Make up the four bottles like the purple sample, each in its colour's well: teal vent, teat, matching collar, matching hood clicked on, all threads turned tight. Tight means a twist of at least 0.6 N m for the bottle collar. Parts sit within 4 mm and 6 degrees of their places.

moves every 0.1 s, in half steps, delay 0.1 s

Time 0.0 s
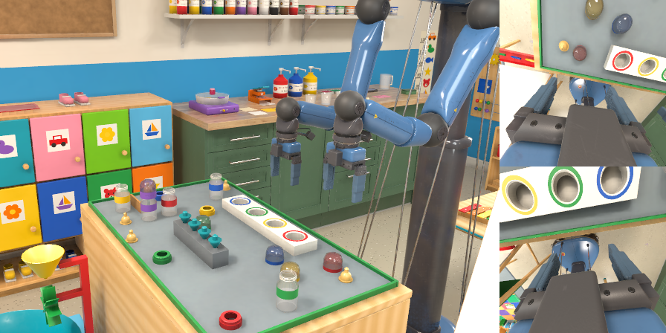C518 R531641646500600500444500583094e590594699 L562620561500600500444500583094e627585601

hold
B501499500
B505497500
B511495499
B517492498
B521490498
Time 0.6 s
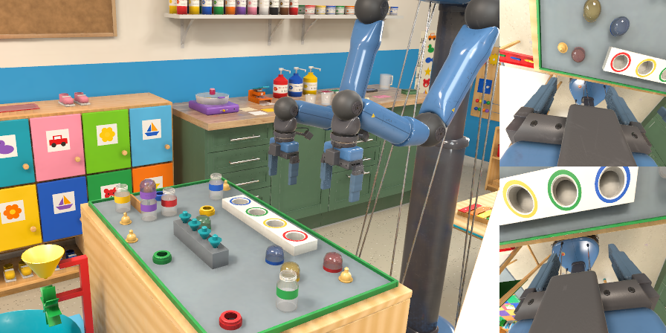C518 R529640646500600500444500583094e587594699 L559619561500600500444500583094e625585600

B525488498
R496502500 B528486498
B530485497
B531485497
B532485497
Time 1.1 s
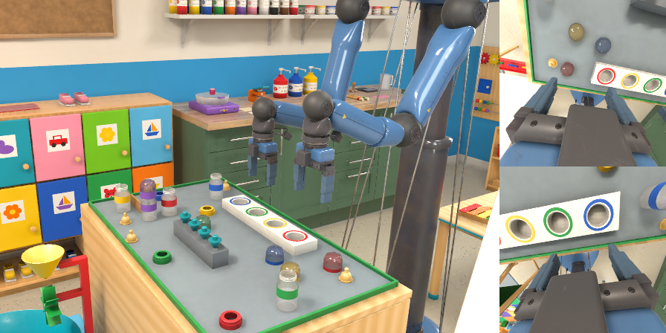C518 R511641644500600500445500583094e572594697 L540620559500600500445500583094e608585598

B532484497
B531485497
B529486498
B526487498
B522489498
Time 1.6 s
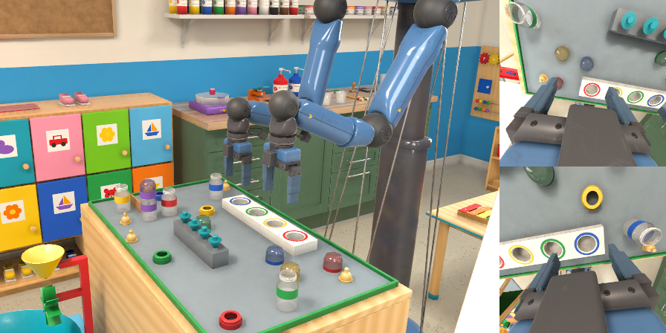C518 R491641643500600500446500584094e553594695 L520620557500600500445500584094e588585596

B517492498
B512494499
B508496500
hold
hold
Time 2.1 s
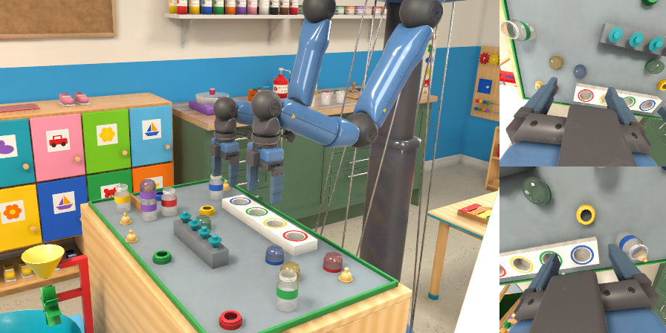C518 R483641643500600500446500584094e543594694 L511620557500600500446500584094e578585595

R498496500500500500472 L504498496500500500472
R478486498498500504500 L509496476498502504500
R452476493496500508500 L513498450496506506500
R426480486494500510500 L520510426496508508500
R406488482492500512500 L524524413494508510500
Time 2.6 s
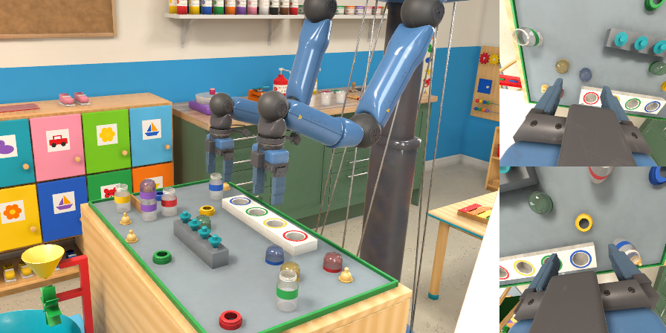C518 R476637642496600498446500584091e540594693 L514620549497600498448500586067e579585593

R398494482492500514500 L526534407494508512500
R398498484492500514500 L526536407494510512500
R400504484492500514500 L526536409492510512500
R408512486492500514500 L526540413492508512500
R428518490492500512500 L526544417494508512500
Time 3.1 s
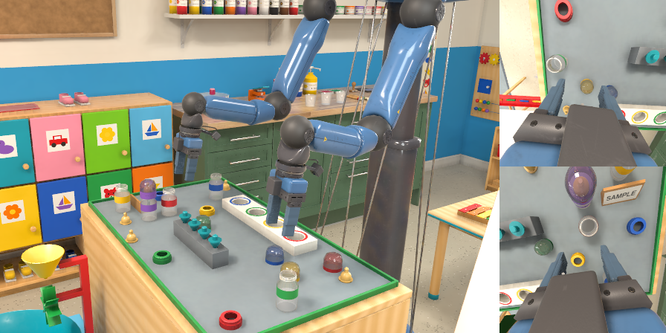C518 R448637637485598490446500584066e525587686 L521630523486599493456500590066e584584585

R452522493494500508500 L522544422496508510500
R476516495 L517540440496506508500
L513536460496504506500
R502498500500500502500 L506520480
hold
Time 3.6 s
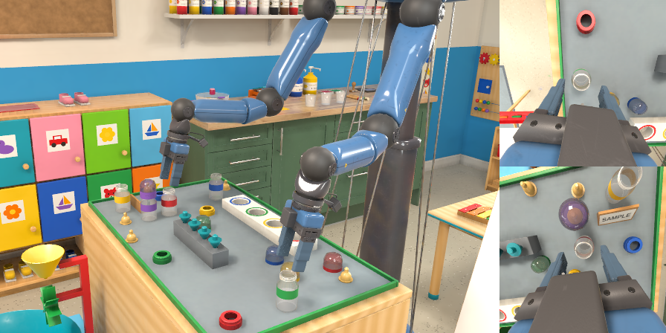C518 R439641635480597487446500584066e519584684 L526641507478597491461500592066e586581576

R502500502
hold
hold
hold
R500498498 L500502500
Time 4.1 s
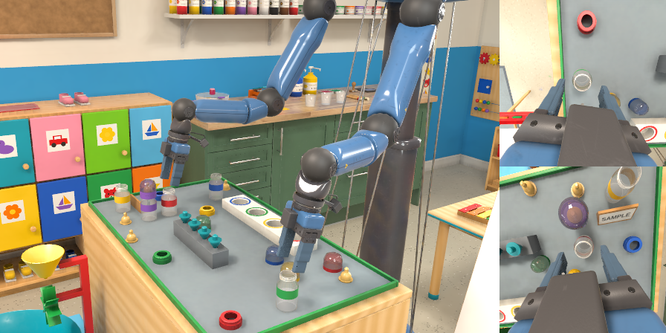C518 R439641636480597487446500584066e519584684 L525641507478597491461500592066e586581576

L498500500
hold
R500500500
hold
hold
R498528502
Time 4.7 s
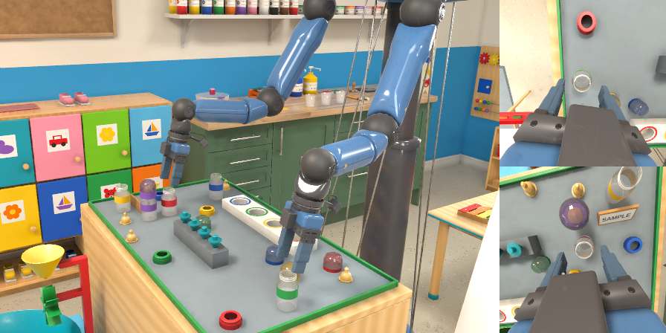C518 R439641635480597487446500584066e519584684 L525641507478597491461500592066e586581576

R498554502
R500558502
R500550500
R500544500
R500536500
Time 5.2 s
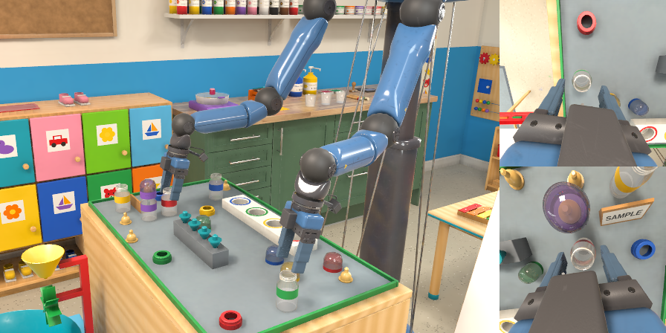C518 R438654635480597487446500584066e518583684 L525641507478597491461500592066e586581576

R502520500
hold
hold
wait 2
R500500502500500500479
hold
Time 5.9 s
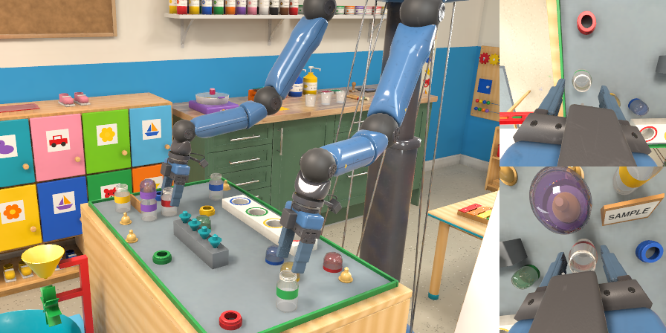C518 R439658635480597487446500584066e517583683 L525641507478597491461500592066e586581576

hold
hold
hold
hold
R502494498
R508472494500500500496
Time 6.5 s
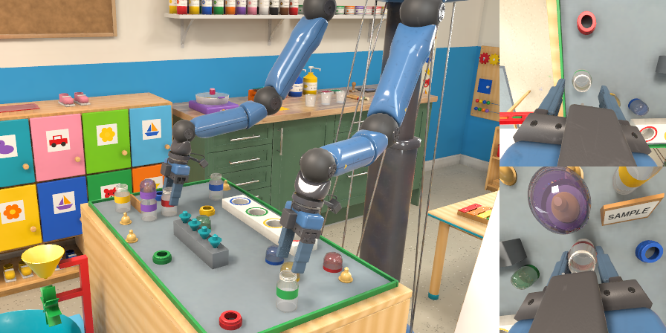C518 R438658636480597487446500584049e517583683 L525641507478597491461500592066e586581576

R518450490
R545446477
R573452464
R587462456
R591474454 L502500500
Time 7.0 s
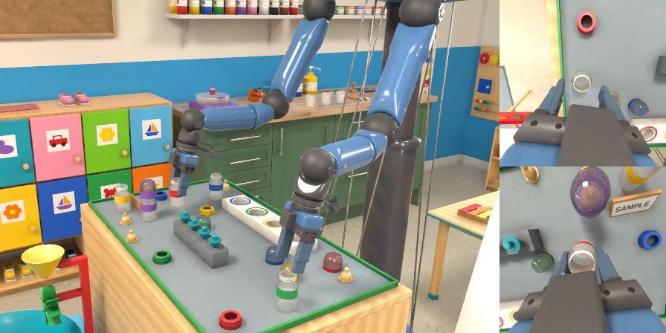C518 R448647630479597487446500584049e525587684 L525641507478597491461500592066e586581576

R591482452
R591488452
R591492452
R593494452
R593494452
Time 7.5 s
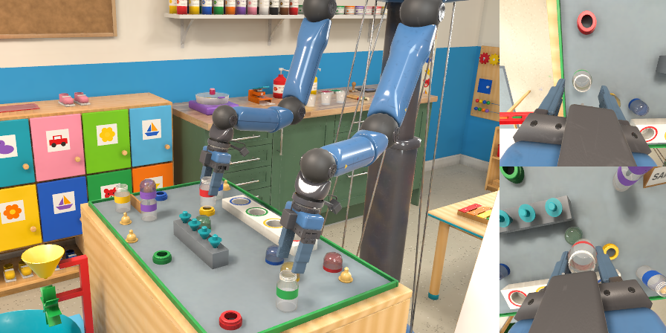C518 R473642617479597487446500584049e538591684 L525641507478597491461500592066e586581576

R593496452
R593498452
R593502454
R591504452
R591504452
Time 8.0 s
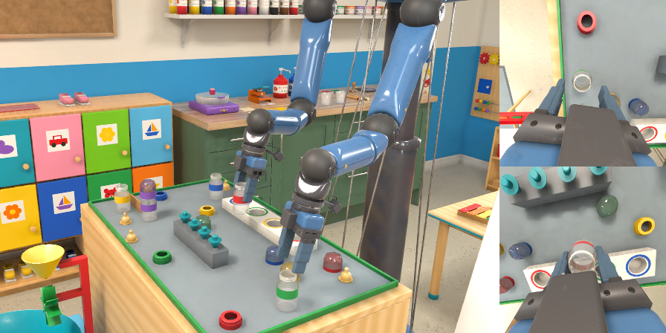C518 R499641603479597487446500584049e547592683 L525641507478597491461500592066e586581576

R591506452
R593508452
R591510454
R583514458
R567516465
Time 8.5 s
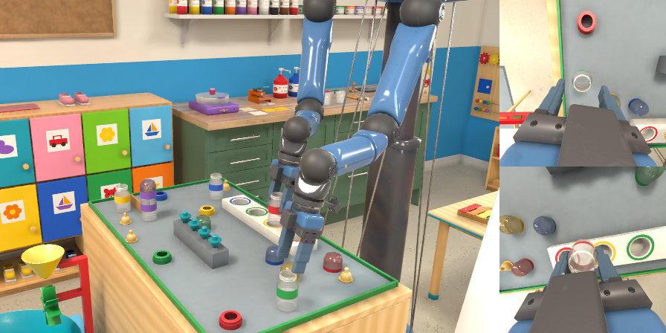C518 R525644590479597487446499584049e553591676 L525641507478597491461500592066e586581576

R547518475
R524510487
hold
R500500502
hold
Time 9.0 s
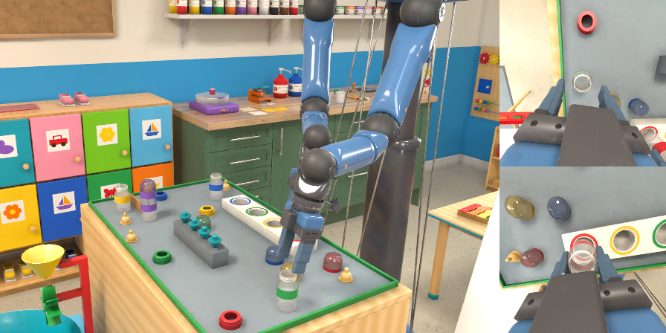C518 R536647584480597487446500584049e556589671 L525641507478597491461500592066e586581576

hold
hold
R500518500 L500526500
R502538502 L498554500
R500538502 L498558500
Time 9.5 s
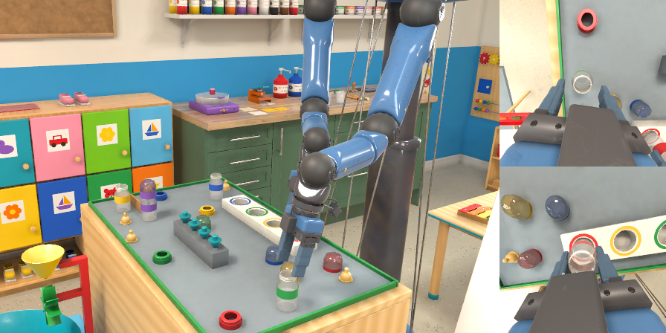C518 R536650584480597487446500584049e556589671 L525645507478597491461500592066e586581576

R500528500 L500550500
R500520500 L500544500
R502516500 L500536500
L500520500
R500500500
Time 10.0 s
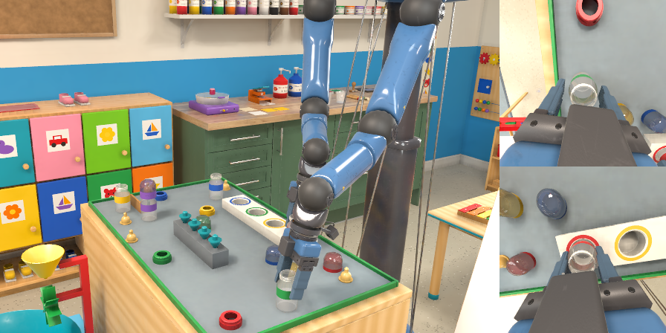C518 R536657584480597487446500584049e556589671 L525658507478597491461500592066e584578573

hold
hold
R500500500500500500517 L500500502500500500479
hold
hold
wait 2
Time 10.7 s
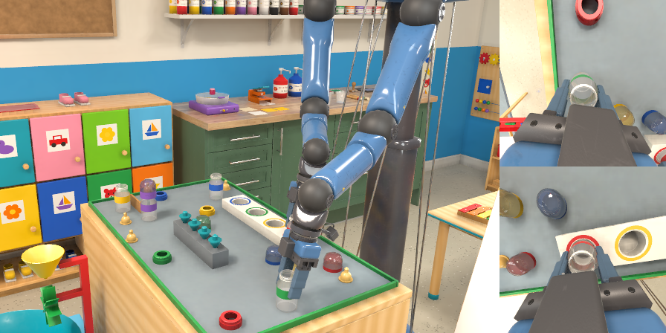C518 R536657584480597487446500584054e556589671 L525658507478597491461500592049e584578573

hold
R500496502 L500494502500500500495
R500480502 L500472508
R500460500 L498450522
R500444500 L495444552
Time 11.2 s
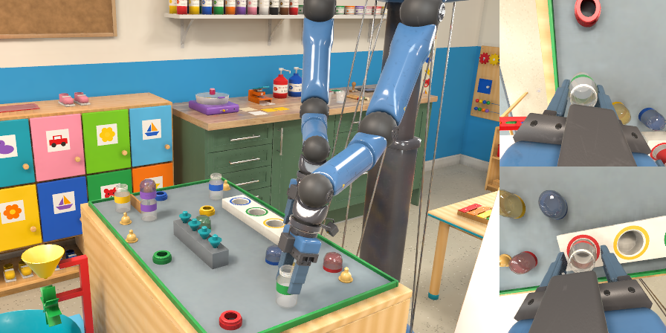C518 R536653584480597487446500584066e556589671 L524652509478597491461500592049e586581577

R498434506 L490448580
R479440534 L488460596
R459452561 L488470602
R444466579 L486478604
R438480585 L486484604
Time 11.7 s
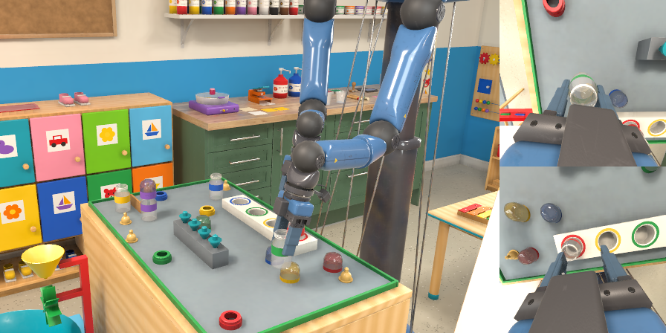C518 R530639593480597487446500584066e555592678 L522642531478597490461500592049e591589591

R438488587 L486488606
R440492587 L486488604
R440494587 L488490604
R440496585 L488494604
R440498585 L486496604
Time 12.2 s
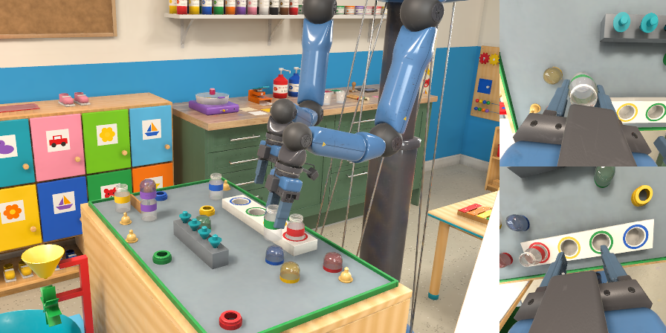C518 R513636617480597487446501584066e554596696 L518639560478597490461500592049e598594605

R438500587 L486498602
R438502587 L486498604
R440502585 L486500604
R440502585 L486504604
R440504587 L488506604
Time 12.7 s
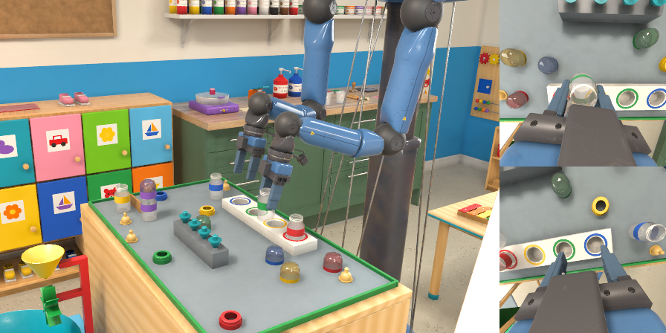C518 R496636641480597486446501584066e559597707 L514639589478597490461500592049e603596614

R438508587 L486508602
R438508585 L486510602
R440512583 L486516600
R444514579 L486520592
R455518563 L490526570
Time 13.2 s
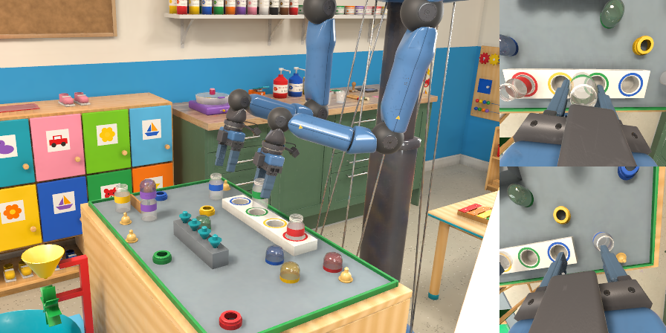C518 R480638665480597486446501584066e561597709 L511642618478597490461500592049e603596618

R467518543 L495530546
R483512524 L498520522
L500504506
hold
hold
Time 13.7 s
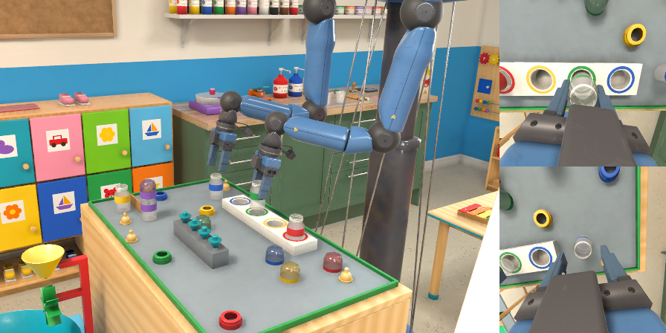C518 R474641674480597487446500584066e560597709 L509647627478597491461500592049e601596620

hold
L500500500
R498514500 L500510500
R498540500 L498530500
R500554500 L498538498
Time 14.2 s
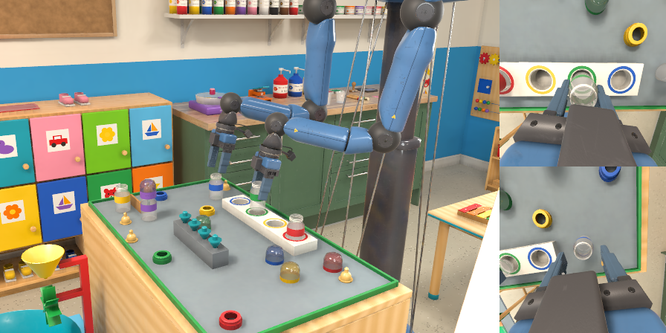C518 R474644673480597487446500584066e560597709 L509649627478597491461500592049e602596620

R500554500 L498532498
R500548500 L500524500
R502542500 L500518502
R502528500 L500512502
R500512500
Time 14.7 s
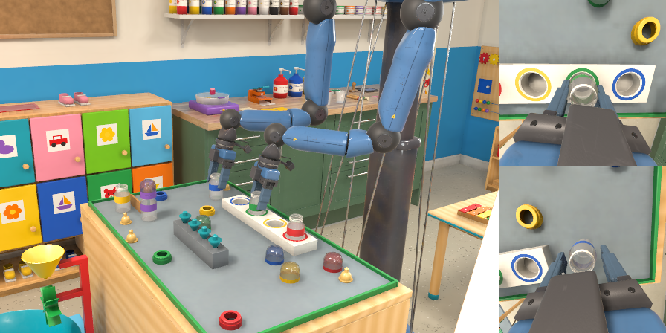C518 R474657673480597487446500584066e561597709 L509657627478597491461500592049e601595620

hold
hold
R500498500500500500479 L502500498500500500517
hold
R502500500 L500500500
hold
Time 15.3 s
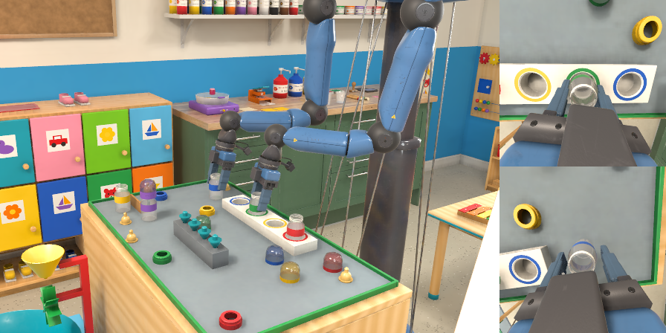C518 R474658673480597487446500584066e561597709 L509657626478597491461500592052e601596620

hold
hold
R500496500 L500496500
R502476496 L500480500
R510454488 L500460500
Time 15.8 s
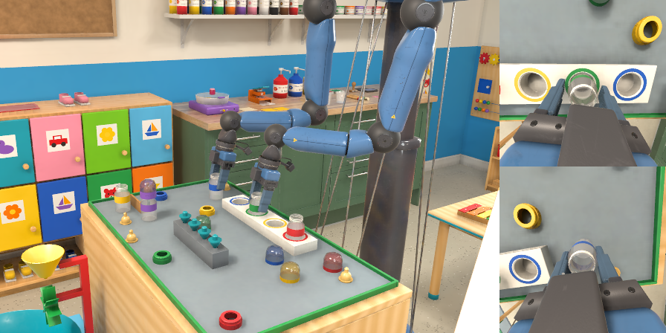C518 R474658673480597487446500584048e561597709 L509657626478597491461500592066e601595620

R527446469 L502444500
R543450451 L500434494
R553462437 L487436466500498500500
R558476431 L471448433500494500500
R558490431 L462466411500494500500
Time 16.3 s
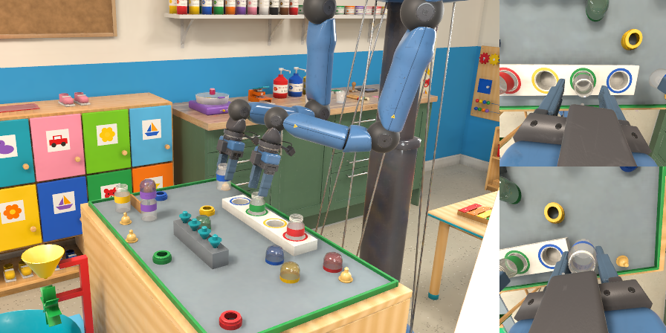C518 R483645663479597487446499584048e563597711 L508642623477597491461500592066e600595620

R553502435 L458482403498494500500
R541514451 L458492399498492500500
R527520469 L458496399500492500500
R514514484 L458500401500492500500
L458502401498492500500
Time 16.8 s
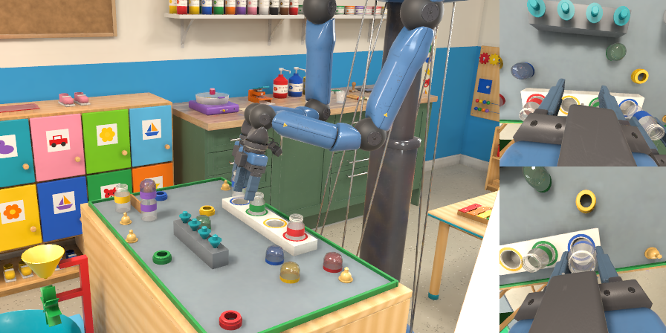C518 R495647648480597487446500584048e563597712 L496637597478597490455499589066e588592614

L458504401498492500500
L458508403500494500500
L460514403500494500500
L462518407498492502500
L470520427498494502500
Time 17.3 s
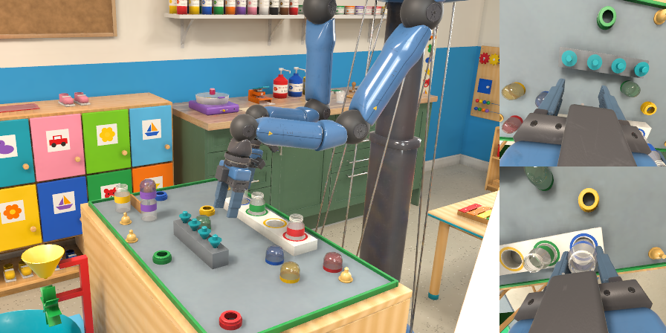C518 R496647647480597487446500584048e563597712 L485639569480597488449500586066e572583602

L479520452
L489514476500498500500
hold
hold
hold
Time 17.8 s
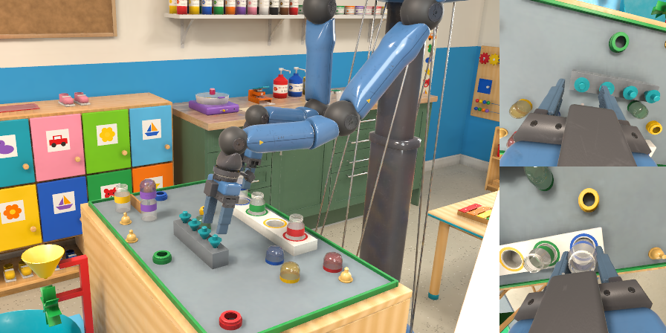C518 R496647647480597487446500584048e563597712 L480643557480597487446500584066e565577595

hold
hold
R500520500 L500518500500500500462
R500538500 L502534500
R500536500 L500534500
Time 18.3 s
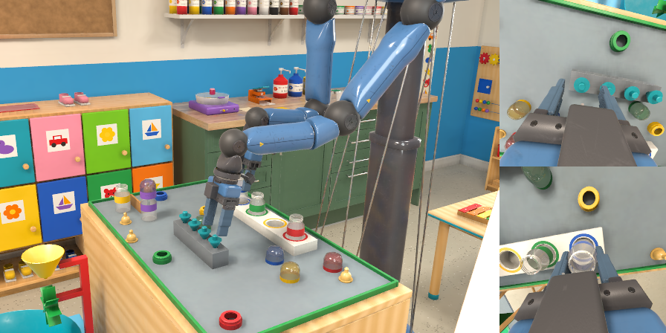C518 R496650647480597487446500584048e563597712 L480646557480597487446500584066e565577595

R500528500 L500524500
R500522502 L500512502
R502516502
R502506500
hold
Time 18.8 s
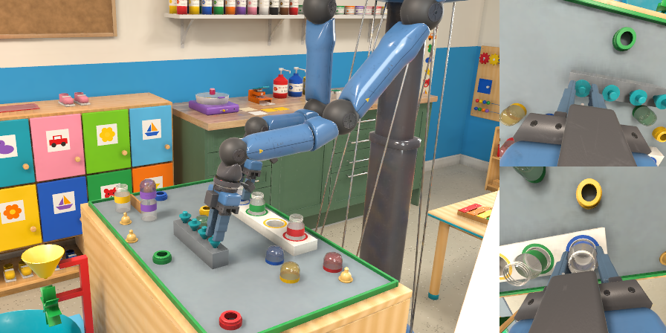C518 R496657648480597487446500584048e563597712 L480650557480597487446500584028e564576595

hold
R500500500500500500517 L500500500500500500482
hold
hold
hold
R500500500
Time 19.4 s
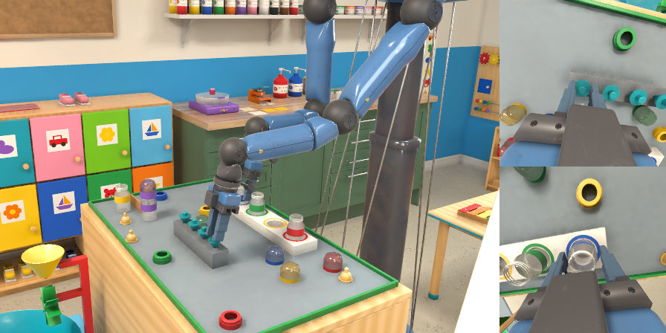C518 R496657648480597487446500584065e563597712 L480651557480597487446500584028e564576595

hold
hold
hold
R500488500 L500488500500500500497
R500470500 L500464500500500500497
R500452500 L502442500500500500506
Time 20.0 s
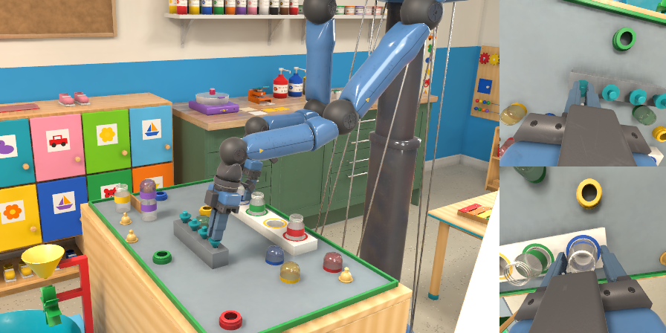C518 R496656647480597487446500584065e563597712 L480650557480597487446500584013e564576595

R502438500 L502426500
R488440484 L520426508
R467454455 L553442525
R449470435 L579460538
R444482427 L589472544
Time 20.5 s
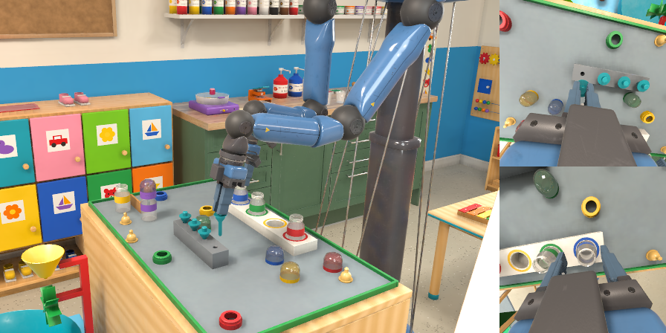C518 R492642643480597487446500584065e559597708 L485632560479597487446500584013e571582598

R444490425 L593480546
R444492425 L595484546
R444494425 L597488546
R444496427 L595490546
R444500427 L595494546
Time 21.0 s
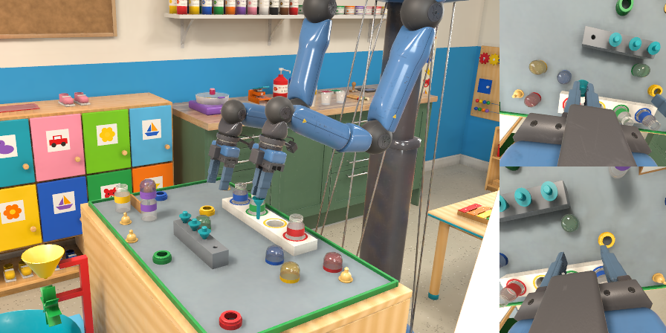C518 R476639622480597487446500584065e541593688 L511625572479597487446500584013e594593608

R444502425 L593498544
R446504425 L581504538
R446506429 L561514529
R453512439 L538516519
R467518455 L514508508
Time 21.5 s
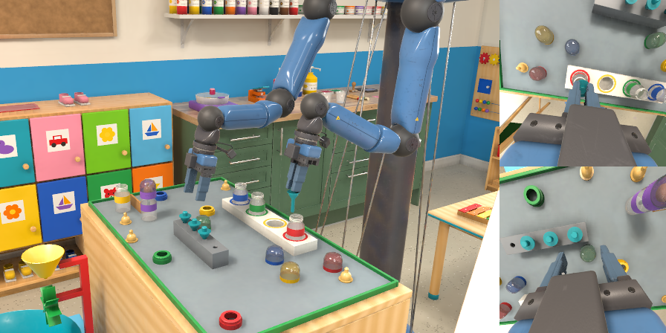C518 R460640602480597487446500584065e525580669 L534626583479597487446500584013e616597617

R479516474
hold
R500502500
hold
hold
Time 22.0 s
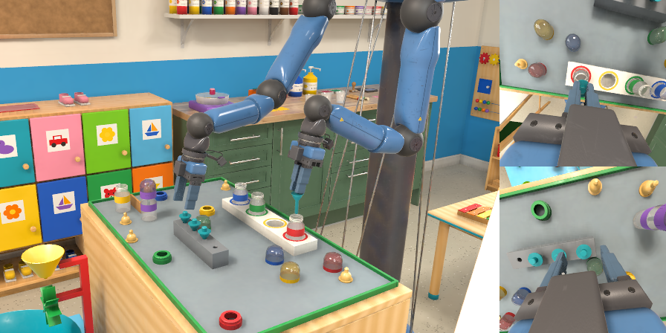C518 R455643595480597487446500584065e519573662 L535627584480597487446500584013e618597618

L502500500
R500502500500500500463 L500504500
R500518500 L500524500
R502532502 L500546500
R502532502 L500550500
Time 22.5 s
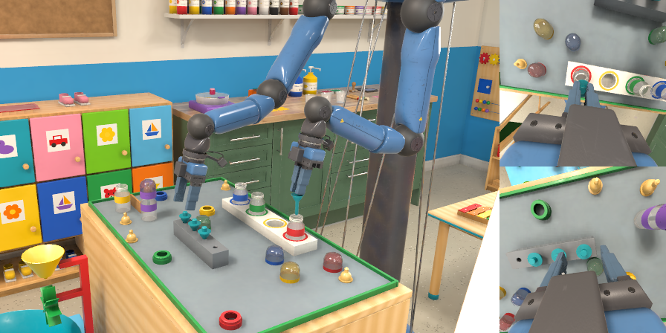C518 R455645595480597487446500584065e519573662 L535629584480597487446500584013e618597618

R500524500 L502546500
R500514500 L502540500
L500534500
L500526500
L500518500
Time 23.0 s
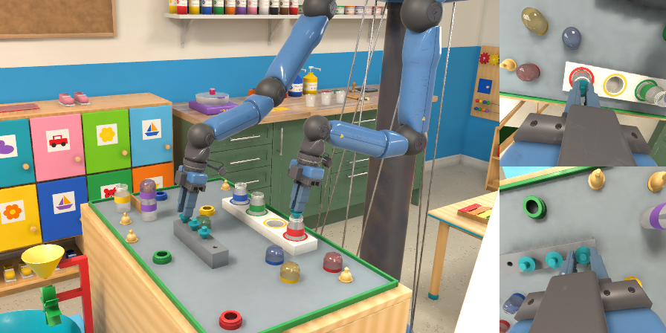C518 R455651595480597487446500584028e518572661 L535641584480597487446500584013e621597619

L500508500
hold
hold
R500498500500500500481 L502500500498500500515
hold
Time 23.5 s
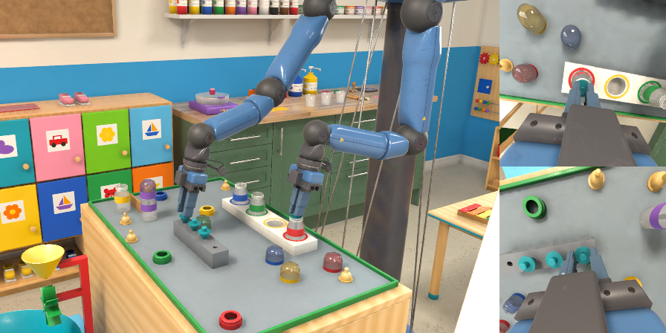C518 R455651595480597487446500584028e518572661 L535644584480597487446500584013e622597619

L500500500500500500500
hold
hold
hold
R500488500 L500492500
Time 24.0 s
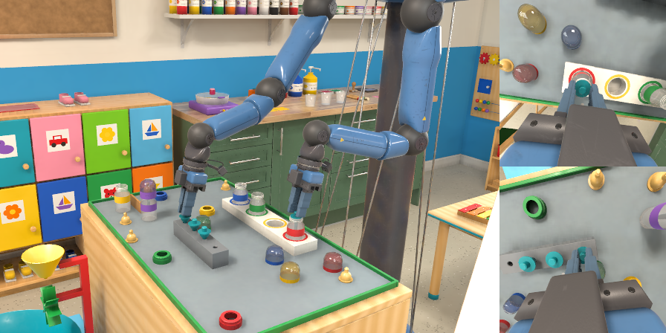C518 R455650595480597487446500584013e518572661 L535644584480597487446500584028e622597619

R500466500 L500480502
R502442500 L510476486500502500500
R502424500 L529480457500504500500
R512428516 L543492435500506500500
R531444543 L550506425500508500500
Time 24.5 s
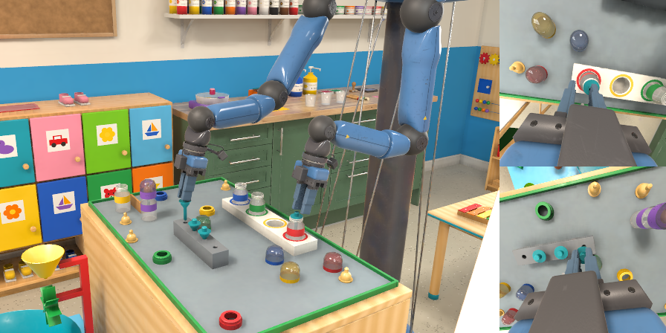C518 R456636595480597487446500584013e520574663 L539639577479597487448500585028e622597620

R549462563 L552516421500510500500
R554474571 L552522421500510500500
R556482575 L550524421498508500500
R556486575 L550526421498508500500
R556488575 L548530423498508500500
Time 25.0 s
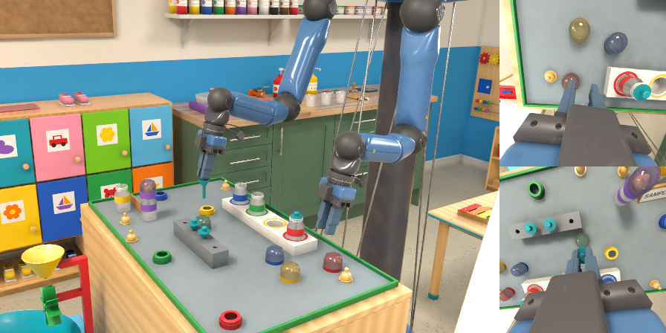C518 R470627613479597486446500584013e532587678 L554645555478597490456499590028e620597621

R556490575 L546534427498508498500
R556492575 L539536439500506498500
R556494577 L527532455500504500500
R556498575 L517524474498502500500
R554502573 L506510490
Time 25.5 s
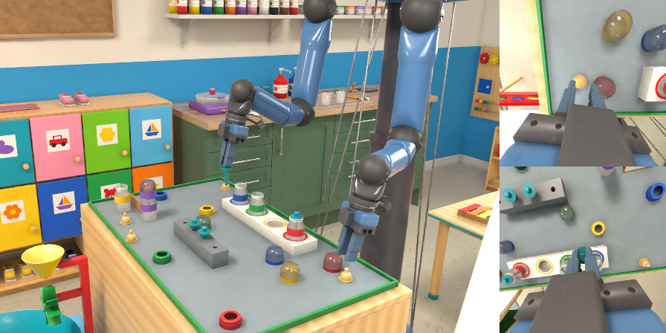C518 R485624634479597487446500584013e547595695 L564654539477597491461499592028e616597615

R547506563
R533512547
R519514526
R508508510
hold
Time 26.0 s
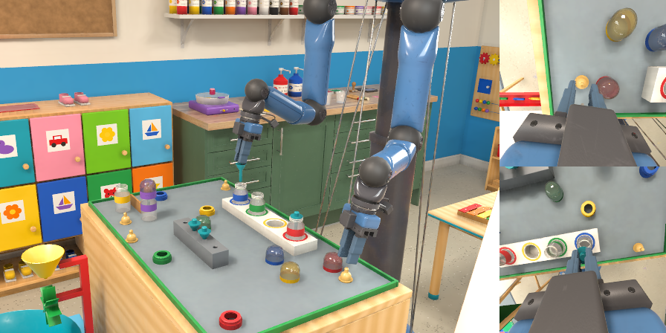C518 R495627647480597487446500584013e559597708 L564655538477597490461500592028e616597614

hold
hold
R500524500 L500518502500500500497
R500548500 L498536502
R500552500 L498538500
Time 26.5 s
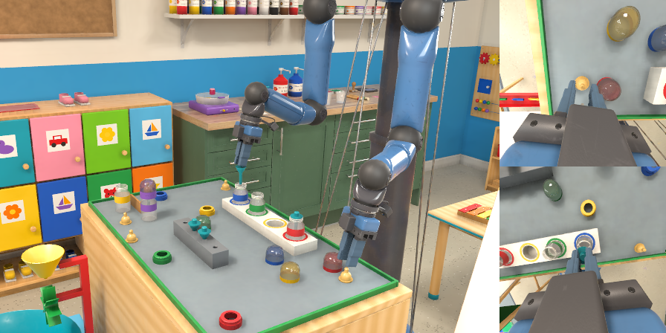C518 R495631647480597487446500584013e560597709 L564658538477597490461500592028e616597614

R500546500 L500528500
R500540500 L500514500
R500534500 L500504500
R500526500
R500518500
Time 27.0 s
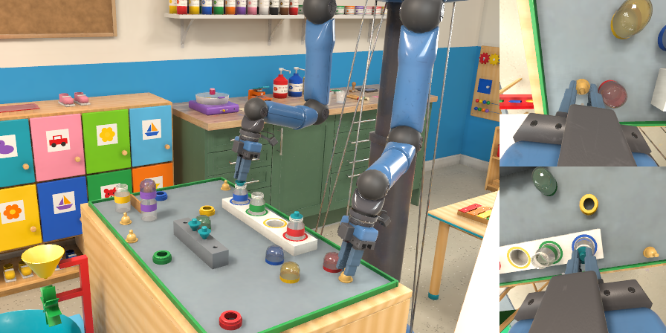C518 R495642647480597487446500584013e562597711 L564663538477597490461500592025e615597614

R500508500
hold
hold
R500502500500500500515 L500500500500500500483
hold
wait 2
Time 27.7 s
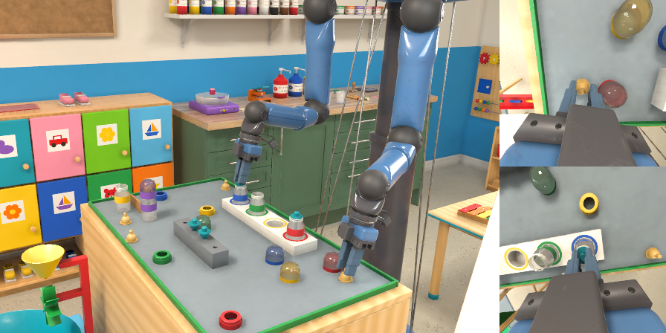C518 R495644647480597487446500584013e562597711 L564663538477597490461500592025e615597614

hold
hold
R500490500 L500484500
R500478500 L500458502500500500497
R496476518 L496432506
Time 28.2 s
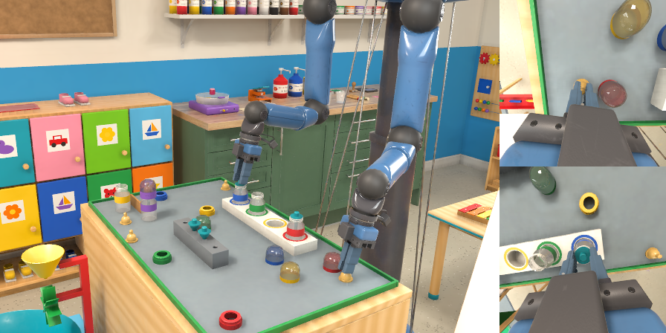C518 R495643647480597487446500584028e562597711 L564661538477597490461500592010e615597614

R487482548 L492416514
R480494574 L485410526
R476506585 L477412537
R474516587 L469422549
R474522587 L461434559
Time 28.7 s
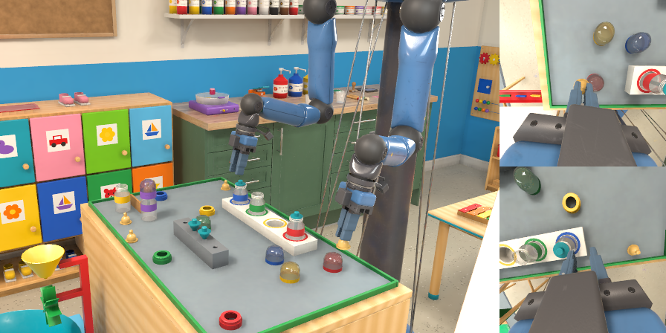C518 R491640661480597487446500584028e567596714 L560639544477597490461500592009e616597616

R476526587 L454450569
R474528587 L450466577
R476530583 L448482581
R478532580 L446494585502502500500
R480534568 L446506583
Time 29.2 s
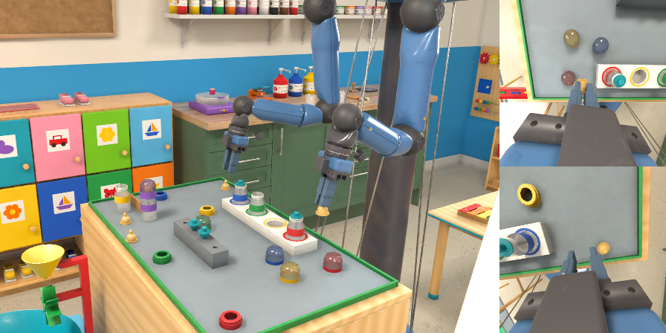C518 R484647685480597486446501584028e573596712 L548627563478597490461501592009e618597618

R485534546 L450518579
R491524526 L459528565
R498510510 L471534545
L483528526
L494512510
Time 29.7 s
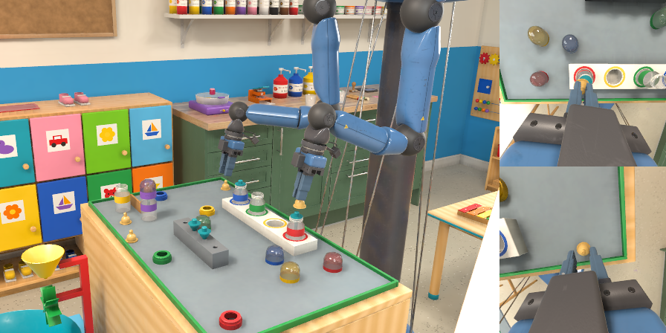C518 R480655696480597487446500584028e572596709 L536632583478597490461500592009e620597619

hold
L500500500500500500500
hold
hold
R498520500500502500497 L500514500
R498538498500502500497 L500526498
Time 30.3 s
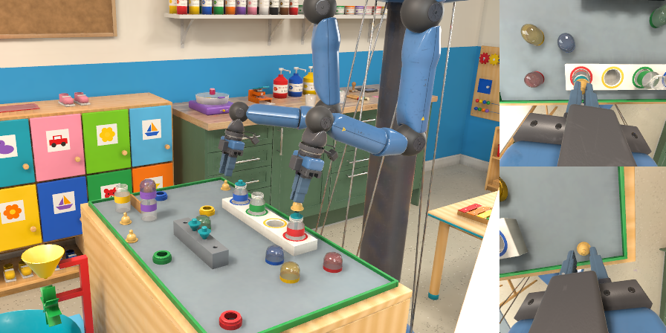C518 R481655696480597487446500584028e572596709 L535634584478597491461500592009e620597619

R500536498 L500526498
R500526500 L498516500
R500514500 L500508502
R500504500
hold
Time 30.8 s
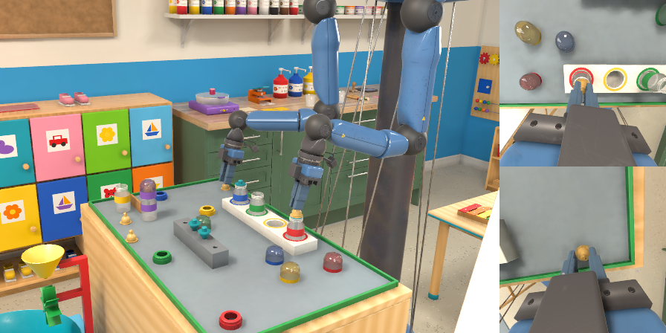C518 R480663696480597487447500584025e572596709 L535639584478597491461500592009e621597619

hold
hold
hold
R500500500500500500483 L500500500500500500519
hold
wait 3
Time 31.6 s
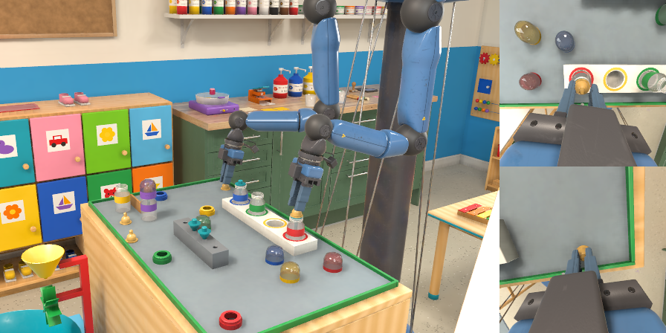C518 R480663696480597487447500584010e572596709 L535639584478597491462500592028e621597619

hold
R502488496 L500490500
R506466484 L500476500
R511450466500498500500 L482470496
R517444448 L450474489
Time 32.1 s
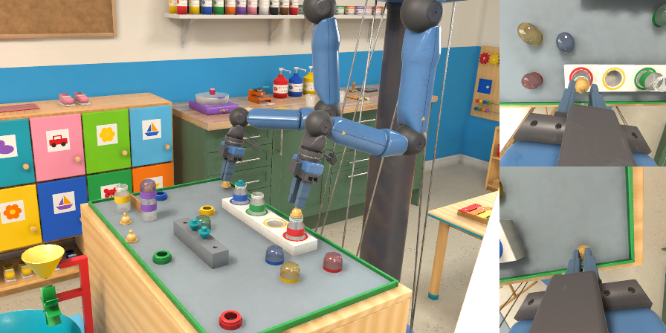C518 R481658693479597487446500584009e572596709 L535636584478597491461500592028e621597619

R519442434500500500500 L424484482
R520444426 L410494478
R520448424 L406502478
R522450422 L406506480
R524450421 L408508480
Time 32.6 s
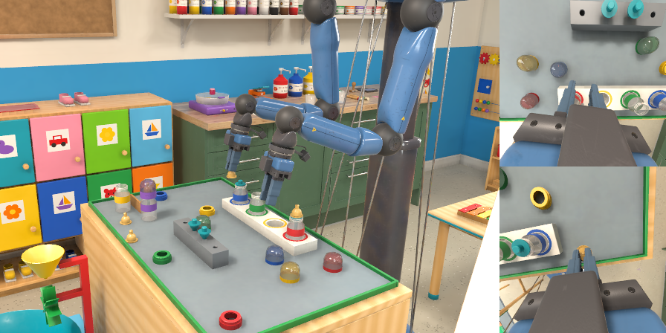C518 R487642674479597488446499584009e572596713 L512634579478597491461500592028e601595611

R524454421 L408510480
R524460419 L408512480
R524468419 L408514480
R520486430 L410518480
R513508450 L414522480
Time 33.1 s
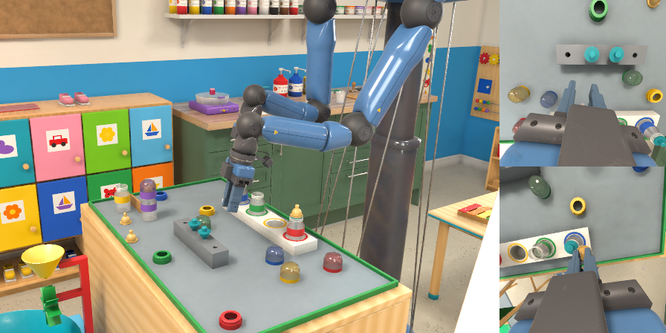C518 R493631652479597487446499584009e563597712 L486637573478597491461500592028e577587604

R509516472 L430522484
R504508490 L448524489
L470520495
L490508498
hold
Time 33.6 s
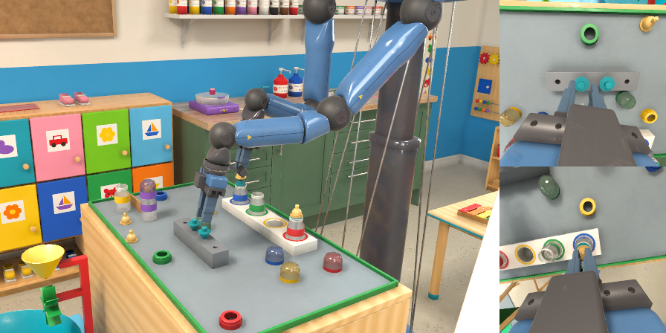C518 R495634647479597487446500584009e561597710 L471643570478597491462500592028e560574599

hold
hold
hold
R500514498 L500518502
R498526498 L500534502
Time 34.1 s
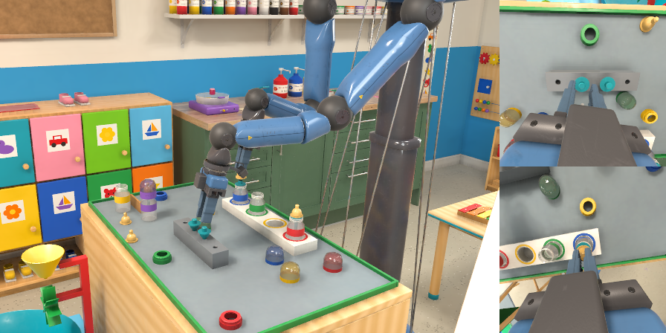C518 R495634647479597487446500584009e561597710 L471644570478597491462500592028e560574599

R500524500 L502534500
R500516500 L502524500
R500508500 L500512500
R500502500
hold
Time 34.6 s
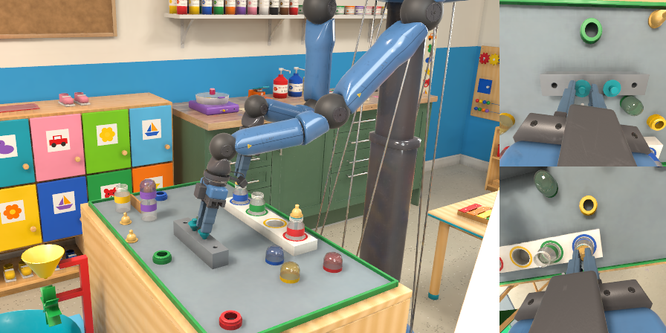C518 R495639647480597487446500584009e562597711 L471650570478597491462500592028e558573599

hold
R500500500500500500540 L502500500500500500482
R500500500500500500540
R500500500500500500540 L500500500
R500500500500500500540
R500500500500500500540
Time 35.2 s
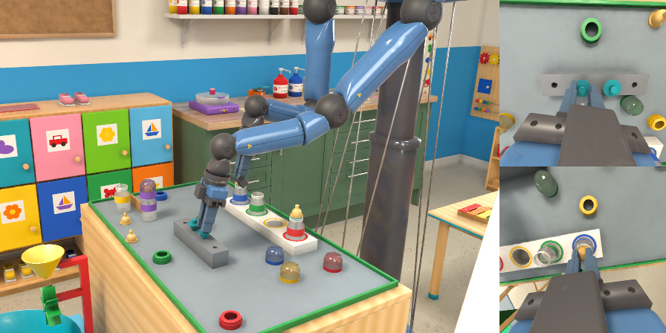C518 R495639647480597487446500584019e562597711 L472651570478597491462500592017e558573599

R500498500500500500532
hold
L500500500500500500496
hold
hold
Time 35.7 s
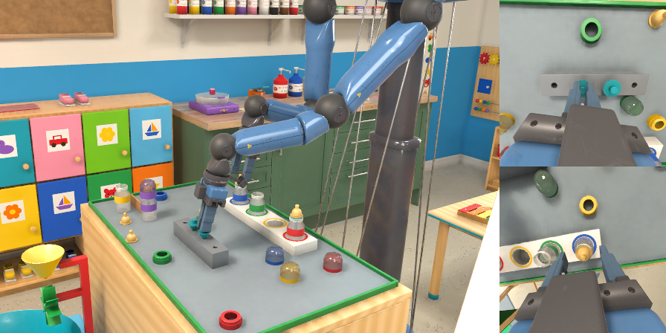C518 R495639647480597487446500584066e561597711 L471651570478597491462500592013e558572599

R500492500 L500486500
R500476500 L500464500
R488460506 L500442500
R464450513 L502426500
R438462521 L512428516
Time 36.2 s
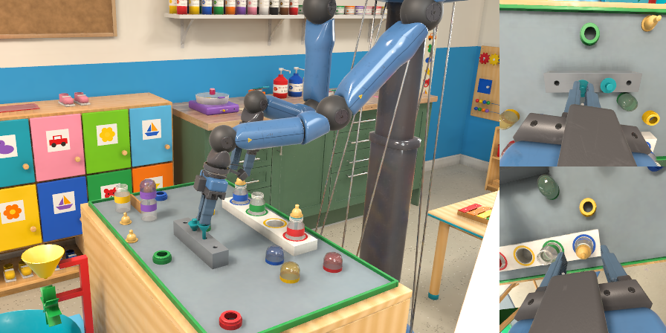C518 R493634647480597487446500584066e560597709 L471643570477597491462500592013e560574599

R415488526 L529446545
R405510530 L542464569
R405522532 L550474579
R407530530 L552480583
R407534530 L554484583
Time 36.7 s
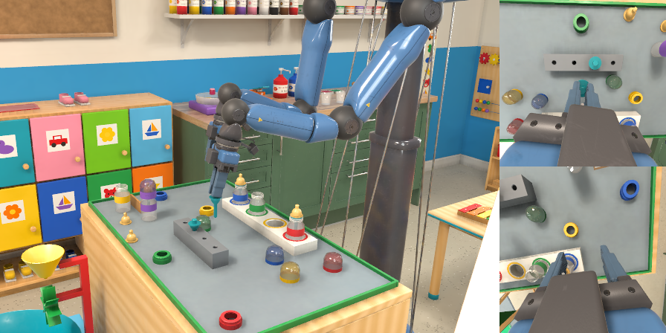C518 R471632654480597487446500584066e549596702 L480629583477597490461500592013e571583607

R409538528 L554488581
R411542528 L552490581
R411546528 L552492581
R411548528 L554494583
R415550526 L552498581
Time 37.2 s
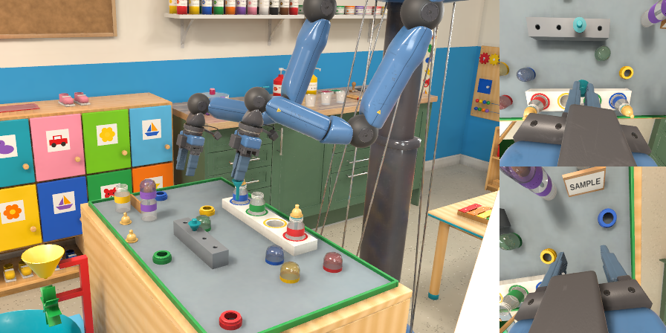C518 R446643663480597487446500584066e532592698 L495625605477597490461500592013e585591616

R419550524 L550500577
R434548521 L545506567
R452544515 L533514551
R470532507 L519514530
L508506512
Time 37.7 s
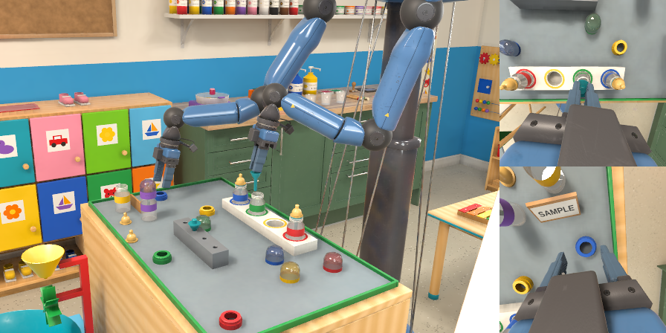C518 R426657669480597487446500584066e513584696 L507626624478597490461500592013e596594620

hold
R502500500
hold
R502512500 L500512500
R504532500 L500536500
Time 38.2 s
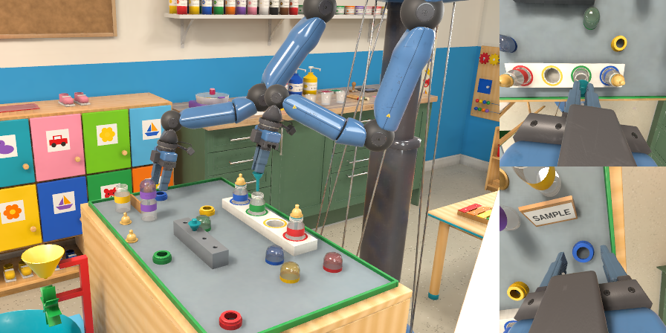C518 R424658669480597487446500584066e511583696 L508627626478597491461500592013e597595621

R502542498 L500550500
R500536498 L500548500
R500522498 L500542500
R502510500 L502538500
L502530500
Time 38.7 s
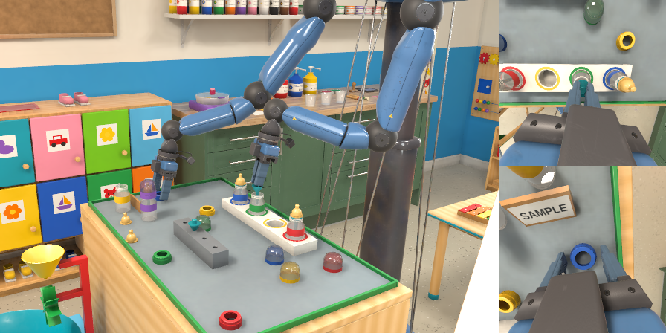C518 R424667669480597487446500584066e508580695 L508638626478597491461500592013e599595620

L502522500
L500514500
hold
L500500500
hold
hold
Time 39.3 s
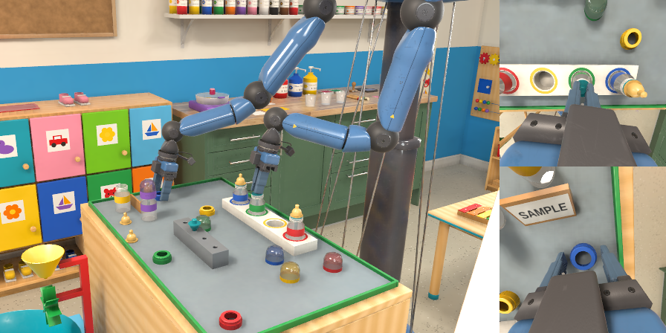C518 R425667669480597487446500584066e508580695 L508644626478597491462500592013e600595620

R500500500500500500477 L502500500500500500540
L500500500500500500540
R500498500 L500500500500500500540
L500500500500500500540
L500500500500500500540
L500498500500500500527
hold
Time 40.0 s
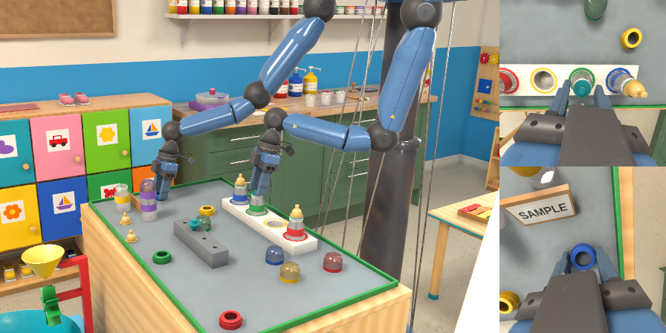C518 R424667669480597487446500584049e508580695 L508644626478597491462500592053e600595620

R500500500500500500493
R506486498500500500504 L500492500
R514464496 L500480500
R530448491 L488470488
R552440483 L467468463498500504500
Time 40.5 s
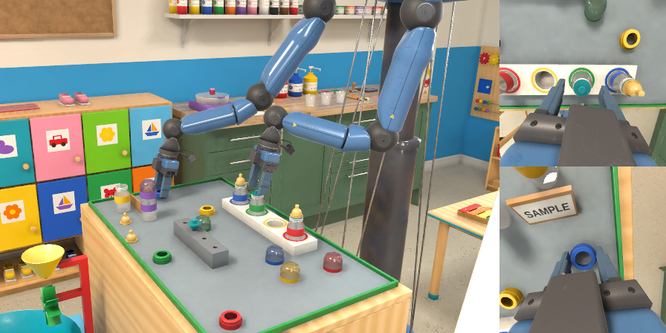C518 R426664669480597487446500584048e512583696 L508642626478597491462500592066e600595620

R570442480 L449474443498500506500
R577446476 L438482433498500506500
R581450474 L432488428496500506500
R583454474 L430490428496500506500
R583458474 L432494428498500508500
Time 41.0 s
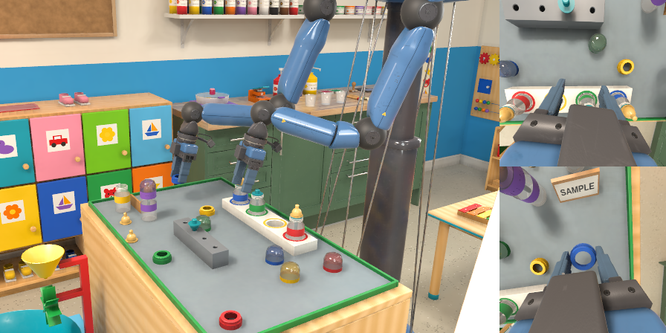C518 R444648663479597487446500584048e532592698 L494636611473596489462500592066e588592618

R585460474 L434496426498500508500
R587460474 L434498426496500508500
R587462474 L434500428496500508500
R587466472 L432504428496500508500
R589470472 L432508428496498506500
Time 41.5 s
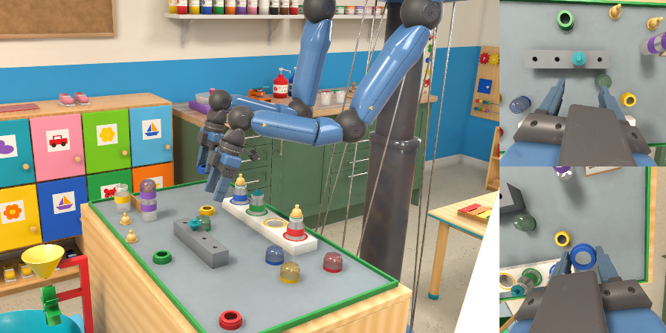C518 R468636656479597487446500584048e548596702 L475635590467593486462500592066e573585611

R589476472 L434512430498500506500
R587484472 L437518435498500508500
R575496476 L447526447
R554512483 L465532465498500504500
R532516491 L482526482
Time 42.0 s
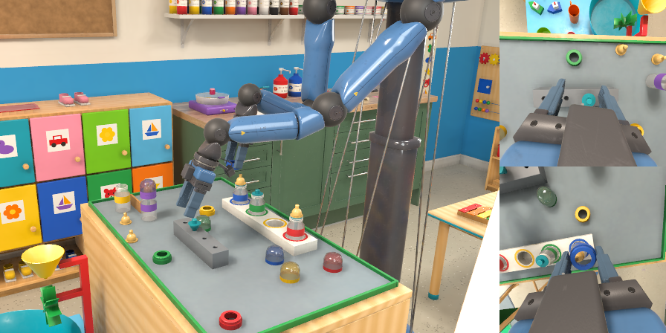C518 R491631648479597487446499584048e559597708 L457640572462591484461500592066e555570601

R512510496 L494512494
hold
hold
hold
L500500502
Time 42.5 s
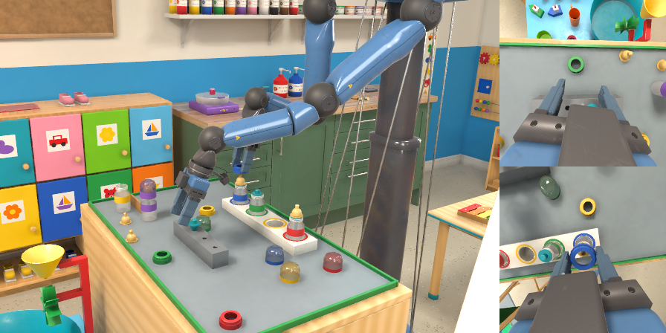C518 R495633647480597487446500584048e561597710 L455643569461591484461500592066e551565599

R500502500
R500520500
R502540500
R502544500
R500536500
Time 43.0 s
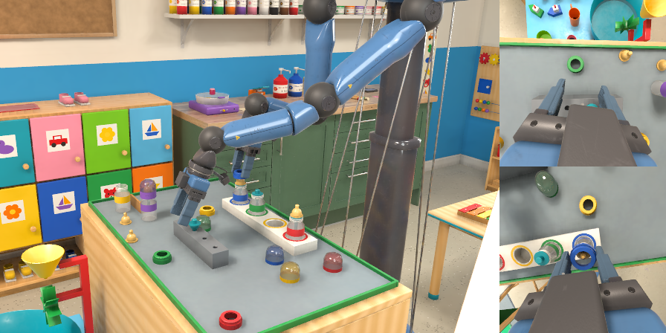C518 R495639647480597487446500584048e561597711 L455643570461591484461500592066e551565599

R500524500
R500516500
R500510500
R500508500
hold
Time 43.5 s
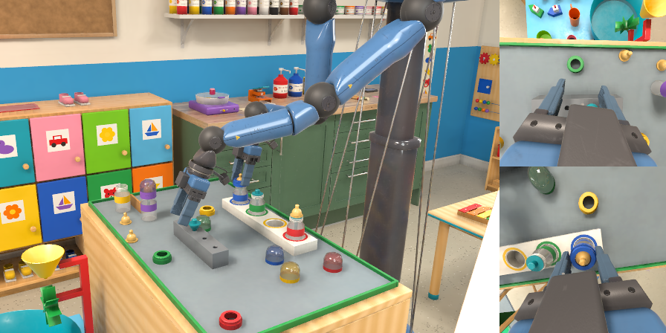C518 R495645647480597487446500584048e562597711 L455643570461591484461500592066e551565599

hold
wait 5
R502498502500500500517
hold
R500500500
hold
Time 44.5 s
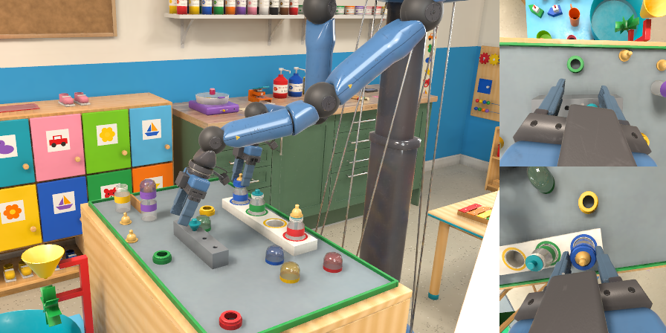C518 R495645647480597487446500584048e563597712 L455643570461591484461500592066e551565599

hold
hold
hold
hold
R502488500 L496492496
R502470500 L490476488
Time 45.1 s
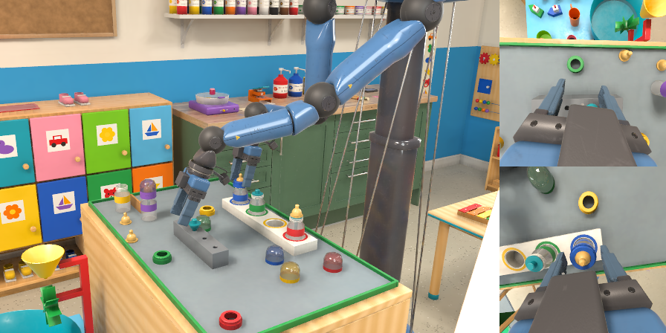C518 R495645647480597487446500584065e562597712 L455643570461591484461500592066e551565599

R484462488498498504500 L486466484
R453468465494496508500 L484466484
R431478446492496510500 L488476488
R421488438492494512500
R419494436492494514500
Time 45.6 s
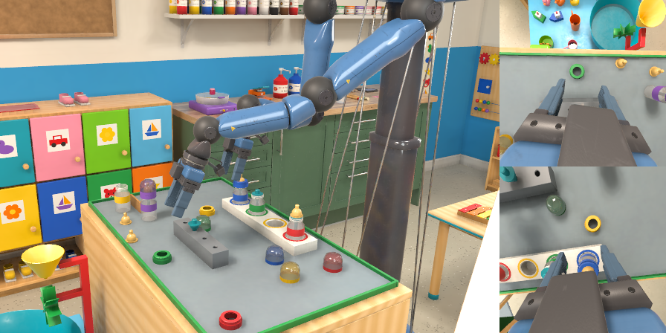C518 R484637639474595482444500583065e556597705 L451636566461591484461500592066e548561597

R419496436490494514500
R419496436490494514500
R421498436490494514500
R421500436490494514500
R419504436490494514500
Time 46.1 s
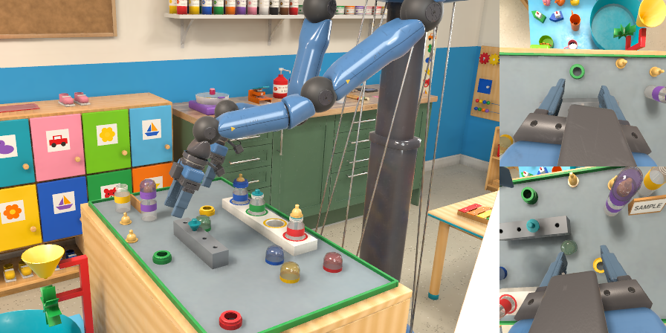C518 R461636621464589472439500579065e542594692 L451636566461591484461500592066e548561597

R419506436490494514500
R421506436488494514500
R423508438488494514500
R425510440490494512500
R437514449492494510500
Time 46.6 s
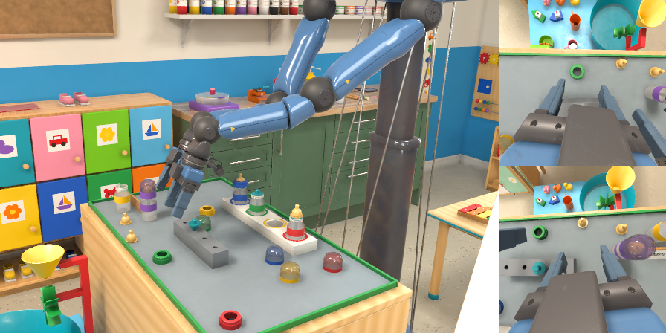C518 R439639603456581461434500575065e527586680 L451636566461591484461500592066e548561597

R453518463492496508500
R472516479494498506500
R490508492
hold
hold
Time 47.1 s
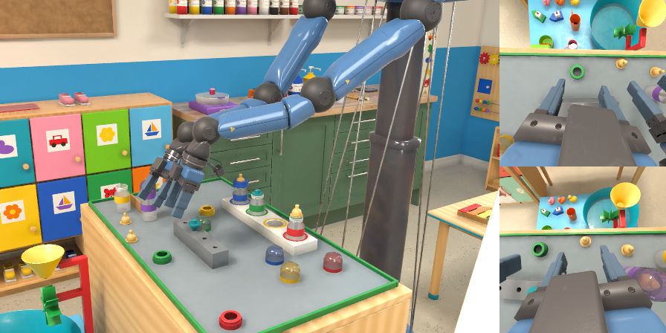C518 R429642596453576456432500574065e517578672 L451636566461591484461500592066e548561597

hold
hold
hold
R500498500 L500498500
Re502508502 Le506514500
Re502518502 Le508526502
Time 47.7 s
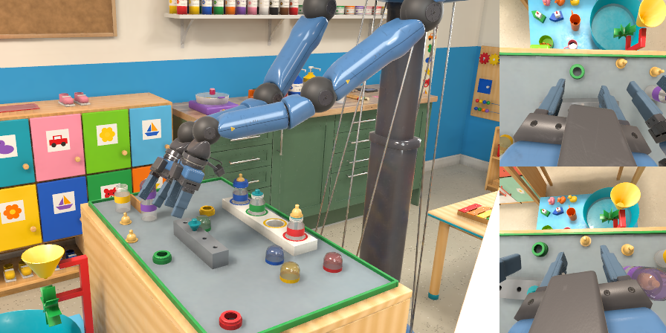C518 R430642596453576456432500574065e517578672 L451636566461591484461500592066e548561597

Re504524502 Le508530502
Re504526502 Le508530502
Re504530502 Le508534502
R500498500e504534502 Le506538502
Re504538502 L500498500e506542502
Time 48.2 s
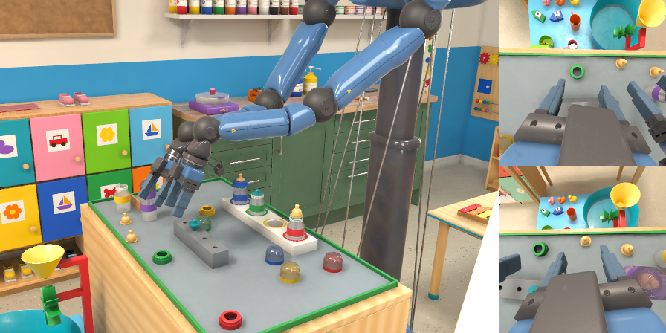C518 R430642596453576456432500574065e518585673 L451636566461591484461500592066e550569598

Re502540502 Le504544502
Re502542502 Le504544502
Re500542500 Le502544500
Re500540500 Le500542500
Re498538498 Le500540500
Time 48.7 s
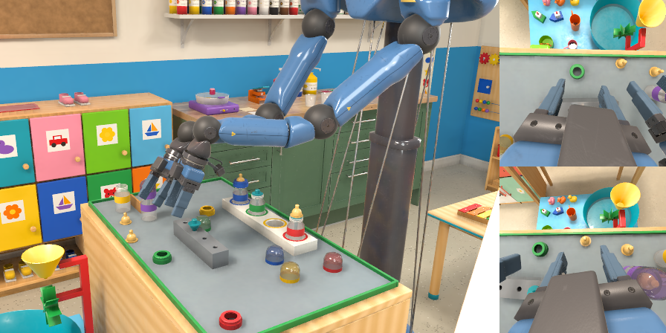C518 R430642596453576456432500574065e518596673 L451636566461591484461500592066e551581598

Re498538498 Le500538500
Re496538498 Le498538500
Re496538496 Le498536500
Re496534496 Le496534500
R500500500e496530496 L500500500e496530498
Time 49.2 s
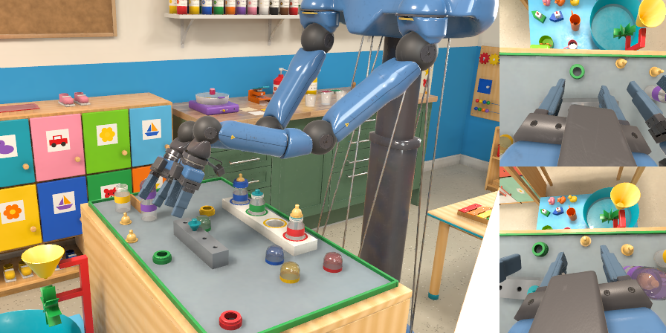C518 R430642596453576456432500574065e518607673 L451636566461591484461500592066e550592598

Re496526496 Le496526500
Re496522496 Le498522500
Re496518498 Le498518500
Re498514498 Le498514500
R500500500 L500502500
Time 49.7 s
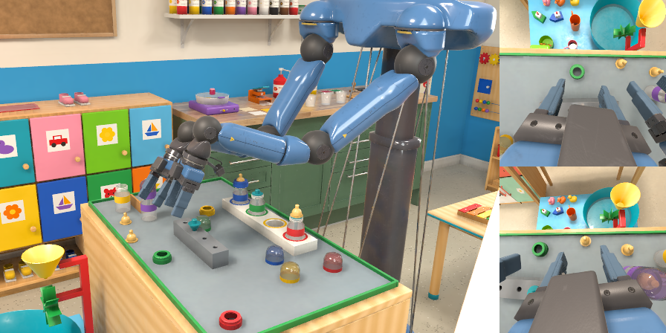C518 R430642596453576456432500574065e517614672 L451636566461591484461500592066e549599598

hold
hold
L502500500
hold
hold
R484498488504500498460 L490524492498500506500
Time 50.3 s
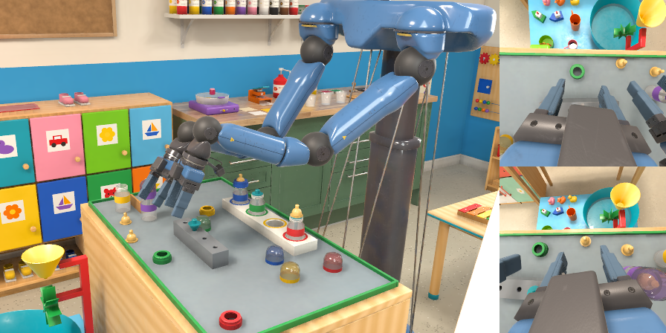C518 R430642596453576456432500574065e517615672 L451636566461591484461500592066e549600597

R467502473506500494500 L480552482494500512500
R455522465506500492500 L475570475494500516500
R451544463506500494500 L471576473494500516500
R461548471504500496500 L475568475494500514500
R476546483502500496500 L480552482494500514500
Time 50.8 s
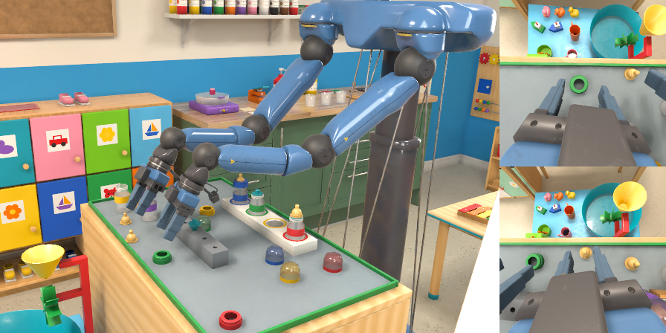C518 R419648588457581460432500574033e507603664 L445652560451585479461500592066e550601597

R490528494 L490530492
L498510498
R502500500 L500498500500500502500
hold
hold
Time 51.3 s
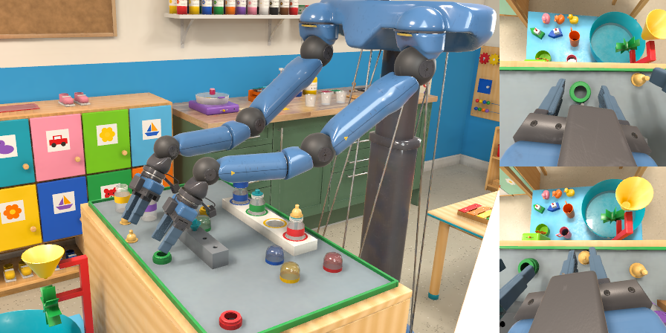C518 R417653586458582461432500574025e503596661 L443657558447582478461500592066e550600596

hold
hold
R502518502
R502536500
R502538500e494494494
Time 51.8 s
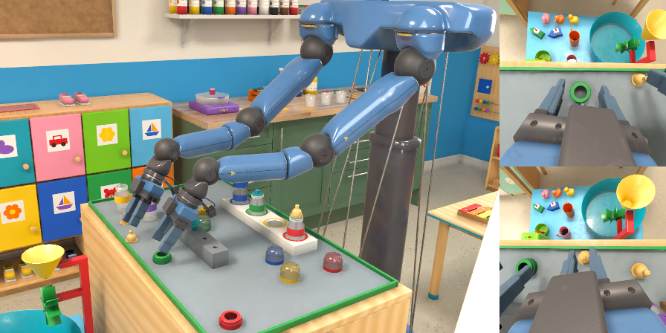C518 R417656586458582461432500574025e503596661 L443657558447582478461500592066e550600596

R500528500e494494494
R500516500502500500500e496494496
hold
hold
hold
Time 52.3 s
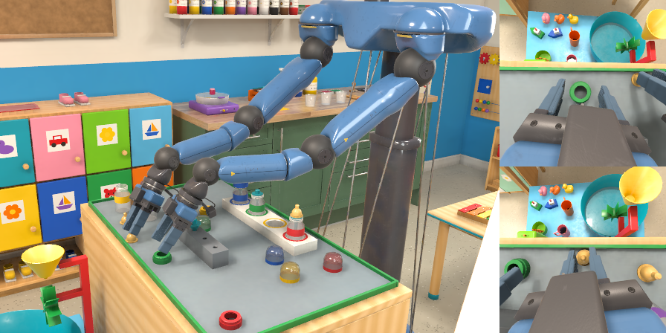C518 R417662586458582461432500574025e501594659 L443657558447582478461500592066e550601596

R500498500500500500483
R500500500
hold
hold
hold
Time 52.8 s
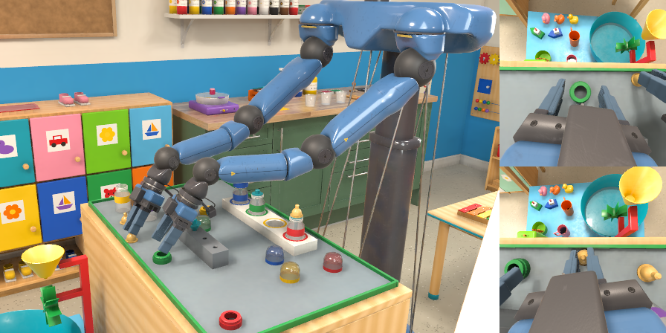C518 R417662586458582461432500574012e501594659 L443657558447582478461500592066e550601596

hold
R506486504500500500497
R518466508
R534454513
R552452521
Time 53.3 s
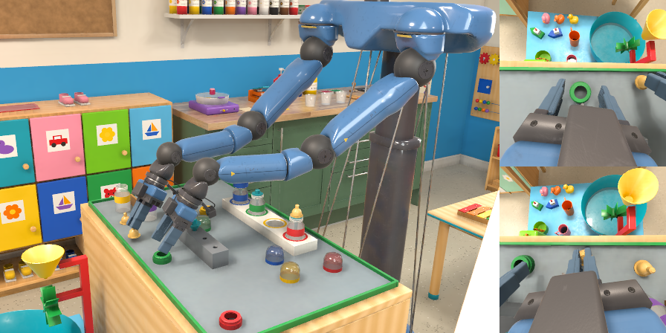C518 R420657587458582461432500574009e504599661 L443657558447582478461500592066e550601596

R565456529
R577458534
R585460538
R591462540
R593464540
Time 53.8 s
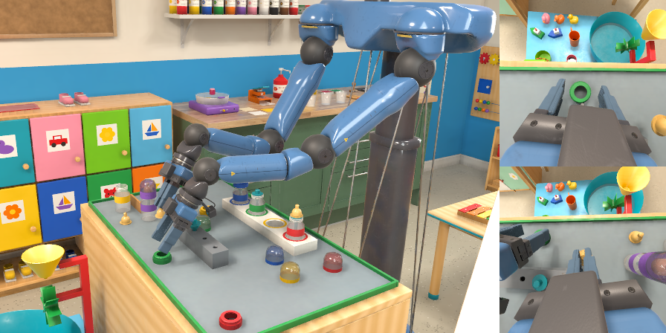C518 R440645596458582461432500574009e519617671 L443657558447582478461500592066e550601596

R593468540
R593470540
R595472540
R595472540
R595474540
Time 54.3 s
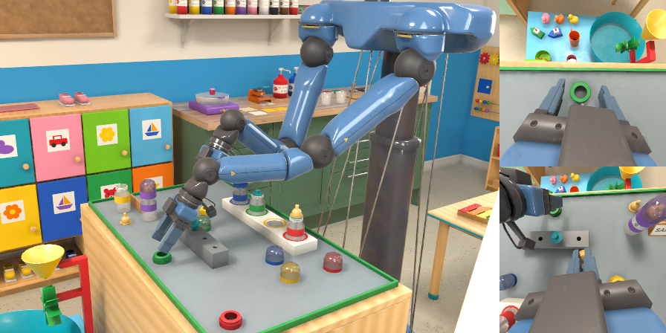C518 R466636608457582461432500574009e535628681 L443657558447582478461500592066e550601596

R595478542
R597482542
R597484540
R595488540
R593494540
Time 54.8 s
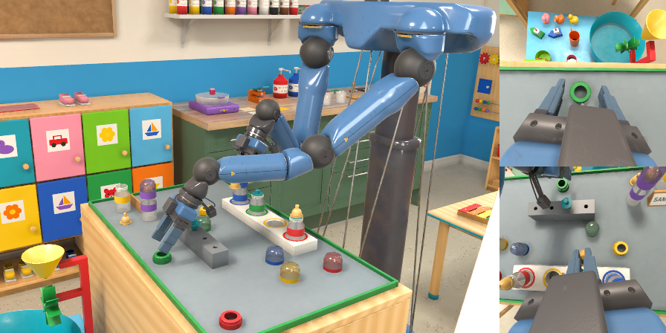C518 R493630619457582461432500574009e549633693 L443657558447582478461500592066e550601596

R575508532
R554522521
R528518511
hold
R500502500
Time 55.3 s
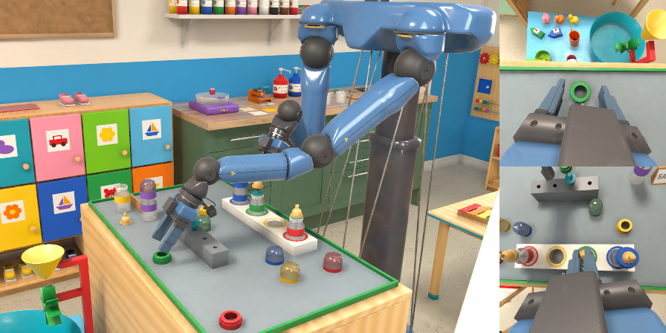C518 R508633626457582461432500574009e558635705 L443657558447582478461500592066e550601596

hold
hold
hold
R502512498 L500522500
R502526496 L500542498
R500526498 L500542498
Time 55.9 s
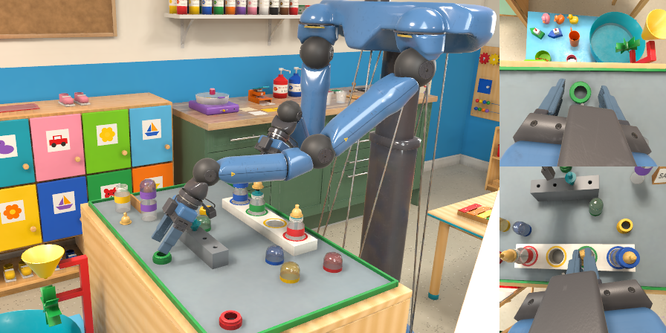C518 R508634626458582461432500574009e558635706 L443659558447582478461500592066e549600596

R500518500 L498530500
L500518500
hold
hold
hold
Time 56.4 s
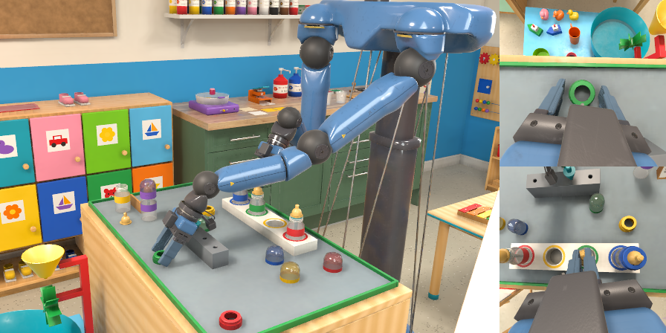C518 R508638626458582461432500574009e559635709 L443666558447582478461500592066e547597595

R500500500500500500540 L500498500500500500477
R500500500500500500540
R500500500500500500540 L500500502
R500500500500500500540
R500500500498500500540
R500500500498500500535
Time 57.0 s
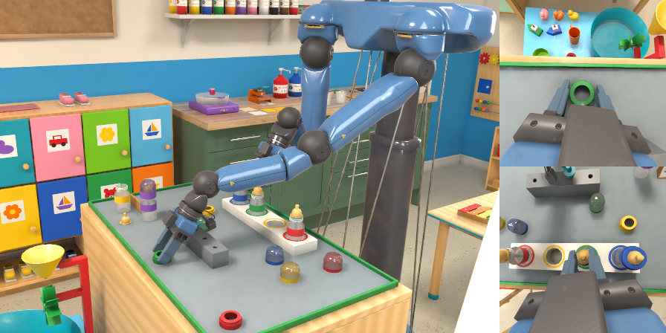C518 R508638626458582461432500574031e559635709 L443666558447582478461500592048e547598595

L502500500500500500494
hold
R500496500 L500496500
R500482500 L502470502
R498466500 L508442508
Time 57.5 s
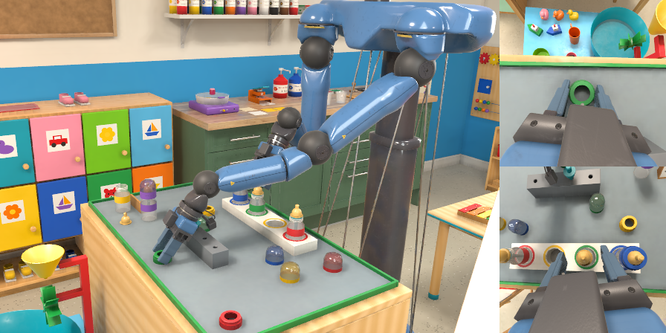C518 R508638626458582461432500574066e560635709 L443666558447582478461500592048e548598595

R480452504502500500500 L521430522
R458444507 L535424539
R432450508502500498500 L549430551
R412462512 L557440561
R402474514502500498500 L562450567
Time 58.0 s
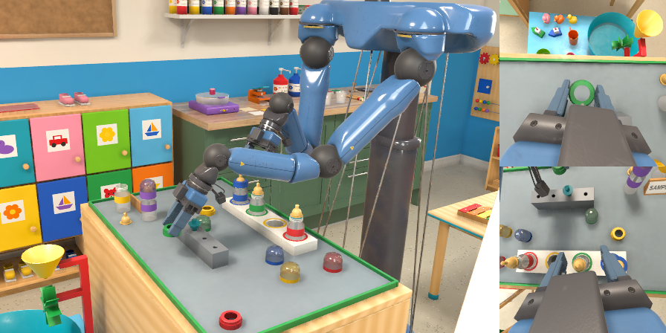C518 R499626627458582461432500573066e553634697 L451647566447582478461500592048e558611601

R400482516502500498500 L566456572
R398488516502500498500 L568462574
R398492514504500498500 L570468576
R400496514 L570474576
R398500514502502498500 L570478578
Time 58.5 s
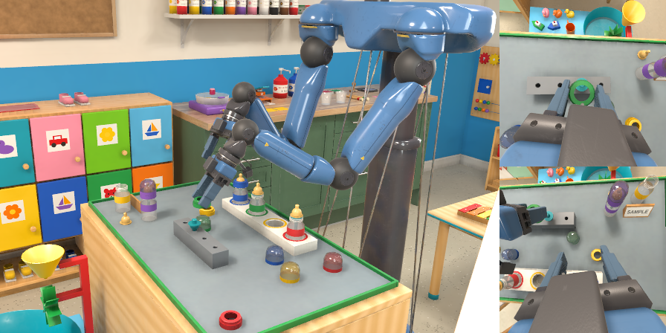C518 R471621631461584463432500573066e535630688 L469635586446581477461500592048e572622610

R398504514502502498500 L572480580
R398506514502500498500 L572484578
R400508514 L572488578
R400512514502500500500 L572490578
R400516514502500500500 L572496578
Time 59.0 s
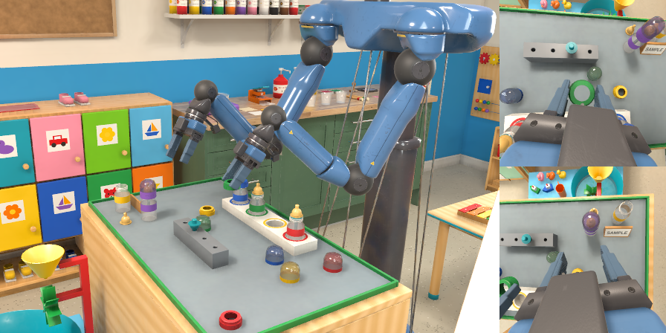C518 R442622635463586465432501573066e518622686 L490630607447581478461500592048e586629618

R400518514502502498500 L570502576
R402524512502502498500 L557510563
R402530512502500500500 L541516545
R408538510502500500500 L521514524
R416546508502500498500 L506506510
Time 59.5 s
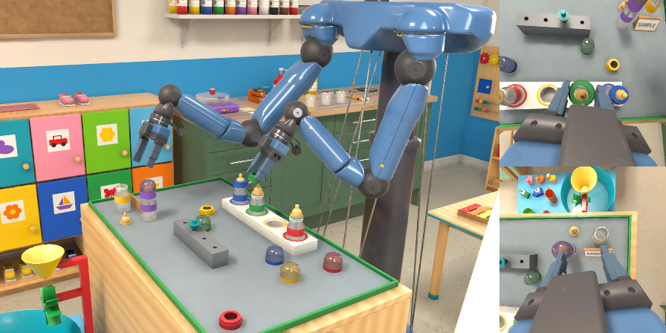C518 R414628639465587467432501573066e502611686 L507631625447582477461500592048e599633622

R438550507 L500502502
R464550503 L500500500
R486532500502502502500
R498512498
hold
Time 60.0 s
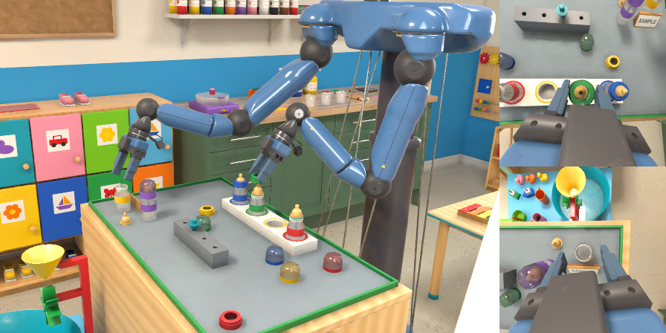C518 R399640641466588468432500573066e494603686 L507632626447582478461500592048e600633622

hold
hold
hold
hold
R500500498
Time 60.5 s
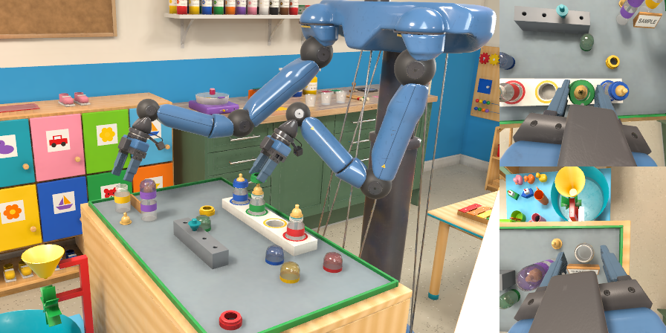C518 R399640641465588468432500573066e494603686 L507632626447582478461500592048e600633622

hold
hold
hold
R502526502 L500522500
R502552502 L500542500
R504558500 L500544500
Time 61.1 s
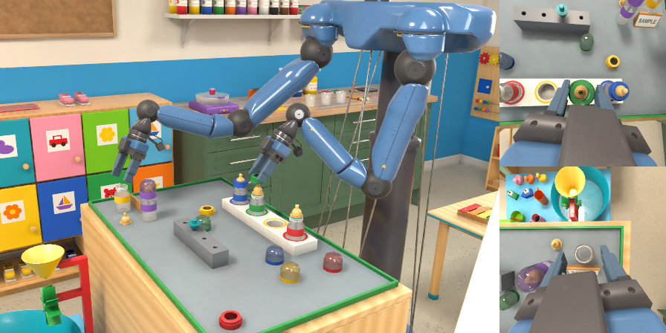C518 R399643641465588468432500573066e494604686 L507634626447582478461500592048e601633622

R502550500 L500536500
R500544500 L500524500
R500536500 L500516500
R500520500 L502510500
L502508500
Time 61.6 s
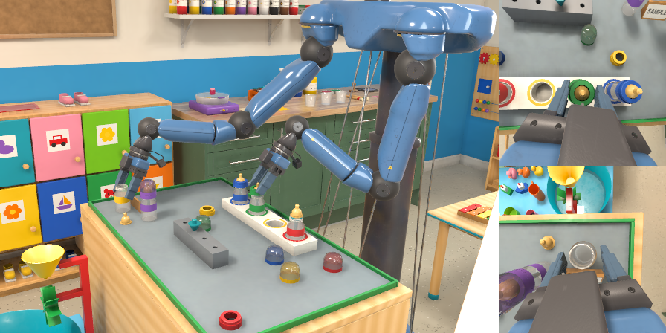C518 R400656641465588468432500573066e495605686 L507643626447582478461500592048e606634621

hold
hold
hold
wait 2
R502498502
hold
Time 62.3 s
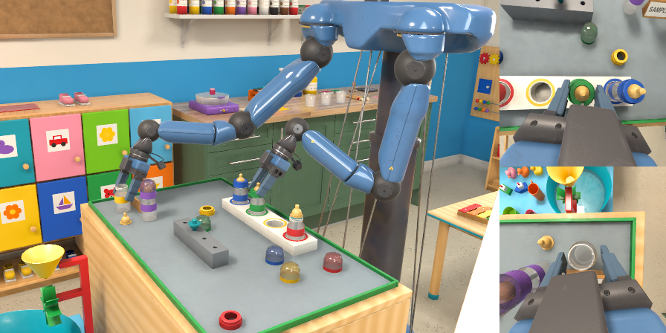C518 R400657641465588468432500573066e495605686 L507644626447582478461500592048e607634620

hold
L502498500
hold
L500498500500500498500
R500498500500500500479 L500498500500500498518
hold
L502500500
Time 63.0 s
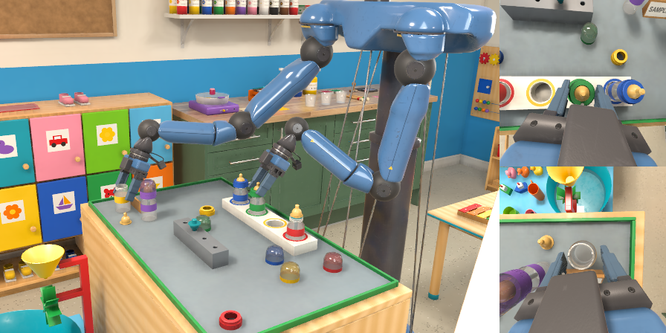C518 R400657641465588468432500573066e496605686 L507644626447582478461500592048e606634621

hold
hold
R500482500 L500488500
R500454500 L500468500
R500426500 L500442496
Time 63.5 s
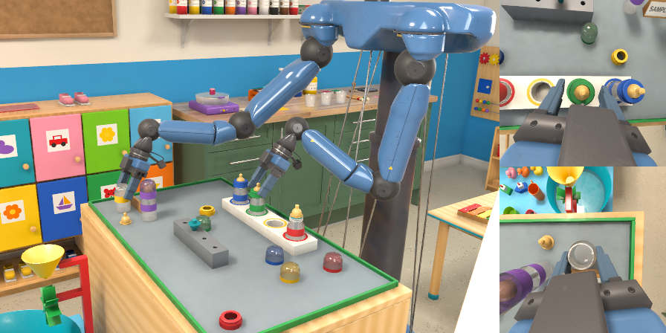C518 R400656641465588468432500573048e496605686 L507643626447582478461500592066e606634621

R502408500 L500420490500500502500
R504398500 L497410476498498504500
R508398498 L493410458496494506500
R532416491 L491422438496492508500
R564442479 L490440420496492510500
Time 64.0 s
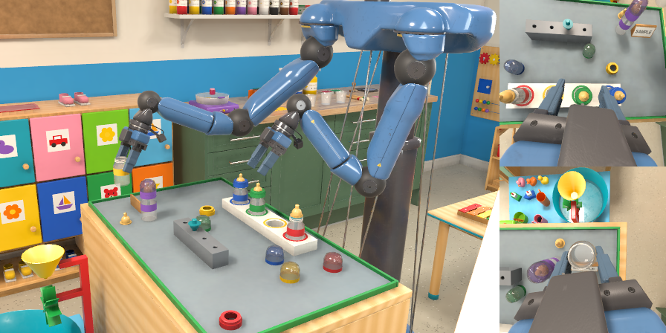C518 R401631641465588468432500574048e493602685 L507622620445580476460500591066e594632623

R589468472 L488458408494490510500
R599484470 L488472400494488512500
R603494470 L490486398494488510500
R603502472 L488498398494488508500
R601508472 L486506398494488508500
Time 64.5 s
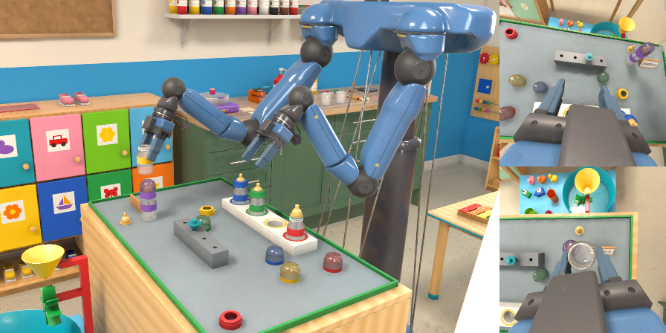C518 R424621634465588468432499574048e505612682 L503611594441573467451500587066e588630616

R601510470 L488512398496488508500
R601512470 L490518398496490506500
R601514470 L490522400498490504500
R601516472 L490526402498488502500
R601518472 L488530402498488502500
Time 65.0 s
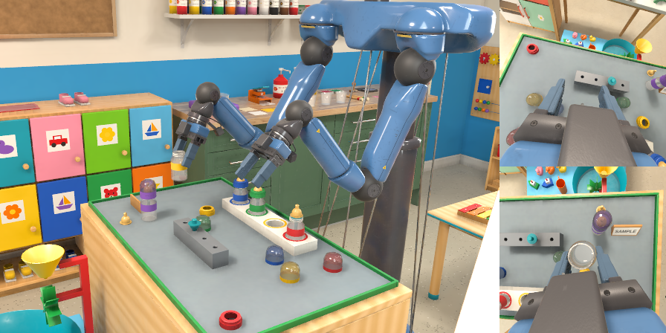C518 R451624626465588468432500574048e522623681 L500615566441569458442500582066e589630608

R599518472 L488532404500490500500
R599520472 L490536406502490498500
R599522472 L490540406502488498500
R597522472 L490540408502488498500
R597522472 L490542408504490496500
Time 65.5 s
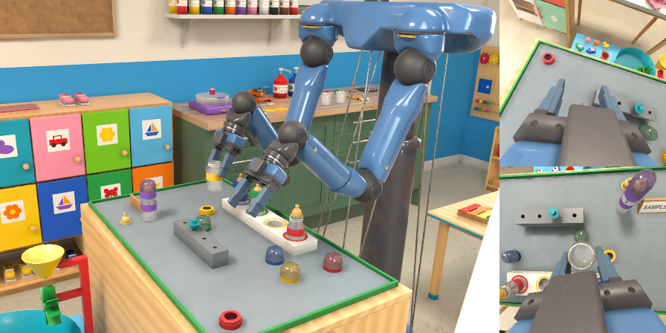C518 R479629619465588468432499574048e538629684 L497624538446570452434500575066e586628600

R597524472 L492546410504490494500
R597526474 L492548412506490494500
R595530474 L490550414506490494500
R591534474 L490552414506490494500
R589538474 L492556416508490492500
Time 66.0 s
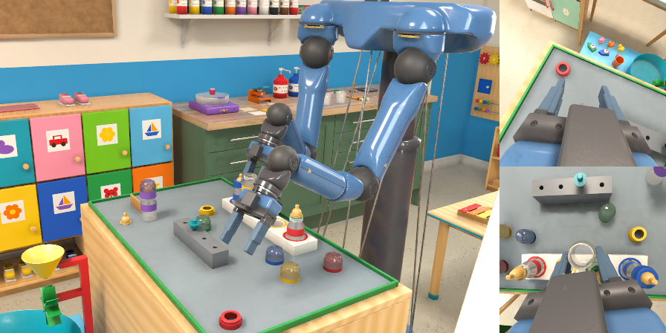C518 R506636611465588468432499574048e551632688 L494637513455574451427500568066e580621588

R572538480 L492558420510490492500
R550536487 L492558424508492492500
R526528493 L493556440506494494500
R508512498 L495550462506494496500
L496534480
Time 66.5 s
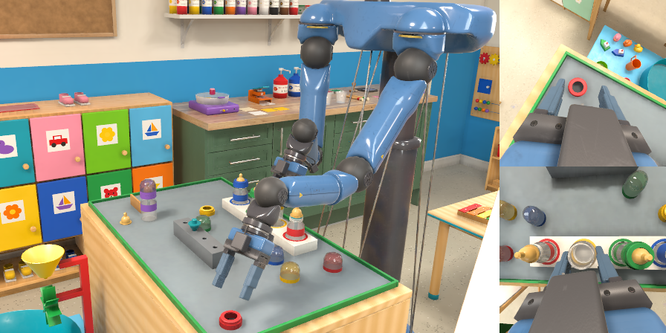C518 R523646606465588468432499574048e556634693 L492652491464581454421500562066e571609573

hold
hold
hold
hold
hold
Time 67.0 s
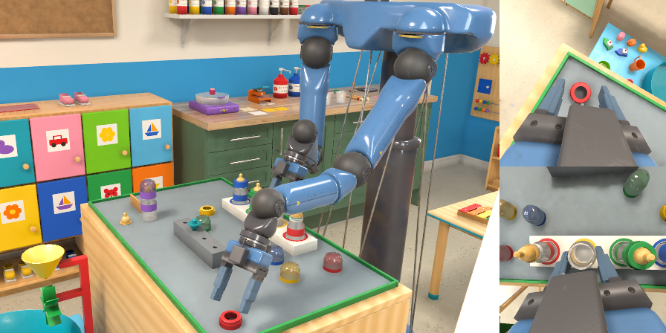C518 R523646606465588468432500574048e556634693 L492657488465582454420500561066e570606571

L498502502
hold
hold
R502502500 L502502500
R502518500 L502522500
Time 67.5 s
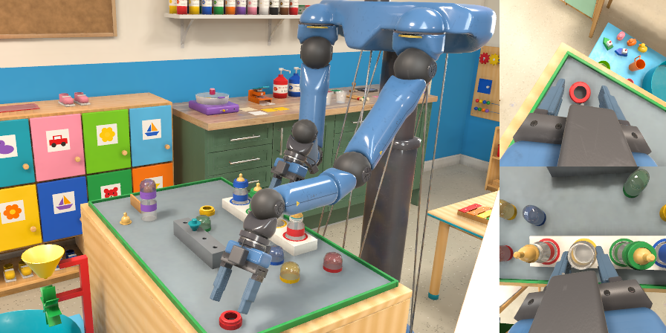C518 R523646606465588468432500574048e556634693 L492657488465582454420500561066e569606571

R500536498 L502540502
R500538498 L502540502
R500530500 L500532500
R502522502 L500516500
R500514502
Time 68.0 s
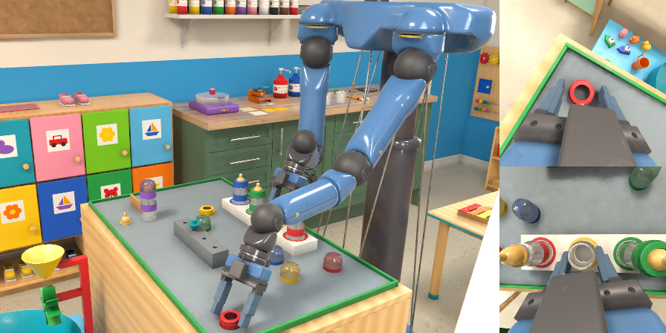C518 R523654606465588468432500574048e557634696 L492666489465582454421500561066e569605570

R500508500
hold
hold
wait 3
L500500498
hold
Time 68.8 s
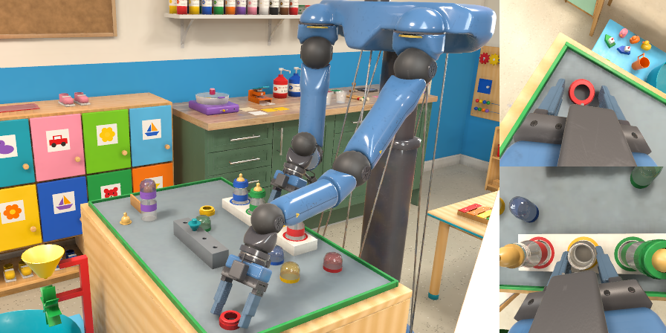C518 R523656606465588468432500574048e557634697 L492666489465582454421500561066e569605571

hold
hold
R500502500500500500518 L500498500500500500477
hold
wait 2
R500500500
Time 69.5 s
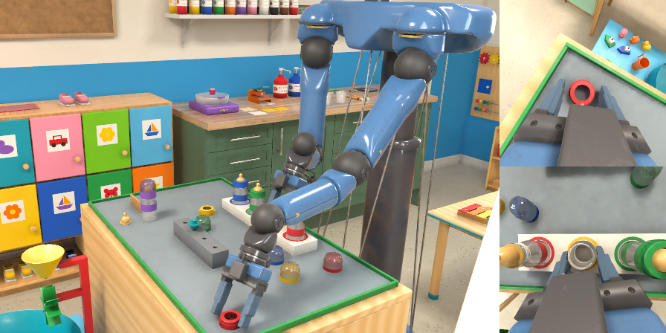C518 R523656606465588468432500573057e557634697 L492666488465582454421500561059e569605570

hold
R502488502 L504490508
R502468500 L512470522500500500493
R500450500 L519458542500500500504
R500438502 L529454565
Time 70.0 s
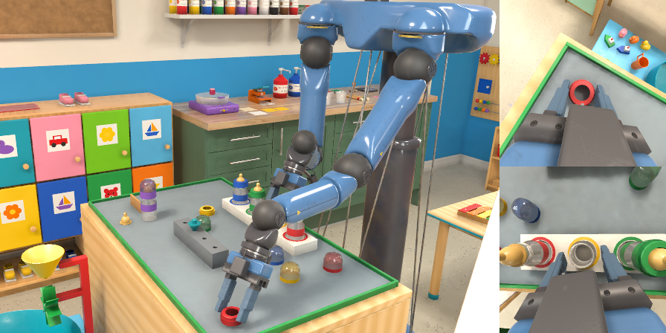C518 R523653606465588468432500574066e557634696 L493663491465582454421500561049e571608573

R478440492498498500500 L536456579
R443452477498494502500 L538458585
R415468466498492504500 L538460585
R401482460496492504500 L538464585
R399490460496492504500 L536466585
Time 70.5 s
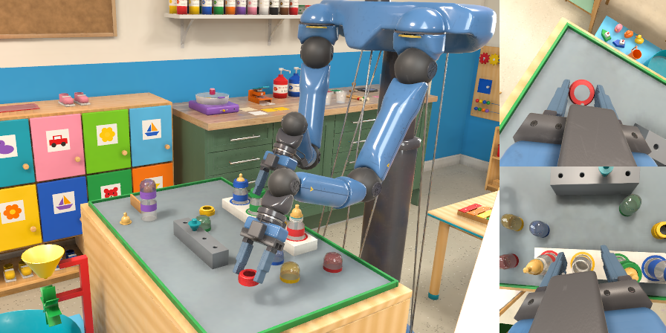C518 R512639601465587465429500571066e552632685 L503651511465582454420500561049e583623588

R401494462496492504500 L538464585
R401498460494492506500 L540464587
R403500460494492506500 L538466589
R403502460494492504500 L538468587
R403508460494492504500 L538470587
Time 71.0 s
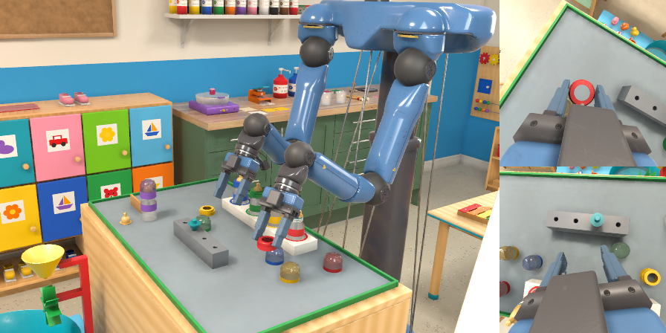C518 R484638590465584459424500565066e540626675 L514641535465582454420500561049e593630601

R417514466496494504500 L538472587
R439518477498494504500 L540472589
R464516485 L540472589
R488508494498500502500 L540474591
R500502500 L540480589
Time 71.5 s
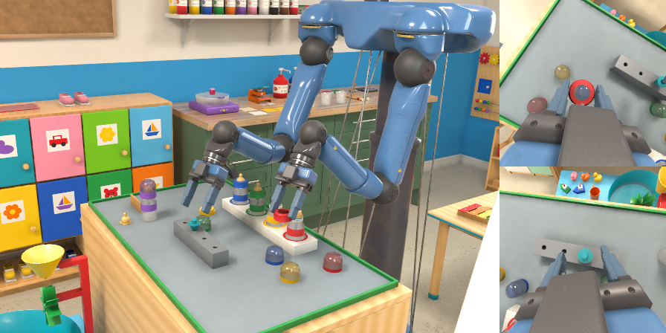C518 R464641582466582455420500560066e529620669 L524633560465582454420500561049e603634612

L540486587
L534496575
L523510555
L513516532
L506508514
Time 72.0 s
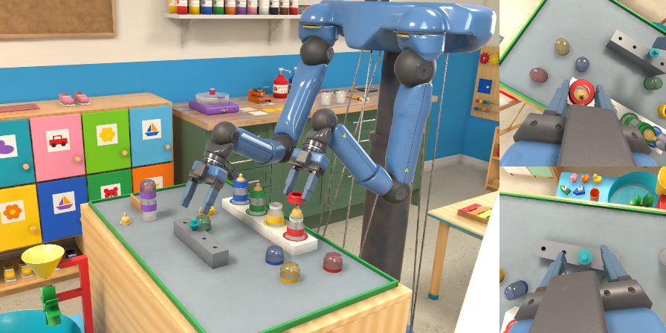C518 R464642582465582454420500561066e529620669 L534630581465582454420500560049e614635617

hold
L500500500
hold
R500510500500500500462 L500512500
R500528500 L500534500
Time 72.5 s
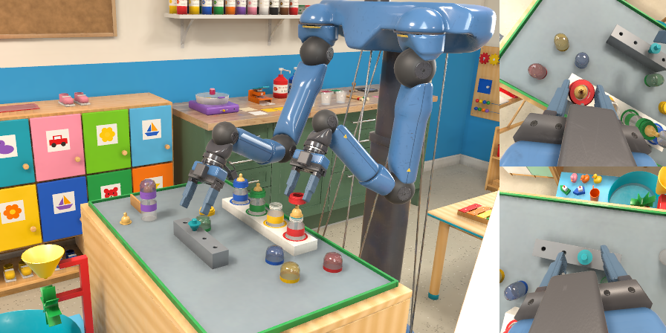C518 R464642582465582454420500561066e529621669 L535632583465582454420500561049e616635617

R500534500 L500544500
R500528500 L498540500
R502520500 L500532500
L500520500
L500512500
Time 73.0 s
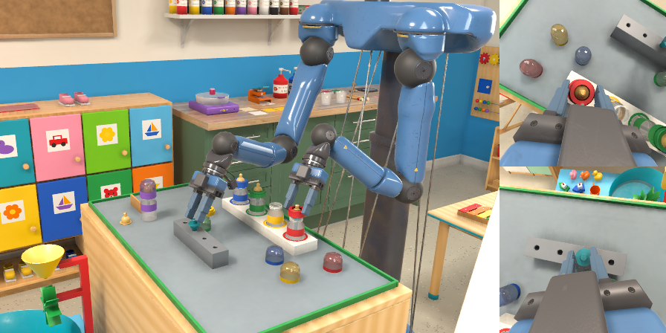C518 R464649582465582454420500561028e531622670 L535642583465582454420500561049e623635618

L500508500
L500506500
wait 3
R500500500500500500481 L500500500500500500517
hold
hold
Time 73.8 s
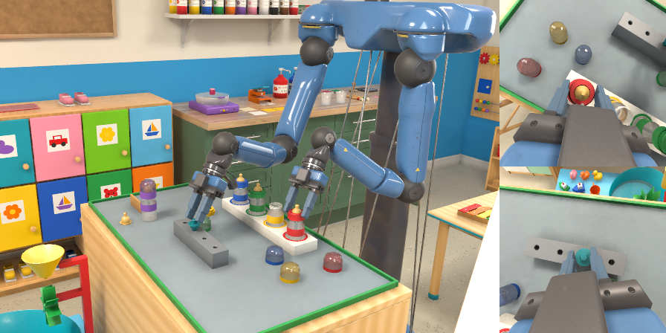C518 R464649582465582454420500561028e531622670 L535644583465582454420500561049e624635618

hold
hold
hold
L502488500
L502470500
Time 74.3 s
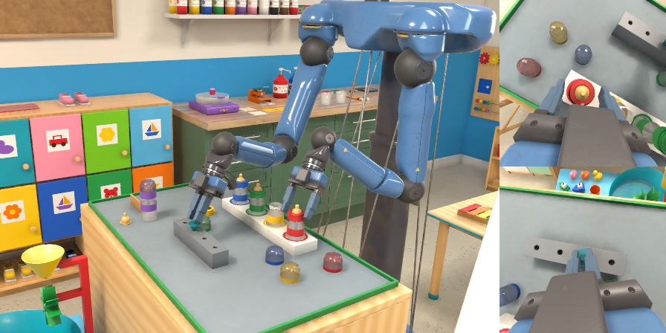C518 R464649582465582454420500561013e531622670 L535644582465582454420500561066e624635618

R500486500 L494456486496494502500
R500464500 L483450462490484506500
R498442500 L473460437486476508500
R498426500 L468478421486470508500
R520426508 L466494415490466506500
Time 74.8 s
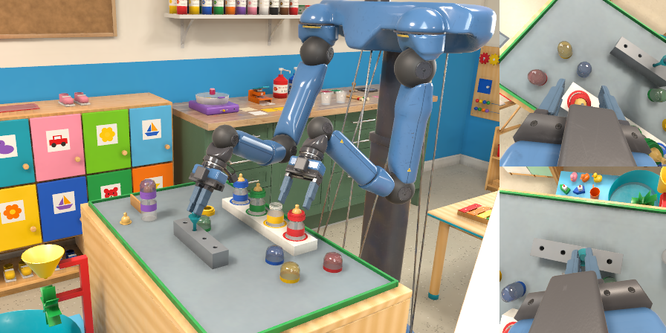C518 R464642582465582454420500561013e530621669 L532633575468578446414500552066e614635617

R556442521 L466506413498464502500
R583458532 L470512417508464498500
R595470538 L474516427516468496500
R599478540 L473522435522472496500
R599484540 L475524443526474497500
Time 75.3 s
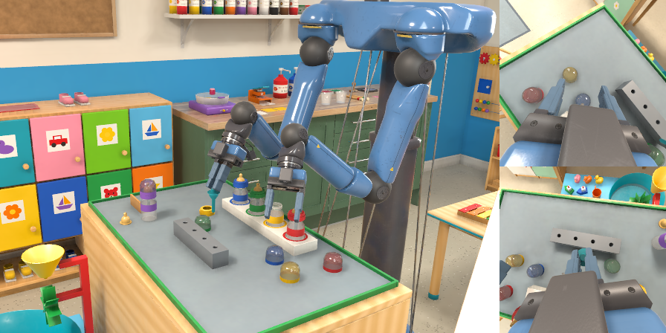C518 R479627588465582454420500561013e536624671 L522635552487579440402500521066e594632609

R599488538 L479528454526478497500
R599490538 L483532462524482499500
R599494538 L491524476516488500500
R599498538 L496510492506494500500
R587504536
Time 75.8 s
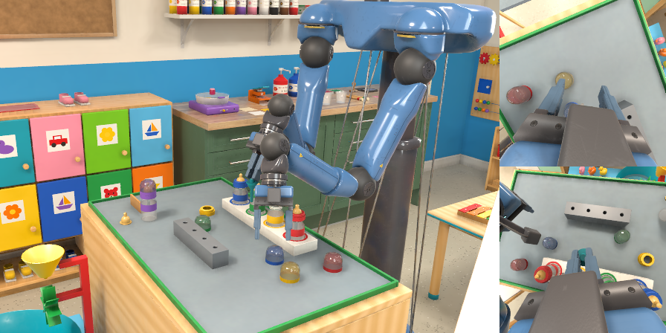C518 R507623599465582454420500561013e548630680 L517643539499590457400500502066e581625598

R565512527 L500498502
R540514517
R516508506
hold
hold
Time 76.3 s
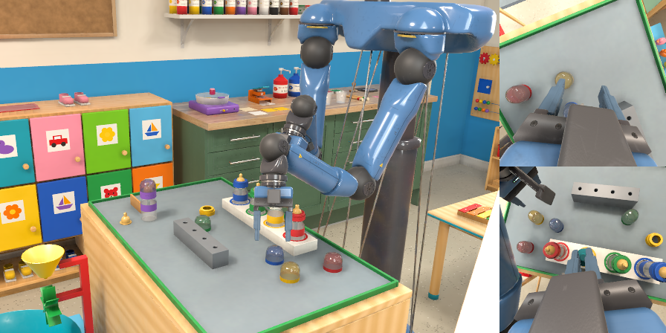C518 R522625605465582454421500561013e555633688 L517643540500590457400500501066e581625598

hold
R502524500
R502548498
R502552498
R500546500
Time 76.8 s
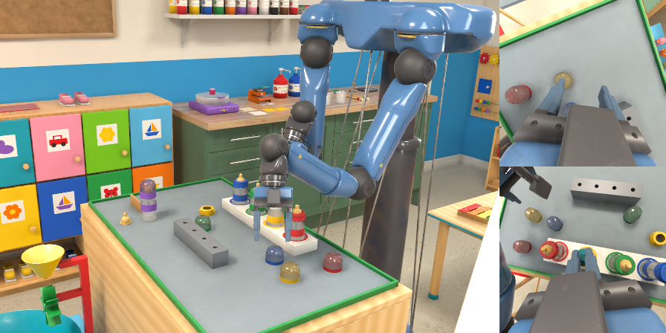C518 R522631605465582455420500561013e555633691 L517643539500590457400500501066e581625598

R500540500
R500534500
R502526500
R502518502
R500510502
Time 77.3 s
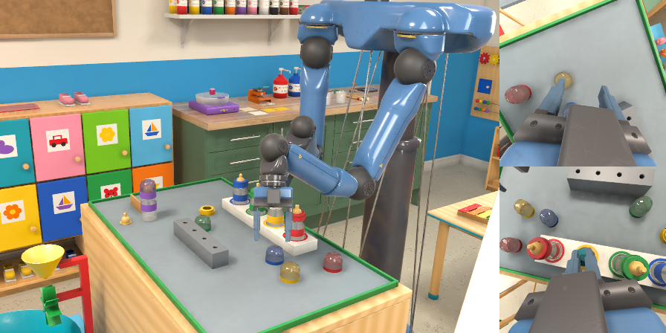C518 R522641604465582454420500561013e557634698 L517643539500590457400500501066e581625598

hold
R500500500
hold
R500500500500500500515
hold
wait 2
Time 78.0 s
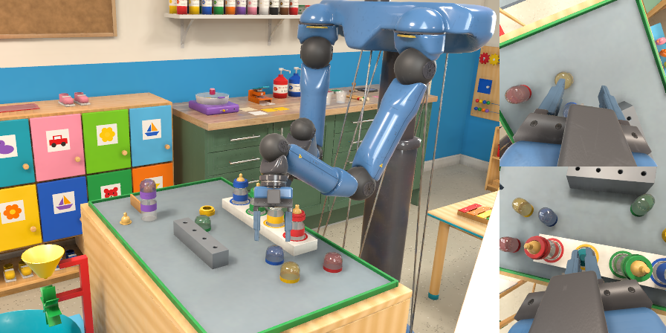C518 R522643605465582454420500561013e557635699 L517643539500590457400500501066e581625598

hold
hold
R500496500
R500486500
R494474502
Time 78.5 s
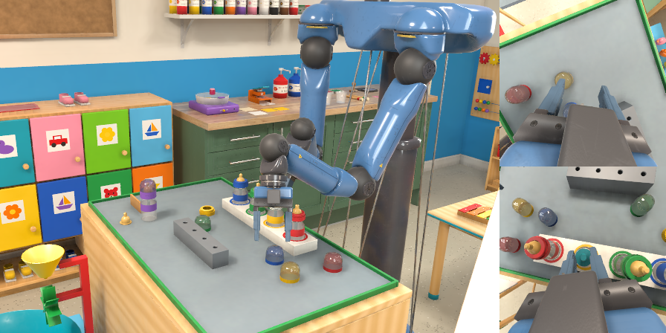C518 R522642605465582454420500561028e557634699 L517643539500590457400500501066e581625598

R464470509502502498500
R430472516502508498500
R409480528504510496500 L500500500
R401486536504512496500
R403490546504514496500
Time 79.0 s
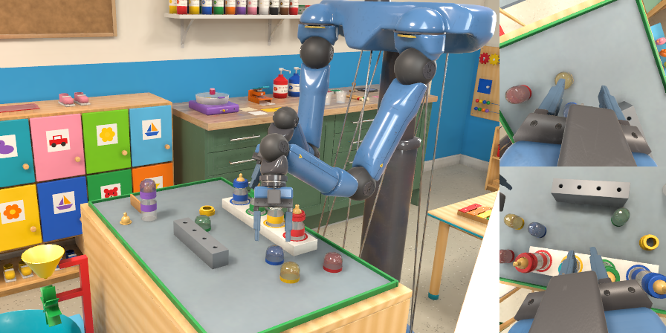C518 R506635609465584458424501565028e553634694 L517643539500590457400500501066e581625598

R409492556506514496500
R420496568506514496500
R432500580504514496500
R448502593506514496500
R464504601506514496500
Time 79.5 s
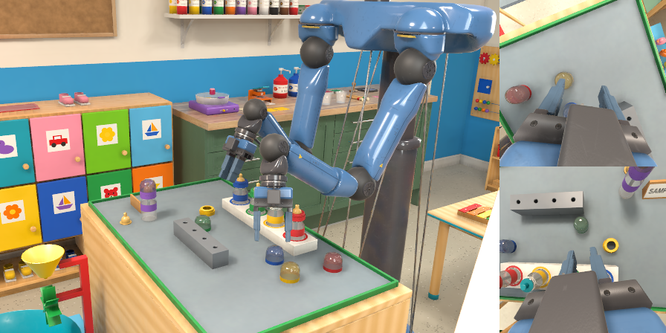C518 R483635628464587466433501574028e547633694 L517643539500591457400500501066e581625598

R480508606504514496500
R494514606504514496500
R504518604504514496500
R510524596504512496500
R510530574504508496500
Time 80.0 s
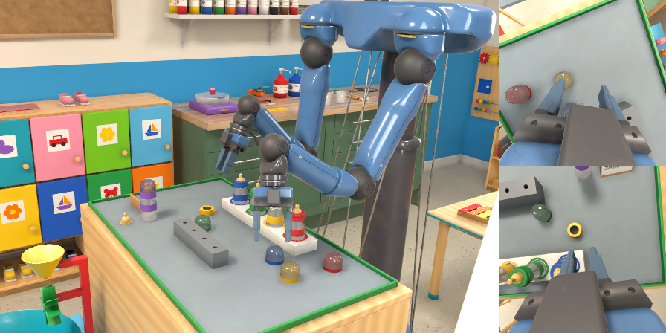C518 R480638657464590474443501582028e553635704 L517643539500591457400500501066e581625598

R507532546
R504520522502502500500
R502506506
hold
hold
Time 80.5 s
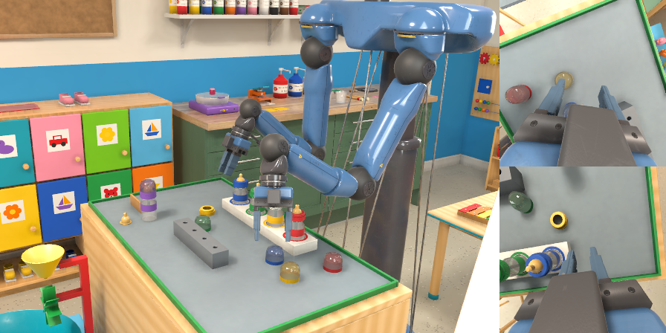C518 R481643666464590476445500584028e562635709 L517643539500590457400500501066e581625598

R500500500 L500500500
Re502494502 Le502494500
Re506488504 L500500500e504490502
R500502500e510482506 Le506486504
Re514478506 Le508482504
Re516472508 Le510478504
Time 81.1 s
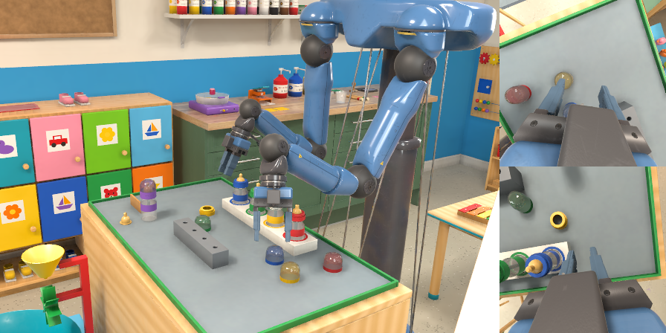C518 R481644666465591477445500584028e563633710 L517643539500590457400500501066e582623598

Re516468508 L500502500e510474506
Re518464508 Le512470506
Re518460508 Le512468506
Re518458508 Le512466506
Re516458508 Le510466506
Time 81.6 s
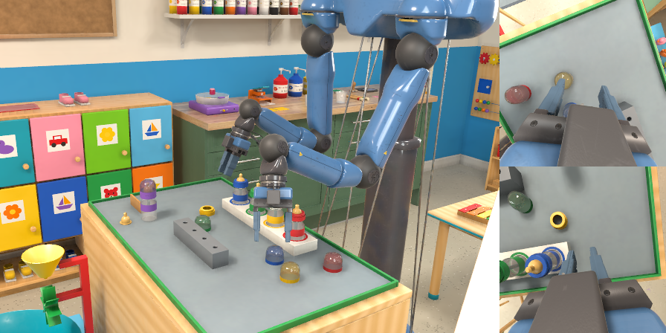C518 R481644666465591477445500584028e567623712 L517643539500590457400500501066e584615600

Re514458506 Le510466504
Re514458506 Le510464504
Re512458506 Le508464504
Re510458504 Le508464504
Re510458504 Le506464504
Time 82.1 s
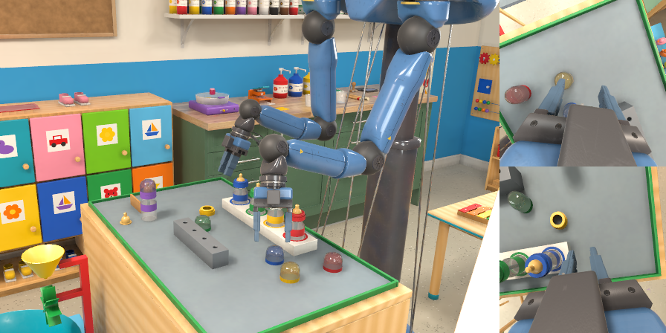C518 R481644666464591477445500584028e571612714 L517643539500590457400500501066e586605601

Re508460504 L500498502e506464502
R502498500e506466502 Le504468502
Re504472502 Le504474502
R500498500e502478500 Le502480500
Re500484500
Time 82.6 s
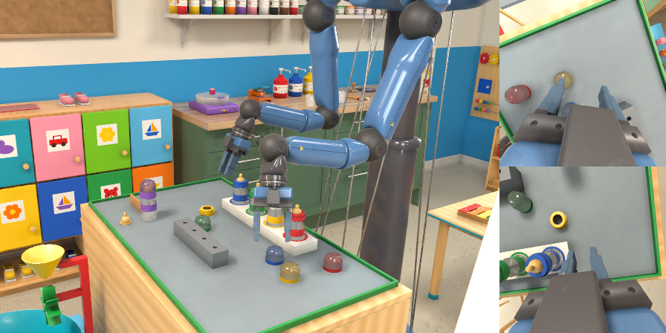C518 R481644666465591477445500584028e573601715 L517643539500590457400500501066e588596602

hold
hold
hold
hold
L496488500500516500494
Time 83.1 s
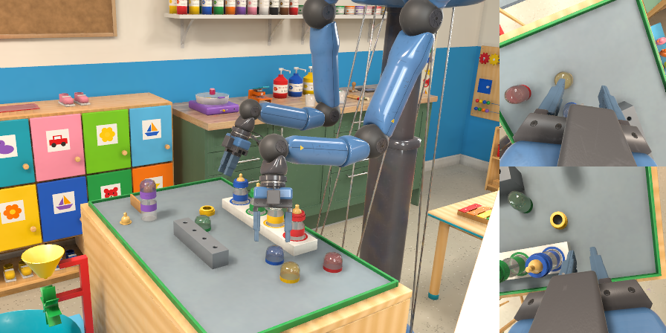C518 R481644666464591477445500584028e573599715 L517643539500590457400500501066e588594602

L492480500500532500500
L490480500500536500500
L490480500500536500500
L490480500502536500500
L490480500500536500500
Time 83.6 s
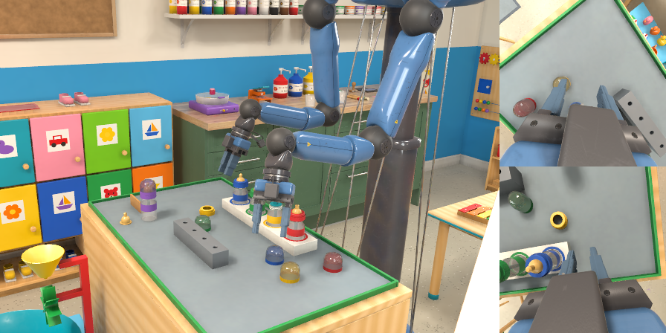C518 R481643666464590477445500584028e573599715 L514639540487591460405500530060e591595602

L488480500500536500500
L490480500500536500500
L490478502500536500500
L490480502500536500500
L490480502500536500500
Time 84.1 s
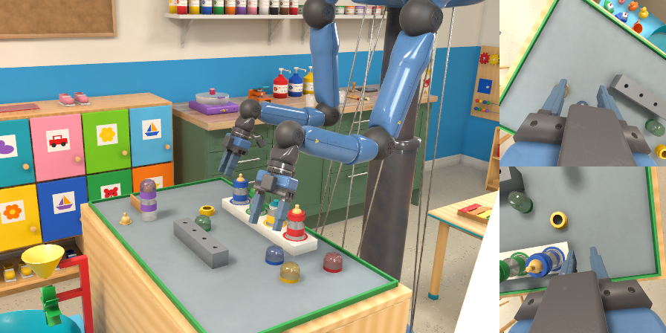C518 R481643666464590477445500584028e573599715 L511633540474591467421500562060e593596602

L490480502500536500500
L490478502500536500500
L492480502500534500500
L496488502500520500500
hold
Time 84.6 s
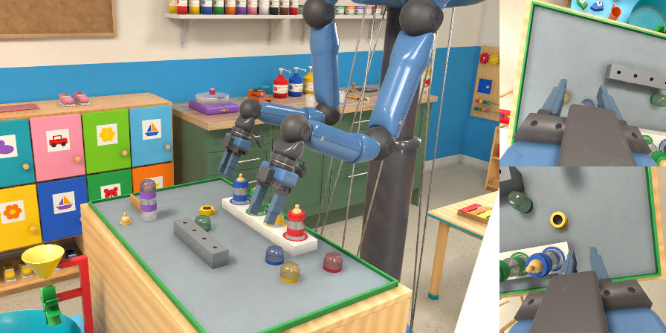C518 R481643666464590477445500584028e573599715 L509628540465591477445501584060e592595599

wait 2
L500500500 B500497500
B499492500
B498486500
L498498504500500500500 B497480500
B496475500
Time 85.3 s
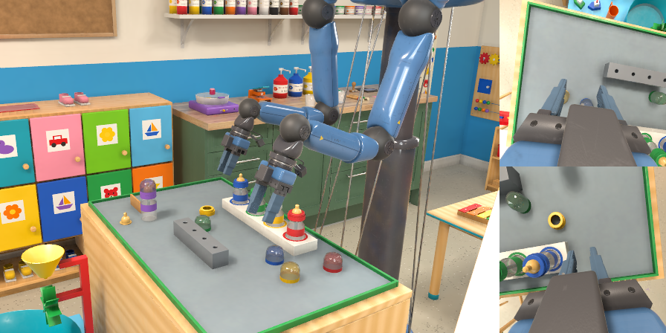C518 R480643668464591477445500584028e572599718 L508628542465591477446500584060e591595602

B495471500
B494466500
B493462500
B493458501
B492456501
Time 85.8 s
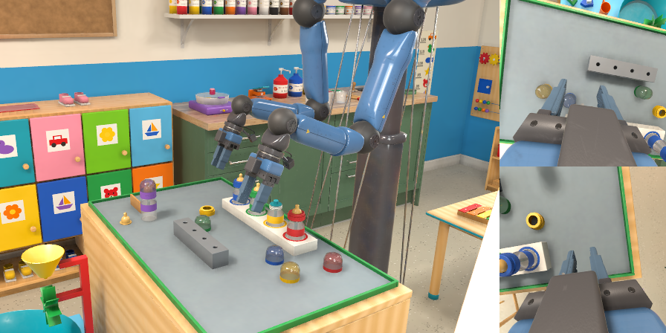C518 R473643685464591477445500584028e565599734 L501628559465591477446500584060e584595618

B492452500
B491450500
B491448500
B491447500
B491446500
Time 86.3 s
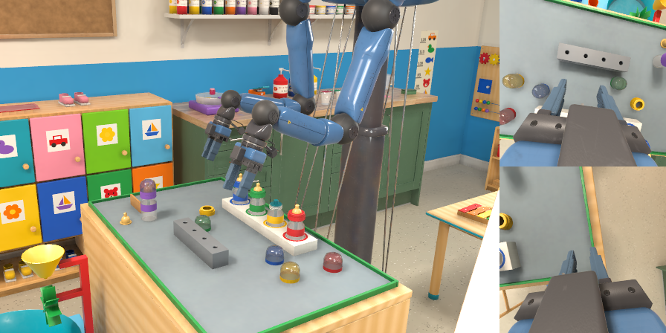C518 R462643710464591477445500584028e554599760 L490628584465591477446500584060e573595644

B491446501
B491446500
B491448500
B491449500
B492451500
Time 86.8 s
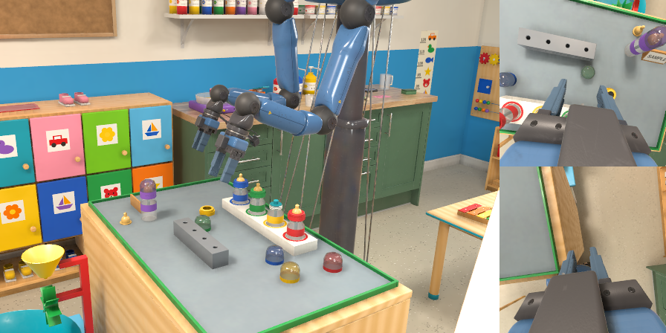C518 R450643738465591477445500584028e542599788 L478628613465591477446500584060e561595672

B492454500
B492458501
B493461501
B494465500
L502500498 B495470500
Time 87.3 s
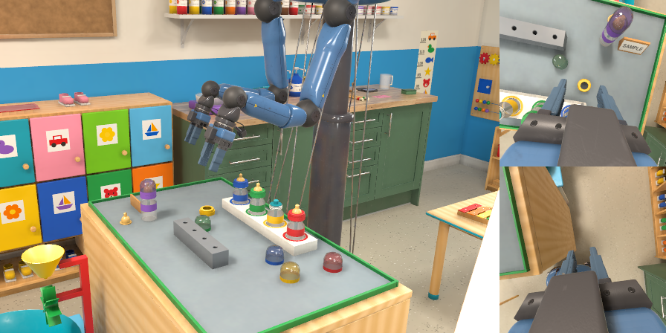C518 R440643762465590476445500584028e532599811 L468628636465591477445500584060e551595695

B496474500
B497479500
B497485500
B498491500
B499496500
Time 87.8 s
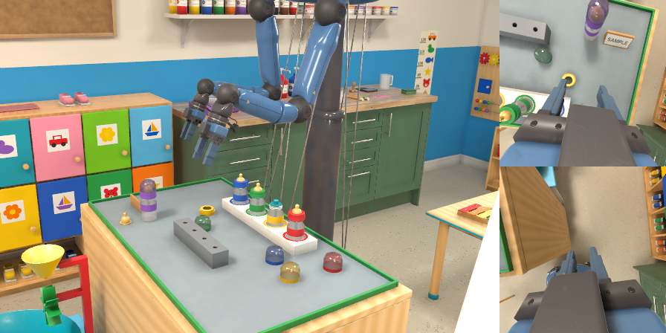C518 R435644775465590476445500584028e527599824 L463628649465591477445501584060e546595708

B500497503
B500495508
B500490515
B501484521
B501479528
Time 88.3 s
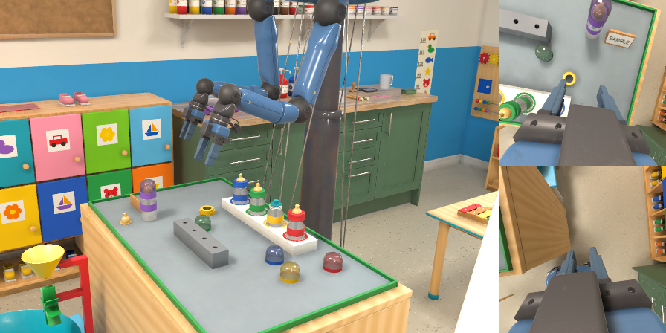C518 R434643773465591476443500582028e524599826 L465628648465591476443500582060e546595710

B501475535
B501472541
B501468546
B501465551
B502462557
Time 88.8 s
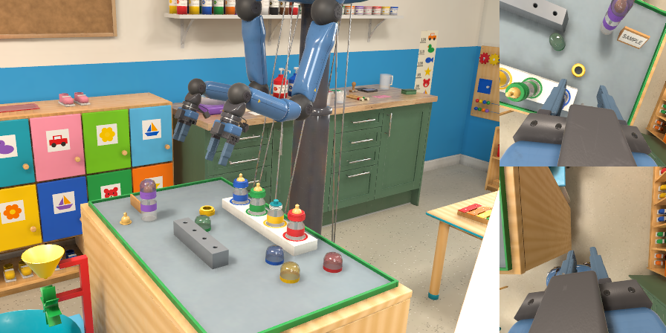C518 R428643768469590471432500573028e510599832 L476628648469591471432500574060e548595721

B503458561
B503455565
B503452570
B503450573
B504448576
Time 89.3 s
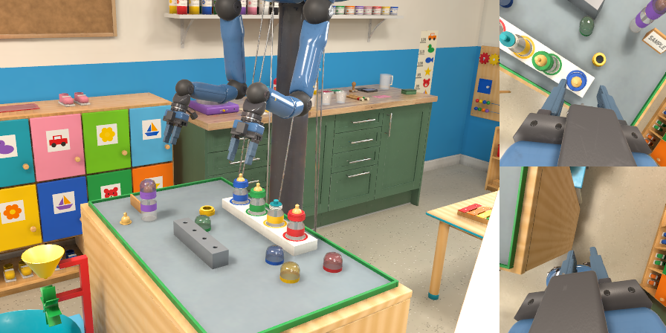C518 R420643755477590464416500555028e484599837 L496628651477591465416500555060e548595738

B504447578
B504446580
B504445581
B505443582
B504443582
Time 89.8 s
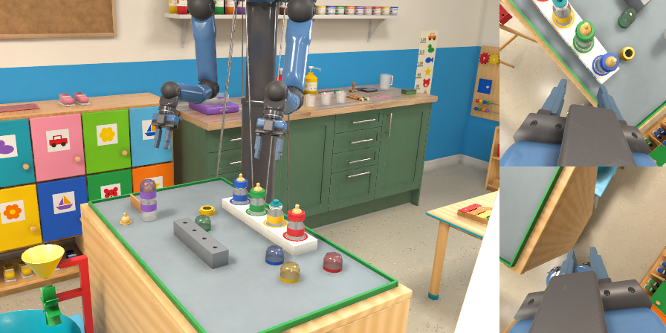C518 R415643737489590459404500527028e451599834 L519628661489591459404500527060e542595760

B504444582
B504445580
B504446579
B504448577
B504450575
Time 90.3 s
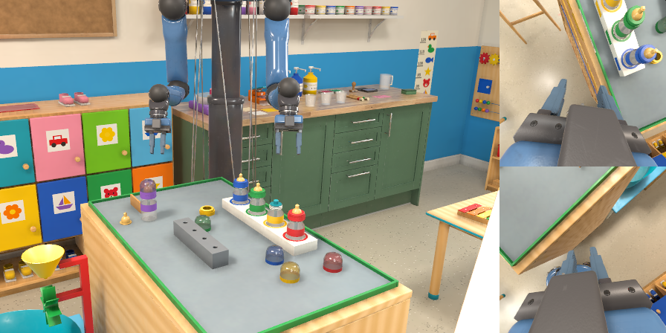C518 R415643718502590457400500495028e419599822 L538628678502591458400500496060e529595779

B504451571
B503453568
B502456564
B502460559
B502463554
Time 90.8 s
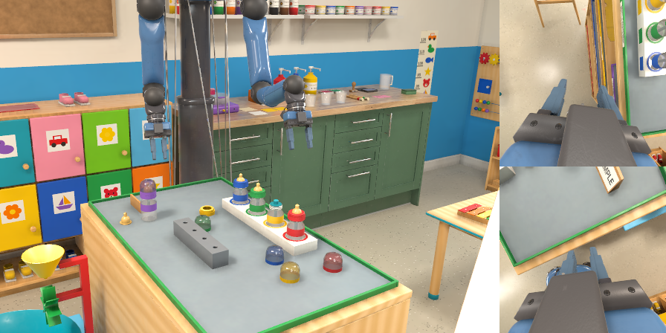C518 R421643701514591460405500468028e397599803 L550628696513591460405500469060e514595792

B501467549
B501470544
B501474537
B501478531
B500483525
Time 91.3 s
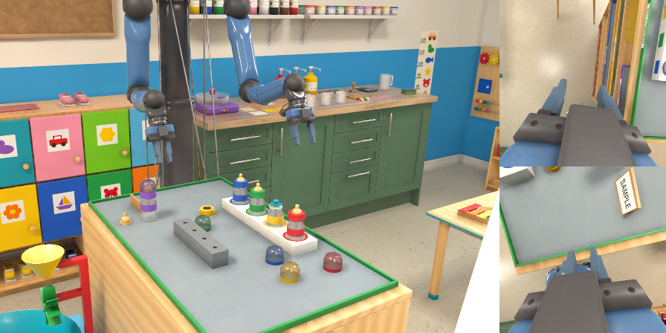C518 R427643692521591463413500451028e385599787 L555628710520591463412500452060e502595798

B500488519
B500492512
B500496505
B504496501
B511489500
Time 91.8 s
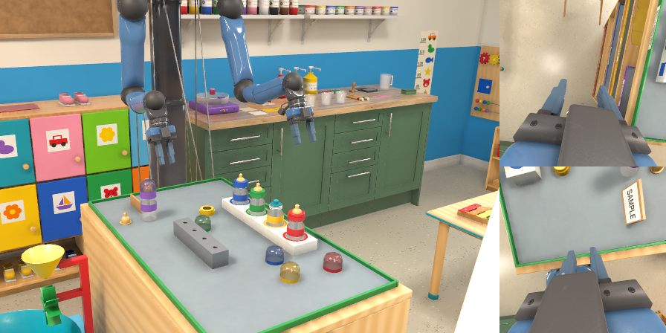C518 R429643689523591464416500446028e381599781 L556628715523591465416500446060e497595799

B520480500
B526474500
B528472500
B525474500
B519480500
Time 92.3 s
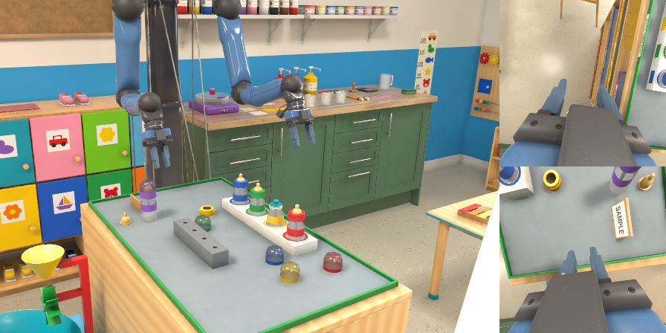C518 R426643674523590464416500446028e378599766 L553628701523591464416500446060e494595784

B511489500
hold
hold
hold
hold
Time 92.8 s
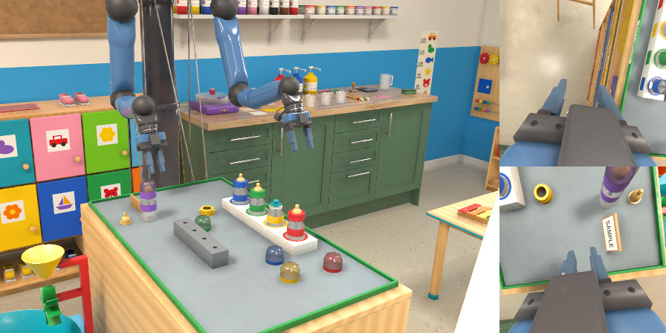C518 R425643666523591464416500446028e376599758 L551628693523591465416500446060e492595776

hold
hold
hold
hold
hold
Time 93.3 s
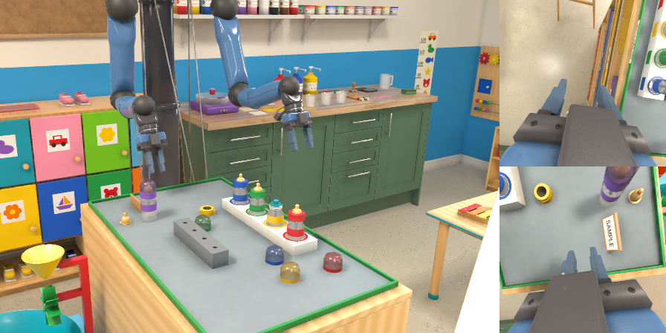C518 R424644666523591464416500446028e376599759 L550628692523591465416500446060e492595777

hold
R480492484502494502497
R457488461504486504500
R441494443506482504500
R436506431508478506500
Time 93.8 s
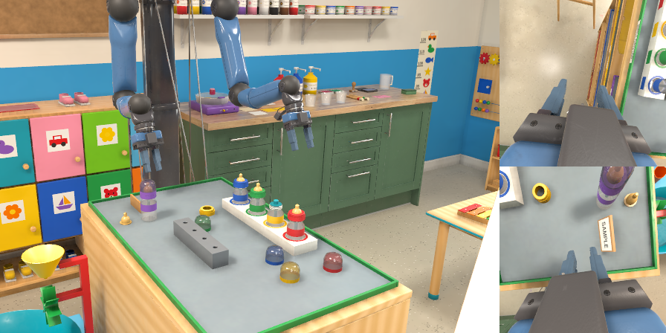C518 R420642663524591467419500442028e379600756 L551628693523591464416500446060e492595777

R442512419508474508500
R454516411508472508500
R470520407506474508500
R484522404506474510500
R498526404506474510500
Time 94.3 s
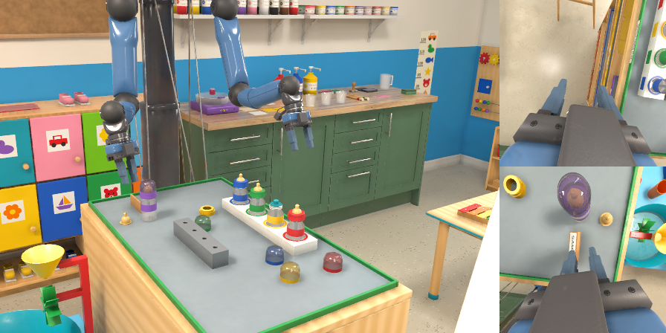C518 R406646640525595480435501424025e384600731 L551628693523591465416500446060e492595777

R510528410504478508500
R514528432502484506500
R513526454502488504500
R508516478
R502504496498500502500
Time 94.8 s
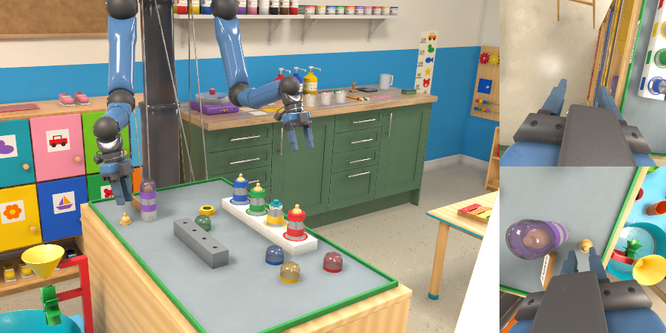C518 R407654618522597489451501413025e387592704 L551628693523591465416500446060e492595777

hold
hold
R500520500
R500538500
R500538500
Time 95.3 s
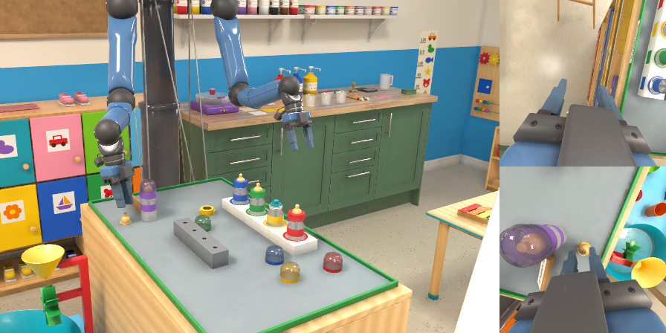C518 R408656618521597488451500413025e387591704 L551628693523591465416500446060e492595777

R500528500
R500514502
hold
hold
R500500500
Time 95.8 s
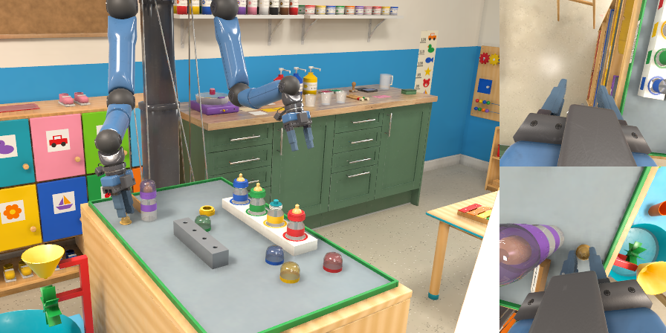C518 R408662618521597488451500413025e387591703 L551628693523591465416500446060e492595777

R500500500500500500483
hold
hold
hold
hold
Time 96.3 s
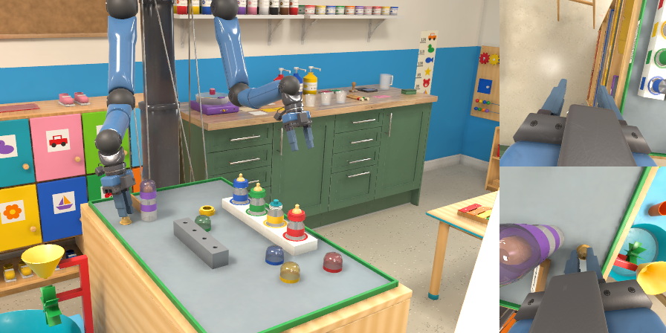C518 R408662618521597488451500413011e387591703 L551628693523591465416500446060e492595777

hold
R500496502
R498478516500502500497
R495460536500506500500
R495450560500512500500
R496446580500516500500
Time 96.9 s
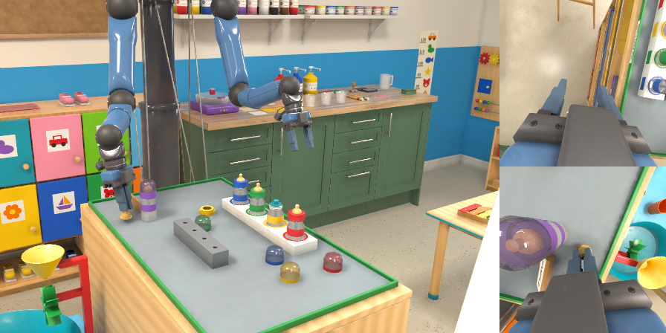C518 R407658621521597487449499414009e387593708 L551628693523591465416500446060e492595777

R504444588500520500500
R516442586502522498500
R534442575502524498500
R553440557502526500500
R571444532502526500500
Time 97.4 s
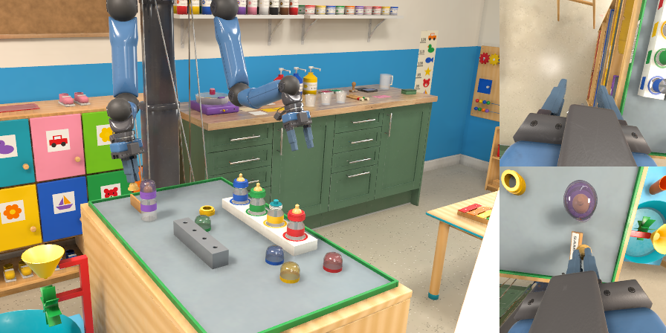C518 R412640645518597483432500427009e386600732 L551628693523591465416500446060e492595777

R586450508500526500500
R592458490500522500500
R588466480502520498500
R573482478500516498500
R552496481500510500500
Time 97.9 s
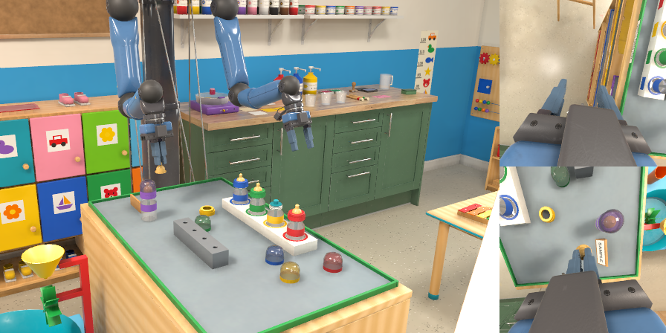C518 R433629645514597480418500443009e392598725 L551628693523591465416500446060e492595777

R528500491
hold
hold
hold
hold
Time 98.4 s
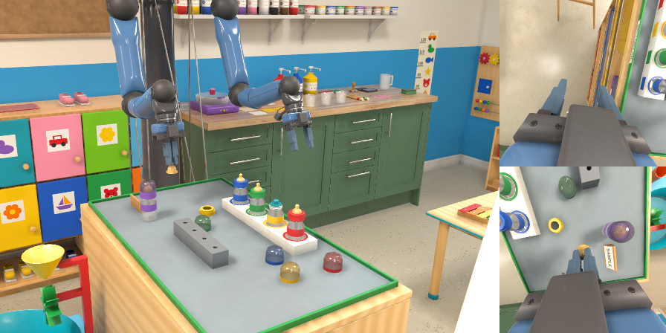C518 R440629643513597480416500446009e396597721 L551628693523591465416500446060e492595777

hold
hold
R500502500
hold
R498500500
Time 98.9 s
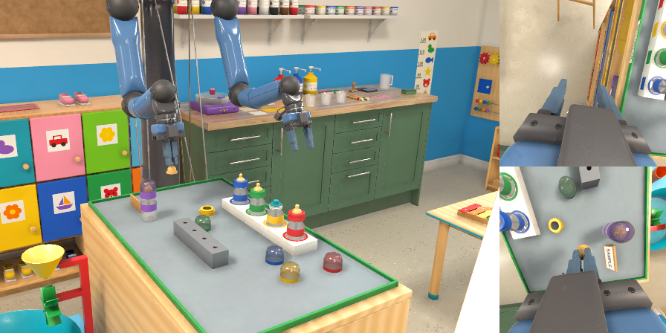C518 R440629642513597479416500446009e396597721 L551628693523591465416500446060e492595777

hold
hold
B498502500
B492509500
B483518501
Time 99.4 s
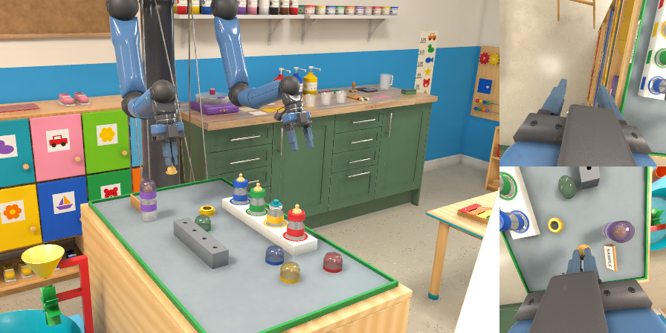C518 R440629643513597480416500446009e396597721 L551628693523591465416500446060e492595777

B476525502
B473528502
B474528502
B478524501
B486515501
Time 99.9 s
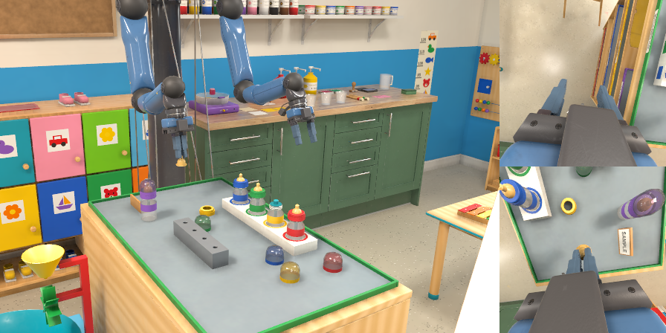C518 R447628664513597479416499446009e401597739 L557627715523591464416500446060e497595795

B495505500
B501501496
R496506488 B502505490
B501511483
B500516477
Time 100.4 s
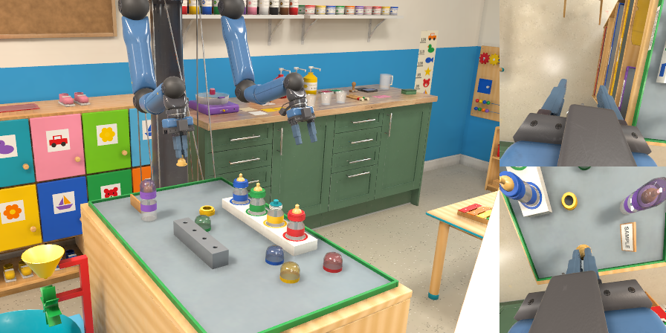C518 R445630664513597480415500447009e402597745 L556628713523591465415501448060e499595800

B499521471
B499526465
B500530458
B502533452
B503536446
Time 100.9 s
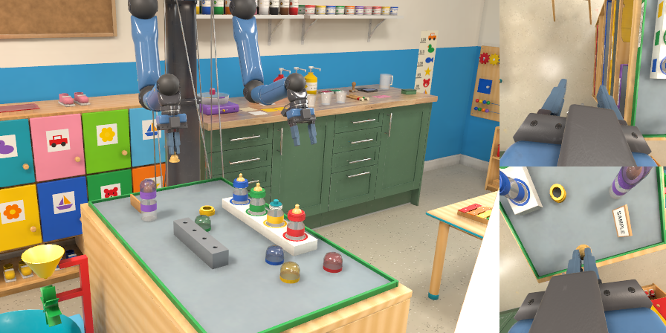C518 R437628672510597478409500459009e405597754 L554628705517591461409500460060e507595797

B503539442
B503542437
B503545433
B503548429
B503550426
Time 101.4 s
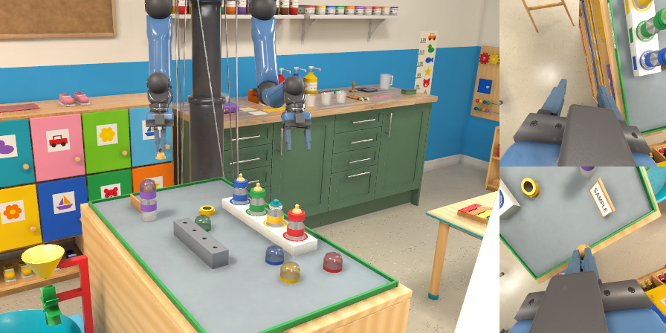C518 R424629682504597476402500483009e412597770 L545628687508591459401500483060e522595787

B503552424
B504553422
B504554420
B504555418
B504556418
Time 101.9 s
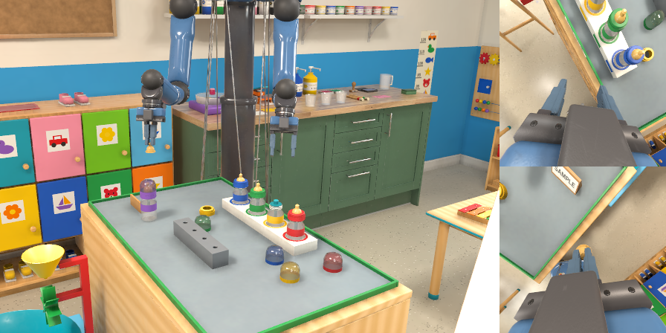C518 R412629700497597476401500513009e426597787 L529628668495591458401500513060e536595771

B505556418
B505555419
B504554420
B504552422
B504551424
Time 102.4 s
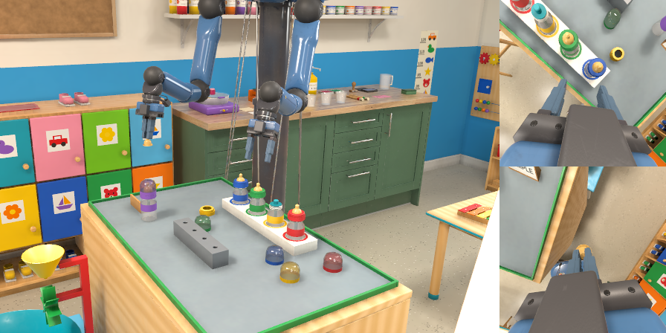C518 R405629722489597478410500543009e447597800 L507628655482591462410500543060e546595750

B503549427
B503547430
B503544434
B502542438
B502538443
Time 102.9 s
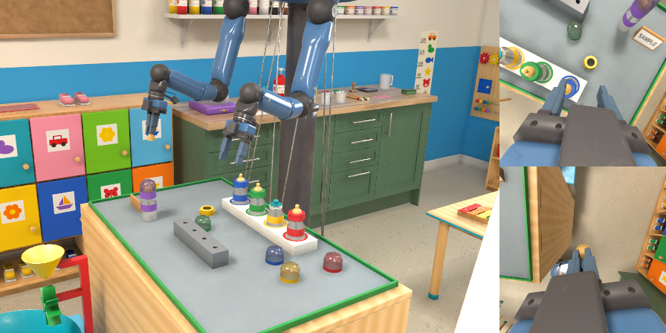C518 R405629742484597482425500566009e467597806 L484628649472591468425500566060e548595730

B502535448
B501531454
B500527460
B501523466
B501519472
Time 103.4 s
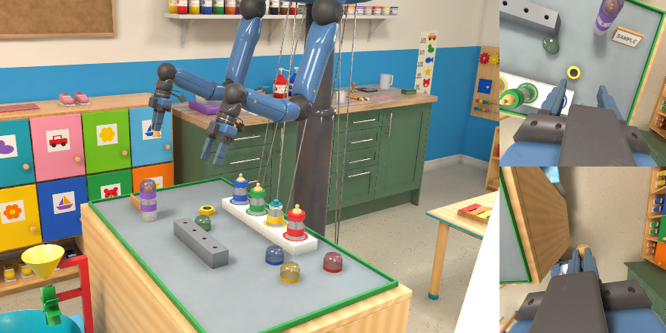C518 R408629754481597485438500579009e481597806 L469628649467591474439500579060e547595716

B500515479
B500510485
B500505492
B500503498
B500507500
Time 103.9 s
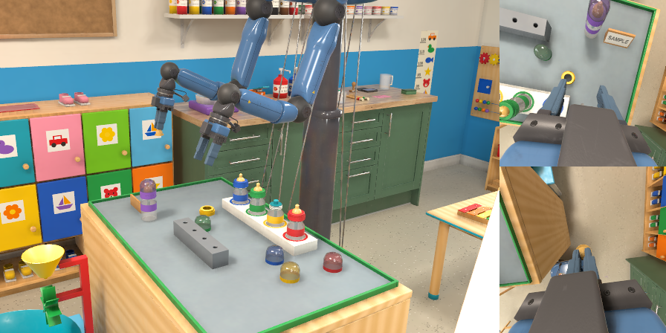C518 R410629758480597487443500582009e487597806 L464628650465591476444500583060e546595711

B502514500
B503522500
B504531500
B505538500
B506544500
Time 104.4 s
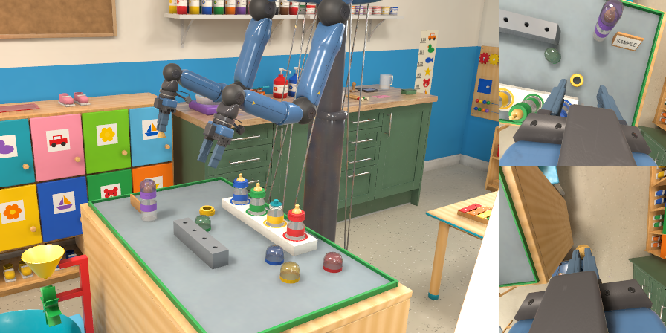C518 R415629749480597486443500582009e491597797 L469628640466591476444501583060e550595703

B506549500
B507554499
B508558499
B508560500
B508563500
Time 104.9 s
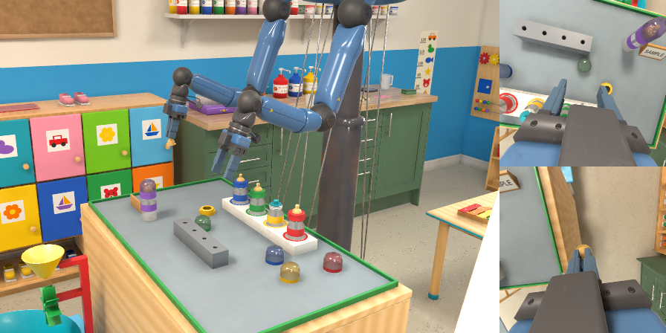C518 R428629722480597486444500583009e504597772 L482628613465591476444500583060e563595677

B508565500
B509565500
B509564500
B508563500
B507560500
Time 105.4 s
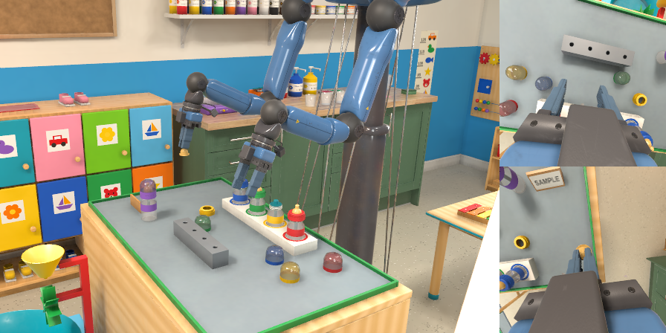C518 R445629689480597487444500583009e520597739 L499628580465591476444500583060e579595645

B507556500
B507552500
B507548500
B506541500
B504534500
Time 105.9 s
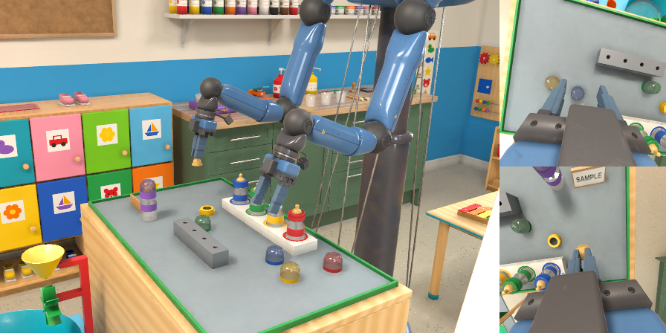C518 R459629662480597487444499583009e534597711 L513628553465591476444500583060e593595617

B503527500
B503520499
B502513500
hold
hold
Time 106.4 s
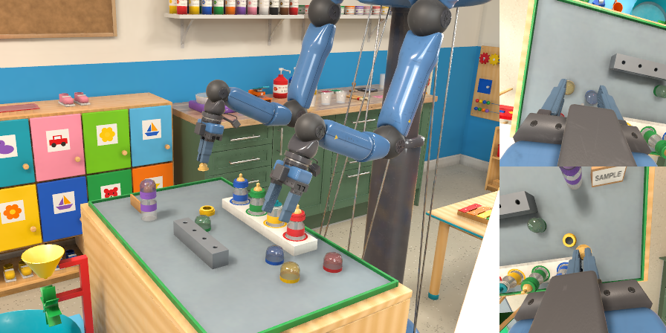C518 R464629651480597487444499583009e541597699 L518628543465591476444500583060e599595604

hold
hold
hold
hold
hold
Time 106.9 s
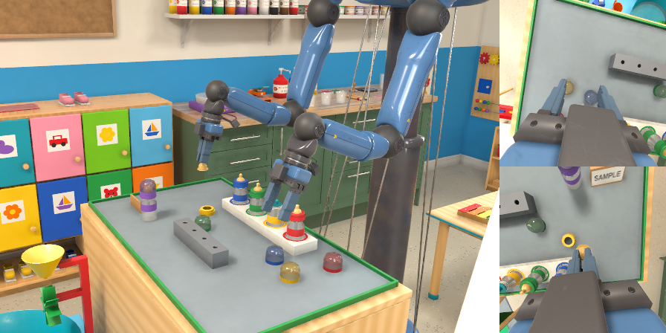C518 R464629652480597486444500583009e541597699 L518628544465591476444500583060e599595604

hold
hold
hold
R518488486500496500500
R541478469500492500500
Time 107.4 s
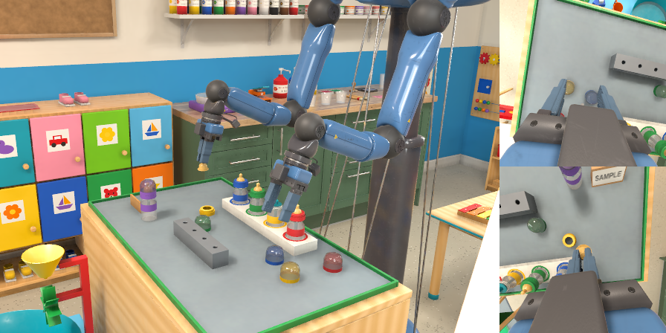C518 R464629652480597487443500582009e541597699 L518628543465591476444500583060e600595604

R559480453500488500500
R571486444500484500500
R577490440500482500500
R577492438498482498500
R577496440498482498500
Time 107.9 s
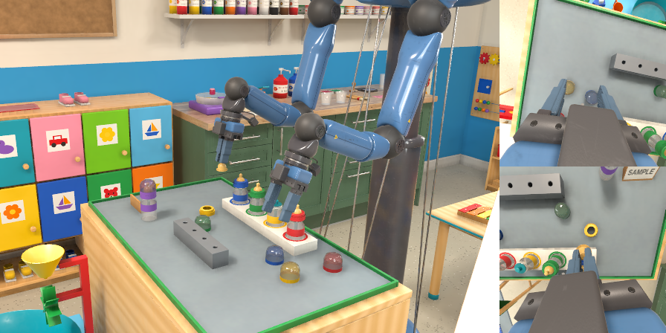C518 R482624637482597484432499574009e546598697 L518628543465591476444500583060e600595604

R577500440500482500500
R577504438500482500500
R577504438500482498500
R577508438500482498500
R577512440498482500500
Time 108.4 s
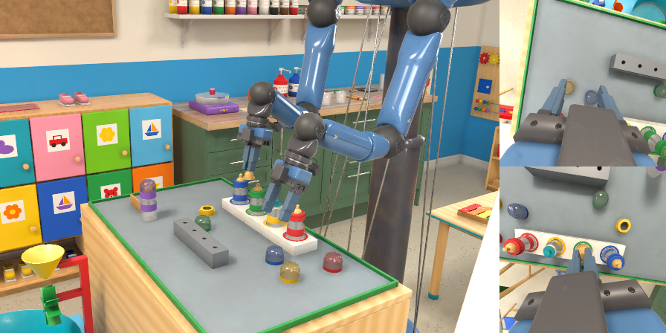C518 R504625620485597481421500561009e551598694 L518628543465591476444500583060e600595604

R573518442498484500500
R567524447500486498500
R549530461500488498500
R531532477498492500500
R512520490
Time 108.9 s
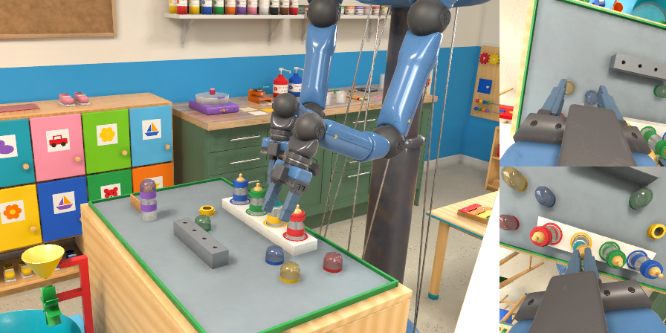C518 R521632606488597479413500550009e555597690 L518628543465591476444500583060e600595604

R502506498
hold
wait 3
R502498500
hold
hold
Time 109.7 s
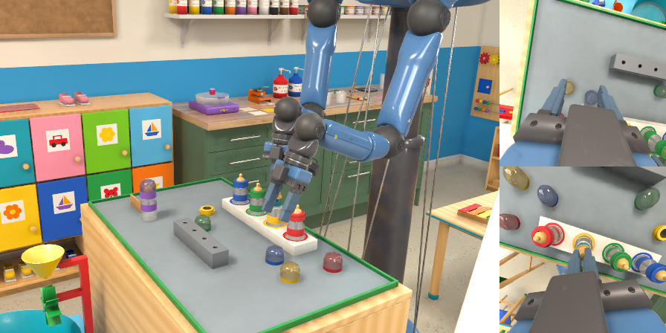C518 R522633605488597479413500549009e556598690 L518628543465591476444500583060e600595604

hold
R502514500
R502528498
R500526500
R500516502
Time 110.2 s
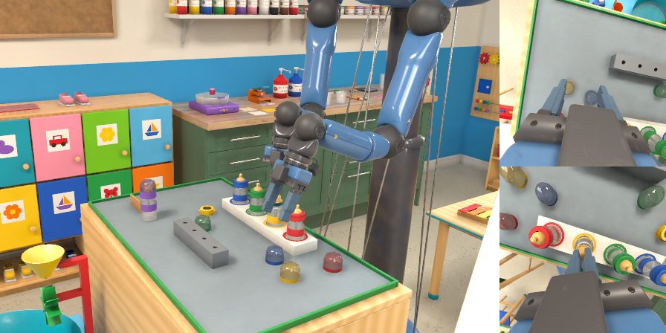C518 R522637605488597479413500549009e556598691 L518628543465591476444500583060e600595604

R500508500
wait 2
R502500500500500500540
R502500500500500500540
R500500502500500500540
R500500502500500500540
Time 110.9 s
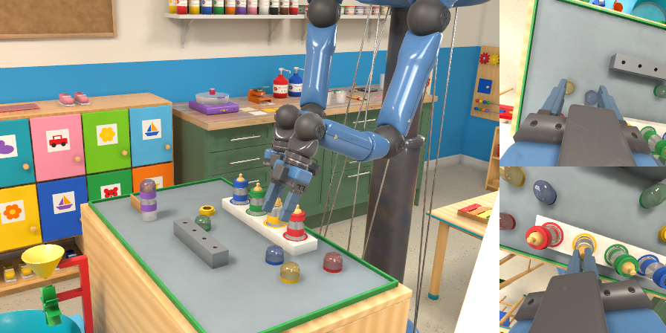C518 R522639605488597479413500549012e556598691 L518628543465591476444500583060e600595604

R500498500500500500540
R500498500500500500532
hold
hold
R500498500
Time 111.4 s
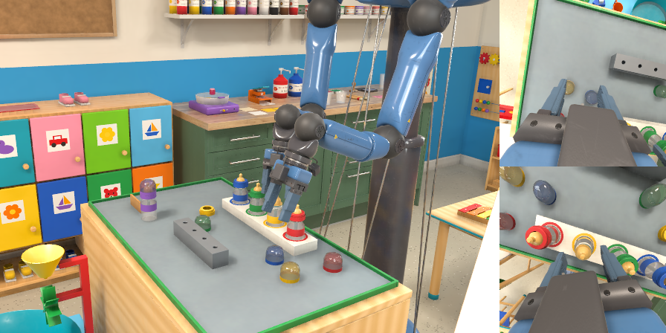C518 R522639605488597479413500549065e556598691 L518628543465591476444500583060e600595604

R500484500
R498466502
R482450512
R461444523
R441460537
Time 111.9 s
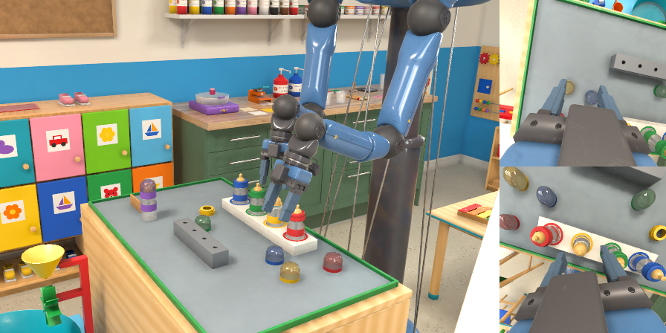C518 R519630607488597478413500549065e555598690 L518628543465591476444500583060e600595604

R425486546
R417506550
R417518550
R419526550
R423534548
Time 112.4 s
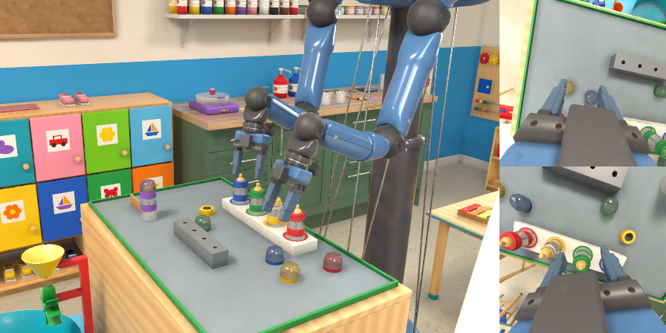C518 R498629620488597478413501549065e550598693 L518628543465591476444500583060e600595604

R425540546
R427544546
R429550544
R433556541
R441564535
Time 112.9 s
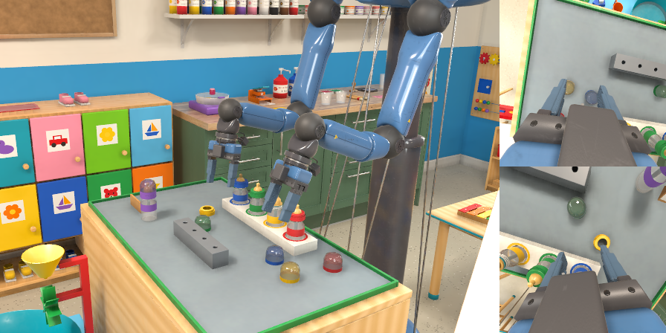C518 R478642633489597479413501549065e545597696 L518628543465591476444500583060e600595604

R453568529
R470560519
R486546510
R496526504
hold
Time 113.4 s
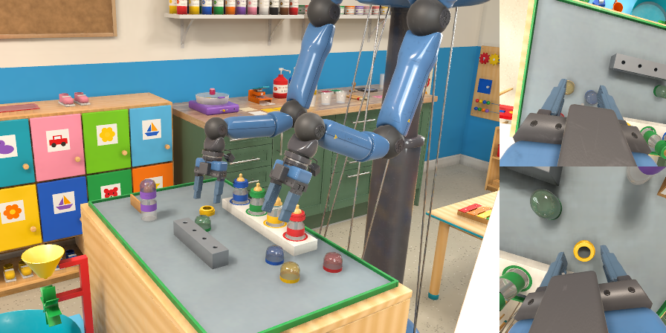C518 R468658638489597479413500549065e541596697 L518628543465591476444500583060e600595604

hold
hold
R500520500
R500542500
R500542500
R500530500
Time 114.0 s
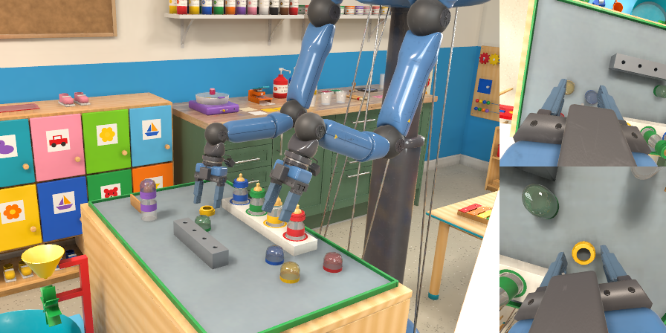C518 R468663638488597479413500549065e540596696 L518628543465591476444500583060e600595604

R500516500
hold
hold
R500500500500500500477
R500500500
hold
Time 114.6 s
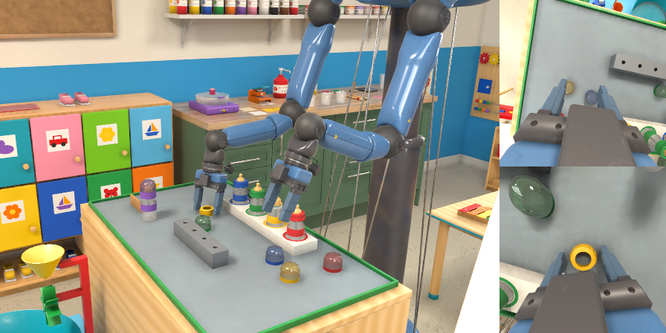C518 R468667638488597479413500549065e540596696 L518628543465591476444500583060e600595604

hold
hold
hold
R502494500
R506470498
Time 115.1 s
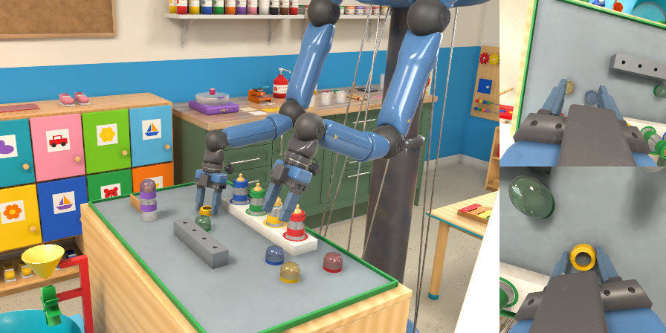C518 R468667638488597479413500549049e540596696 L518628543465591476444500583060e600595604

R512442492502500500493
R530426483502500500504
R549418471
R561420461
R567428457
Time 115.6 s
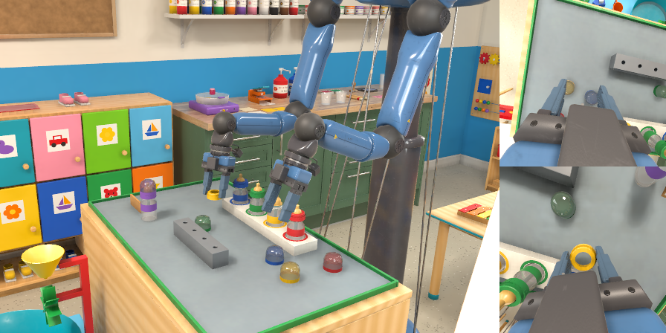C518 R476649634488597479413499549049e544597697 L518628543465591476444500583060e600595604

R571434454
R577440452
R579446450
R581452450
R585458448
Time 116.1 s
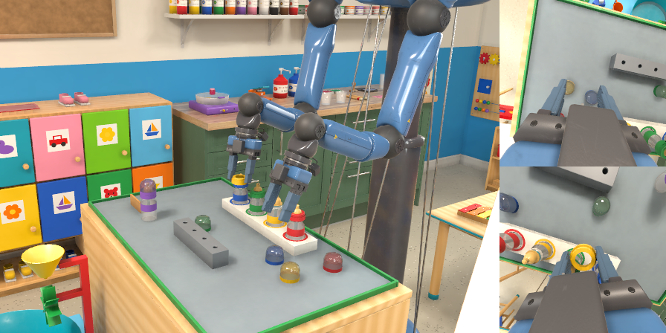C518 R497632620487597480413499549049e550598694 L518628543465591476444500583060e600595604

R587468446
R585484446
R579502450
R557524465
R530538481
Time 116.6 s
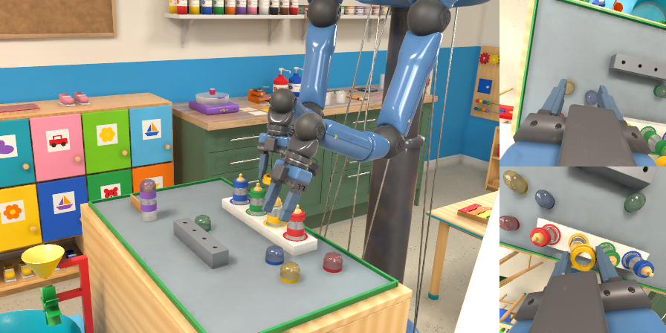C518 R520628606488597480413499549049e554597689 L518628543465591476444500583060e600595604

R512528494
hold
hold
hold
R500520498
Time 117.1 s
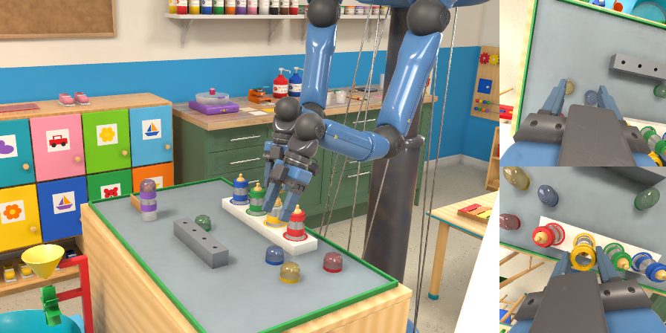C518 R522633605488597479413500549049e555597689 L518628543465591476444500583060e600595604

R500542498
R500544500
R500536500498500500500
R500526502
R500516502
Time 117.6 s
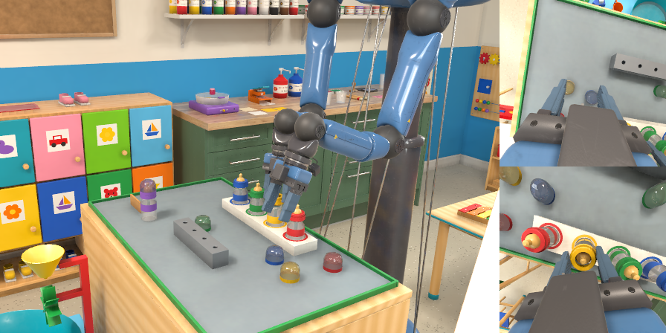C518 R522642604488597479413500549049e556598691 L518628543465591476444500583060e600595604

R502510500
R502508500
R500504500
hold
hold
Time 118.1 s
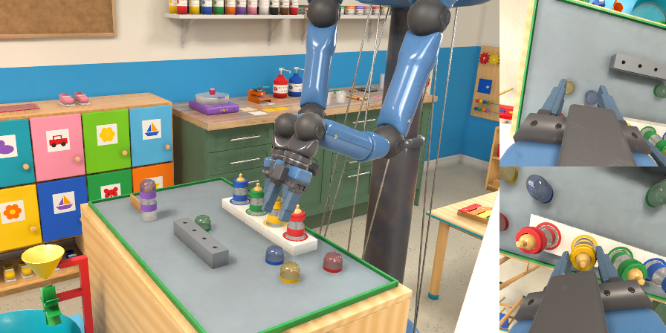C518 R522645604488597479413500549049e556598691 L518628543465591476444500583060e600595604

hold
R500498500500500500517
hold
hold
hold
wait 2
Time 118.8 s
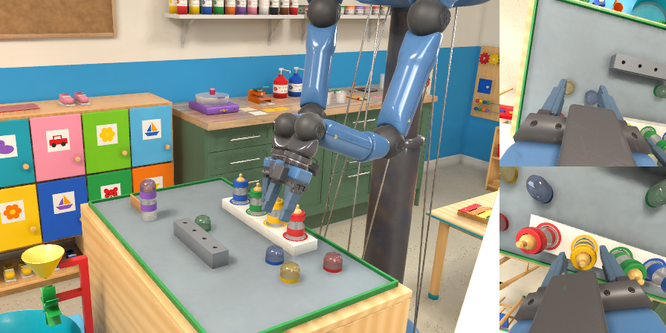C518 R522645604488597479413500549066e556598691 L518628543465591476444500583060e600595604

R500496500
R500478500
R500456504 L500498506500498500500
R502434514496504504500 L495490530502492498500
R501424528488508508500 L489486556504484494500
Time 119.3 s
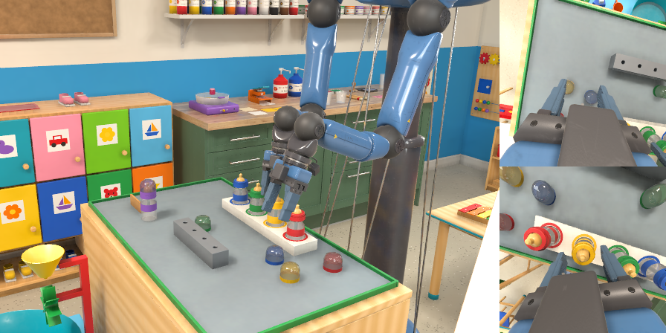C518 R522638605488597478413500550066e556598691 L518628544466591476442500582060e600595605

R499442546482514512500 L482488582506478492500
R497468560478518514500 L480492598508474492500
R495490564476518517500 L478498604508472490500
R493504564476518519500 L478500604510470490500
R493512562476520519500 L478502602510470492500
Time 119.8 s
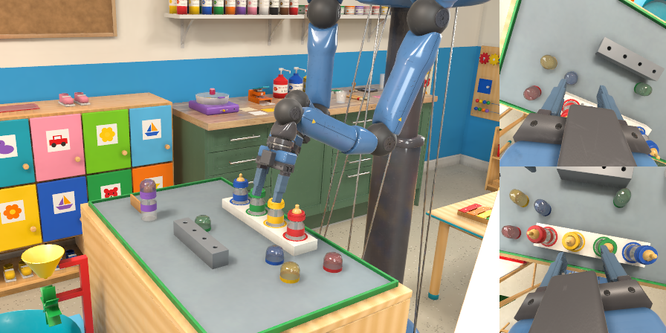C518 R521627619471588463421500562066e562601709 L513626569479595475425501566060e596595611

R491518560478520519500 L480504602510472494500
R489524560478518521500 L480506604512472494500
R489528560478518521500 L478506604512472494500
R487532562479520524500 L478506604512470494500
R485534562481520524500 L476506603512470494500
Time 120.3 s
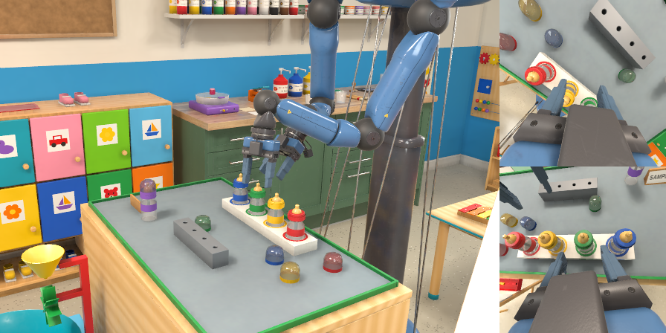C518 R518634636447571453434500575066e571597738 L507627598491598481409500542060e589593618

R481538560481518524500 L476510603514472496500
R477542555481518526500 L476510603514472498500
R469548549483518526500 L478510604512472498500
R461550539485518524500 L478512602512472498500
R458542521490512516500 L478514600514472498500
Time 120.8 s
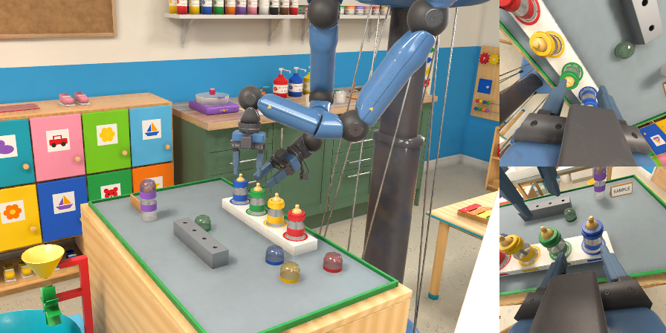C518 R511646651425548455448499586066e572591752 L500630627499600491401500516060e580589626

R462528503494506508500 L478516594514474500500
R478514498498504504500 L482518574510478500500
L487518550506486500500
L493512524504494500500
hold
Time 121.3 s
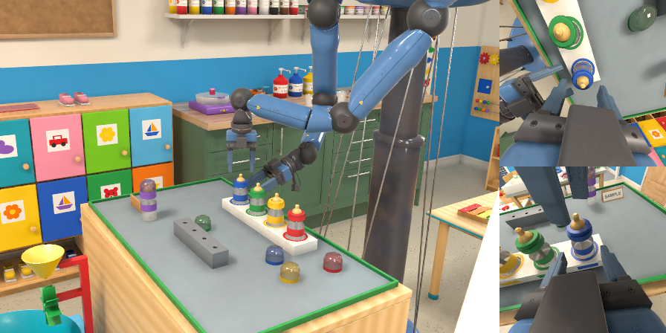C518 R505651652420541457452500588066e575593747 L495635647501600499400501496060e574585633

hold
hold
hold
hold
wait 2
R480510490 L502520500500484500500
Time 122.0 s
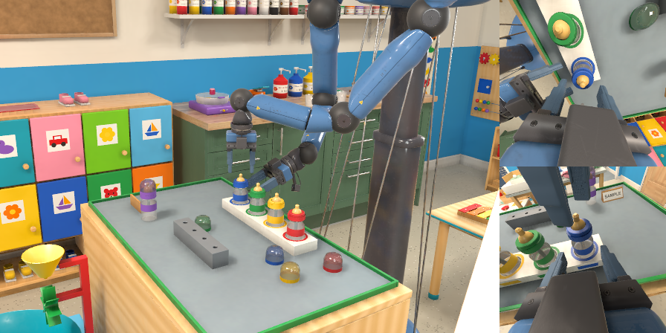C518 R505651653420541457452500588066e575593747 L495635647500600500400500496060e573585633

R460518479 L502542500500470502500
R457520477 L500542500500468502500
R462518479 L498532500500468500500
R472514485 L498524500500466500500
R482510490 L500516500500470500500
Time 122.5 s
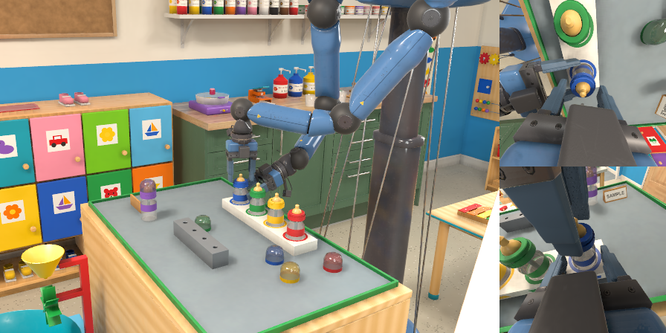C518 R496655648420541457452500588066e577596737 L496643648500600500404500473060e574585633

R490504496 L502508500500482500500
hold
hold
R502500500
R502500500500500500460 L500500500500500500485
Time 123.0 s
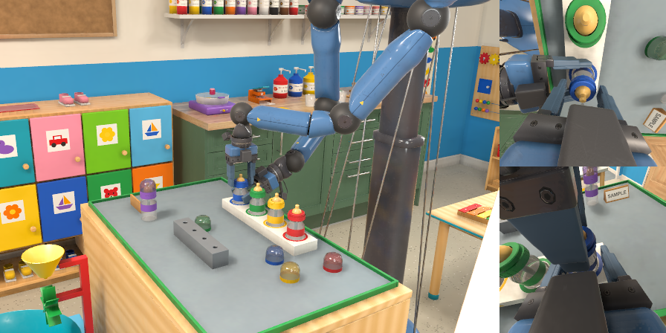C518 R494657647420541457452500588066e576597734 L496646648500600500409500459060e574585633

R500500500500500500460
R500500500500500500460
hold
hold
R500498500498500500460
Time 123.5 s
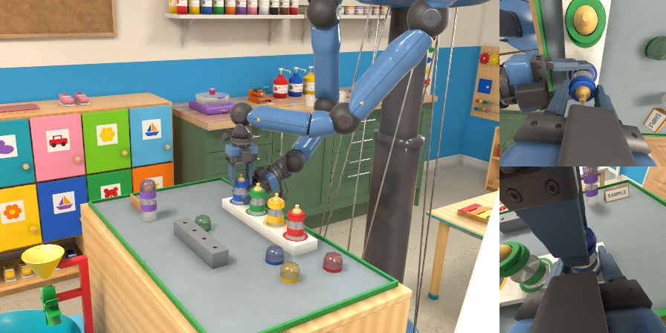C518 R494657647420541457452500588050e576597735 L496646648500600500409500459049e574585633

R500498500500500500490 L500498500500502500496
R500500500500500500490 L500500500500516500500
R500500500500500500490 L500502500500536500500
L500502500500566500500
L500502500500594500500
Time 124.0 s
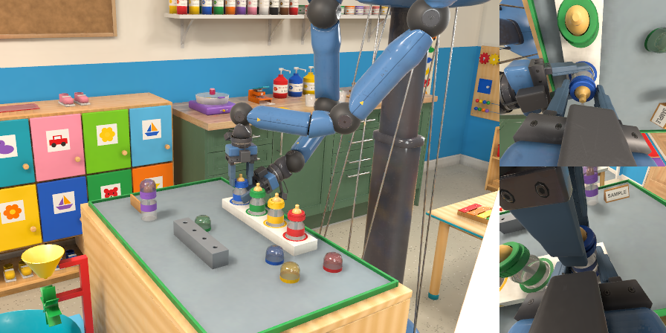C518 R494657647420541457452500588048e576597734 L495646648500600500404500471049e574585633

L500502500500606500500
L502502500500608500500
L502502500500610500500
L500502500500610500500
L500502500500608500500
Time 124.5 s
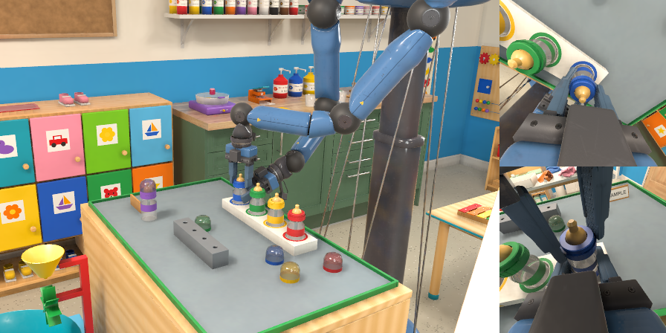C518 R494657647420541457452500588048e576597734 L496646648500600500423500564049e574585633

L500502500500608500500
L500502500500610500500
L500502500500610500500
L500502500500608500500
L502502500500608500500
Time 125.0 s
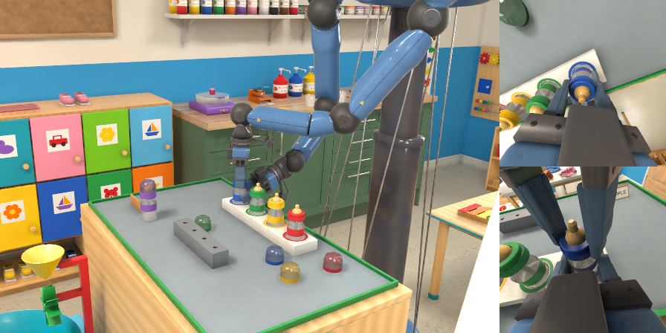C518 R494657647420541457453500588048e576597734 L495646648500600500517500599049e574585633

L502502500500610500500
L500502500500610500500
L500502500500608498500
L500502500500608500500
L502502500500610500500
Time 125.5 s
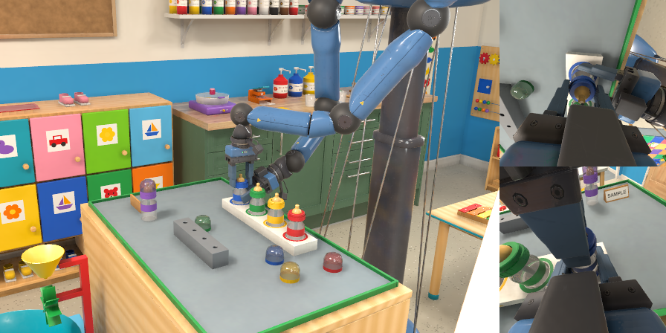C518 R494657647420541457453500588048e576597734 L495646648500600500594500535049e574585633

L502502500500610500500
L500502500500608500500
L500502500500600500500
L500502500500564500500
hold
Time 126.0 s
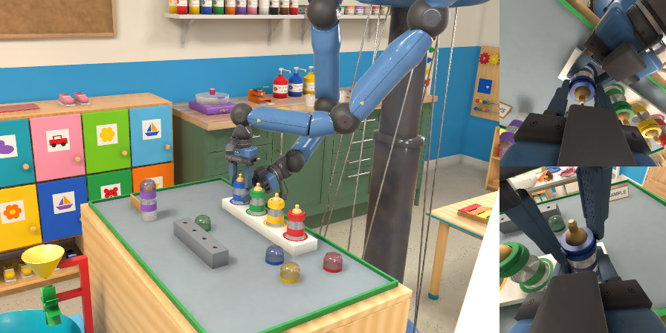C518 R494657647420541457453500588048e576597734 L495646648500600500579500438049e574585633

hold
hold
L500502500500500500510
L502502500500500500509
hold
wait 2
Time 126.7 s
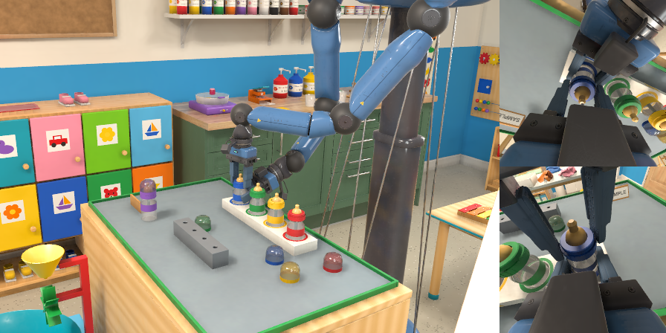C518 R494657647420541457452500588048e576597734 L496646648500600500572500431056e574585633

hold
L500498500500474500500
L500498500500430500500
L498498500500400500500
L500498500500392500500
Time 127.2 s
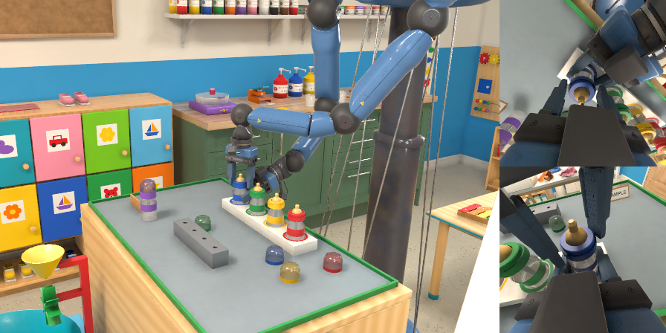C518 R494657647420541457452500588048e576597734 L496647648500600500595500470058e574585633

L500500500500392500500
L500500500500392500500
L500498500500392500500
L500498500500392500500
L500500500500390500500
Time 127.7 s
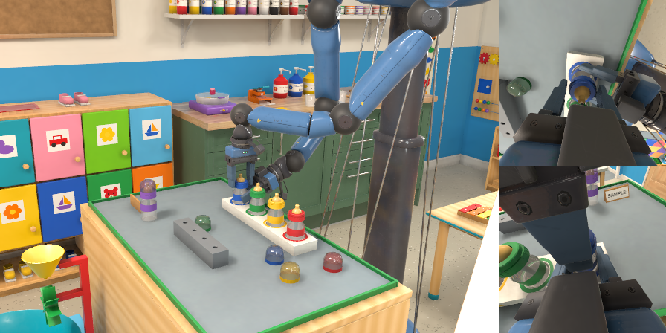C518 R494657647420541457452500588048e576597734 L495646647500600500581500559058e574585633

L500500500500390500500
L502500500500392500500
L502500500500392500500
L500500500500392500500
L500498500502392500500
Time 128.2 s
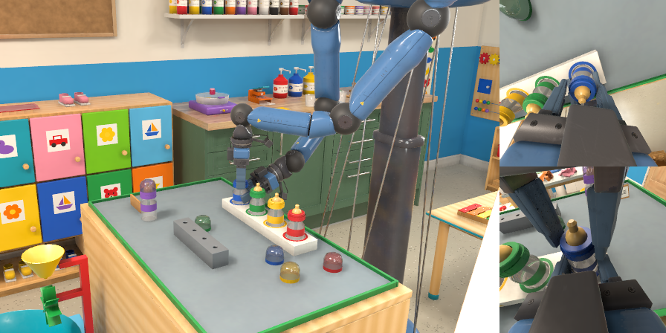C518 R494657647420541457452500588048e576597734 L496647648500600500489500599058e574585633

L500498500502392500500
L500500500500392500500
L500500500500390500500
L500500500500390500500
L500500500500392500500
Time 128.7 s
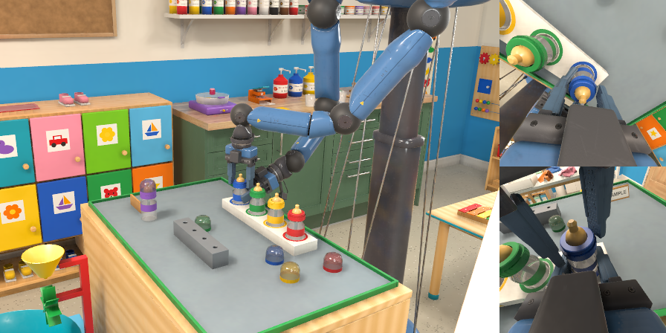C518 R494657647420541457452500588048e576597734 L495646647500600500408500540058e574585633

L500500502500392500500
L502500500500416500500
L502498500500460500500
hold
hold
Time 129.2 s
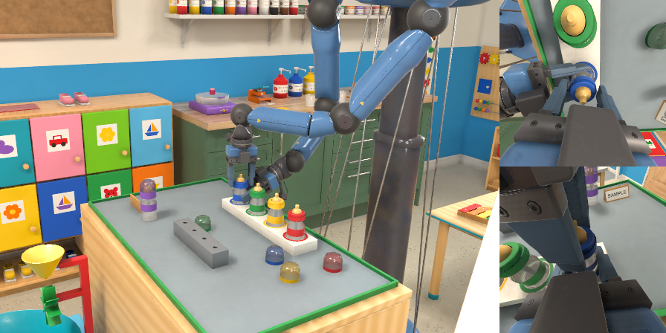C518 R494657647420541457452500588048e576597734 L496646648500600500404500471058e574585633

L500500500
L500500500500502500487
hold
L500500500500500500500
hold
hold
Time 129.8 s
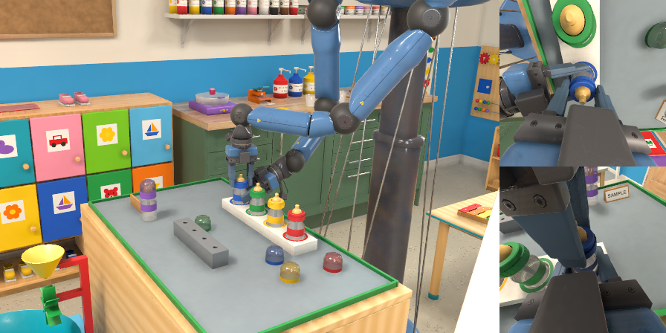C518 R494657647420541457452500588048e576597735 L496647648500600500404500472049e574585633

hold
L500500500500524500500
L500500500500570500500
L500500500500600500500
L502500500500608500500
L502500500500608500500
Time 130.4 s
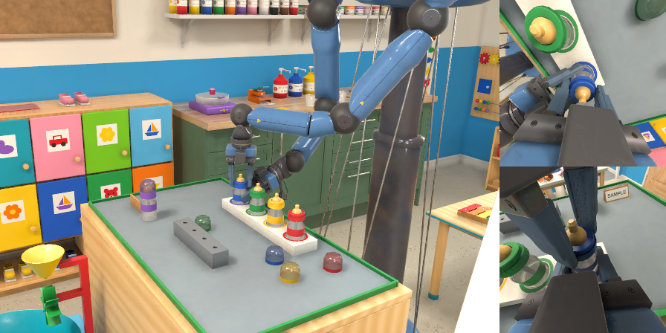C518 R494657647420541457453500588048e576597734 L495647648500600500401500517049e574585633

L502500500500608500500
L500500500500608500500
L500500500500608500500
L500500500500610500500
L500500500500610500500
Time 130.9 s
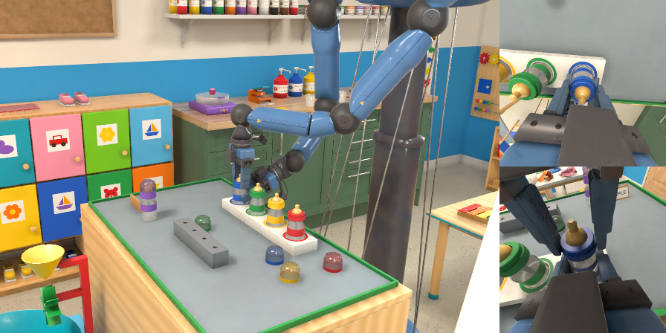C518 R494657647420541457452500588048e576597734 L496647648500600500465500594049e574585633

L500500500500608500500
L500500500500608500500
L502500500500610500500
L502500500500610500500
L502500500500608500500
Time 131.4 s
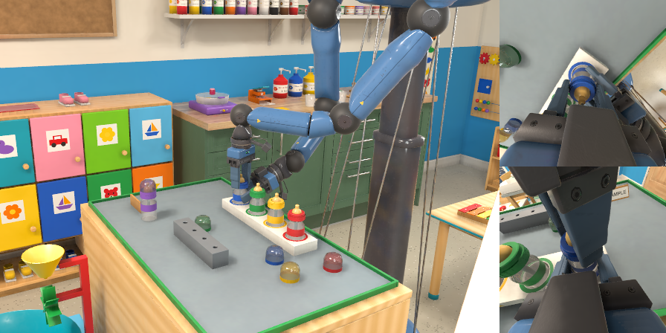C518 R494657647420541457452500588048e576597734 L495647648500600500564500577049e574585633

L500500500500608500500
L500500500500610500500
L500500500500610500500
L500500500500608500500
L500500500500608500500
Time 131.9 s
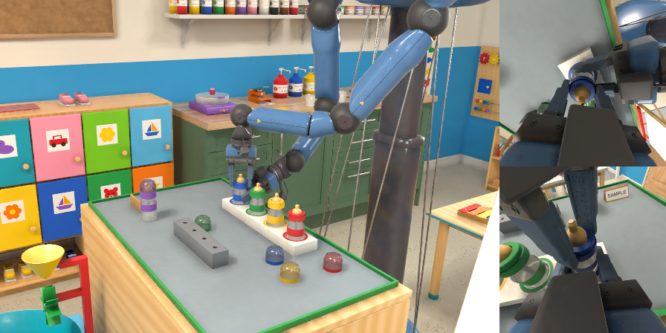C518 R494657647420541457452500588048e576597734 L495647648500600500599500483049e574585633

L502500500500584500500
L502500500500540500500
hold
hold
L500500500500500500510
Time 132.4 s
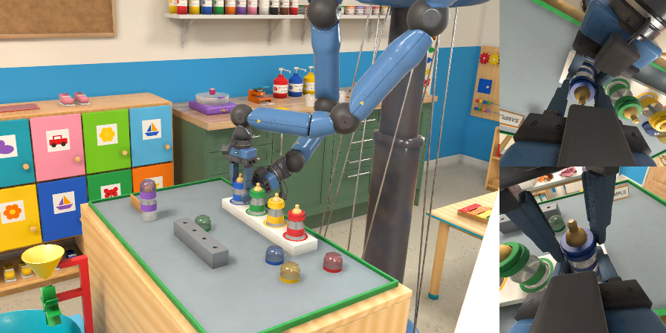C518 R494657647420541457452500588048e576597735 L496647648500600500572500431049e574585633

L500500500500500500509
hold
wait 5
L500498500500492500500
L500498500500454500500
L500498500500412500500
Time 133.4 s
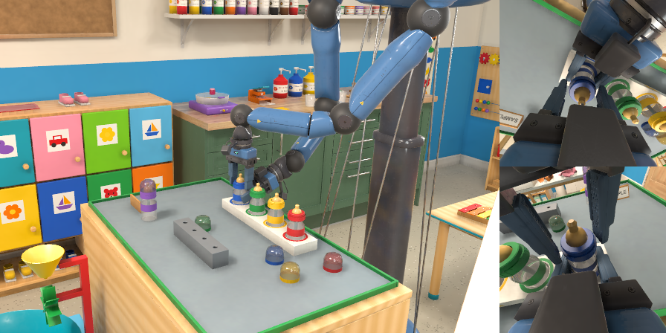C518 R494657647420541457452500588048e576597734 L496647648500600500574500433058e574585633

L500500500500394500500
L500500500500392500500
L500500500500392500500
L500498500500392500500
L502498500500392500500
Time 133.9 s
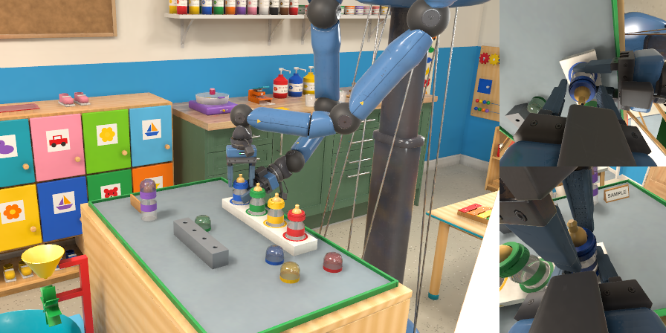C518 R494657647420541457452500588048e576597734 L495647648500600500598500522058e574585633

L502500500500392500500
L500500500500392500500
L500500500500390500500
L500500500500390500500
L500500500500392500500
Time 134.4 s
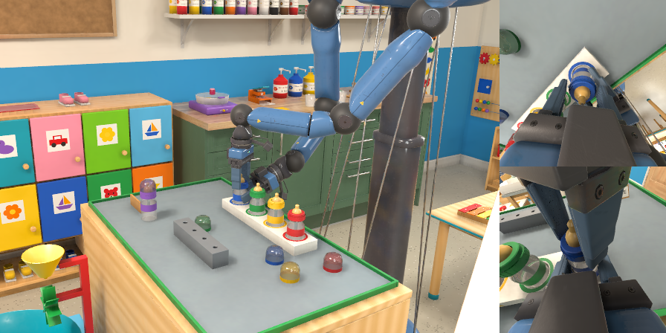C518 R494657647420541457452500588048e576597734 L496647647500600500530500595058e574585633

L500498500500392500500
L500498500500392500500
L500500500500392500500
L502500500500390500500
L502500500500390500500
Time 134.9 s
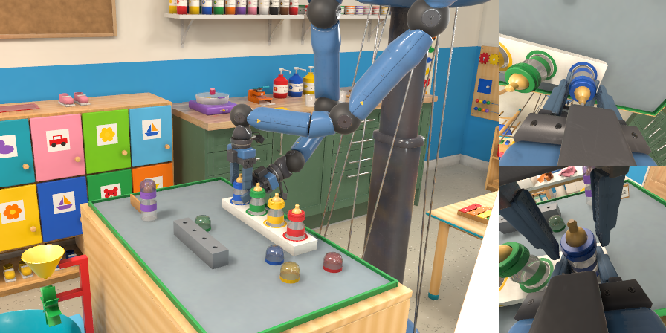C518 R494657647420541457452500588048e576597734 L495647647500600500433500574058e574585633

L500500500500392500500
L500500500500392500500
L500498500500398500500
L500498500500438500500
L500500500500480502500
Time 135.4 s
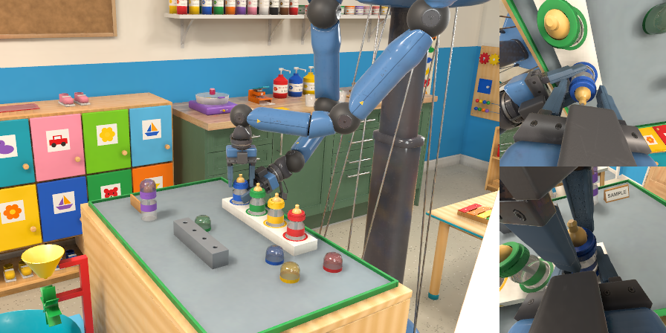C518 R494657647420541457452500588048e576597734 L496647647500600500402500480058e574585633

hold
hold
hold
hold
L500498502500500500460
L500498500500500500460
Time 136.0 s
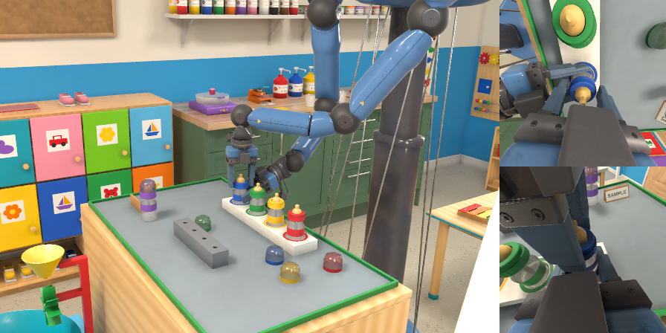C518 R494657647420541457452500588048e576597734 L496647647500600500404500472058e574585633

L500500500500500500460
hold
hold
L500498500500500500460
L500498500500500500490
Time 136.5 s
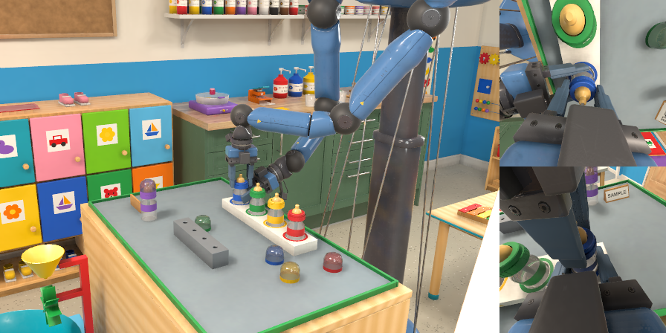C518 R494657647420541457452500588048e576597734 L495647648500600500404500472048e574585633

L500498500500500500490
L500500500500526500490
L502500500500570500500
L502500500500598500500
L502500500500606498500
L500500500500610498500
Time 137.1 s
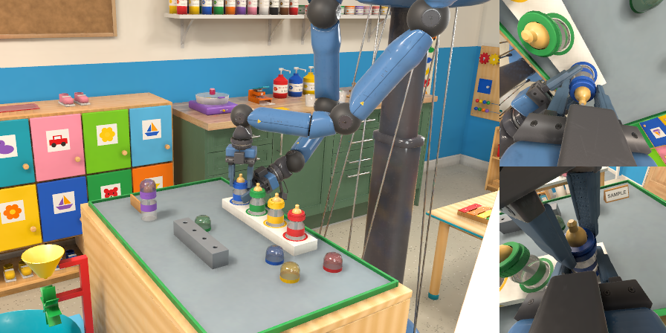C518 R494657647420541457452500588048e576597735 L496647648500600500404500527048e575585633

L500498500500610500500
L500498500500608500500
L502500500500608500500
L500500500500610500500
L500500500500610500500
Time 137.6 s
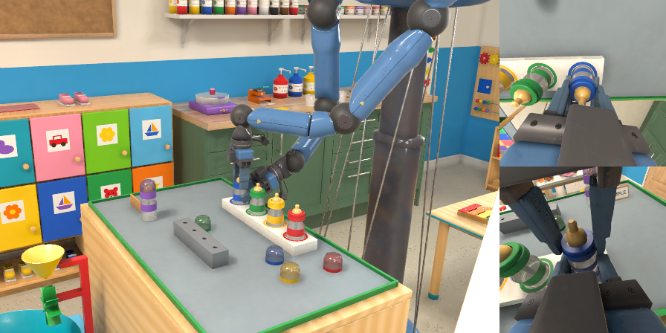C518 R494657647420541457452500588048e576597735 L496647648500600500475500597048e574585633

L500500500500608500500
L500500500500608500500
L500498500500610500500
L500498500500610500500
L502500500500608500500
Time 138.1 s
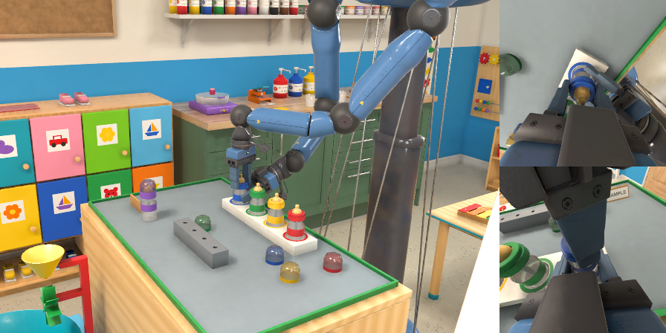C518 R494657647420541457453500588048e576597734 L495647648500600500572500570048e574585633

L502500500500608500500
L502500500500610500500
L500500500500610500500
L500500500500606500500
L500498500500602500500
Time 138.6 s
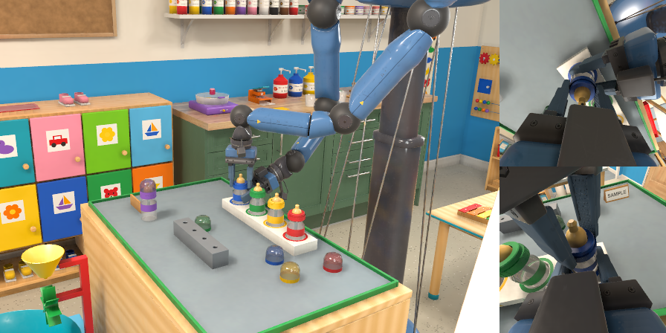C518 R494657647420541457452500588048e576597735 L496648648500600500596500473048e574585633

L500498500500594500500
L500498500500580500500
L502500500500558500500
L502500500
R502500498500492500500 L502500500500514500500
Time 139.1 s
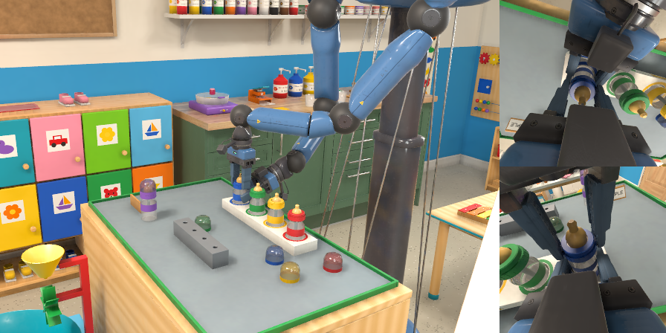C518 R494657647418541459455500590048e575597734 L495647648500600500559500419048e574585633

hold
hold
R502500498500492500514 L502500500500508498512
hold
hold
hold
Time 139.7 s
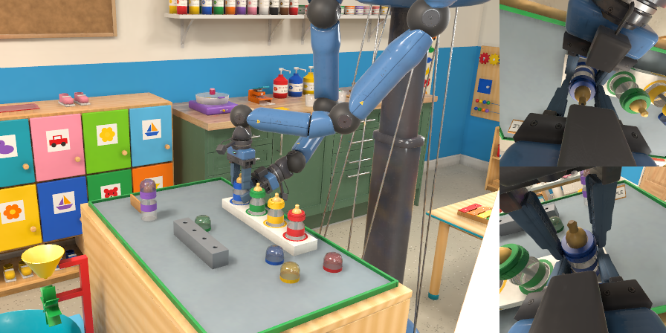C518 R494657647419541459455500589058e575597734 L495648648500600500557500418056e574585633

R510496504 L500490500500476500500
R524488513 L500474500500430500500
R540480521 L502462500500398500500
R551474527 L502460500500388500500
R562474511500498500500 L502460500500388500500
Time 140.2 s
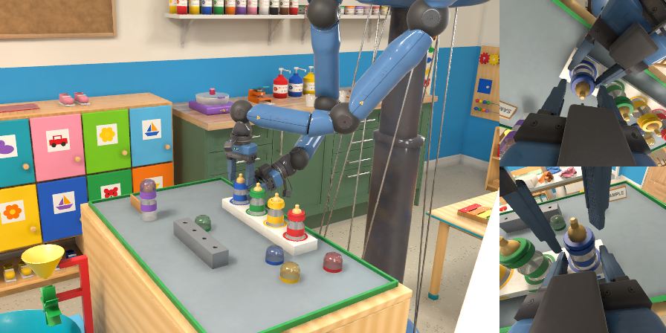C518 R499654649420541457453500588062e577596740 L495643647500600500587500451060e574585633

R570478480500492500500 L500460500500388500500
R569486450500490500500 L502464494500388500500
R560496427500488500500 L508470482500388500500
R540504425500490500500 L517476474500388498500
R515508438500494500500 L521480470500388498500
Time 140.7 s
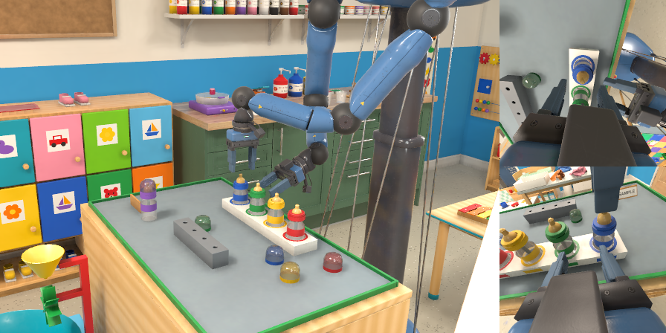C518 R517650642423541451446500584062e565595744 L497632646499600500584501554060e575586632

R503508460500496500500 L521484470500388500500
R500504484 L521486470500388500500
L521490470500388500500
L521494470500388500500
L521498468500388498500
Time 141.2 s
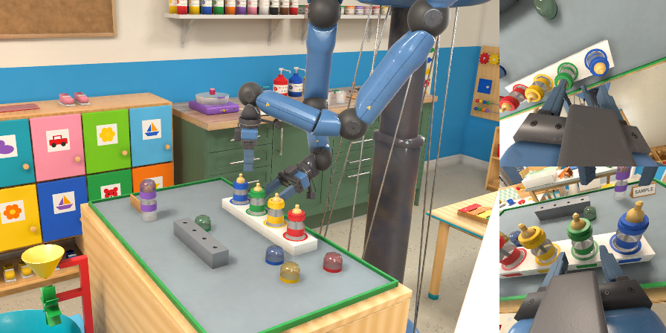C518 R518651632424541449444500583062e564598737 L502628637499600500492500600060e580589629

L523502467500388498500
L521508468500388500500
L521516470500388500500
L517522476500388500500
L510530484500388500500
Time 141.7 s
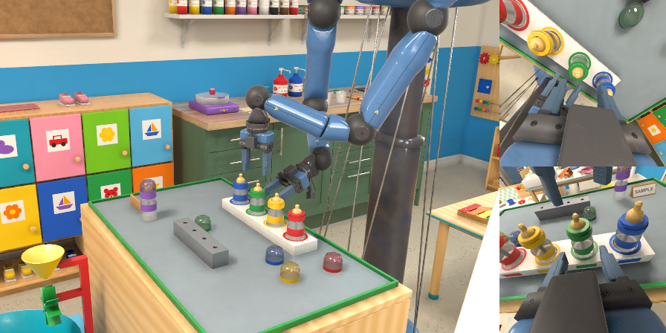C518 R518651632425541449444500583062e564597737 L508630629500600500408500540060e585592625

L504526492500414500500
L502512498500460500500
hold
L500500500
hold
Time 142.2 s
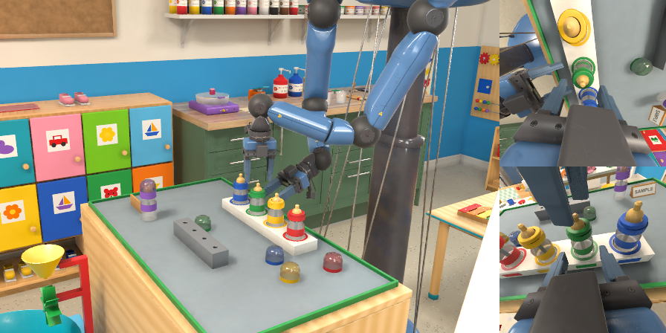C518 R518651633425541449444500583062e564597737 L509635626500600500402500480060e588593624

R490504494 L500512500500492500500
R472514481 L500532500498478500500
R463518473 L500542500498470500500
R463520473 L500536500500468500500
R471516477 L500528500502466500500
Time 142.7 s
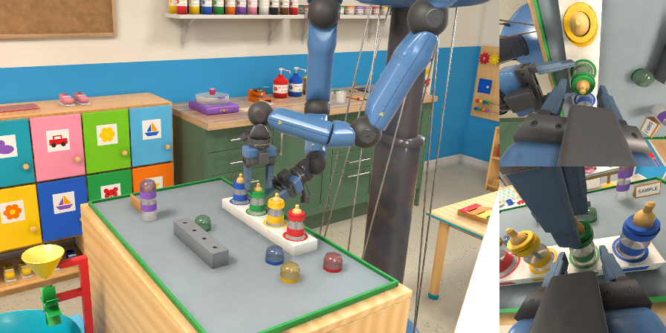C518 R512654628424541449444500583062e566599732 L509642627500600499407500464060e588593624

R478512484 L500522500500466500500
R486506492 L500514500500476500500
R494502498 L500504502500490500500
hold
L500498500
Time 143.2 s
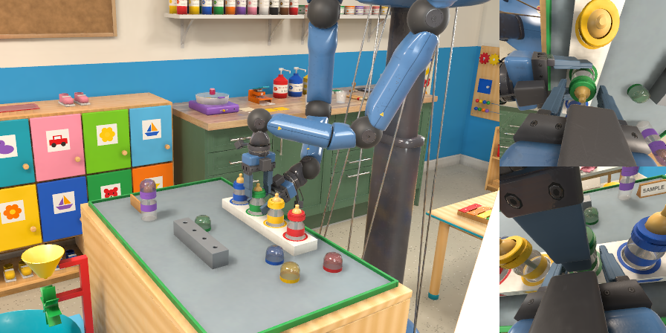C518 R508657625425541449444500583062e567600727 L509646627500600500417500445060e589594624

hold
R502500500500500500460 L500500500500500500485
R502500500500500500460 L500500500
R500498500500500500460
hold
R500500500
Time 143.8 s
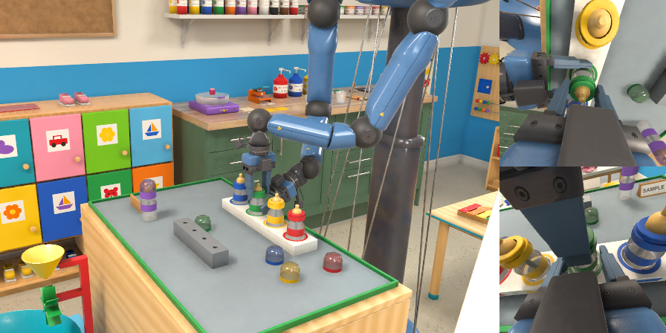C518 R508657625425541449444500583055e567600727 L509646626500600500417500445049e589594624

R500500500500498500460
R500500500500498500490 L500498500500500500495
R500500500500500500490
R500500500500500500490 L500500500500508500500
L500500500500522502500
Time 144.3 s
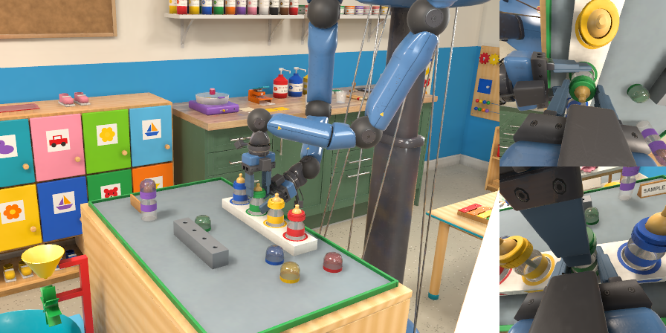C518 R508657625425541448443500582048e567600727 L509646626500600500416500446049e589594624

L500502500500550502500
L500502500500584500500
L500502500500602500500
L500502500500608500500
L500502500500608500500
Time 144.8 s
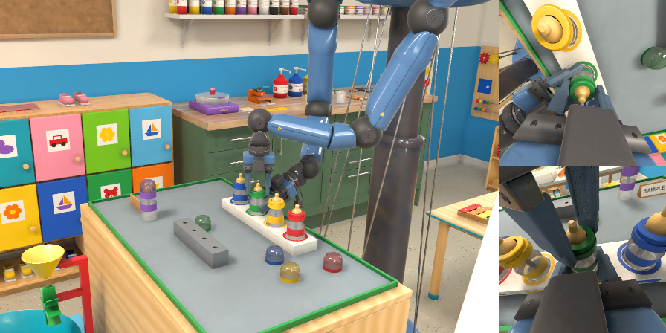C518 R508657625425541448443500582048e567600727 L509646626500600500401500511049e589594624

L500502500500608500500
L500502500502610500500
L500502500502610500500
L500502500500608500500
L500502500500608500500
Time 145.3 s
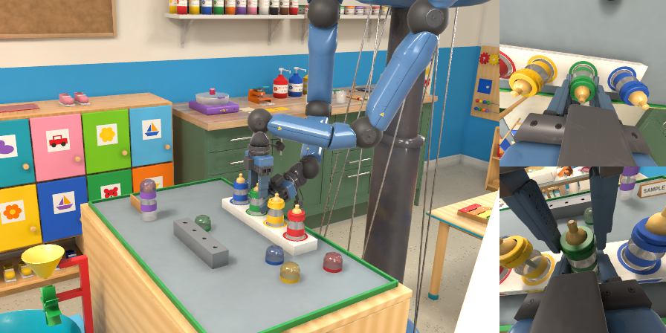C518 R508657625425541448443500582048e567600727 L509646626500600500460500592049e589594624

L500502500500610500500
L500502500500608500500
L500502500500608500500
L500502500500610500500
L500502500500610500500
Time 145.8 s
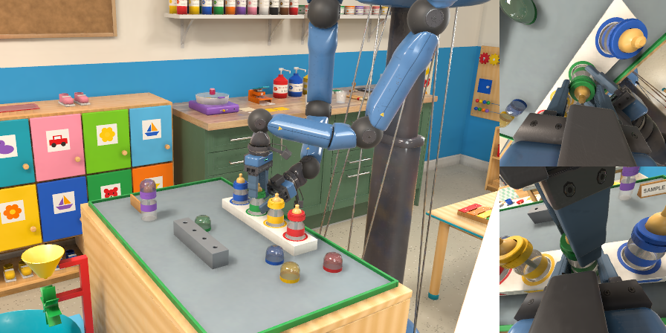C518 R508657625425541448443500582048e567600727 L509646626500600500559501580049e589594624

L500502500500608498500
L500502500500608498500
L500502500500610500500
L500502500500610500500
L500502500500608500500
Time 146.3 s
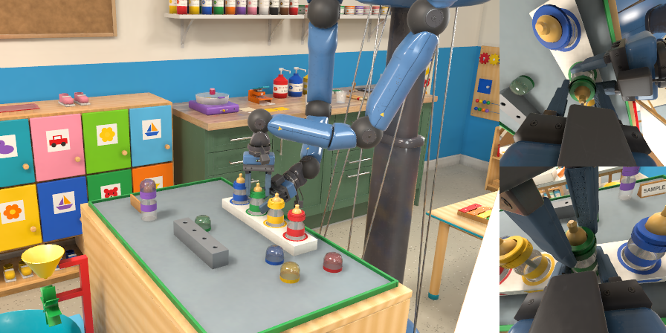C518 R508657625425541448443500582048e567600727 L509646626500600500599500488049e589594624

L500502500500584500500
L500502500500540500500
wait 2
L500502500500500500510
L500502500500500500509
hold
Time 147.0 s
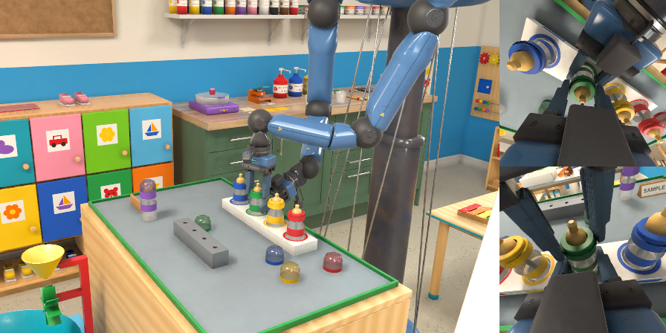C518 R508657625425541448443500582048e567600727 L509646626500600500582500443049e589594624

hold
hold
hold
L500498500500490500500
L500498500500452500500
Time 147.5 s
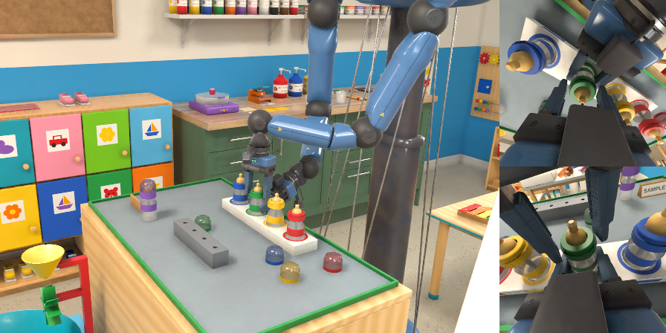C518 R508657625425541448443500582048e567600727 L509647626500600500583500444058e589594624

L500498500500412500500
L500500500500396500500
L500500500500392500500
L500500500500390500500
L500500500500392500500
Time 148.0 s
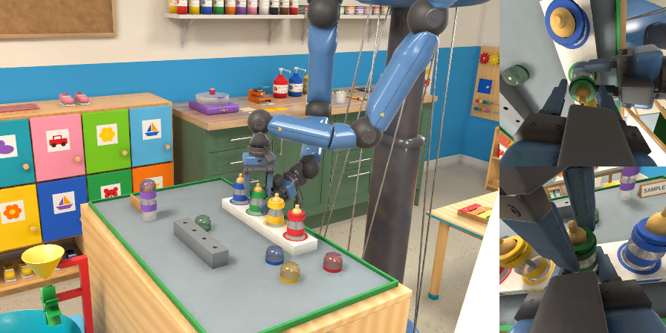C518 R508657625425541448443500582048e567600727 L509647626500600500596500527058e589594624

L502500500500392500500
L502498500500392500500
L500500500500392500500
L500500500500390500500
L500500500502390500500
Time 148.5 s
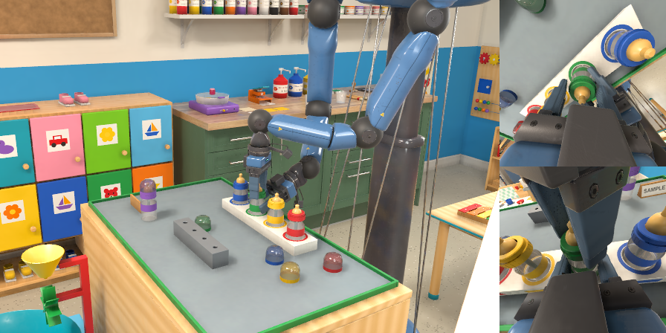C518 R508657625425541448443500582048e567600727 L509647626500600499525501597058e589594624

L500500500502392500500
L500500500500392500500
L500498500500392500500
L500498500500392500500
L500500500500390500500
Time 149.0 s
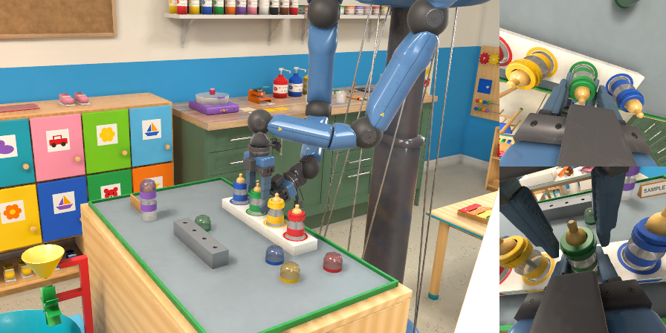C518 R508657625425541448443500582048e567600727 L509646626500600500429500570058e589594624

L500500502500390500500
L500500500500392500500
L500500500500392500500
L500500500500400500500
L500498500500438500500
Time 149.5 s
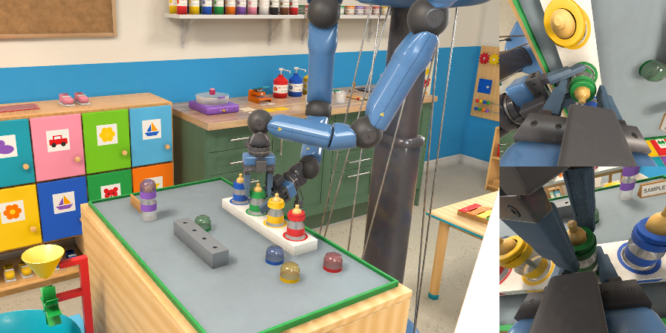C518 R508657625425541448443500582048e567600727 L509647626500600500403500474058e589594624

L500498500500478500500
hold
hold
L500500500500502500487
hold
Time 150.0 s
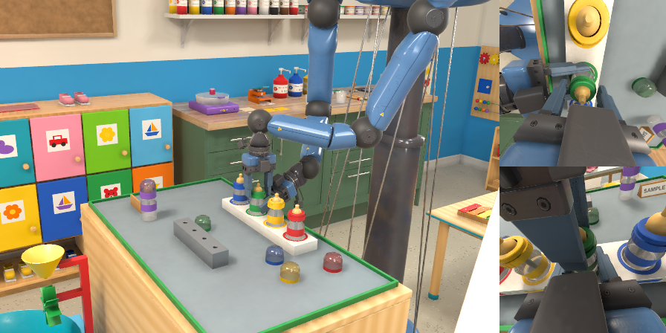C518 R508657625425541448443500582048e567600727 L509646626500600500410500457058e589594624

hold
hold
hold
hold
L500500500500508500496
L500500500500546500500
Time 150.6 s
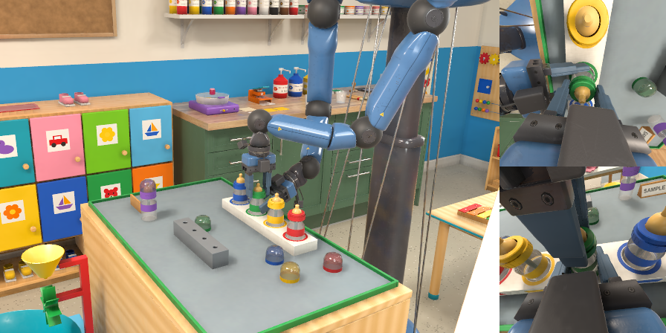C518 R508657625425541448443500582048e567600727 L509646626500600500410500457049e589594624

L500500500500588500500
L500500500500606500500
L500500500500608500500
L500500500500608500500
L500500500500608500500
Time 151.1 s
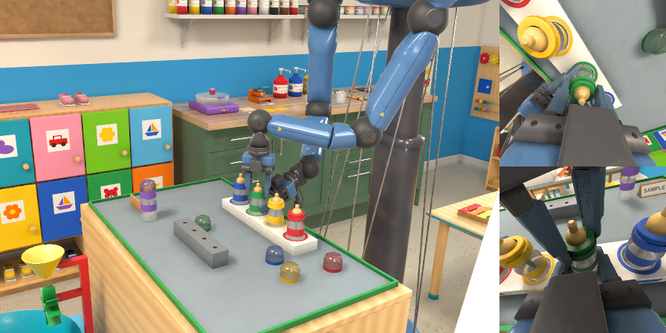C518 R508657625425541448443500582048e567600727 L509647626500600500405500532048e589594624

L500500500500610500500
L500500500500610500500
L500500500500608500500
L500500500500608500500
L500500500500608500500
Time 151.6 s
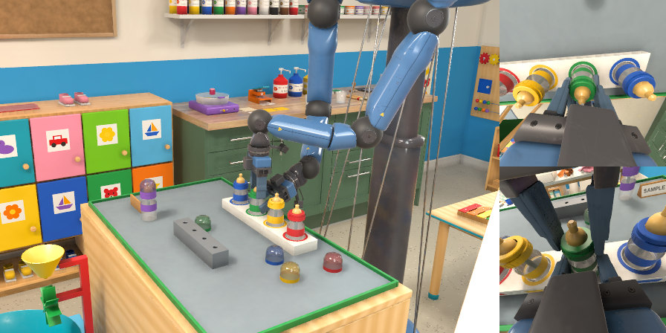C518 R508657625425541448443500582048e567600727 L509647626500600500480500598048e589594624

L500500500500608500500
L500500500500610500500
L500500500500610500500
L500500500500608500500
L500500500500608500500
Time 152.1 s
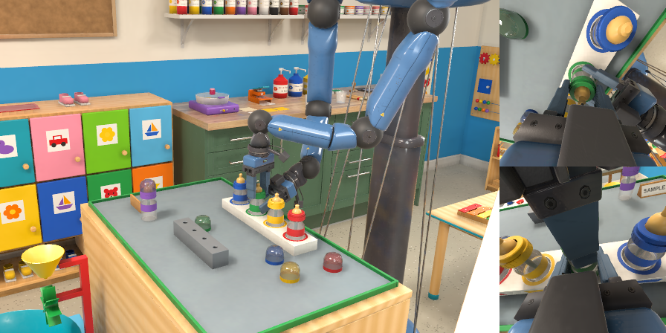C518 R508657625425541448443500582048e567600727 L509647626500600500575500566048e589594624

L500500500500610500500
L500500500500610500500
L500500500500608500500
L500500500500602500500
L500500500500564500500
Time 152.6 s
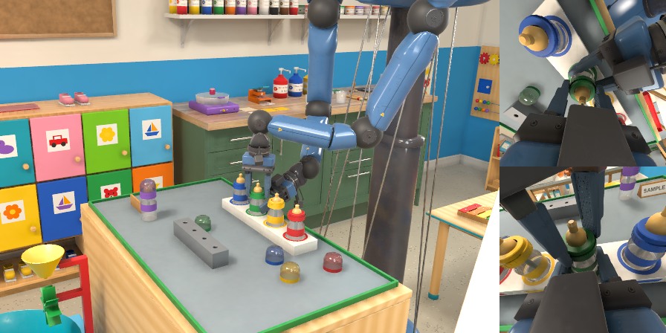C518 R508657625425541448443500582048e567600727 L509647626500600500595500469048e589594624

hold
hold
hold
L500500500500500500510
hold
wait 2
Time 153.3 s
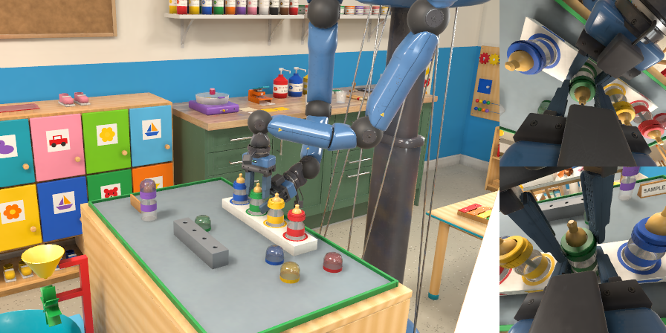C518 R508657625425541448443500582048e567600727 L509647626500600500582500443048e589594624

hold
hold
L500500500500476500500
L500498500500430500500
L500498500500400500500
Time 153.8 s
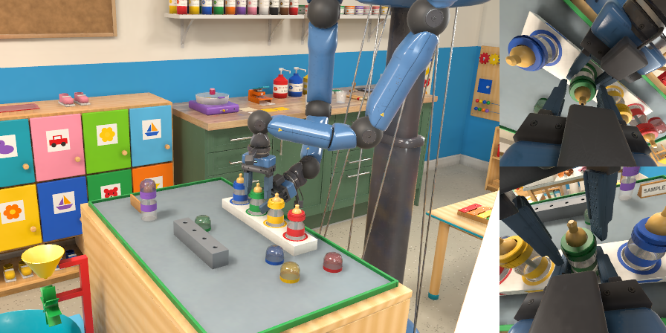C518 R508657625425541448443500582048e567600727 L509647626500600500590500457058e589594624

L502500500500392500500
L502500500500392500500
L500500500500392498500
L500500500500392498500
L500500500500392500500
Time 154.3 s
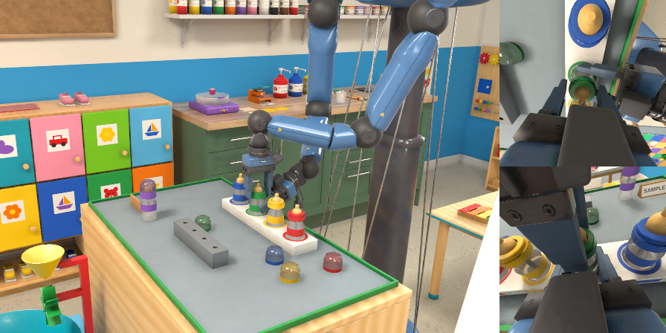C518 R508657625425541448443500582048e567600727 L509647626500600500583500555058e589594624

L500500500500392500500
L500498500500392500500
L500498500500390500500
L500500502500390500500
L500500500500392500500
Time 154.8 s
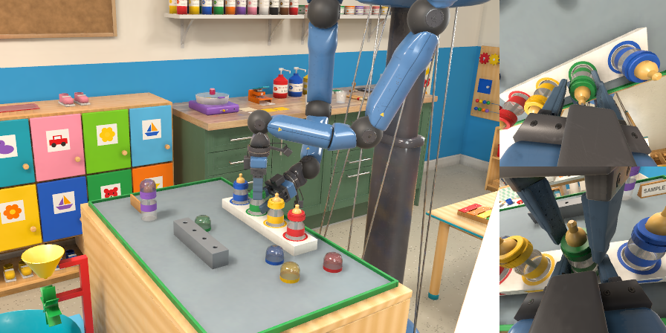C518 R508657625425541448443500582048e567600727 L509647626500600500493500600058e589594624

L500500500500392500500
L500500500500392500500
L500500500500392500500
L500498500500390500500
L500498500500392500500
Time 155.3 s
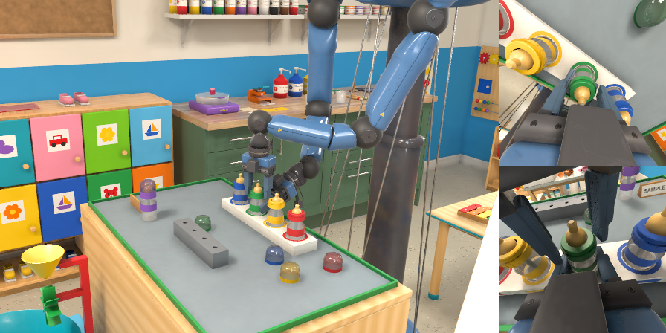C518 R508657625425541448443500582048e567600727 L509647626500600500410500545058e589594624

L500500500500392500500
L500500500500392500500
L500500500500416500500
L500500500500460500500
hold
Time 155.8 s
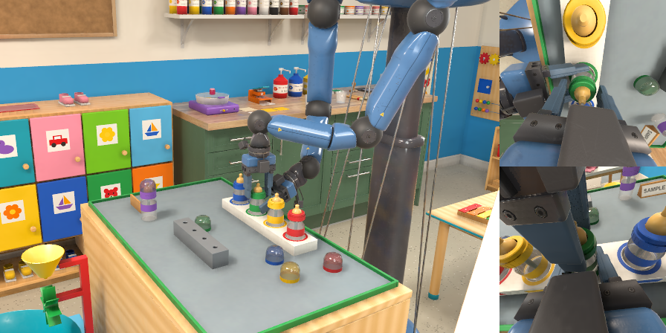C518 R508657625425541448443500582048e567600727 L509647626500600500409500458058e589594624

hold
L500498500500500500460
L500498500500500500460
L500500500500500500460
hold
L500500500500502500460
L500500500500502500490
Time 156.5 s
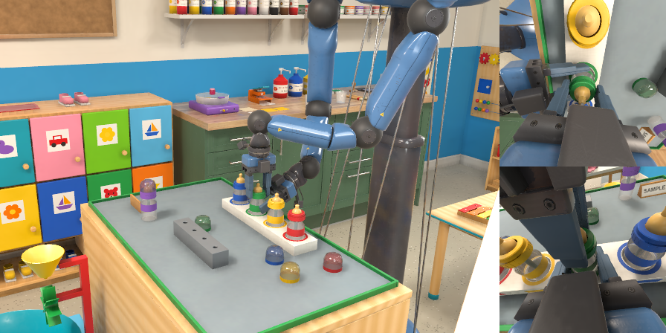C518 R508657625425541448443500582048e567600727 L509647626500600500410500457049e589594624

L500500500500508500490
L500500500500546500490
L500500500500588500500
L500500500500606500500
L500500500500608500500
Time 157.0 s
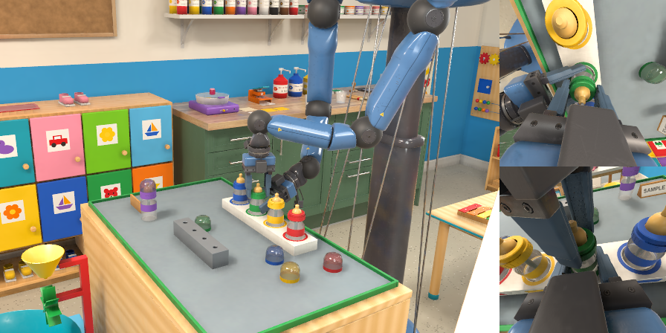C518 R508657625425541448443500582048e567600727 L509647626500600500400500491048e589594624

L500500500500608500500
L500500500500608500500
L500500500500608500500
L500500500500608500500
L500500500500610500500
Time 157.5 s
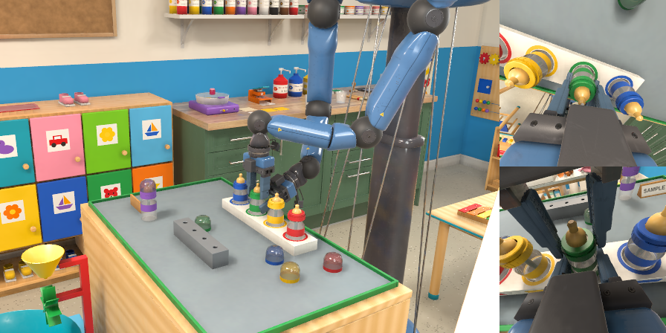C518 R508657625425541448443500582048e567600727 L509647626500600500442500581048e589594624

L500500500500610500500
L500500500500608500500
L500500500500608500500
L500500500500610500500
L500500500500610500500
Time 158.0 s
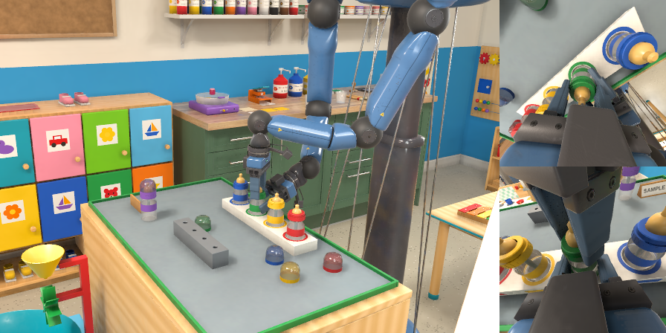C518 R508657625425541448443500582048e567600727 L509647626500600500541501591048e589594624

L500500500500608500500
L500500500500608500500
L500500500500608500500
L500500500500608500500
L500500500500606500500
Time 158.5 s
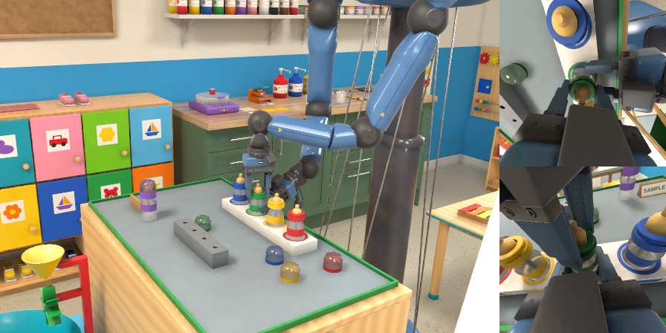C518 R508657625425541448443500582048e567600727 L509647626500600500600501510048e589594624

L500500500500600500500
L500500500500586500500
L500500500500572500500
L502500500500546500500
hold
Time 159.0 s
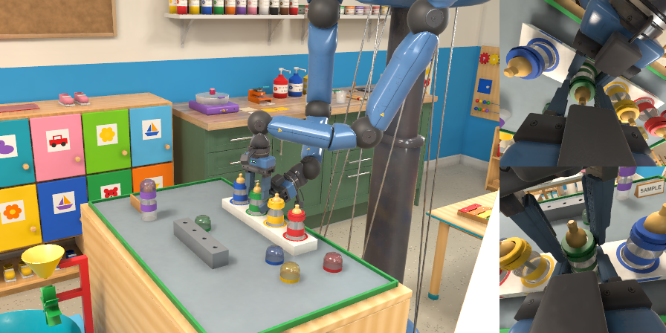C518 R507657626423541451446500584048e566600726 L509647627499600500574501433048e589594624

hold
R502500498498490500514 L502500500500510498511
hold
hold
hold
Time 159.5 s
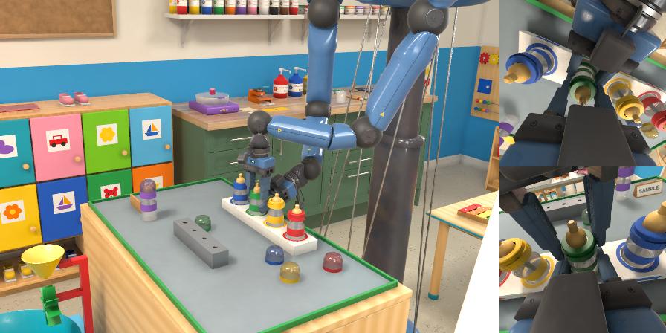C518 R507657626423540451447500584048e566600726 L509647626500600500570500429049e589594624

hold
R502500500500496500500
R504498500 L502496500498494500500
R516492508 L500480500498452500500
R530484521 L500464500500408500500
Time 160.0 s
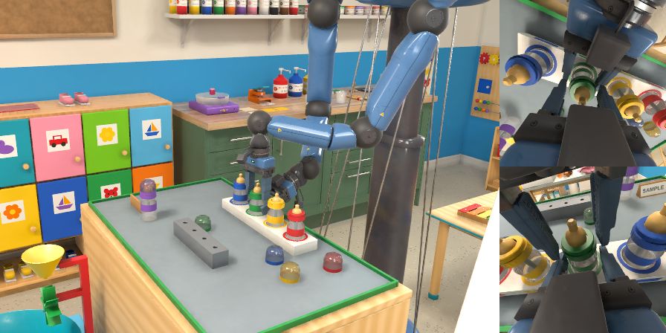C518 R508657626424540448444500583062e567600727 L509647626500600500569500428060e589594624

R543476529 L500458500500390500500
R551472529500498500500 L500456500500388500500
R560476505500486500500 L498458496500386500500
R563482473500474500500 L496464490500386500500
R553490447500468500500 L492474478500386500500
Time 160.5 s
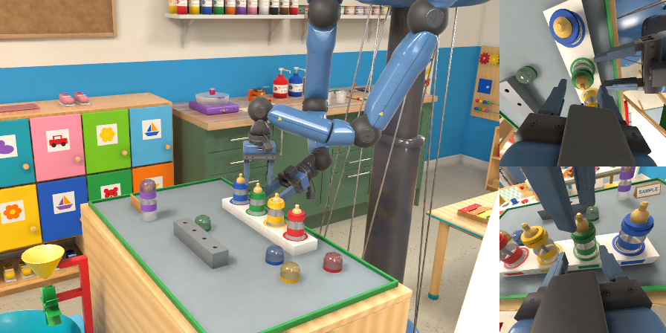C518 R521651631427540445440500580062e564597737 L509636626500600500598500519060e588593624

R540500433500466500500 L489482464500388500500
R521508434500474500500 L489486458500386500500
R507510448500482500500 L491490460500386500500
R501506472 L497494460500386500500
L505494460500388500500
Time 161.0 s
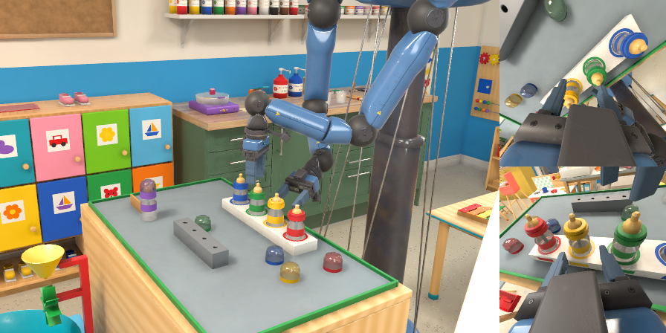C518 R529651615443540428421500562062e564599732 L506631617500600500528500596060e584591621

L515496464500388500500
L527498469500386500500
L535502475500386500500
L538504481500388500500
L540506489500388500500
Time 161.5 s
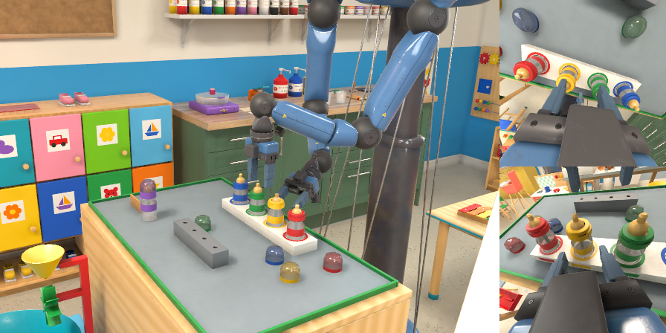C518 R529651614444540428421500561062e564599731 L511631607500600500427500569060e588593618

L540508493500386500500
L538516497500386500500
L532520499500396500500
L518514498500436500500
hold
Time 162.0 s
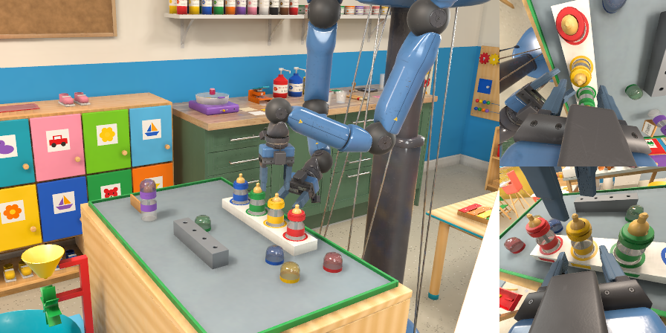C518 R529651614444540428421500561062e564599731 L522634605500600500405500470060e598597619

R500500498
hold
L500500500500500500500
hold
R494504492 L500510502500492500500
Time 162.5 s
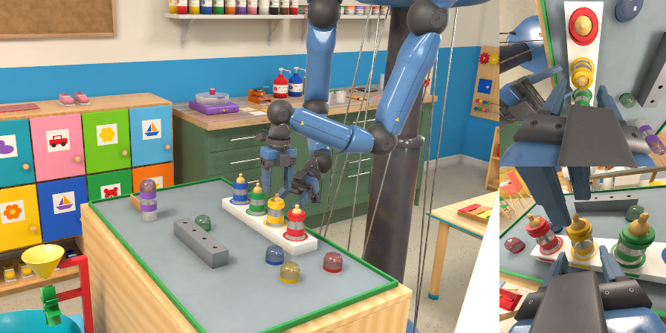C518 R529651614444540428421500561062e564599731 L522635605500600500408500461060e599597619

R481514474 L500530502500478498500
R473520463 L500542500500470498500
R471520463 L500538498500468500500
R477516469 L500528500500468502500
R484510478 L500520500500468500500
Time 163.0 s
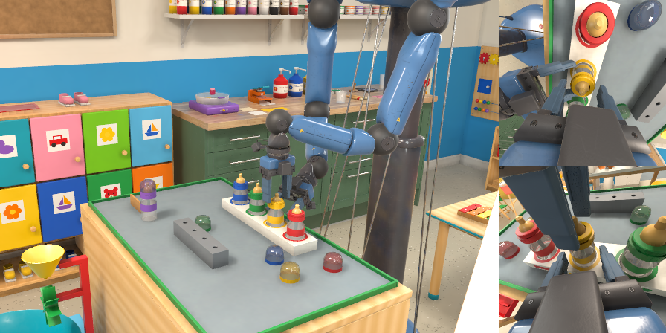C518 R524655607444540428421500561062e565600723 L523642605500600500418500443060e600597619

R490506488 L500512502500474500500
L500504502
hold
hold
hold
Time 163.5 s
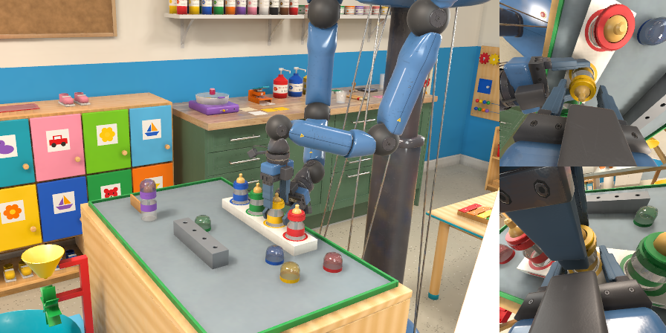C518 R522657604444540428421500561062e565601719 L522646606500600500429500429060e600598619

R500500500500498500460 L500500500500500500485
R500500500500498500460
R500498500500500500460
hold
hold
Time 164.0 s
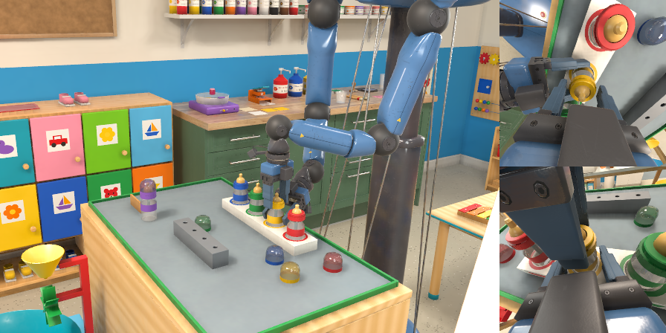C518 R522657604445540427420500561059e565601719 L522646605500600500429500429051e600598619

R500500500500500500460
R500500500500500500490
R500500500500500500490
R500500500500500500490 L500500500500508500500
L500502500500524500500
L500502500500550500500
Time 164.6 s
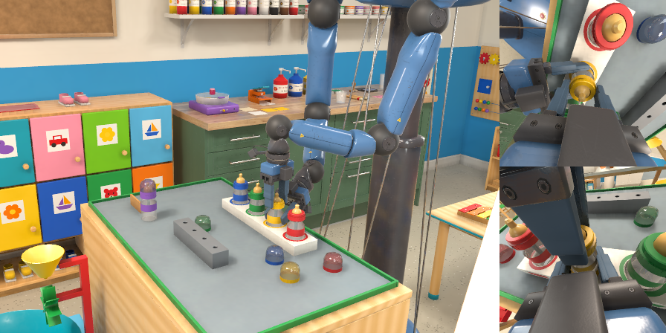C518 R522657604445540427421500561049e565601719 L522646605500600500426500433049e600598619

L500502500500582500500
L500502500500602500500
L500502500500608500500
L500502500500608500500
L500502500500610500500
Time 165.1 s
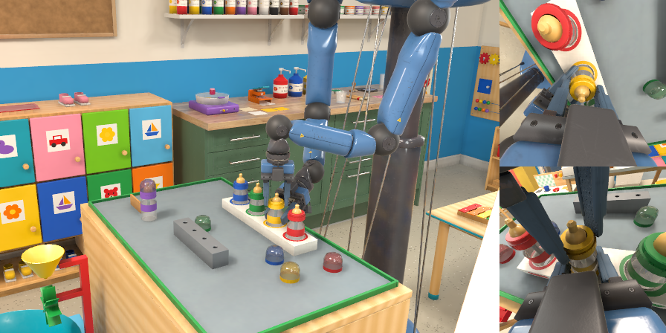C518 R522657604444540427421500561049e565601719 L523646606500600500401500512049e601598619

L500502500502610500500
L500502500502610500500
L500502500500608500500
L498502500500608500500
L498502500502610500500
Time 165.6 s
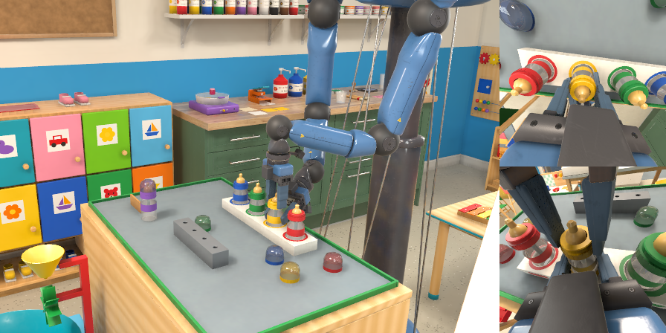C518 R522657604444540427421500561049e565601719 L523646605500600500461500592049e601598619

L498502500502610500500
L498502500500608500500
L498502502502608500500
L500502502502608500500
L500502502502608500500
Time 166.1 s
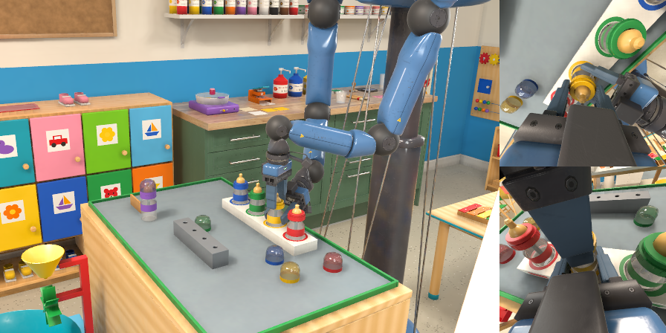C518 R521657604445541427421500561049e565601719 L523646605500600500560500580049e600598619

L500502502502610500500
L500502502502610500500
L500502502502608500500
L500502502500610500500
L500502502500584500500
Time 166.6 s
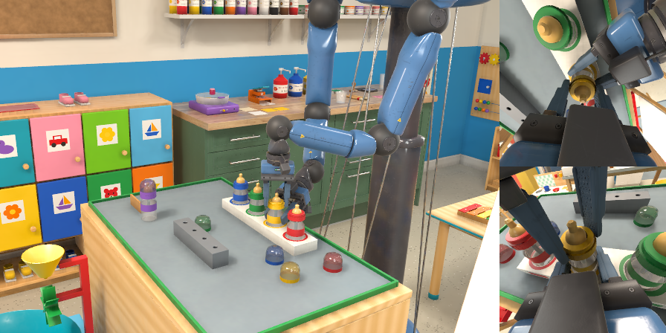C518 R522657604444540427421500561049e565601719 L522646605500600500599500488049e601598619

L500502502502540500500
hold
hold
L500502502500500500510
L500502502500500500509
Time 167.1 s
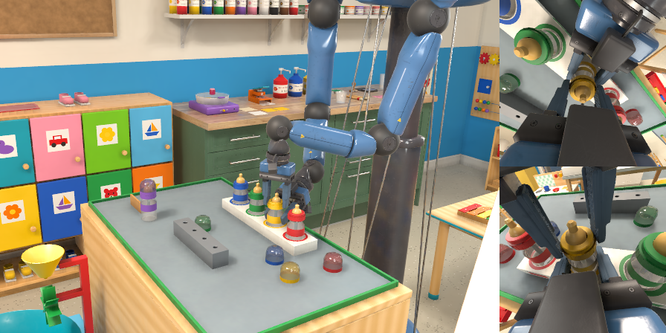C518 R522657604444540427421500561049e565601719 L522646605500600500592500461049e601598619

hold
hold
L500500500500490500500
L502500500500452500500
L502500500500412500500
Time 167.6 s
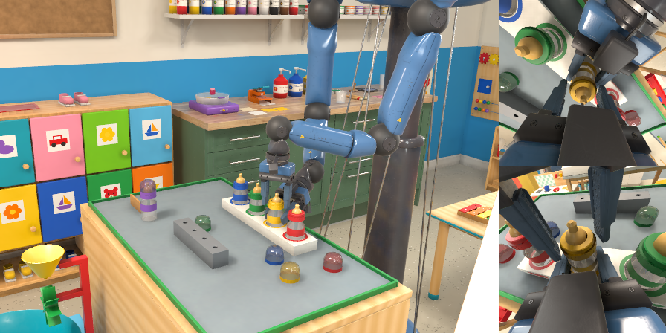C518 R522657604445540427420500561049e565601719 L522646605500600500595500468058e601598619

L500498500500396500500
L500498500500392500500
L500500500500392500500
L500500500500392500500
L500500500500390500500
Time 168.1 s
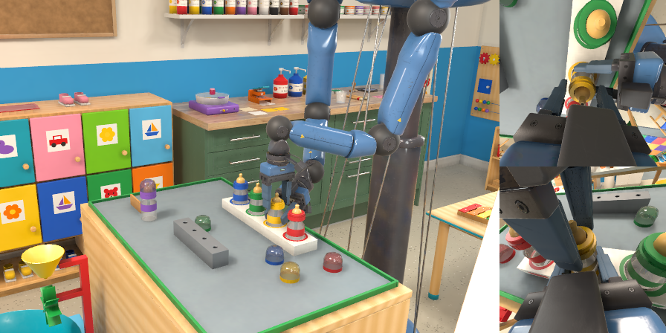C518 R522657604445540427420500561049e565601719 L523646606500600500578500563058e601598619

L500500500500390500500
L500500500500392500500
L500500500500392500500
L500500500500392500500
L500498500500392500500
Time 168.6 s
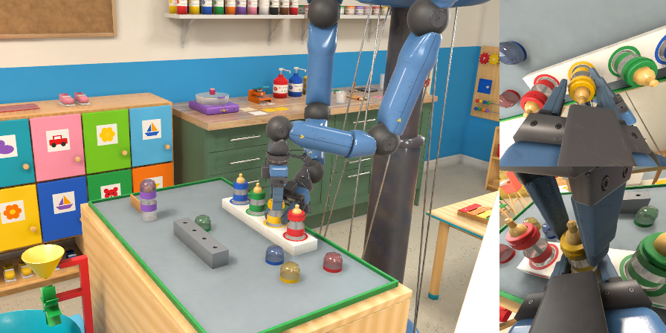C518 R522657604445540427420500561049e565601719 L523647605500600500484500599058e601598619

L500498500500392500500
L500500500500390500500
L500500500500390500500
L500500500500392500500
L500500500500392502500
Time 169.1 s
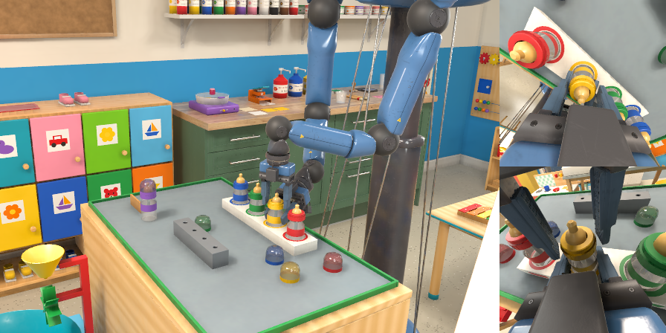C518 R522657604445540427420500561049e565601719 L523646605500600500407500536058e601598619

L500500500500392502500
L500500500500392500500
L500500500500398500500
L500498500500436500500
hold
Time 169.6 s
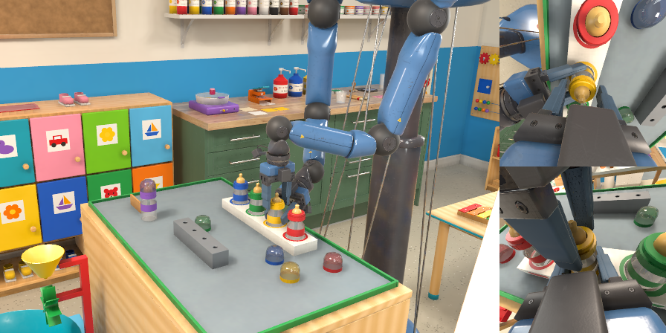C518 R522657604445540427420500561049e565601719 L522646605500600500418500443058e601598619

hold
hold
L500500500500500500487
hold
hold
hold
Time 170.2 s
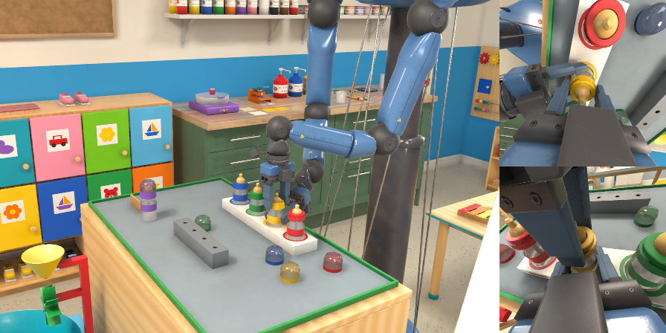C518 R522657604445540427420500561049e565601719 L522646605500600500420500440049e601598619

hold
L500500500500500500495
L500500500500526500500
L500500500500570500500
L500500500500598500500
L500500500500606500500
L500500500500608500500
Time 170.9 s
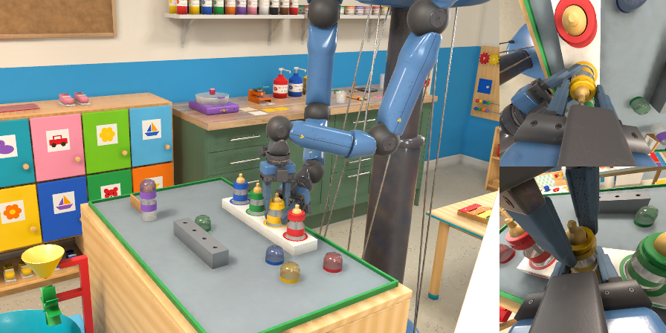C518 R522657604444540427421500561049e565601719 L523646605500600500402500481049e601598619

L500500500500610500500
L500500500500610500500
L500500500500610500500
L500500500500608500500
L500500500500608500500
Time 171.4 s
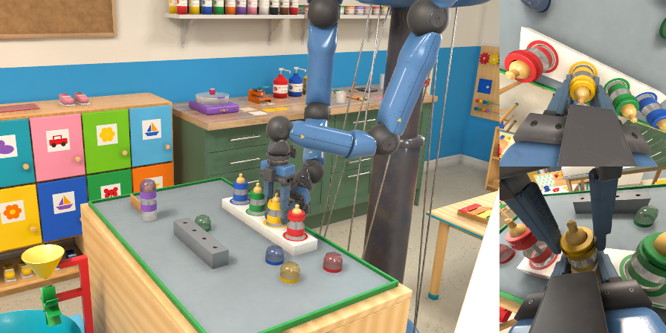C518 R522657604444540427421500561049e565601719 L523647605500600500435500576049e601598619

L500500500500610500500
L500500500500610500500
L500500500500608500500
L500500500500608500500
L500500500500610500500
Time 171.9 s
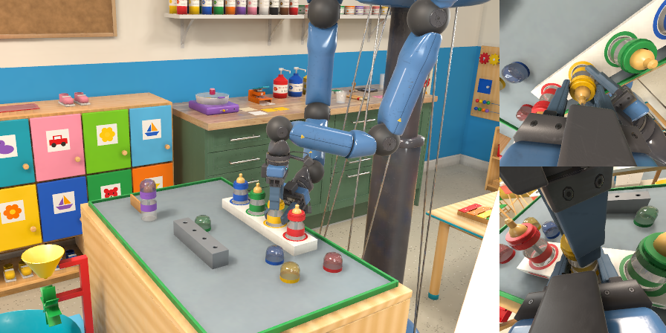C518 R522657604444540427421500561049e565601719 L523647605500600500532500595049e601598619

L500500502500610500500
L500500502500608500500
L500500502500608500500
L500500500502608500500
L500500500502610500500
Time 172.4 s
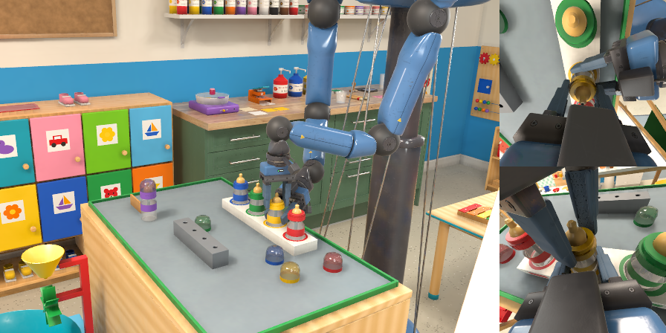C518 R522657604444540427421500561049e565601719 L523647605500600500598500519049e601598619

L500500500500584500500
L500500502500538500500
L500500500500510500500
hold
hold
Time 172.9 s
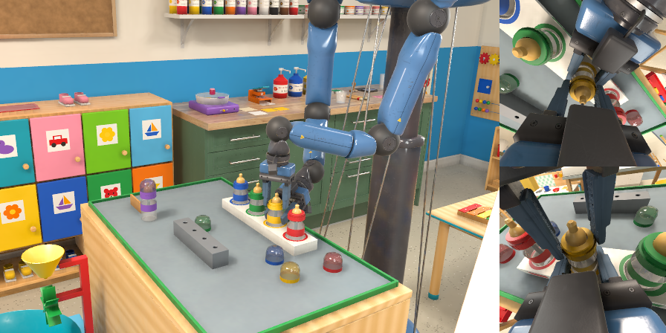C518 R522657604444540427421500561049e565601719 L523647605500600500592500461049e601598619

L500500500500500500510
L500500500500500500509
hold
hold
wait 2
L500500500500474500500
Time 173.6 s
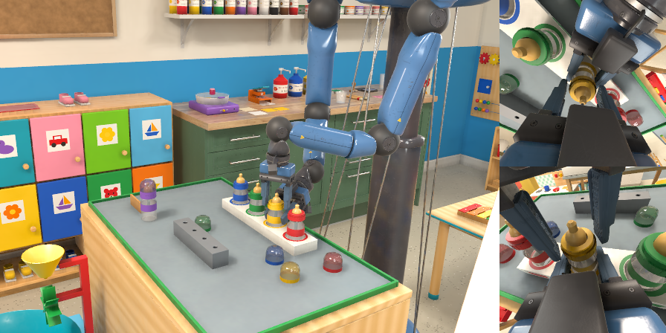C518 R522657604445540427420500561049e565601719 L523647605500600500592500461058e601598619

L500500500500430500500
L500500500500402500500
L500498500500394500500
L500498500500392500500
L500500500500390500500
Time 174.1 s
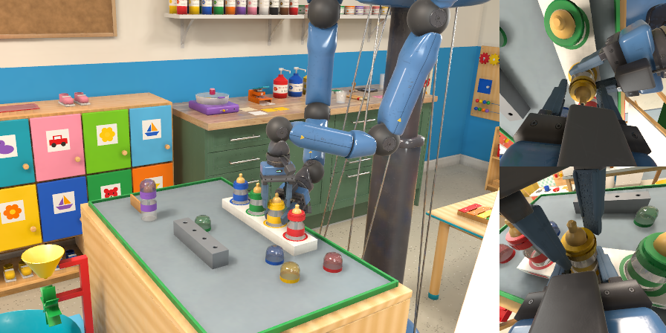C518 R522657604445540427420500561049e565601719 L522647605500600500597500526058e601598619

L500500500500390500500
L500500500500392500500
L500500500500392500500
L500500500500392500500
L500500500500392500500
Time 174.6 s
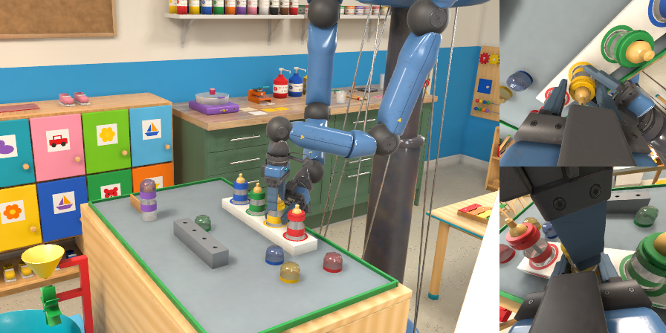C518 R522657604445540427420500561049e565601719 L522647605500600500526500597058e601598619

L500500500500392500500
L500498500500390500500
L500498500500390500500
L500500500500392500500
L500500500500392500500
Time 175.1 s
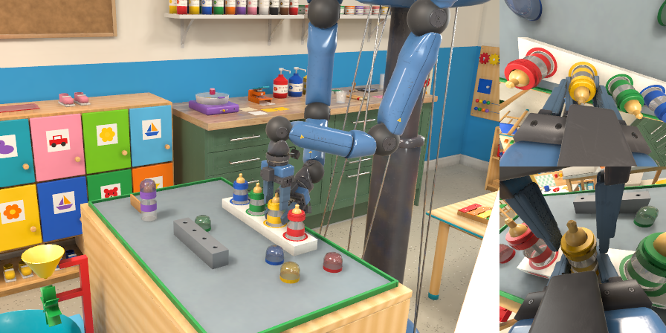C518 R522657604445540427420500561049e565601719 L522647605500600500429500570058e601598619

L500500500500390500500
L500500500500392500500
L500500500500392500500
L500498500500390500500
L500498500500416500500
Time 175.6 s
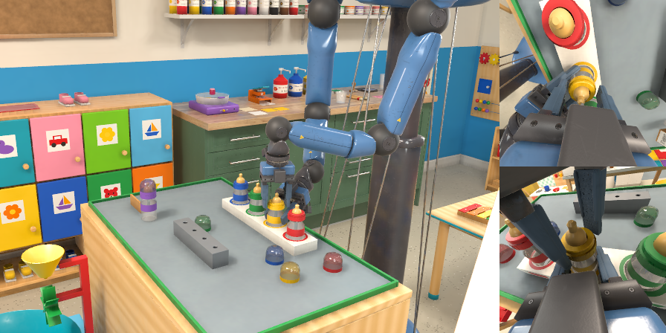C518 R522657604445540427420500561049e565601719 L522647605500600500403500474058e600598619

L500500500500462502500
hold
L502500500500500500500
hold
L500500500500500500460
L500500500500500500460
L500500500500500500460
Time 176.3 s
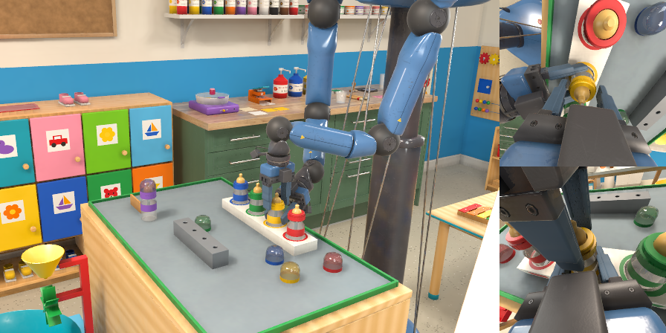C518 R522657604445540427420500561049e565601719 L523647605500600500420500440058e601598619

hold
L500500500500500500460
L500500500500500500490
L500500500500526500490
L500500500500570500490
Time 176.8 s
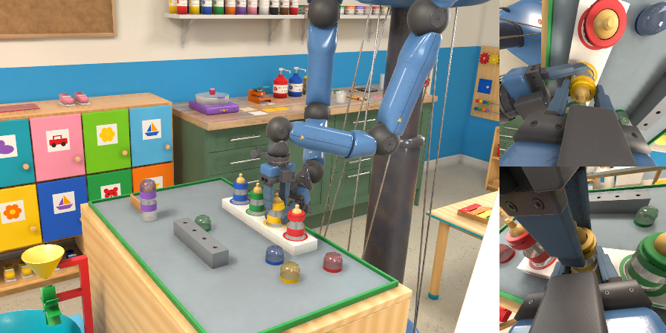C518 R522657604445540427420500561049e565601719 L523647605500600500420500440048e601598619

L500500500500598500500
L500500500500606500500
L500500500500608500500
L500500500500610500500
L500500500500610500500
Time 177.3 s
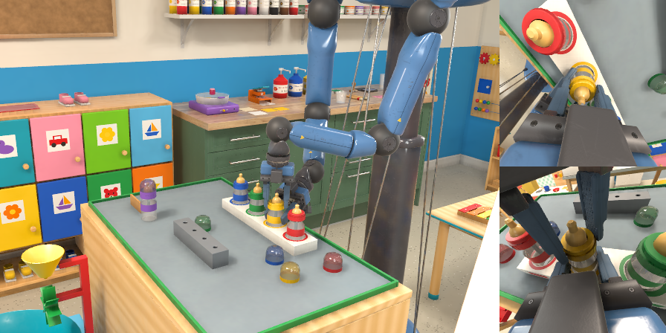C518 R522657604444540427421500561049e565601719 L523647605500600500402500522048e601598619

L500500500500608500500
L500500500500608500500
L500500500500610500500
L500500500500610500500
L500500500500608500500
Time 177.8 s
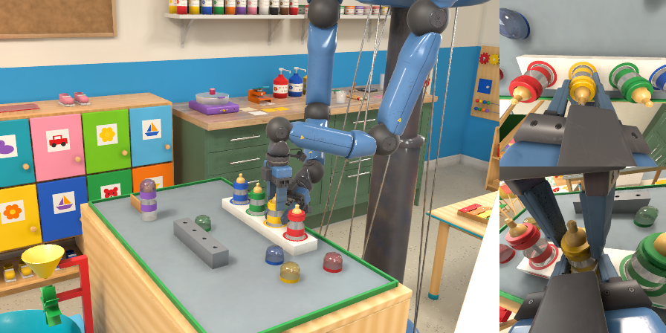C518 R522657604444540427421500561049e565601719 L523647605500600500471500596048e601598619

L500500500500608500500
L500500500500610500500
L500500500500608500500
L500500500500608500500
L500500500500610500500
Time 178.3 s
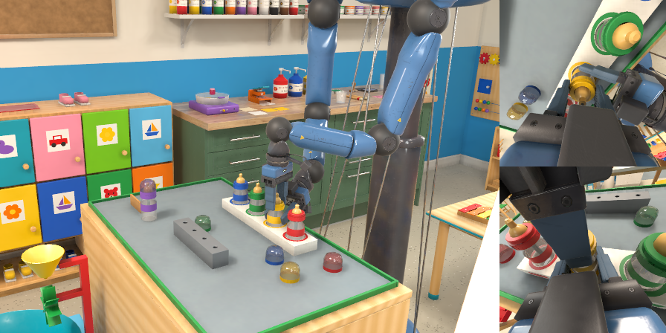C518 R522657604444541427421500561049e565601719 L523647605500600500568500573048e601598619

L500500500500610500500
L500500500500606500500
L500500500500602500500
L500500500500594500500
L500500500500580500500
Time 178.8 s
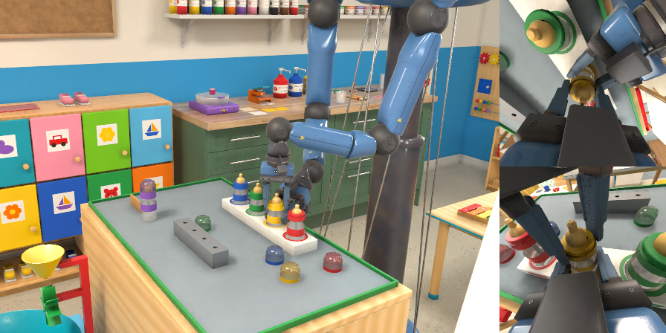C518 R522657604445540427421500561049e565601719 L523647605500600500598500480048e601598619

L500500500500556500500
L502500500500530500500
hold
L502500500
hold
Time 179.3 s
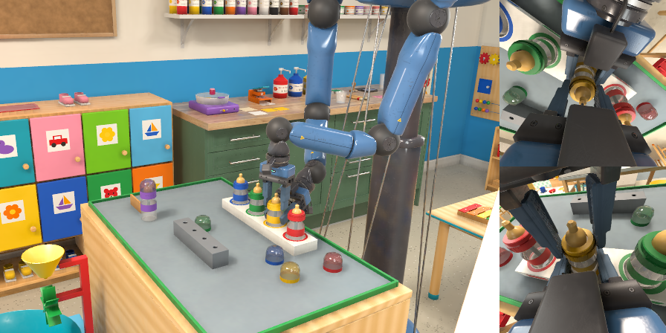C518 R521657604442540430423500564049e564601718 L522647605499600500583500444048e601598619

R504500500500492498513 L502500500500508498512
hold
hold
hold
hold
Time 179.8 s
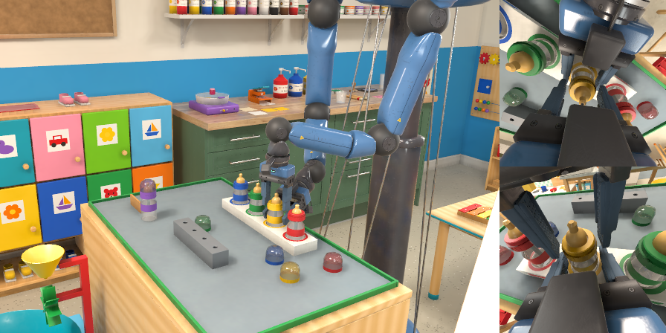C518 R522657604443541429422500562062e565601718 L522647605500600500582500442060e601598619

hold
R506496506 L500488500500478500500
R516488520 L500466500500434500500
R527480535 L500450500500404500500
R535474547 L500448502500396500500
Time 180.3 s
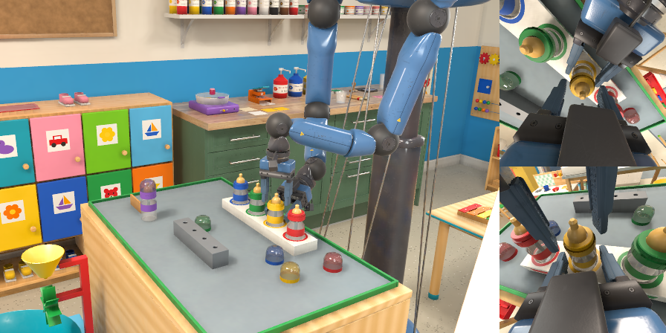C518 R524655607445541428421500561062e565600722 L523643605500600500596500472060e600597619

R549472531500494502500 L494454496502396500500
R568472494500484502500 L484464482506396502500
R569480456500480500500 L475476467510394504500
R552496425500480500500 L469486459512394508500
R530508419500484500500 L467492455510396510500
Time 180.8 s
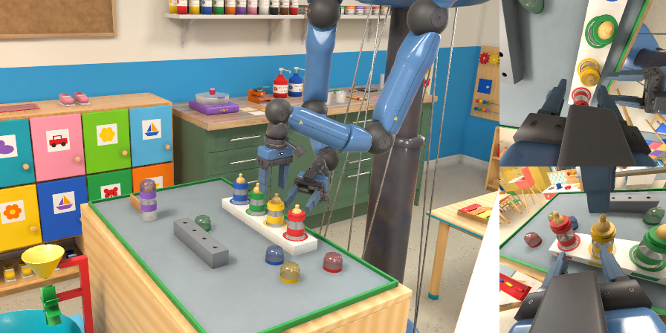C518 R540649606453541422414500552062e563599729 L518632601495600504575501566060e596596617

R507514434500490498500 L469492455508396512500
R497512462 L473492453504396512500
R496504488 L477492451500396512500
L491494454498394510500
L513496454500394504500
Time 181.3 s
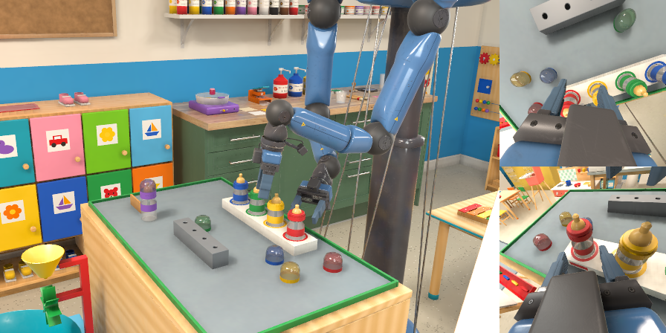C518 R541651594458541419411500546062e564601717 L511630587482598497484500599060e594595613

R500500500 L533500463502396500500
L548502479504396494500
L554504493508396492500
L556504503512394494500
L556506509514394496500
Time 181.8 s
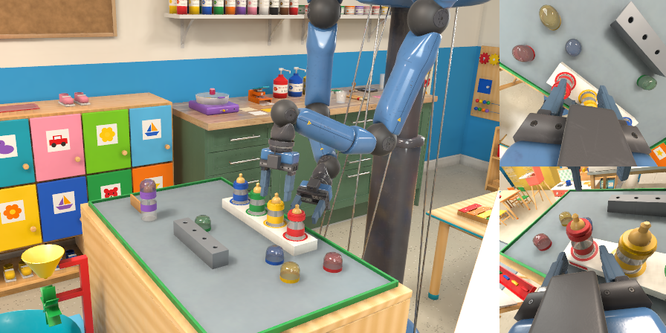C518 R541651594458541419411500546062e564601717 L522631581494599488408499539060e597596614

L554508511514396498500
L548512513514398500500
L544516513512402502500
L530514509508426502500
L512506504504466502500
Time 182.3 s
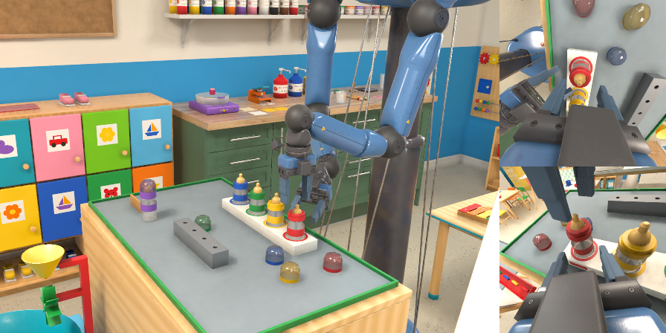C518 R541651594458541419411500546062e564601717 L535634584501600499415500447060e604598615

L502502502
L500500500500500500500
hold
R494504490 L498510500500492500500
R485514470 L498532500500480500500
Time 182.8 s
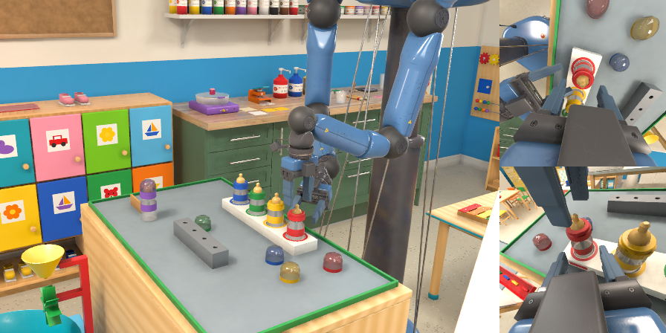C518 R541651594458541419411500546062e564601717 L536635584500600500421500439060e606599615

R479520458 L500544500500470500500
R479520460 L500538498500468500500
R485516468 L500528500500468500500
R487512476 L500522500498468500500
R492506486 L500514502498474500500
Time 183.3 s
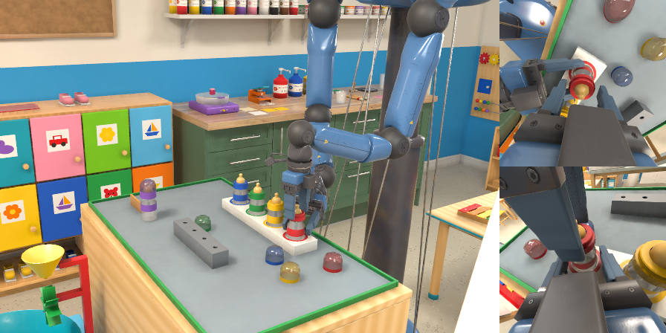C518 R536656584458541419411500546062e564601706 L536645584500600500441500419060e608599616

hold
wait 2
R500500500
R500500500500500500460 L500500500500500500485
R500500500500500500460
R500500500500500502460
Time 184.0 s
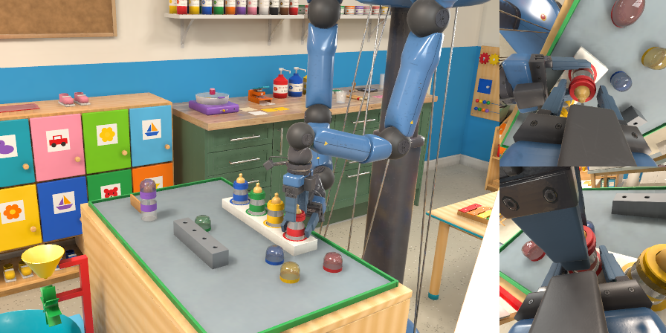C518 R535657583458541419411500546062e563600703 L536646584500600500448500414060e608599616

L502498500
R500500500500500500460
R500500500500500498490
R500500500500500498490
R500500500500500500490 L500500500500500500496
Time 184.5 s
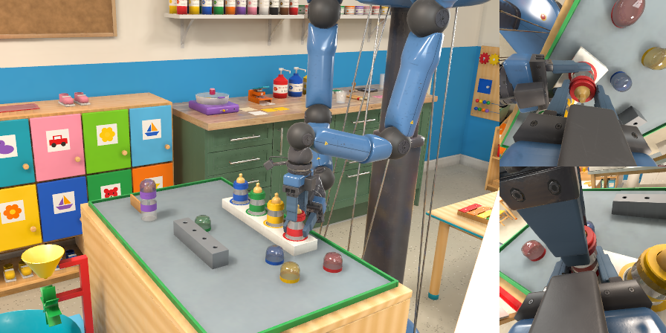C518 R535657582458541419411500546049e563600703 L536646584500600500448500414049e608599616

L500500500500508500500
L500500500500524500500
L500502500500550500500
L500502500500582500500
L500502500500602500500
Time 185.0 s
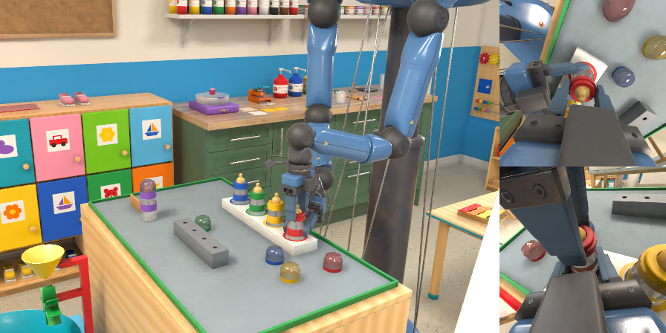C518 R535657582458541419411500546049e563600703 L536646584500600500432500427049e608599616

L500502500502608500500
L500502500502608500500
L500502500500610500500
L500502500500610500500
L500502500500608500500
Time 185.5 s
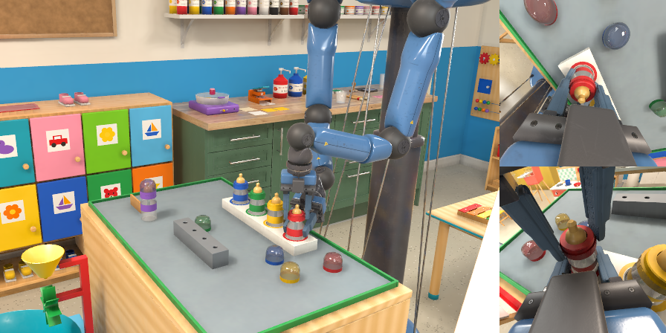C518 R535657582458541419411500546049e563600703 L536646584500600500402500520049e608599616

L500502500500608500500
L500502500500610500500
L500502500500610500500
L500502500500608500500
L500502500500608500500
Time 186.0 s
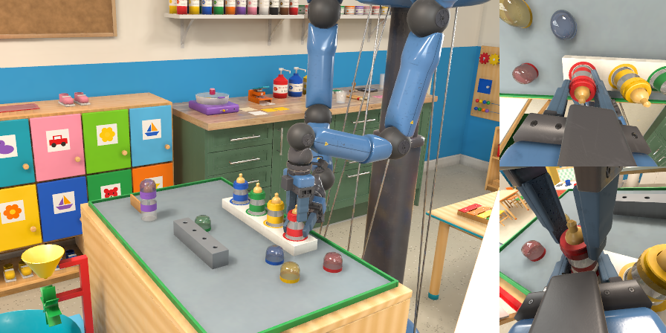C518 R535657582458541419411500546049e563600703 L536646584500600500468500595049e608599616

L500502500500610500500
L500502500500610500500
L500502500500608500500
L500502500500608500500
L500502500500608500500
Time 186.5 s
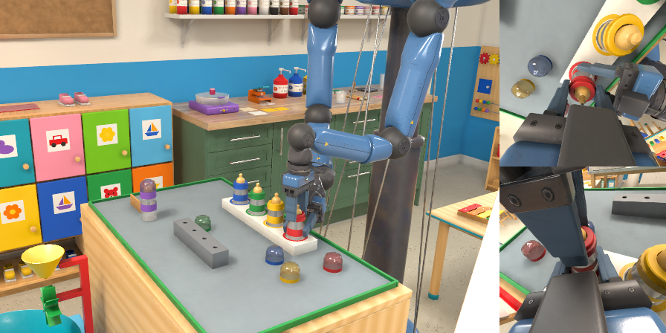C518 R535657582458541419411500546049e563600703 L536646584500600500566500575049e608599616

L500502500500610500500
L500502500500610500500
L500502500500584500500
L500502500500540500500
hold
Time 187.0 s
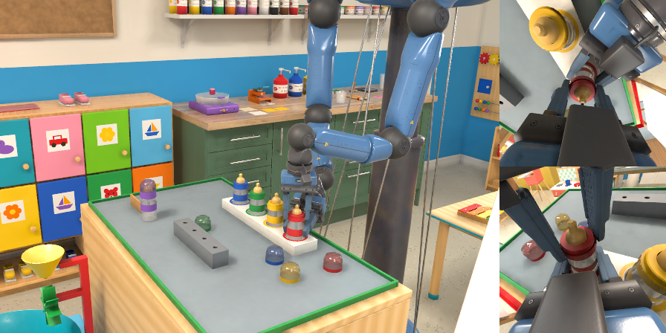C518 R535657582458541419411500546049e563600703 L536646584500600500599500488049e608599616

hold
L500502500500498500510
L500502500500498500509
hold
hold
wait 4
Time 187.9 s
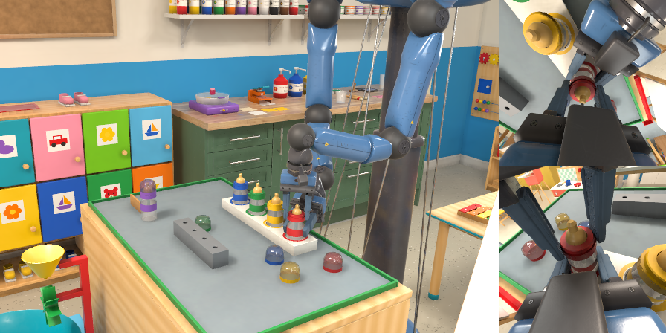C518 R535657582458541419411500546049e563600703 L536647584500600500599500484056e608599616

L500500500500492500500
L500498500500454500500
L500498500500412500500
L500498500500394500500
L500500500500392500500
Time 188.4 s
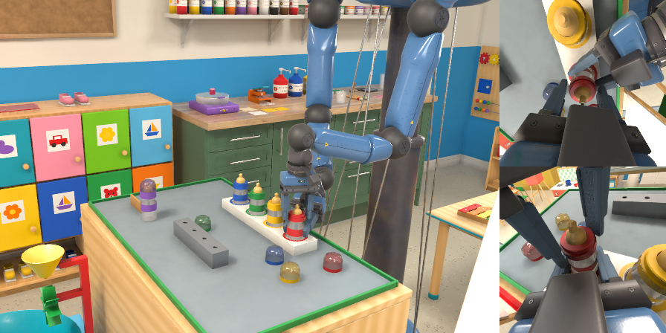C518 R535657582458541419411500546049e563600703 L536647584500600500596500529058e608599616

L500500500500392500500
L500500500500392500500
L500500500500390500500
L500500500500392500500
L500500502500392500500
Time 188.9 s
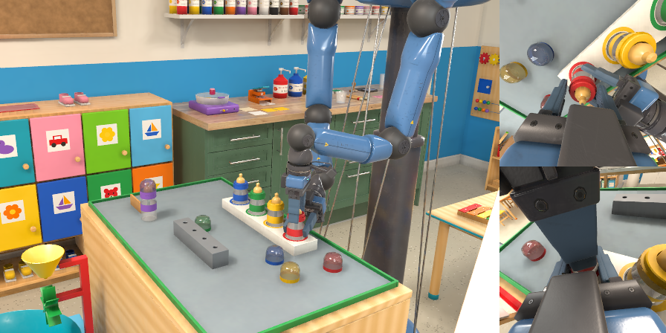C518 R535657582458541419411500546049e563600703 L536647584500600500523500597058e608599616

L500498502500390500500
L500498500500392500500
L500500500500392500500
L500500500502392500500
L500500500500392500500
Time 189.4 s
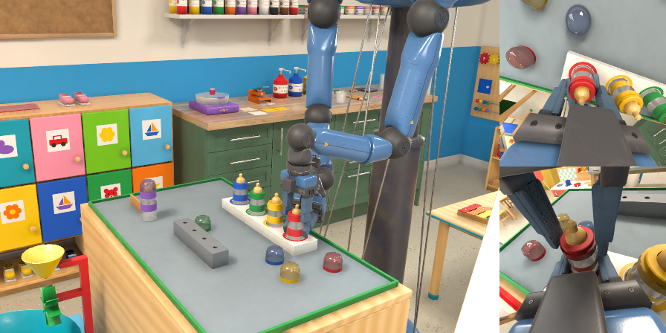C518 R535657582458541419411500546049e563600703 L536647584500600500427500568058e608599616

L500500500500390500500
L500500500500392500500
L502500500500392500500
L500498500500390500500
L500498500500390500500
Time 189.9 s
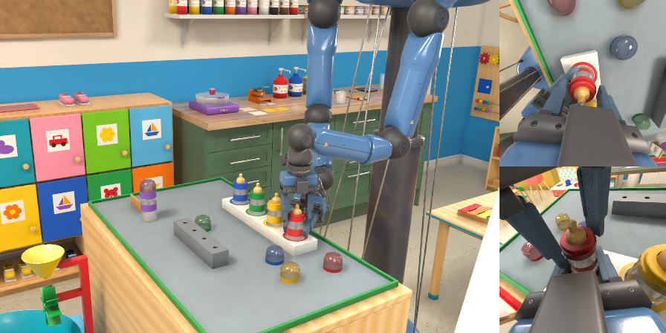C518 R535657582458541419411500546049e563600703 L536647584500600500404500471058e608599616

L500500500500400500500
L500500500500438500500
hold
hold
hold
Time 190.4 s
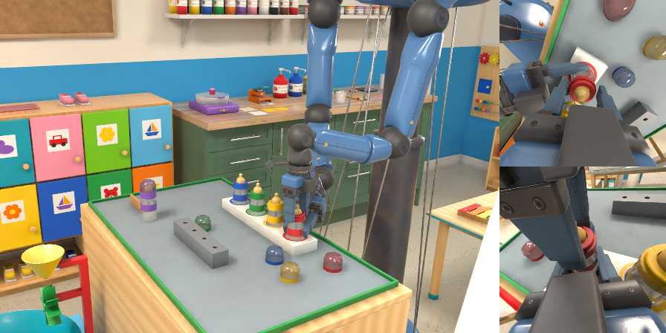C518 R535657582458541419411500546049e563600703 L536647584500600500437500422058e608599616

L500500500500500500487
hold
hold
hold
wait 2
L500500500500526500500
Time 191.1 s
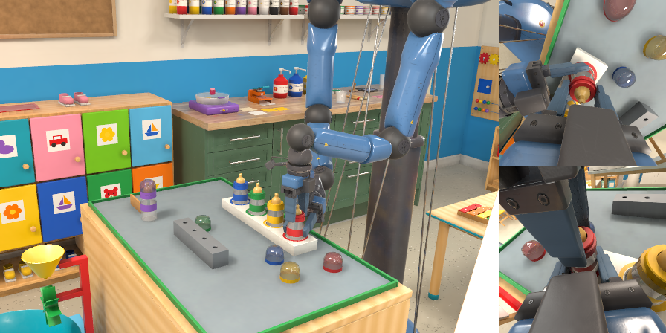C518 R535657582458541419411500546049e563600703 L536647584500600500437500422049e608599616

L500500500500570500500
L500500500500598502500
L500500500500608502500
L500500500500608500500
L500500500500608500500
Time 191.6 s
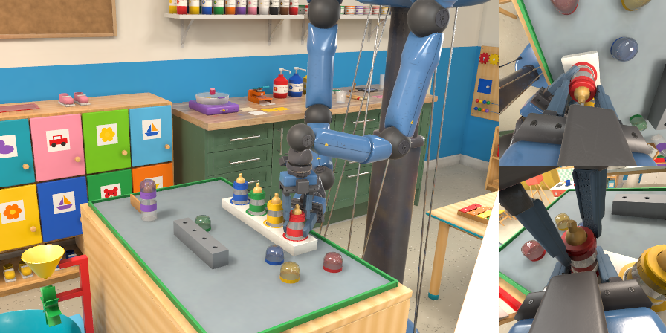C518 R535657582458541419411500546049e563600703 L536647584500600500401500488049e608599616

L500500500500610500500
L500500500500610500500
L500500500500608502500
L500500500502608500500
L500500500502610500500
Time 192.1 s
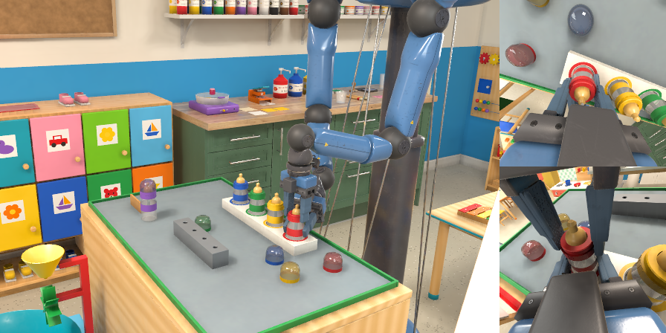C518 R535657582458541419411499546049e563600703 L536647584500600500440500580049e608599616

L500500500500610500500
L500500500500608500500
L500500500502608500500
L500500500502610500500
L500500500502608500500
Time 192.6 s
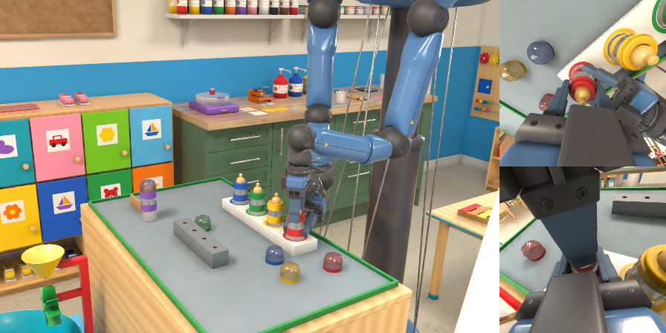C518 R535657582458541419411500546049e563600703 L536647584500600500539500592049e608599616

L500500500500608500500
L500500500500610500500
L500500500500610500500
L500500500500608500500
L500500500500584498500
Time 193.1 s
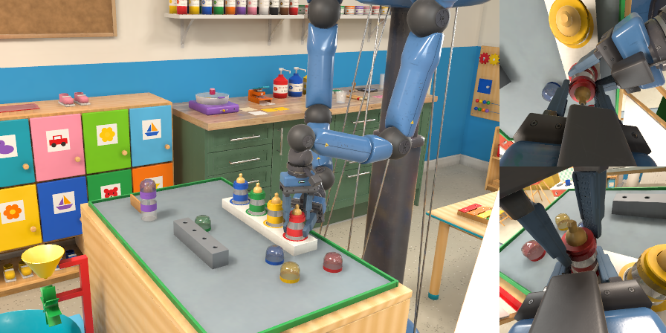C518 R535657582458541419411500546049e563600703 L536647584499600500599501512049e609599616

L500500500500540498500
hold
hold
L500500500500500500510
L500500500500500500509
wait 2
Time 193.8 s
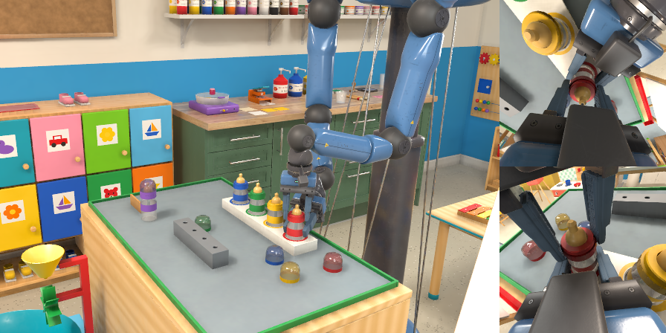C518 R535657582458541419411500546049e563600703 L536647584499600500599501484049e609599616

hold
hold
L500498500500492500500
L500498500500454500500
L500500500500412500500
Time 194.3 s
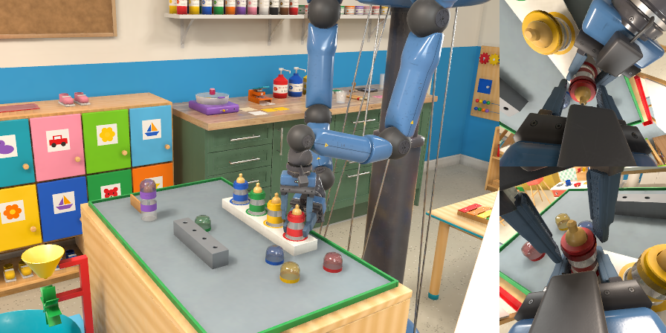C518 R535657582458541419411500546049e563600703 L536647584500600500599500486058e608599616

L500500500500394500500
L502500500500392500500
L502500502500392500500
L500500502500390500500
L500498500500392500500
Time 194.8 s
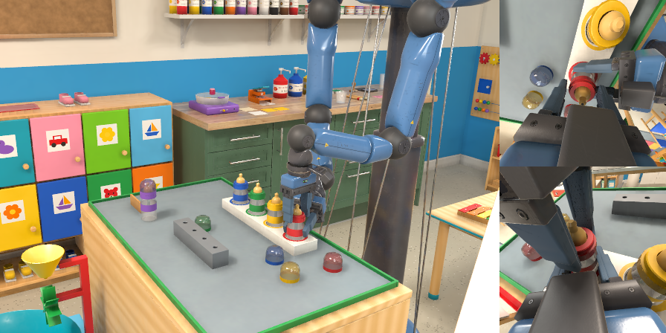C518 R535657582458541419411500546049e563600703 L536647584500600500568500573058e609599616

L500498500502392500500
L500500500502390500500
L500500500500390500500
L500500500500392500500
L500500500500392500500
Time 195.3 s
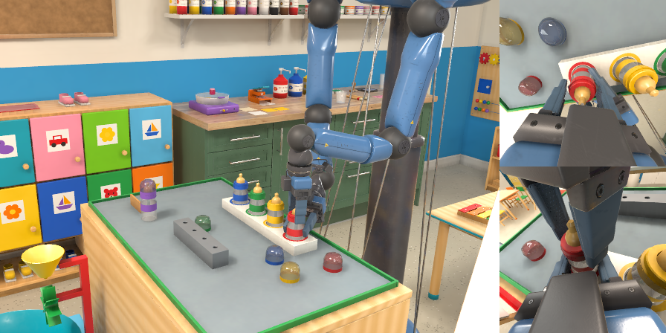C518 R535657582458541419411500546049e563600703 L536647584500600500471500596058e609599616

L500500500500392500500
L500500500500392500500
L500500500500390500500
L500500500500390500500
L500498500500392500500
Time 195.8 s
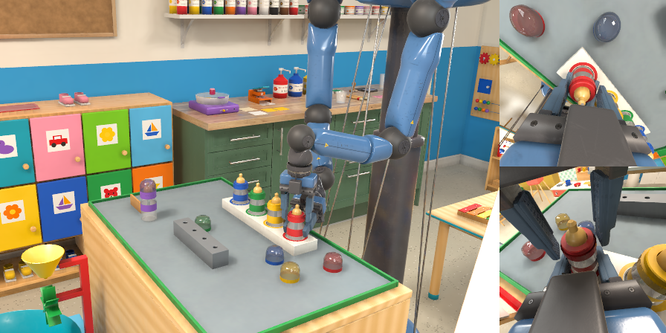C518 R535657582458541419411500546049e563600703 L536647584500600500403500522058e609599616

L500498500500392500500
L500500500500392500500
L500500500500400500500
L500500500500438500500
L500500500500478500500
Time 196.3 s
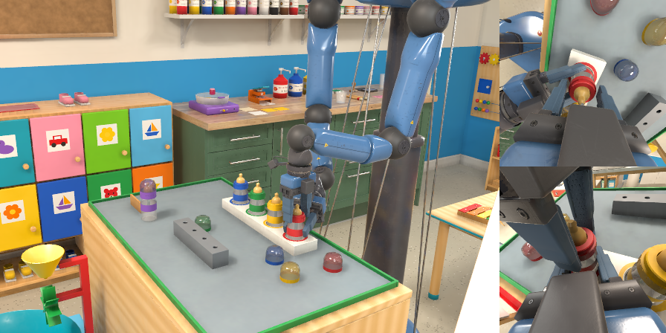C518 R535657582458541419411500546049e563600703 L536647584500600500430500429058e608599616

hold
hold
L500498500500502500460
L500498500500500500460
L500500500500500500460
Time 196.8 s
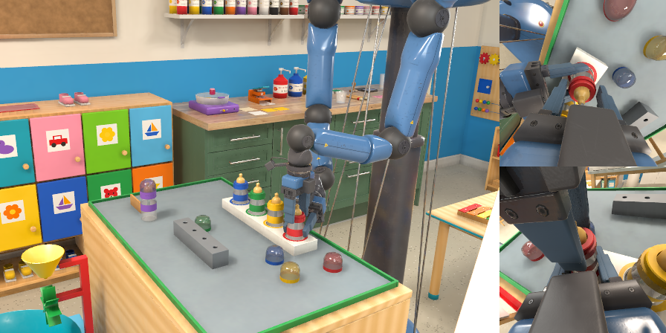C518 R535657582458541419411500546049e563600703 L536647584500600500437500422058e608599616

hold
hold
L500500500500500500460
L500500500500508500490
L500500500500546500490
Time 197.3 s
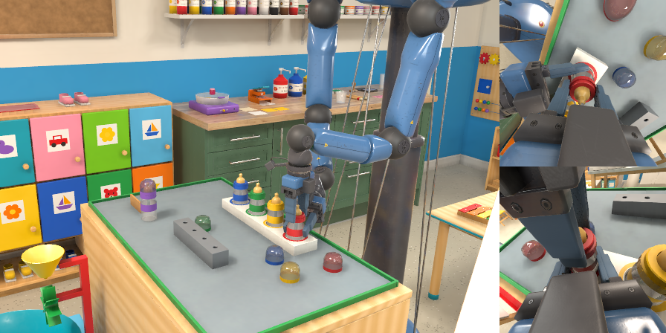C518 R535657582458541419411500546049e563600703 L536647584500600500437500422048e608599616

L500500500500588500490
L500500500500606500500
L500500500500608500500
L500500500500608500500
L500500500500610500500
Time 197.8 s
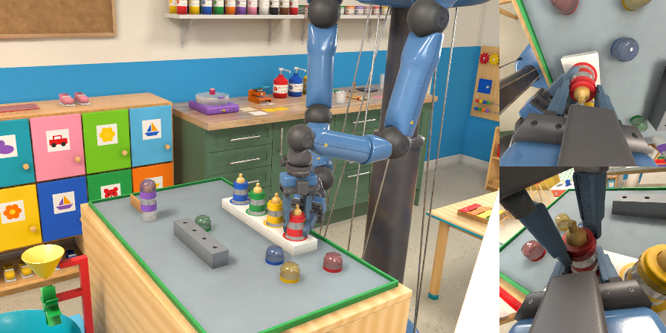C518 R535657582458541419411500546049e563600703 L536647584500600500401500488048e608599616

L500500500502610500500
L500500500502608500500
L500500500500608500500
L500500500500610500500
L500500500502610500500
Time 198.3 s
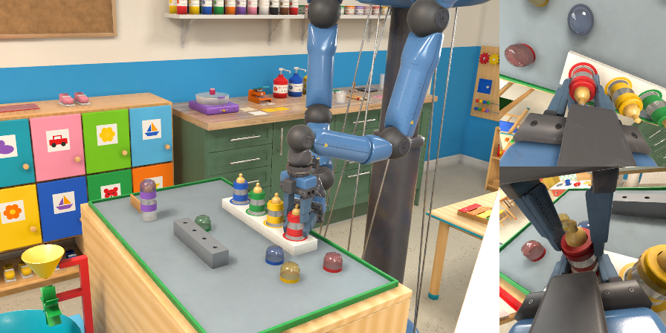C518 R535657582458541419411500546049e563600703 L536647584500600500440500580048e608599616

L500500500502608500500
L500500500500608500500
L500500500500610500500
L500500500500610500500
L500500500500608500500
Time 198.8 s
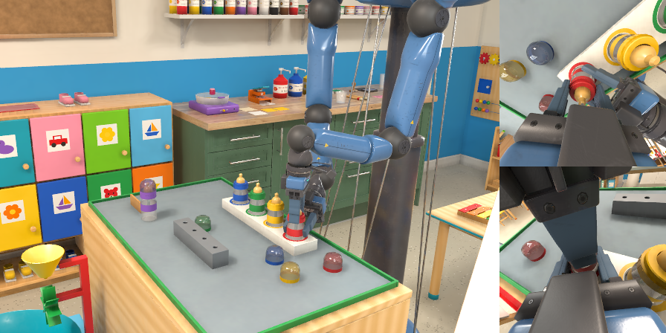C518 R535657582458541419411500546049e563600703 L536648584500600500540500592048e609599616

L500500500500608500500
L500500500500608500500
L500500500500606500500
L500500500500600500500
L500500500500586500500
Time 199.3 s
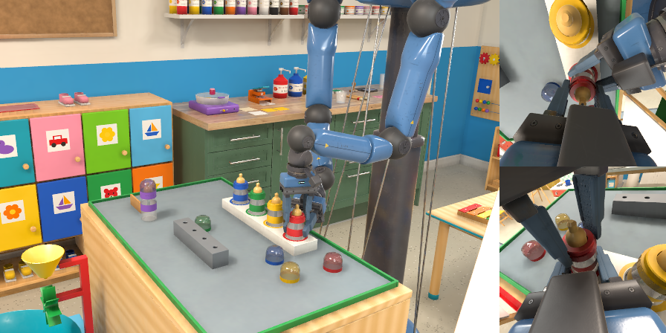C518 R535657582458541419411500546049e563600703 L536648584500600500599500513048e609599616

L500500500500570500500
L502500500500544500500
hold
L502500500500510498500
hold
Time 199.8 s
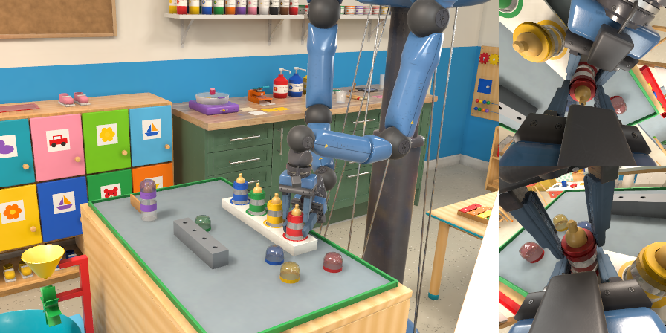C518 R535657583455541421413500549049e563600702 L536648584499600500594501466048e609599616

hold
R502500498500490500517 L502500502500508500518
hold
hold
hold
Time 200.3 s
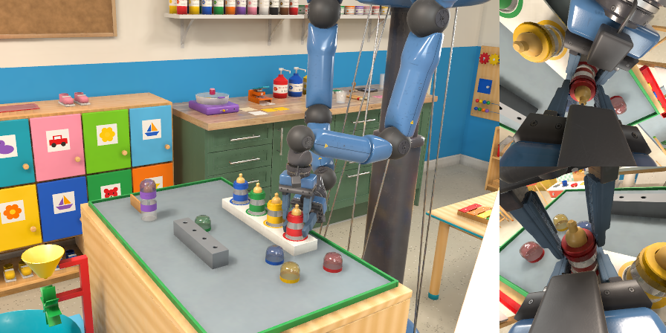C518 R535657583455541420413500549053e563600702 L536648584500600500594501465048e608599616

hold
hold
L500496500500496500500
L500472500500466500500
R502498504 L502450498500432500500
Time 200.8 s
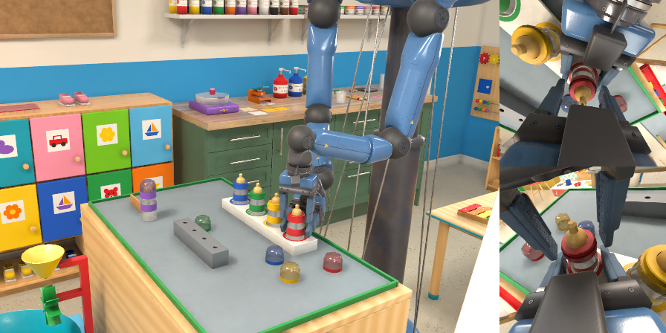C518 R535657582458541419411500546066e563600703 L536647584500600500593500464066e608599616

R508492518 L508450492502410500500
R517484532 L516466482504402500500
R525476545 L527494467508398500500
R527466551 L537518455510398504500
R517436532 L541528449510398508500
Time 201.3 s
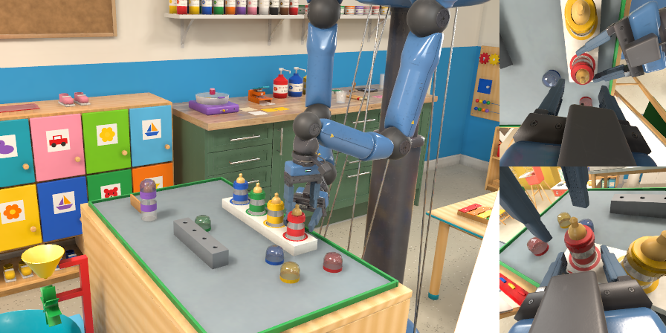C518 R538654589458541419411500546066e564601711 L539638580498600503589500545066e609599615

R502406510500502500500 L539530447508398510500
R480400502504504498500 L539530445506398510500
R460410505510506494500 L539530445504398510500
R434438511520508490500 L539530443500400512500
R412468516526510485500 L539528445498402512500
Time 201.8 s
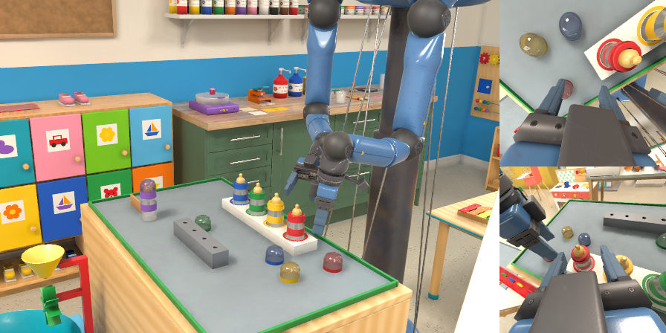C518 R536631594457545422412500548066e564601720 L550647565485599502512500599066e618600617

R402492520528512483500 L535522451496414510500
R400510520530512483500 L529518459496430508500
R400522520530512481500 L515512476498460504500
R399528522530514481500 L504504492
R401534522528514481500
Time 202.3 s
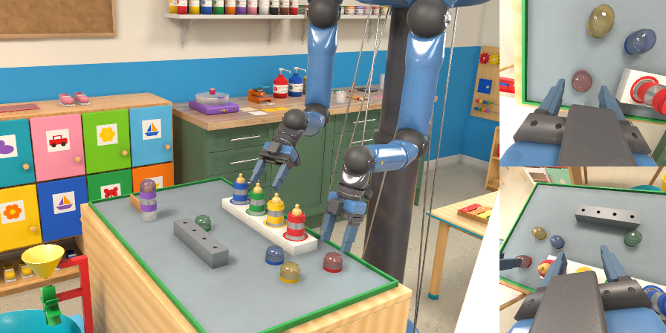C518 R510630599460571442418500557066e562601707 L559652553480597487444499583066e622601621

R401540522528512479500
R403542522528512479500
R407544522526514479500
R412550520524512479500
R418552518522510481500
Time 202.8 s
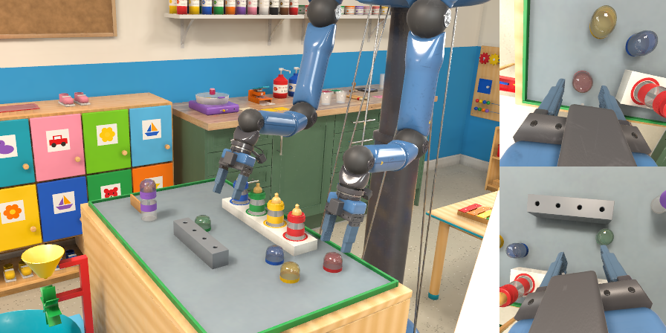C518 R483641605472590468425500566066e546596688 L559652553480597487444500583066e622601621

R436548515518510484500
R460540511512506490500
R482522506506502496500
hold
R502498502500502500500
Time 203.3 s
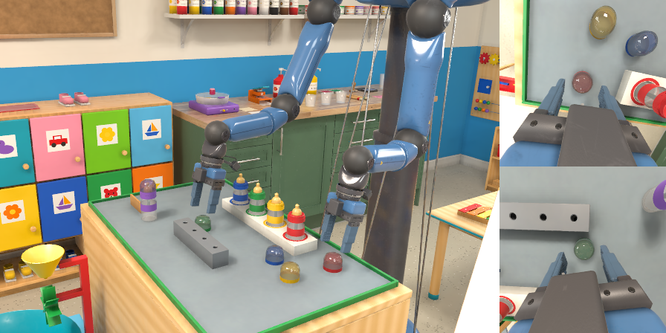C518 R467653609483597483430500571066e532587677 L558653553480597487444500583066e622601621

hold
hold
L498522502
L498544502
L500548502
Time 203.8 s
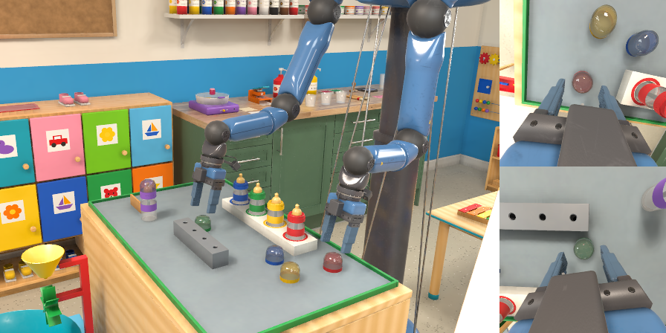C518 R468652609483597483430500572066e532587677 L559654553480597487444500583066e623601621

L500542500
L502536500
L502528500
L500516500
hold
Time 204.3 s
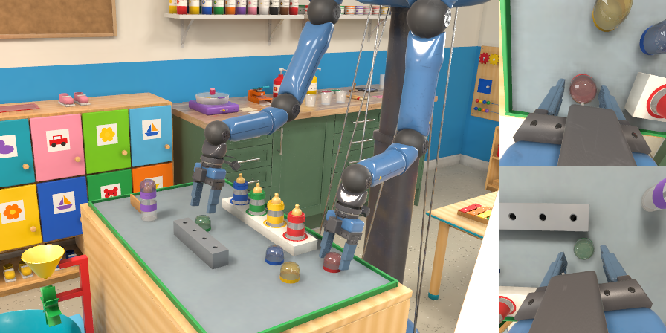C518 R468652609483597483430500572066e532587677 L559666553480597487444500583066e622601621

hold
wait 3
L500498502
hold
L502500502
hold
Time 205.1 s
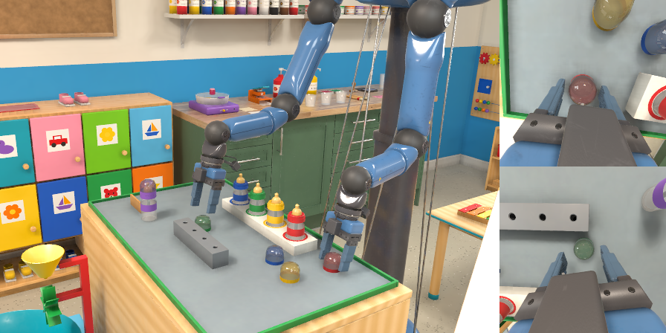C518 R468652609483597483430500572066e532587677 L558666553480597487444500583066e622601621

hold
L500498500500498500478
hold
hold
hold
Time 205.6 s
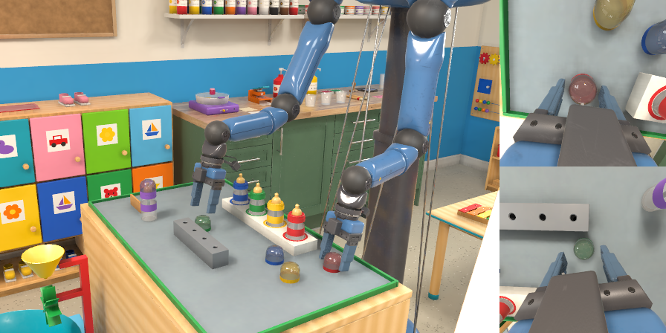C518 R468652609483597483430500572066e532587677 L559666553480597487443500582066e623601621

L500500500
hold
hold
hold
L500496500
L498470502
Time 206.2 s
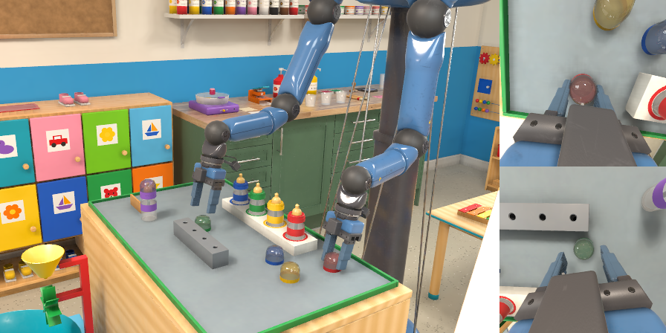C518 R468652609483597483430500572066e532587677 L559666553480597487443500582047e623601621

L496440506498500500500
L490418516498500502500
L483406528498500504500
L475408541496500506500
L465416553494500508500
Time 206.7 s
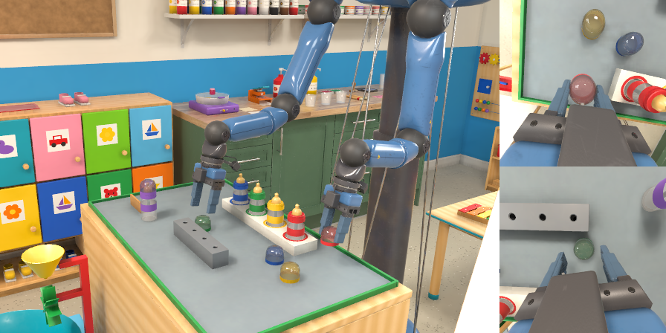C518 R468652609483597483430500572066e532587677 L556646558478596484443500582047e624601623

L457428565494500510500
L452440575494502512500
L448456579492502512500
L448472579492500514500
L459496565494500512500
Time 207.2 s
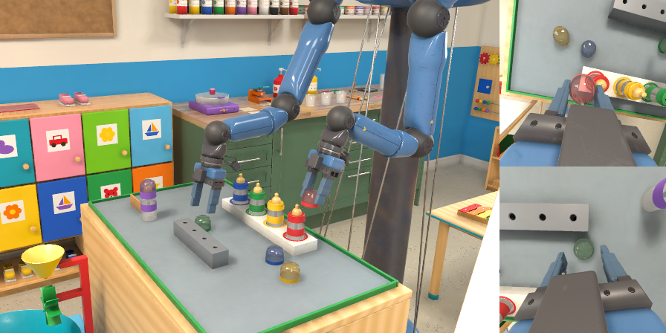C518 R468652609483597483430500572066e532587677 L543629577468592477444501583047e628601626

L471514543
L486512522500500504500
L496504506
hold
hold
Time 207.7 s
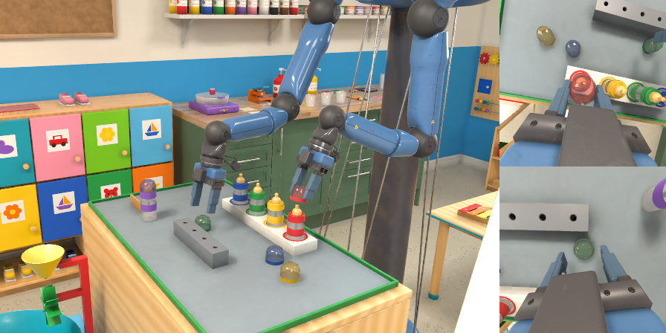C518 R468652609483597483430500572066e532587677 L538631586464590475443500582047e631601626

L502524500500500500490
L502546500500500500490
L500546500500500500490
L498532500
L496516498
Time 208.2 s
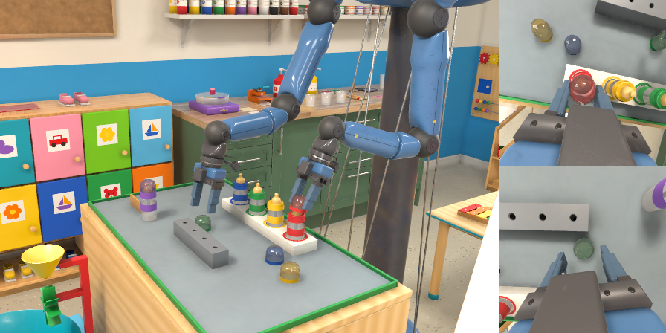C518 R468652609483597483430500572066e532587677 L538639585464590475443500582047e633600626

L492504494500500498500
L492502494506500490500
L496504498512500482500
L498506500514500478500
L500508500514500478500
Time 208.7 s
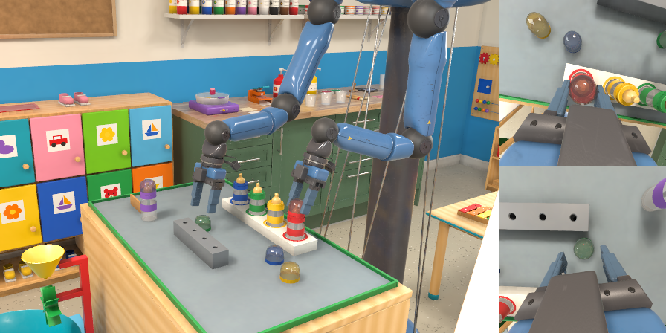C518 R468652609483597483430500572066e532587677 L536641585472594481443500582048e627601624

L502512500508500486500
L502516500
L502522502
L502528500502500500500
L500532498
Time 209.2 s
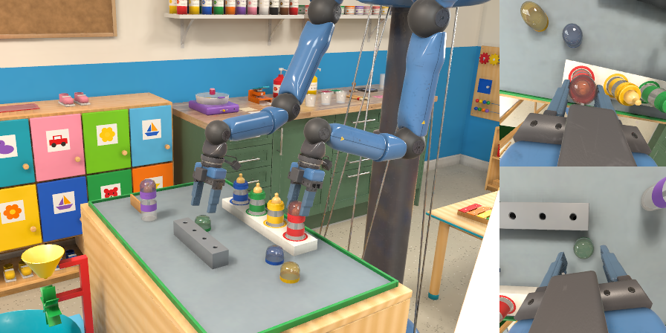C518 R468652609482597483430500572066e532587677 L536643585480597485443500582048e621601622

L500536500
hold
hold
L502524500
L502512502
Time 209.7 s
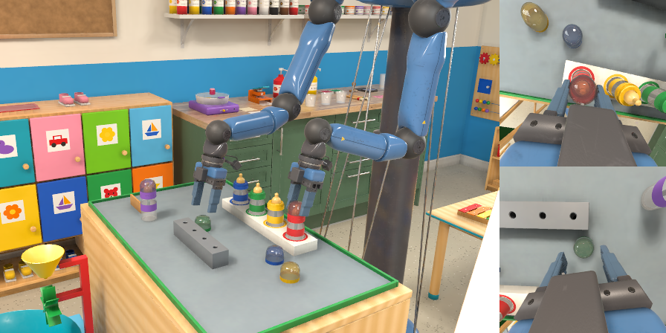C518 R468652609482597483430500572066e532587677 L536643584479597485443500582048e621601622

L502500502
L504492502
L504492502
hold
hold
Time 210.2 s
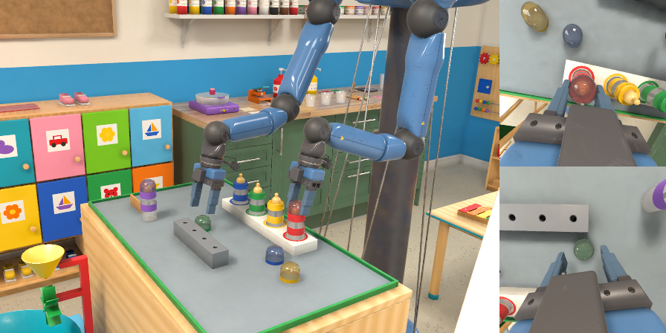C518 R467653609483597483430500572066e532588677 L536642584480597486443500582048e621601622

L502498502
hold
hold
L500494500500500500505
L500486502
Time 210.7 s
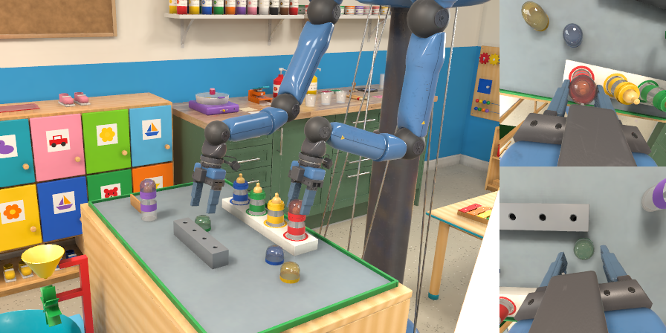C518 R468653609483597483430500572066e532587678 L536642585480597486443500583048e621601622

L500480502
L500478500
L502486500
L500494500
hold
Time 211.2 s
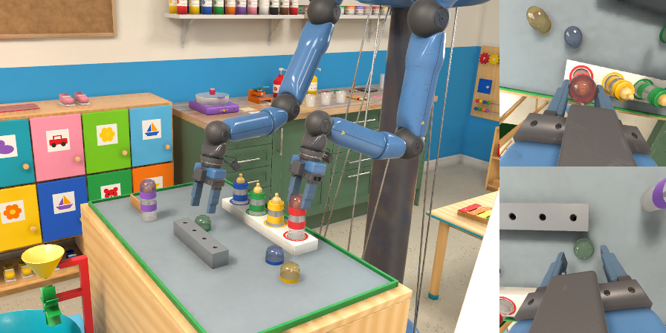C518 R468652609483597483430500572066e532587678 L537637585480597486443500582049e620601622

hold
L500516500
L500530500
L502526500
L502516502
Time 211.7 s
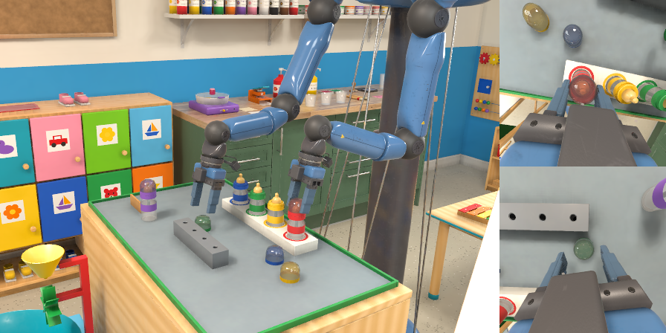C518 R468652609483597483430500572066e532587677 L536641585480597486443500583049e621601622

L500508502
hold
L500502500
hold
L500504500500500498517
hold
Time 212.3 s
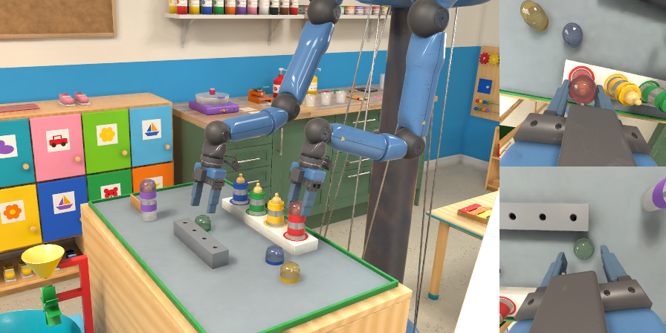C518 R468652609483597483430500572066e532587677 L536643585480597486443500582049e621601622

hold
hold
hold
hold
L500494500
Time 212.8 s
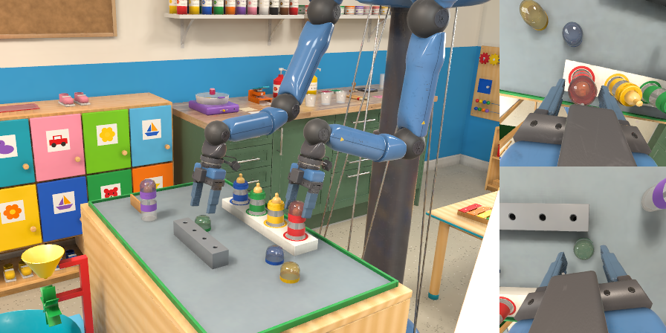C518 R468652609483597483430500572066e532587677 L536643585480597486443501582066e621601622

L500482500
L500466500
L502452500
L500446496
L495452468
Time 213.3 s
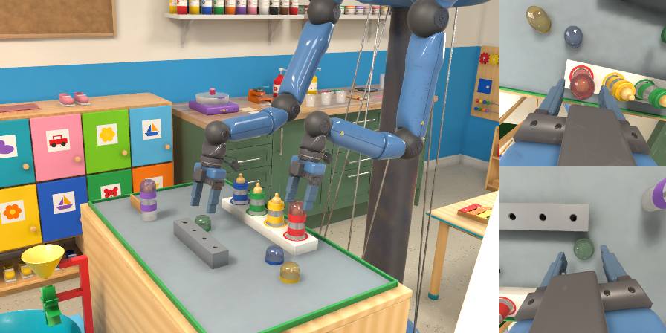C518 R468652609483597483430500572066e532587677 L537636585480597486443501582066e620601622

L489466438
L488492418
L486516412
L486530412
L488536414500500500500
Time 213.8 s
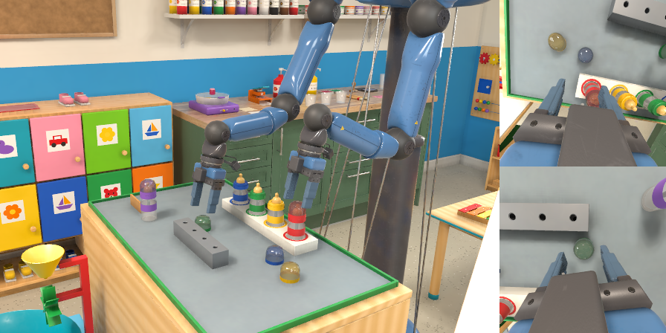C518 R468652609483597483430500572066e532587678 L534631568480597486444500583066e610599615

L488542418
L488548422
L490554428
L491556438
L493552458
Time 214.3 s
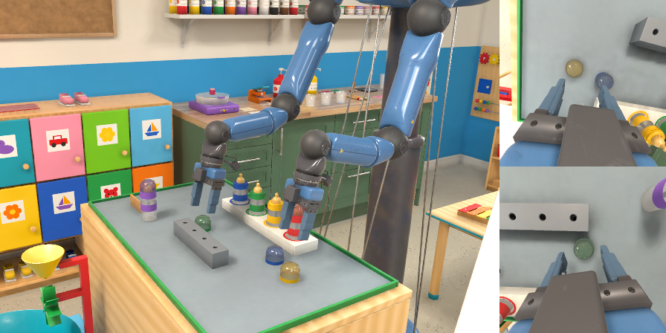C518 R468652609483597483430500572066e532587678 L530643545481597487444500583066e602596604

L497544476
L498524492
L500506500
hold
hold
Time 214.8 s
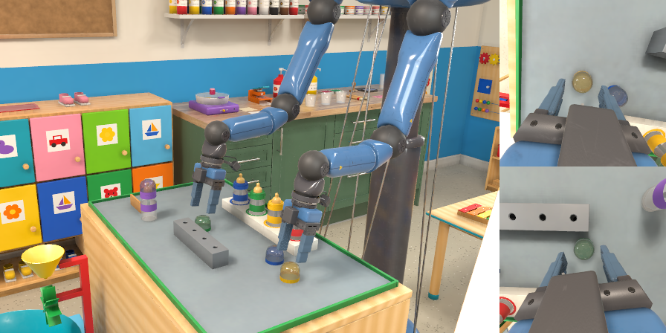C518 R468652609483597483430500572066e532587677 L529652538480597486444500583066e600594601

L500522500
L500542500
L500546500
L500540502
L500534502
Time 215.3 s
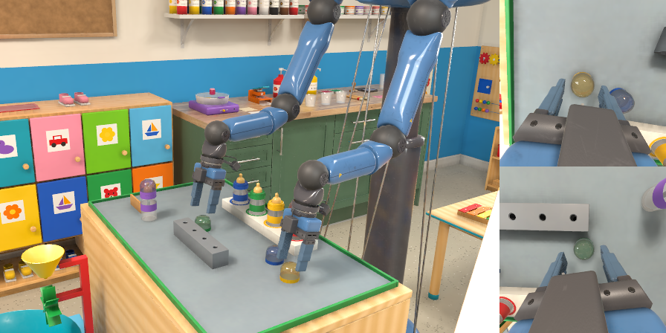C518 R468652609483597483430500572066e532587677 L529660539481597486444500583066e599594600

L500528500
L502516500
hold
L500500500
hold
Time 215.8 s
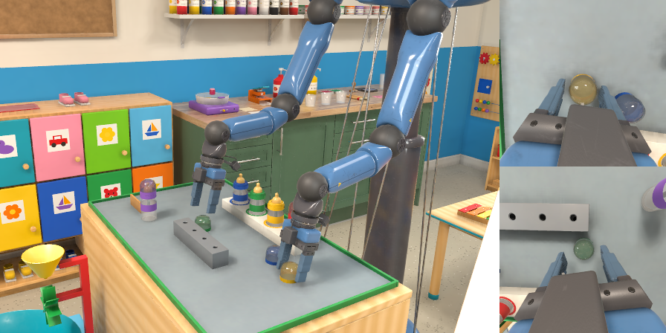C518 R468652609483597483430500572066e532587677 L529666539480597486444500583066e599594600

L500498500500500502479
hold
L500500502500500500500
hold
hold
hold
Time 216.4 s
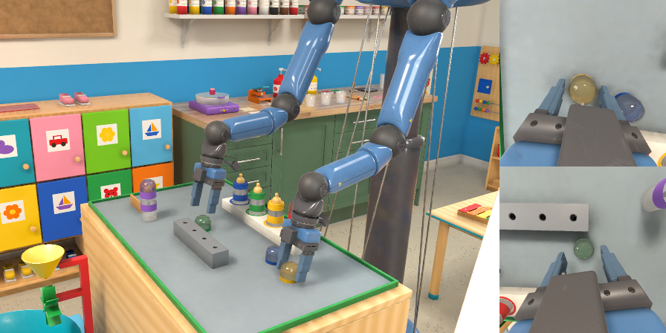C518 R468652609483597483430500572066e532587677 L529666539480597486444500583066e599594600

hold
hold
hold
hold
L502494500
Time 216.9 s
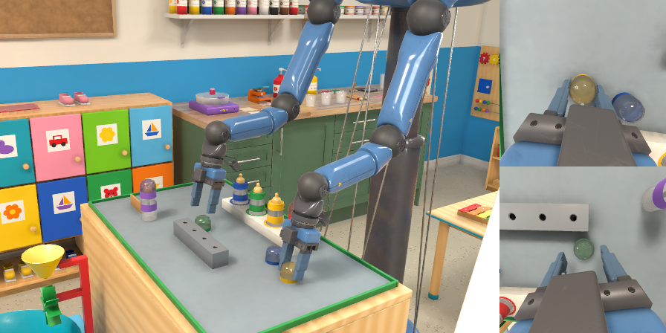C518 R468652609483597483430500572066e532587677 L529666539480597486444500583047e599594600

L500470502500500500497
L500444504
L500422514
L499408528498500502500
L497408544498500504500
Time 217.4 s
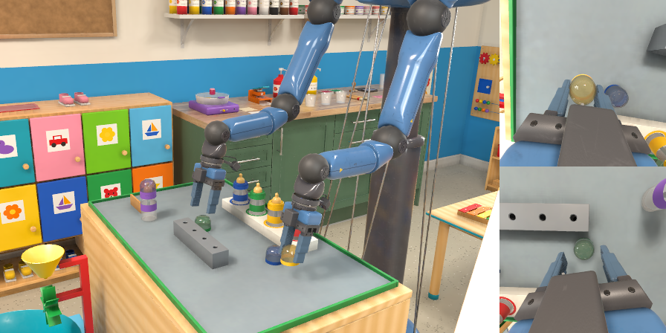C518 R468653609483597483430500572066e532587677 L529652541479597486444500583047e600595602

L495418556498500504500
L494428570498500504500
L494438580496500506500
L494452588496500506500
L492464596496500506500
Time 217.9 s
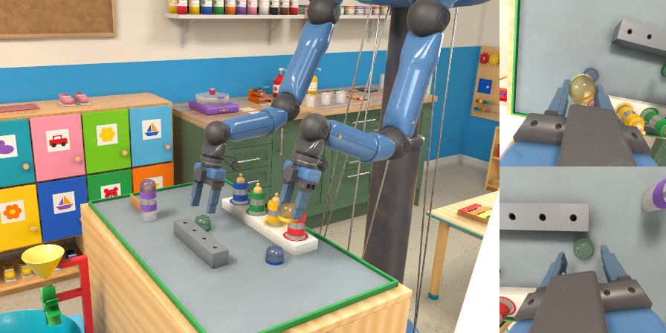C518 R468653609483597483430500572066e532587677 L528632559475595482444500583047e606598611

L492472598496500506500
L494480600496502508500
L492490600496502508500
L492498600496500508500
L492506598496500508500
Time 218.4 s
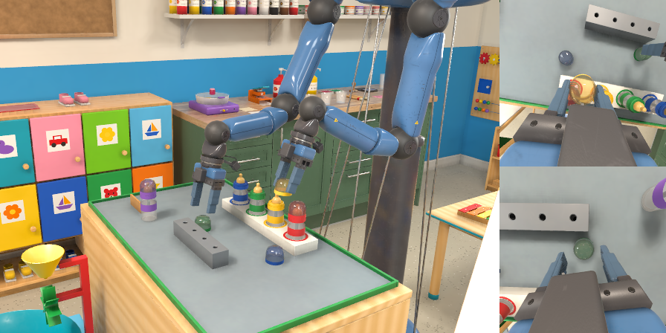C518 R468652609483597483430500572066e532587677 L526626587468592478444501583047e615600620

L492514592496500506500
L494522570498500504500
L497526548500500504500
L499518524
hold
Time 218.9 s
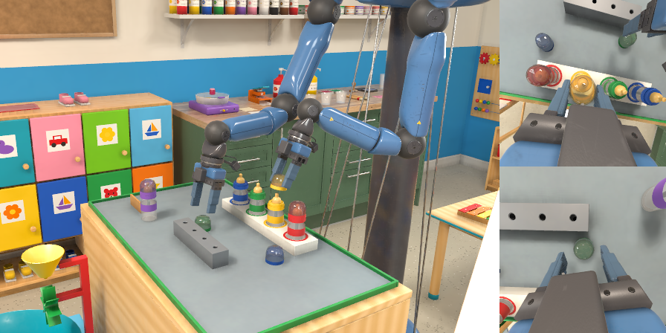C518 R468652609483597483430500572066e532587677 L524631607464590475443500582047e622601623

hold
hold
hold
R500522502 L500522502500500500490
R500544502 L500546502500500500490
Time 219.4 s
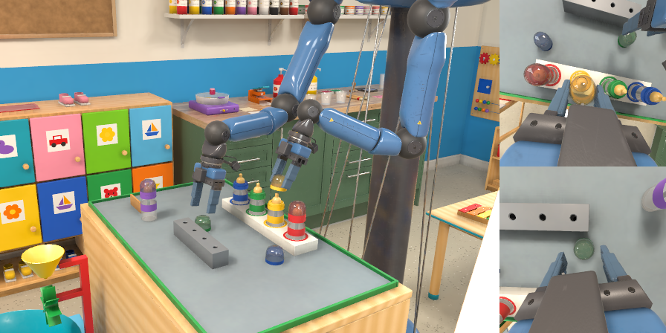C518 R468653609482597483430500572066e532587677 L524631607464590475444500583047e622601623

R500546500 L500546500500500500490
R500540500 L500532498
R500536500 L496516496
R500530500 L492504496
R500516500 L494502496506502490500
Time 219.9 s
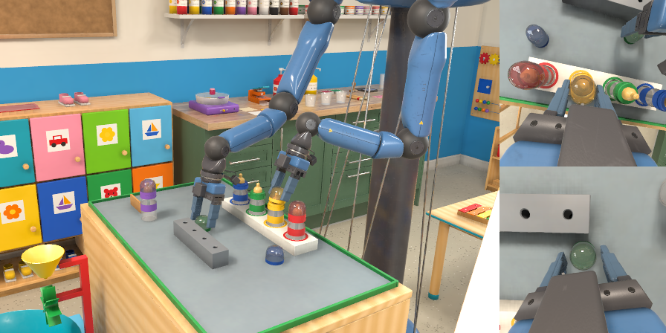C518 R468665609483597483430500572066e530586676 L523641606464590475443500583048e624601623

L496504498512502480500
R500500500 L498504500514500478500
L500508500514500480500
L500512500508500488500
L502518500
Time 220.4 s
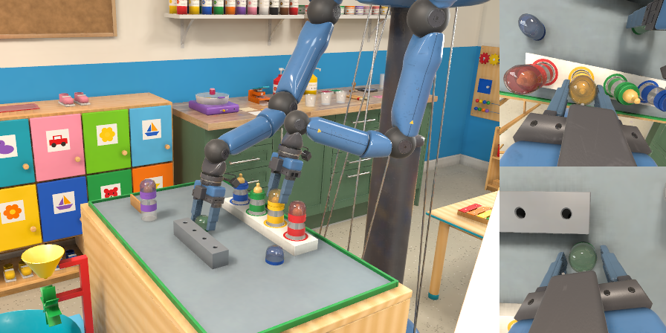C518 R467666609483597483430500572066e529585675 L523642606479597486444500583049e614600622

L502522502
L502528500
L500532500502500496500
L500534500
hold
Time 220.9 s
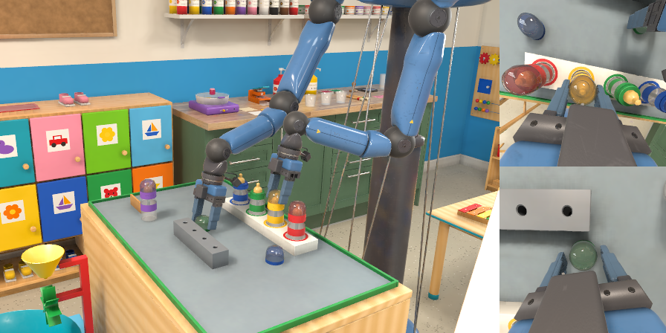C518 R468666609482597483430500572066e529585675 L523643606479597485444500583049e613600622

hold
L502522500
L504510500
L504500502
L504490502
hold
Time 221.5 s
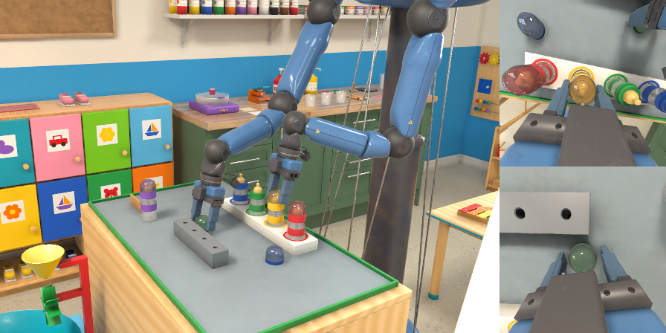C518 R467667609483597483430500572066e529586675 L523643606480597486444500583049e613600622

hold
L504496502
hold
hold
hold
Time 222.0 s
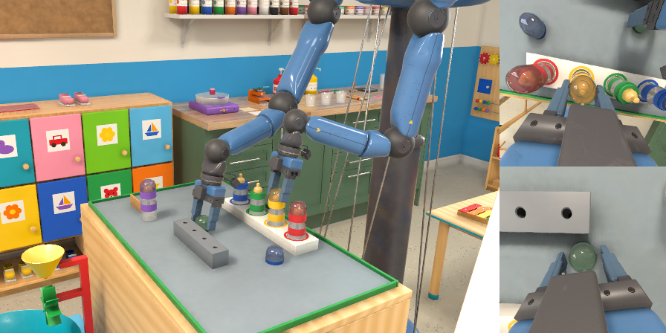C518 R468666609483597483430500572066e529585675 L523641606480597486444500583049e613600622

L500504502
L500508502
L502506500
L502502500
hold
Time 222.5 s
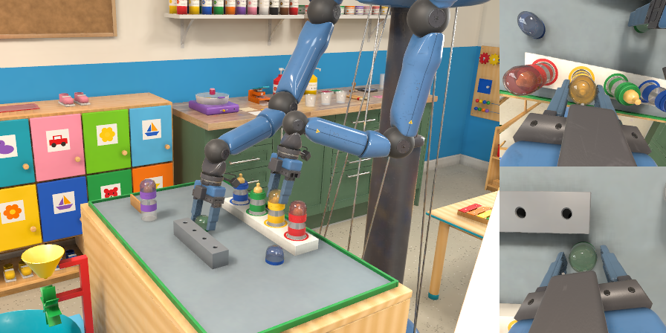C518 R468666609483597483430500572066e529585675 L523643606480597486444500583049e613600622

hold
R500500500500500500479 L500500502500500500517
hold
hold
hold
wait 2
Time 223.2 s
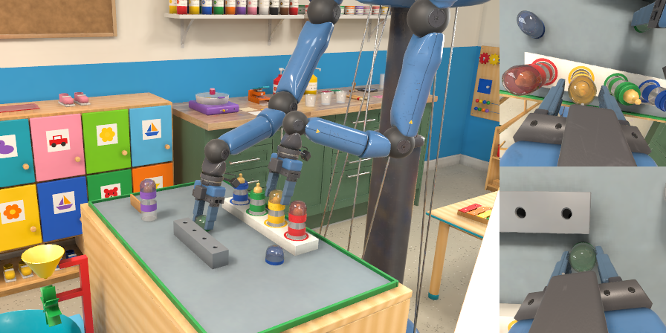C518 R467666609483597483430500572048e529585675 L523643606480597486444500583066e613600622

R502484502 L500490500
R506458504500500500497 L502474500
R518438508498500502500 L502458500
R534424515496500504500 L500446500
R548420521496498504500 L500450480500506500500
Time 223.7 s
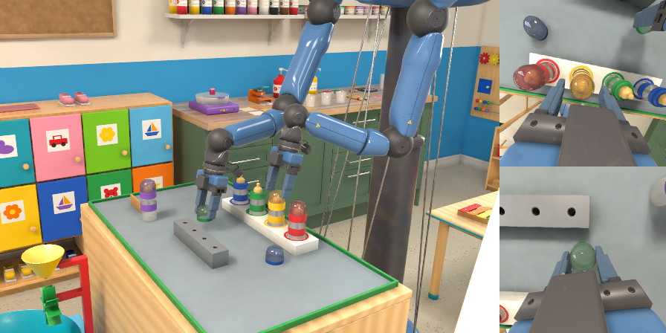C518 R470656610481597482430500572047e533588679 L523636606480597486444500583066e612600622

R559424525496498506500 L499466446500518500500
R567432528494500506500 L496486420500526500500
R571440530494500506500 L494502410500530500500
R575446532494500506500 L494516410500530500500
R579450534492500508500 L496524412500530500500
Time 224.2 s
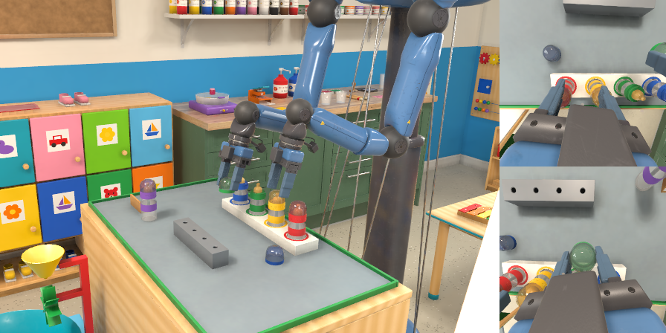C518 R488636618476594476430500571047e548597692 L522631588477597491463500593066e608599618

R581460536492500508500 L496532416498528500500
R581472536492500508500 L496540420498526500500
R569490532494500506500 L498550430498524500500
R550514521496500504500 L497560442498520500500
R528520511 L497562458500514500500
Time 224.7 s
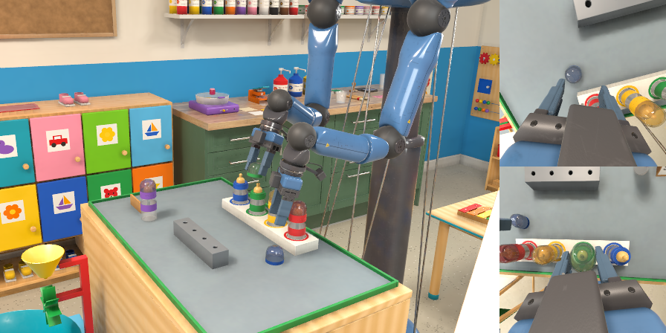C518 R508629627469590470430500571047e562601710 L521642566476597497487500599066e602597610

R510512504 L498554478500508500500
L500536492
R500500500 L500516498
hold
hold
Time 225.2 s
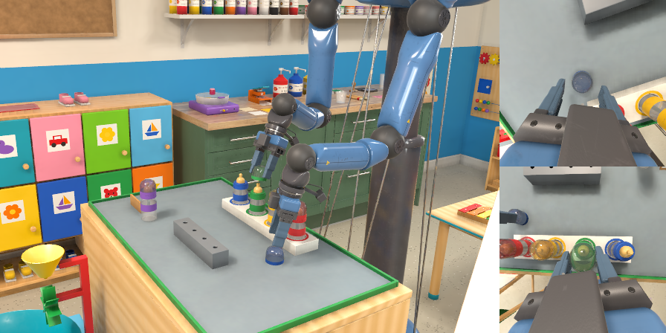C518 R510631628469590470430500571047e564601714 L520653561476597498493500600066e601596607

hold
R500524500500500500490 L502522502
R502546500498500500490 L502542502
R502544502500500500490 L500546502
R500532500500500500500 L500540500
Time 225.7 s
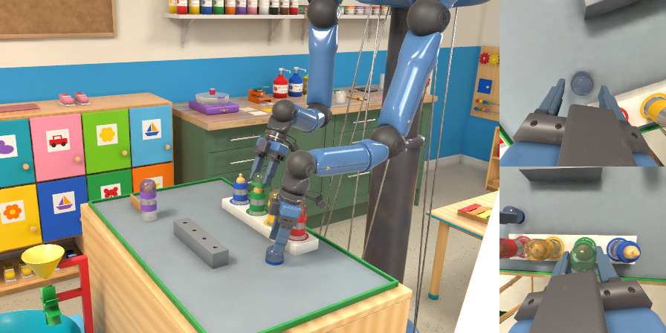C518 R510638628469590469430500571047e565601715 L521659561476597498492500600066e601596607

R496516496 L500534500
R494506494 L500528500
R494502494508500492500 L500516500
R496504496516500484500
R498506498518500480500
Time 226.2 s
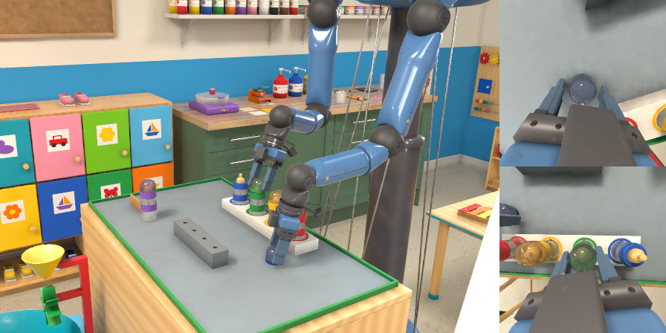C518 R509641627473592473430500571048e564601713 L521666561476597498492500600066e600596607

R500508500518500482500
R500512500512500490500
R500516502504500496500
R502522502
R502528502
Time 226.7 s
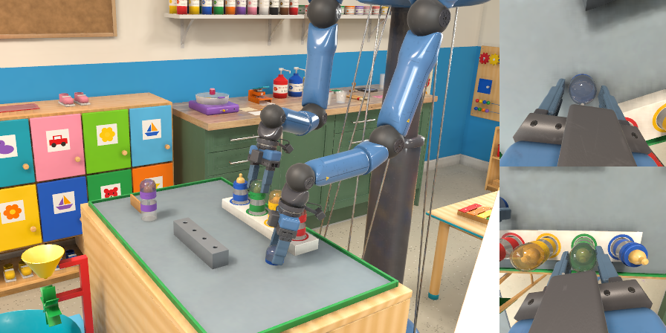C518 R509643626482597483430500571049e559600704 L521666561476597498492500600066e600596607

R500532502
R500536502
hold
R500534502
R502522504
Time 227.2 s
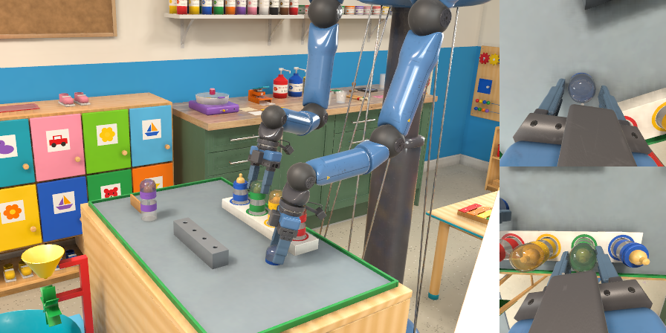C518 R509643626481596482430500572049e559600705 L521666562476597498492500600066e600596607

R502510504
R502500504
R504490504
R504490504
hold
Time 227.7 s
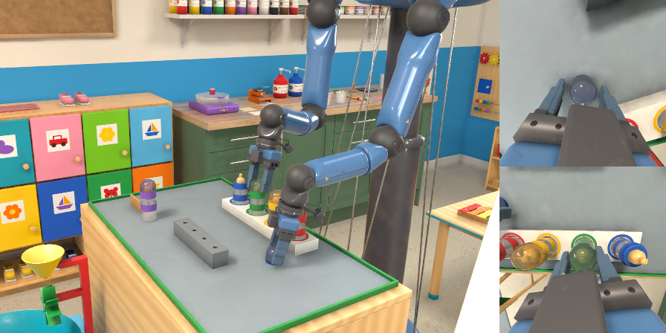C518 R509642626483597483430500571049e559601704 L520666561476597498492500600066e600596607

hold
R502498502
hold
hold
R500504500
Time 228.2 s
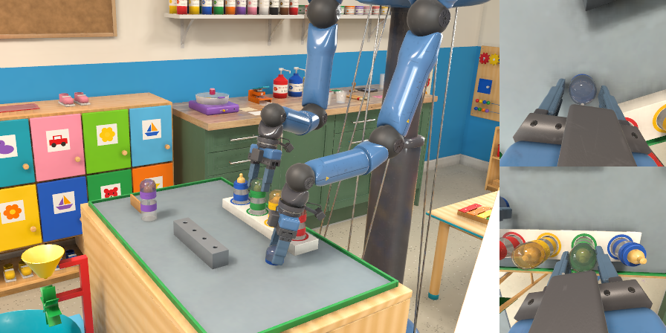C518 R509642627482597483430500571049e559600705 L520666561476597498492500600066e600596607

R502508500
hold
hold
R500500502
hold
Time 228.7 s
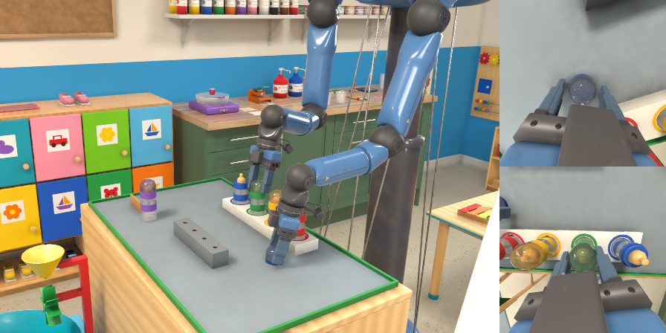C518 R509643626482597483430500571049e559600705 L521666561476597498492500600066e600596607

hold
R502500502
hold
hold
R500500502500500500517 L500500500500500500479
hold
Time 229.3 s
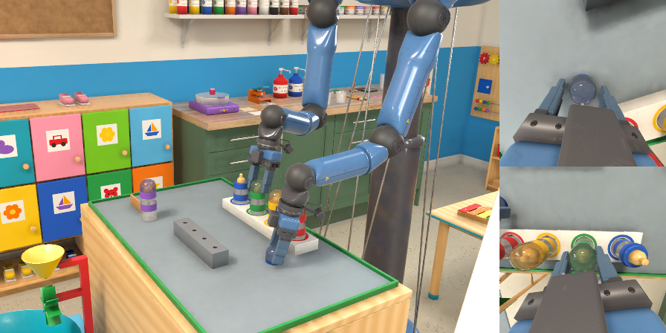C518 R509643627482597483430500571049e559600705 L520666561476597498492500600066e600596607

hold
hold
hold
hold
hold
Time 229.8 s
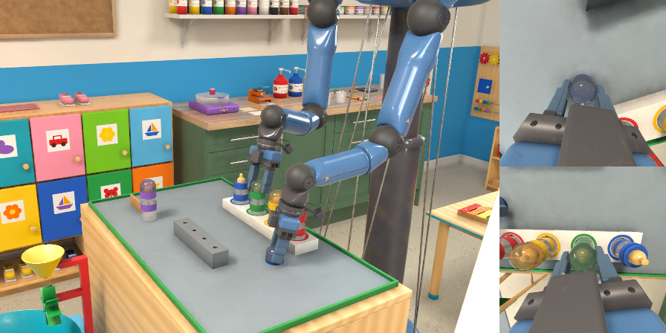C518 R509643627482597482430500571049e559600705 L520666561476597498492500600048e600596607

hold
L502498502500500500497
hold
L500500500
R500490500 L500482500
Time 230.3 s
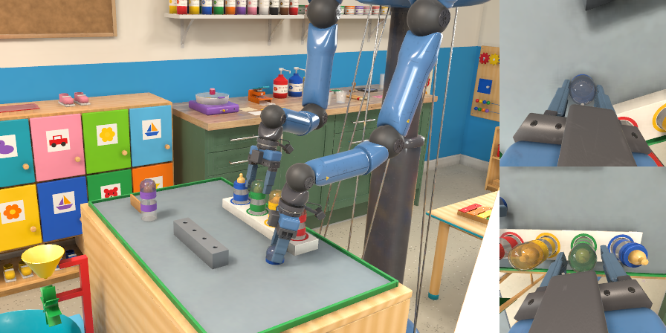C518 R509643627482597483430500571066e559600705 L521666561476597498492500600047e600596607

R500472500 L498450504
R502456500 L496424516500500502500
R502446502 L493410530
R487448524500502502500 L489408548500502502500
R467456555496506504500 L483416566500502504500
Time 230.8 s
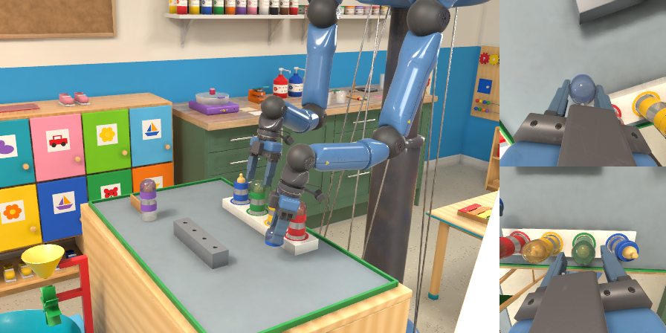C518 R509634627482597483430500571066e559600704 L520651565475597498492500600047e602597609

R454468579494508504500 L480430580500500506500
R450478589494508506500 L476440589500500506500
R448486591496508508500 L474452595500500506500
R448492591496508508500 L474462599500500506500
R448494589494510508500 L474470599500500506500
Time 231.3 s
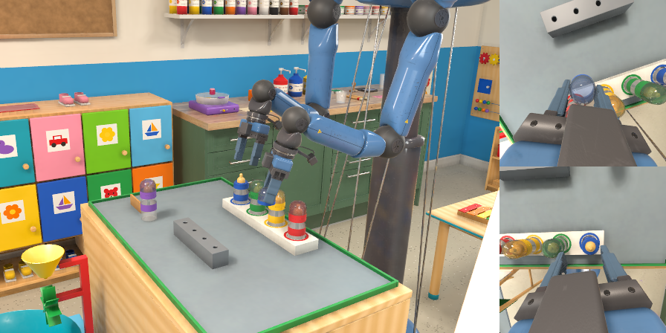C518 R498626648477595479435500576066e563601712 L514632587470595497493501600047e604598616

R448496589494510508500 L474478601502500508500
R448500589496508508500 L472484603502500508500
R448504589496508508500 L472488605500502508500
R456512575496508508500 L472494605500502508500
R469518555498506506500 L472500605500500508500
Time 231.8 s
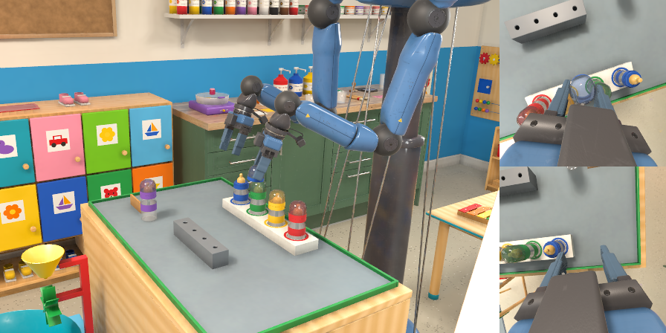C518 R483625673469592476441501581066e571601715 L506626616463593497493501600047e603598622

R481516532500504504500 L472506601500500508500
L474512599502500506500
L478518584502500506500
R500500500 L483522562
L491518536500502502500
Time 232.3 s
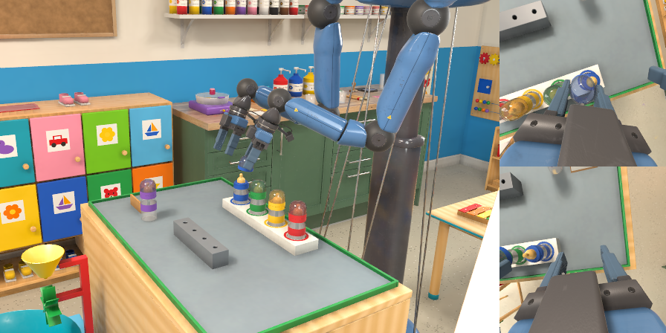C518 R479628681465591476444500583066e573600715 L499628643457590496492500600047e599597629

L498508514
hold
hold
hold
hold
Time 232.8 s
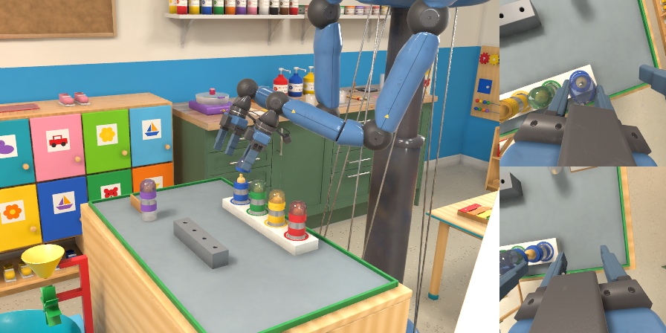C518 R479629681465591476444500583066e573600715 L498631648456590497493500600047e599597630

R500498500 L500500498
R500498498
L500500498
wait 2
L500504500500500500490
L500524502500500500490
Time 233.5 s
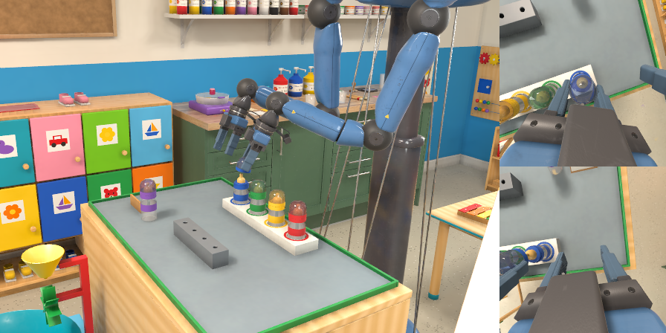C518 R479628680465591476444500583066e572600715 L498631648456590497493500600047e599597630

L500542502500500500490
L500542502
L500532500
L496516500
L490504500
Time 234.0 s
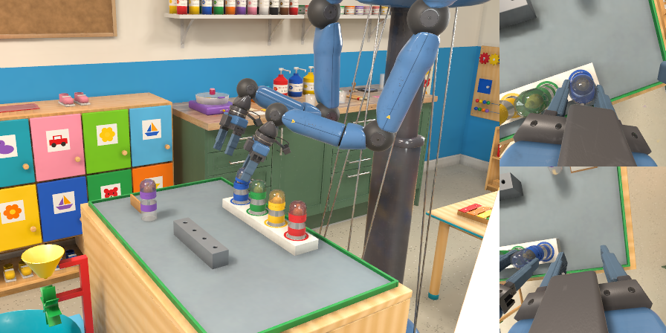C518 R479628680465591476444500583066e572600715 L498640648457590497493500600048e600597630

L490502500500500490500
L494504500502500478500
L498506500503500472500
L500508500503500474500
L500512500500500484500
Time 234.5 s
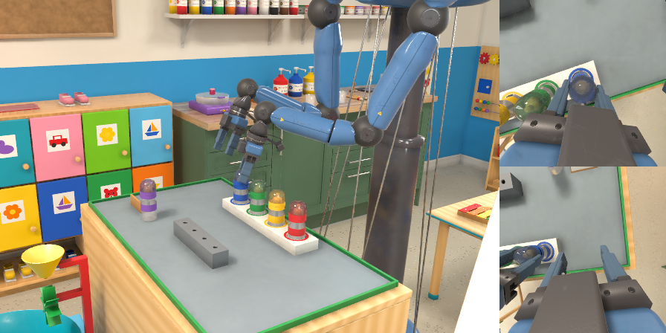C518 R479628680465591476444500583066e572600715 L496642648471596498493500600049e592594631

L502516500
L504522498
L502528498
L500532498
L500536498
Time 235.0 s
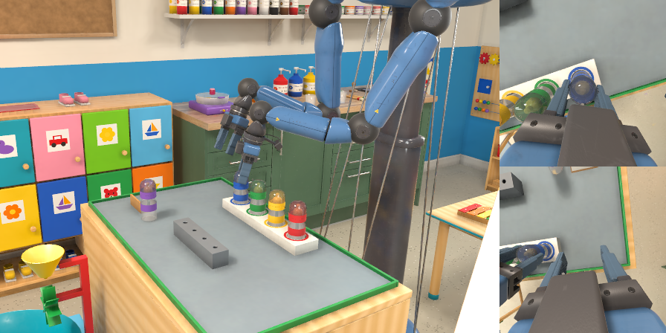C518 R480628680465590476444500583066e572600715 L496642648475597498493500600049e588593632

hold
hold
L502524498
L504512498
L504502498
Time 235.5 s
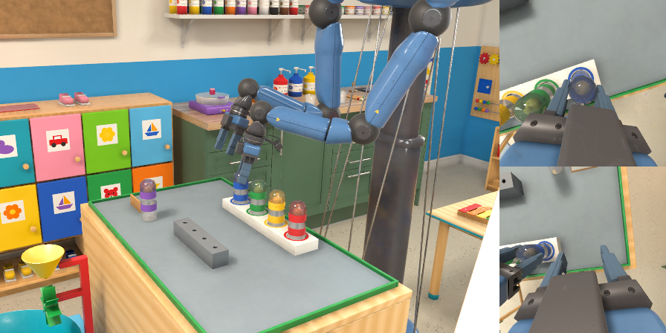C518 R479628680465590476444500583066e573600715 L496642648474597498493500600049e588593632

L504492500
L506492500
L504494500
hold
hold
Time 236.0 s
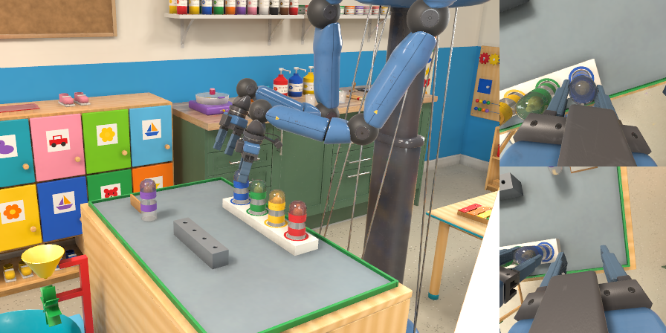C518 R479628680465591476444500583066e572600715 L496641648475597498493500600049e588593632

hold
L502504500
L502508500
L502506500
hold
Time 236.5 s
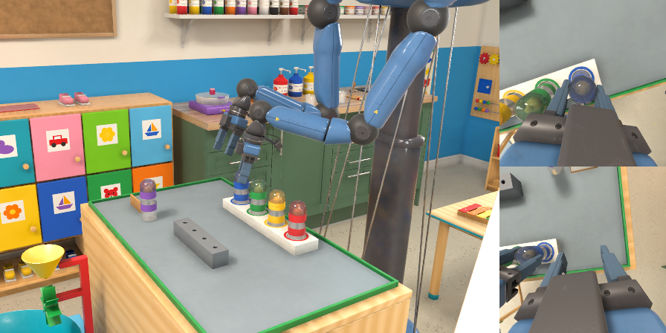C518 R479628680465591476444500583066e572600715 L496642648475597498493500600049e588593632

hold
L502502500500500500517
hold
hold
hold
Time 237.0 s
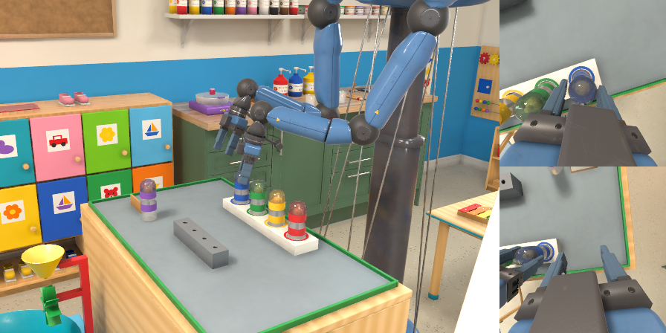C518 R479628680465591476444500583066e572600715 L496643648475597498493500600064e589593632

L498498500
hold
L500490500
L500474500
L500458500
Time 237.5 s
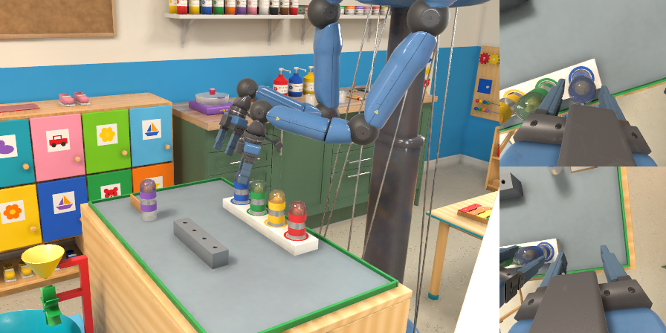C518 R479628680465591476444500583066e572600715 L496641648475597498493500600066e588593632

L500446500
L512444508500500504500
L531448523500500512500
L543464531500500516500
L543482531498500516500
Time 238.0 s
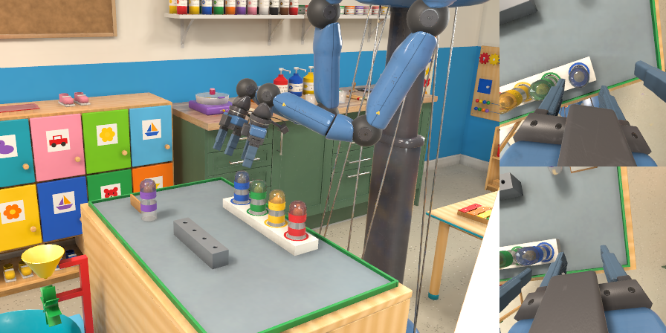C518 R479628680465591476444500583066e572600715 L500627651469595498493500600066e591594632

L529494523498500512500
L512500510500500506500
hold
hold
hold
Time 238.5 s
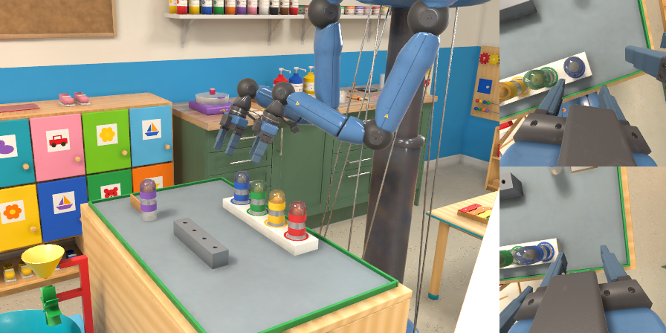C518 R479628680465591476444500583066e572600715 L506626655462593497493500600066e600597632

hold
L502500502
hold
hold
hold
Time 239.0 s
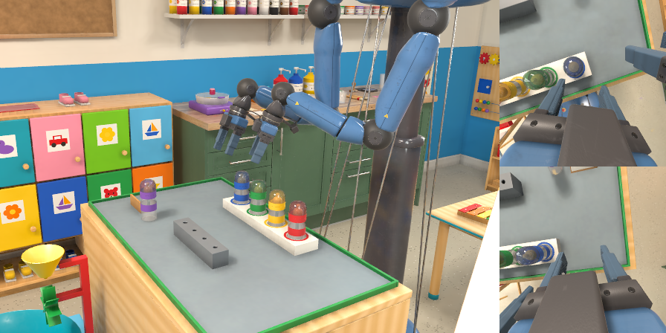C518 R479628680465591476444500583066e572600715 L506626655462593497493500600066e599597632

hold
hold
hold
hold
hold
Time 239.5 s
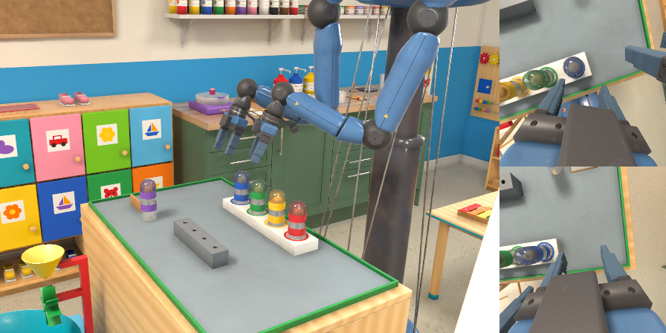C518 R479628680465591476444500583066e572600715 L506626655462593497493500600066e599597632

hold
hold
hold
hold
hold
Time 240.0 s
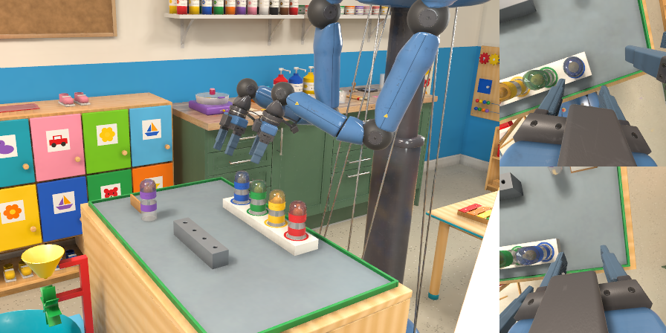C518 R479628680465591476444500583066e572600715 L506626655462593497493500600066e599597632

done
